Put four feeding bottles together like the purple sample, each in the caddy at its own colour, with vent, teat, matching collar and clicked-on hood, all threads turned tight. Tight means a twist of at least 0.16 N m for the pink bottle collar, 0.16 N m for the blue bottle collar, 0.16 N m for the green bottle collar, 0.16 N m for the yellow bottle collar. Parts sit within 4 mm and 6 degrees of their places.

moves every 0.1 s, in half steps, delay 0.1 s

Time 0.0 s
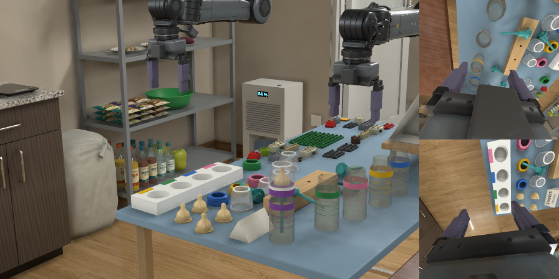C516 R472585679500600500578500437094e533537746 L584595628500600500422500563094e649544691

hold
B500496496
B500484487
B500469475
B501456464
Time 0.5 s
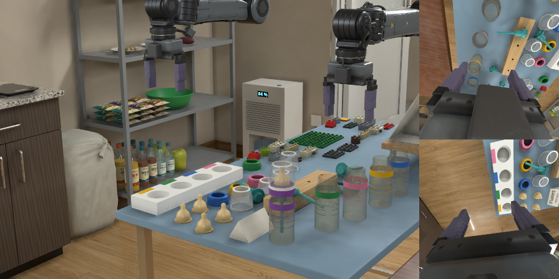C516 R468585685500600500576500435094e531537749 L578595630500600500424500565094e646544692

B502448457
B503444455
B504447456
B504454461
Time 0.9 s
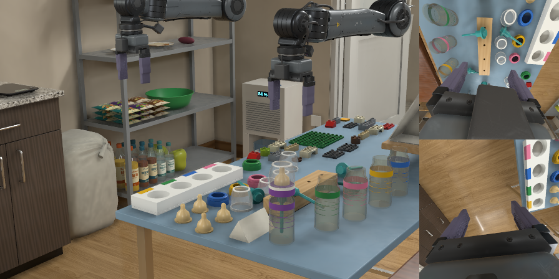C516 R442585720500600500567500426094e515537773 L545595651500600500433500574094e622544701

B503464470
B502478482
B501491492
B503491492
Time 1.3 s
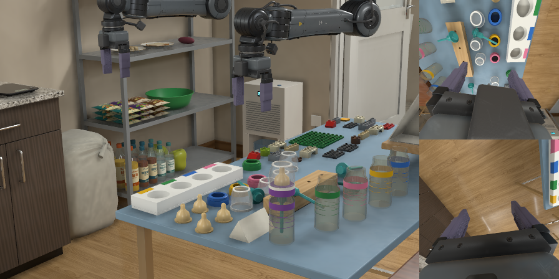C516 R429585742500600500561500421094e505537791 L526595665500600500439500579094e605544710

B508479482
B512464470
B515453461
B517447457
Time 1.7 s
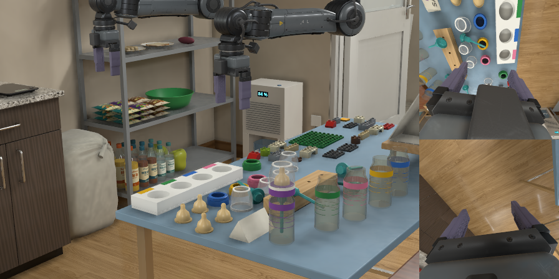C516 R418585758500600500555500417094e498537800 L510595674500600500445500583094e594544714

B517447457
B516451460
B514460466
B510472476
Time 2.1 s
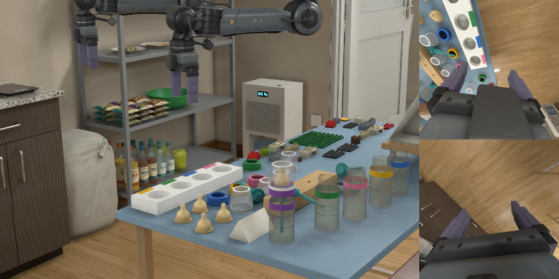C516 R399585793500600500544500410094e484537825 L479595699500600500456500590094e567544726

B504486488
hold
hold
hold
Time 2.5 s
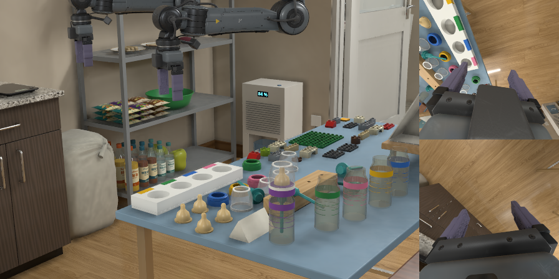C516 R396585802500600500541500409094e480537834 L472595705500600500459500591094e558544732

hold
hold
hold
hold
R500506500 L500506500
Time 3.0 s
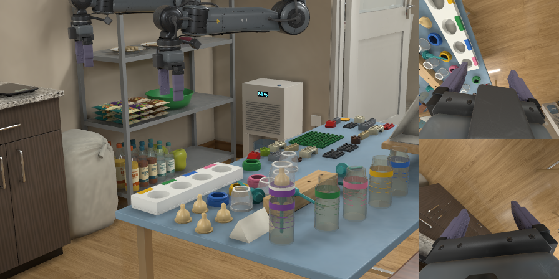C516 R396585801500600500541500409094e480537834 L472595704500600500459500591094e559544731

R500520500e500518500 L500520500e500518500
R500532500e500536500 L500532500e500536500
R502534500e500540500 L502534500e500540500
R500524500e500528500 L500524500e500528500
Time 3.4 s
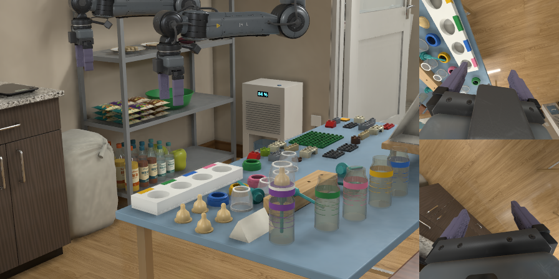C516 R395589801500600500541500409094e480541834 L472600705500600500459500591094e558548732

hold
hold
hold
R500502500 L500502500
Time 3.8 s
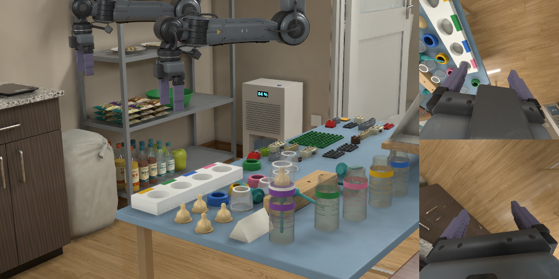C516 R395592801500600500541500409094e480544834 L472603705500600500459500591094e558551732

hold
L507500495500500500480
L532500472500496500500
L560502452500490500500
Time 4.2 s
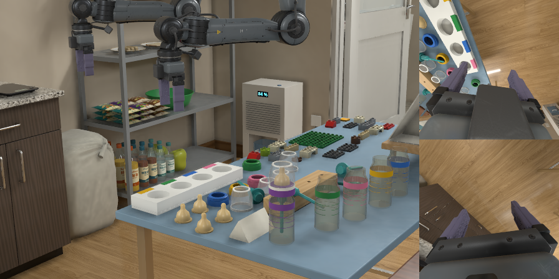C516 R395592801500600500541500409094e480544834 L473603704500600500459500591094e559551732

L577506441500488500500
L580508437500486500500
L580508435500484500500
L580508435500484498500
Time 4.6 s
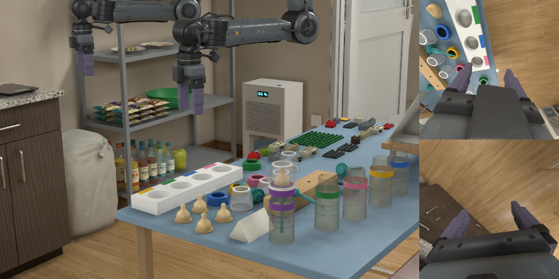C516 R395592801500600500541500409094e480544834 L488604692499600500451499587074e567551736

L582508435498486498500
L580506435498486500500
L582506435498484500500
L582508437500484500500
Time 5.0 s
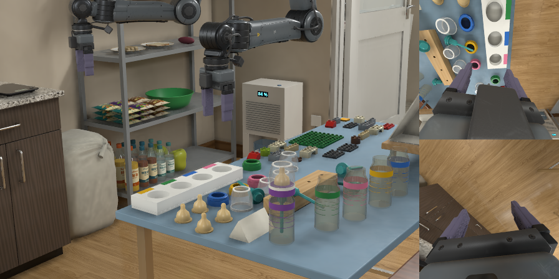C516 R395592801500600500541500409094e480544834 L506605677500600500441500581074e570551741

L582506437500486498500
L580504437500486498500
L580504435498484500500
L582506435498484500500
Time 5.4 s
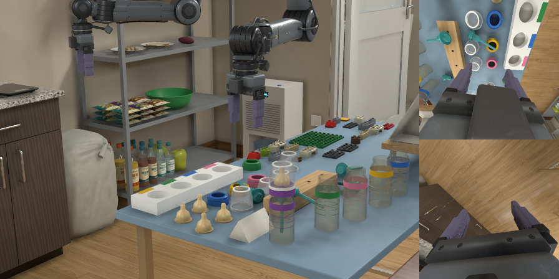C516 R395592801500600500541500409094e480544834 L524607663500600501432499573074e567551742

L582508435500486498500
L580508435500486498500
L580510437498484500500
L582514437498484500500
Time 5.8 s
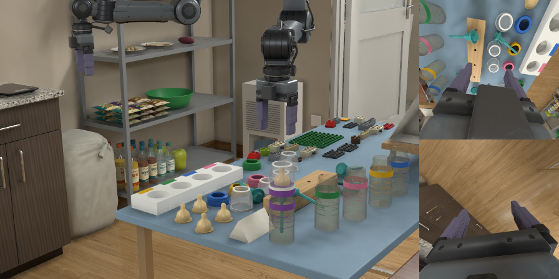C516 R395592801500600500541500409094e480544834 L543608648500600501424499565074e563551736

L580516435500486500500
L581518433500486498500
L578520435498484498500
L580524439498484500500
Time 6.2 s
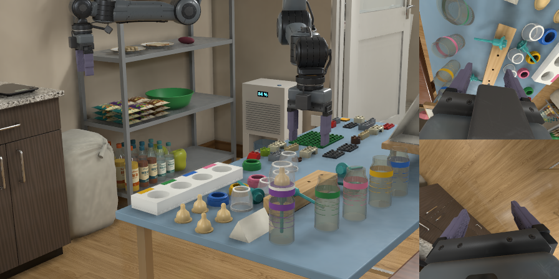C516 R395592801500600500541500409094e480544834 L561612634500600501417499556074e562551724

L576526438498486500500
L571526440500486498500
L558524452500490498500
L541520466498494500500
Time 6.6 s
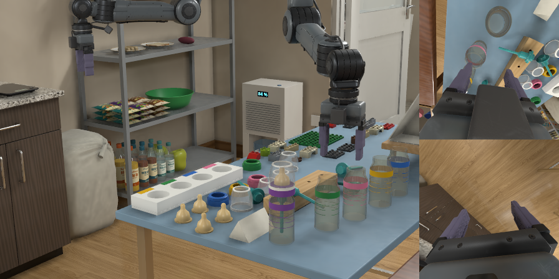C516 R395592801500600500541500409094e480544834 L578618620500600501411499546074e565547708

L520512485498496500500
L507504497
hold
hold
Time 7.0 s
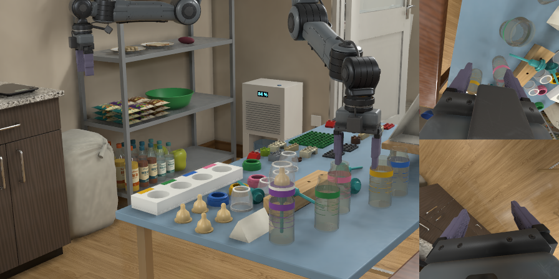C516 R395592801500600500541500409094e480544834 L583621615500600500410500543074e567545702

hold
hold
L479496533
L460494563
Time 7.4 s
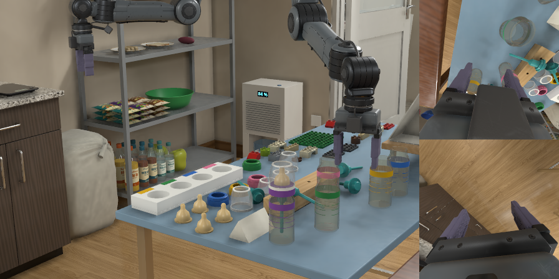C516 R395592801500600500541500409094e480544834 L583621616500600500410500543074e567545702

L459504571
L468506554
L482502526
hold
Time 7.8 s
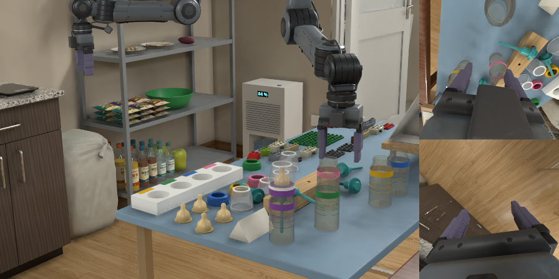C516 R395592802500600500541500409094e480544834 L575621629500600500410500543074e564550717

L500500500
hold
L497500504
L492500515
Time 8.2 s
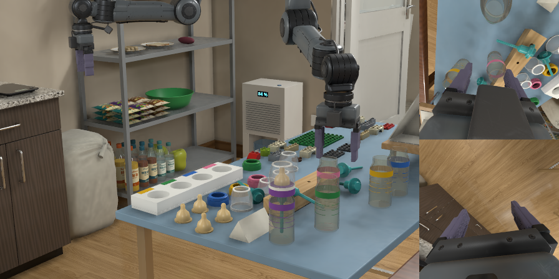C516 R395592801500600500541500409094e480544834 L575621630500600500410500543074e563550718

L486500526
L483500530
L484500524
L492500513
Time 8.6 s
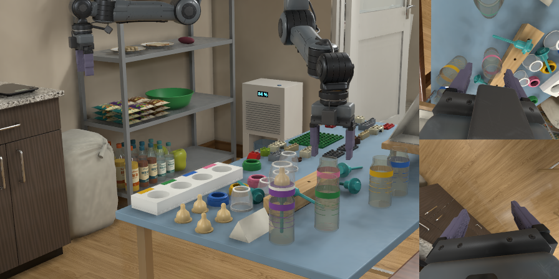C516 R395592801500600500541500409094e480544834 L572621634500600500410500543074e562551723

hold
hold
hold
hold
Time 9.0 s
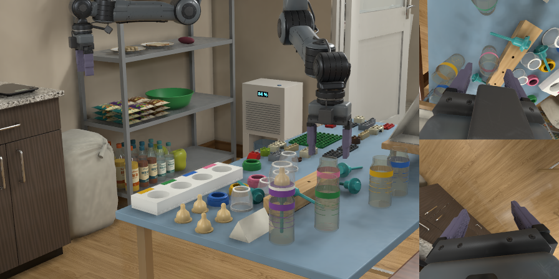C516 R395592801500600500541500409094e480544834 L571621636500600500410500543074e562551725

L500534500
L500566500
L498560500
L498536498500500500478
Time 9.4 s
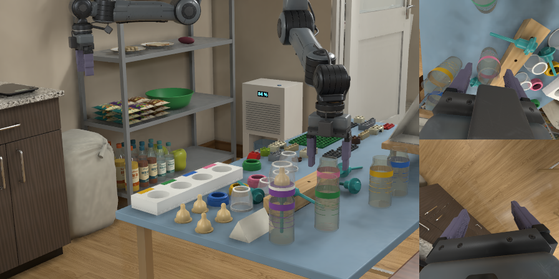C516 R395592801500600500541500409094e480544834 L571630636500600500410500543074e562551723

L500518498
L502508500
hold
hold
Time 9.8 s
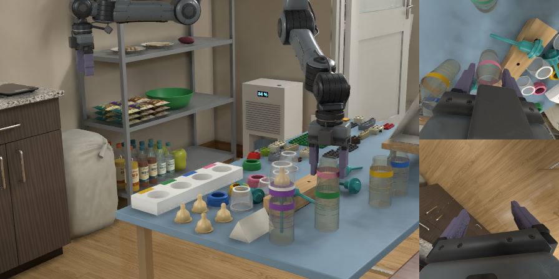C516 R395592801500600500541500409094e480544834 L571633636500600500410500543056e562550721

hold
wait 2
L495464503
L489430508
L472420522
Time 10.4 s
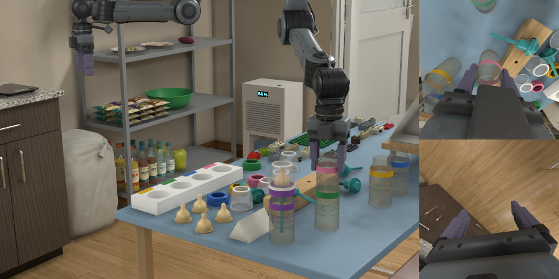C516 R395592801500600500541500409094e480544834 L570628636500600500410500543055e562551723

L459424534
L445438544
L436450551
L429462558
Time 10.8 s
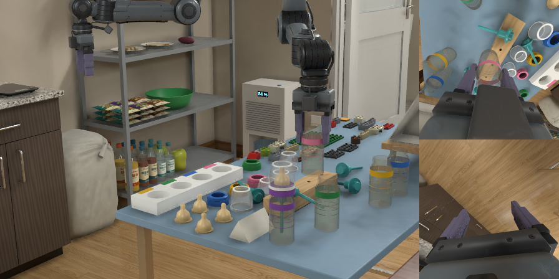C516 R395592801500600500541500409094e480544834 L560612644500600500410500543055e562551733

L426474562
L424488564
L426498562
L426506564
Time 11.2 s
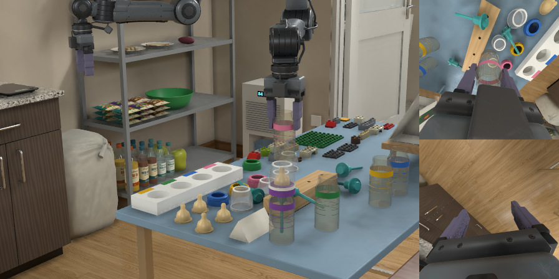C516 R395592801500600500541500409094e480544834 L544608658500600500410500543055e566551744

L426514564
L426520562
L429526560
L430530561
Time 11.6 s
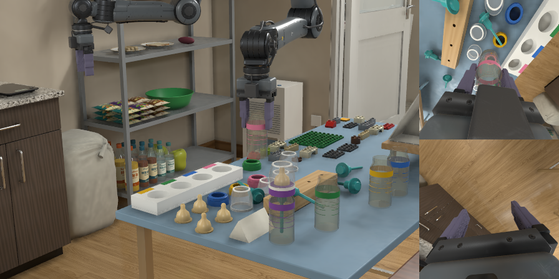C516 R395592801500600500541500409094e480544834 L528611672500600500410500543055e572549750

L430532563
L432534561
L437534555
L449530547
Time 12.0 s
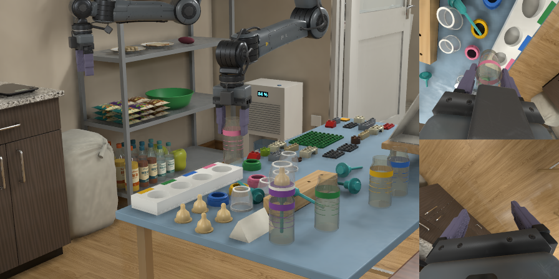C516 R395592801500600500541500409094e480544834 L513619686500600500410500543055e576549748

L463522533
L481512517
hold
L500500500
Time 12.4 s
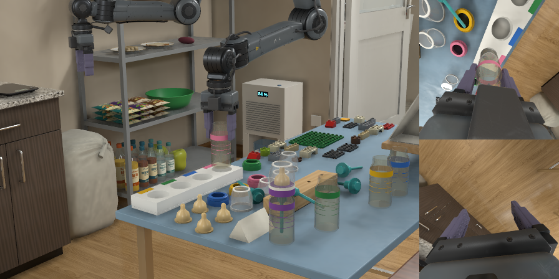C516 R395592801500600500541500409094e480544834 L506623692500600500410500543055e574549747

hold
hold
hold
L500500498
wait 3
L500524498
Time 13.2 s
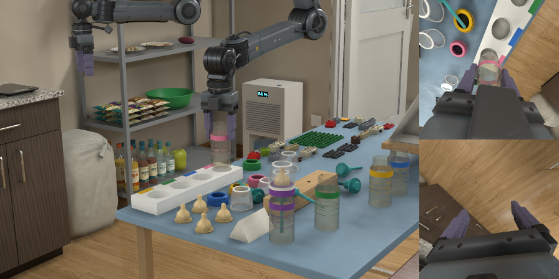C516 R395592801500600500541500409094e480544834 L506623692500600500410500543055e574549747

L502544498
L500540502
L500524502500500500513
L500512500
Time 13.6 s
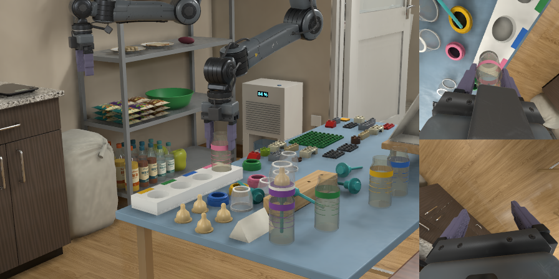C516 R395592801500600500541500409094e480544834 L506631692500600500410500543055e571550748

L500506500
hold
hold
hold
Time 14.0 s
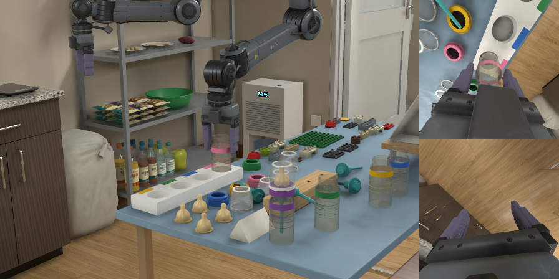C516 R395592801500600500541500409094e480544834 L506632692500600500410500543068e570550748

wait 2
L500460498500482500506
L505422497500464500500
L523414481500456500500
L547424467500454500500
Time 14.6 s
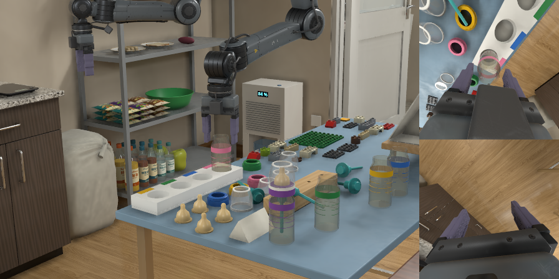C516 R395592801500600500541500409094e480544834 L506623691500600500405500530068e573549748

L569440454500452500500
L584458450500452498500
L590472451500452498500
L596482453500452500500e500498514
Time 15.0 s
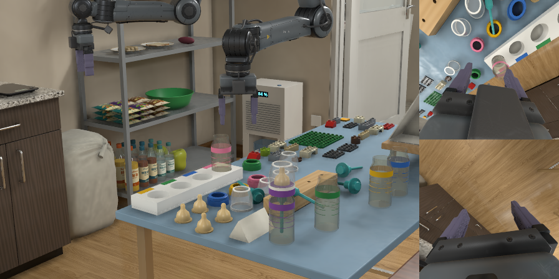C516 R395592801500600500541500409094e480544834 L520609682500600500400500494074e579548748

L599492458500452500500e490500515
L601498460500452498500e480500515
L603504462500452498500e474502512
L604510467500452498500e467504503
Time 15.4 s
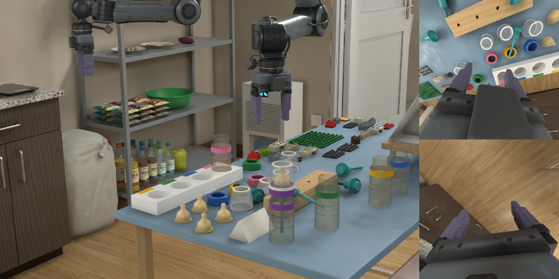C516 R395592801500600500541500409094e480544834 L542607672499600500409499458074e576548752

L604514469500452498500e465506493
L603514471500454498500e462508482
L605516473498454498500e466508471
L607518475498452498500e470508459
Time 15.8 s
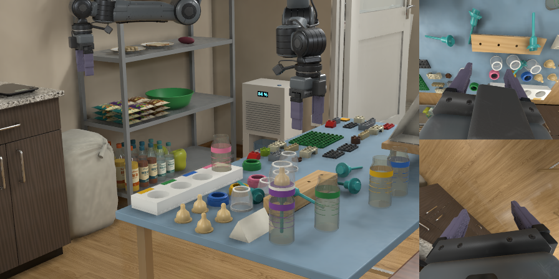C516 R395592801500600500541500409094e480544834 L565609665499600501430500428074e567549751

L607520475500452498500e475510450
L605522475500452498500
L605520475500452498500
L604520477500452500500
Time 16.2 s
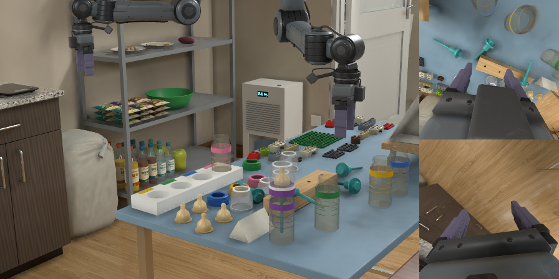C516 R395592801500600500541500409094e480544834 L589614660500600500461500408074e561551740

L604522479500452500500
L600522480500456498500
L583518484500466498500
L562512489498476498500
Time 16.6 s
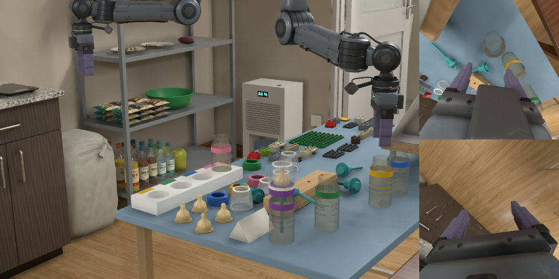C516 R395592801500600500541500409094e480544834 L611619655499600500497500400074e562551723

L533508495498488498500
hold
hold
hold
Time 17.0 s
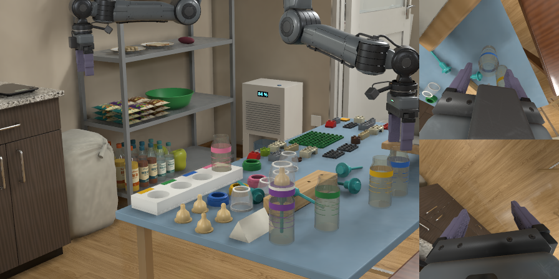C516 R395592801500600500541500409094e480544834 L620621654500600500508500400074e564550717

L502532498
L500564500
L496558499
L498538500500500500478
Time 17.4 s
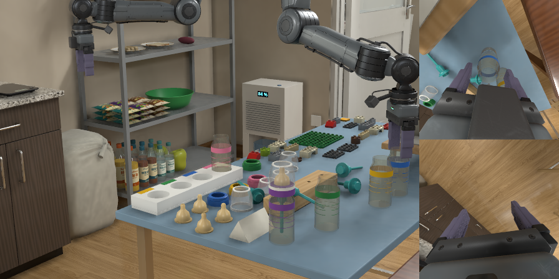C516 R395592801500600500541500409094e480544834 L620628654500600500508500400074e562549713

L500520500
L500508498
hold
L500502500
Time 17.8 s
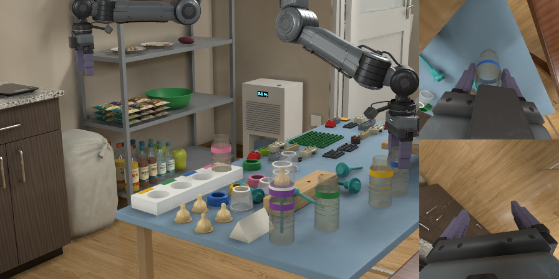C516 R395592801500600500541500409094e480544834 L620633654500600500508500400056e561548710

hold
L500502502500500500496
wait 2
L500464502500502500500
L497424504500506500500
L493404503500510500500
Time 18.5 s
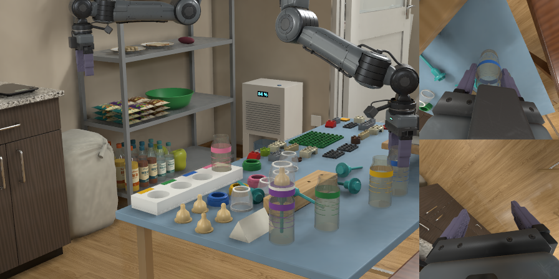C516 R395592801500600500541500409094e480544834 L620630654500600500507500400056e561549712

L487402506502512500500
L474404510502514500500
L460410514500516502500
L441422516500516502500
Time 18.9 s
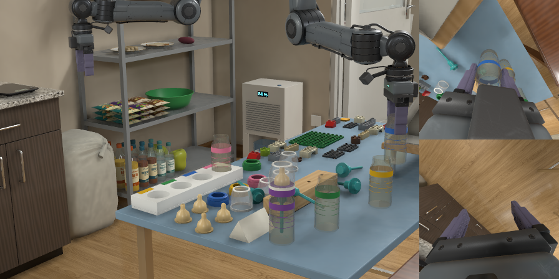C516 R395592801500600500541500409094e480544834 L617608655501600500498500400056e571551727

L423438515502514502500
L409458513502514502500
L400474506500516502500
L395486499500516502500
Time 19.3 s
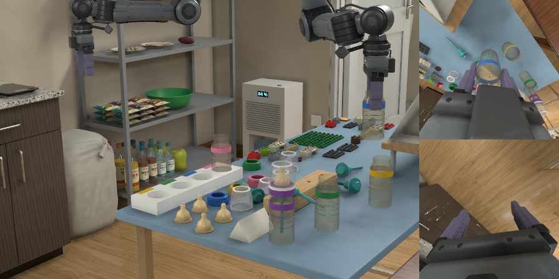C516 R396592801500600500541500409094e480544834 L601595659501600500487500401056e581549740

L396494495500514502500
L398502493500514502500
L398508495500516500500
L397514497500516500500
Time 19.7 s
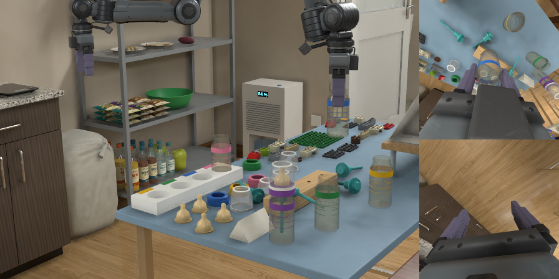C516 R395592801500600500541500409094e480544834 L578593658500600500476500403056e582548742

L399518501500514502500
L398520503500514502500
L402524508500514500500
L403526514500514500500
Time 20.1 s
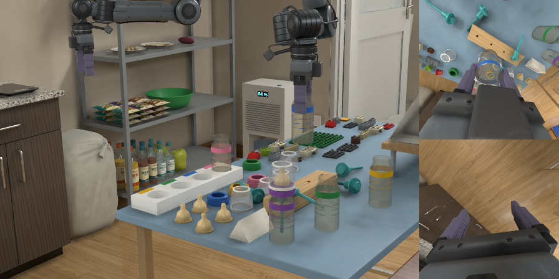C516 R395592801500600500541500409094e480544834 L555597658500600500465500407056e581549739

L402528518500514502500
L404530518500516502500
L406532523500516502500
L407532525500514500500
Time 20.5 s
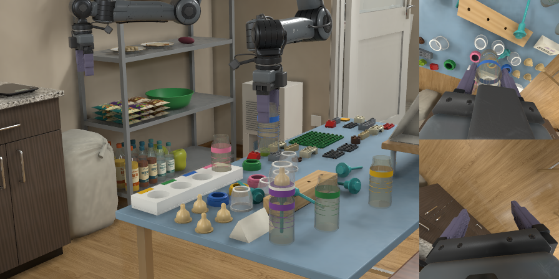C516 R395592801500600500541500409094e480544834 L534604662500600500454500411056e576550736

L407534527500514500500
L409536527500514502500
L409536529502514502500
L411538529500514500500
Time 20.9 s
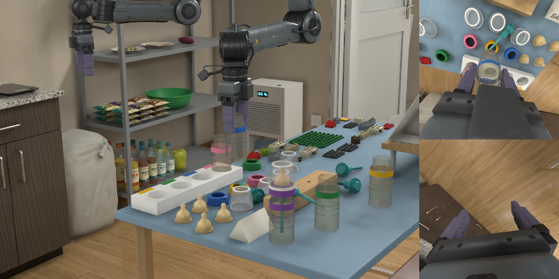C516 R395592801500600500541500409094e480544834 L513612668500600500445500417056e566551735

L417538528500514500500
L433536527500512502500
L453530519500508502500
L476516511
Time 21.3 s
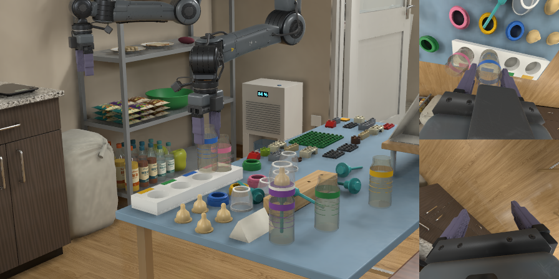C516 R395592801500600500541500409094e480544834 L495620674500600500436500423056e554551735

hold
hold
L502500500
hold
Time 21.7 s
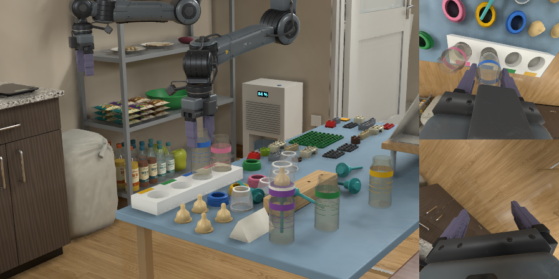C516 R395592801500600500541500409094e480544834 L492622675500600500435500424056e552551735

hold
L502524500
L502546500
L500542502
L498524500498500500512
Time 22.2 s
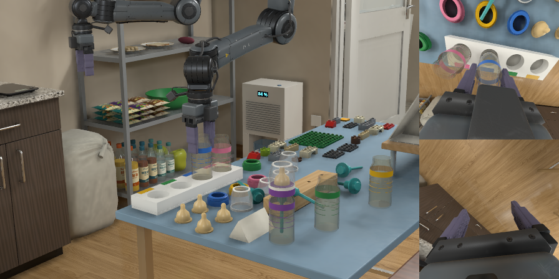C516 R395592801500600500541500409094e480544834 L493628675500600501435500424056e549550737

L500512498
L500506500
hold
hold
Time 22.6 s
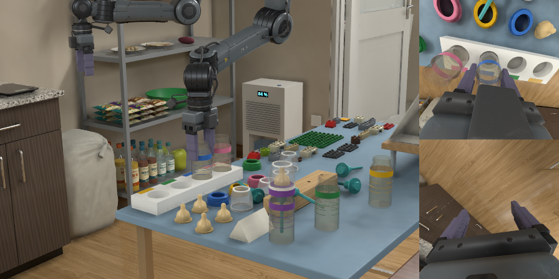C516 R395592801500600500541500409094e480544834 L492632675500600500435500424060e547550738

hold
hold
hold
L500462498500500500506
L505424497
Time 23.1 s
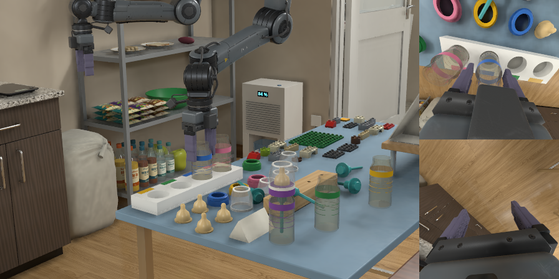C516 R395592801500600500541500409094e480544834 L492630676500600500435500424068e547550738

L530418486
L556430476
L580448467
L590464465
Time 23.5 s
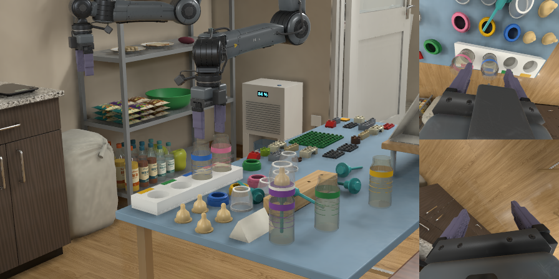C516 R395592801500600500541500409094e480544834 L501614672500600499435499424074e559551733

L596476464
L600482464
L600488466
L600492466
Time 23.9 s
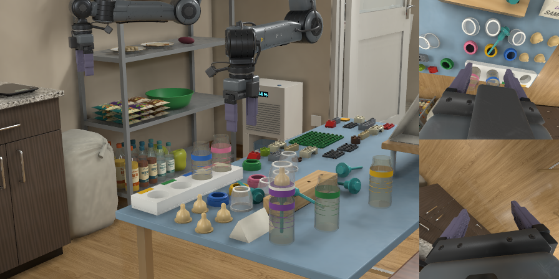C516 R395592801500600500541500409094e480544834 L522608664500600500435500424074e569551735

L600494466
L602498464
L600502466
L600504466
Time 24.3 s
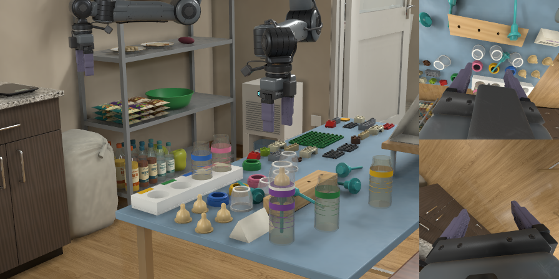C516 R395592801500600500541500409094e480544834 L545608656500600500435500424074e570551739

L600508466
L600512466
L598516466
L598520466
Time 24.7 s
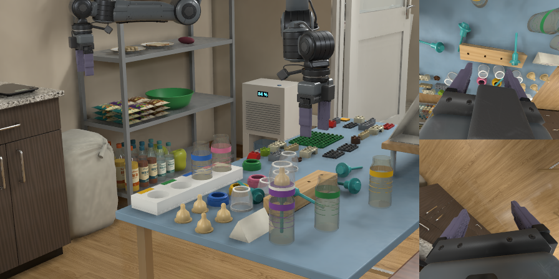C516 R395592801500600500541500409094e480544834 L567610648500600500435500424074e565551737

L598524466
L598526466
L596526466
L590528467
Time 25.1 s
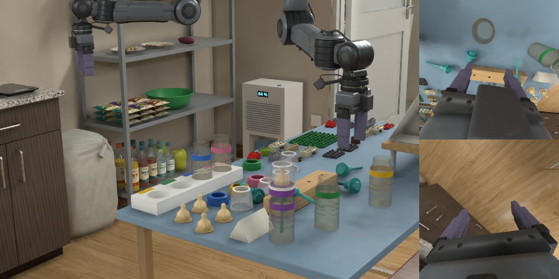C516 R395592801500600500541500409094e480544834 L589615641500600500435500424074e563551727

L575524473
L556518480
L530510490
hold
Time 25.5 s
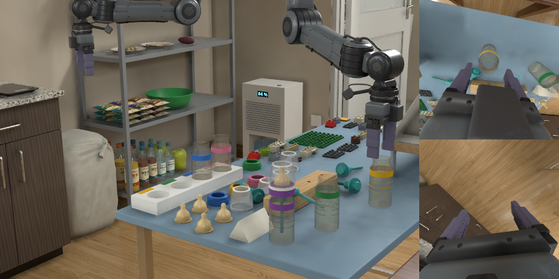C516 R395592801500600500541500409094e480544834 L604620635500600500435500424074e565549715

hold
L500500500
L500506500
L500534500
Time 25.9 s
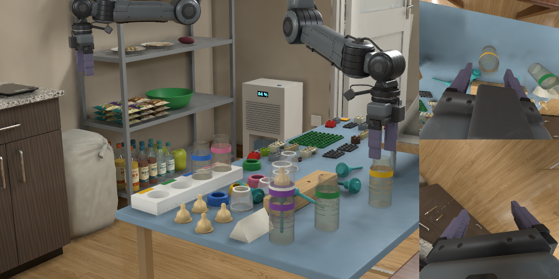C516 R395592801500600500541500409094e480544834 L604621635500600500435500424074e566549714

L500560500
L500556500
L500536500500500500479
L500520500
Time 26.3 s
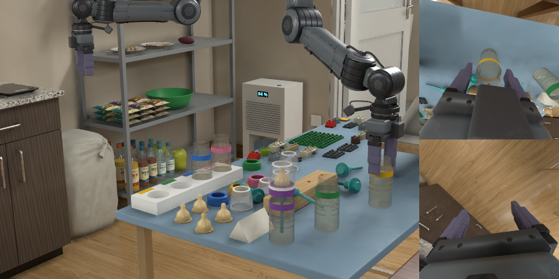C516 R395592801500600500541500409094e480544834 L604631635500600500435500424074e565548711

hold
L500502500
hold
hold
L500500500500500500496
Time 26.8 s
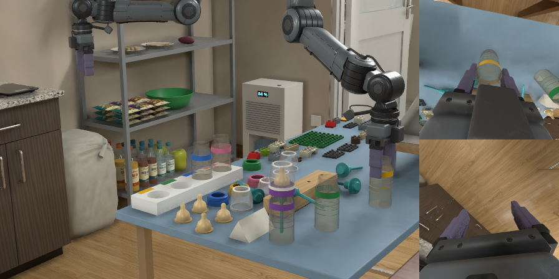C516 R395592801500600500541500409094e480544834 L604633635500600500435500424056e565548710

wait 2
L475472502500504500500
L448444507500508500500
L426438509500512500500
L414440510500516500500
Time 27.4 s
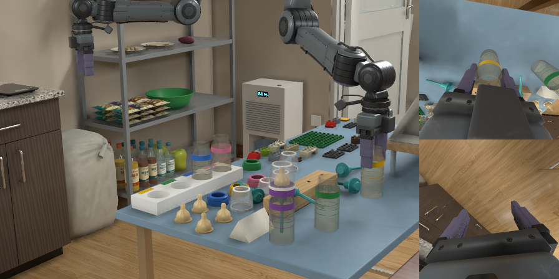C516 R395592801500600500541500409094e480544834 L597625636500600500432500426056e563549715

L406444508502516500500
L402448508502516500500
L402454508500518500500
L398460507500518502500
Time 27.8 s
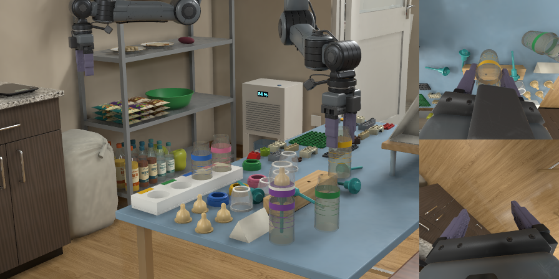C516 R395592801500600500541500409094e480544834 L576613638501600500423501436056e563551725

L394466507502518502500
L394474505502516500500
L393482502500516500500
L391488500500518502500
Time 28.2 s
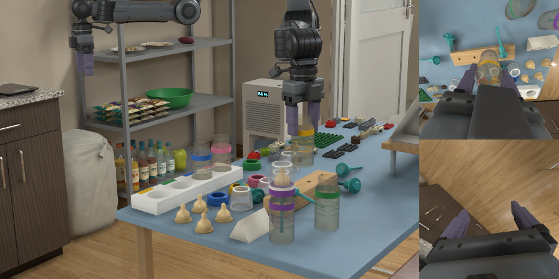C516 R395592801500600500541500409094e480544834 L553606640501600500416501446056e565551727

L391496498500518502500
L391502500500516500500
L393508500500516500500
L393512500500518502500
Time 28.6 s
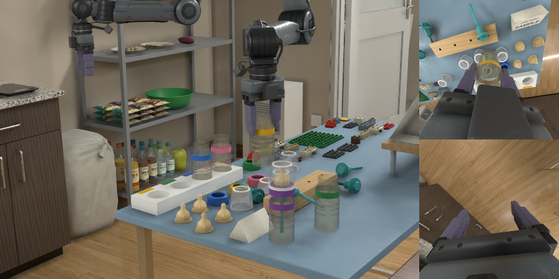C516 R395592801500600500541500409094e480544834 L528606640501600500409501458056e562551722

L393516500500518502500
L393518502500516500500
L393522502500516500500
L394524503500516502500
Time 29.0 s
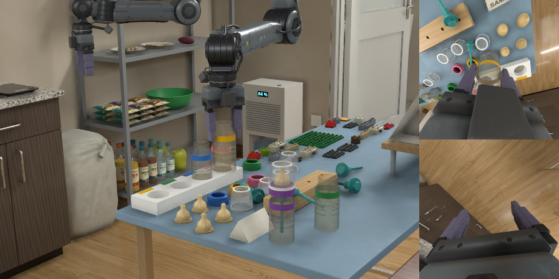C516 R395592801500600500541500409094e480544834 L504610640501600500404501470056e551549716

L396526505500518502500
L396530507500518502500
L396532507500516502500
L400532508500516500500
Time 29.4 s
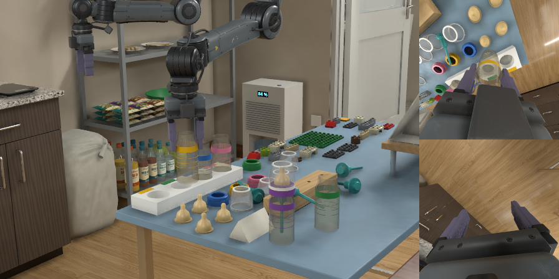C516 R395592801500600500541500409094e480544834 L481616641500600500401500483056e536544711

L420528506500512500500
L443524504500508502500
L471516502500504502500
hold
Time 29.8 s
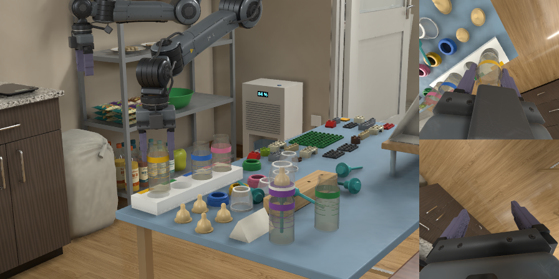C516 R395592801500600500541500409094e480544834 L465623643500600500400500492056e522535704

hold
hold
hold
L500524500
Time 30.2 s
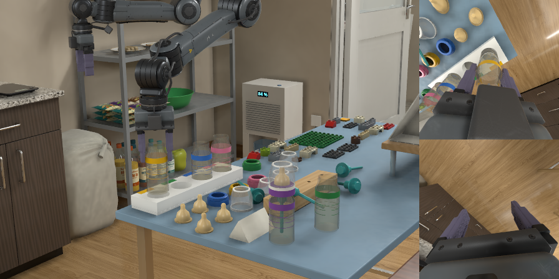C516 R395592801500600500541500409094e480544834 L465623642500600500400500492056e521534704

L500546500
L498540498
L498524498500500500512
L500512500
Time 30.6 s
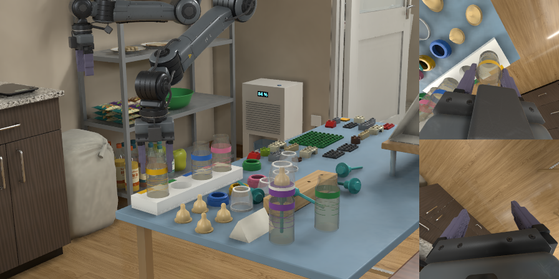C516 R395592801500600500541500409094e480544834 L464630642500600500400500492056e518530699

L500506502
hold
hold
hold
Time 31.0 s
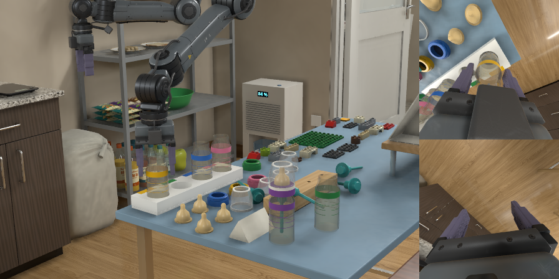C516 R395592801500600500541500409094e480544834 L464632643500600500400500492068e517528697

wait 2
L500464498500500500506
L505426497
L527420494
L553426482
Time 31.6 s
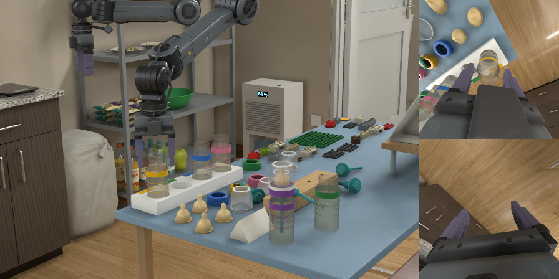C516 R395592801500600500541500409094e480544834 L465623642500600500400500492068e520534703

L577444469
L592462465
L600478464
L603488462
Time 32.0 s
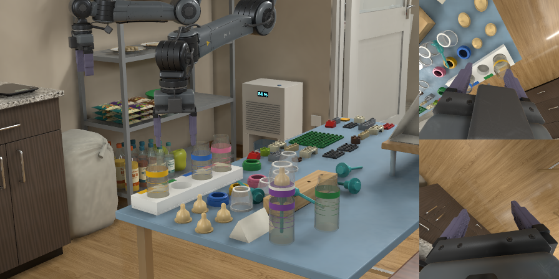C516 R395592801500600500541500409094e480544834 L480611636500600500400500492074e533541706

L601494462
L601498462
L601504462
L601506462
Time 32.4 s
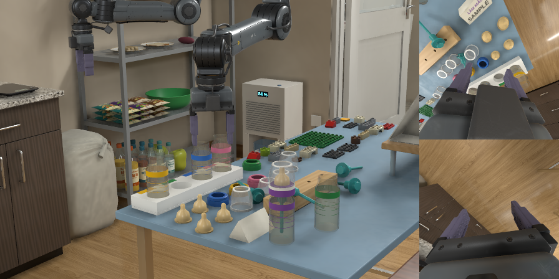C516 R395592801500600500541500409094e480544834 L502609628500600500400500492074e544545706

L599508462
L597510460
L597514460
L597516460
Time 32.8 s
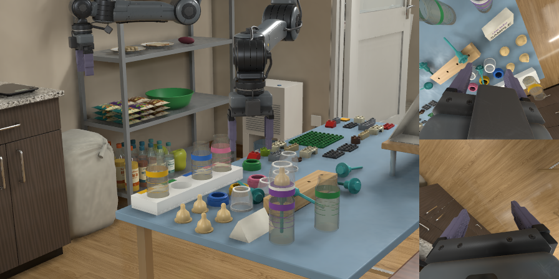C516 R395592801500600500541500409094e480544834 L525611619500600500400500492074e550545704

L597518458
L595520457
L593520457
L591522459
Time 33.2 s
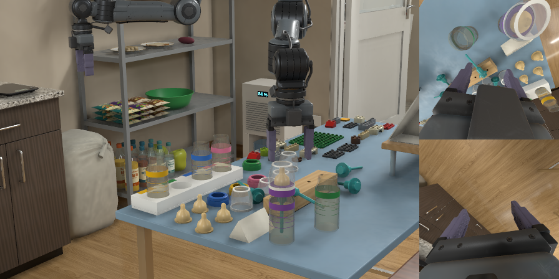C516 R395592801500600500541500409094e480544834 L546615610500600501400500492074e555543697

L576522465
L554520474
L528514488
L508504497
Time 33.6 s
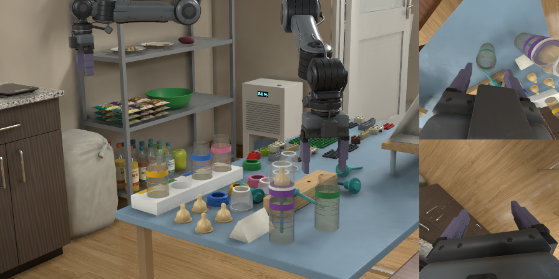C516 R396592801500600500541500409094e480544834 L563620602500600501400500492074e560538688

hold
hold
L500534500
L500566500
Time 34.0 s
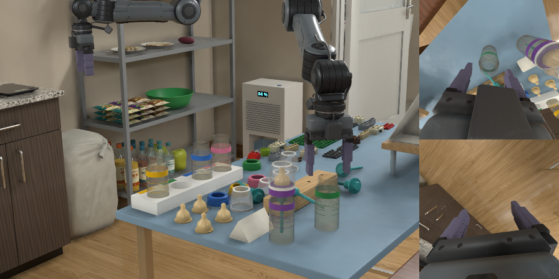C516 R395592801500600500541500409094e480544834 L564620601500600500400500492074e561537687

L500558500
L500536500498500500479
L500520500
L500510502
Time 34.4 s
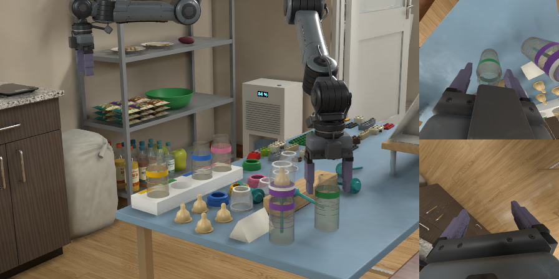C516 R395592801500600500541500409094e480544834 L564632601500600500400500492074e561532680

hold
hold
L500500500
hold
L500500500500500500496
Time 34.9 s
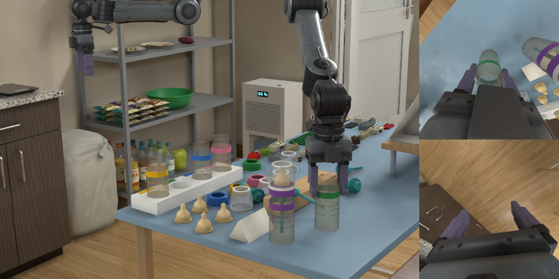C516 R395592801500600500541500409094e480544834 L564633601500600500400500492056e561531679

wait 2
L479476507e479526533
L457450516
L435444531
L424444535
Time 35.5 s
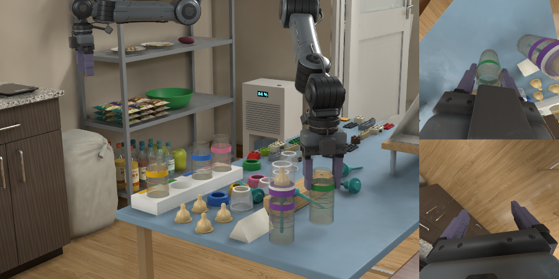C516 R395592801500600500541500409094e480544834 L560628603500600499400500492056e557537686

L414446538
L411452542
L408460547
L408468549
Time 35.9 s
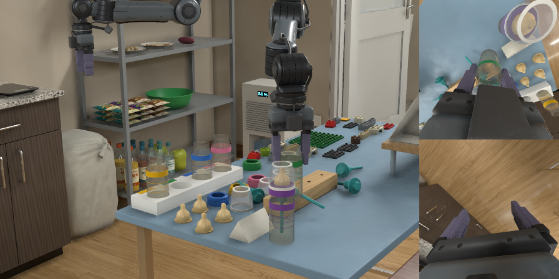C516 R395592801500600500541500409094e480544834 L542616611500600499400500492056e552543699

L407478553
L409488555
L410498562
L412506562
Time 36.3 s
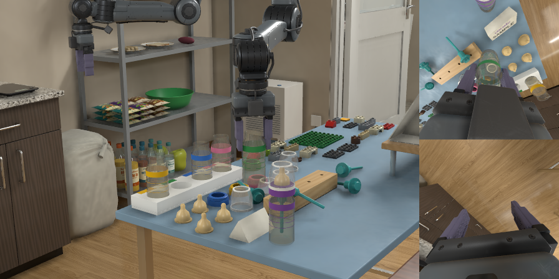C516 R395592801500600500541500409094e480544834 L521611623501600499400500492056e550546707

L414512564
L417516567
L419520567
L419524567
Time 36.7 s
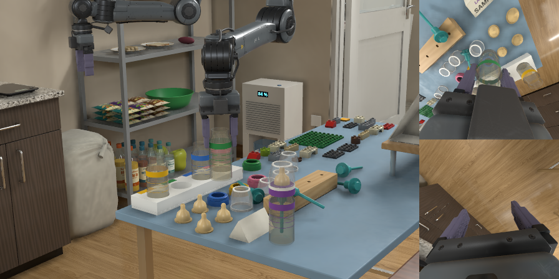C516 R395592801500600500541500409094e480544834 L502613638501600500400501492056e546547714

L421526567
L425528568
L437528557
L453526542
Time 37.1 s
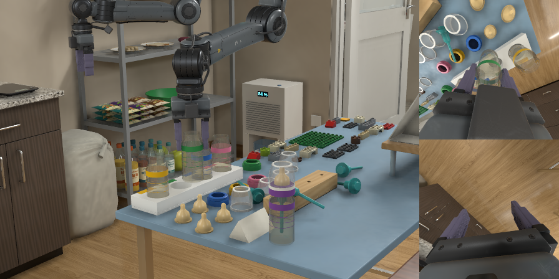C516 R395592801500600500541500409094e480544834 L485619653501600500400501492056e540547720

L474516523
L491504507
hold
hold
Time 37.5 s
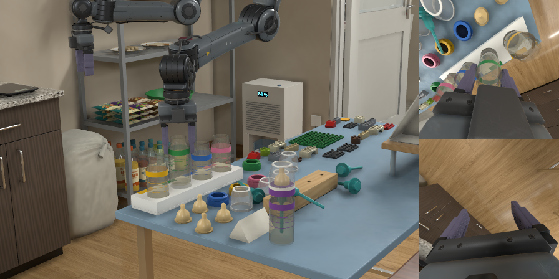C516 R395592801500600500541500409094e480544834 L478623659500600500400500492056e536546722

L502524500
L502546500
L500540502
L498524500500500502513
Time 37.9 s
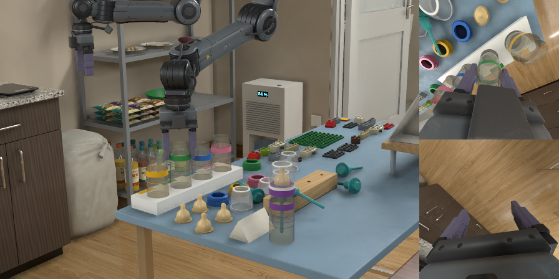C516 R395592801500600500541500409094e480544834 L479628659501600500400501492056e534546722

L500514498
hold
L500502500
hold
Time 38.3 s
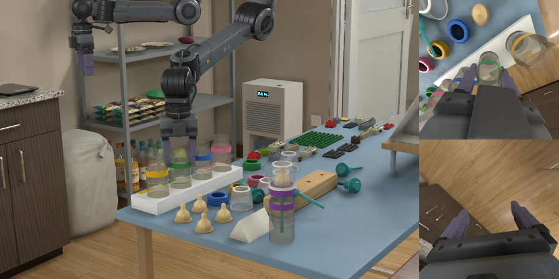C516 R395592801500600500541500409094e480544834 L479632659500600500400500492056e532545722

hold
hold
hold
hold
L500462498500500500470
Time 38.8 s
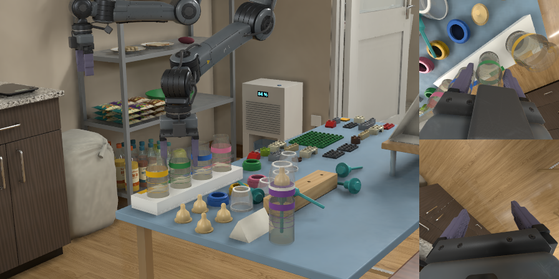C516 R395592801500600500541500409094e480544834 L479632659500600500400500492069e532545722

L500426498498498500500
L507420495494486499500
L515430494488472498500
L534444487480456497500
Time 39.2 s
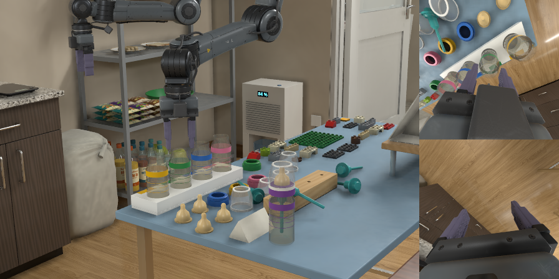C516 R395592801500600500541500409094e480544834 L479617658500600496401499484042e538547722

L558458478476446498500
L581478471474448498500
L595496470476452498500
L601508470480464497500
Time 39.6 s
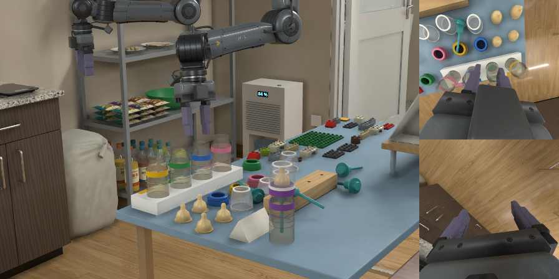C516 R395592801500600500541500409094e480544834 L493610653506598479414494450039e551549719

L601514472486476496500
L599520474
L598524478499498496500
L597526484505506497500
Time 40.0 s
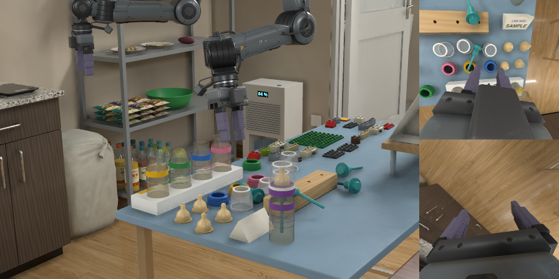C516 R395592801500600500541500409094e480544834 L516613647511595472422491438039e562551724

L595524484508512499500
L597522488512518500500
L596522492516522500500
L596522496518524503500
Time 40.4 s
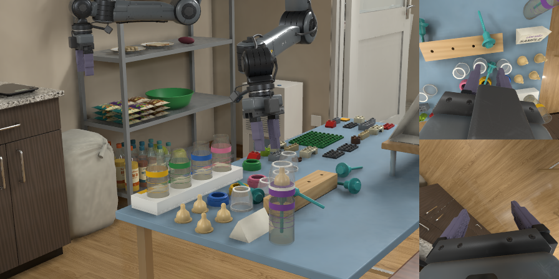C516 R395592801500600500541500409094e480544834 L537619644509597479416496446039e565551734

L597524500521524505500
L596524504523522507500
L596524504523520509500
L596528508525516510500
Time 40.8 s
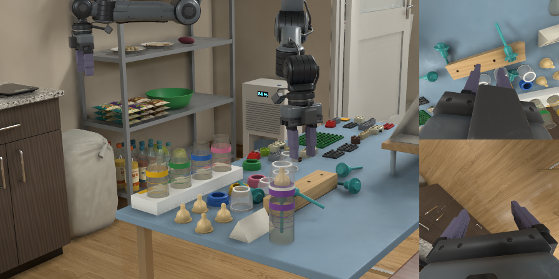C516 R395592801500600500541500409094e480544834 L559624644502600494408500462039e561551736

L595532512525510510500
L593536514525502512500
L588540517527494512500
L586540517527482510500
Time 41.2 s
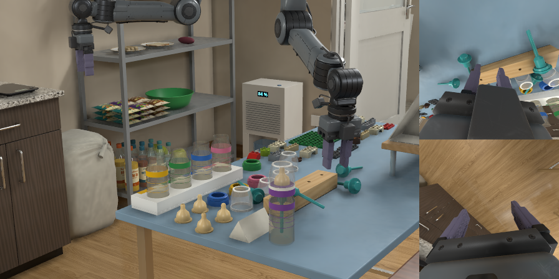C516 R395592801500600500541500409094e480544834 L580632647493599514406498467039e561551725

L583542516525474508500
L565536514519474507500
L545526511514478504500
L523514505508488501500
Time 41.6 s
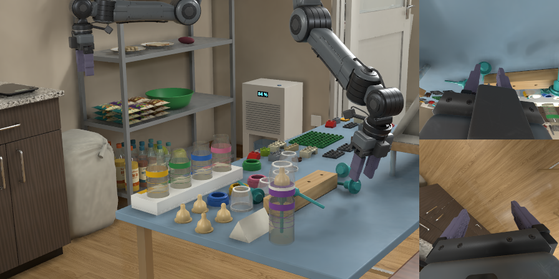C516 R396592801500600500541500409094e480544834 L596640650482594528413499450039e570547708

L508504501
hold
hold
hold
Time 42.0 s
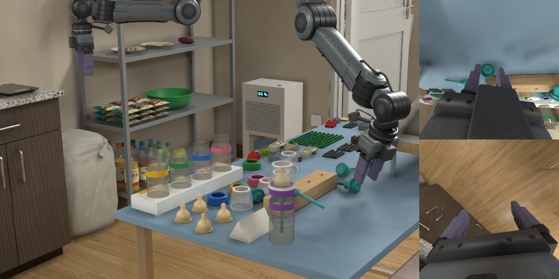C516 R395592801500600500541500409094e480544834 L597642650481594530415500447039e573545704

hold
L493524509500502500500
L487544518500504500500
L487538518
L492524511498502500478
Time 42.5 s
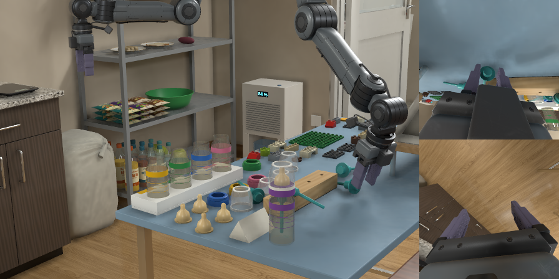C516 R395592801500600500541500409094e480544834 L596647652482594530414500449039e573545704

L497512504
L499506504
hold
hold
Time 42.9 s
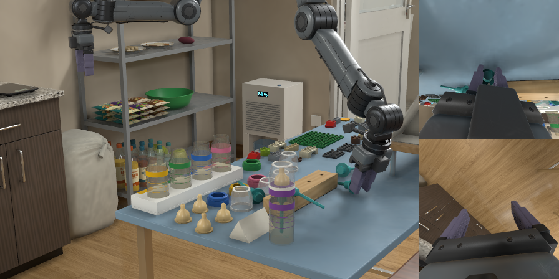C516 R395592801500600500541500409094e480544834 L595650654482594530414500449023e573545703

hold
L500502500500500498492
hold
L500500500500500500500
hold
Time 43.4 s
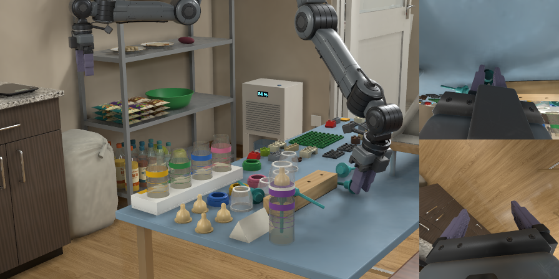C516 R395592801500600500541500409094e480544834 L595650654483594530414500449022e573545703

hold
L500456500
L500412500
L497396504
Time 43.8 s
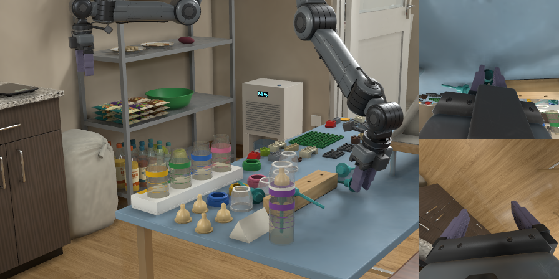C516 R395592801500600500541500409094e480544834 L595646654483594530414500449022e571546707

L498404502
L500440500
L500480500
hold
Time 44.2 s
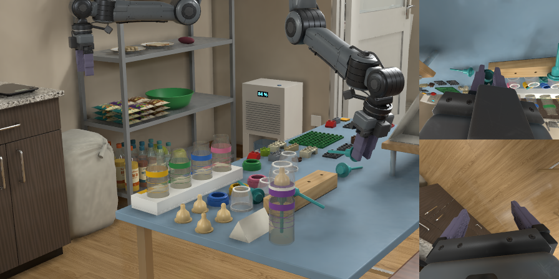C516 R395592801500600500541500409094e480544834 L595627654483594529414500449022e568549716

hold
B498503499
B494511495
B487522490
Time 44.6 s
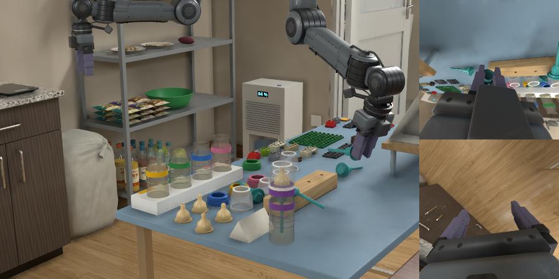C516 R396592801500600500541500409094e480544833 L595627654482594530414500449022e568549716

B481533486
B476542482
B473549479
B471552477
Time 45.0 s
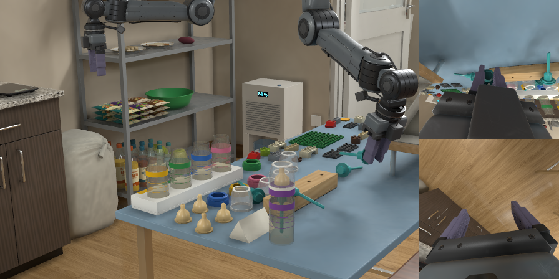C516 R409592798500600500537500407094e494544827 L602627643484594531412500453022e577549706

B470553477
B471552478
B474547479
B478540482
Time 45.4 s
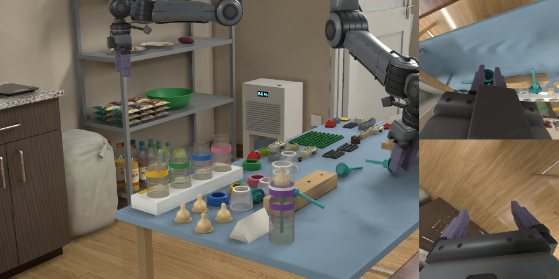C516 R431593791500600500531500405094e518544814 L613627623486594532409500459022e593549687

B482531486
B488521490
B494510495
hold
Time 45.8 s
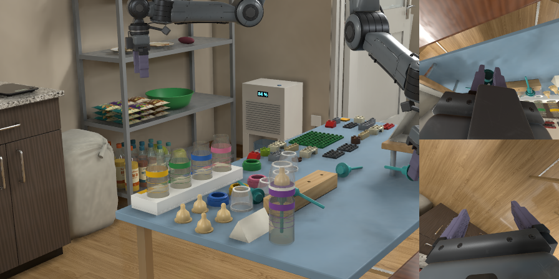C516 R445593786500600500526500403094e533544805 L619627609488594532407500464022e601549675

hold
hold
hold
hold
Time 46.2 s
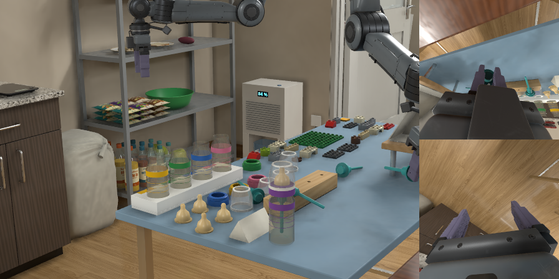C516 R445592787500600500526500403094e533544805 L618627610487594532407500464022e601549675

hold
L464492497492510497500
L428482494483522491500
L408480495477532491500
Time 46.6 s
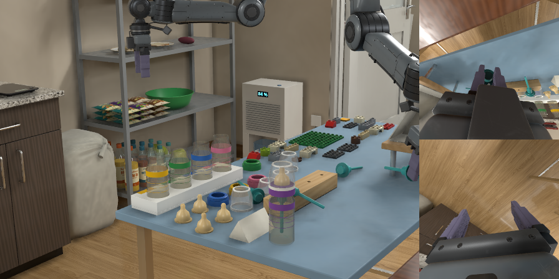C516 R445593787500600500526500403094e533544805 L616626609489595530406500467022e600550677

L406480492473540490500
L404480492471544492500
L400478495472546496500
L399476499474548498500
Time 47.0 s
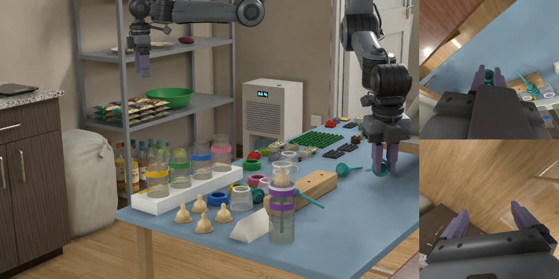C516 R445592787500600500526500403094e533544805 L595621607504599512400504495022e600551690

L399474499474548500500
L400470504475550502500
L400468508475552502500
L401466512477550503500
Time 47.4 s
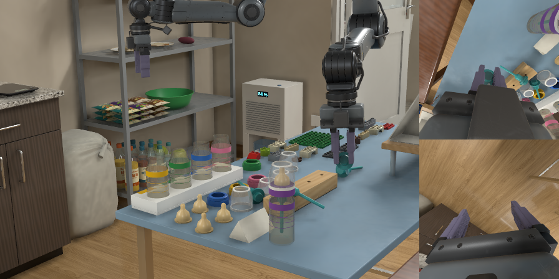C516 R445592787500600500526500403094e533544805 L572615608505599490405507531022e607551695

L403464516479550505500
L402462522478550509500
L403462528478550509500
L406460535480548511500
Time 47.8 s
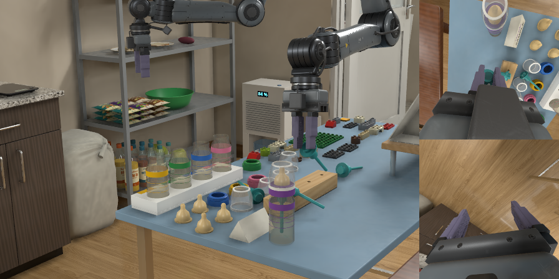C516 R445592787500600500526500403094e533544805 L549607612493596473424513563022e615550693

L407460539482546514500
L406464545482544515500
L406466549483542520500
L407468553487540522500
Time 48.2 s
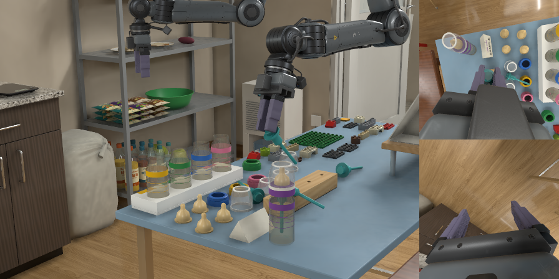C516 R445592787500600500526500403094e533544805 L528599621473590464449518584022e619549689

L408470559488538525500
L408474561492534527500
L410478564496530530500
L409480568499528534500
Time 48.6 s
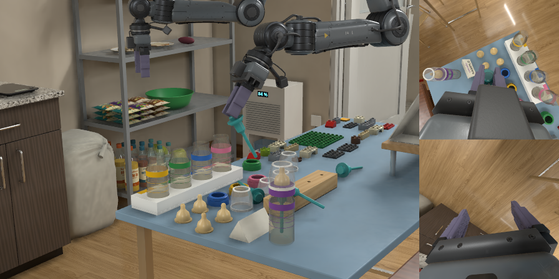C516 R445592787500600500526500403094e533544805 L508592634448579468471519594022e617549691

L409482568503524537500
L411486568511522538500
L417490569515518537500
L433496557516512531500
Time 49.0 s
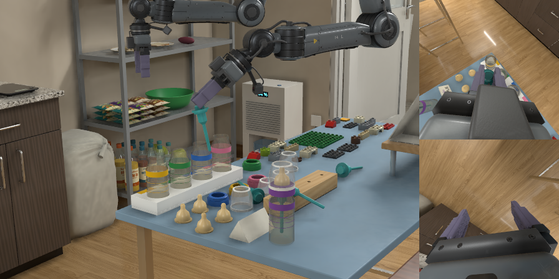C516 R445592787500600500526500403094e533544805 L487588649424562482486511598022e612550695

L451504541513508520500
L475504521507504509500
hold
hold
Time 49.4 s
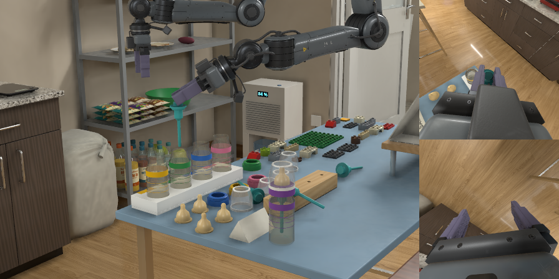C516 R445592787500600500526500403094e533544805 L476588659414550493492500600022e606551697

L502502498500500500500
hold
L500506498
L500538498500500502500
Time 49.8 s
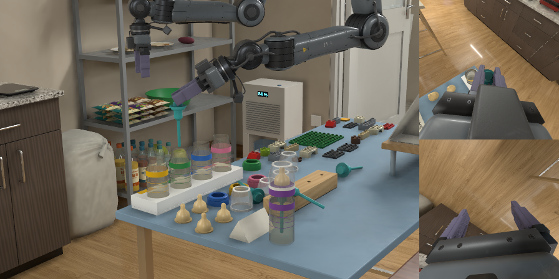C516 R445592787500600500526500403094e533544805 L476588659414550493492500600022e606551696

L500570500
L500584502500500502500
L500584500
L500572500
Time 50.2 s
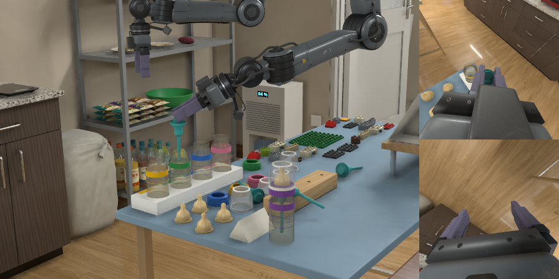C516 R445592787500600500526500403094e533544805 L476601659413549493492500600022e604551695

L502558500
L500542500
L500526500500500500512
L500514500
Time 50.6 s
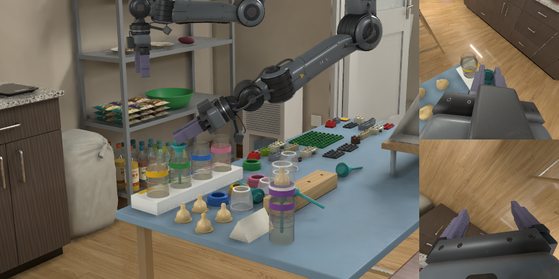C516 R445592787500600500526500403094e533544805 L476614659413548493492500600022e600551693

L502508500
L500502500
hold
hold
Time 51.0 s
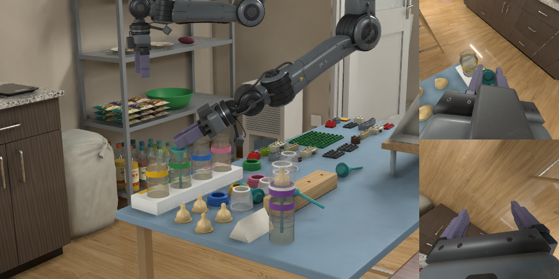C516 R445592787500600500526500403094e533544805 L476616659413548493492500600034e600551692

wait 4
L500500502
hold
hold
hold
L522476499497498495504
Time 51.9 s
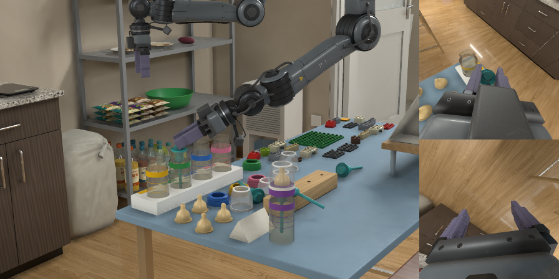C516 R445592787500600500526500403094e533544805 L476616659413548493492500600034e600551693

L545456496491498491500
L564474491481496475500
L571498482474496460500e547494523
L586512478473502448500e541494508
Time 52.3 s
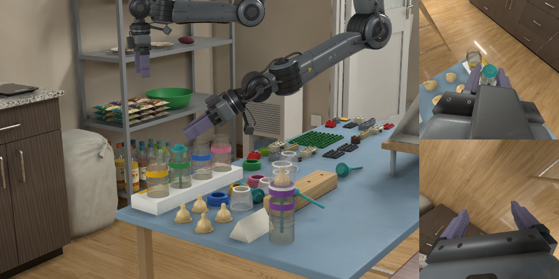C516 R445593787500600500526500403094e533544805 L485611658418556487491509599038e609551696

L600522476479508438500
L611532476488516433500
L611538476498522433500
L608542467504528434500
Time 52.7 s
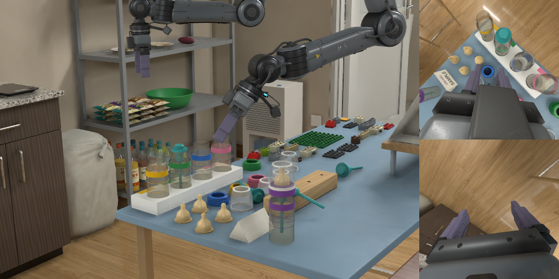C516 R445592787500600500526500403094e533544805 L506615653448583481505526596038e618549694

L601546456508530434500
L589548446507530436500
L575546442506528444500
L558538446504520456500
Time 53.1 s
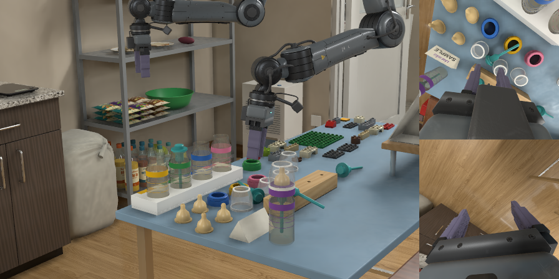C516 R445592787500600500526500403094e533544805 L528625644491599490536512592038e612550686

L541528457502514470500
L520514477502508484500
L507506493
hold
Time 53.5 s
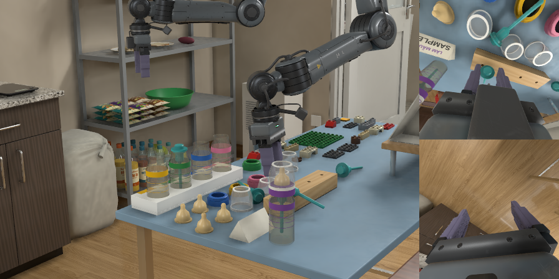C516 R445592787500600500526500403094e533544805 L538631635513599493548500587038e606550678

hold
L507522497
L513542494
L513538492
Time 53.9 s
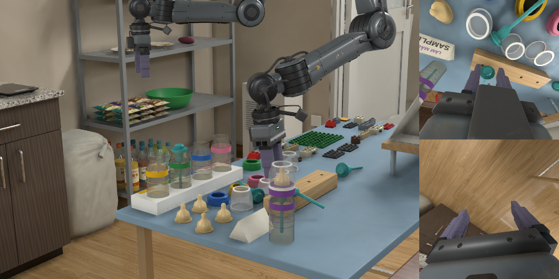C516 R445592787500600500526500403094e533544805 L538633635514599493548500587038e605550677

L507524495500500500478
L502512498
L502506500
hold
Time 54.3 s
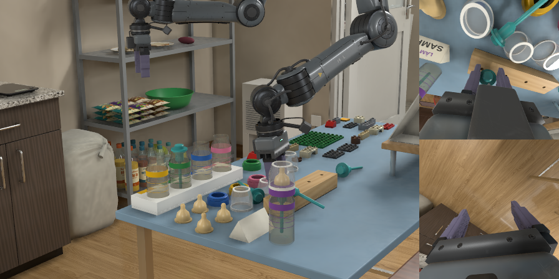C516 R445592787500600500526500403094e533544805 L540639634514599493548500588038e605549674

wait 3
L500500500500500500492
hold
hold
L500464500
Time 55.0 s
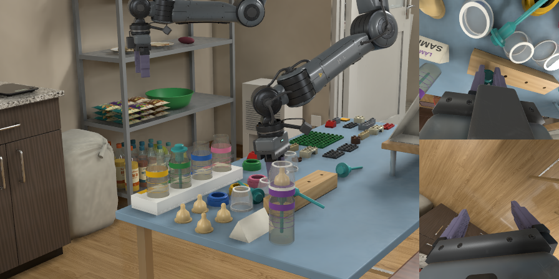C516 R445592787500600500526500403094e533544805 L540640634514599493548500588022e606549674

L498426502499500504500
L495414509495494518500
L493414521491488533500
L490420541489488545500e583490581
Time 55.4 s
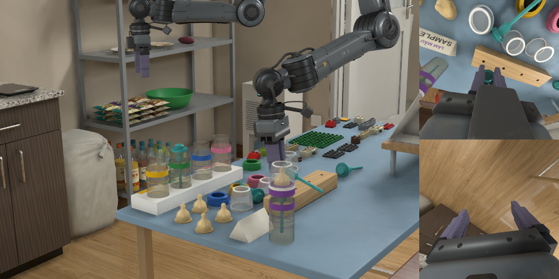C516 R445592787500600500526500403094e533544805 L539627635507599491547504588022e610550681

L485426558488488553500e598476573
L473434571490490557500e610462550
L464442580491492559500e604454535
L454442580495494560500
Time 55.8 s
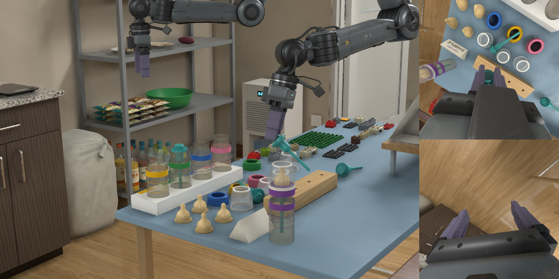C516 R445592787500600500526500403094e533544805 L536610647472594483533527591022e631545696

L446438577500496559500
L439438572506498555500
L435442569513500552500
L434450575522502546500
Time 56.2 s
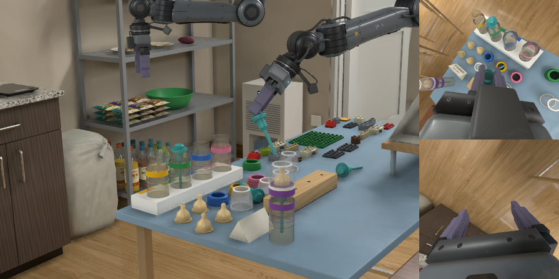C516 R445592787500600500526500403094e533544805 L525597664435574481515537592022e642538706

L434460579529506539500
L437474582536512530500
L446488581542516518500
L460498569537514507500
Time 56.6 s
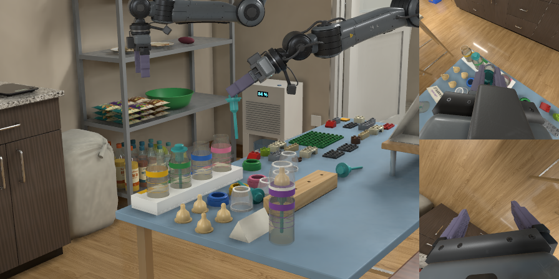C516 R445592787500600500526500403094e533544805 L510588681416554498510520597022e640539709

L472506553526512500500
L485506530512508498500
hold
L502502500
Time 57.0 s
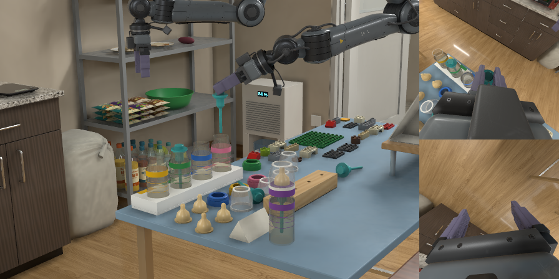C516 R445592787500600500526500403094e533544805 L503588693415550515518500598022e635542705

hold
hold
hold
L500538500
L500574500
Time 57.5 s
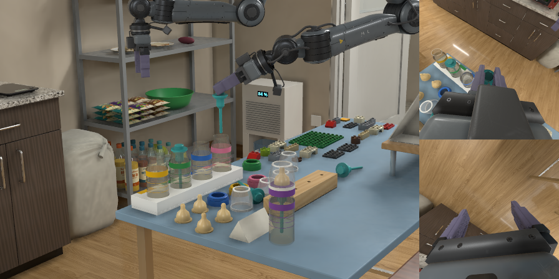C516 R445592787500600500526500403094e533544805 L504589693415550515518500598022e635542705

L498584500502500502500
L500582498e474512496
L502572498
L500558502
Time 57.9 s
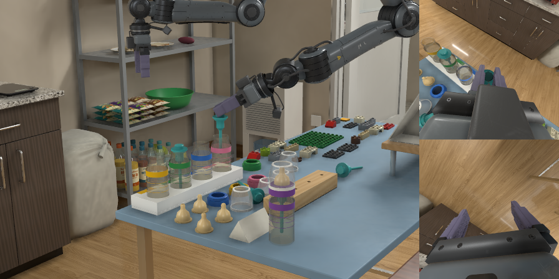C516 R445592787500600500526500403094e533544805 L503606692414549516518500598022e630545704

L500542500
L500526498498500498512
L500514500
L500506500500500500500
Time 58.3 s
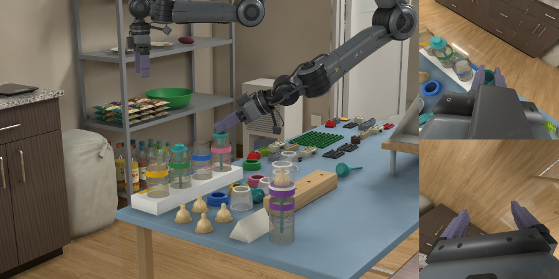C516 R445592787500600500526500403094e533544805 L504616693415550516518500598022e626546702

L500502500
hold
hold
hold
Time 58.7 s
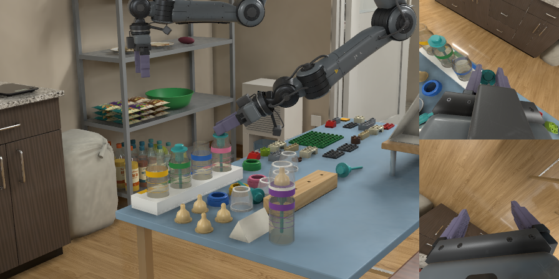C516 R445592787500600500526500403094e533544805 L503617693415550516518500598034e626546702

hold
L525484496501498496504
L550472491500494488500
L565492487500488470500
L569518486503480454500
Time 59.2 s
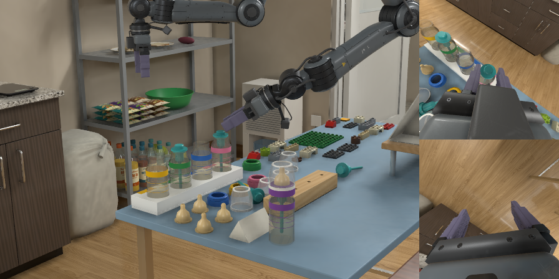C516 R445592787500600500526500403094e533544805 L511614691418556513515499599038e632544704

L575532485504474444500
L585538484505470440500
L594538481507468438500
L596536482511466437500
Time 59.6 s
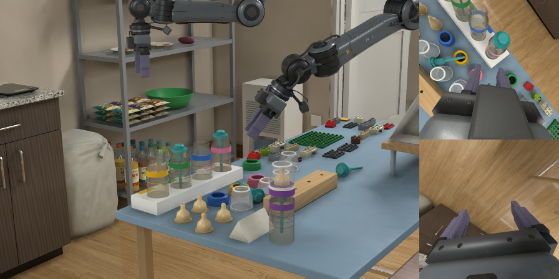C516 R445592787500600500526500403094e533544805 L529620687447585502493494600038e637540712

L598534482513466437500
L601534485515466440500
L603534485519464440500
L603532487523464441500
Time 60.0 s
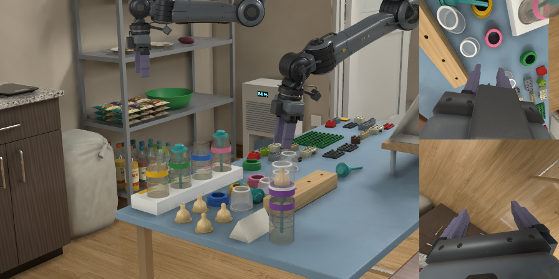C516 R445592787500600500526500403094e533544805 L551628684490599504464493593038e635540715

L598532490525466441500
L596534494529468442500
L587534501530472448500
L576534505531474454500
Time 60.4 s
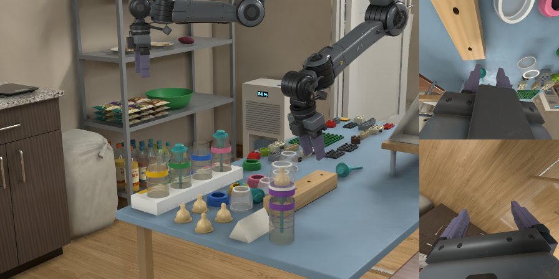C516 R445592787500600500526500403094e533544805 L573635682529592526439497579038e624544715

L556534506526480463500
L534530503520486475500
L516518500510494487500
L504506501
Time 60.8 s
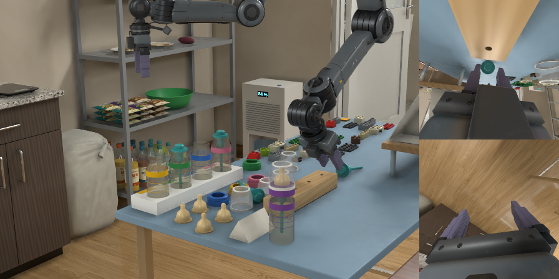C516 R445592787500600500526500403094e533544805 L584642683545577546428500570038e614548710

hold
L500500500500500500500
L502504502
L514522518
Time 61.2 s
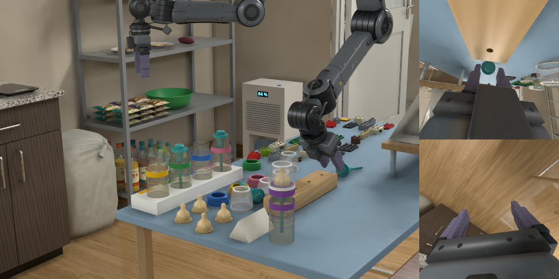C516 R445592787500600500526500403094e533544805 L584642683545576546428500570038e613549709

L526540532
L526538530
L515524518500500500478
L507512509
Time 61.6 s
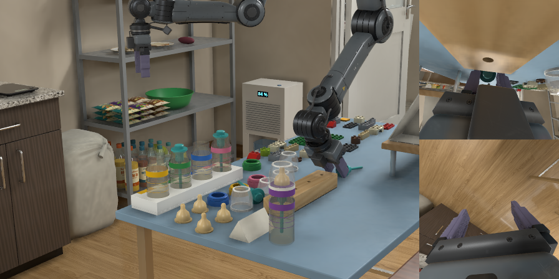C516 R445592787500600500526500403094e533544805 L589649688545576546429500570038e613548710

L503506505
hold
hold
L500500500
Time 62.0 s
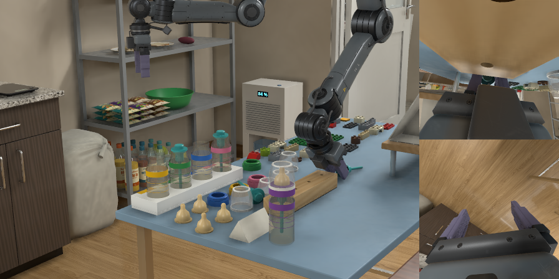C516 R445592787500600500526500403094e533544805 L589651689545576546429500570025e613548710

hold
hold
L500500500500500500492
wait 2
L481470493494496501500
L460442486486492502500
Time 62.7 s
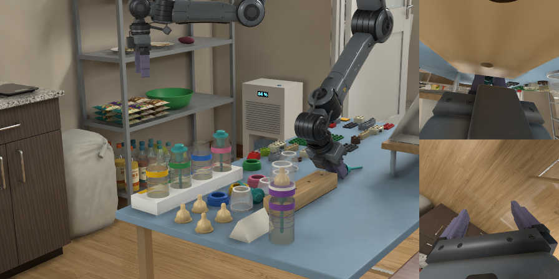C516 R445592787500600500526500403094e533544805 L589650689545576546428500570022e613548710

L442436479477490505500
L431438474473492508500
L423438473474498514500
L421436472477504521500
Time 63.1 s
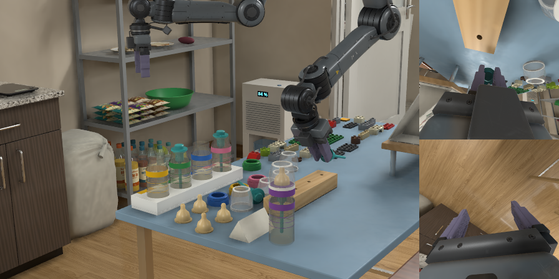C516 R445592787500600500526500403094e533544805 L575636684538586534424508565022e619547713

L423436477478512525500
L421436476480520529500
L420436478481526532500
L420436482483530534500
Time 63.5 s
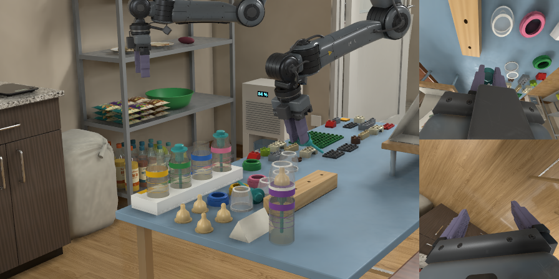C516 R445592787500600500526500403094e533544805 L557621679522597515431504572022e624546709

L417436484483534534500
L417434486483536534500
L415434488483536536500
L412438491482536538500
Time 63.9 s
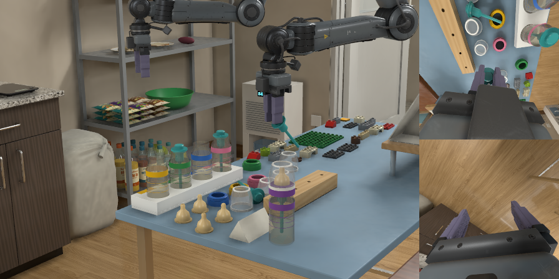C516 R445592787500600500526500403094e533544805 L539606676497600499452500587022e627546702

L408442495482536538500
L404444494482534538500
L399452497486530538500
L397462501490526539500
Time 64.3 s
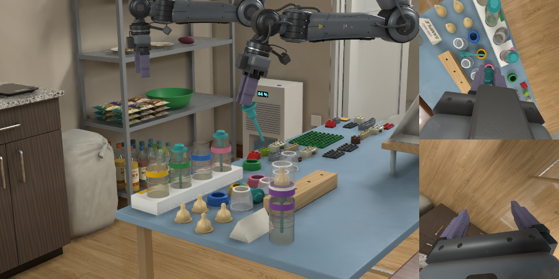C516 R445592787500600500526500403094e533544805 L518593674467594490477502597022e626547694

L394476503492522539500
L396484503496516538500
L417496502500510530500
L441504503503504521500
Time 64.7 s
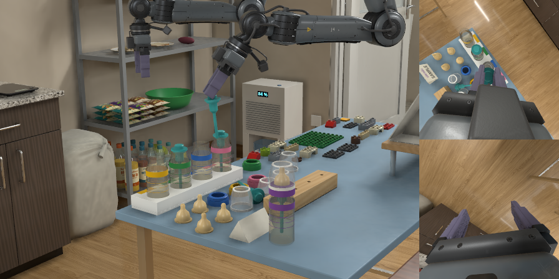C516 R445592787500600500526500403094e533544805 L495588675441581493491502600022e617549697

L469506502503500510500e480502513
Le492500511
hold
hold
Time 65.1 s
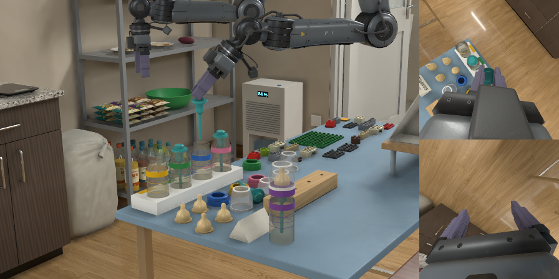C516 R445592787500600500526500403094e533544805 L489589675436576495492500600022e613550699

hold
hold
L500538498
L500576498
L500586500
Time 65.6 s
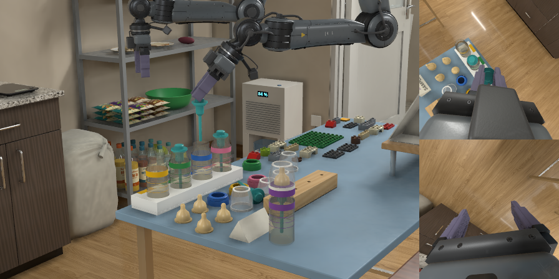C516 R445592787500600500526500403094e533544805 L489592675436577495492500600022e613550698

L500582500
L500572500
L500558500
L502540500
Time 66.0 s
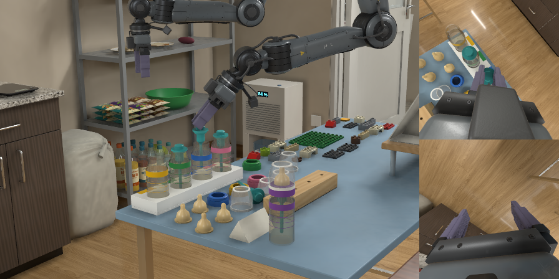C516 R445592787500600500526500403094e533544805 L489611675436576495492500600022e611550697

L502526500500500500512
L500514500
L500506500
L500502500
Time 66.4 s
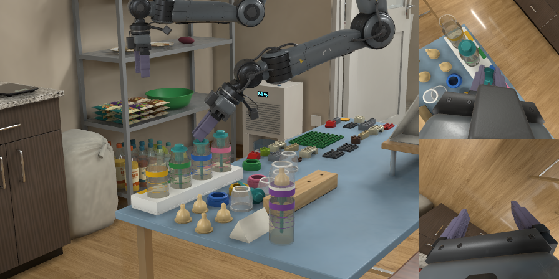C516 R445592787500600500526500403094e533544805 L489617675436576495492500600025e610551696

hold
hold
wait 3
L512472498504498501482
L523446495510494501500
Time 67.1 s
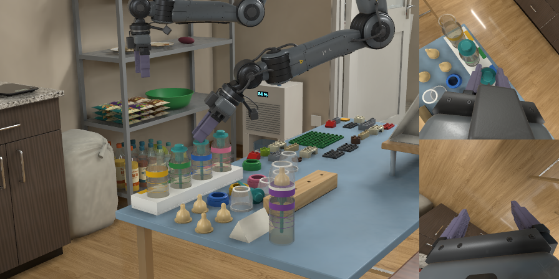C516 R445592787500600500526500403094e533544805 L489618675436577495492500600034e610551696

L526454488526486504500
L521474483542478504500
L522486473551470497500
L527494466552464489500
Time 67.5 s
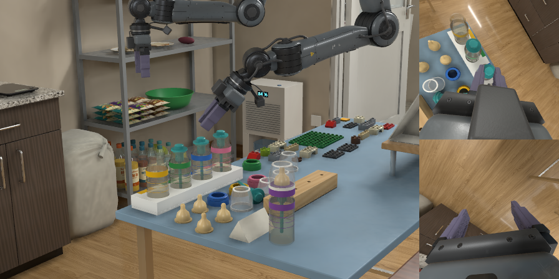C516 R445592787500600500526500403094e533544805 L494608673434575502481481596016e613550701

L532506460549460481500
L532516458544456474500
L532524458537454467500
L534532461530452462500
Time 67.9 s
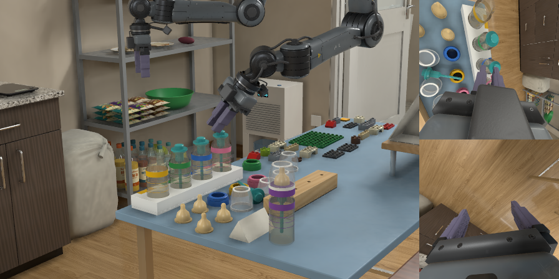C516 R445592787500600500526500403094e533544805 L501609664442581512450454573016e604551704

L535538465522450459500
L539542471517448456500
L541546480510446457500
L542548488506446458500
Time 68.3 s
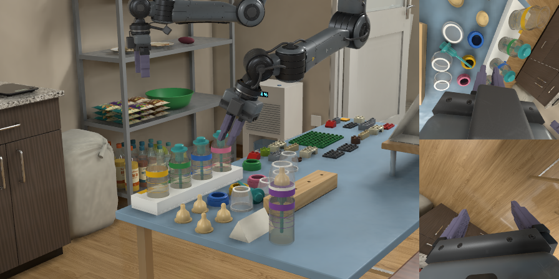C516 R445592787500600500526500403094e533544805 L509617656465593510415464538016e596551704

L543550494504444462500
L539550498501442466500
L530552500500442474500
L522548501499446482500
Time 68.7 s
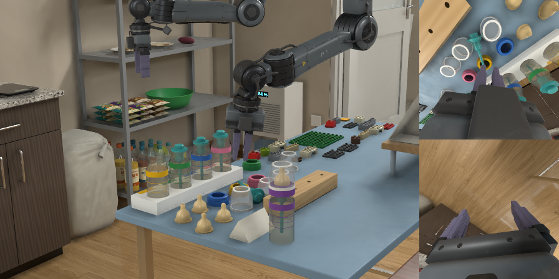C516 R445592787500600500526500403094e533544805 L518628655491599504401491495016e599551696

L514544502496456489500
L508536499495470493500
L504522499498484498500
L500506500
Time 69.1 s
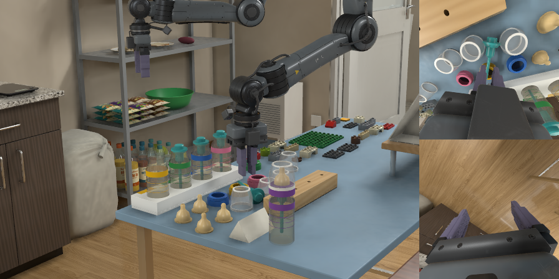C516 R445592787500600500526500403094e533544805 L522638655500600500407500462016e598551693

hold
hold
L500526502
L500550502500502500500
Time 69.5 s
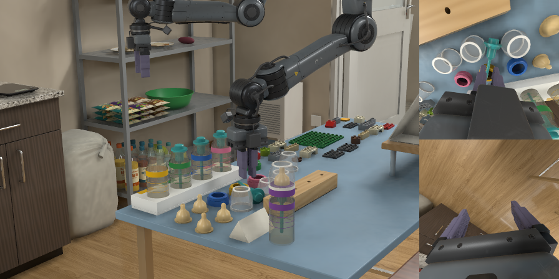C516 R445592787500600500526500403094e533544805 L522640655500600500408500460016e597551693

L500544500
L500528498500502500490
L500514500
L500508500
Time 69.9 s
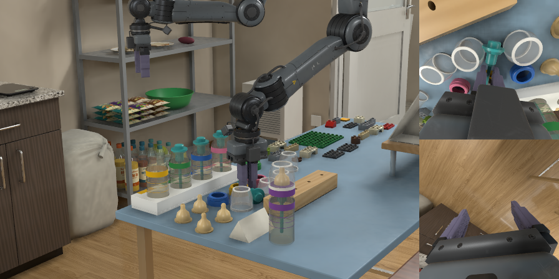C516 R445592787500600500526500403094e533544805 L522648655500600500408500462016e593551692

hold
hold
hold
hold
L500500500500500500497
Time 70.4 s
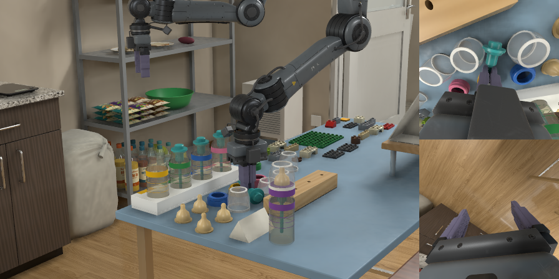C516 R445592787500600500526500403094e533544805 L522649655500600500408500462007e593551691

hold
hold
L500462500e524502503
L504426499498502500500e541502510
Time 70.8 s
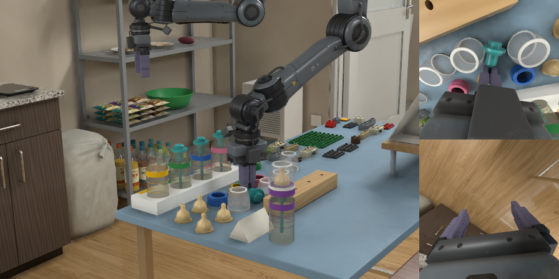C516 R445592787500600500526500403094e533544805 L522648655500600501408500462007e593551691

L532426490496514499500e557498510
L559442484494528497500
L582460476490540497500
L595476475490548499500
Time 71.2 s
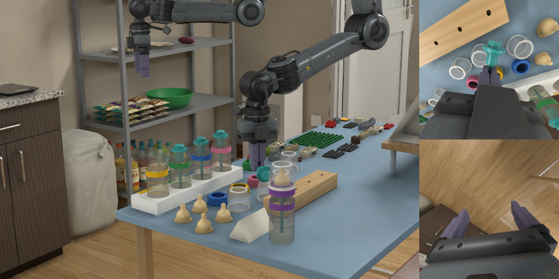C516 R445592787500600500526500403094e533544805 L531633652501600496403500476007e605551693

L599490474490552499500
L597502472488552498500
L592516463488550500500
L587530458490550503500e579466459
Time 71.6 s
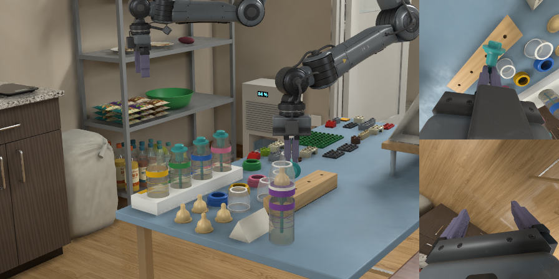C516 R445592787500600500526500403094e533544805 L552632646498599487401500515007e626547691

L575542454489550504500
L564550451489548504500
L544548460493536505500
L526540472495524503500
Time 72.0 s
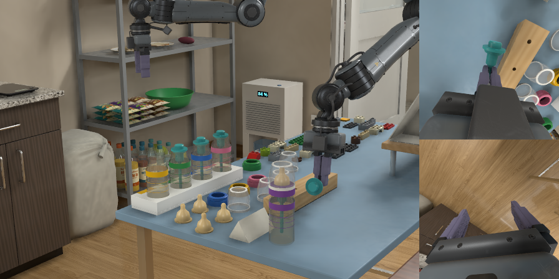C516 R445592787500600500526500403094e533544805 L568641636490598481413500550007e641539680

L512524488498512502500
hold
hold
hold
L500516500
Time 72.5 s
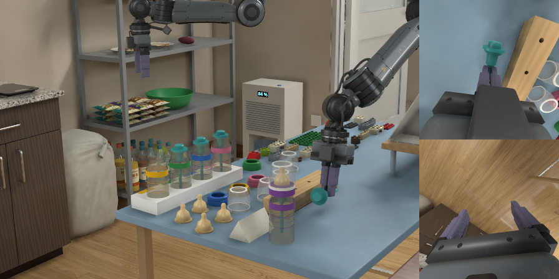C516 R445592787500600500526500403094e533544805 L570646633487597481418500557007e641538676

L500532500
L498528502
L500516500500500500519
L500508498
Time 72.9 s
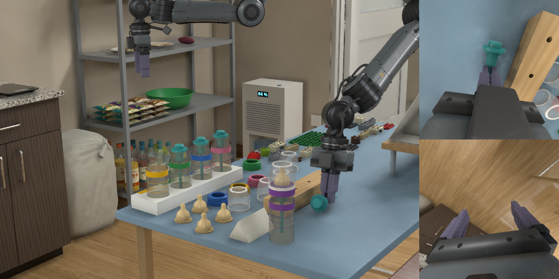C516 R445592787500600500526500403094e533544805 L570651633487597481417500556007e639539675

L500506500
hold
hold
hold
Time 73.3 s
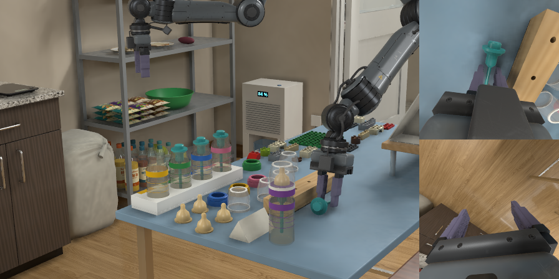C516 R445592787500600500526500403094e533544805 L570652633487597481417500556026e638540675

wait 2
L503462505
L507430509
L507450505
L502486500
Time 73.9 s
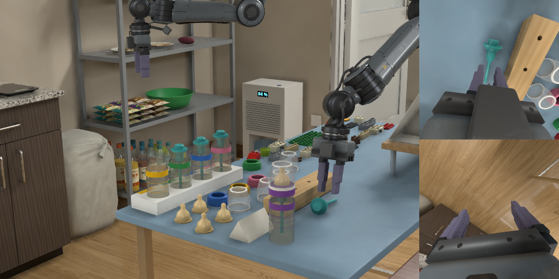C516 R445592787500600500526500403094e533544805 L571643634487597481418500557026e643537677

L498498500
hold
hold
R500504500 L500500500
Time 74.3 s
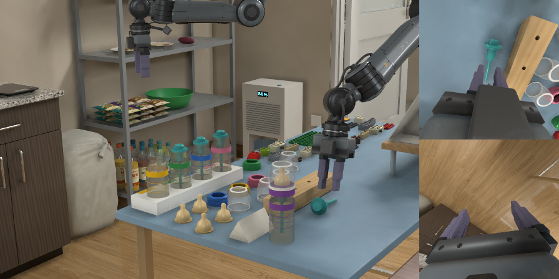C516 R445592787500600500526500403094e533544805 L571642634487597481417500556026e644537677

R500510500e500510500 Le505506497
R500518500e500520500 Le510514499
R500524500e500528500 L500498500e512520504
R500528500e500530500 Le513522506
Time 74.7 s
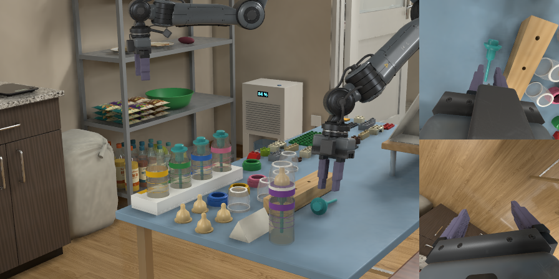C516 R445596787500600500526500403094e533547805 L571642634487597481417500556026e645538677

R500532500e500534500 Le513526506
R500538500e500538500 Le513530506
R500538500e500540500 Le513532508
R500538500e500540500 Le511534510
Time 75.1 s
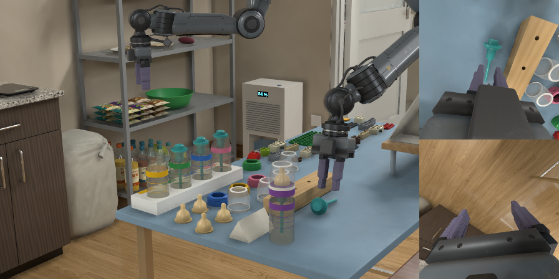C516 R445604787500600500526500403094e533554805 L571642634487597481417500556026e648544678

R500536500e500538500 Le509532509
R500534500e500534500 Le507530507
R500530500e500530500 L500502500e505528507
R500524500e500524500 Le501524506
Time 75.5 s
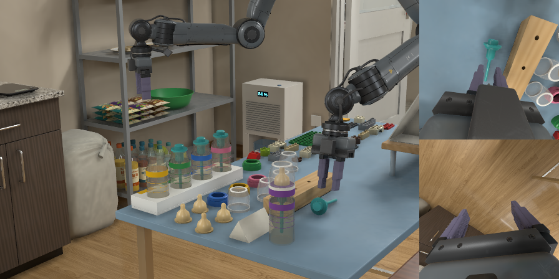C516 R445611787500600500526500403094e533562805 L571642634487597481417500556026e650551680

R500518500e500518500 Le501518506
R500512502e500512500
L495504507
hold
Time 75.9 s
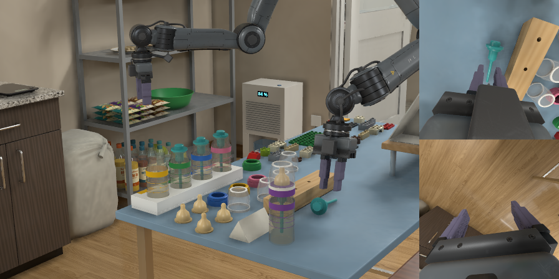C516 R445615786500600500526500403094e533566805 L572642633487597481418500557026e651555681

hold
hold
hold
L496486501495488493512
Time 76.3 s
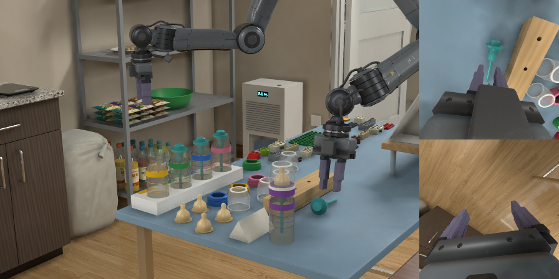C516 R445615786500600500526500403094e533567805 L572642634487597481417500556026e651555681

L497472495488476484500
L491472495486464474500
L482476487487454468500
L495502503502502502500
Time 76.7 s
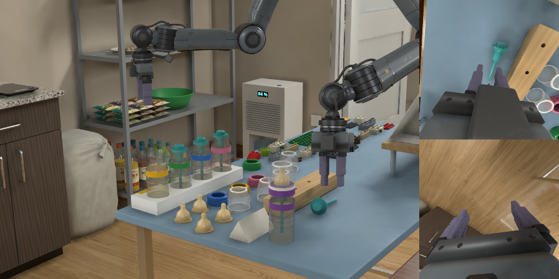C516 R446615786500600500526500403094e534567805 L573639633497597475413509548037e650555681

hold
L493500503500500500500
hold
L492498503
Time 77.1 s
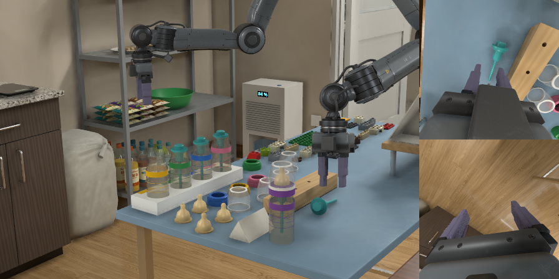C516 R445615787500600500526500403094e533567805 L573640633497597476413509548038e650555682

L498500502
hold
R500496502 L498496502
R500484502e500482500 L495484503e496486499
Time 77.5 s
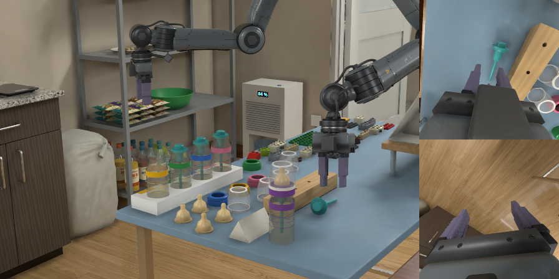C516 R445615786500600500526500403094e533567805 L573639632497597476413509548038e650555681

R499466504e500466500 L497470506e498468500
R499454504e500458500 L499456504e497460504
R500452500e500458500 L500450498e497460506
R500458498e500458500 L500456498e498460502
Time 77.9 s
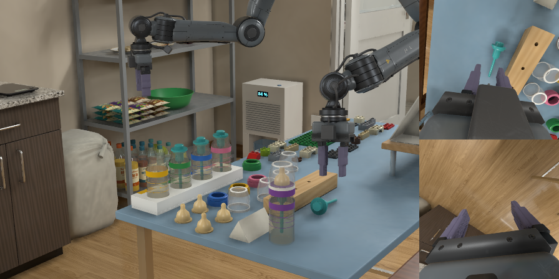C516 R445606787500600500526500403094e533561805 L573631633496597476413509548038e650550683

R500464500e500460500 L500462500e498460498
R502466500e500460500 L500464502e499460496
R500472500e502460500 L500472500e499458490
R500488500e502474500 L500488500e499472490
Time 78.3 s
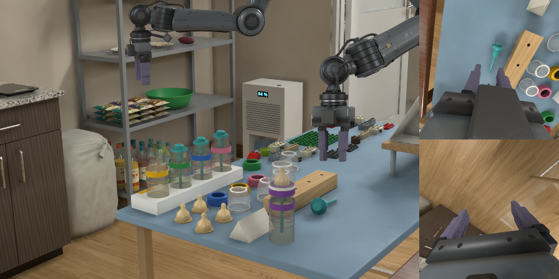C516 R445598787500600500526500403094e533552805 L573622633496597476413509548038e650541683

Le499490494
hold
L500500500
hold
L498500500500500498500
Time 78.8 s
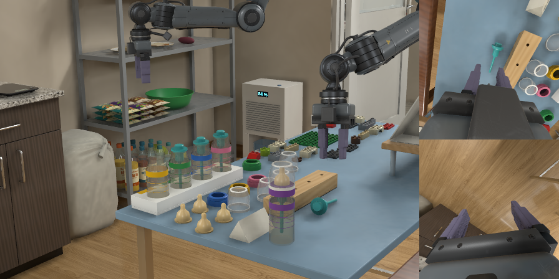C516 R445597787500600500526500403094e533549805 L573622633496597476413509548038e650537682

L491494495501504490500
L479486489503508478500
L474484484505514464500
L471488480509518455500
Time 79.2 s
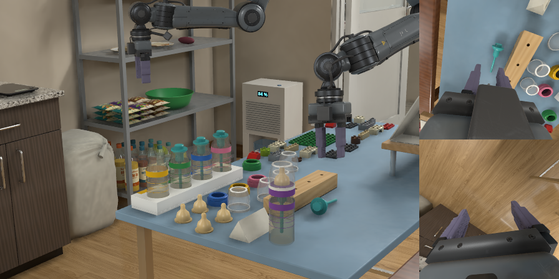C516 R445597787500600500526500403094e534549805 L571620632504597477415515551038e644542682

L466506467519518456500
L464526454528516462500
L467546449533508479500
L473558448538494500500
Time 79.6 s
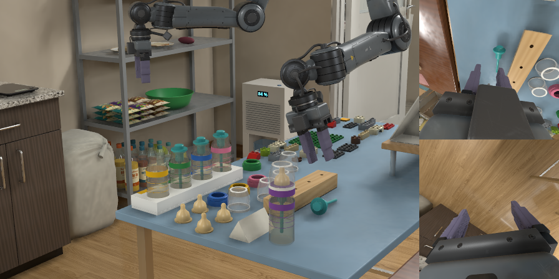C516 R445597787500600500526500403094e534549805 L564622625531594488431531565038e614554681

L482566459539482512500
L483566475534476517500
L488556488526478514500
L495542495519484509500
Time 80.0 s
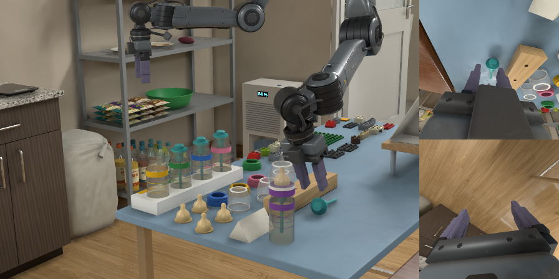C516 R445597787500600500526500403094e534549805 L559636616526595518423509563038e594552668

L498524500510490503500
hold
hold
hold
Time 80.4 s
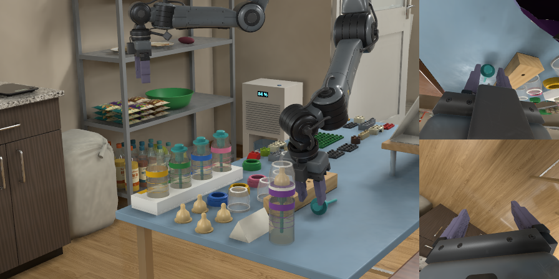C516 R445597787500600500526500403094e534549805 L558642615520594529418500557038e590549661

hold
hold
L507522509
L514544518
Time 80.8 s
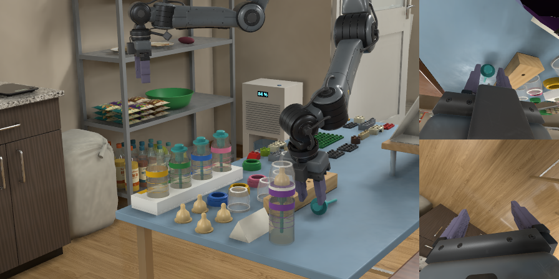C516 R445597787500600500526500403094e533549805 L558642616520594529418500557038e591549662

L515540518
L508524511500500502478
L501512504
L502506502
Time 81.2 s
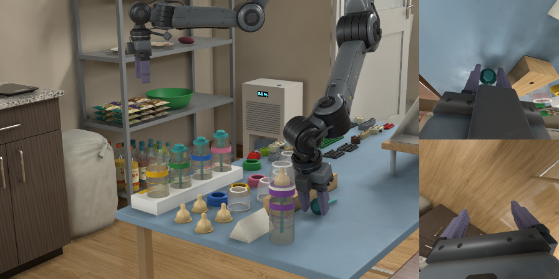C516 R445597787500600500526500403094e533549805 L561650619520594529418500557038e592549661

hold
L500500500
hold
hold
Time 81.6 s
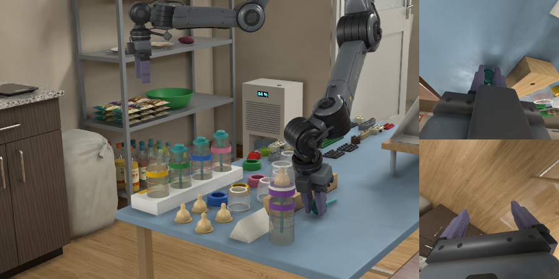C516 R445597787500600500526500403094e533549805 L561650619520594529418500557023e592549661

hold
L500500500500500500492
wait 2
L482466495497504506500
L465432489494510511500
L449422487491518519500
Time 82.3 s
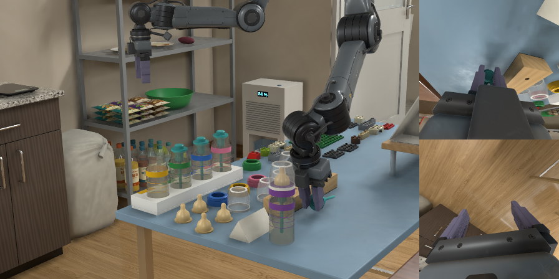C516 R445597787500600500526500403094e533549805 L558645618517595526419498559022e593550663

L437422489488524525500
L430422494486526528500
L425424499486526528500
L422426509483524530500
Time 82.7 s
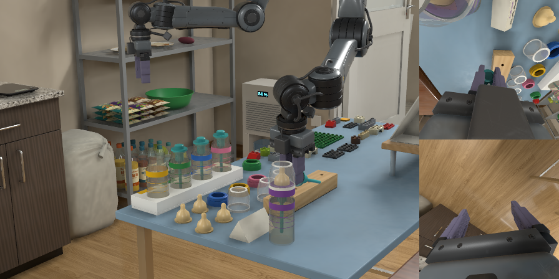C516 R445597787500600500526500403094e533549805 L544627616502599515432490573022e590553673

L417430516483524530500
L415436526483526530500
L411440531483524532500
L412444538483522532500
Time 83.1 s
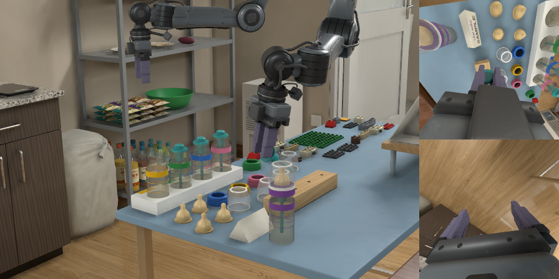C516 R445597787500600500526500403094e533549805 L526612621481598503450487586022e584554683

L411448540483522534500
L409452541483522536500
L409454543483520536500
L407456543483518536500
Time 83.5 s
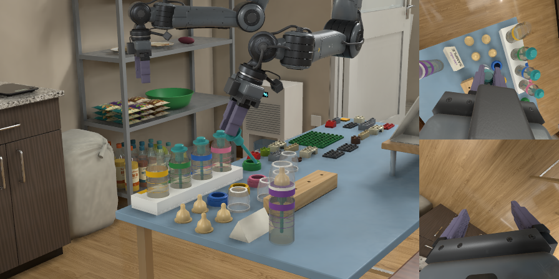C516 R445597787500600500526500403094e533549805 L506601630457590496468489594022e588555688

L403460540484518538500
L400462536484516540500
L398464532484514540500
L397470525484512540500
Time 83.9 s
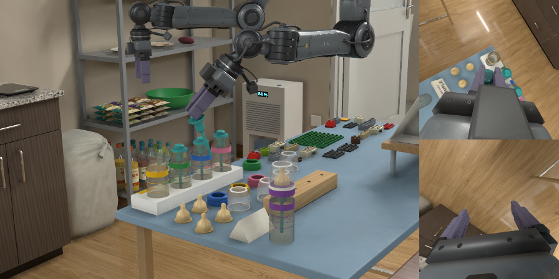C516 R445597787500600500526500403094e533549805 L484592639433574493483494598022e595556688

L398476517486510540500e471498502
L418490508489508531500
L441502501493504521500
L470506500496502512500
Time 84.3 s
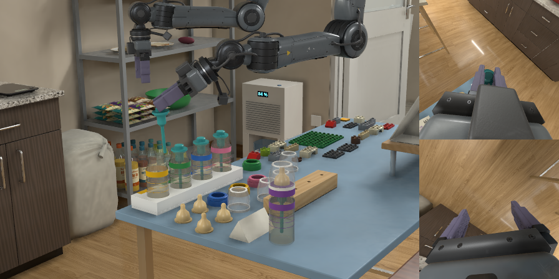C516 R445597787500600500526500403094e534549805 L464588642416553493491499600022e590555687

L492504499
hold
hold
hold
hold
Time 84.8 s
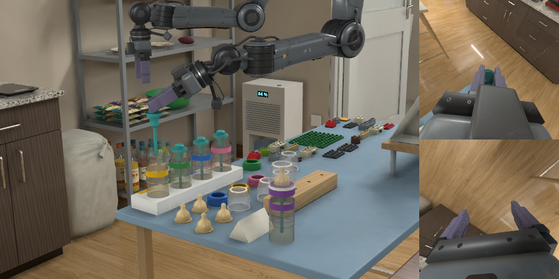C516 R445597787500600500526500403094e534549805 L462588642414551493492500600022e588555687

hold
L500502498
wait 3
L500536502
L500574502500500502500
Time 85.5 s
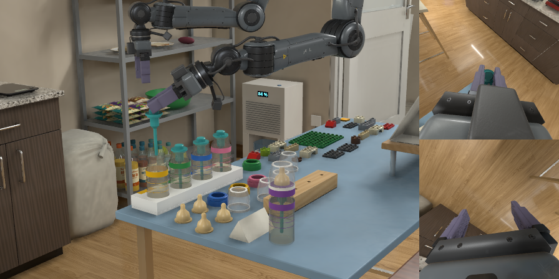C516 R445597787500600500526500403094e533549805 L462589642414551493492500600022e588555687

L502586502
L502582500
L500572498
L500558500
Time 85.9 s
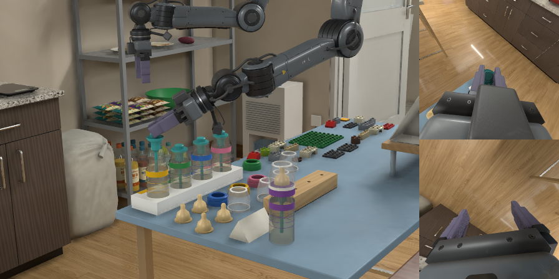C516 R445597787500600500526500403094e534549805 L462606642413550493492500600022e586554685

L500540500
L502526500500500500512
L500514500
L500506500
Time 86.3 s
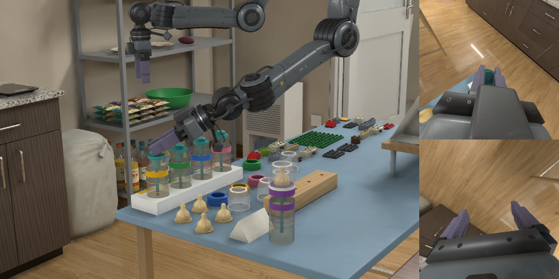C516 R445597787500600500526500403094e534549805 L462616642413549493492500600022e583554683

hold
hold
L500500500
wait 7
L518474501500498498496
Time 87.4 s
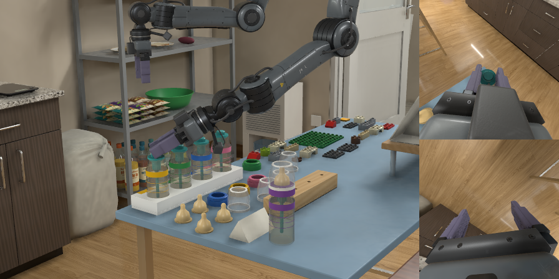C516 R445597787500600500526500403094e533549805 L462617642413550493492500600034e583554682

L537452497501492494500
R502500500 L550468489500480486500e543510551
L554496480500470476500e528506557
L563520469503464464500
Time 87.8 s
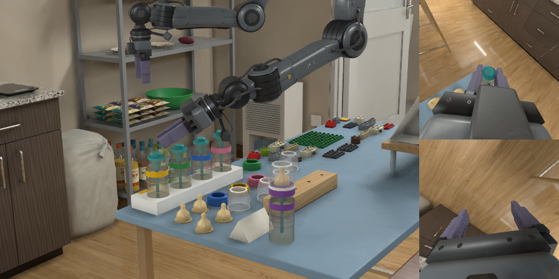C516 R445597787500600500526500403094e533549805 L469610641417554487485501599030e590555689

L577540461511462455500
L581552455518468448500
L579560455524476445500
L572564452530482446500
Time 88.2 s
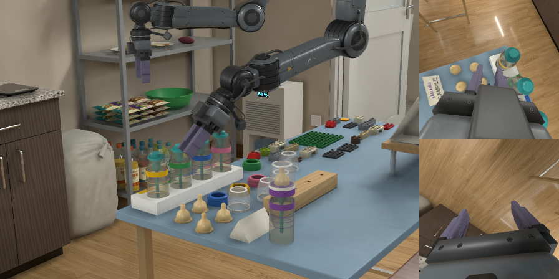C516 R445597787500600500526500403094e533549805 L485618633444579474461503592030e591556693

L564568451532486446500
L555566454532486450500
L548560461528484458500
L537552471521486469500
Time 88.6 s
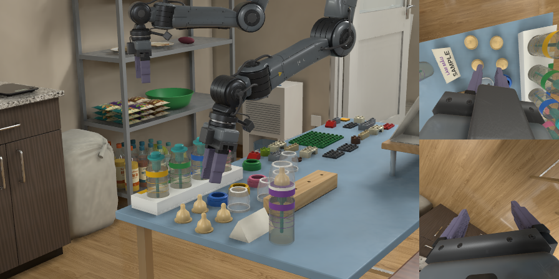C516 R445597787500600500526500403094e534549805 L499632623482598490450500587030e579552680

L525540479511488479500
L514522490506494489500
hold
hold
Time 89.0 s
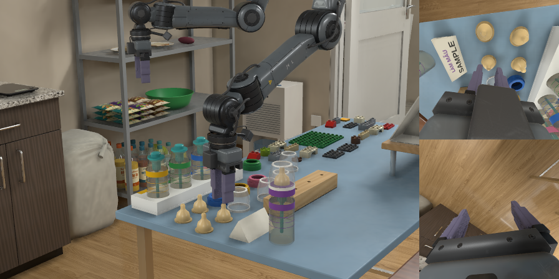C516 R445597787500600500526500403094e534549805 L505641618500600500443500582030e569547669

hold
L502516502
L500528502
L500524500
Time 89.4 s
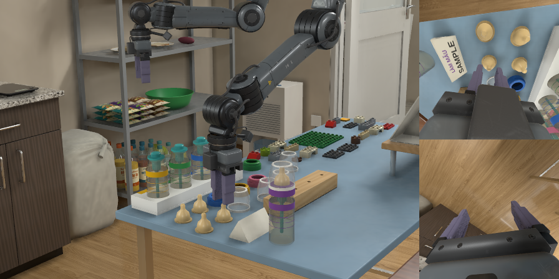C516 R445597787500600500526500403094e533549805 L505643618500600500443500582030e568546669

L498514498500500500478
L500510500
hold
L500502500
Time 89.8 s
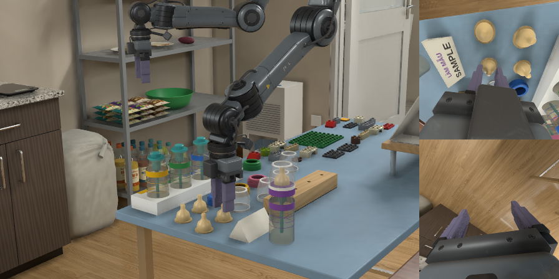C516 R445597787500600500526500403094e533549805 L505647618500600500443500582030e565544666

hold
hold
hold
hold
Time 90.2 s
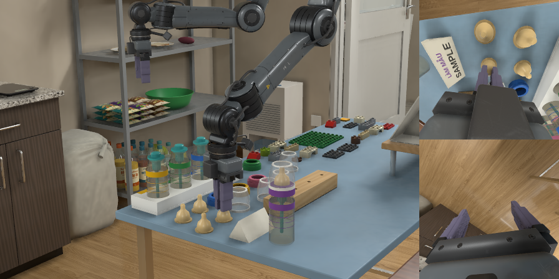C516 R445597787500600500526500403094e533549805 L505647618500600500443500582011e565544666

hold
hold
L496468512500502500500
L494434525500506500500
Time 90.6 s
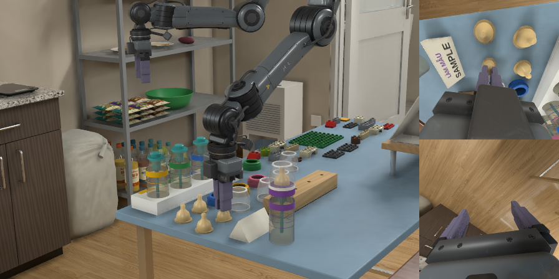C516 R445597787500600500526500403094e533549805 L505646618500600500443500582009e565544666

L496422544500512500500
L494420554500516500500
L493422562500518498500
L496428568500518498500
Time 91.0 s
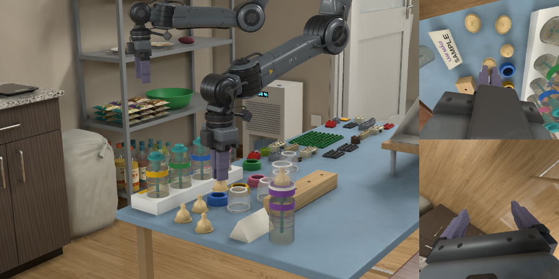C516 R445597787500600500526500403094e533549805 L504628628500600500451500587009e575551677

L499436575500518500500
L502442581500518500500
L503450587502518498500
L505458590502518498500
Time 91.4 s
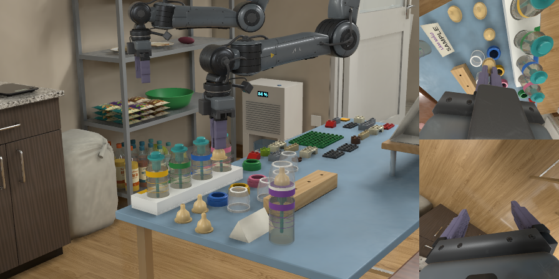C516 R445597787500600500526500403094e533549805 L504614645500600499464501593009e584554685

L506468594500518500500
L506476598500518500500
L506484600502518498500
L504490598502516498500
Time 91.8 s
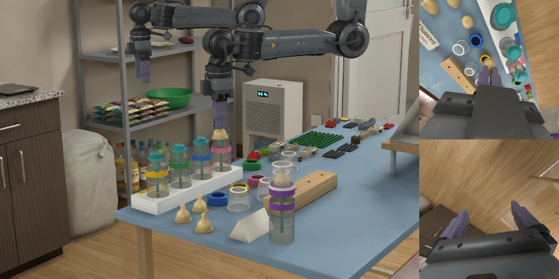C516 R445597787500600500526500403094e533549805 L505607666500600499477501597009e592556691

L504496598500516500500
L504502594500516500500
L503510575502512500500
L500512553502508500500
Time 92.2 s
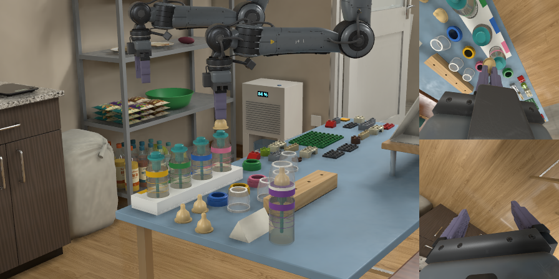C516 R445597787500600500526500403094e533549805 L506607687500600499489501599009e596556693

L500508526
hold
hold
L500500500
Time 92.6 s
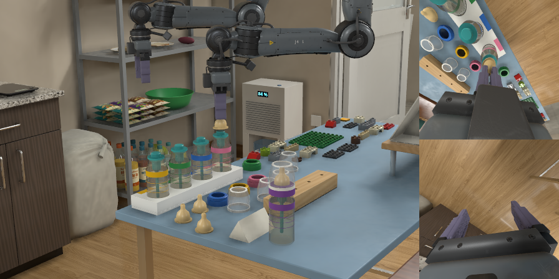C516 R445597787500600500526500403094e533549805 L506608692500600500491500600009e597556693

L500502500
L500512500
L500522500
L500520500
L500514500500500500517
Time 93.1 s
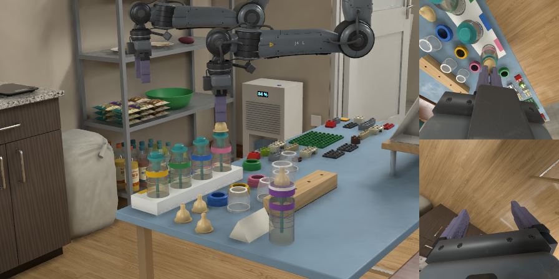C516 R445597787500600500526500403094e533549805 L506611692500600500491500600009e597556693

L502516500
L502516500
L504516501
hold
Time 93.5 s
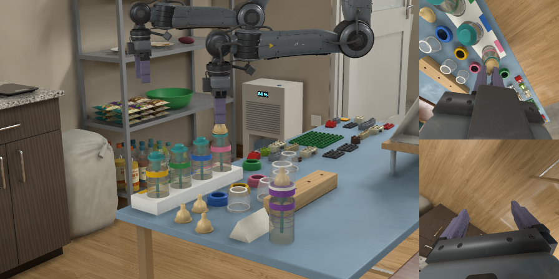C516 R445597786500600500526500403094e534549805 L506612691500600500491500600022e596556694

hold
L504510503
hold
hold
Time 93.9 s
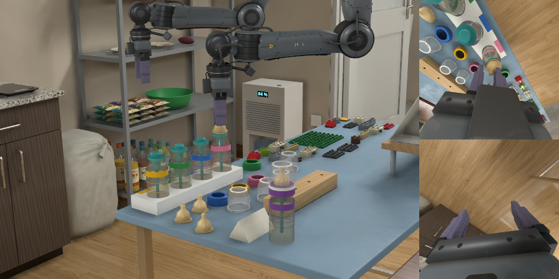C516 R445597787500600500526500403094e533549805 L506612692500600500491500600026e597556694

hold
hold
hold
L497468490500500500504
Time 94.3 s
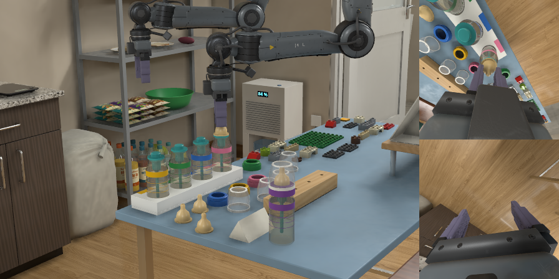C516 R445597787500600500526500403094e533549805 L506613692500600500491500600026e597556693

L496440475
L492458444
L488490415
L488510403
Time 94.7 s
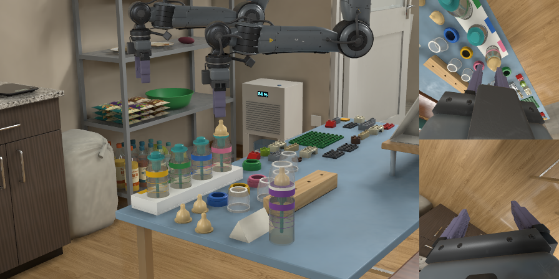C516 R445597787500600500526500403094e533549805 L505605685500600500491500600030e595556694

L488520405
L487532409
L482542413
L480550418
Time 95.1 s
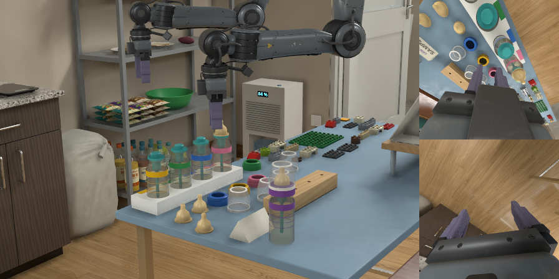C516 R445597787500600500526500403094e534549805 L502609664500600501491499600030e588555691

L479558424
L476568432
L475572438
L474574442
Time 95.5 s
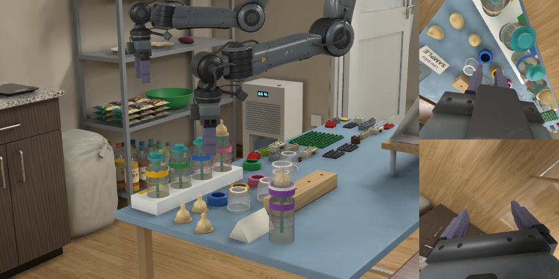C516 R445597787500600500526500403094e534549805 L497623647501600501491499600030e579553683

L475574448
L480562459
L484544469
L492524485
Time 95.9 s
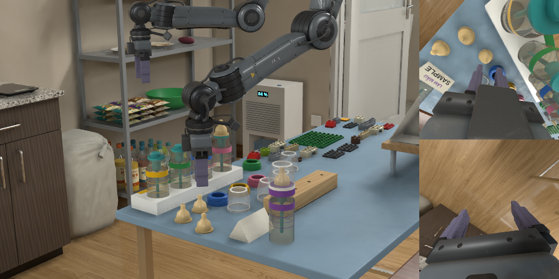C516 R445597787500600500526500403094e534549805 L492638636500600501491499600030e566547673

hold
hold
hold
L500516500
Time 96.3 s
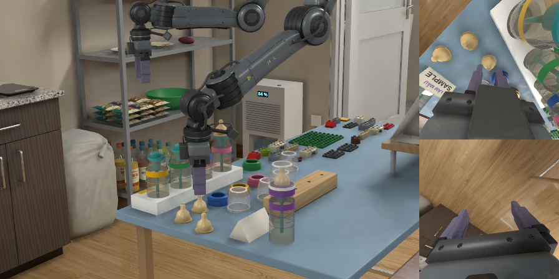C516 R445597787500600500526500403094e533549805 L491641634500600500491500600030e562544671

L500530500
L498524500
L498512500500500500478
L500508498
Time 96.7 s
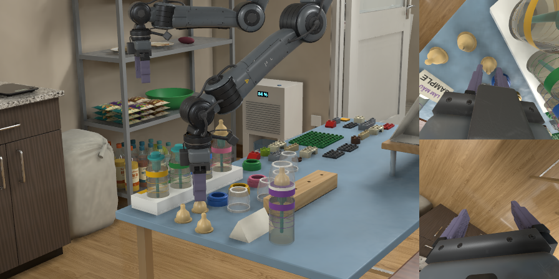C516 R445597787500600500526500403094e533549805 L491646634500600500491500600030e559542669

L502506498
L500502500
hold
hold
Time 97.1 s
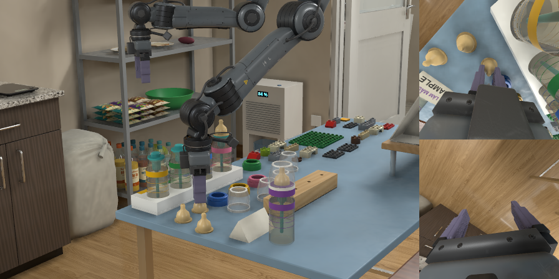C516 R445597787500600500526500403094e533549805 L491647634500600500491500600015e557541669

hold
hold
hold
L498466502
L493430505
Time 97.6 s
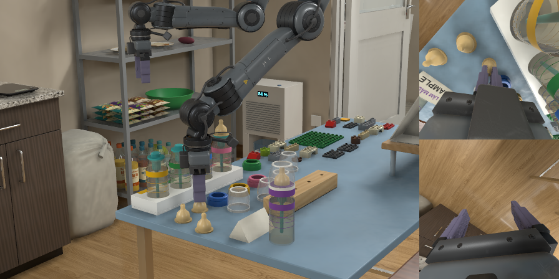C516 R445597787500600500526500403094e533549805 L491647634500600500491500600010e557541669

L490416513
L483412518
L478410523
L480410529
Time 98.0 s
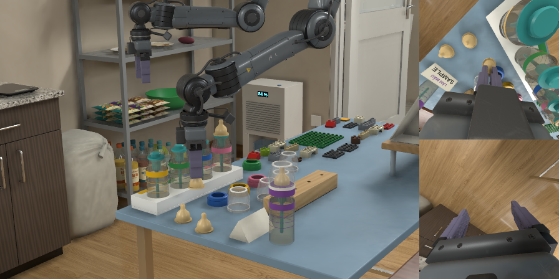C516 R445597787500600500526500403094e533549805 L488629636500600500491500600009e566547674

L478414539
L477422549
L476446565
L475470573
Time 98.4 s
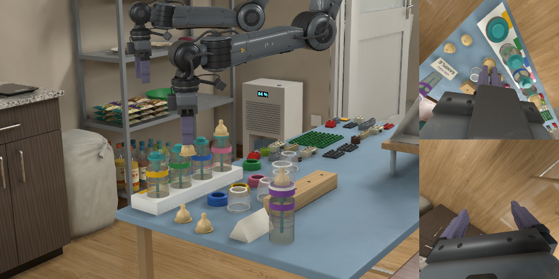C516 R445597787500600500526500403094e533549805 L484610645500600500491500600009e567549679

L477496563
L479512543
L491512523
hold
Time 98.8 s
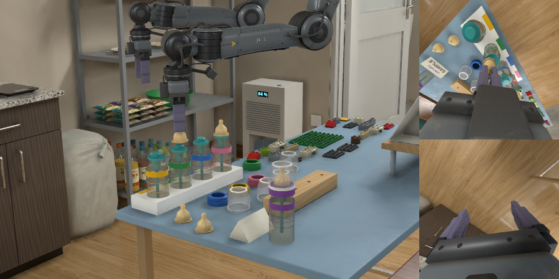C516 R445597787500600500526500403094e533549805 L479608658500600500491500600009e565549683

hold
hold
L498512500
L498524500
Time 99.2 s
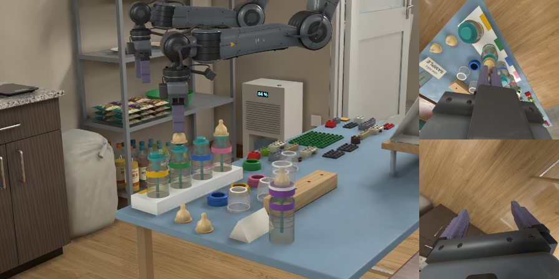C516 R445597787500600500526500403094e533549805 L478609659500600500491500600009e565549684

L500520500
L502514500500500500517
L504516501
L504516501
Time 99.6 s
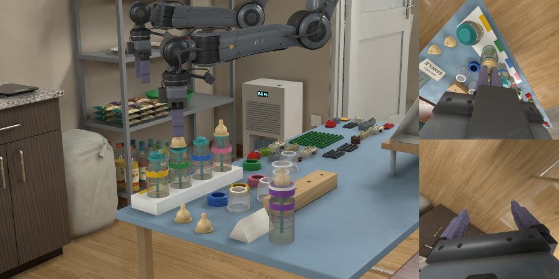C516 R445597787500600500526500403094e533549805 L478611659500600500491500600010e565548683

hold
L500502500
hold
hold
hold
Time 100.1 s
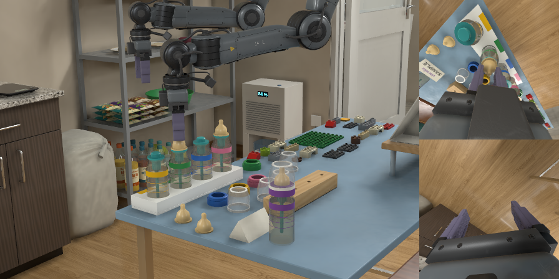C516 R445597787500600500526500403094e533549805 L478613659500600500491500600026e565548683

hold
L500482500
L501464494
L503448466
L505438436
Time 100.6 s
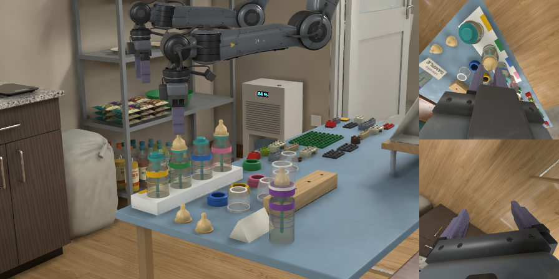C516 R445597787500600500526500403094e533549805 L479608658500600500492500600026e565548683

L503432422
L503438426
L502464456
L502488488
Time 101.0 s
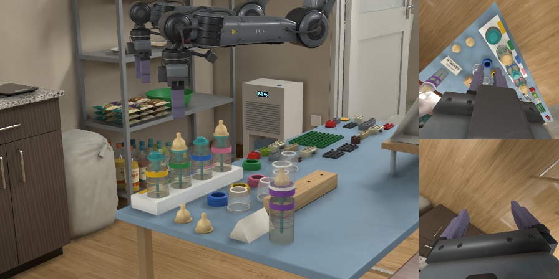C516 R445597787500600500526500403094e533549805 L479594642500600500491500600026e562546679

hold
hold
L500502498
R500508500e500508500 L500510498e502508498
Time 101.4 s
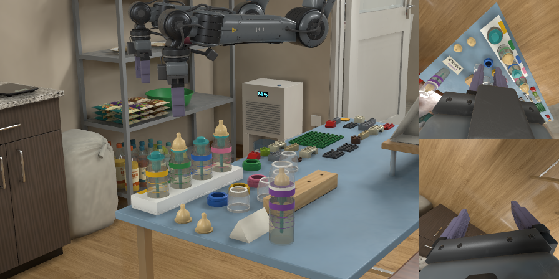C516 R445597787500600500526500403094e533549805 L479594642500600500491500600026e562546678

R500522500e500520500 L500522500e502522498
R500534500e500534500 L502534500e502536500
R500544500e500540500 L500544500e502542500
R500552500e500542500 L500552500e502542500
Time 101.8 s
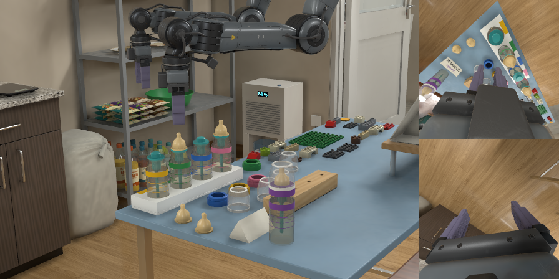C516 R445603787500600500526500403094e533553805 L480600641500600500491500600026e562550678

R500550500e502540500 L500550500e502542500
R502542500e502540500 L500542500e502540500
R500538500e500540500 L500536500e500540500
R500540500e500540500 L500538500e500540502
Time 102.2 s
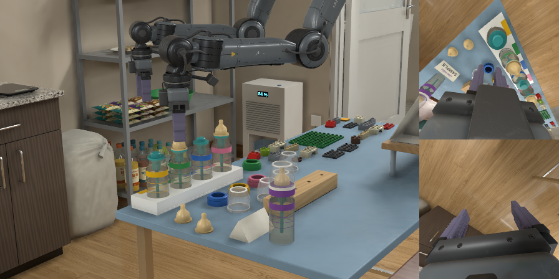C516 R445613787500600500526500403094e534562805 L479610641500600500491500600026e562560678

R500538500e500540500 L500538500e500540502
R500538500e500540500 L500540500e500540500
R500540500e500540500 L500540500e500540500
R500536500e500540500 L500536500e500540500
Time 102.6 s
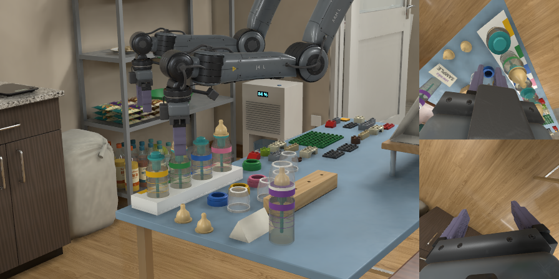C516 R445622787500600500526500403094e534571805 L479619641500600500491500600026e562569678

R500526500e500540500 L500526500e500540500
R500512500e500524500 L500512500e500524500
Le500506500
R498500500 L498500500
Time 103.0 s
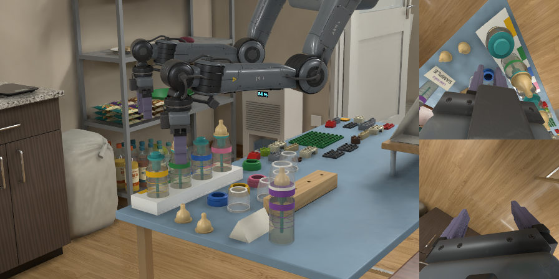C516 R445627787500600500526500403094e534579805 L480623641500600500491500600026e562576678

hold
hold
L505524468498510500504
L508548434498520500500
L508558418500526500500
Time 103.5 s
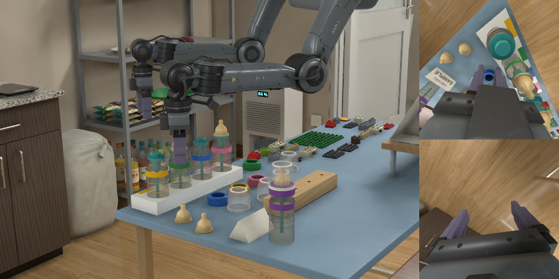C516 R445627787500600500526500403094e533579805 L480626639500600500495500600026e562576676

L506558420500530502500
L501552436500524502500
L501542452500516500500
L500522474500508500500
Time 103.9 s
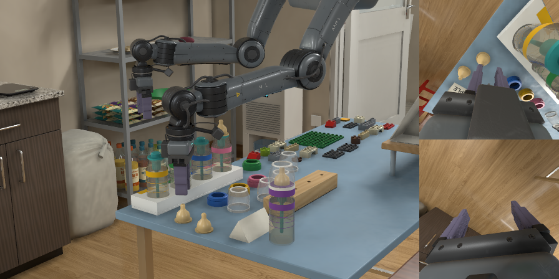C516 R445627787500600500526500403094e533579805 L481638622500600500514500599030e558571667

hold
hold
hold
L500516500
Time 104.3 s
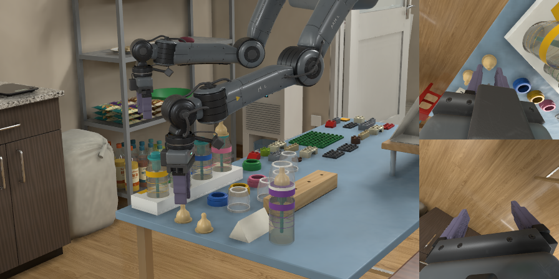C516 R445627787500600500526500403094e533579805 L481641619500600500518500598030e557569664

L500530500
L500526500
L498514500500502500478
L498508500
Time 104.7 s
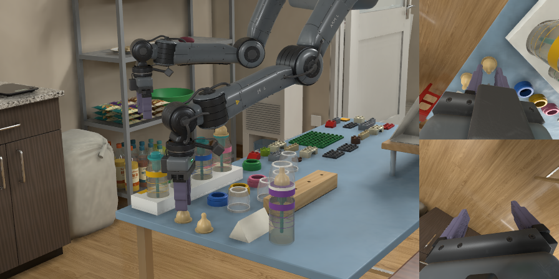C516 R445627787500600500526500403094e533579805 L481646619500600500518500598030e556568663

L500506500
hold
hold
hold
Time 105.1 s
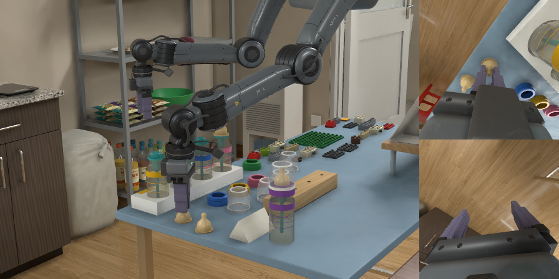C516 R445627787500600500526500403094e533579805 L481647619500600500519500598012e556568663

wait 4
L502502502
hold
hold
L497468504500504500500
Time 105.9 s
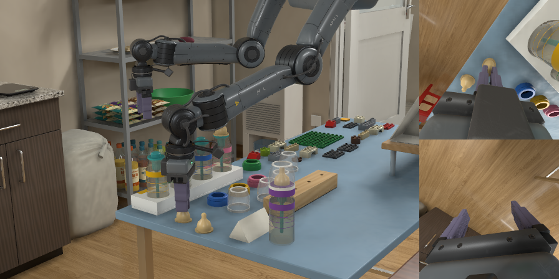C516 R445627787500600500526500403094e533579805 L481647619500600500518500598009e556568663

L491432509500510500500
L480414511500518500500
L473412516500526500500
L473408520500528500500
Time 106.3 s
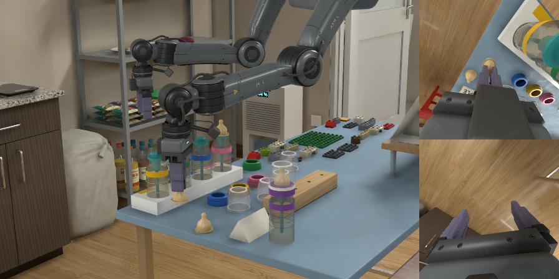C516 R445627787500600500526500403094e533579805 L478632621500600499529501596009e557569665

L474410526500528500500
L470416536500528500500
L469426546500528498500
L467444560500528498500
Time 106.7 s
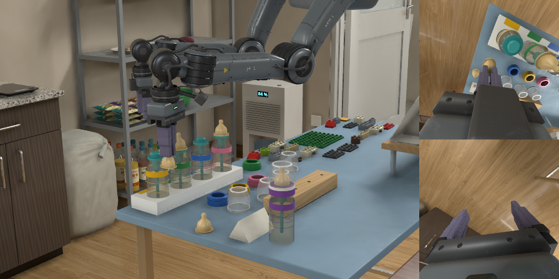C516 R445627787500600500526500403094e533579805 L472613628499600499549501587009e552568669

L466468570500526498500
L473496559500520500500
L482514542502514500500
L493514521
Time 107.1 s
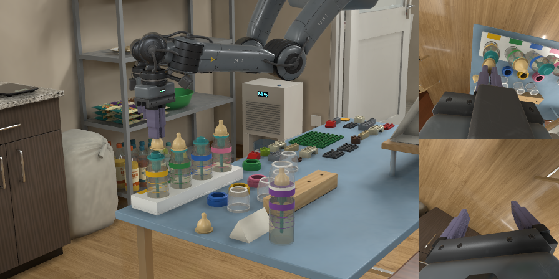C516 R445627787500600500526500403094e533579805 L465608641500600499564501577009e547566674

L497504506
hold
hold
L500512500
L498522498
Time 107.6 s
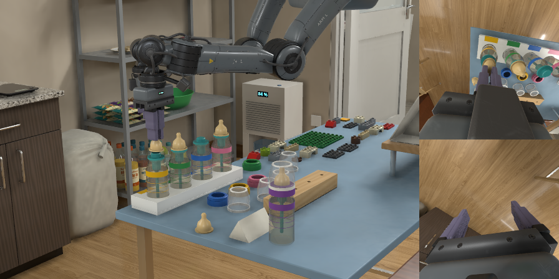C516 R445627787500600500526500403094e533579805 L465609643500600500565500576009e547566675

L500520498
L502518500500500500517
L505520505
L505520505
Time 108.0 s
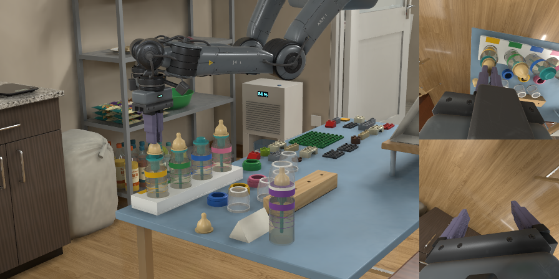C516 R445627786500600500526500403094e533579805 L464611642499600499565501576010e547566674

L506520503
hold
hold
hold
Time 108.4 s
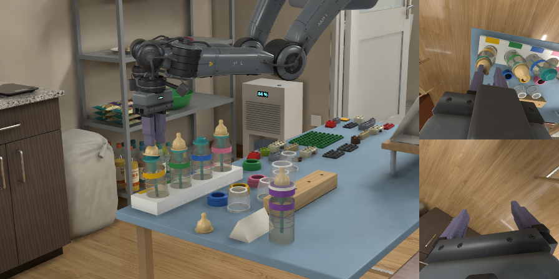C516 R445627787500600500526500403094e533579805 L464612643499600499565501576026e548566674

hold
hold
hold
hold
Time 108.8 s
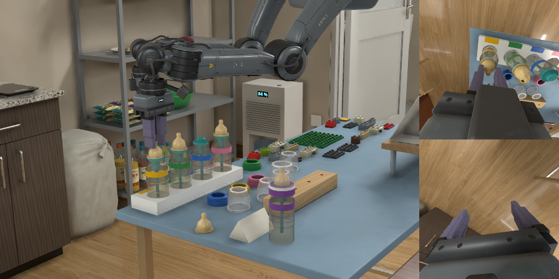C516 R445627787500600500526500403094e533579805 L465614643500600500565500576026e548566674

hold
hold
L513482492500500500504
L529466478
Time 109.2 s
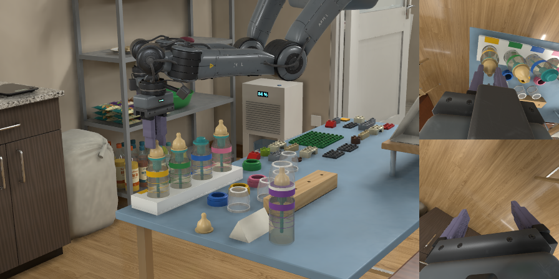C516 R445627787500600500526500403094e533579805 L464614643500600500565500576026e548566674

L548484461
L561512444
L562530434
L553538431
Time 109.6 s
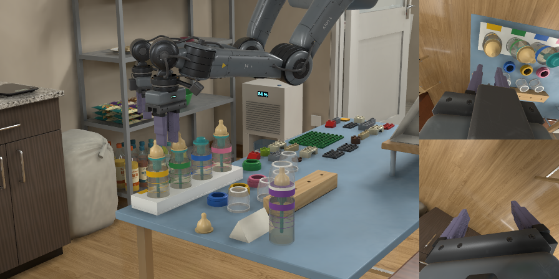C516 R445627787500600500526500403094e533579805 L474611634499600500565500576030e553570674

L544546432
L540554435
L535562438
L533566440
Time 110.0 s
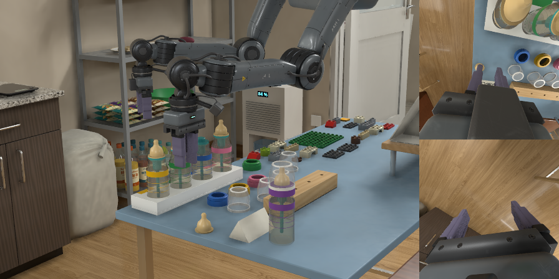C516 R445627787500600500526500403094e533579805 L485621619500600500565500576030e559571668

L530566444
L528564449
L522554459
L514540472
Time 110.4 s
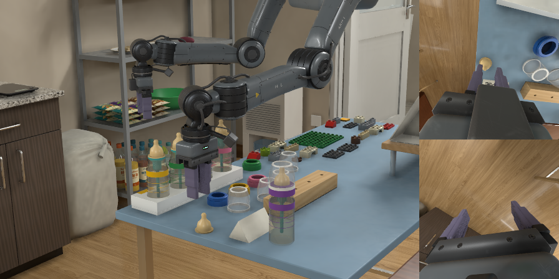C516 R445627787500600500526500403094e533579805 L491636607500600500565500576030e562570659

L506522485
hold
hold
hold
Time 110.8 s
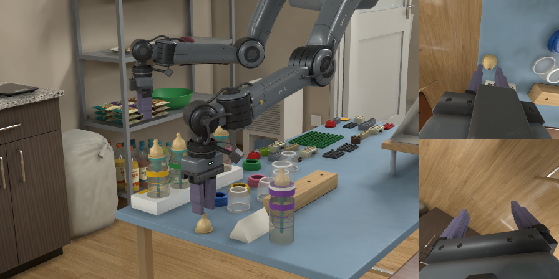C516 R445627787500600500526500403094e533579805 L493641603500600500565500576030e563568655

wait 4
L498498502
hold
L500500500
hold
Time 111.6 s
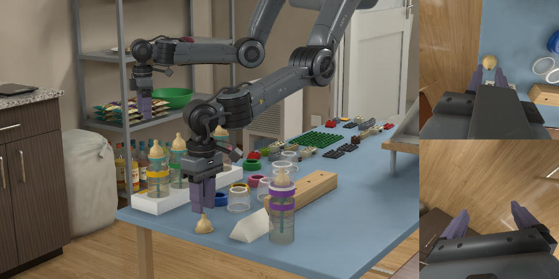C516 R445627787500600500526500403094e533579805 L493641603500600500565500576030e563568655

L500508498
L500522500
L500526500
L502520500
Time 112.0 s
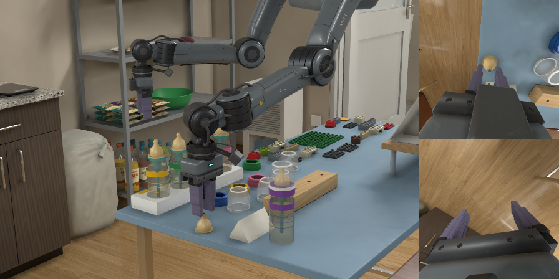C516 R445627787500600500526500403094e533579805 L493643603500600500565500576030e563567655

L500512500500500500479
L500508500
L500504500
hold
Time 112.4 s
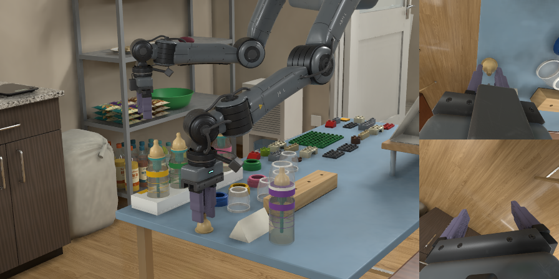C516 R445627787500600500526500403094e533579805 L493647603500600500565500576029e562567654

hold
L500500500500500500497
hold
L500500500500500500497
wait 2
L500492500
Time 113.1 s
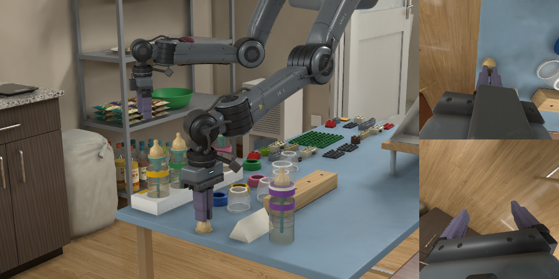C516 R445627787500600500526500403094e533579805 L493647603500600500565500576009e562567654

L499482506
L493462535
L486444565
L485436577
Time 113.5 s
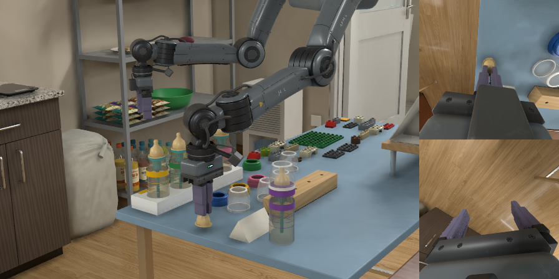C516 R445627786500600500526500403094e533579805 L493642606500600500565501576009e563569657

L485434577
L485432577
L484434579
L484434579
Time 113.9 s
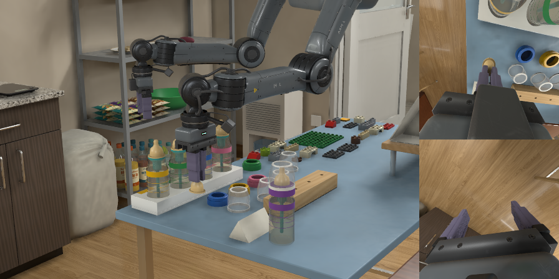C516 R445627787500600500526500403094e533579805 L489627623499600499565501576009e564575671

L485438573
L490462543
L496488514
hold
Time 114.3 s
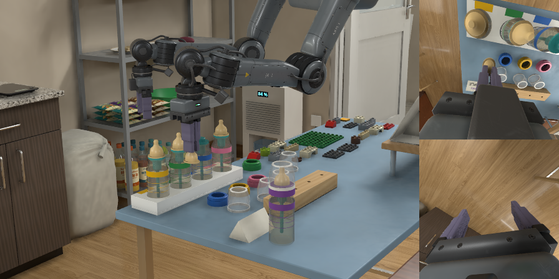C516 R445627787500600500526500403094e533579805 L487615637499600500565501576009e562577681

hold
hold
B501497506
B502493516
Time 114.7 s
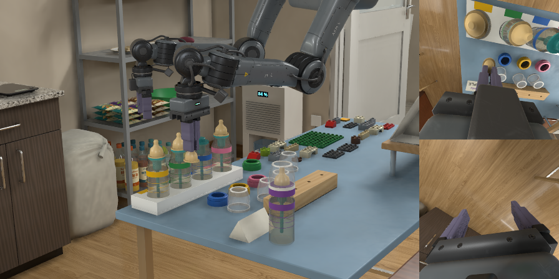C516 R445627787500600500526500403094e533579805 L487615637500600500565500576009e562576681

B503488527
B505483538
B506479548
B507475556
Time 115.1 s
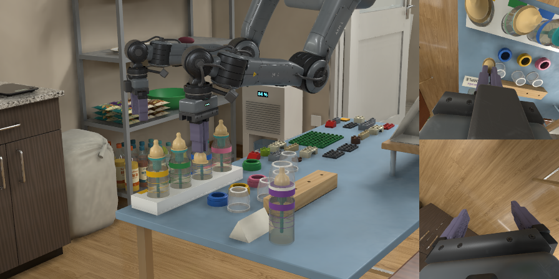C516 R440627779500600500533500406094e527579805 L494615634500600500559500581009e565576683

B508472563
B510470569
B510469573
B510468576
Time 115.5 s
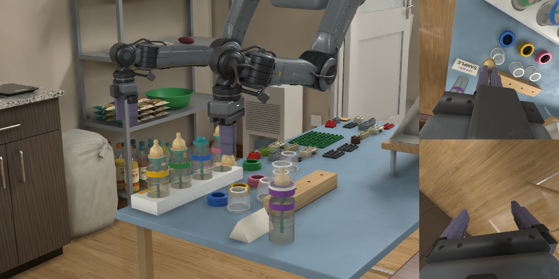C516 R432627760500600500551500414094e512579802 L512615628500600500542500591009e572576690

B511467577
B511467575
B510468572
B509471568
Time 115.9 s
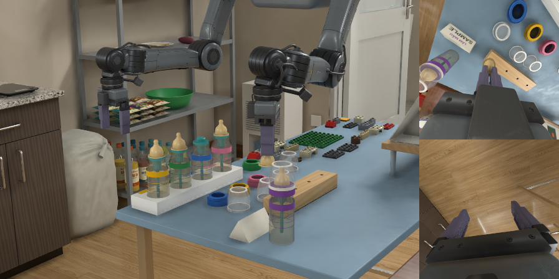C516 R426627735500600500570500428094e494579794 L535615625500600500519500598009e579576700

L502500500 B508474562
B507476555
B506480546
B505484536
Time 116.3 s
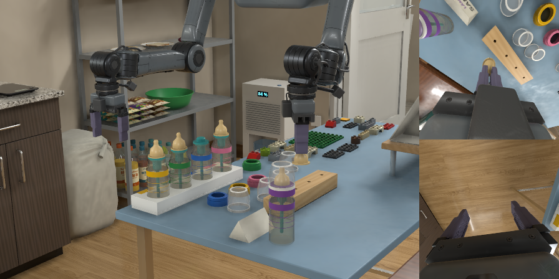C516 R426627713500600500582500443094e481579785 L554615626500600500500500600009e583576709

B503489525
B501494515
hold
hold
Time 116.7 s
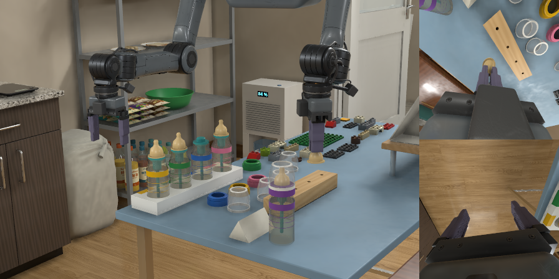C516 R427627704500600500587500451094e476579780 L562615628500600500491500600009e584576713

hold
hold
hold
hold
hold
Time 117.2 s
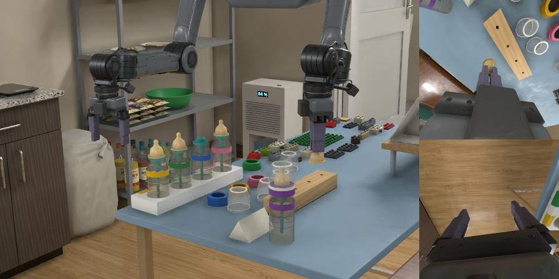C516 R427627704500600500587500451094e476579780 L563615629500600500491500600009e584576713

Le514504504
Le521506505
hold
Le516504500
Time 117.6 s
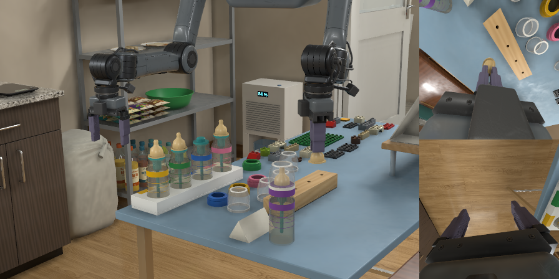C516 R427627704500600500587500451094e476579780 L563615629500600500491500600009e587577713

hold
L500500502e518502499
L486490524500504500500e514508512
L470478552500510500500
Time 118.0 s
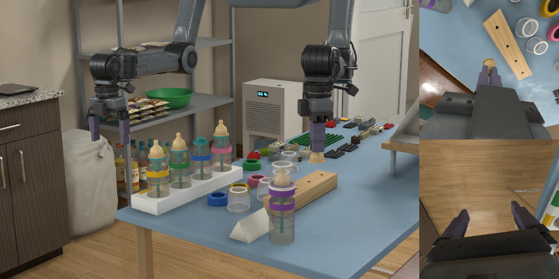C516 R427627704500600500587500451094e476579780 L562615629500600500492500600009e590578713

L447474571500514500500
L432476575500516500500
L420482563500518500500
L408488549502520500500
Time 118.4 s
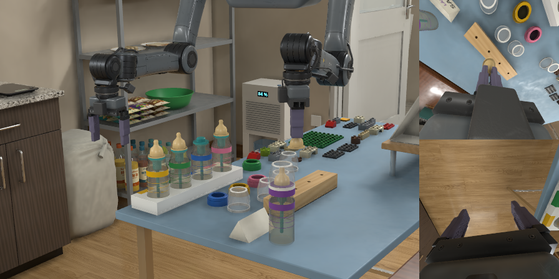C516 R427627704500600500587500451094e476579780 L550609645500600499503501600009e589581721

L399490538502520500500
L397494529500520500500
L397498527500520500500
L398500532500518500500
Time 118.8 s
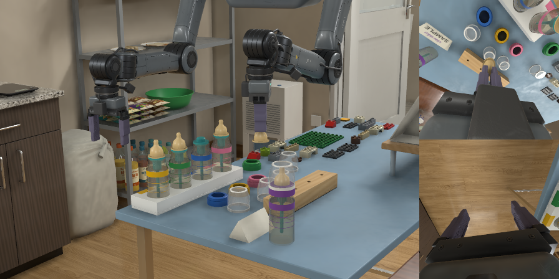C516 R427627704500600500587500451094e476579780 L528608653500600500519500598009e582579722

L399500538500518502500
L406500547502520502500
L412502560502520500500
L419502567500518500500
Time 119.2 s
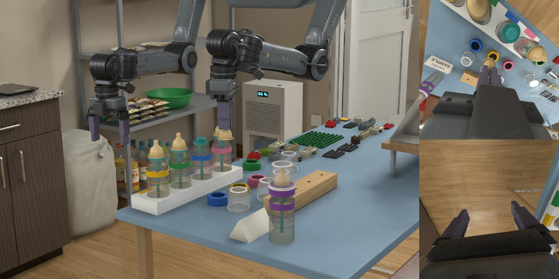C516 R427627704500600500587500451094e476579780 L506608662500600500533500594009e572576721

L434504561500514500500
L452504550500510502500
L473502530500506502500
hold
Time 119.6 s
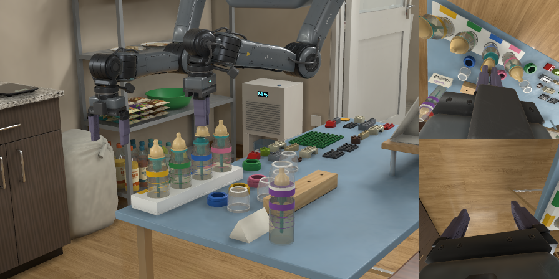C516 R427627704500600500587500451094e476579780 L493609675500600500542500591009e566574724

hold
hold
L500500500
L500504502
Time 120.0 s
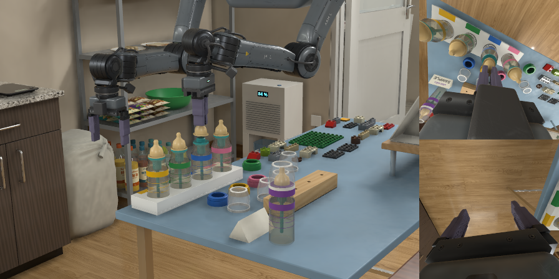C516 R427627704500600500587500451094e476579780 L492609675500600500543500591009e566574725

L500516500
L500522498
L500518500
L500516500500500500518
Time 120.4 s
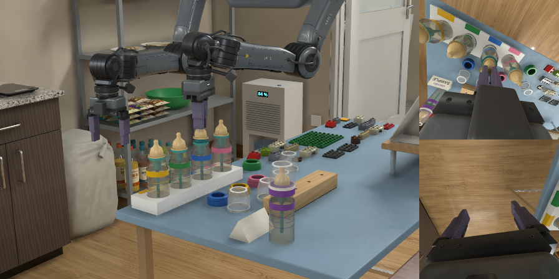C516 R427627704500600500587500451094e476579780 L492611675500600500543500591009e566575725

L502516502
L504516503
hold
hold
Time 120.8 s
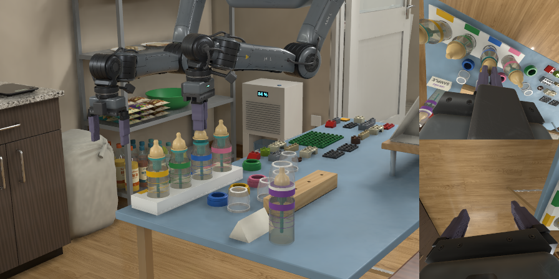C516 R427627704500600500587500451094e476579780 L492612675500600500543500590011e566575725

hold
hold
L500500500500500500500
L498498498
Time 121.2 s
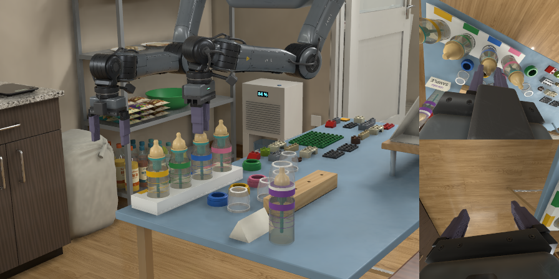C516 R427627704500600500587500451094e476579780 L493613676500600500543500591027e566575725

hold
hold
hold
hold
R493494481493488507480 L515478492500500500540
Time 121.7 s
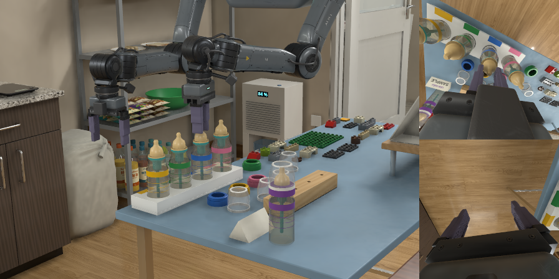C516 R427627704500600500587500451094e476579780 L492613675500600500543500591027e566575725

R485490463485476518500 L535462485500500500540e517504494
R484488455478464527500 L560486476500500500540e535514499
R486492456473454534500 L580520477500500500540
R490492456472448538500 L590540493500500498531
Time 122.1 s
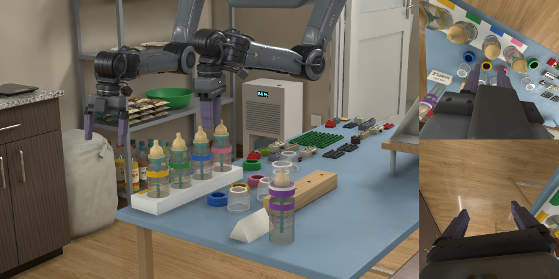C516 R424625696486598486595509470094e475579782 L502610671500600500542500591048e570576725

R495490455474446541500 L587544513
R499486453476448541500 L573542539
R506486456477448543500 L559540563
R514488462479446545500 L545536579
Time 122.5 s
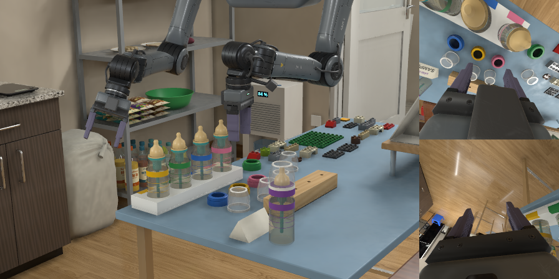C516 R423622686468585459593537504074e469580793 L520619676500600500543500591072e584583734

R519488464481448546500 L533532590
R525486467481448548500 L525530593
R531486470483448548500e455478532 L519532592
R534488475485450548500 L513536591
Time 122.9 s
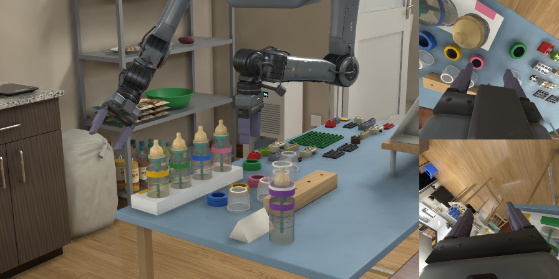C516 R428619678462565434566569530074e455576804 L527626696500600499543500591072e599586746

R536488477485452550500 L509542588502500500500
R535490481484454552500 L505554576
R537490481484454552500 L503566563
R539492481484454552500 L502564539
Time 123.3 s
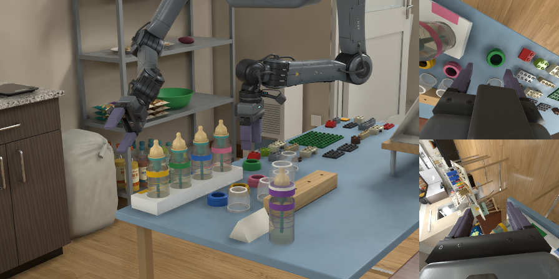C516 R436617673469543415521590538074e448572807 L529637715500600500542500591072e610585752

R541494484484454552500 L502552516
R542496488484456552500 L499530504
R542498488484456554500
R544502488482458554500
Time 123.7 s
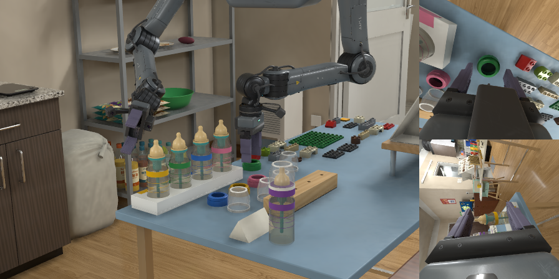C516 R446616670488523403471592525074e444569806 L529646718500600500543500591072e613585752

R544504490482458554500
R546510493482458554500
R543514494480458554500
R545518495480458554500
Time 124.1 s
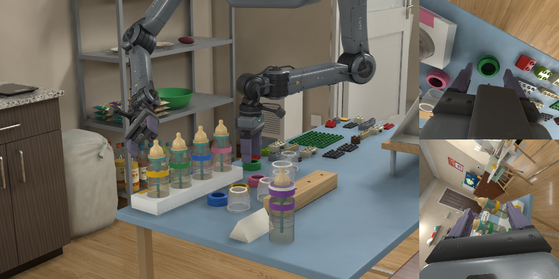C516 R455618668513509401431572497074e442567800 L529646718500600500543500591072e613585752

R543520496478458551500
R541526498478458551500
R538530500478458551500
R534530501477460549500
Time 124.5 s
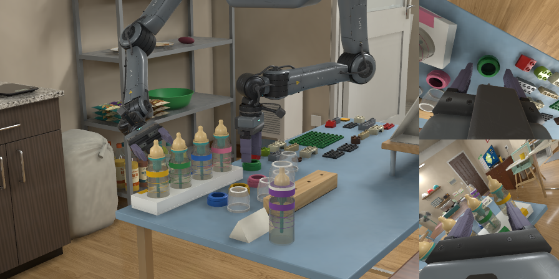C516 R465623667542504409415536462074e442565789 L529646718500600500543500591072e613585752

R528532500479464543500
R522534501485472534500
R516530500489480523500
R510518501494488511500
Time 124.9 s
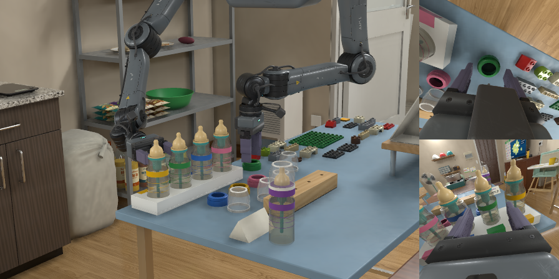C516 R470630668562508422421503439074e448563776 L529646718500600500543500591072e613585752

hold
hold
hold
R522504471 L500518500
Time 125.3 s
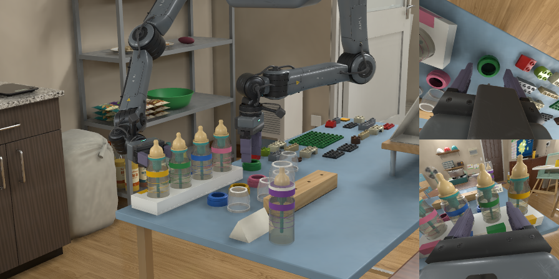C516 R471631668564509424423500436074e451564772 L529646718500600500543500591072e613585752

R544506446 L500536498
R548504446 L505532495
R529504466500502500476 L502518498500500500473
R510502485 L497510504
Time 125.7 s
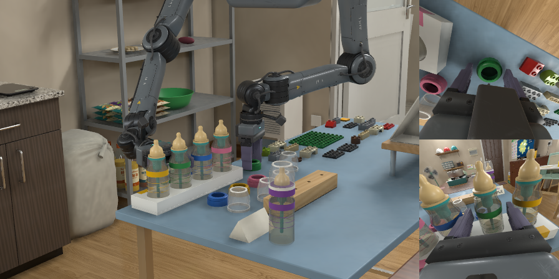C516 R479632658564508424423500436074e463565763 L530652718500600500542500591072e612585752

R503502494 L497506504
hold
hold
R500500500
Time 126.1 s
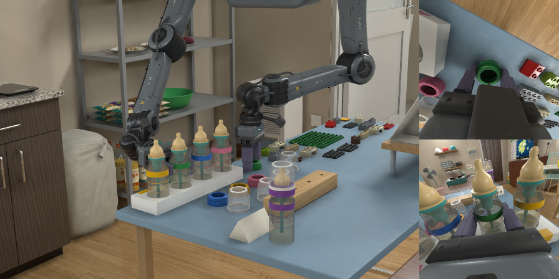C516 R480633657563508423423500436055e468565759 L529653718500600500543500590056e612585752

hold
R500500500500500500494
hold
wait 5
L509470479
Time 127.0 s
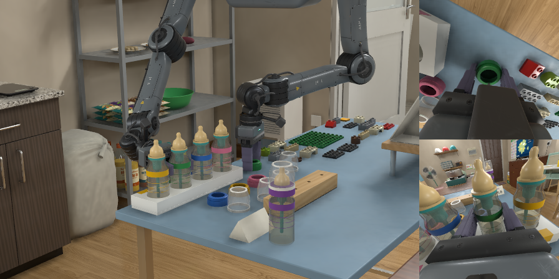C516 R480633657563508423423500436055e468565759 L529653718500600500543500590056e612585752

L517442456500496500500
L516434436500494500500
L509436423500494500500
L503438413500492500500
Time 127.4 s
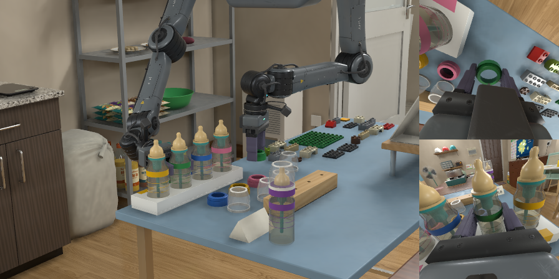C516 R480633657563508423423500436055e468565759 L532641707500600500540500592056e611585754

L493442412498492500500
L482444413498492498500
L474444413500492498500
L464444416500494500500
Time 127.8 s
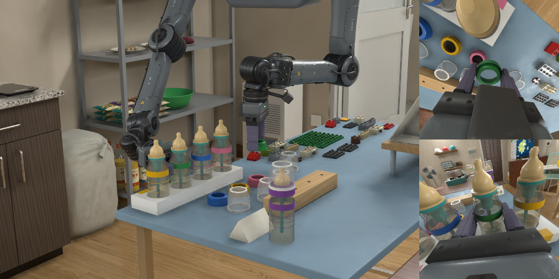C516 R480633657563508423423500436055e468565759 L530628688500600500534500594056e600586748

L455446421500494500500
L446450427498492500500
L437452434498492500500
L426456443500492500500
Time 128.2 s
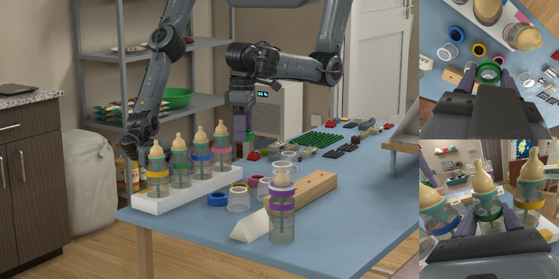C516 R480633657563508423423500436055e468565759 L519617671500600500529500596056e584583734

L416458451500492500500
L408464464498492500500
L403470474498492502500
L399478483500492502500
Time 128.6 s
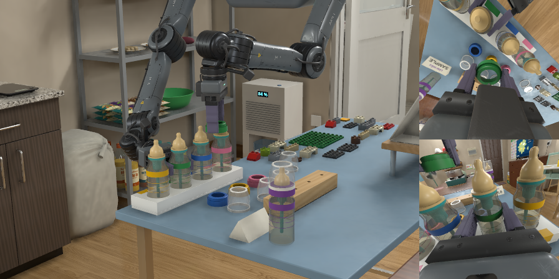C516 R480633657563508423423500436055e468565759 L500608661501600500523500597056e569574720

L402486490500494502500
L420500494500496502500
L443510500500496502500
L473510502
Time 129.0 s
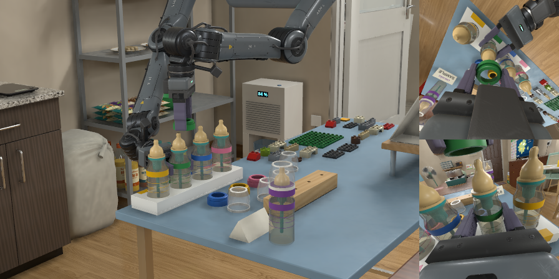C516 R480633657563508423423500436055e468565759 L480606659500600501519499598056e554562712

L494504501
hold
hold
L498536498
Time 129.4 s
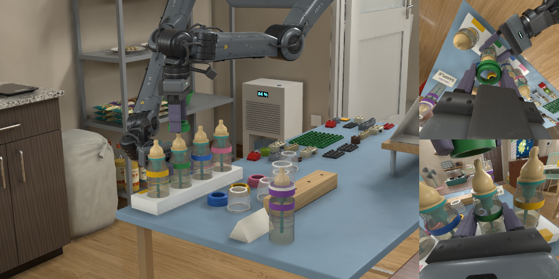C516 R480633657563508423423500436055e468565759 L478607659500600500518500598056e552560712

L498568498
L500562500
L500542500
L500528498
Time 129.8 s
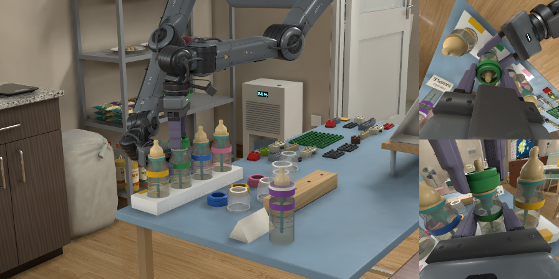C516 R480633657563508423423500436055e468565759 L478619659500600500518500598056e552559712

L500518498500508500500
L500508500500542500500
L500506500498580500500
L500506500498596500500
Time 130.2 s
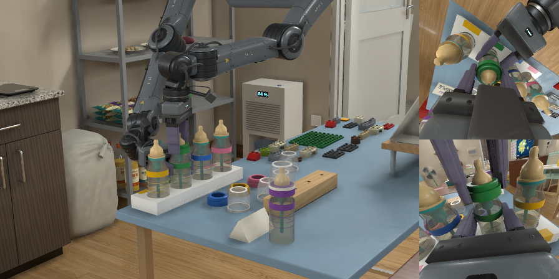C516 R480633657563509423423500436055e468564759 L478621659500600501539499592056e551559711

L500506500500600500500e503496490
L500506500500602502500
L500506500498600502500
L500506498500600502500
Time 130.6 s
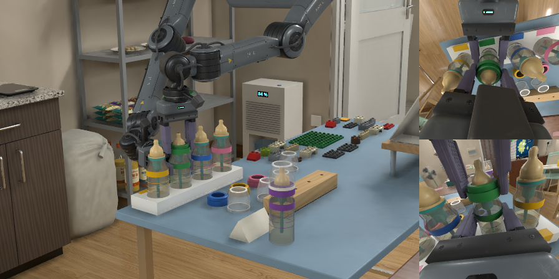C516 R480633657563509423423500436055e467565759 L478621659501600500592499539056e552558708

L498506498500602502500
L498506500500602502500
L500506500500600502500
L498506500500600502500
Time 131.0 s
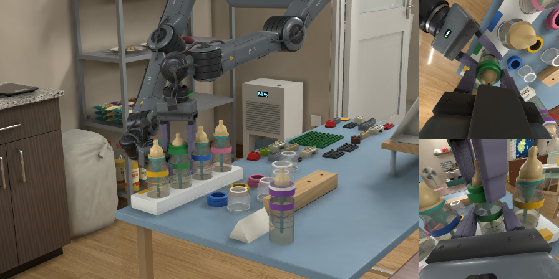C516 R480633657563509423423501437055e467565759 L478621659501600500593499464056e551552703

L498506500500600502500
L498506500500600502500e493470481
Re496500501 L498506502500602502500
L498506502500602502500
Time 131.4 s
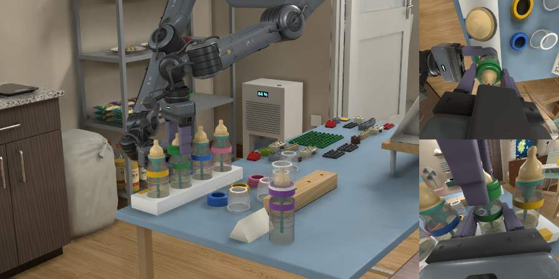C516 R480633657563508423423501437055e468564759 L478622659500600500543500409056e549545697

L498506502500594500500
L498506502500558500500
hold
hold
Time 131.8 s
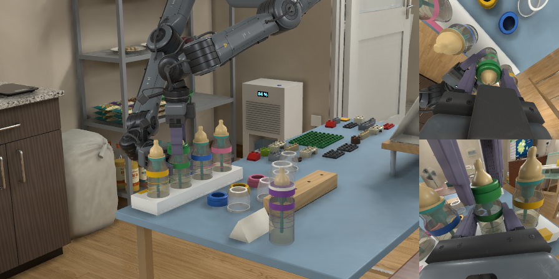C516 R480633657563508423423501437055e467565760 L478622659501600500490500401056e547539695

hold
L500504502500500502510
hold
L498504502500502500500
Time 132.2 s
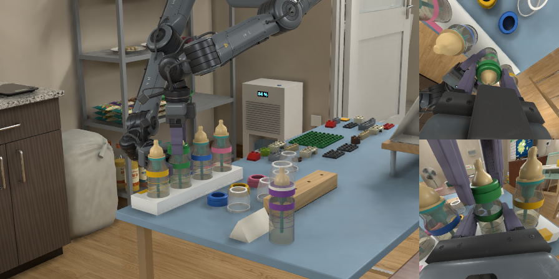C516 R480633657563508423423500437055e467565760 L478622659500600500490500401056e547539695

hold
hold
hold
L500500498500476500500
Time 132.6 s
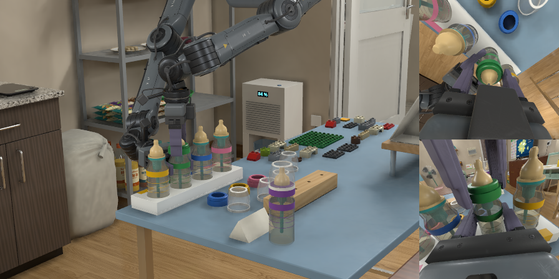C516 R480633657563509423423500436055e466565760 L478622659500600500489500401066e547539695

L500500500500434500500
L500500500500406500500e514536512
Re502500498 L502502500500398500500
L502502500498396500500
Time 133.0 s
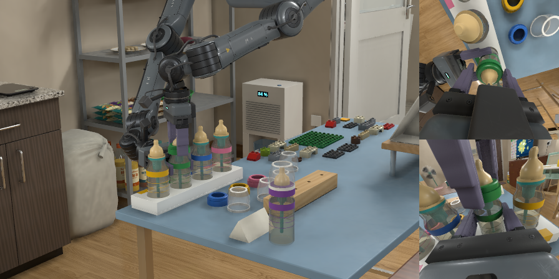C516 R480633657563509423423500436055e466565760 L478622659500600501541501409066e548543696

L500500500498396500500
L498500500500398500500
L500500500500398500500
L500500500500398500500
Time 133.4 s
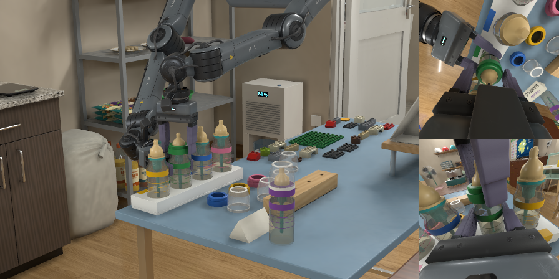C516 R480633657563509423423500436055e467565760 L478622659500600500594500466066e551551701

L502502500500398500500
L500500500498398500500
L500500500498398498500
L500500500500398500500
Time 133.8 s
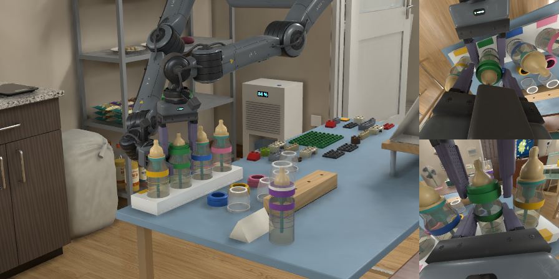C516 R480633657563509423423500436055e466564760 L478622659500600500590500544066e552557707

L500500500500398500500
L500502500500398498500
L500500500498398500500
L500500500498396500500
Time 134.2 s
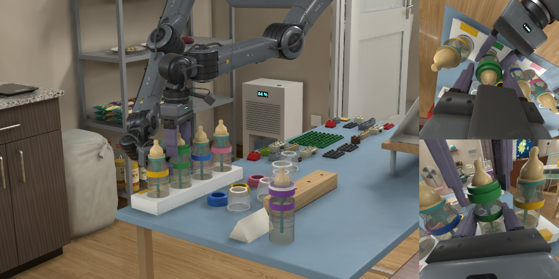C516 R480633657563509423423500436055e467564760 L478622659500600501531499595066e552558710

L500500500500398500500
L498500500500398500500
L500500500500398498500
L502500500500398498500e489494504
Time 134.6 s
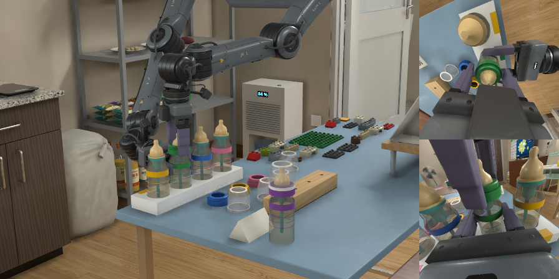C516 R480633657563509423423500436055e467564760 L478622659500600500453499588066e550558713

Re502500500 L500500500498398500500e496498501
L502502500498398500500e500500500
L502500498500398500500e502500498
L500500500500416500479
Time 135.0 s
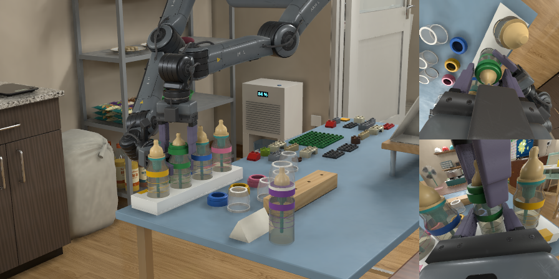C516 R480633657563509423423500436055e467564760 L478622659500600500404500528066e548557714

L500500500500448500500e500500500
L498500500500476500500
L502500498500492500500
hold
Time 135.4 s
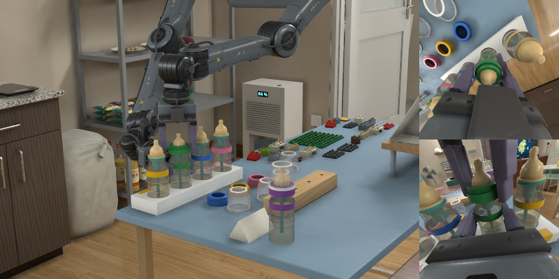C516 R480633657563509423423500436055e467564760 L478622659500600500400500494066e548557713

hold
hold
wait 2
L500500500500546500500
L500500500500590500500
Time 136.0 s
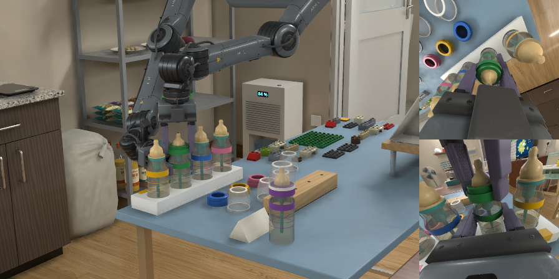C516 R480633657563508423423500436055e467565760 L478622659500600500400500498055e548557713

L500500500500604500500
L498500500500606500500
L500500500500606500500
L500500500500604500500
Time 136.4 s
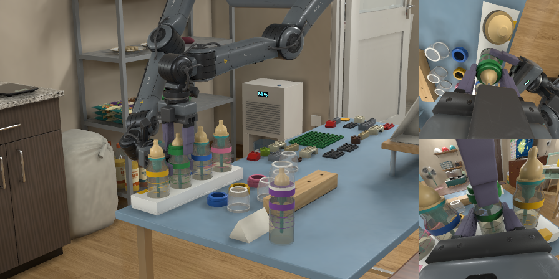C516 R480633657563509423423500437055e467564760 L478622659500600500430500571055e551559712

L500500500500604500500
L498500500500604500500
L500500500500604500500
L500500500500604500500
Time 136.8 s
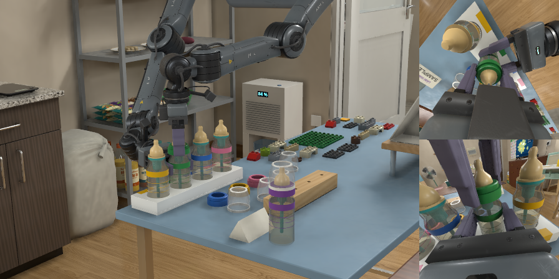C516 R480633657563509423423500437055e467564760 L478623659500600500503500600055e552557708

L500500500500604500500
L500500500500604500500
L500500500500604500500
L500500500500604500500
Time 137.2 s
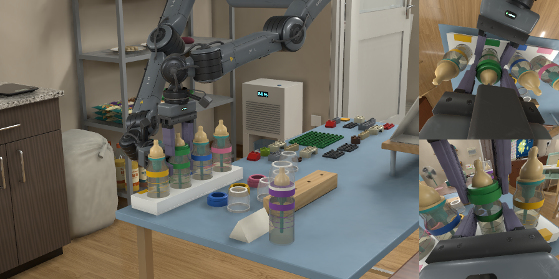C516 R480633657563509423423500436055e467565760 L478623659500600500575500566055e551552703

L500500500500604500500
L500500500500606500500
L500500500500604500500
L500500500500604500500
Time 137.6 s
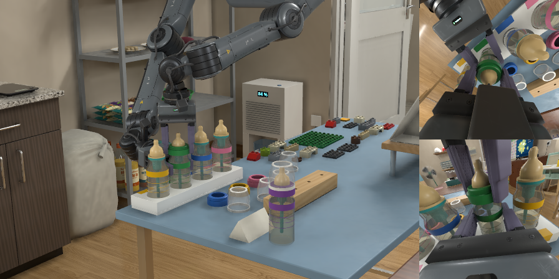C516 R480633657563509423423500436055e467565760 L478623659500600500600500491055e549544697

L500500500500604500500
L500500500500604500500
L500500500500604500500
L500500500500606500500
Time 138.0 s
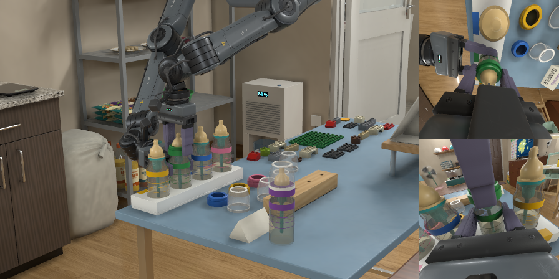C516 R480633657563509423423500436055e467564760 L478623659500600500562500422055e545537695

L500500500500606500500e494490499
L500500500502596500500e502504498
Re502500498 L500500500502560500500
hold
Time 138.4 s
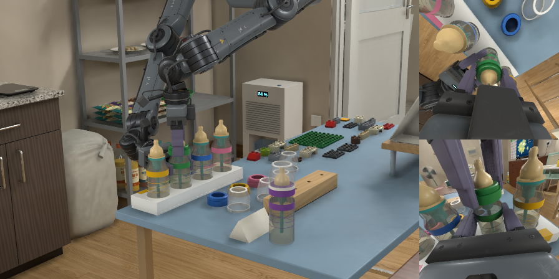C516 R480633657563509423423500436055e466565760 L478623659500600500493500400055e544535695

hold
L500498500500500500500
hold
L500500500500500500512
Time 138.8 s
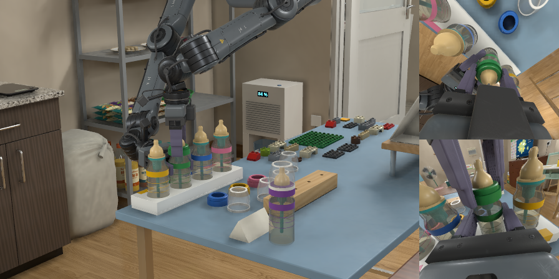C516 R480633657563508423423500436055e467565760 L478623659501600500489500401055e544535695

hold
hold
hold
hold
hold
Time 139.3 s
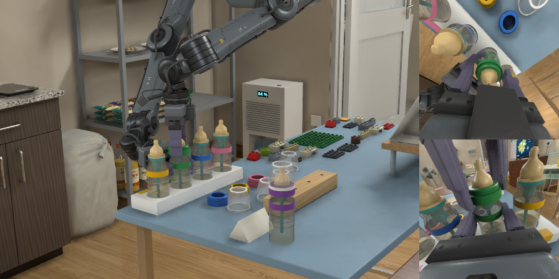C516 R480633657563509423423500436055e467565760 L478623659500600500489500401067e544535695

L500500500500492500500
L500500500500456500500
L500500500500418500500
L502500500500402500500
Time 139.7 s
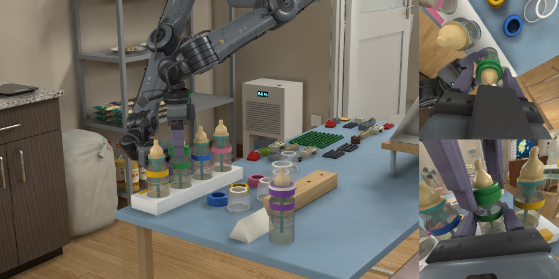C516 R480633657563509423423500436055e467565760 L478623659500600500513500401067e544535695

L502500500500398500500e518530503
L500502500500398500500
L500502500500398500500
L500500500498398500500
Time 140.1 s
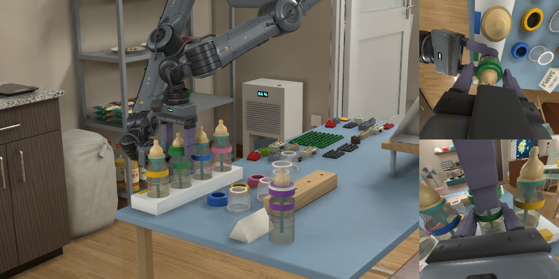C516 R480633657563509423423500436055e466565760 L478623659500600500579500439067e547540695

L500500500498398500500
L500500502500398500500
L500500502500398500500e512540526
Re502500500 L500500500500398500500
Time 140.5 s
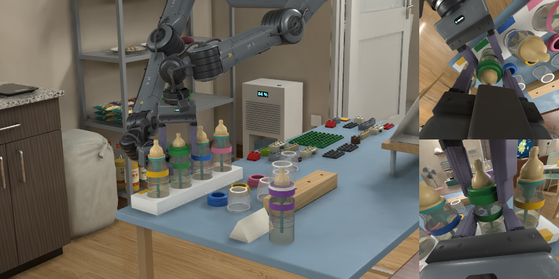C516 R480633657563509423423500436055e467565760 L478623659500600500599500514067e550547699

L500502500500398500500
L500500500498398500500
L500500500498400500500
L500500500500400500500
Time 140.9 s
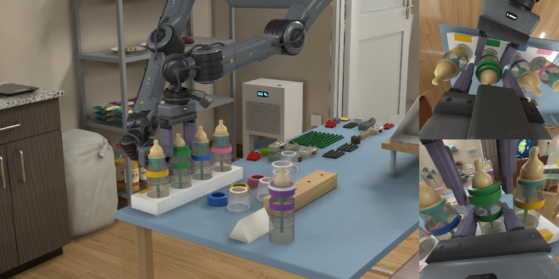C516 R480633657563508423423500436055e467565760 L478623659500600500559500581067e552555705

L500500500500398500500
L500502500498398500500
L500500500498400500500
L500500500500400500500
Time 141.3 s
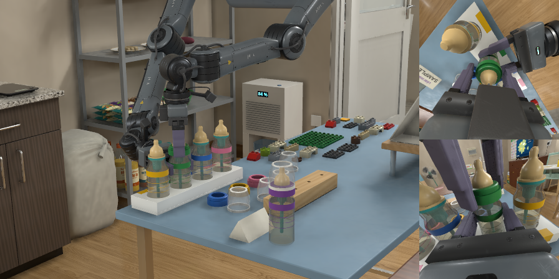C516 R480633657563509423423500436055e467565760 L478623659500600500484500599067e552559710

L500500500500398500500
L500500500500398500500
L500500500500398500500
L500500500500400498500
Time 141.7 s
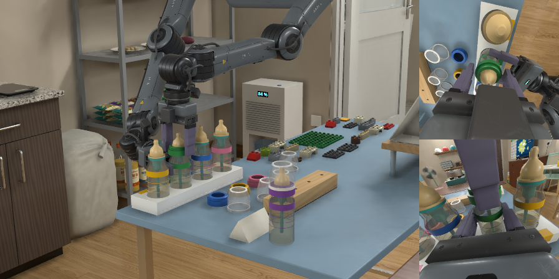C516 R480633657563508423423500436055e467565760 L478623659499600500419499558067e551559713

L500500500500400498500e488490502
L498500500498398500500e498498502
L500500498498404500479e500500500
L500500498500434500500
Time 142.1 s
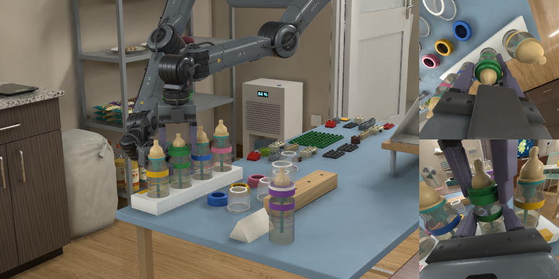C516 R480633657563509423423500436055e467565760 L478623659500600500401500484067e548558713

L500500500500464500500e502502498
L500500500500486500500
L502500500500496500500
hold
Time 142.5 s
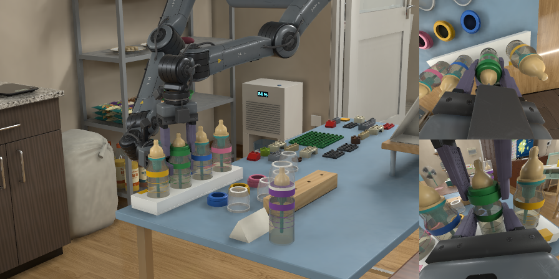C516 R480633657563509423423500436055e467565760 L478623659500600500408500460055e549558713

hold
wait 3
L498500500500546502500
L498500500500592502500
L500500498500604500500
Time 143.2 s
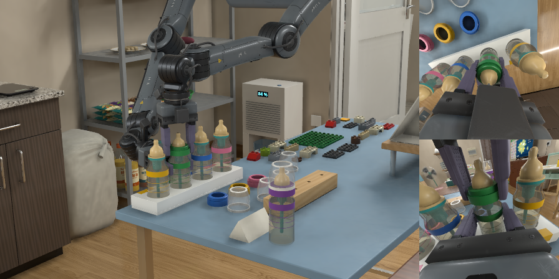C516 R480633657563508423423500436055e467565760 L478623659500600500404500473055e549558713

L498498500500606500500
L498498500500606500500
L500498500500604500500
L500500500502604500500
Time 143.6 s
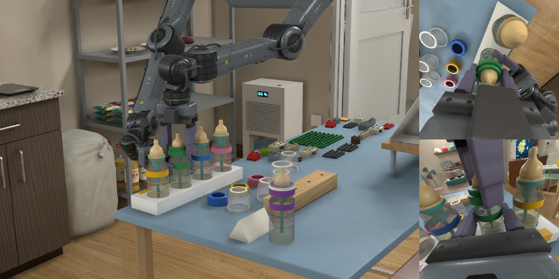C516 R480633657563508423423500437055e467565760 L478623659501600500415501552055e552559711

L498500500502604500500
L498498500500604500500
L498498500500604502500
L500500500502606500500
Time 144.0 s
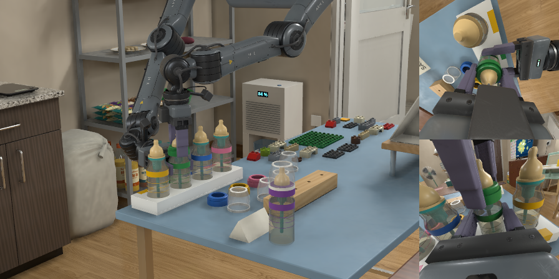C516 R480633657563508423423500437055e467565760 L478623659501600500478500598055e552556706

L498498500502604500500
L498498500500604500500
L500498500500604500500
L500500500502604500500
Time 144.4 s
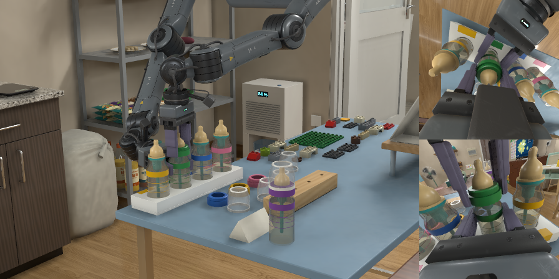C516 R480633657563508423423500437055e467565760 L478623659500600500557500582055e551550700

L498498500502606500500
L498498500500604500500
L500500502500604502500
L500500500500604500500
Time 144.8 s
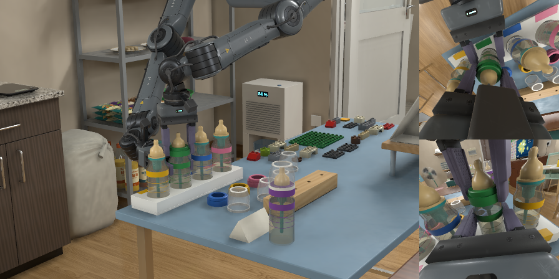C516 R480632657563508423423500436055e467565760 L478623659500600500599500516055e548542696

L498498500502604500500
L498498500500606500500
L500498500500606500500e496494499
L500500500500606500500
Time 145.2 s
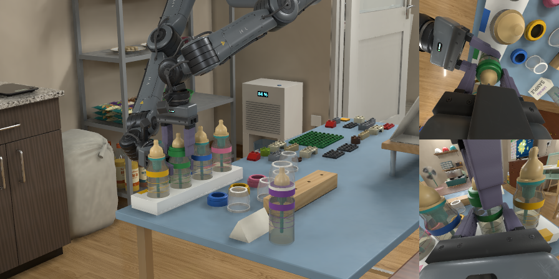C516 R480632657563508423423500436055e467565760 L478624659500600500579500439055e544535695

L500500500502598500500e496494501
R500500500502498500500 L500498500502562500500
L500498500500522500500
hold
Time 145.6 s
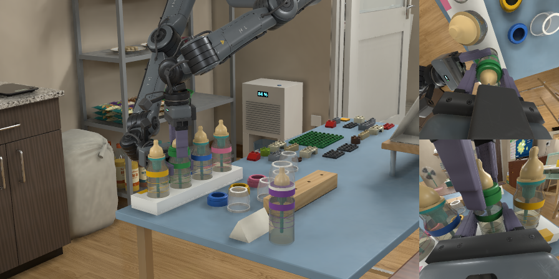C516 R480633657563508423422500437054e467565760 L478624659500600500526500403055e544535695

hold
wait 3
L500496500
hold
hold
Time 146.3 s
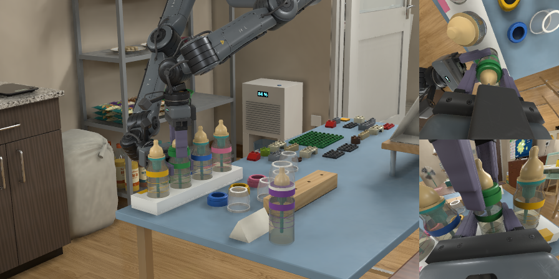C516 R480633657563508423422500437054e467565760 L478624659500600500525500403055e544535695

L500498500500504500512
hold
hold
hold
L500500500500494500500
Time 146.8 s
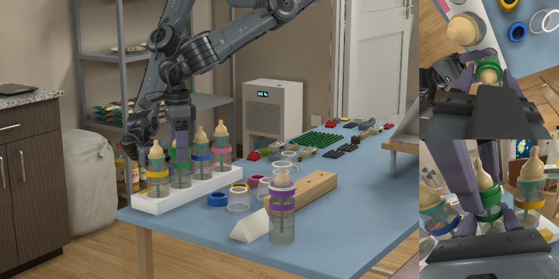C516 R480633657563509423423500436054e467565760 L478623659500600500524500403067e544535695

L500500500500454500500e510520501
Re500500500 L500500500500412500500
L502502500500396500500
L498500500500394500500e515532510
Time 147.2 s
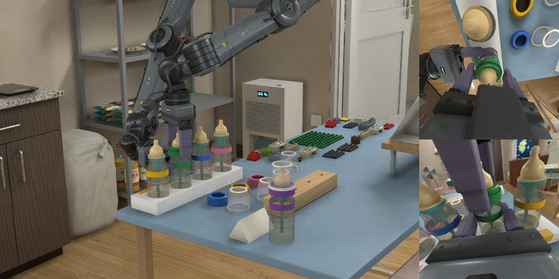C516 R480633657564509423423500436054e467565760 L478623659500600500556500417067e546538695

L498500500500392500500
L500500502500400500500
L502502500500438500500e505514507
L500502500
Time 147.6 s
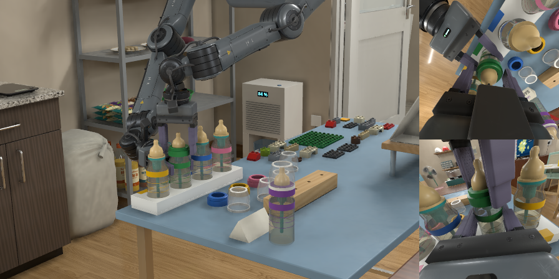C516 R480633657564509423423500436054e467564760 L478623659500600500599500483067e549545698

hold
hold
hold
hold
hold
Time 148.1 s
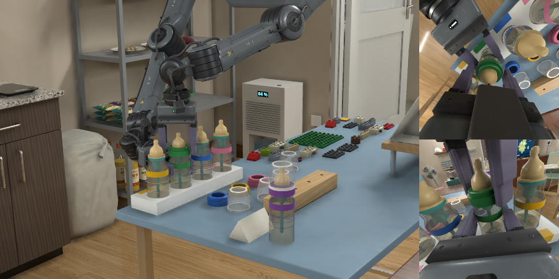C516 R480633657564509423423500436054e467564759 L478623659500600500600500492067e549545698

L500502502
hold
L500500500
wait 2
L500460502500494500500
L503422496500488500506
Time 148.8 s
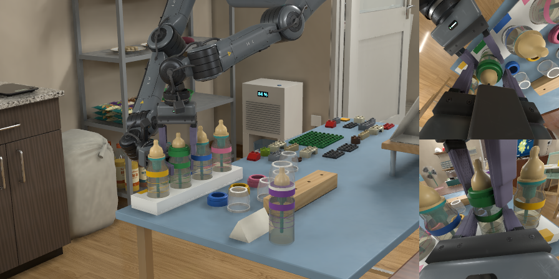C516 R480633657564509423423500436054e467564759 L478623659500600500600500492067e549545698

L518426472500486500500
L537450453500486498500
L559482440500484498500
L576512436500484500500
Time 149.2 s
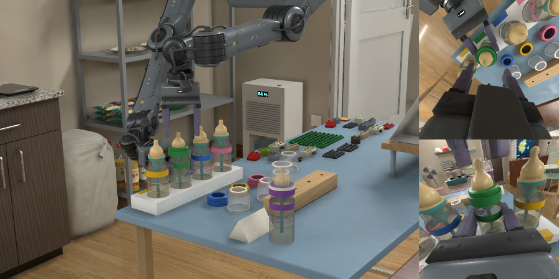C516 R480633657564509423423500436054e467564759 L482609654500600500600500502067e550545696

L586536450500484500500
L586550468500486500500e555550500
L585560488500486500500e557568523
L585566502500486500500e558570533
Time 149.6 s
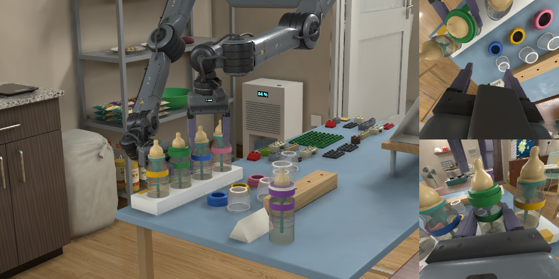C516 R480633657564509423423500436054e467565760 L500616642500600500599500513073e561552692

L583570510500484498500e560570543
L582566518500484498500
L582558530500486500500
L584550533500486500500e555558563
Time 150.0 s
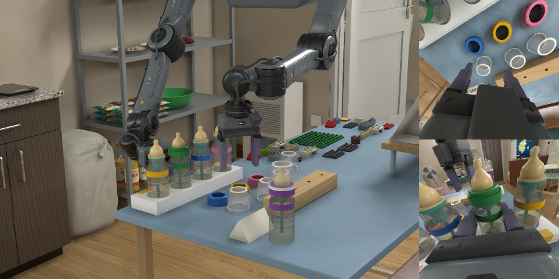C516 R480633657564509423423500436054e467564759 L519630645500600500597500525073e574567701

L570536532500488500500
L550522530500492500500
L526508514
L508502503
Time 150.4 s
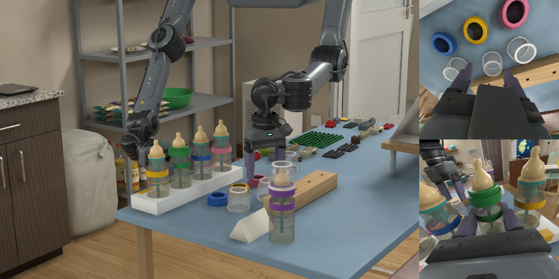C516 R480633657564509423423500436054e467564759 L534639652500600500594500533073e584577713

hold
hold
L498532502e526502490
L498560502
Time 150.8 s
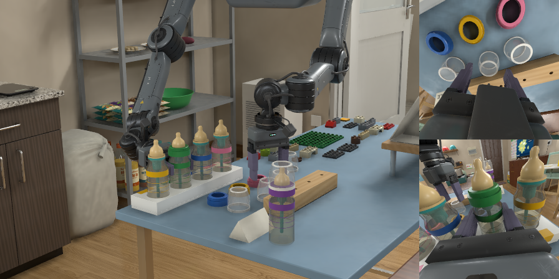C516 R480633657564509423423500436054e467564759 L535639652500600500594500534073e584577714

L504556501
L502534498498500500468
L498518498
L500508500500500502500
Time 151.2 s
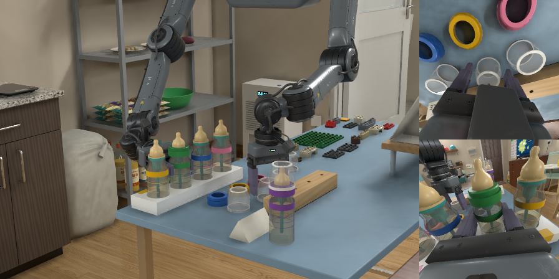C516 R480633657564509423423500436054e467565760 L535650652501600500594499534073e591576710

L500502500
hold
hold
hold
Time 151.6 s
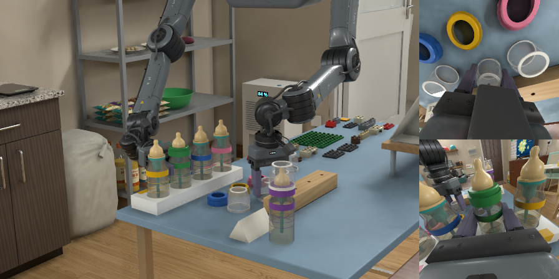C516 R480633657564509423423500436054e467565760 L535651652500600500594500534053e592576710

hold
hold
L482470499500496500500
L464442501500492500500
L445430502500486500500
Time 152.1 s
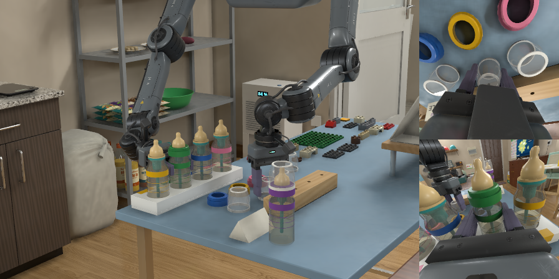C516 R480633657564509423423500436054e467565760 L534648652500600500594500535051e590576710

L437428503500482498500
L435426505500480498500
L435426503500480500500
L437428503500480500500
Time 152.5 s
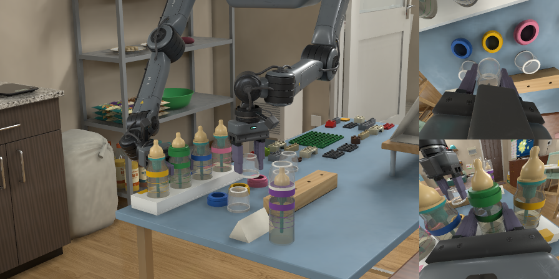C516 R480633657564509423423500436054e467565760 L521632653500600500589500546051e576574714

L437428503500480500500
L435428503500480500500
L433430504500480498500
L428436508500482500500
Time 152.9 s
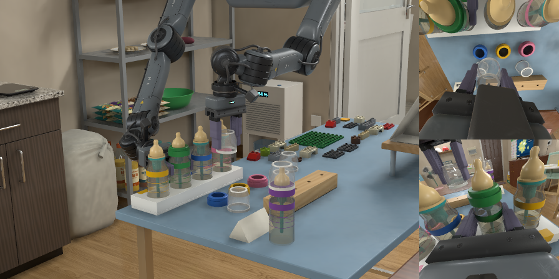C516 R480633657564509423423500436054e467565760 L507616654500600500580500560051e563569715

L424444511500482500500
L419466516500480500500
L416484520500482500500
L430500520500486502500
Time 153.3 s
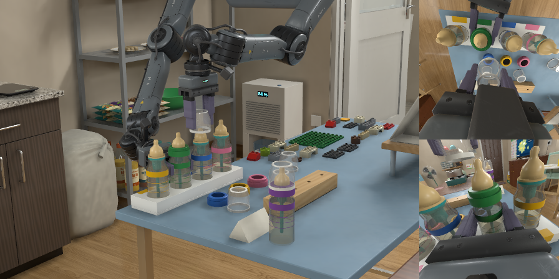C516 R480633657564509423423500436054e467565760 L490604656501600500570499571051e553561711

L447508515500492502500
L475508508500496502500
hold
L500502500500500500500
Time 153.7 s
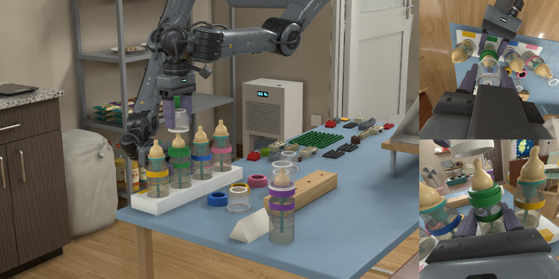C516 R480633657564509423423500436054e467565760 L478605659500600500565500576051e549555708

hold
hold
hold
hold
L500526500
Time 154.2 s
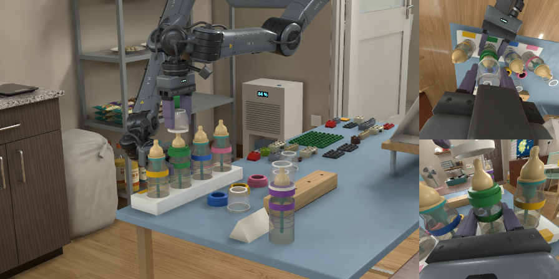C516 R480633657564509423423500436054e467565760 L478605659500600500565500576051e549555708

L500550498
L502550498
L500536500
L500526500
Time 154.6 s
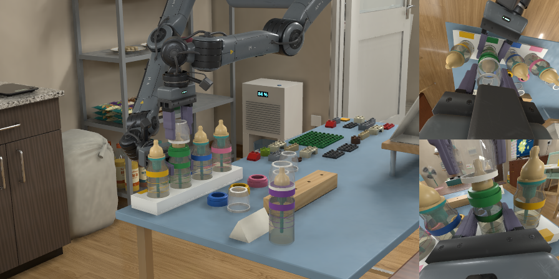C516 R480633657564509423423500436054e467565760 L478613659500600500565500576053e551555706

L500518500
L500518502
L500520500
L500524502
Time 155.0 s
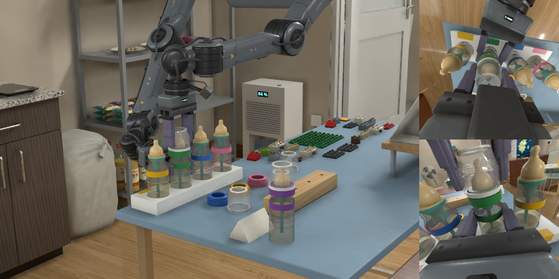C516 R480633657564509423423500436054e467565760 L478617659500600500565500576055e552555705

L503528505
L503528505
L503526505
L503516505
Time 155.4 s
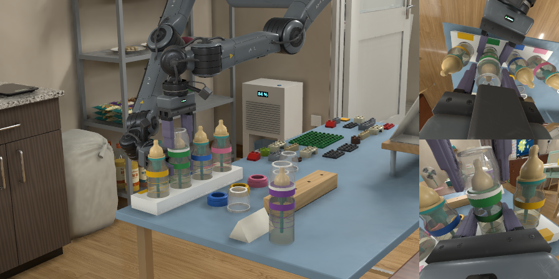C516 R480633657563509423423501436054e467564760 L478618659501600500565500576056e551554705

L503506505
L504498503
L502494502
hold
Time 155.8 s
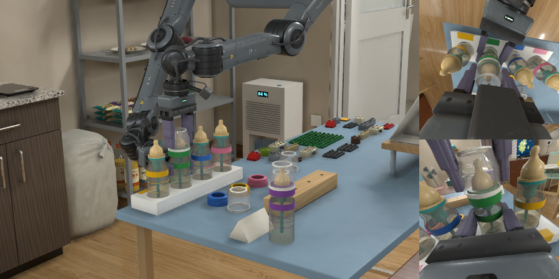C516 R480633657564509424423500436054e467565760 L478618659500600499565501576056e552556705

L500494502
hold
hold
R498502502500502500520 L500496502502500500512
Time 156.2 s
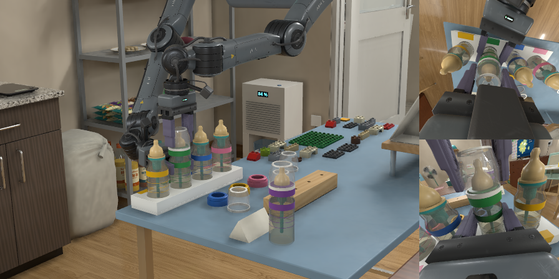C516 R480632657564509424423500436054e467565760 L478617659500600499565501576056e552556706

hold
hold
hold
hold
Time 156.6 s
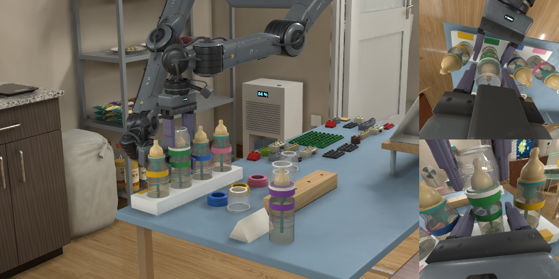C516 R480632657563509423423500436074e466565760 L478617659500600499565501576064e552556706

R500502500
hold
hold
hold
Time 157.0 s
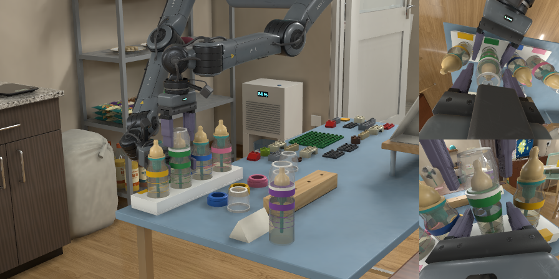C516 R480633657563509423423500437074e467565760 L478617659500600500565500576068e552556706

L500466500500492500504
L502436498500484500500
L518448488500480500500
L537482479500478498500
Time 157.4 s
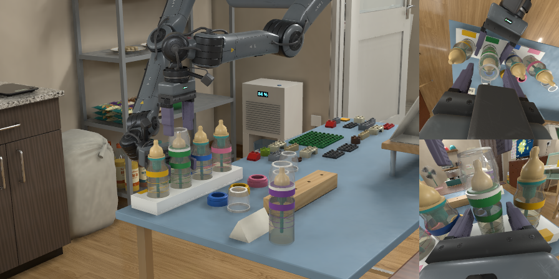C516 R480633657563509423423500436074e467565760 L479608659499600500559501581071e551556708

L553520469500478498500
L560548464500478500500
L559566468500478500500
L554572474500478500500
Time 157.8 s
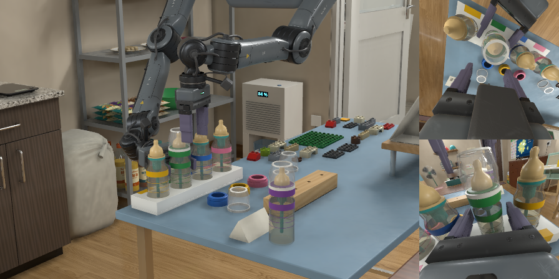C516 R480633657563509423423500436074e467565760 L490614652500600500544500590072e556561708

L545580480500478500500
L539586485500478500500
L530586488500480500500
L522584491500480500500
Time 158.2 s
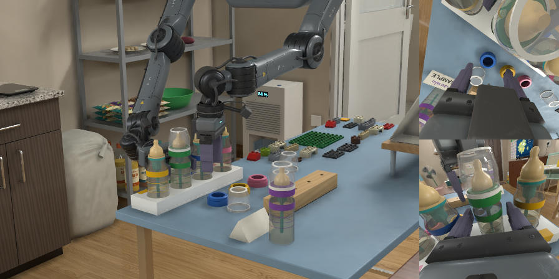C516 R480633657563509423423500436074e467565760 L500632648500600500528500596072e565565705

L513570496500484500500
L504550499498490502500
L500526498
L502508500500500500500
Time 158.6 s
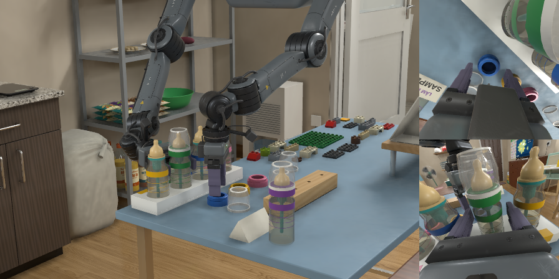C516 R480633657563509423423500436074e467565760 L502646647500600500518500598072e566564703

L500500500
hold
hold
L500518500
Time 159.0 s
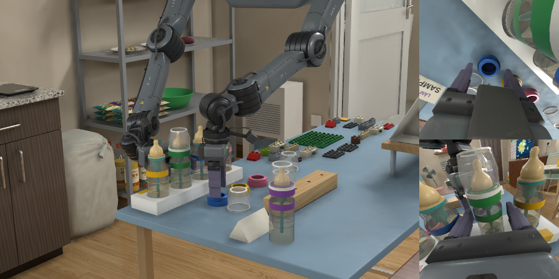C516 R480633657563509423423500436074e467565760 L503646647500600500518500598072e566564702

L500536500
L500530500
L500518500500500500473
L500510500
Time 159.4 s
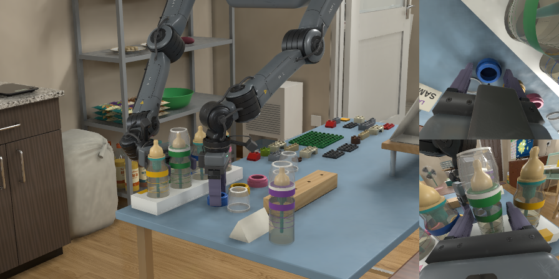C516 R480633657563509423423500436074e467565760 L503652647500600500518500598072e564561701

L500504500
L500502500
hold
hold
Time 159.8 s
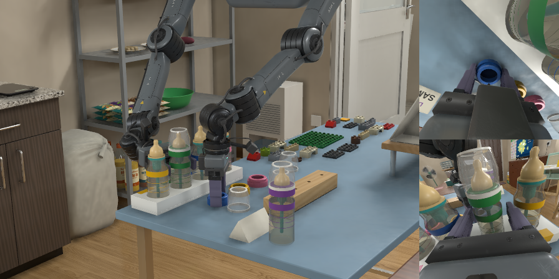C516 R480633657563509423423500436074e467565760 L503653647500600500518500598056e563560700

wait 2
R481498521 L500464502
R461494545 L500426502
R449496559 L498414502
R456494554 L500418500
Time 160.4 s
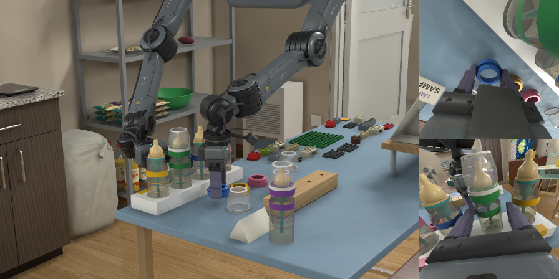C516 R476632661563509423423500436074e458565766 L503645647500600500518500598056e567564703

R477494531 L503448496
R495498509
hold
L500498498
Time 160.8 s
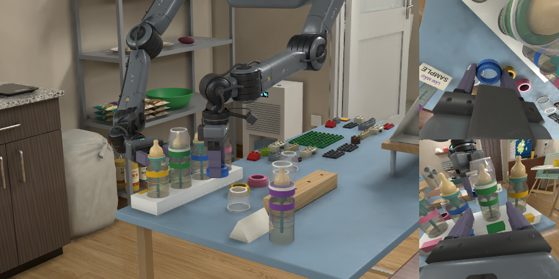C516 R470631669563509423423500436074e449564774 L503634647500600500518500598056e567566705

hold
hold
R500496500 L500496500
R500482500e500482498 L500482500e501486504
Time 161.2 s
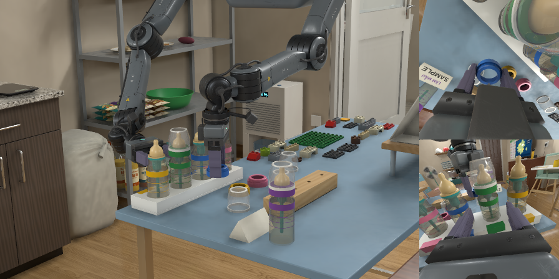C516 R470631669563509423423500436074e450564774 L503634647500600500518500598056e567566705

R498466500e500464498 L500466500e501468504
R498454500e496454501 L498454500e500458502
R500452500e489454504 L500452500e500460502
R500456500e492456503 L500456500e500462502
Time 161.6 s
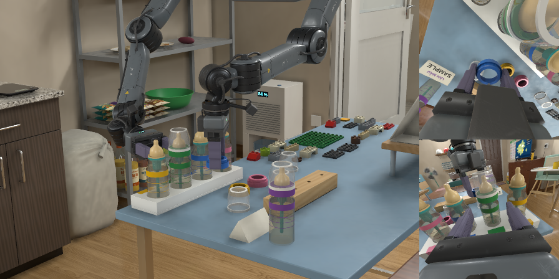C516 R470624669563509423423500436074e449557774 L503627647500600500518500598056e567560706

R502464500e502462498 L500464500e502462500
R502476500e517472492 L500476500e503462496
hold
hold
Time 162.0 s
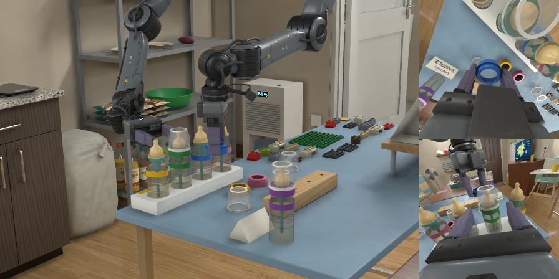C516 R470616669563509423423500436074e449549774 L502619647500600500518500598056e567552706

hold
hold
hold
R519520521 L496480512500490500500
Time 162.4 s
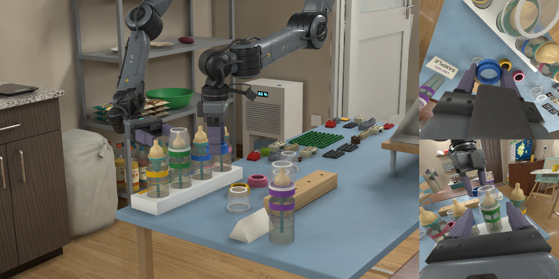C516 R470616669563509423423500436074e450549774 L503619647500600500518500598056e567551706

R540542544 L490460527500478500500
R552554558502500500500 L486454540500464500500
R555552555 L481454548500454500500
R545544541 L468462556500446500500
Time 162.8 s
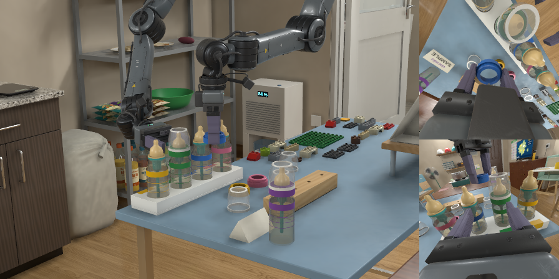C516 R478624677563509423423500436074e452552778 L501612652500600500502500600056e567554712

R534534527 L460478565500442500500
R518518515 L466492568500444500500
L478500566500452500500
L490506555500466500500
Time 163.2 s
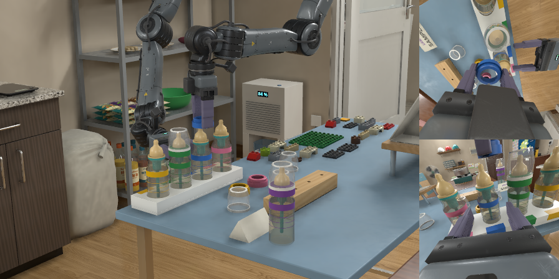C516 R485631684563509423423500436074e457557781 L494606666500600499460500592056e565558720

L498506542502476500500
L501504522502488500500
hold
hold
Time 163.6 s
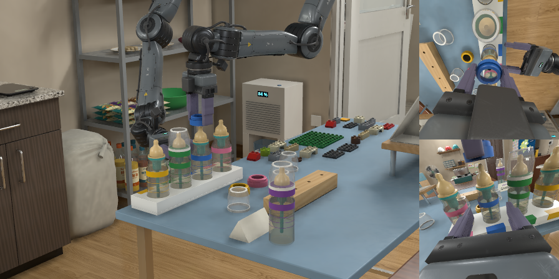C516 R485631684563509423423500436074e457557781 L492607675500600500443500582056e567560726

hold
R524504471
R546508446
R548504446500498498500
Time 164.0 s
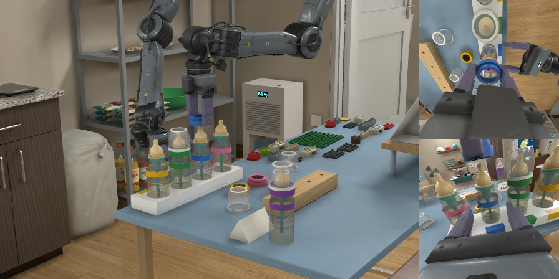C516 R486632682563509423423500436074e459557779 L492607676499600500443500582056e567560726

R529502468500500500477
R510504485 L497500504
R503504494500500500500
hold
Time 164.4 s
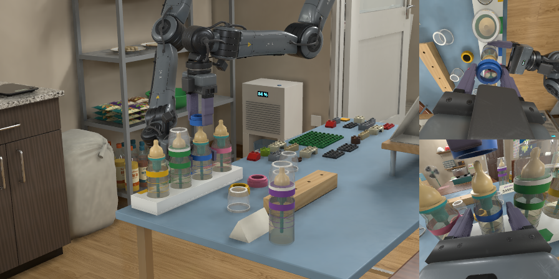C516 R494632674564509423423500436068e471558770 L492607675499600500443500582056e567560726

hold
hold
R500500500500500500495
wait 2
L500534498
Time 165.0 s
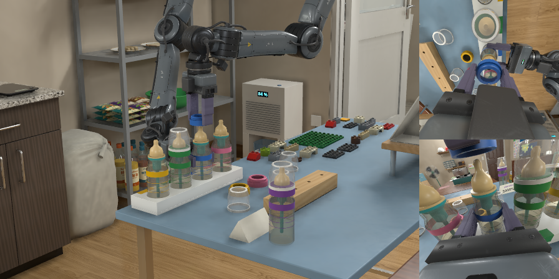C516 R494633673564509424423500436055e472558769 L492607675500600500443500582056e567560726

L500566498
L500562500
L500540500
L500526498
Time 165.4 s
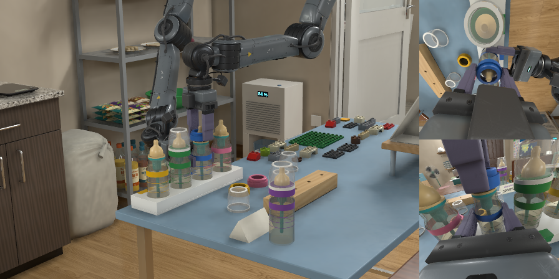C516 R494633673564509424423500436054e472558769 L492618675500600500443500582056e568560725

L500518500500506500500
L500510500500542500500
L500504500500582500500
L500504500498598500500
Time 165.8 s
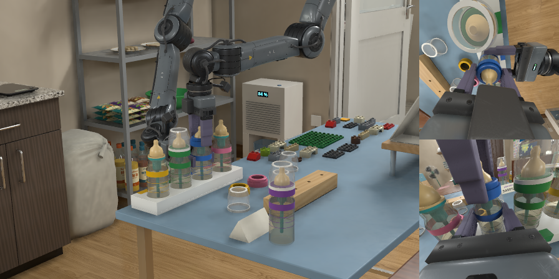C516 R494633673564509423423500436055e472558769 L492621675500600500463500593056e568560724

L500504500498602500500
L500504500500602500500
L500504500500602500500
L500504500498600500500
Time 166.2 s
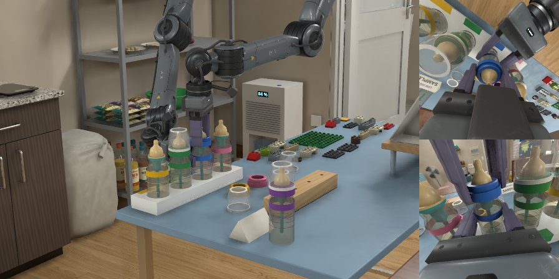C516 R494633673564509423423500436054e472558770 L492621675500600500538500592056e567558720

L502504500498602500500
L502504500498602500500
L500504500500602500500
L500504500500602500500
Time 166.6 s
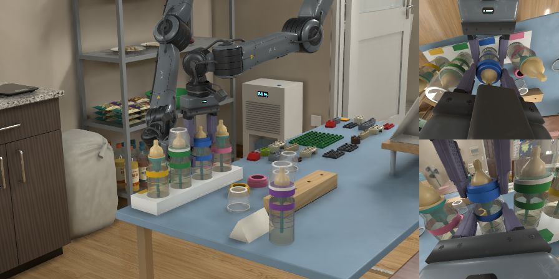C516 R494633673564509423423500436054e472558770 L492621675500600500592500539056e565555714

L500504500500600502500
L502504500500600502500e501480466
L500504500500602500500
L500504500500602500500
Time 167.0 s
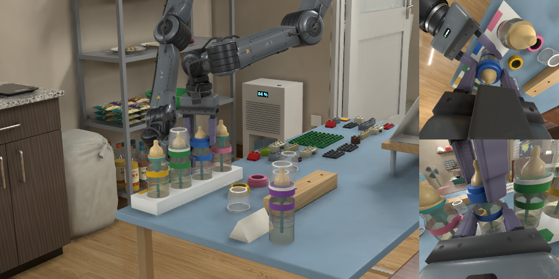C516 R494633673564509424423500436054e472558770 L492622675500600500593500464056e564550706

L502504500500602500500
L502504500500602502500
L502504500500594500500e503486480
L502504500500560500500
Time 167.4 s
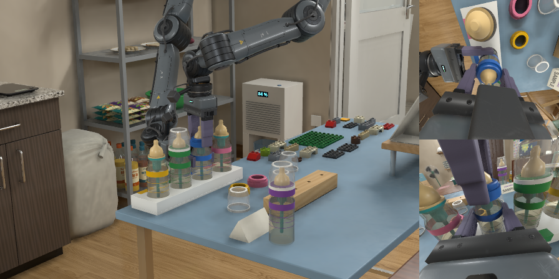C516 R494633673564509423423500436054e472558770 L492622675500600500542500409056e563544699

hold
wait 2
L502504500500500500510
hold
hold
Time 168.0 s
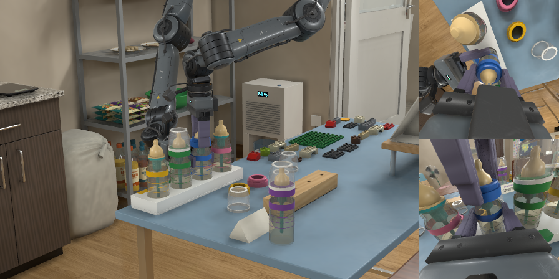C516 R494633673564509424423500436054e471558770 L492622675500600500526500403056e563543697

L500502500
L498498500500478500500
L498498500500436500500
L500500500498408500500
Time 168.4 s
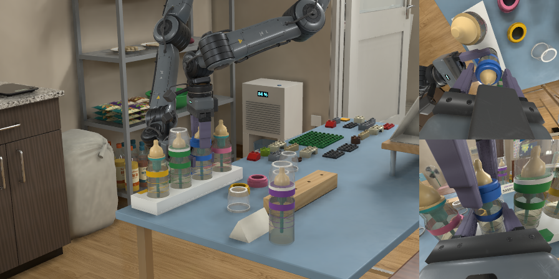C516 R494633673564509424423500436054e471558770 L492622675500600500533500405066e563543698

L500500500498402500500e506526531
L500502500500400500500
L502502500500400500500
L500500500500400500500
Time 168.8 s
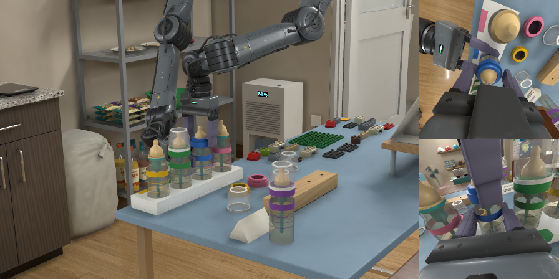C516 R494633673564509424423500436054e472558769 L492622675500600500588500452066e564548704

L500500500500400500500
L500500500498400500500
L500500500498400500500
L500500500500402500500
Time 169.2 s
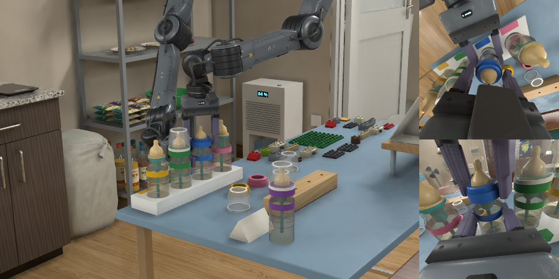C516 R494633673564509424423500436054e472558769 L492622675500600500596500528066e565554711

L500500500500402500500
L498500500498400500500
L500500500498400500500
L500500500498402500500
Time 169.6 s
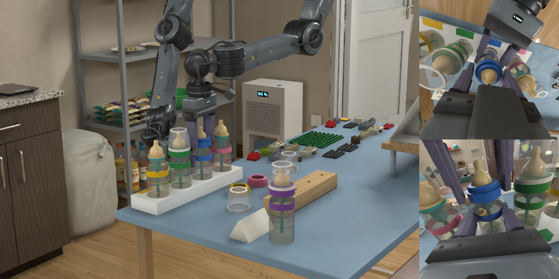C516 R494633673564509424423500436054e472558769 L492622675500600500549500587066e567558718

L500500500500402500500
L500500500500402502500
L500500500498400500500
L500502500498400500500
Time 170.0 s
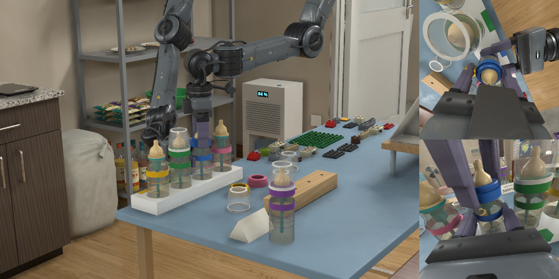C516 R494633673564509424423500436054e472558769 L492622675500600500474500597066e568560723

L500500500500400500500
L500500500500402500500
L498500498500402500500
L500500500500420500479
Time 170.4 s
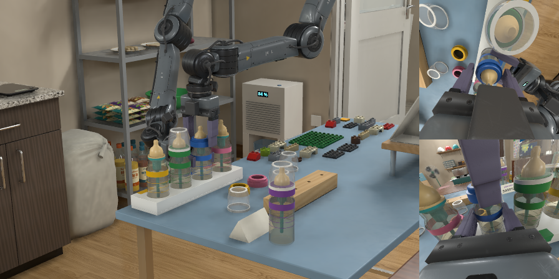C516 R494633673564509424423500436054e472558769 L492622675500600500413500550066e568560725

L500498500498450500500
L500500500498476500500
hold
hold
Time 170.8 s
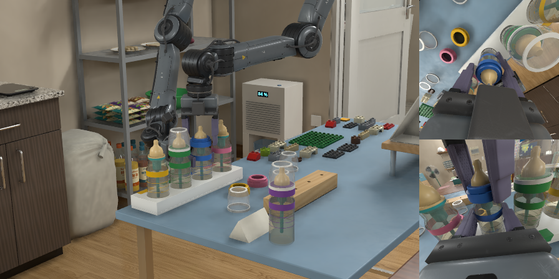C516 R494633673564509424423500436054e472558769 L492622675500600500400500509066e567560726

hold
hold
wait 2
L500500498500544500500
L500500498500586500500
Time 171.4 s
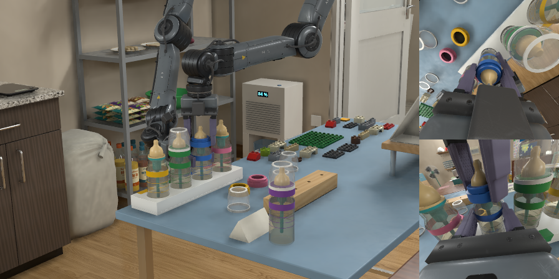C516 R494633673564509423423500436054e472558769 L492622675500600500400500509056e567560726

L500500500500600500500
L500500500500602500500
L500500500500600500500e503496482
L500500498500600500500
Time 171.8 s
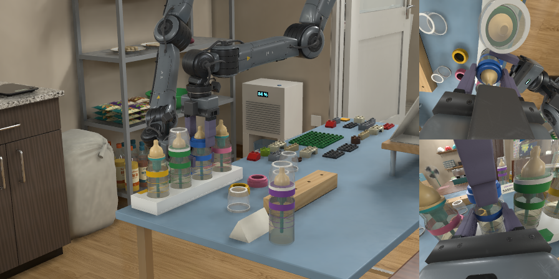C516 R494633673564509423423500436054e472558770 L492622675500600500431500573056e568560725

L500500498500600500500
L500500500500600500500
L500500500500600500500
L500500500498600500500
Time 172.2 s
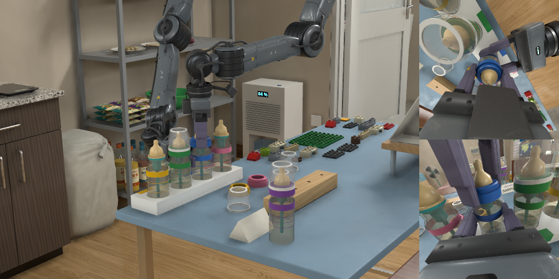C516 R494633673564509423423500436054e472558770 L492622675500600500502500600056e567559720

L500500500498600500500
L500500498500600500500
L500500498500600500500
L500500500498600500500
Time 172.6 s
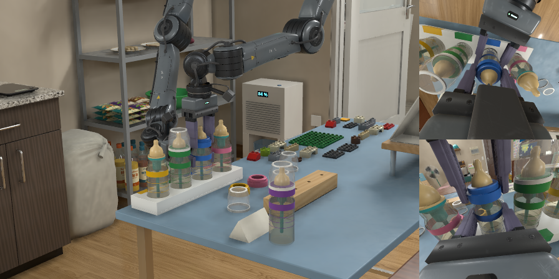C516 R494633673564509423423500436054e472558770 L492623675500600500572500570056e566555714

L500500500498600500500
L500500500500600500500
L500500498500598500500
L500500500500600500500
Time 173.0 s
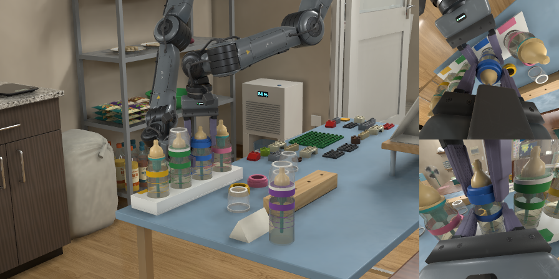C516 R494633673564509423423500436054e472558770 L492623675500600500600500499056e564549705

L500498500500600500500
L502498500500600500500e499482480
L502498500500600500500
L500500498500600500500
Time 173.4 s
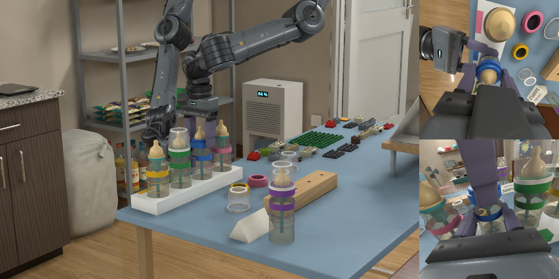C516 R494633673564509424423500436054e472558769 L492623675500600500571500429056e563544699

L500498498500600500500
L500498500500592500500
L500498500500558500500
hold
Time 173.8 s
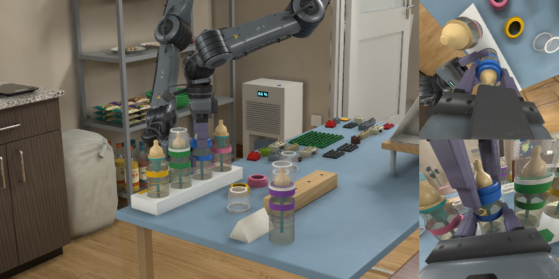C516 R494633673564509424423500436054e472558769 L492623675500600500503500400056e563539694

L500498498500502500500
hold
L500498498500500500510
hold
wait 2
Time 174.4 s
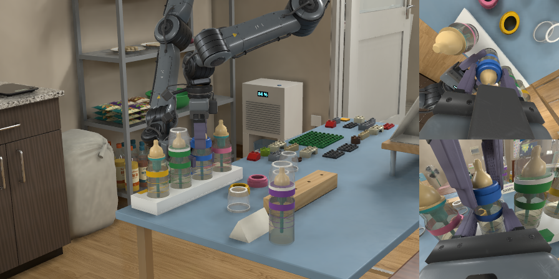C516 R494633673564509424423500436054e472558769 L492623675500600500494500400056e562539694

hold
hold
L500500502500492500500
L500500502500458500500
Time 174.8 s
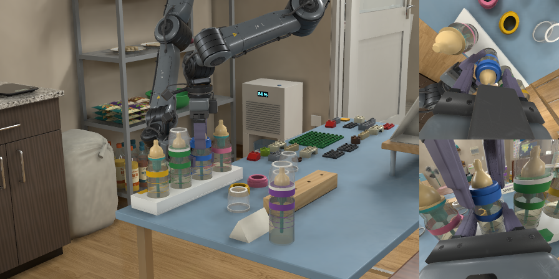C516 R494633673564509424423500436054e472558769 L492623675500600500495500400066e562539694

L500500500500420500500e504520517
L500502500500404500500
L502502502500400500500
L500500500498400500500
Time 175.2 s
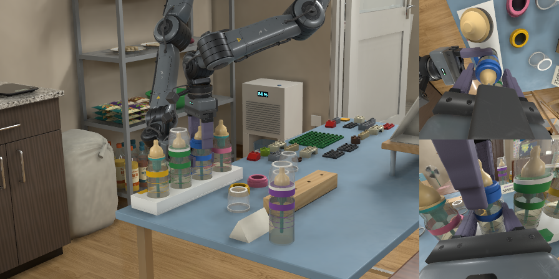C516 R494633673564509423423500436054e472558770 L492623675500600500553500415066e563542697

L500500500498400500500e504524527
L500500500500400500500
L500502500500402500500
L498500500500402500500
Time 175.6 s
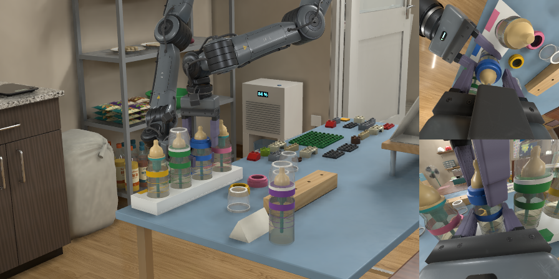C516 R494633673564509424423500436054e472558769 L492623675500600500597500476066e564547702

L500500500500402500500e506530539
L500500500498402500500
L500500500498400500500
L500500500500400500500
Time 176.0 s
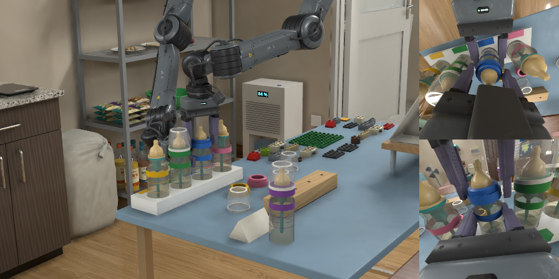C516 R494633673564509424423500436054e472558769 L492623675500600500586500550066e565553710

L500500500500402500500
L500500500498402500500
L500500500498402500500
L500500500500402500500
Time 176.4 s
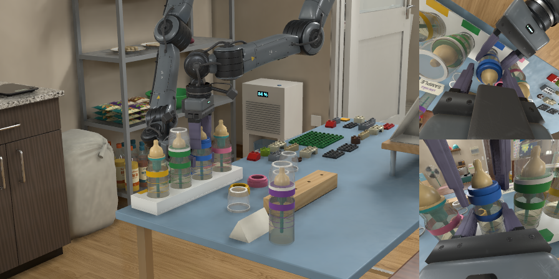C516 R494633673564509424423500436054e472558769 L492623675500600500526500596066e567557717

L500500500500402502500
L500500500498402500500
L500502500498402500500
L498500500498402500500
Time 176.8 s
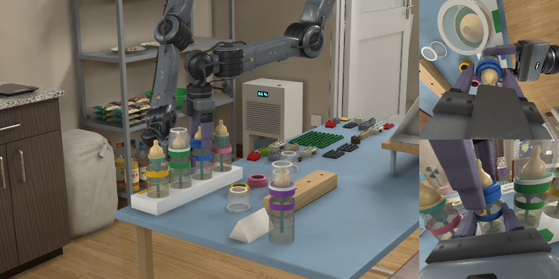C516 R494633673564509424423500436054e472558769 L492623675500600500452500588066e568560722

L500500500500402500500
L500500500500402500500
L500500500500406500479
L500500500500434500500
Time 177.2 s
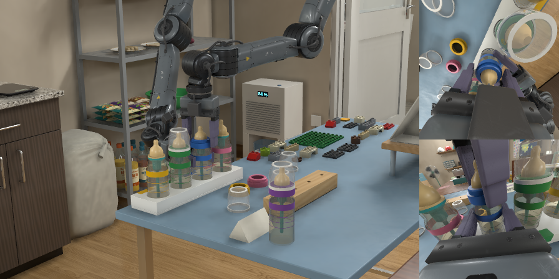C516 R494633673564509424423500436054e472558769 L492623675500600500405500530066e568560725

L500500500498466500500
L500500500498486500500
hold
hold
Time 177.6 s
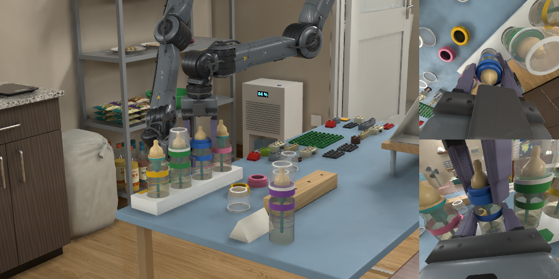C516 R494633673564509424423500436054e472558769 L492623675500600500400500505056e567560726

hold
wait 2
L500500500500544500500
L500500498500586500500
L500500498500600500500
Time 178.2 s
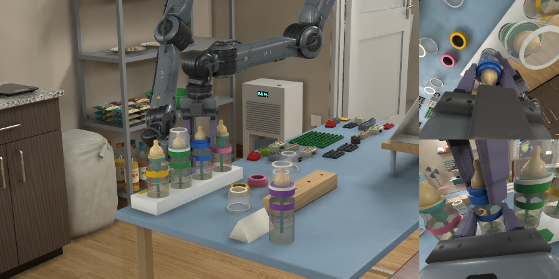C516 R494633673564509423423500436054e472558769 L492623675500600500404500529056e567560725

L500500500500600500500
L500500500500600500500
L500500500500600500500
L500500500500600500500
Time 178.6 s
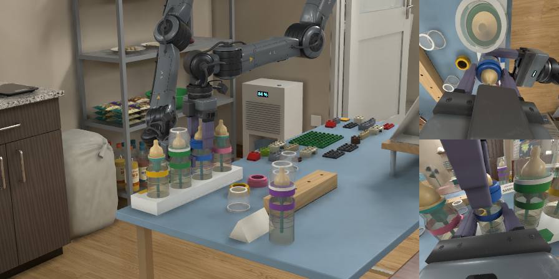C516 R494633673564509423423500436054e472558770 L492623675500600500452500588056e568560723

L500500500500600500500
L500500500500600500500
L500500500500600498500
L500498500500600498500
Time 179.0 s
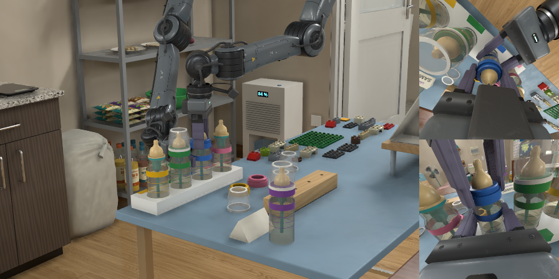C516 R494633673564509423423500436054e472558770 L492623675500600500528500596056e568558719

L500500500500600500500
L500500498500600500500
L500500498500600500500
L500500500500600500500
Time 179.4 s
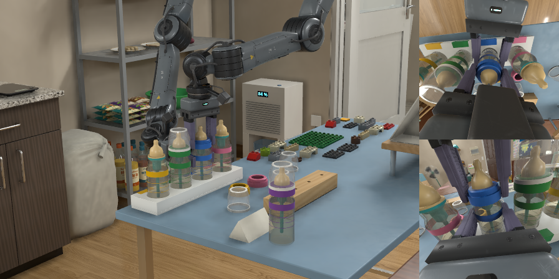C516 R494633673564509423423500436054e472558770 L492623675500600500587500549056e566554712

L500500500498598500500
L500500500498598500500
L500500500500600500500
L500500500500600500500
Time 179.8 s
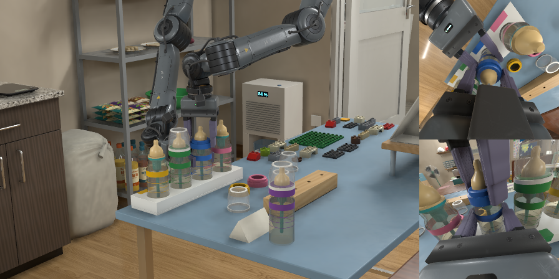C516 R494633673564509423423500436054e472558770 L492623675500600500597500474056e564548704

L500500500500600500500
L500498500500600500500
L502498500500600500500
L502498500500600500500
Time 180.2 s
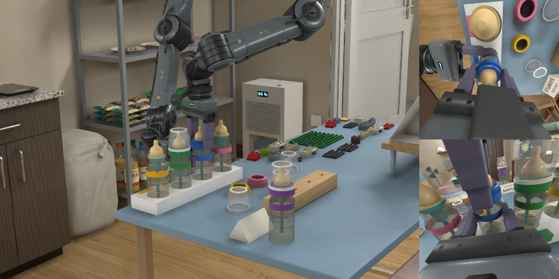C516 R494633673564509423423500436054e472558770 L492623675500600500551500414056e563543697

L500498500500594498500
L500498498500560498500
R500498502
hold
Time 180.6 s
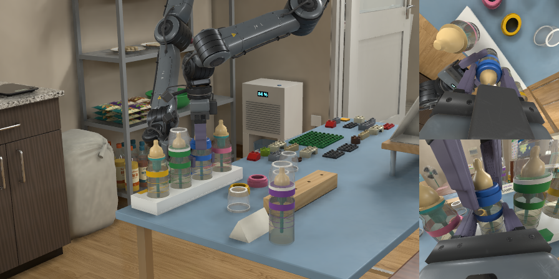C516 R494633673563508422422500437056e472558770 L492623675500600500499500400056e562538694

hold
L500500500498502500510
Le505508505
hold
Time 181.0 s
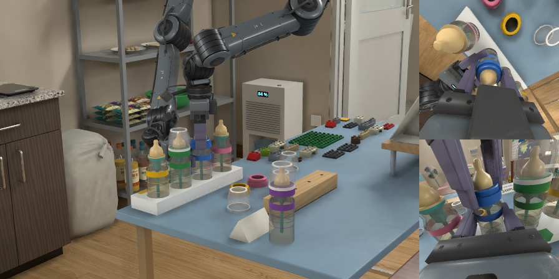C516 R494633673563508423422500437055e472558770 L492623675500600500499500400056e562538694

hold
hold
hold
L500500500500494500500
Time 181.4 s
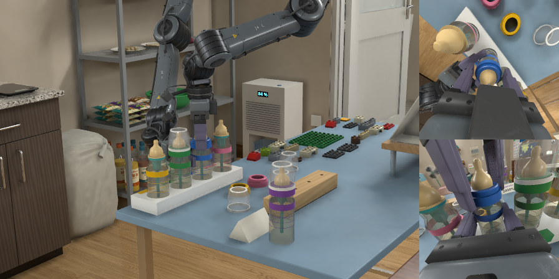C516 R494632673564509424423500436055e471558770 L492623675500600500499500400066e562539694

L500500500500456500500
L500500500500414502500
L500500502500396502500
L500500500500392500500
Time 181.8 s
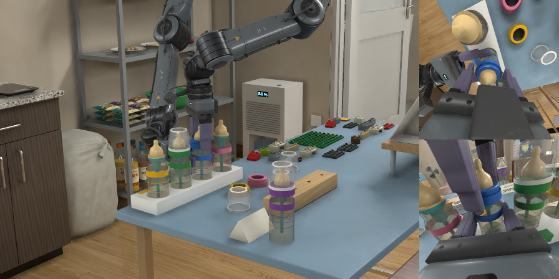C516 R494632673564509424423500436055e471558770 L492623675500600500542500409066e563541695

L498500500500392500500e502524529
L500500500500392500500
L502502500500392500500
L500500500498392500500
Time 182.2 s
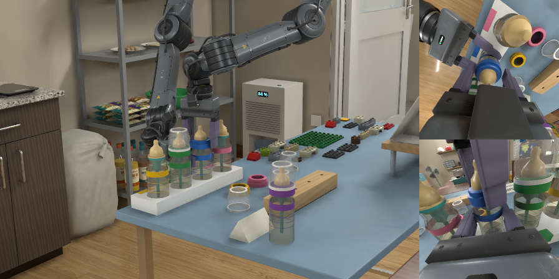C516 R494633673564509424423500436055e472558769 L492623675500600500596500470066e564546701

L498500500498394500500e504530539
L500500500500394500500
R500500500 L500500502500392500500
L500500500500392500500
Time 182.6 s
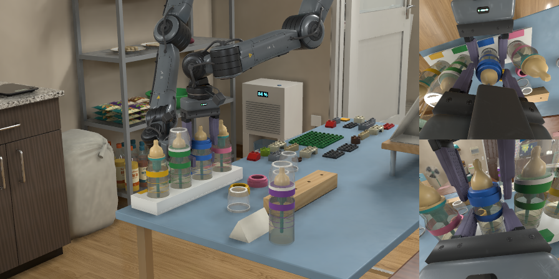C516 R494633673564509424423500436055e472558770 L492623675500600500586500551066e565552709

L498500500500394500500
L500500500498394500500
L500500500498394500500
L500500500498394500500
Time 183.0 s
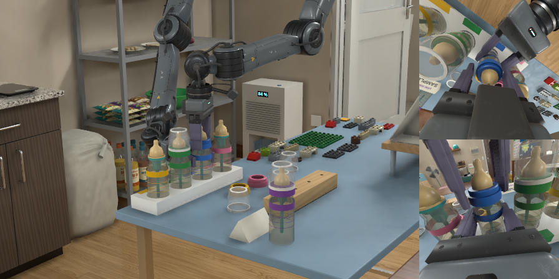C516 R494633673564509424423500436055e472558770 L492623675500600500520500598066e567557717

L498500500498394500500
L498500500500394502500
L500500500500394502500
L500500500500400500500
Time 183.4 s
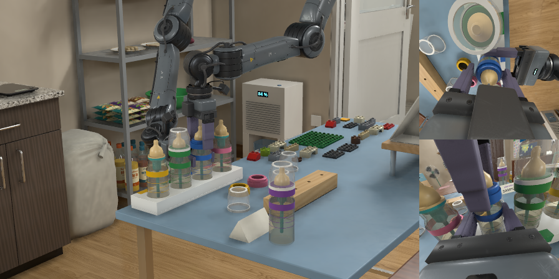C516 R494633673564509424423500436055e472558770 L492623675500600500441500581066e568560722

L500500500500440500500
L500500500498482500500
L500500498498498500500
hold
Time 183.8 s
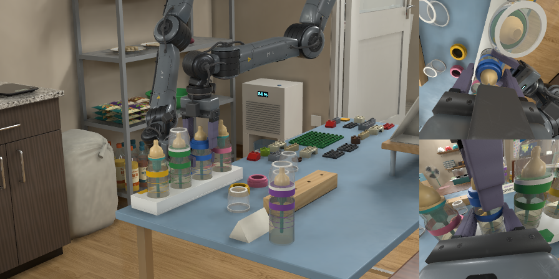C516 R494633673564509424423500436055e472558770 L492623675500600500415500553066e568560724

hold
L500500500
L500480500500494500500
L500446500500482500500
L510426499500474500506
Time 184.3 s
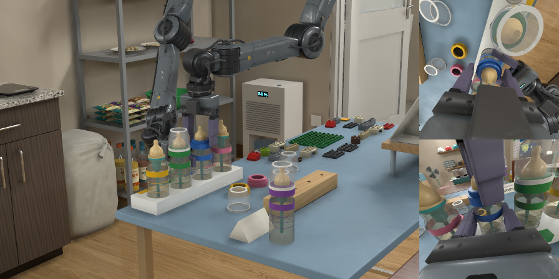C516 R494633673564509424423500436055e472558770 L492620675500600500413500550066e568561725

L531426498500470498500
L559446497500468498500
L582476492500468500500
L594506492502468500500
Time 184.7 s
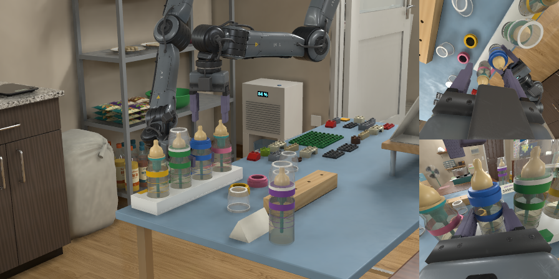C516 R494632673564509424423500436055e472558770 L501606674500600499404500528072e573563727

L592532491502468498500
L584550490500468498500
L579560487500468500500
L574566489500468500500
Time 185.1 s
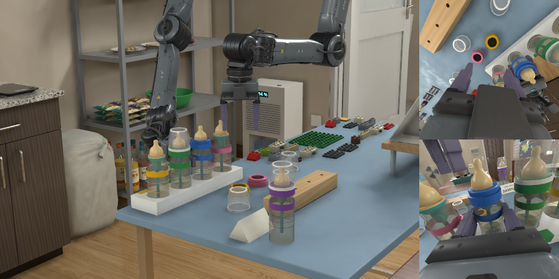C516 R494633673564509424423500436055e472558770 L521614672500600500400500503072e586568732

L572570490500468500500
L568570490500468500500
L566570489498468498500
L558562492498474498500
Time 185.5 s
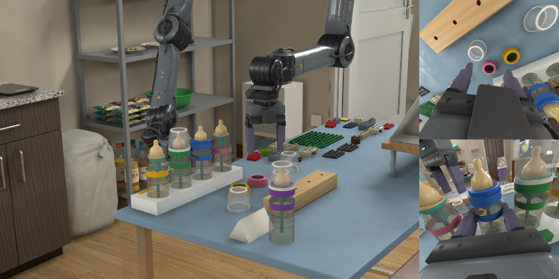C516 R494633673564509424423500436055e472558770 L537629669500600500402500478072e594570739

L545550495500482500500
L527532496500488502500
L510514499
hold
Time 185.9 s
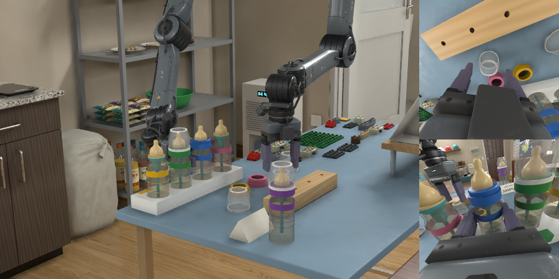C516 R494633673564509424423500436055e472558770 L546639668500600500406500466072e596570742

hold
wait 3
L498500498
hold
hold
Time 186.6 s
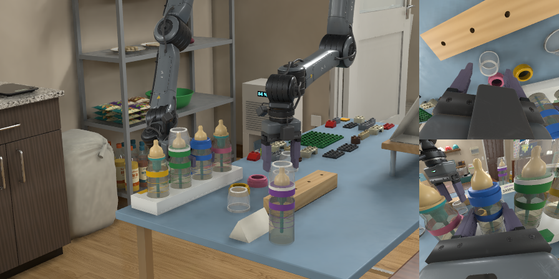C516 R494633673564509424423500436055e472558770 L545639668500600500406500466072e596570742

hold
L500532500
L500560500
L500554502
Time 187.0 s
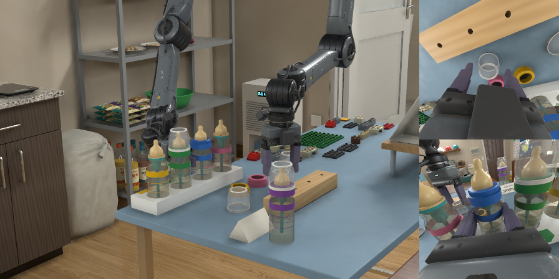C516 R494633673564509424423500436055e472558770 L545644668500600500406500466072e595570742

L500534500500500500468
L500518500
L500508500
L500502500
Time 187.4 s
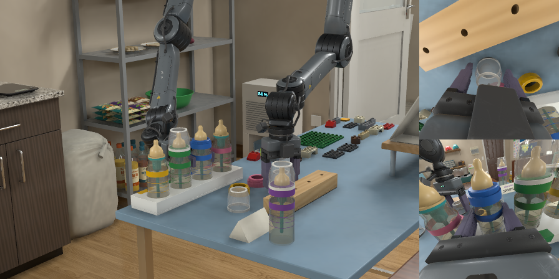C516 R494633673564509424423500436055e472558770 L545650668500600500406500466072e593570741

hold
hold
hold
hold
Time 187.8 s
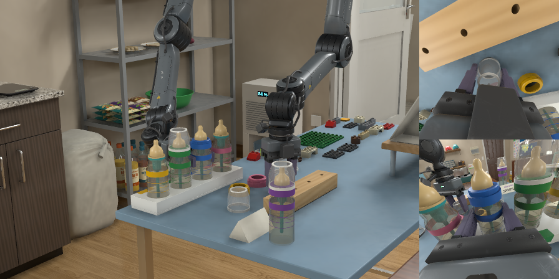C516 R494633673564509424423500436055e472558770 L545651668500600500406500466052e593570741

hold
L485464504500502500500
L468426510500506500500
L454414513500508498500
L443414514500510498500
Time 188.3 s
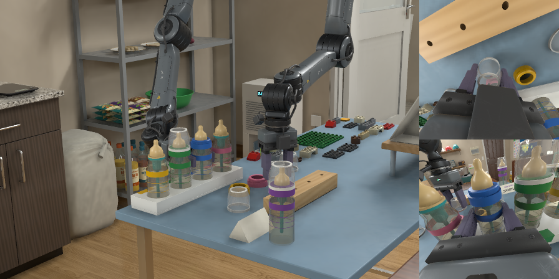C516 R494633673564509424423500436055e472558770 L542642669500600500405499468051e594570741

L437412513500512500500
L437412515502512500500
L433414514502510500500
L427418514500510500500
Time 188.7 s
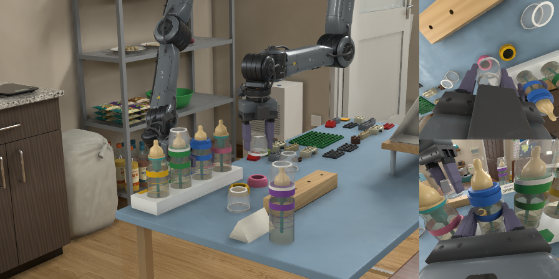C516 R494633673564509424423500436055e472558770 L529623673500600499403500476051e593570736

L422426511500512500500
L414436508502512500500
L406454504502512500500
L401472502500512500500
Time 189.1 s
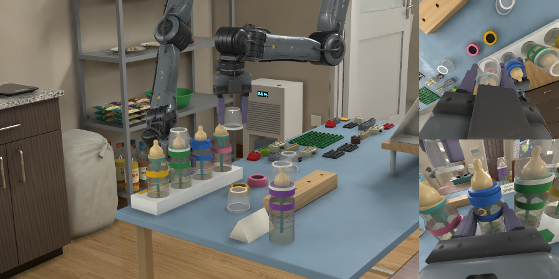C516 R494633673564509423423500436055e472558770 L512606675500600500401500485051e583566728

L417496500500508500500
L441510500500506502500
L470510500
hold
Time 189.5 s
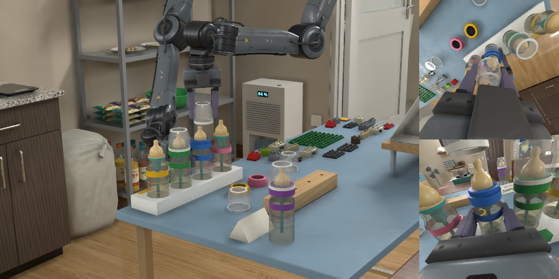C516 R494632673564509423423500436055e472558770 L493604675501600500400501491051e568560724

hold
hold
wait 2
L502502500
hold
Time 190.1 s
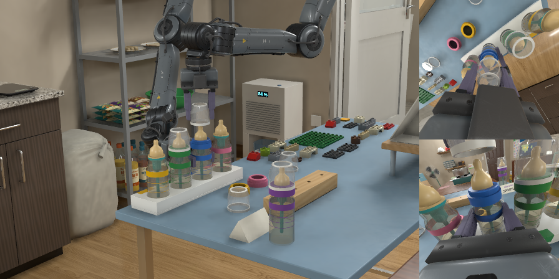C516 R494633673564509424423500436055e472558770 L492604675500600500400500492051e568560724

hold
hold
L500526500
L500550500
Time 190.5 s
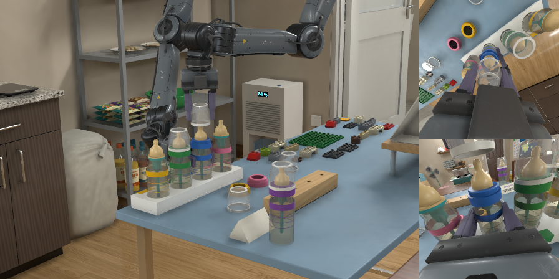C516 R494633673564509424423500436055e472558770 L492605675500600500400500492051e568560724

L500550500
L500536498
L500524498
L500518500
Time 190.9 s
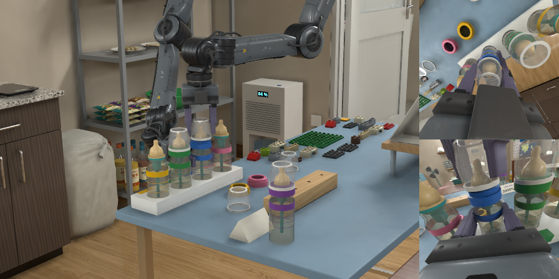C516 R494633673564509424423500436055e472558770 L493615675500600500400500492054e568560725

L500520502
L500520500
L502524500
L502528500
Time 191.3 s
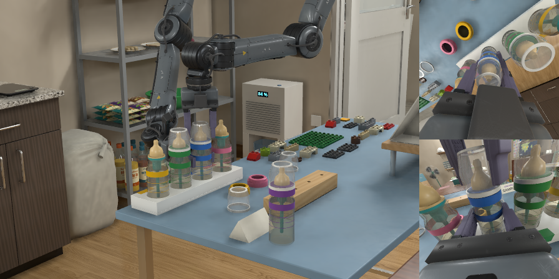C516 R494633673564509424423501436055e472558769 L492617675500600500400500492056e567560726

hold
hold
L504514503
L504504503
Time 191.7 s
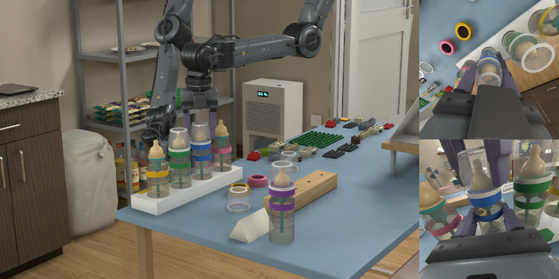C516 R494633673564509424423501436055e472558769 L492618675500600500400500492056e567560725

L504498503
L502492502
hold
hold
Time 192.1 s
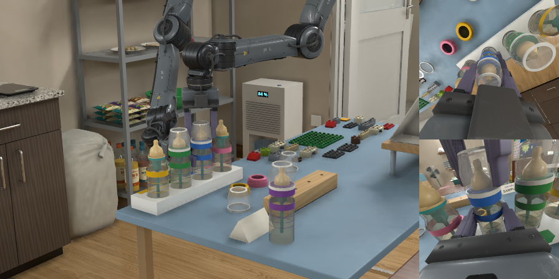C516 R494632673564508424423500436055e472558770 L493617675500600499400500492056e568561726

hold
R498502500502500500519 L500496500502500498512
hold
hold
hold
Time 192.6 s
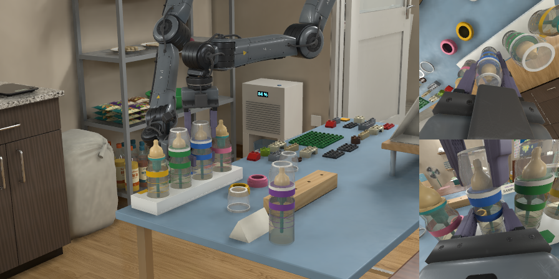C516 R494632673564509424424500436055e471558770 L492617675500600500400500492056e568560725

hold
hold
hold
hold
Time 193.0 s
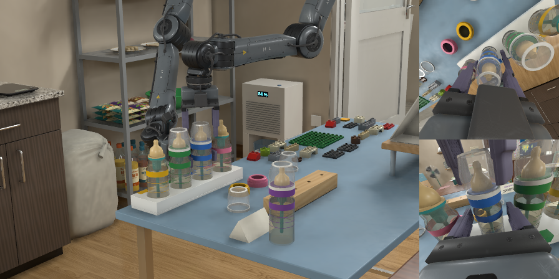C516 R494632673564509424423500436074e471558770 L492617675500600500400500492068e567560725

R480498525 L500464500500480500504
R462496551 L504430501500460500500
R463498571500496500500 L524428503500450500500
R487498577498492500500 L556446502500444500500
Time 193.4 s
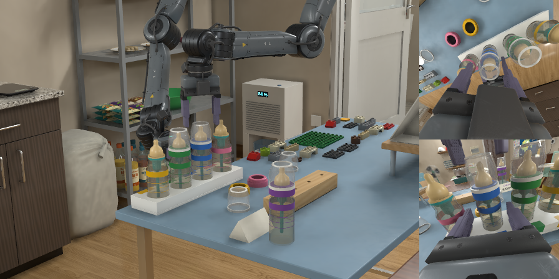C516 R489632680564509424424500435074e463558775 L493607675500600500404500472072e568560724

R519498578498484500500 L586474505500442500500
R540498573500478498500 L598502510500442498500e581528514
R543498551500480498500 L591532513500442498500e577526525
R540498528500486500500 L579556514500444500500e566520530
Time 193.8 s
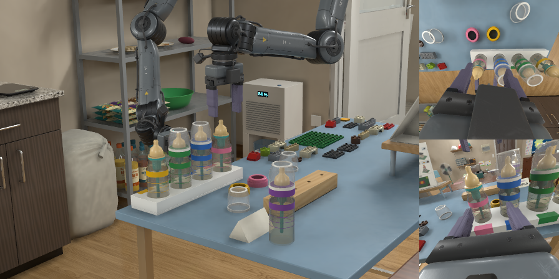C516 R493632697573509432432501427074e452555785 L511603677500600500425500434072e582565724

R527498510 L565576512500444500500
L549588511500444500500
L539594512500444500500
L533594509500444500500
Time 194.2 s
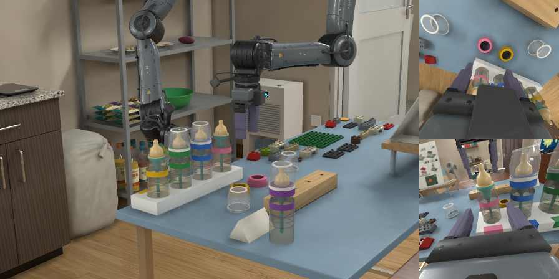C516 R498631699576509436435500424074e450554785 L525620679500600500460500408072e593569733

L525592506500446500500
L520588503500450500500
L512574504498460500500
L506556503498474498500
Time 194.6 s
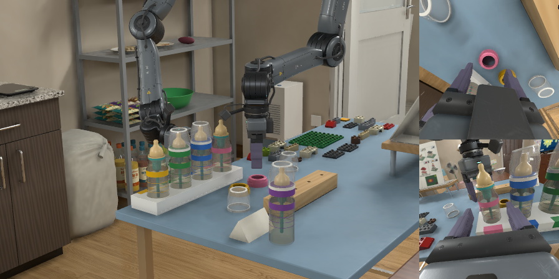C516 R498631699576509436435500424074e450554785 L530640680500600501500501400072e588569743

L504532501500488500500
hold
L500500500500500500500
hold
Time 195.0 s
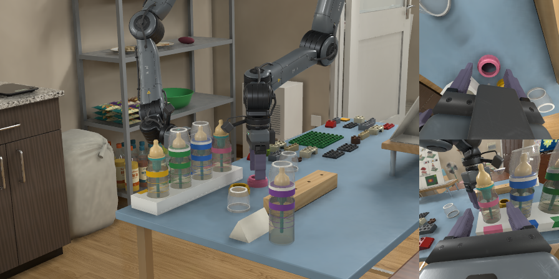C516 R498631699576509436435500424074e450554785 L531646681500600500508500400072e583569746

R505500497 L498502500
R528504476 L500518500
R551506457 L500532500498500500500
R550504459 L502528498e496500501
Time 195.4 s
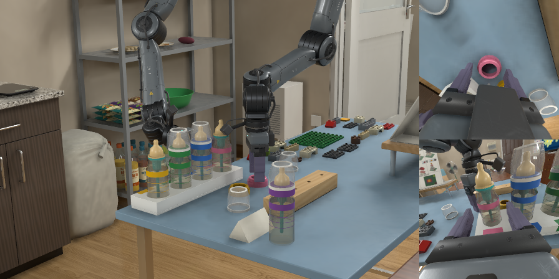C516 R502632695576509436435500424074e453555783 L531649681500600500508500400072e582568746

R532504474500500500476 L500518500500500500473e502502498
R514504488 L498512502e500500498
R505502495
L500502500
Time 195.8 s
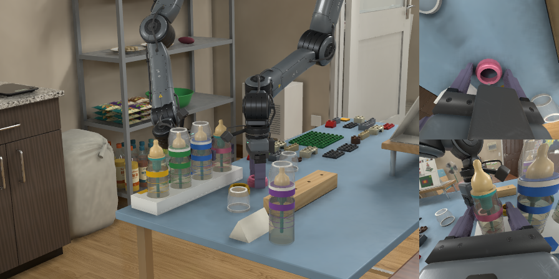C516 R508633690576509436436500424065e459557779 L531653681500600500508500400064e581568746

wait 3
R500500500500500500495
hold
hold
L500466500500496500500
L498428500500490500500
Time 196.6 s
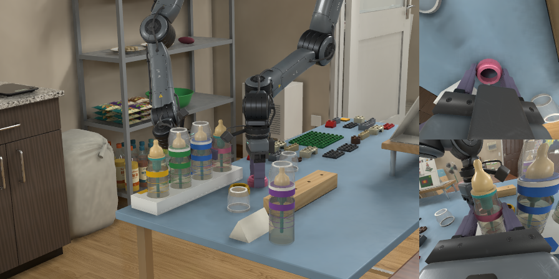C516 R508633690576509436436500424054e460557778 L531652681500600500509500400055e581568746

L496410497500484500500
L493404495500480500500
L487402494500478500500
L481404493502476498500
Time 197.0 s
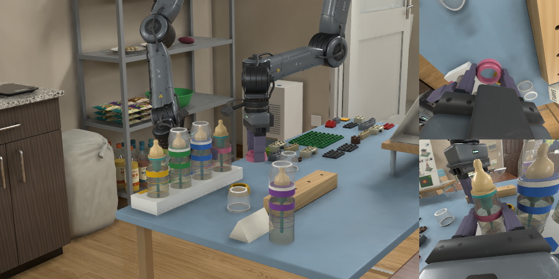C516 R508633690576509436435500424054e460557778 L530632680500600499522499402055e589570741

L473406492502476498500
L463410489502476500500e506480420
L448422496502476500500e481478437
L434438509500476500500
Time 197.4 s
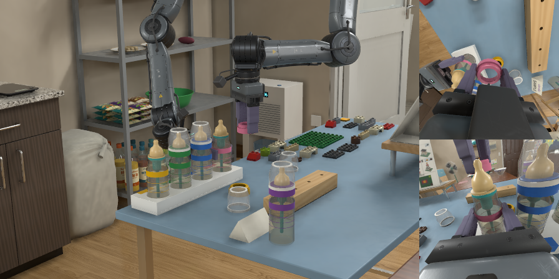C516 R508633690576509436435500424054e459557778 L523612679500600500539500408055e594567723

L430468534500478500500
L437494555500480500500
L455506558500484500500
L473506545500488500500
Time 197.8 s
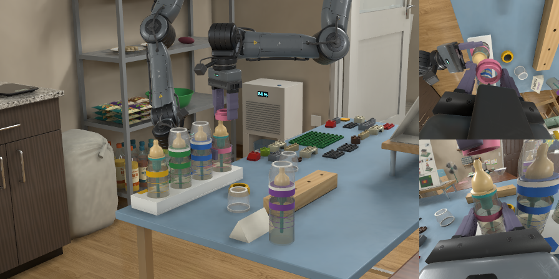C516 R508633690576509436436500424054e460557778 L508606687501600499554499416055e585563717

L489502523
L497500506
hold
hold
L500534498500500502500
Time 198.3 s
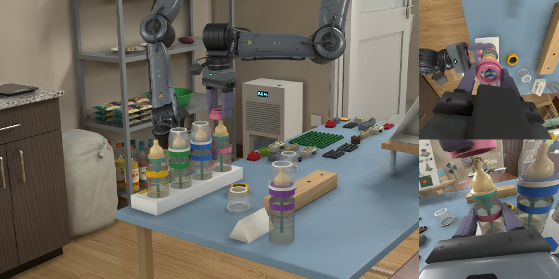C516 R508633690576509436436500424054e459557778 L506607692501600500557499418055e583563718

L500566498
L499562504
L500544502500500500500
L500528498
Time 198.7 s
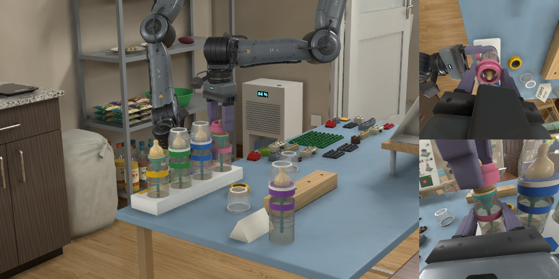C516 R508633690576509436436500424054e460557778 L506617692500600500557500418055e580565727

L500518498500508500500
L500510500500546500500
L500506500500586500500
L502506500500604500500
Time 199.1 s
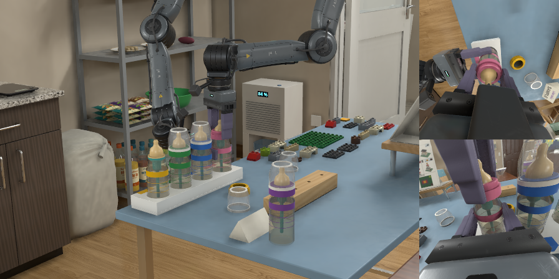C516 R508633690576509436435501424054e460557779 L506621691500600500544500410055e579566731

L502506500500606500500
L502504500500608502500
L500504500500608502500
L500504500498606500500
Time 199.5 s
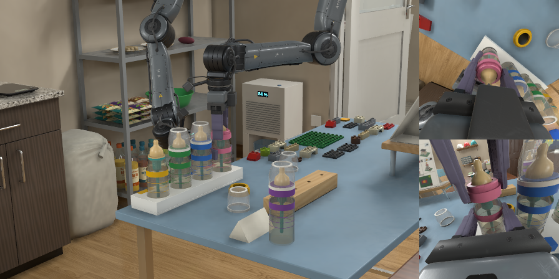C516 R508633690576509436435500424054e459557778 L506621691500600500466500406055e582567734

L500504500498606500500
L500504498500608500500
L500504498500608500500
L500504498500608502500
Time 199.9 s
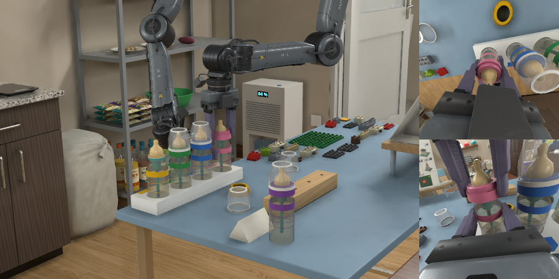C516 R508633690576509436435501424054e459557778 L506621692501600500408501461055e584568736

L500504500500608502500
L500504500500608500500
L498504500500606500500
L498504500500606500500
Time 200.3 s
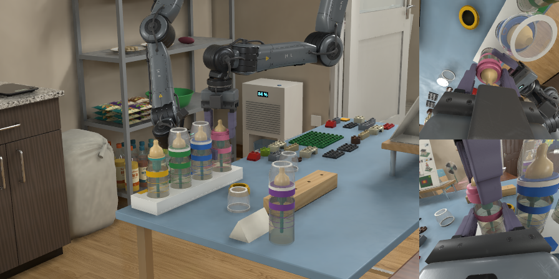C516 R508633690576509436435501424054e459557778 L506622692500600500409500541055e584568737

L500504500500608502500
L500504500500608502500
L498504500500608500500
L498504500500608500500
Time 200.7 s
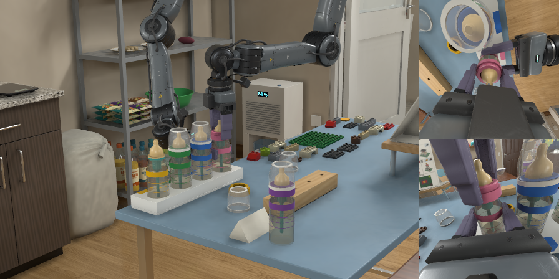C516 R508633690576509436435500424054e459557779 L506622691500600500467500595055e582568738

L498504500500608500500
L498504500500608500500
L498504500500608502500
L500504500500606502500
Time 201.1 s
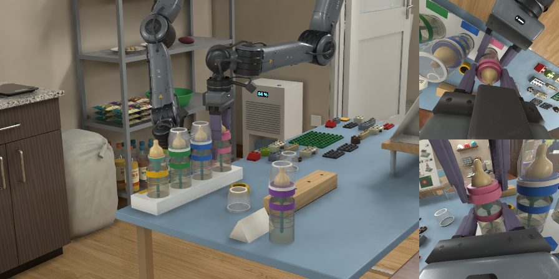C516 R508633690576508436435501424054e460557779 L506622691501600501547499588055e579567737

L500504502498606502500e479490479
L498504502498608500500e485492482
L498504502500608500500e499498494
L500504502500608502500e503500496
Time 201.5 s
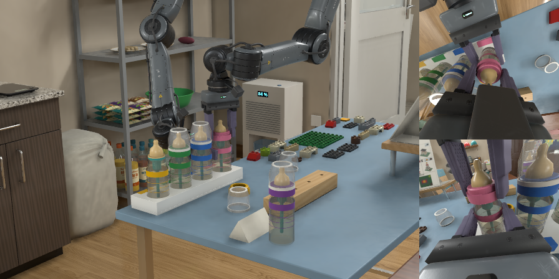C516 R508633690576509436435500424054e459557779 L506622691501600500597499526055e574565734

L500504502500608502500e505500497
L500502502502608500500e502500498
L500502502500608500500e504500499
L500504500500608500500e502502498
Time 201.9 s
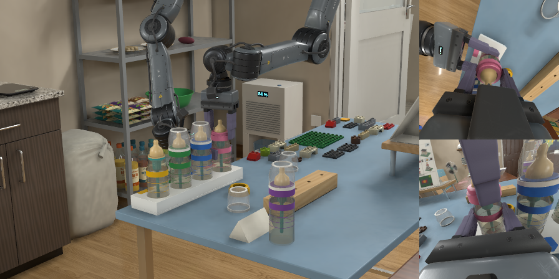C516 R508633690576509436436500424054e460557779 L506622691500600500585500447055e574565733

L500502500500608500500e498500498
L502502500500608500500e499498494
L502502500500600500500e497496492
L502502500500560500500
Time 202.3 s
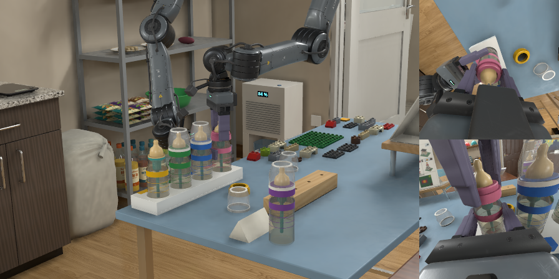C516 R508633690576509436435500424054e459557779 L506622691500600500518500402055e574565733

L500502500500520500500
hold
hold
L502502500500498500511
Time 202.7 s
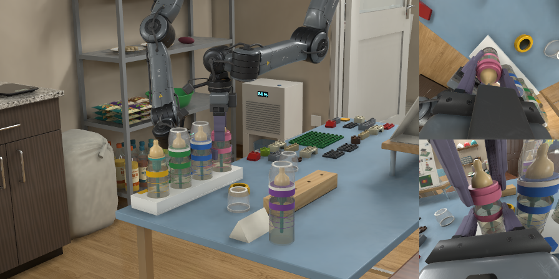C516 R508633690576509436436500424054e459557778 L506622692500600500491500400055e573564732

hold
hold
hold
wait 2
L498500498498476500500
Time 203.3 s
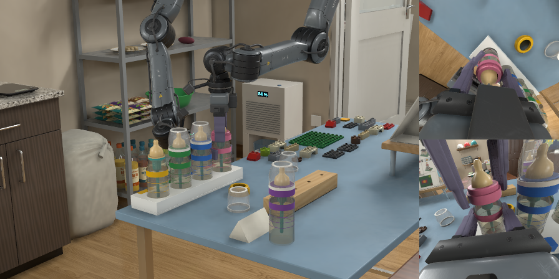C516 R508633690576509436435500424054e459557778 L506623692500600500491500400066e573564732

L498500498498434500500
L502500500500406500500
L502500502500398500500
L500500500500398500500
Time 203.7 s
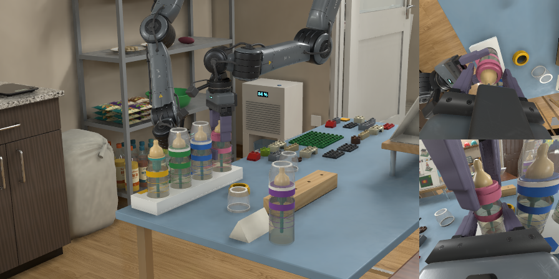C516 R508633690576509436436500424054e460557778 L506623692500600500543500410066e576566734

L500500500500398500500
L500500500500398500500
L500500500498398500500
L500500500498398500500
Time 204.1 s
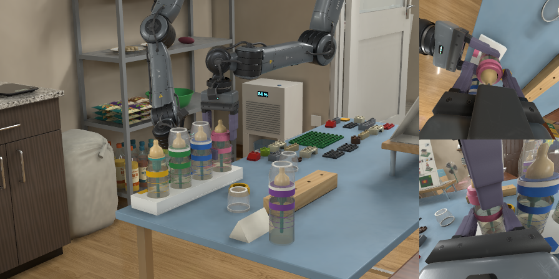C516 R508633690576509436436500424054e460557778 L506623692500600500595500467066e579567737

L500500500500398502500
L500500500500398502500
L500500500500398500500
L500500500500398500500
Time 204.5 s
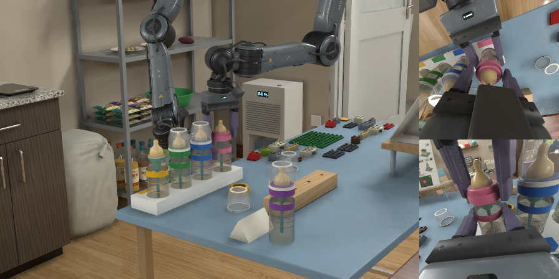C516 R508633690576509436436500424054e460557778 L506623692500600500589500545066e583568738

L500500500500398500500
L500500500500398500500
L498500498500398500500
L500500498500398498500
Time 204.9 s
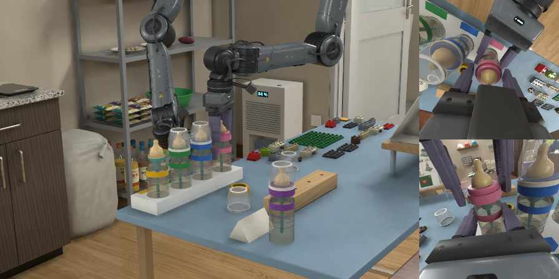C516 R508633690576509436436500424054e460557778 L506623692499600500530500595066e584568738

L500500500500398498500
L500500500500398500500
L500500500500398500500
L500500500500400500500
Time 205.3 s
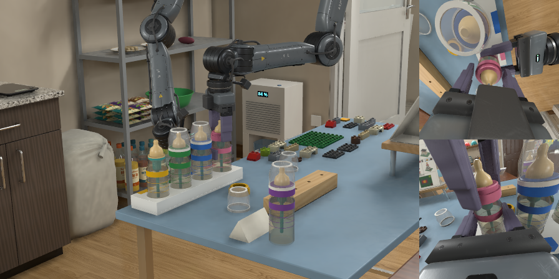C516 R508633690576509436436500424054e460557778 L506623691500600500453500588066e584568736

L500500500498400500500e486496484
L500500500500398500500
L500500500500398500500
L500500500500398498500
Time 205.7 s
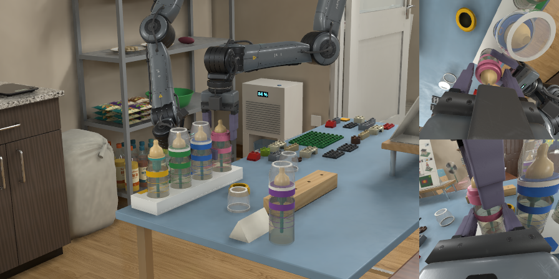C516 R508633690576509436436500424054e459557778 L506623691499600500404499528066e581567734

L500500500500398498500
L500500500500398500500
L500500500500398500500
L500498500500398500500e490496497
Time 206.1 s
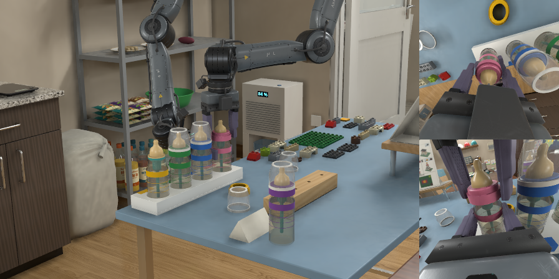C516 R508633690576509436435500424054e459557778 L506623691500600500413500451066e577566732

L500500500500398500500e504500501
L504502501500398500500e502502500
L500500500500398500500e500500500
L498500500500416500479
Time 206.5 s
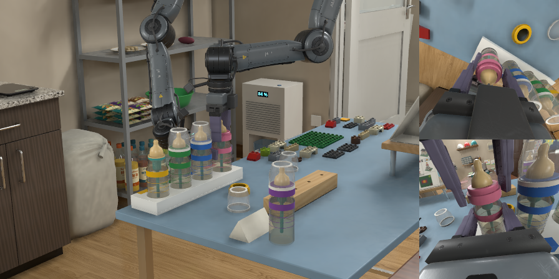C516 R508633690576509436436500424054e459557778 L506623691500600500474500404066e576565731

L500500500500448500500e502500500
L500500500500476500500
hold
hold
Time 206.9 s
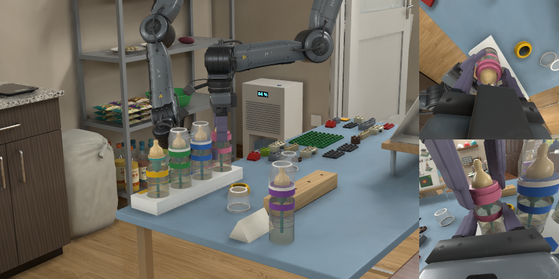C516 R508633690576509436435500424054e459557778 L506623691500600500508500400057e576565731

hold
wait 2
L500500500500544500500
L500500500500586500500
L500500500500600500500
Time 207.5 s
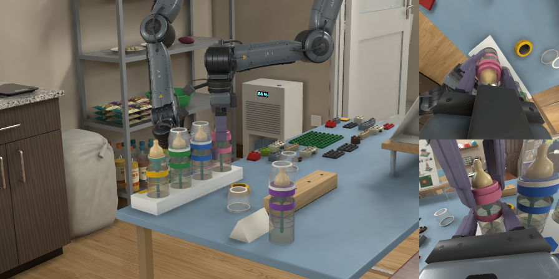C516 R508633690576509436435500424054e460557778 L506623691500600500494500400055e577565731

L500500500500600500500
L500500500500600500500
L500500500500600500500
L500500500500600500500
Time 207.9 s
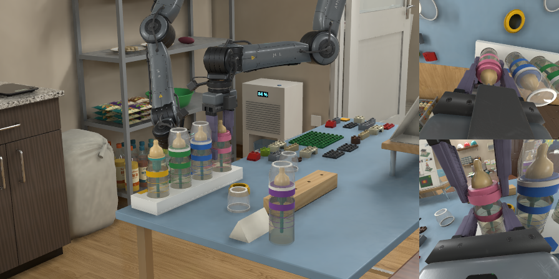C516 R508633690576509436435500424054e460557778 L506623692500600500426500433055e581567734

L500500500500600500500
L500500498500600500500
L498500498500602500500
L498500500500600500500
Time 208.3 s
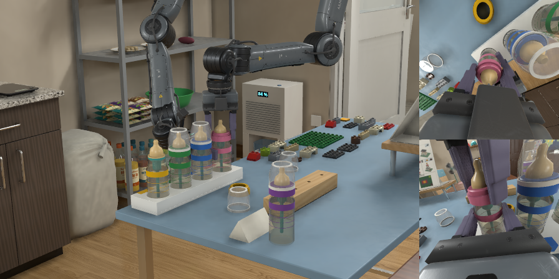C516 R508633690576509436435501424054e460557778 L506623692500600500400500504055e584568736

L498500500500600502500
L498500500500600502500
L498500500500600500500
L498500500500600500500
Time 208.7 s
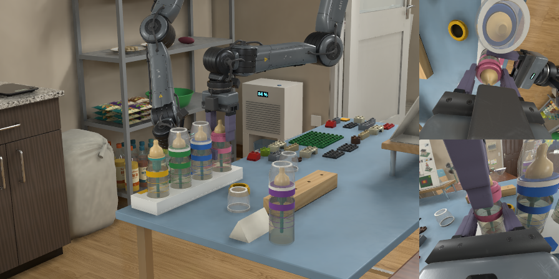C516 R508633690576509436435500424054e459557778 L506623691500600500432500574055e584568737

L498500500500600502500
L498500500500600502500
L498500500500600502500
L498498500500602500500
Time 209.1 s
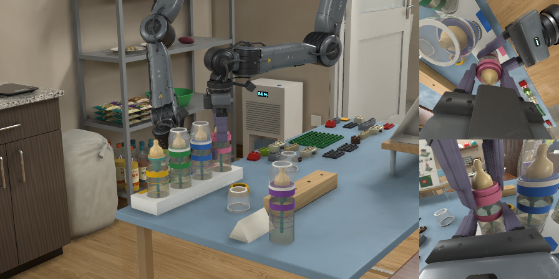C516 R508633690576509436435500424054e459557779 L506623691500600500503500600055e583568738

L498500500500600500500
L498500500500600502500
L498500500500600502500
L498500500500600500500
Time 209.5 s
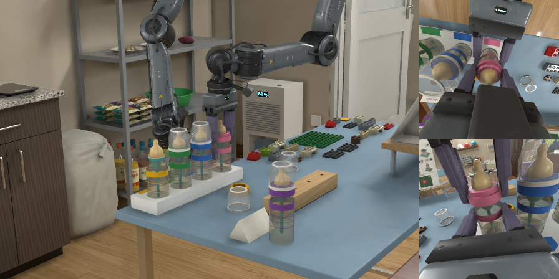C516 R508633690576509436435500424054e459557779 L506623691500600500573500568055e581567737

L498500500500600500500
L498500500500600502500
L500500500500600502500
L498498500500600500500
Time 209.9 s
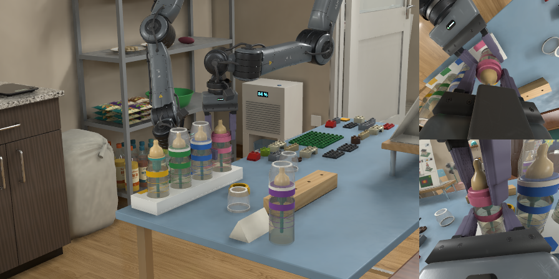C516 R508633690576509436435500424054e459557779 L506623691500600500600500497055e577566734

L498500500500600500500e493496493
L498500500500602500500e502500502
L502500502500594502500e502502502
R502500500 L500498502500558502500
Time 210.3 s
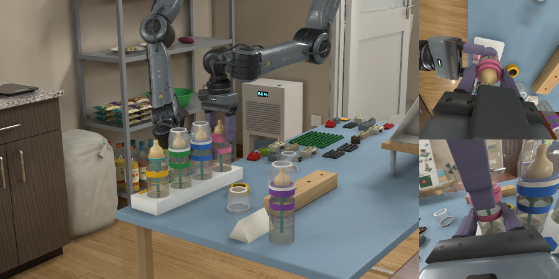C516 R508633690576509435435500424054e459557779 L506623691501600500569499428056e575565732

L500500500500524500500
hold
hold
L502500500500504500512
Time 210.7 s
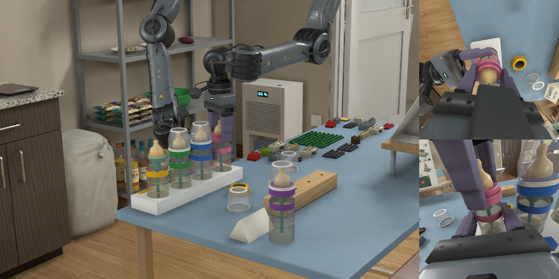C516 R508633690575509434434500425055e459557779 L506623691500600500549500413054e575565732

hold
hold
hold
hold
hold
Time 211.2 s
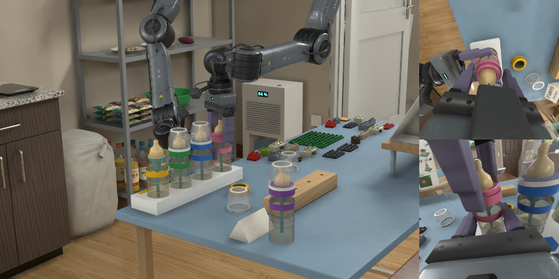C516 R508633690576509436435500424055e459557779 L506623691500600499549500413066e575565732

L498500500500492498500
L500500500500454500500
L500500500500414500500
L502500500500394500500
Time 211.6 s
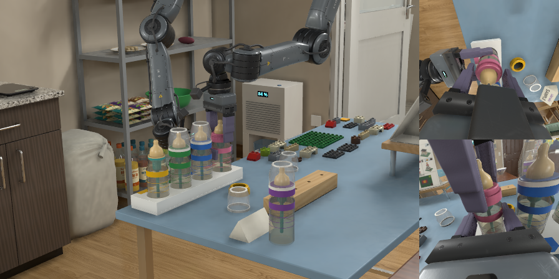C516 R508633690576509436436500424055e459557778 L506623691500600500561500421066e575566733

L500498500500400500500
L500500500500440500500
L500500500500480500500
hold
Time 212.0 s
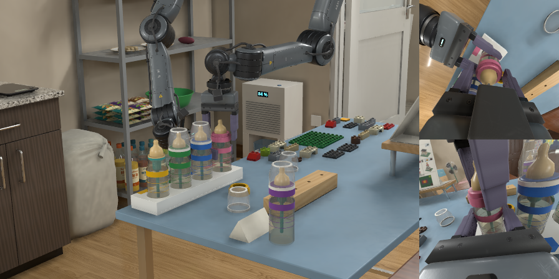C516 R508633690576509436436500424055e459557778 L506623692500600500597500476066e578567736

hold
hold
Le514502504
hold
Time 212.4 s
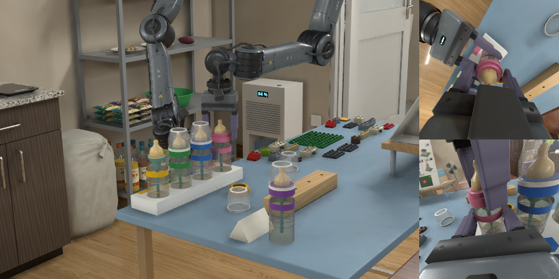C516 R508633690576509436436500424055e459557778 L506623691500600500597500477066e578567736

Le515504506
hold
hold
L498464500498492502500e506504511
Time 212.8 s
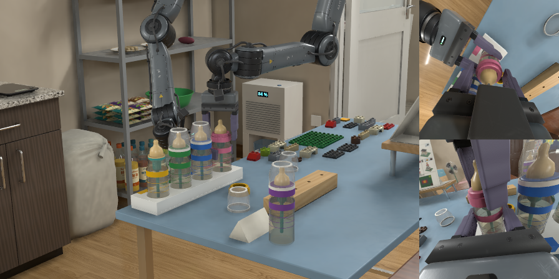C516 R508633690576509436436500424055e460557778 L506623692500600500597500477066e581568737

L502430502498484500506e503504521
L513436522500482500500
L524458540500480500500
L542490561500478498500
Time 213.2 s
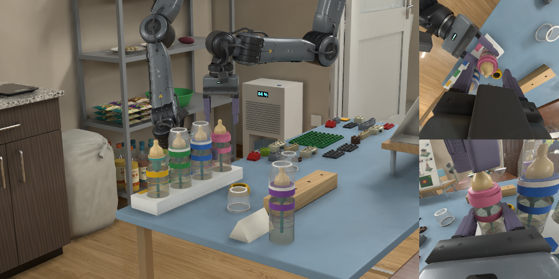C516 R508633690576509436436500424055e459557778 L508611694500600500599500488066e582568741

L555516569500480498500
L568530560500480500500
L579538542502480500500
L584544520502480500500
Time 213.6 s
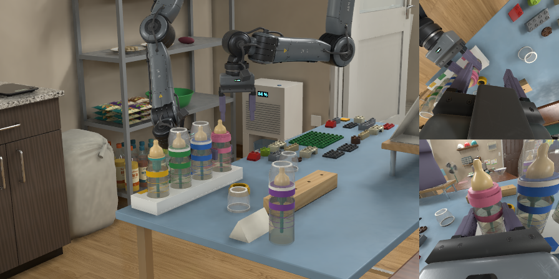C516 R508633690576509436436500424055e459557778 L521615708500600499600500504072e596571751

L584550504500480500500
L583554502500478500500
L582554506500478500500
L580556508500480500500
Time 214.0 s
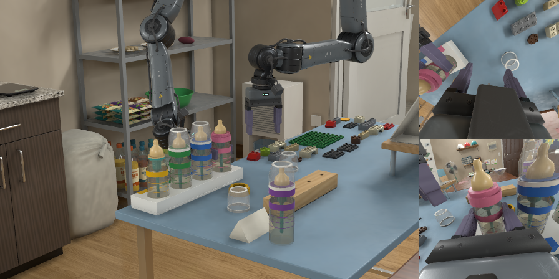C516 R508633690576509436436500424055e459557778 L540626710500600500598500521072e613569759

L575556509500482498500
L559548509500486498500
L542536506500490500500
L522518503
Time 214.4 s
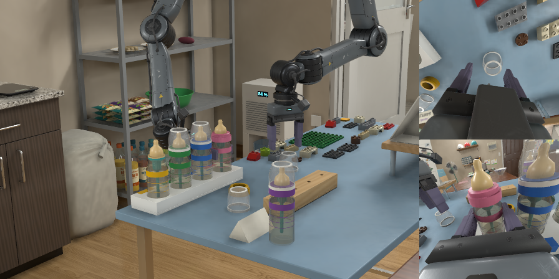C516 R509633690576509436436500424055e459557778 L555637711500600500595500533072e624566764

hold
hold
hold
L500532500
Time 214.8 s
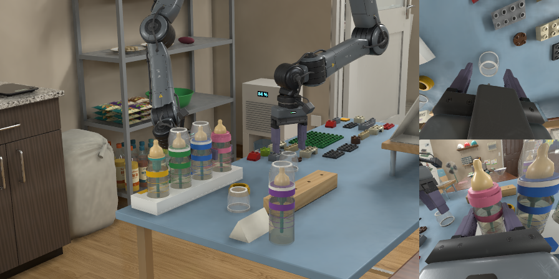C516 R508633690576509436436500424055e459557778 L556639712500600500594500534072e626565765

L500562500
L500556498
L500534500500500500468
L500518500e498500498
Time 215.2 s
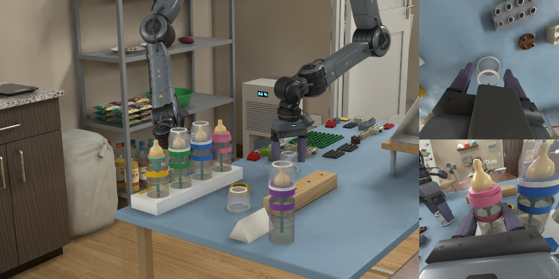C516 R508633690576509436435500424055e459557778 L556649711500600500594500534072e626566761

L500508500e497500504
hold
hold
hold
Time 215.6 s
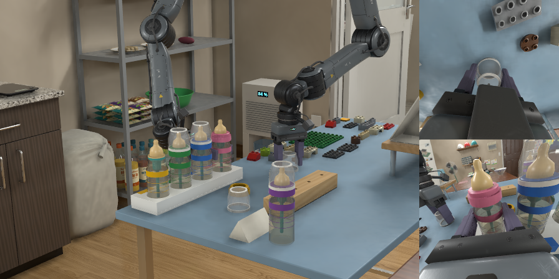C516 R508633690576509436436500424055e460557778 L556651712500600500594500534054e626566761

hold
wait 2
L494466499
L486430498
L475416494
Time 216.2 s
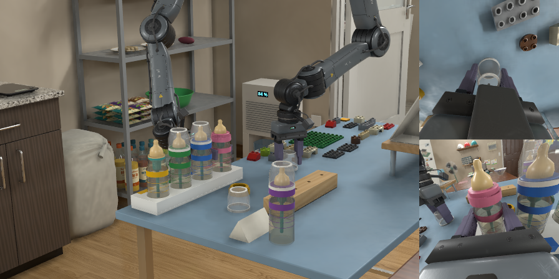C516 R508633690576509436436500424055e459557778 L556648711500600500594500534051e626566762

L461416490500500500500
L450420485
L444422482
L443426477
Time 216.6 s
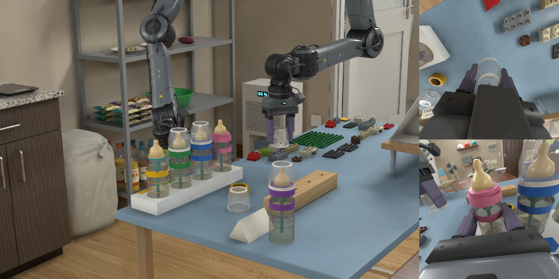C516 R508633690576509436436500424055e460557778 L548629709500600500594500534051e620567763

L439430475
L436436470
L434440466e434508452
L429446463e431504447
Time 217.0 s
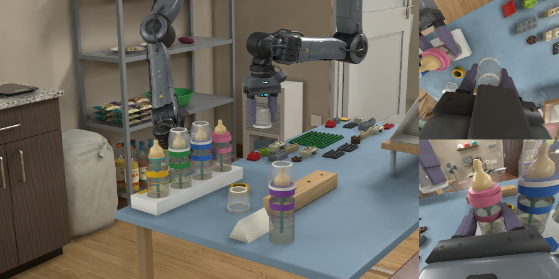C516 R508633690576509436435500424055e460557778 L534614704500600500594500534051e606570757

L425456463
L418472464
L418488466
L433500472
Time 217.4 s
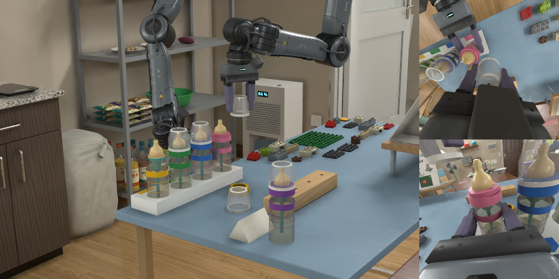C516 R508633690576509436435500424055e460557778 L518604696500600500594500534051e590570745

L452508481
L475508492
hold
hold
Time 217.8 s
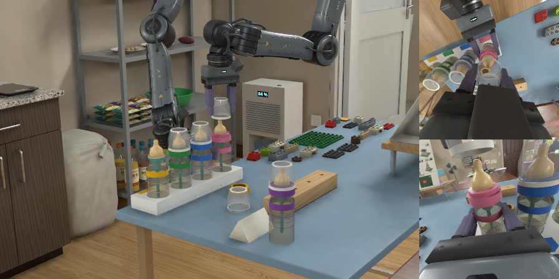C516 R508633690576509436436500424055e460557778 L506605692500600500594500534051e581568739

hold
L498526500
L498552500
L500550500
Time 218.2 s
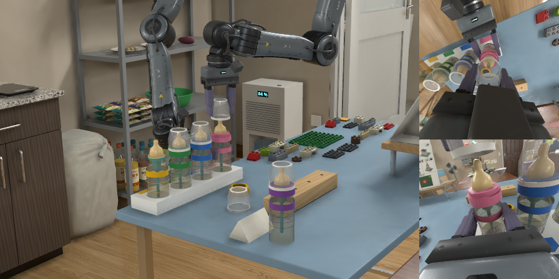C516 R508633690576509436436500424055e460557778 L506607692500600500594500534051e581568739

L500536498
L500526498
L500520500
L500518500
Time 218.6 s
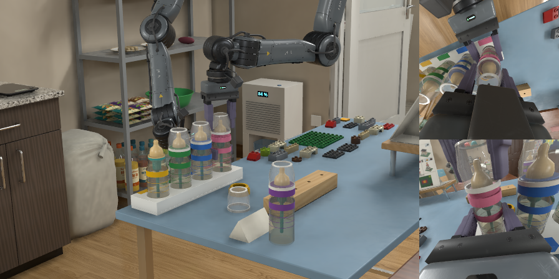C516 R508633690576509436435500424055e460557778 L506616691500600500594500534054e583568738

L500518500
L500524500
L502528502
hold
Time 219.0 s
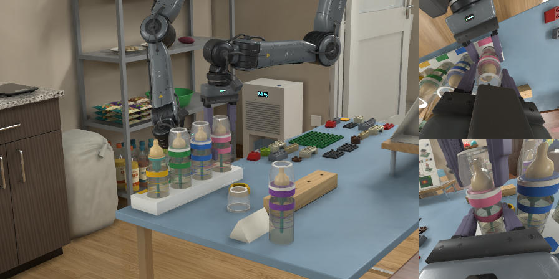C516 R508633690576509436435501424055e460557778 L506618691500600500594499534056e583568738

hold
L502514502
L502504502
L502496502
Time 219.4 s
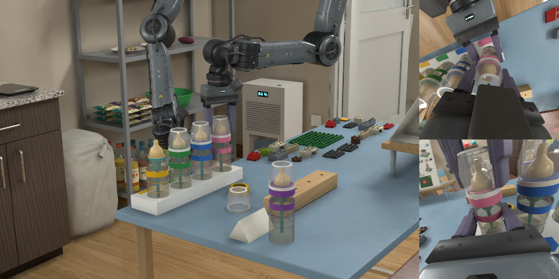C516 R508633690576509436435501424055e460557778 L506618691500600500594500534056e583568738

L502492502
L500492500
hold
L498494500
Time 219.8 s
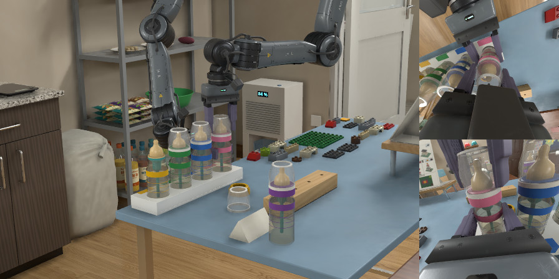C516 R509632690576509436436500423055e459557778 L506617691500600499594500534056e584568738

hold
R498504502500500500519 L500496502500500500512
hold
L500496500
R498504500 L500496500502500500500
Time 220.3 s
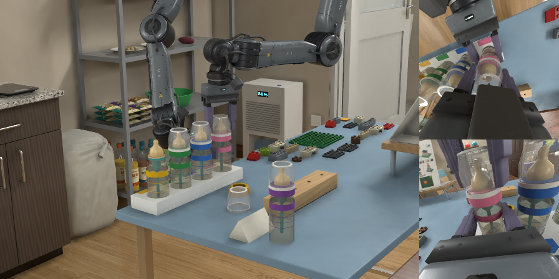C516 R509632690576508436436500423055e459557778 L506617692500600499594500534056e584568738

hold
hold
hold
hold
L500474500500480500500
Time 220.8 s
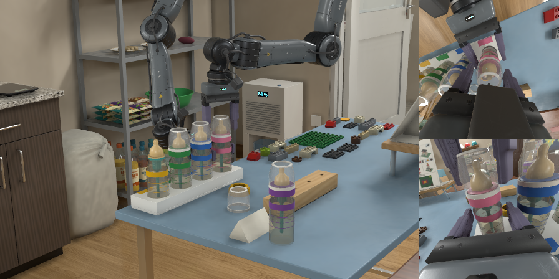C516 R508632690576508436436500423074e460557778 L506617692500600500594500534068e583568738

L500452500500462500500
R500500500 L498464500500472500500
Le491498505
hold
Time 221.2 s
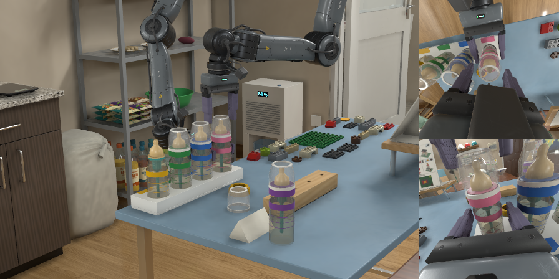C516 R508632690576508436436500423074e460557778 L506610692500600500586500550068e583568738

Le488498510
L509490491500484500504
L523470479500454500500
L542466462500432500500
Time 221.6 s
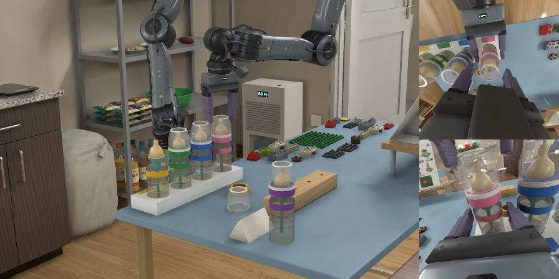C516 R508632690576509436436500423074e460557778 L507609691500600500584500555068e581568740

L562486446500422500500
L566514437500418500500
L546538434500418500500
L517558438500418500500
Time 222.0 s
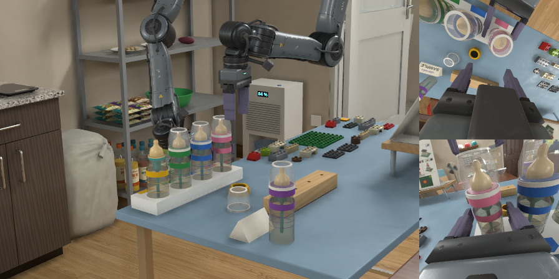C516 R508632690576509436436500423074e460557778 L519606680500600500540500592072e586569738

L496576447500418500500
L484588455500420500500
L483594465498420500500
L487592476498424500500
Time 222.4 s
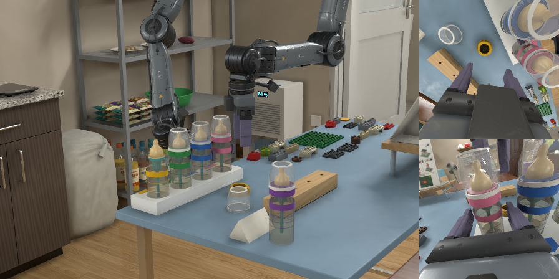C516 R508632690576509436436500424074e460557778 L519622668500600501477499597072e584567731

L490584486498432500500
L493572493498444500500
L494558497498460502500
L498540500500476502500
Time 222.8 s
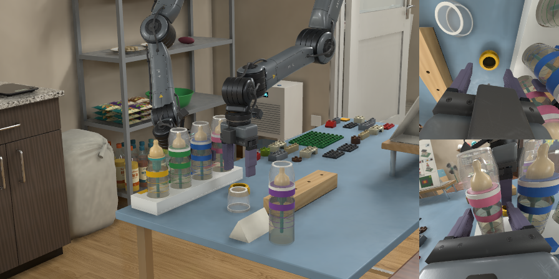C516 R508632690576508436436500424074e460557778 L517641664501600500431500573072e576564728

L498518500500490500500
hold
hold
hold
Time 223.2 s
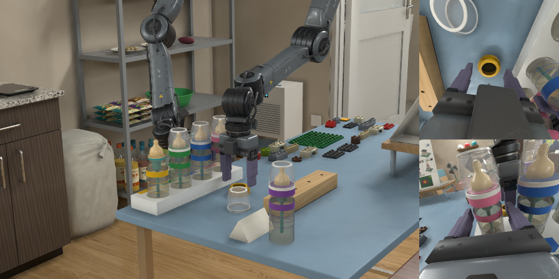C516 R508632690576508436436500423074e460557778 L517646663500600500423500564072e573563727

hold
L500518500
L500536500
L500530500
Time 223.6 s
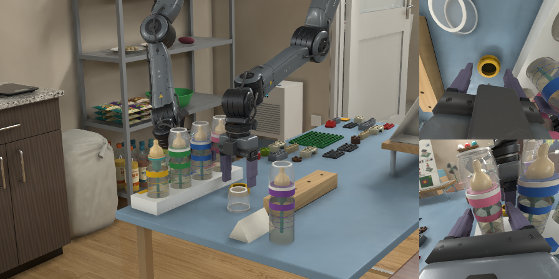C516 R508632690576508436436500423074e460557778 L517648664500600500423500564072e573563727

L500518500500500500473
L500510500
L500506500
hold
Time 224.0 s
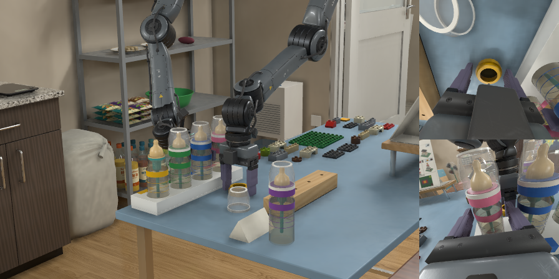C516 R508632690576508436436500423074e460557778 L517653664500600500424500564072e571562726

hold
hold
hold
hold
Le515506496
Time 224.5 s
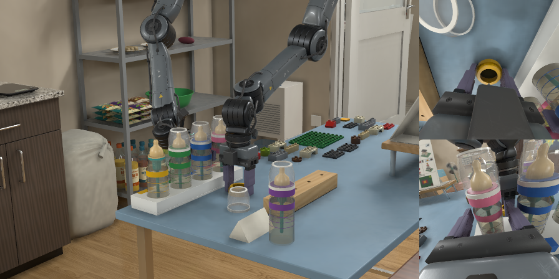C516 R508632690576509436436500423074e460557778 L517653664500600500424500564056e571562726

Le526508490
Le526504486
L500500500500500502500e525500481
Le522498477
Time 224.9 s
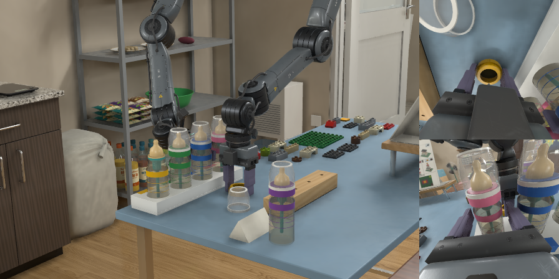C516 R508632690576509436436500423074e459557778 L517653664501600500424501565056e575563723

Le518496474
Le514496472
Le513492468
Le509488465
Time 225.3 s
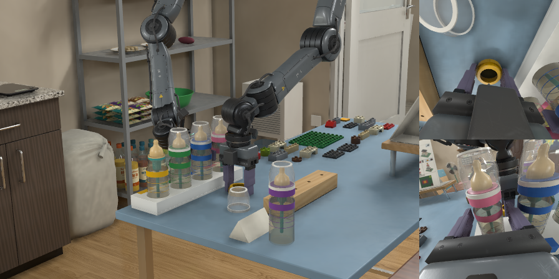C516 R509633690576508436436501423074e460557778 L517653664500600499424501565056e580562718

Le506484462
R498500502 L500498500e503484464
R477498521 L500476500502492500500e506494485
R450494539 L500452500502480498500
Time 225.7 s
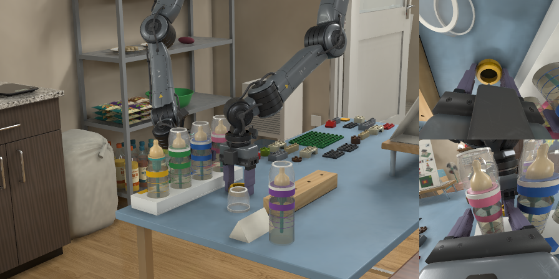C516 R508632690576508436436500423074e460557778 L517653664500600499424500565056e581559710

R427494526500504500500 L496444501504464499500
R422494497500510500500 L494442499504448499500
R424494465500516500500 L493436493505432497500
R425496445500520500500 L489432490507424497500
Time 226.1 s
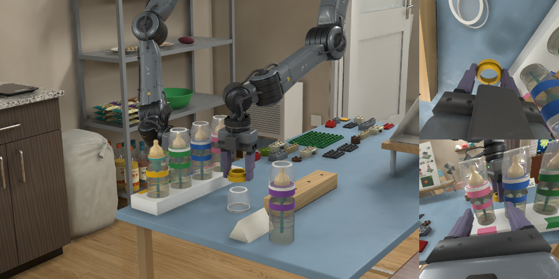C516 R494631694574509433433500426074e453555783 L517641664500600502409499542056e582562715

R441498445500518500500 L483430489508422499500
R460500454500514500500 L480432485508422499500
R481502475 L473434480506420499500
R495502491 L467438475506420501500
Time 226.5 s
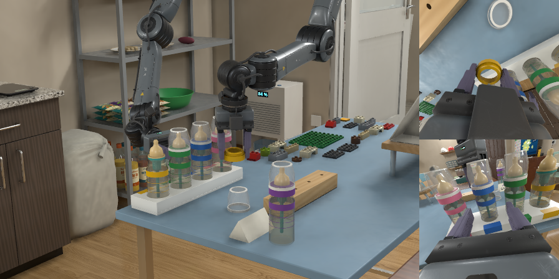C516 R481631683565509424424501435074e458556779 L513626661498600508401500483056e575562721

L462444470505422505500
R500500500 L459450464505422505500
L456456457503422505500
L450462452503422505500
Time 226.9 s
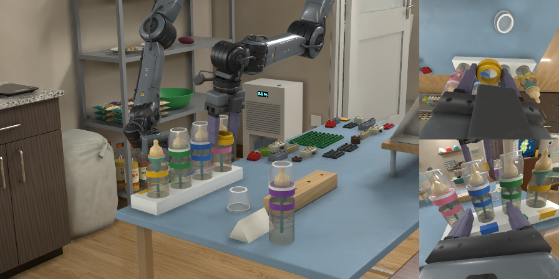C516 R480631682564509424423501436074e460557777 L505613654490599510430500429056e567558720

L450464452501422506500
L454460453501422506500
L457452461501422506500
L459450466499424508500e484482486
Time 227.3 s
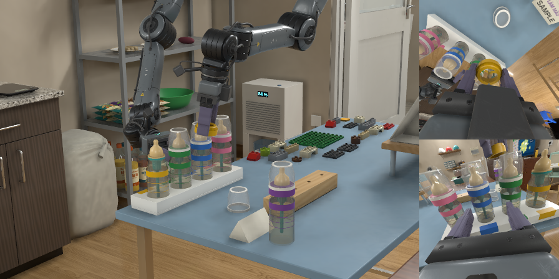C516 R480631682564509424423500436074e460557778 L495605644482598504484501401056e560551714

L466472471497432506500e487488490
L475500476497442506500e485486494
L481522489497456504500e488492502
L493530495498470502500e493498505
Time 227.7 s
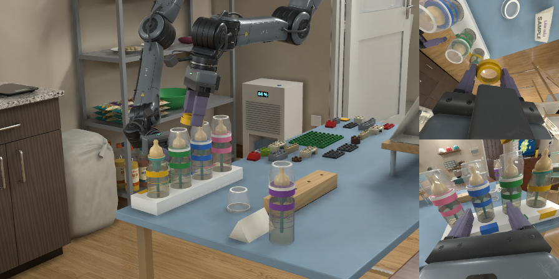C516 R480631682564509424423500436074e459557778 L487599637478597492536500407056e556547711

L500522498500484502500e499502504
L500508500
hold
L500500500
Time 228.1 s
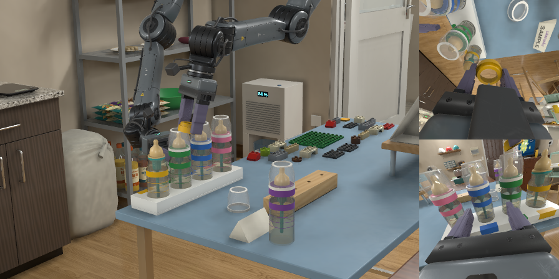C516 R480631682564509424423500436074e460557778 L486603637479597488549500413056e555547712

hold
B499494496
B497484490
B496479487
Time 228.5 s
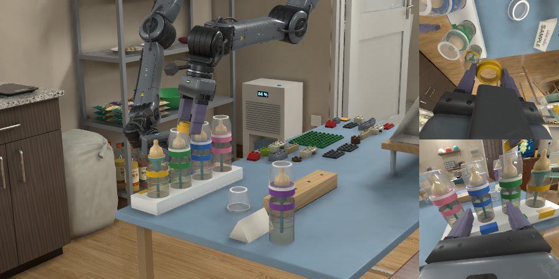C516 R479631683563508423423501436074e459557778 L484603638479597488548500412056e554547712

B497484491
hold
hold
hold
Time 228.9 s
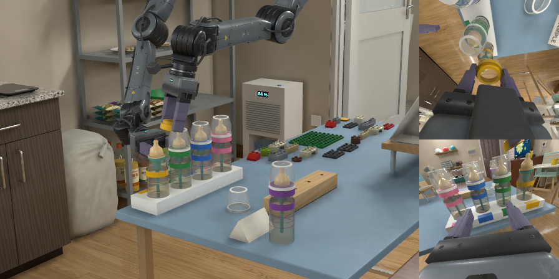C516 R471631690562509422421500438074e453557786 L475603644478597489546500411056e547547717

L498500502500500500500
hold
hold
hold
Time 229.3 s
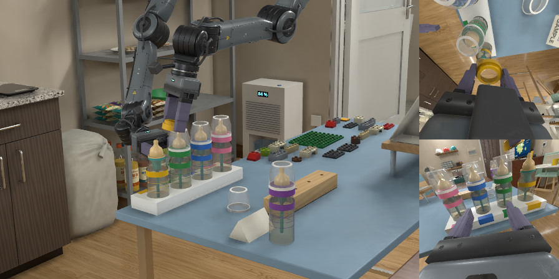C516 R472631689562509422422500438074e454557785 L476603643478597489546500411056e547547716

hold
hold
hold
hold
R500498500e485502508 Le500508500
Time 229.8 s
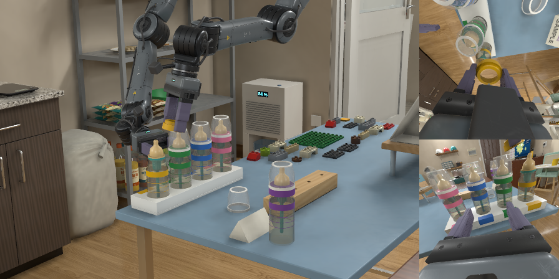C516 R472631689562509422422500438074e454557785 L476603643478597489546500411056e547547716

Re472504512 L500498500e500514498
Re468506513 Le502518498
Re468506513 Le502520498
Re463508515 Le500524498
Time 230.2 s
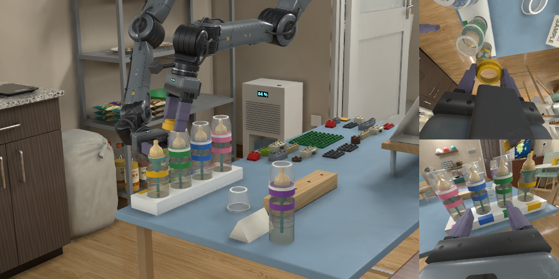C516 R472631689562509422422500438074e449557787 L476603643478597489546500411056e548550716

Re460508514 Le501528496
Re460508514 Le501530494
Re460510512 Le501532494
Re460510512 Le501534492
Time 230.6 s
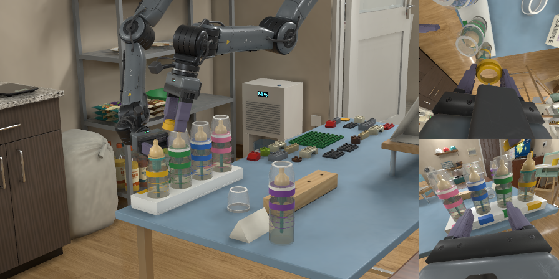C516 R472631689562509422421500438074e441559790 L476603643478597489546500411056e548556716

Re462512513 Le501536492
Re464512513 Le501536490
Re466512511 Le499534490
Re468512510 Le499532490
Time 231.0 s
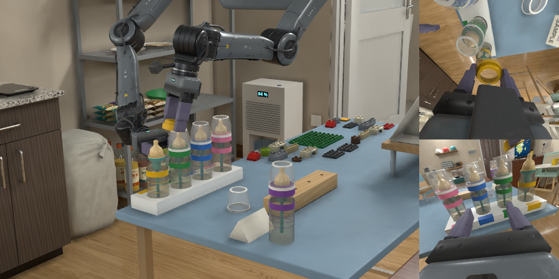C516 R472631689562509422421500438074e432562793 L476603643478597489546500411056e548564714

Re472512510 Le499532490
Re474514510 Le499532490
Re476514511 Le498532488
Re476514509 Le498530488
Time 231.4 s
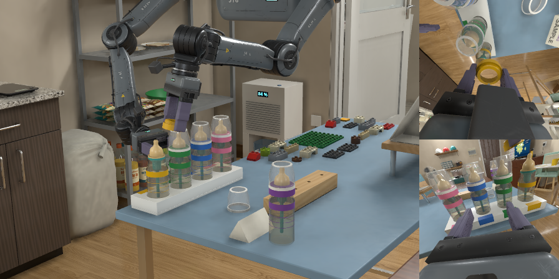C516 R472631689562509422421500438074e426565795 L476603643478597489546500411056e548571712

Re478514509 Le498530488
Re480514509 Le498530488
Re480516509 Le498528488
Re485514508 Le497526490
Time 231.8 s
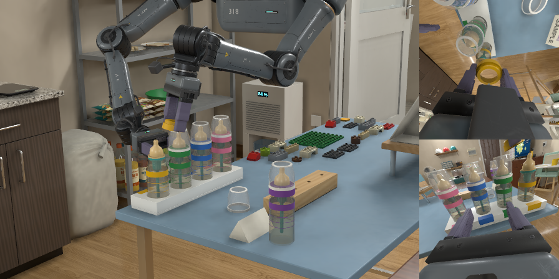C516 R472631689562509422421500438074e421568798 L476603643478597489546500411056e548578709

R500500500e487512506 L500502500e497520492
Re491510505 Le497516492
Re493510503 Le499512494
hold
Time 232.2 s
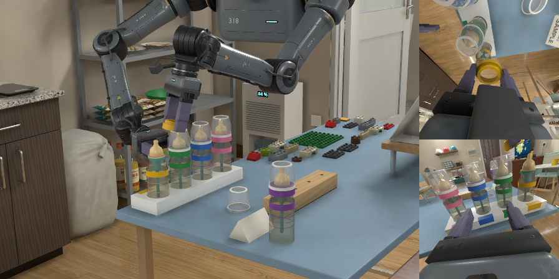C516 R472631689562509422421500438074e418571799 L476603643478597489546500411056e547583707

R500502500e498506502 L500502500e498508498
hold
hold
hold
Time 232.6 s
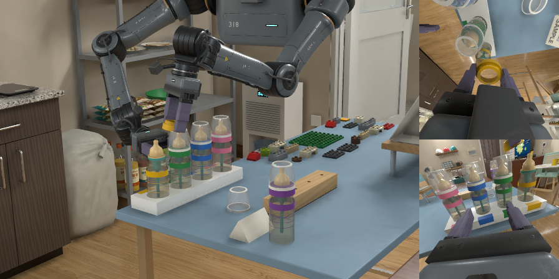C516 R472631689562509422422500438074e417572800 L476603643478597489546500411056e547585706

hold
hold
R487500464 L484502502503504492500
R473498425 L465504501506510485500
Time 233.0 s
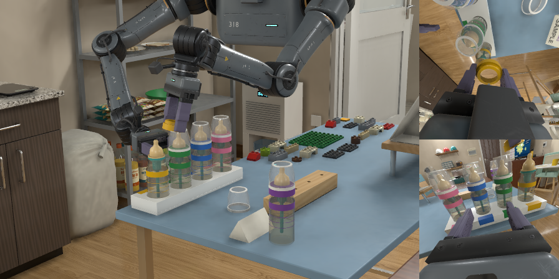C516 R471631688562509422422501438074e417572800 L476603643479597489546500411056e547585706

R464496404498498502500 L460504494509512481500
R462500399 L464510495509514477500
R466502402500498500500 L470516500509512479500
R467504406502498500500 L474518500506510485500
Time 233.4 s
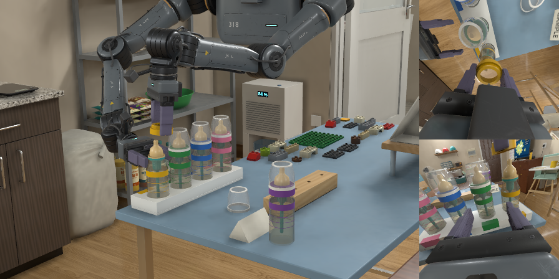C516 R464631667563508423423500437074e423575786 L467605643495600498537500407056e538571703

R471504421 L484514500503506492500
R478504440 L496504499500502498500
R488504470
hold
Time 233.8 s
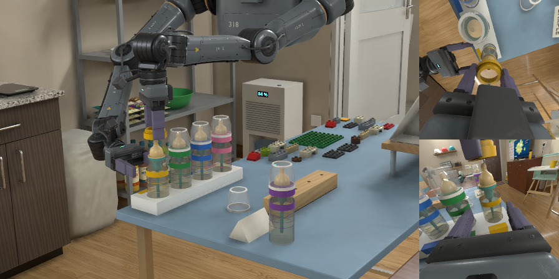C516 R458631651564509424423500436074e436578769 L465607643500600500533500406056e532560701

hold
hold
R522504471
R544506446
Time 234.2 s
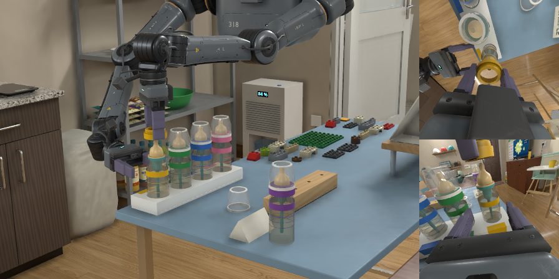C516 R458632651563509423423500436074e437578768 L464607643500600500534500406056e532561701

R548504448
R529504468500500500476
R510504485
R503502494
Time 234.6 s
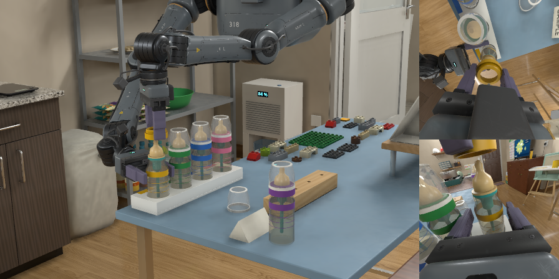C516 R466632641564509424423500436074e451580758 L465607643500600500534500406056e533560701

hold
hold
hold
R500502500500500500494
hold
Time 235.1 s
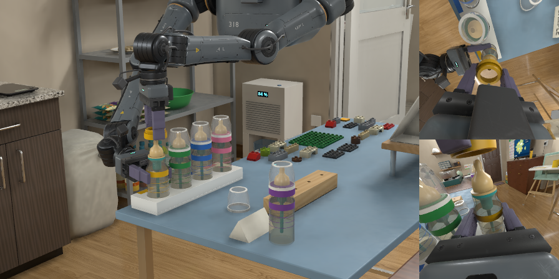C516 R466633641564509423423500436055e452580757 L465607643500600500534500406056e532561701

hold
L500534500
L500566500
L500564500
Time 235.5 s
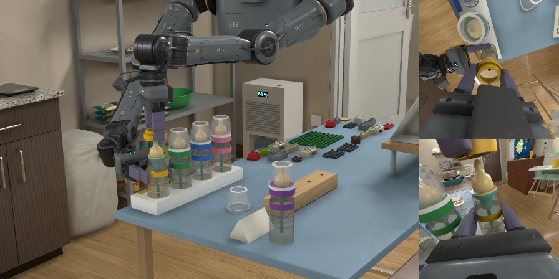C516 R466633641564509424423500436055e453580756 L465610643500600500534500406056e532561702

L498542500
L498526500
L500518500500508500500
L502512498500546500500
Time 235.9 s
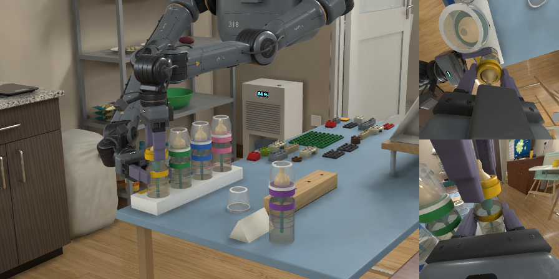C516 R466633641564509424423500436055e453580756 L464621643500600500534500406056e532561702

R502502500 L502510502502586500500
L502506502500602500500
L502504502500606500500
L502504502500608500500
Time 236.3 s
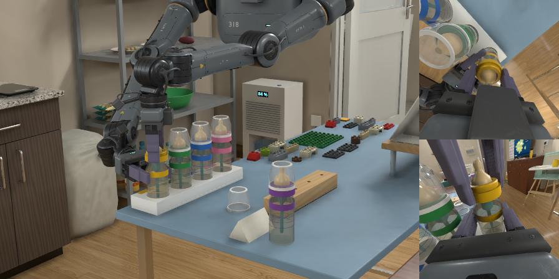C516 R466633641564509423423500436055e453580756 L464622643500600500480500402056e534563701

L500504502500608500500e505480479
L500504502500608498500
L502504500500608500500
L502504502500606500500
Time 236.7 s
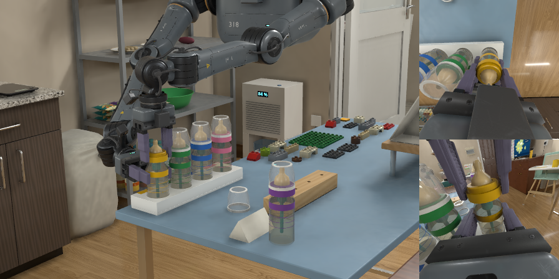C516 R466633641564509423423500436055e452580756 L464622643500600500415500448056e535558697

L500504502500606500500e497474492
L500504502500606500500e497482495
L500504502500606500500e498492498
L500504502500606500500e500500500
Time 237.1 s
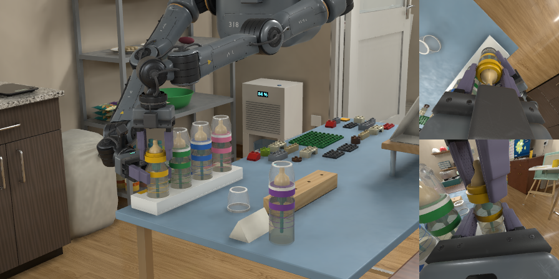C516 R466633641564509423423500436055e453580756 L464622643500600500404500527056e535553695

L500504502500608500500e500506502
L500504502502608500500e502506502
L500504502502606500500e500500500
L500504502500606500500e500502500
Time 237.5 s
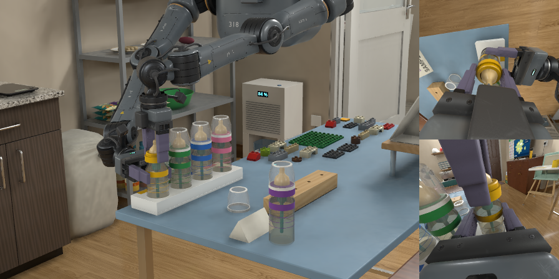C516 R466633641564509423423500436055e453580756 L465622643500600500454500589056e535553695

L500504502500606500500e502502500
L500504502502606500500e500502502
L500504502502606500500e500502502
L499504504500606500500e498504502
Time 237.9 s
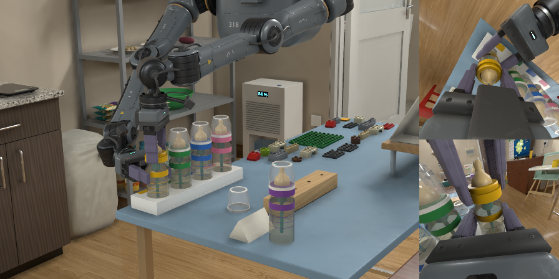C516 R466633641564509423423500436055e453580756 L465622643500600500533500594056e535553695

L499504504500606500500e500502500
L499504504502608500500e500498500
L500504502502608500500e502500500
L501504504500606500500e500504500
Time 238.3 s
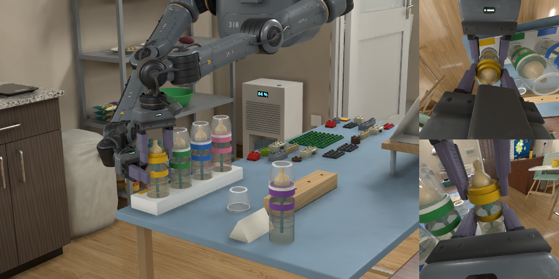C516 R466633641564509423423500436055e453580756 L464622643500600500592500540056e535553695

L501504504500606500500e500504500
L500504502502606500500e498500502
L500504502502606498500e500496502
L501504504500606500500e500498498
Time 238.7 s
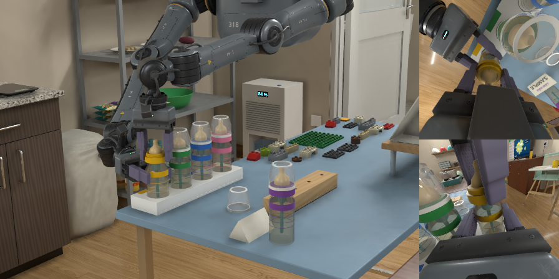C516 R466633641564509423423500436055e453580756 L464622643500600500592500460056e535553695

L501504504500600500500e500496498
L502502502502562500500
hold
hold
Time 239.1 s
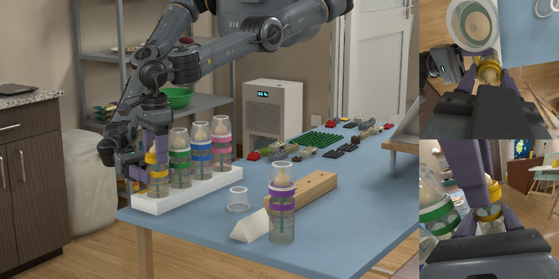C516 R466633641564509423423500436055e453580756 L464622643500600500547500412056e535551694

hold
L502502502500500500510
hold
hold
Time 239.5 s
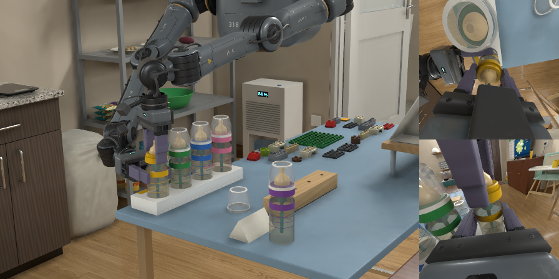C516 R466633641564509423423500436055e453580756 L464622643500600500546500411056e535551694

hold
L500500500
hold
L500500500500476500500
L500500500500434500500e501522506
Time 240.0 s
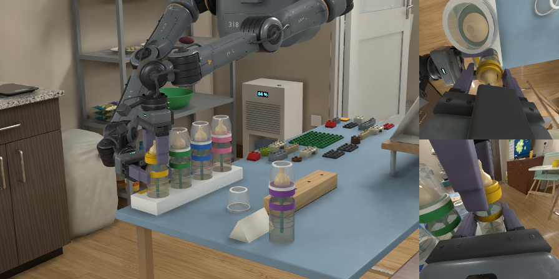C516 R466633641564509423423500436055e453580756 L464623643500600500546500411066e535551694

L500500500500404500500
L502500502500396500500
L500500500500396500500
L500502500500396500500
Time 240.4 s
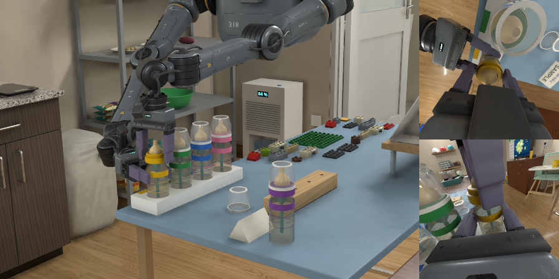C516 R466633641564509423423500436055e453580756 L464622643500600500590500457066e535558696

L500500500500396498500
L502502500500396498500
L500500500498396500500
L500500502498396500500
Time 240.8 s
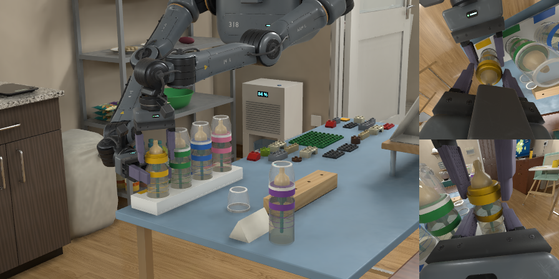C516 R466633641564509423423500436055e453580756 L464623643500600501593500536066e535561700

L500500502500398500500e482486512
L500500498500398500500
L502500500500398498500
L502500500498398498500
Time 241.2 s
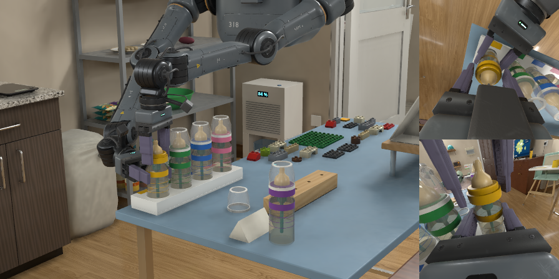C516 R466633641564509423423500436055e453580756 L464623643500600500539500592066e531560702

L500500502498396500500e491486505
L502500500500396500500e500502500
L502502500500416500479e501502496
L500500500500448500500e502504498
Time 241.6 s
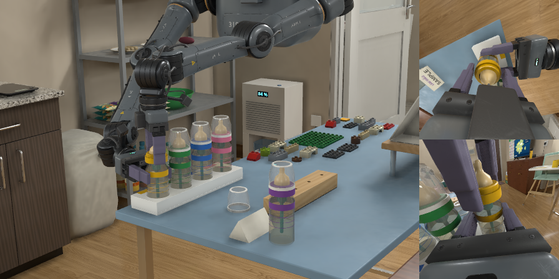C516 R466633641564509423423500436055e453580756 L464623643500600500461500592066e530556703

L500500500500476500500
hold
hold
hold
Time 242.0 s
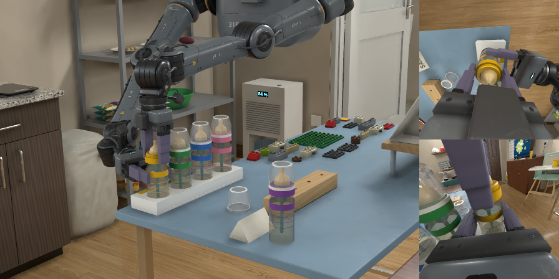C516 R466633641564509423423500436055e453580756 L465623643500600500439500579057e530556702

hold
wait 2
L500500502500540500500
L500500502502582500500
L500500502502596500500
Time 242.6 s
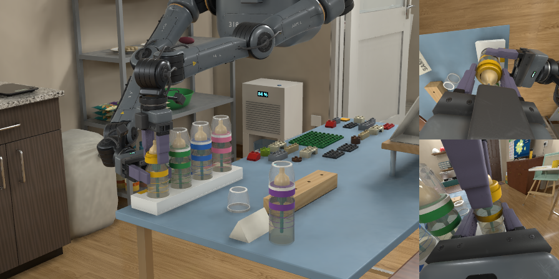C516 R466632641564509423423500436055e453580756 L464623643500600499450501586056e530558703

L500500502500596500500
L500500502500596500500
L500500502502596500500
L500500502502596500500
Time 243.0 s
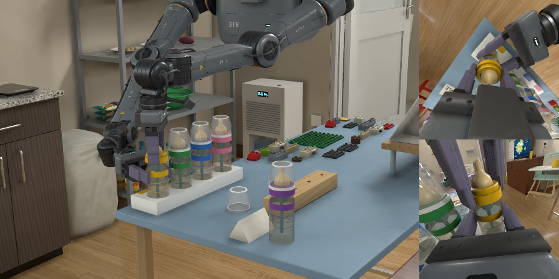C516 R466633641564509423423500436055e453580756 L465623643500600499521500598056e534563701

L500500502500596500500
L500500502500596500500
L500500502502596500500
L500500500502594500500
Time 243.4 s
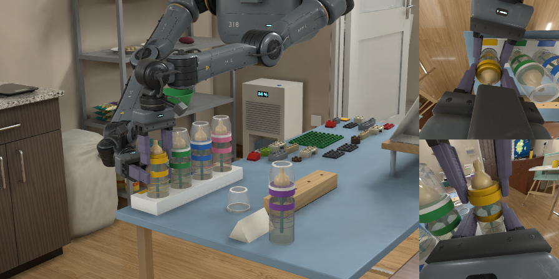C516 R466633641564509423423500436055e453580756 L464623643500600499582500557056e535561698

L500500502502594500500
L500500502500596500500e497478492
L500500502500596500500e500494498
L500500502502594500500e500496500
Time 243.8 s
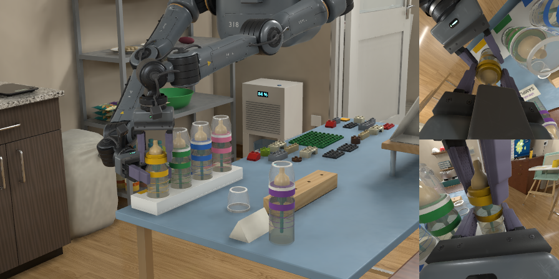C516 R466633641564509423423500436055e452580757 L464623643500600499599500486056e535553695

L500500500502596500500e500496500
L500500502502596500500e498492498
L500500502502590500500e498492498
L500500502502554500500
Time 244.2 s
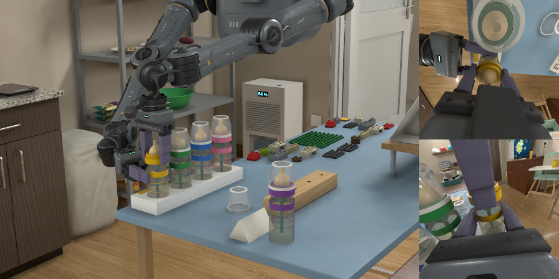C516 R466633641564509423423500436055e453580756 L464623643500600499564499423056e535552695

L500500502502518500500
hold
hold
L500500502500498500510
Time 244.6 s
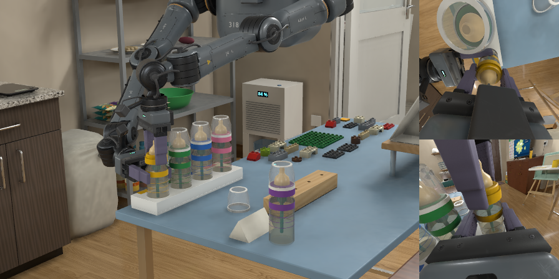C516 R466633641564509423423500436055e452580757 L464623643501600500543499410056e534551695

hold
hold
hold
L502500500502492500500
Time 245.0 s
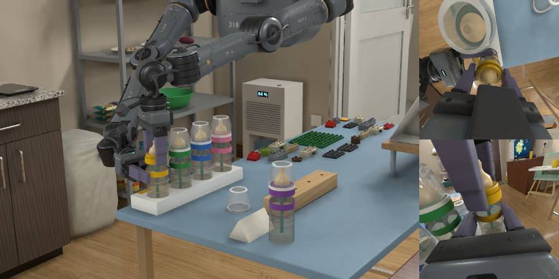C516 R466633641564509423423500436055e453580756 L464623643501600499543499410066e534552695

L502500500500454500500
L502500500500412500500e507536509
L502500500500394500500
L502502500500392500500
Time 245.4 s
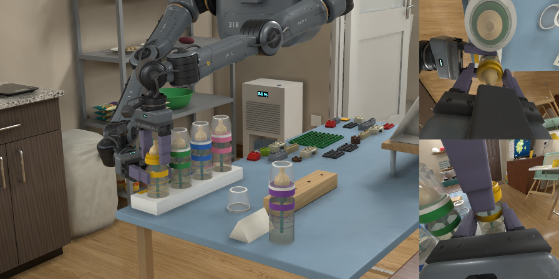C516 R466633641564509423423500436055e453580756 L464623643500600500571500430066e535555696

L500500500498392500500
L500500500498392500500
L500500502500394500500
L500500502500394500500
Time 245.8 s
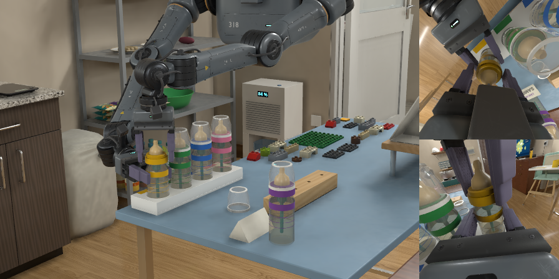C516 R466633641564509423423500436055e453580756 L464623643500600500600500507066e535562699

L500502500500394500500
L500502498498392500500e482480510
L502500500498394498500
L500498502500394498500
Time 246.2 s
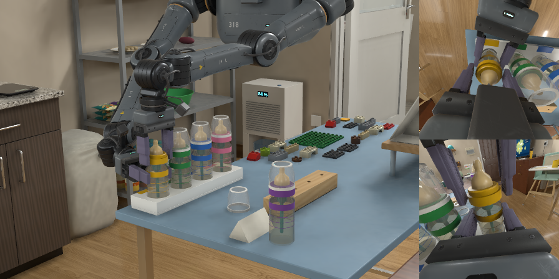C516 R466633641564509423423500436055e453580756 L464623643500600500562500578066e532561702

L502500500500394500500e488476500
L500500500498394500500e496496501
L502502500500392500500e502504500
L502498500500392500500e500502500
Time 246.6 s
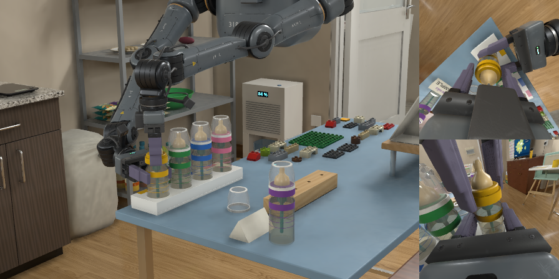C516 R466633641564509423423500436055e453580756 L464623643500600500485500599066e530556702

L502500500500392500500e498498500
L500502502500398500479e498496500
L500500500500430500500e502502498
L500500500500464500500e504508499
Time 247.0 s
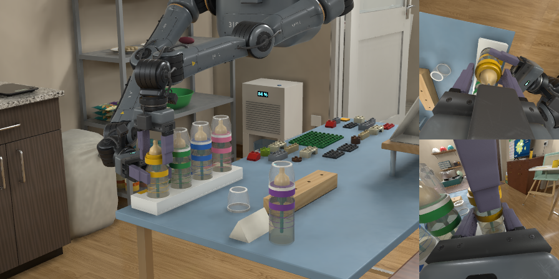C516 R466633641564509423423500436055e453580756 L464623643500600500417500556066e530556703

L500500500500486500500
L502502500500496500500
L500502502
hold
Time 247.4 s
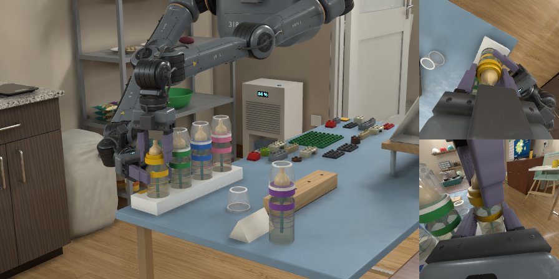C516 R466633641564509423423500436055e453580756 L465623643500600500409500541055e530557702

hold
hold
L500502502500542500500
L500502502502584500500
L500502502502596500500
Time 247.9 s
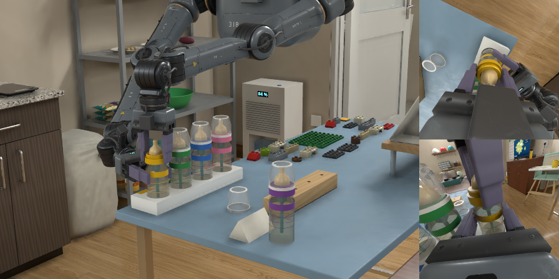C516 R466633641564509423423500436055e453580756 L465623643500600500415501553054e531558702

L500502502500596500500
L500502502500596500500
L500502502502596500500
L500502502502596500500
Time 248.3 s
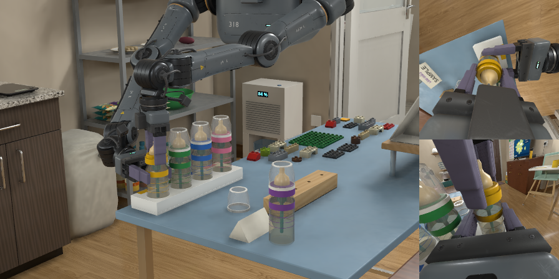C516 R466633641564509423423500436055e453580756 L465623643500600500473501596054e534562701

L500502502500596500500
L500502502500596500500
L500502502502596500500
L500502502502594500500
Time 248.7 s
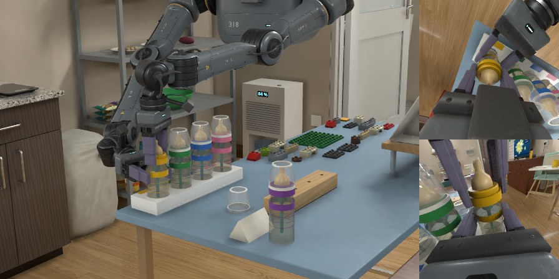C516 R466633641564509423423500436055e453580756 L465623643500600499546500589054e535560698

L500502502500594500500
L499502504500596500500e497486495
L500502502502596500500e500502500
L500502502502596500500e502502500
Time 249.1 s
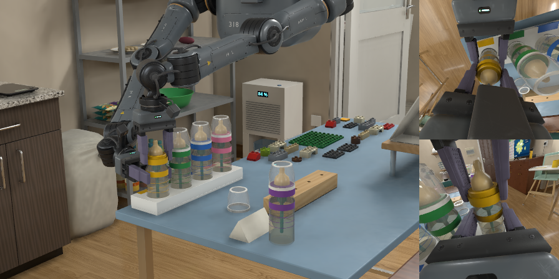C516 R466633641564509423423500436055e453580756 L464623643500600499594500535054e535553695

L500502502502596500500e500498500
L502502502502596500500e500500500
L502500502500590500500e502500498
L501500504500556500500e500502500
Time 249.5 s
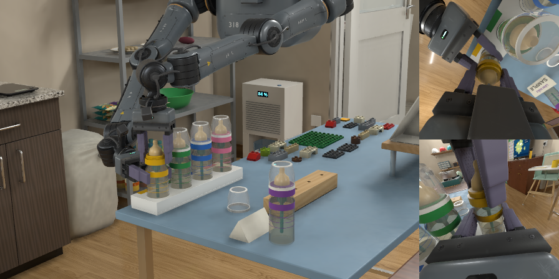C516 R466633641563509423423500436055e452580757 L464623643500600500593500463054e535553695

L502500502502520500500
hold
R501500504
hold
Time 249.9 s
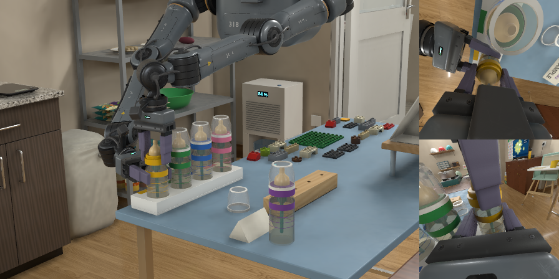C516 R466633640563509423422500437054e453580756 L464623643500600500581500442054e535553695

hold
L502500502500502498512
hold
hold
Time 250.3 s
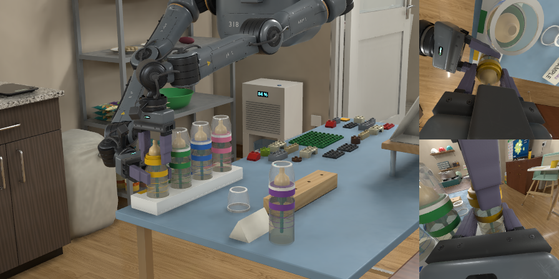C516 R466633641563509423422500437054e453580756 L464623643500600499581500442054e535553695

hold
L502500500
hold
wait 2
L500466502500482500500e504512499
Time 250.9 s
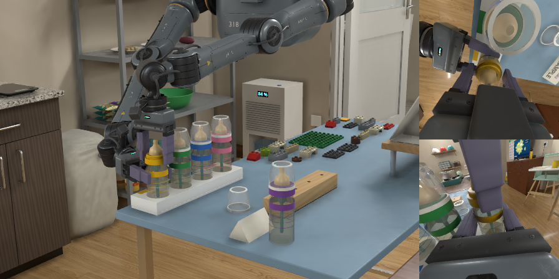C516 R467633641564509423423500436054e454580756 L465623643501600500581499441066e535553695

L502430500500462500506e508522501
L518424488500450500500e510526501
L537436479500446500500
L563460467500446500500
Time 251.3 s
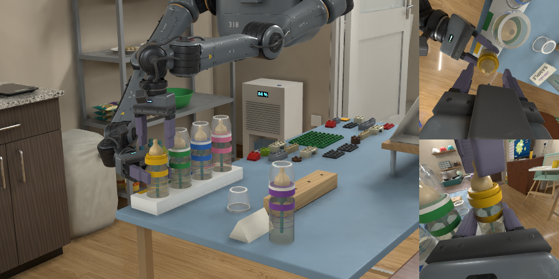C516 R466633641564509423423500436054e453580756 L466612642500600500592500462066e536557695

L580486461502446500500
L590516467502444500500
L588538479500444498500
L582556492500446498500
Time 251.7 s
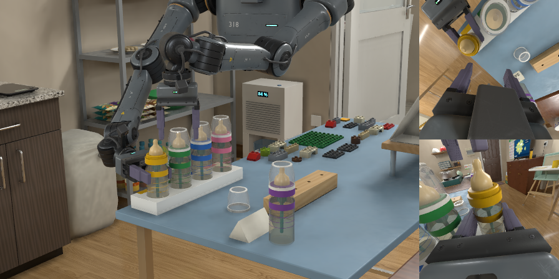C516 R467633641564509423423500436054e453580756 L482608634499600500600501503072e542569696

L575566501500448500500
L572572506500446500500
L570572508500446498500
L566570508500448498500
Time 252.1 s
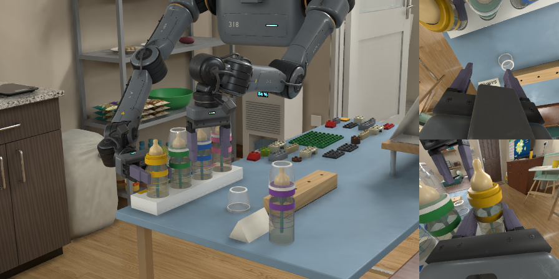C516 R467633641564509423423500436054e453580756 L499621633499600500590501544072e552586702

L561568509500452500500
L551556510500464500500
L537542507500476500500
L520522503500488500500
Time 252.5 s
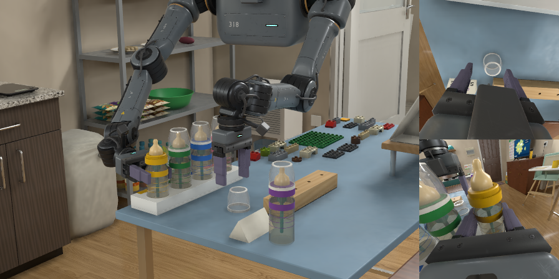C516 R467633641564509423423500436054e453580756 L513636635500600500569500572072e562596708

hold
hold
hold
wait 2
L500534502
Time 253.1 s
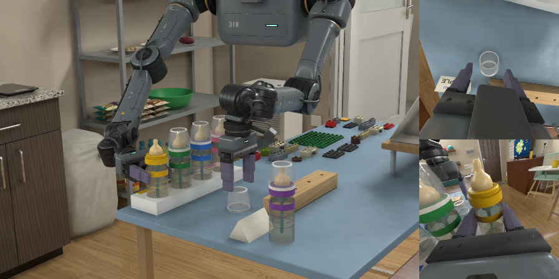C516 R467633641564509423423500436054e453580756 L515639635500600500565500576072e564598709

L500562502
L502556502
L500534500500498500468
L500518500
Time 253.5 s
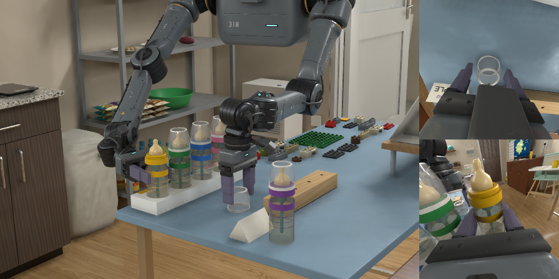C516 R467633641564509423423500436054e453580756 L515648635500600500565500576072e566598709

L500508500
hold
hold
L500500502
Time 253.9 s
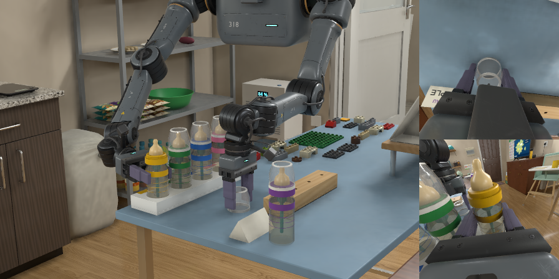C516 R467633641564509423423500436054e453580756 L515651635500600500565500576055e566598708

hold
hold
hold
hold
L482466495
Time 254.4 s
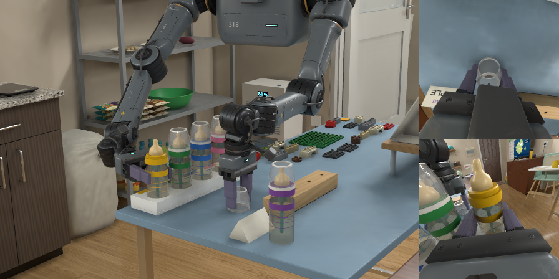C516 R467633641564509423423500436054e453580756 L515651635500600500565500576050e566599709

L465430489
L452412483
L446412484
L441410489
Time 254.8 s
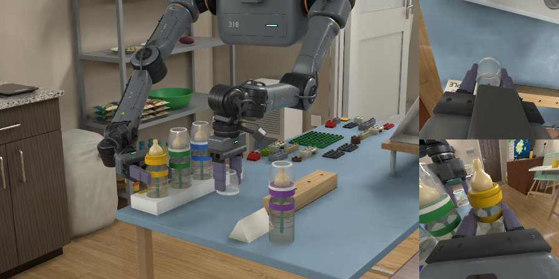C516 R467633641564509423423500436054e453580756 L507636633500600500565500576050e561594705

L440410493
L437412499
L434414507
L427424518
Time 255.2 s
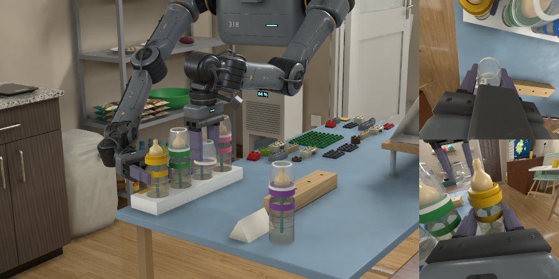C516 R467633641564509423423500436054e453580756 L493616632500600500565500576050e551582699

L421438527
L412460536
L409480541
L424498535
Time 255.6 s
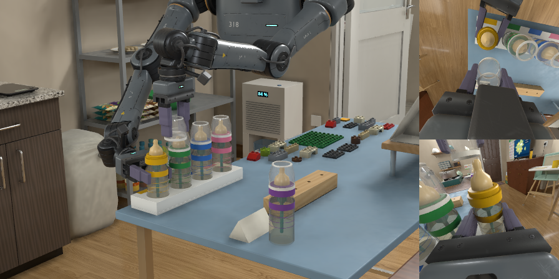C516 R467633641564509423423500436054e453580756 L475604638501600501565499576050e540569698

L446508526
L472508514
hold
hold
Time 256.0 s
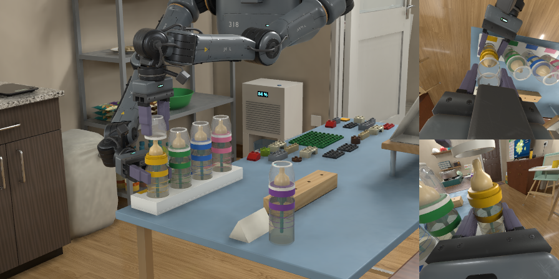C516 R466633641564509423423500436054e453580756 L465605643500600500564500576050e534560699

hold
L500528502
L500552502
L500552502
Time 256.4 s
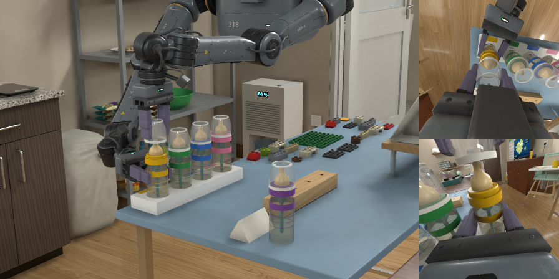C516 R467633641564509423423500436054e453580756 L465609643500600501565499576050e534561699

L500538500
L500526500
L500518500
L500518502
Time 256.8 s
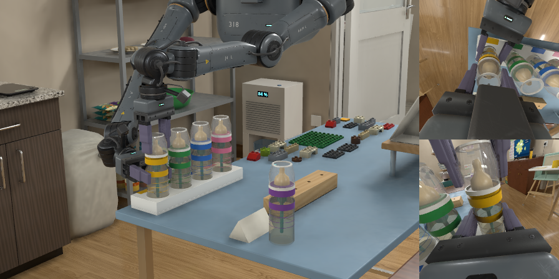C516 R467633641564509423423500436054e453580756 L465616643500600500565500576053e535562699

L500522500498500500500
L502526502
L501530504
hold
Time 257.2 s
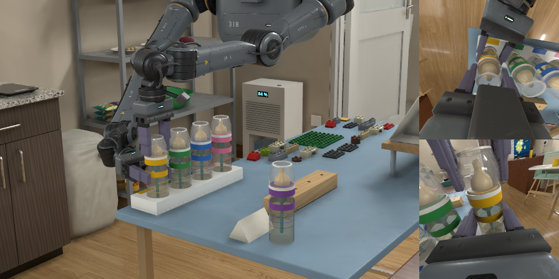C516 R466633641564509423423501436054e453580756 L464617643500600500565500576054e535561699

hold
L504518503
L504508503
L504500503
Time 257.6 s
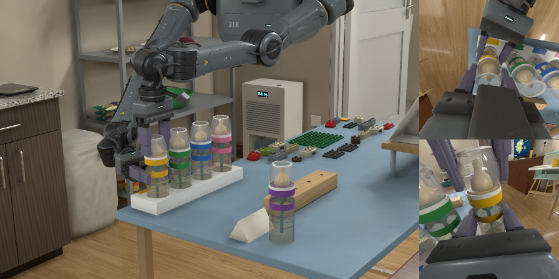C516 R466633641564509423423500436054e453580756 L464617643500600500565500576055e535561699

L502496502
hold
L500496500
L500496500
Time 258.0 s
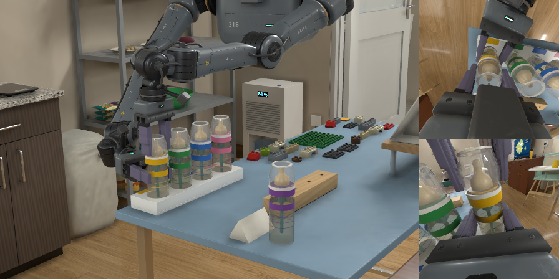C516 R467633641564509423423500436054e453580756 L465617643500600500565500576055e535563699

hold
R500502502500500500520 L500496500500500500513
hold
hold
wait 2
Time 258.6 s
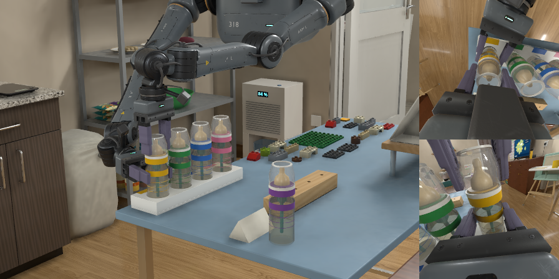C516 R467633641564509423423500436065e453580756 L465617643500600499565501576055e535563699

hold
R496498501 L500498500
R481496521 L500480500
R463496543 L500458502
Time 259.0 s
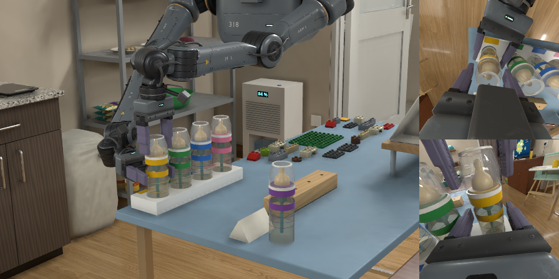C516 R466633641564509423423500436074e453580757 L465616643500600500564500576068e535562699

R454494554 L497448504
R456492552 L500450502
R460494551 L502448498
R460494551 L502448498
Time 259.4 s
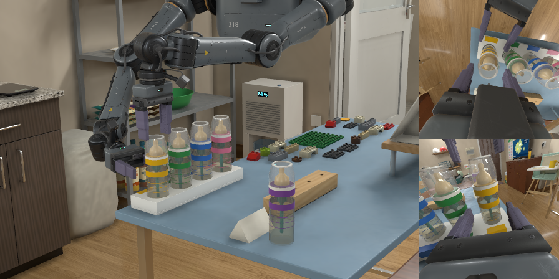C516 R457631652563509423423500436074e437578768 L464606643500600500565501576068e535561699

R456494552 L500448500
R459494548 L498454502
R476496529 L500472500
hold
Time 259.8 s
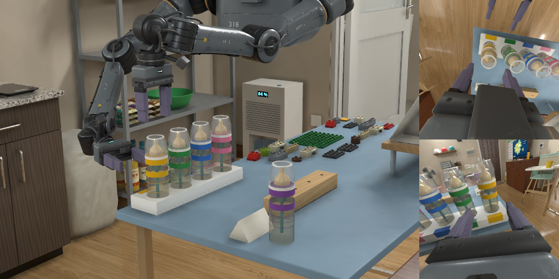C516 R448630663563509423423500436074e428575778 L464595643500600500565500576068e533558699

L502500498
hold
hold
hold
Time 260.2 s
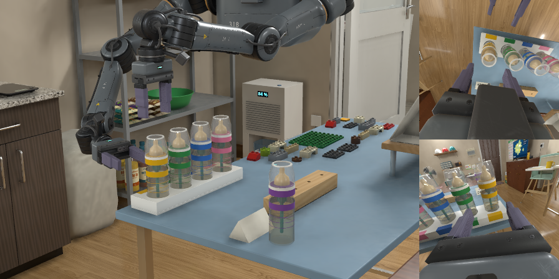C516 R448630664564509423423500436074e427575779 L465593643500600500564500576068e533557699

hold
hold
hold
hold
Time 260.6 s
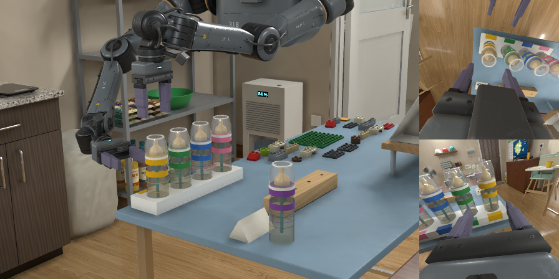C516 R447630664564509423423500436074e427575779 L465593643500600500565500576068e533557699

hold
hold
hold
hold
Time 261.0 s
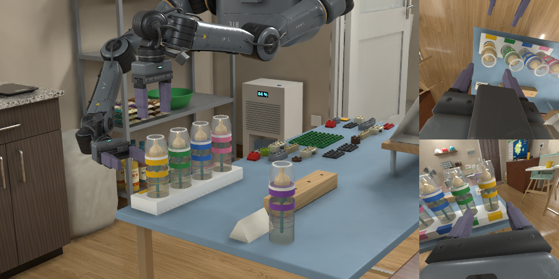C516 R447630664564509423423500436074e427575779 L464594643500600500565500576068e533557699

hold
hold
hold
hold
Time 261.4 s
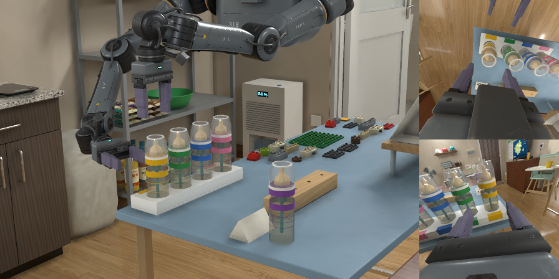C516 R447630664564509423423500436074e427575779 L464594643500600500565500576068e533557699

done
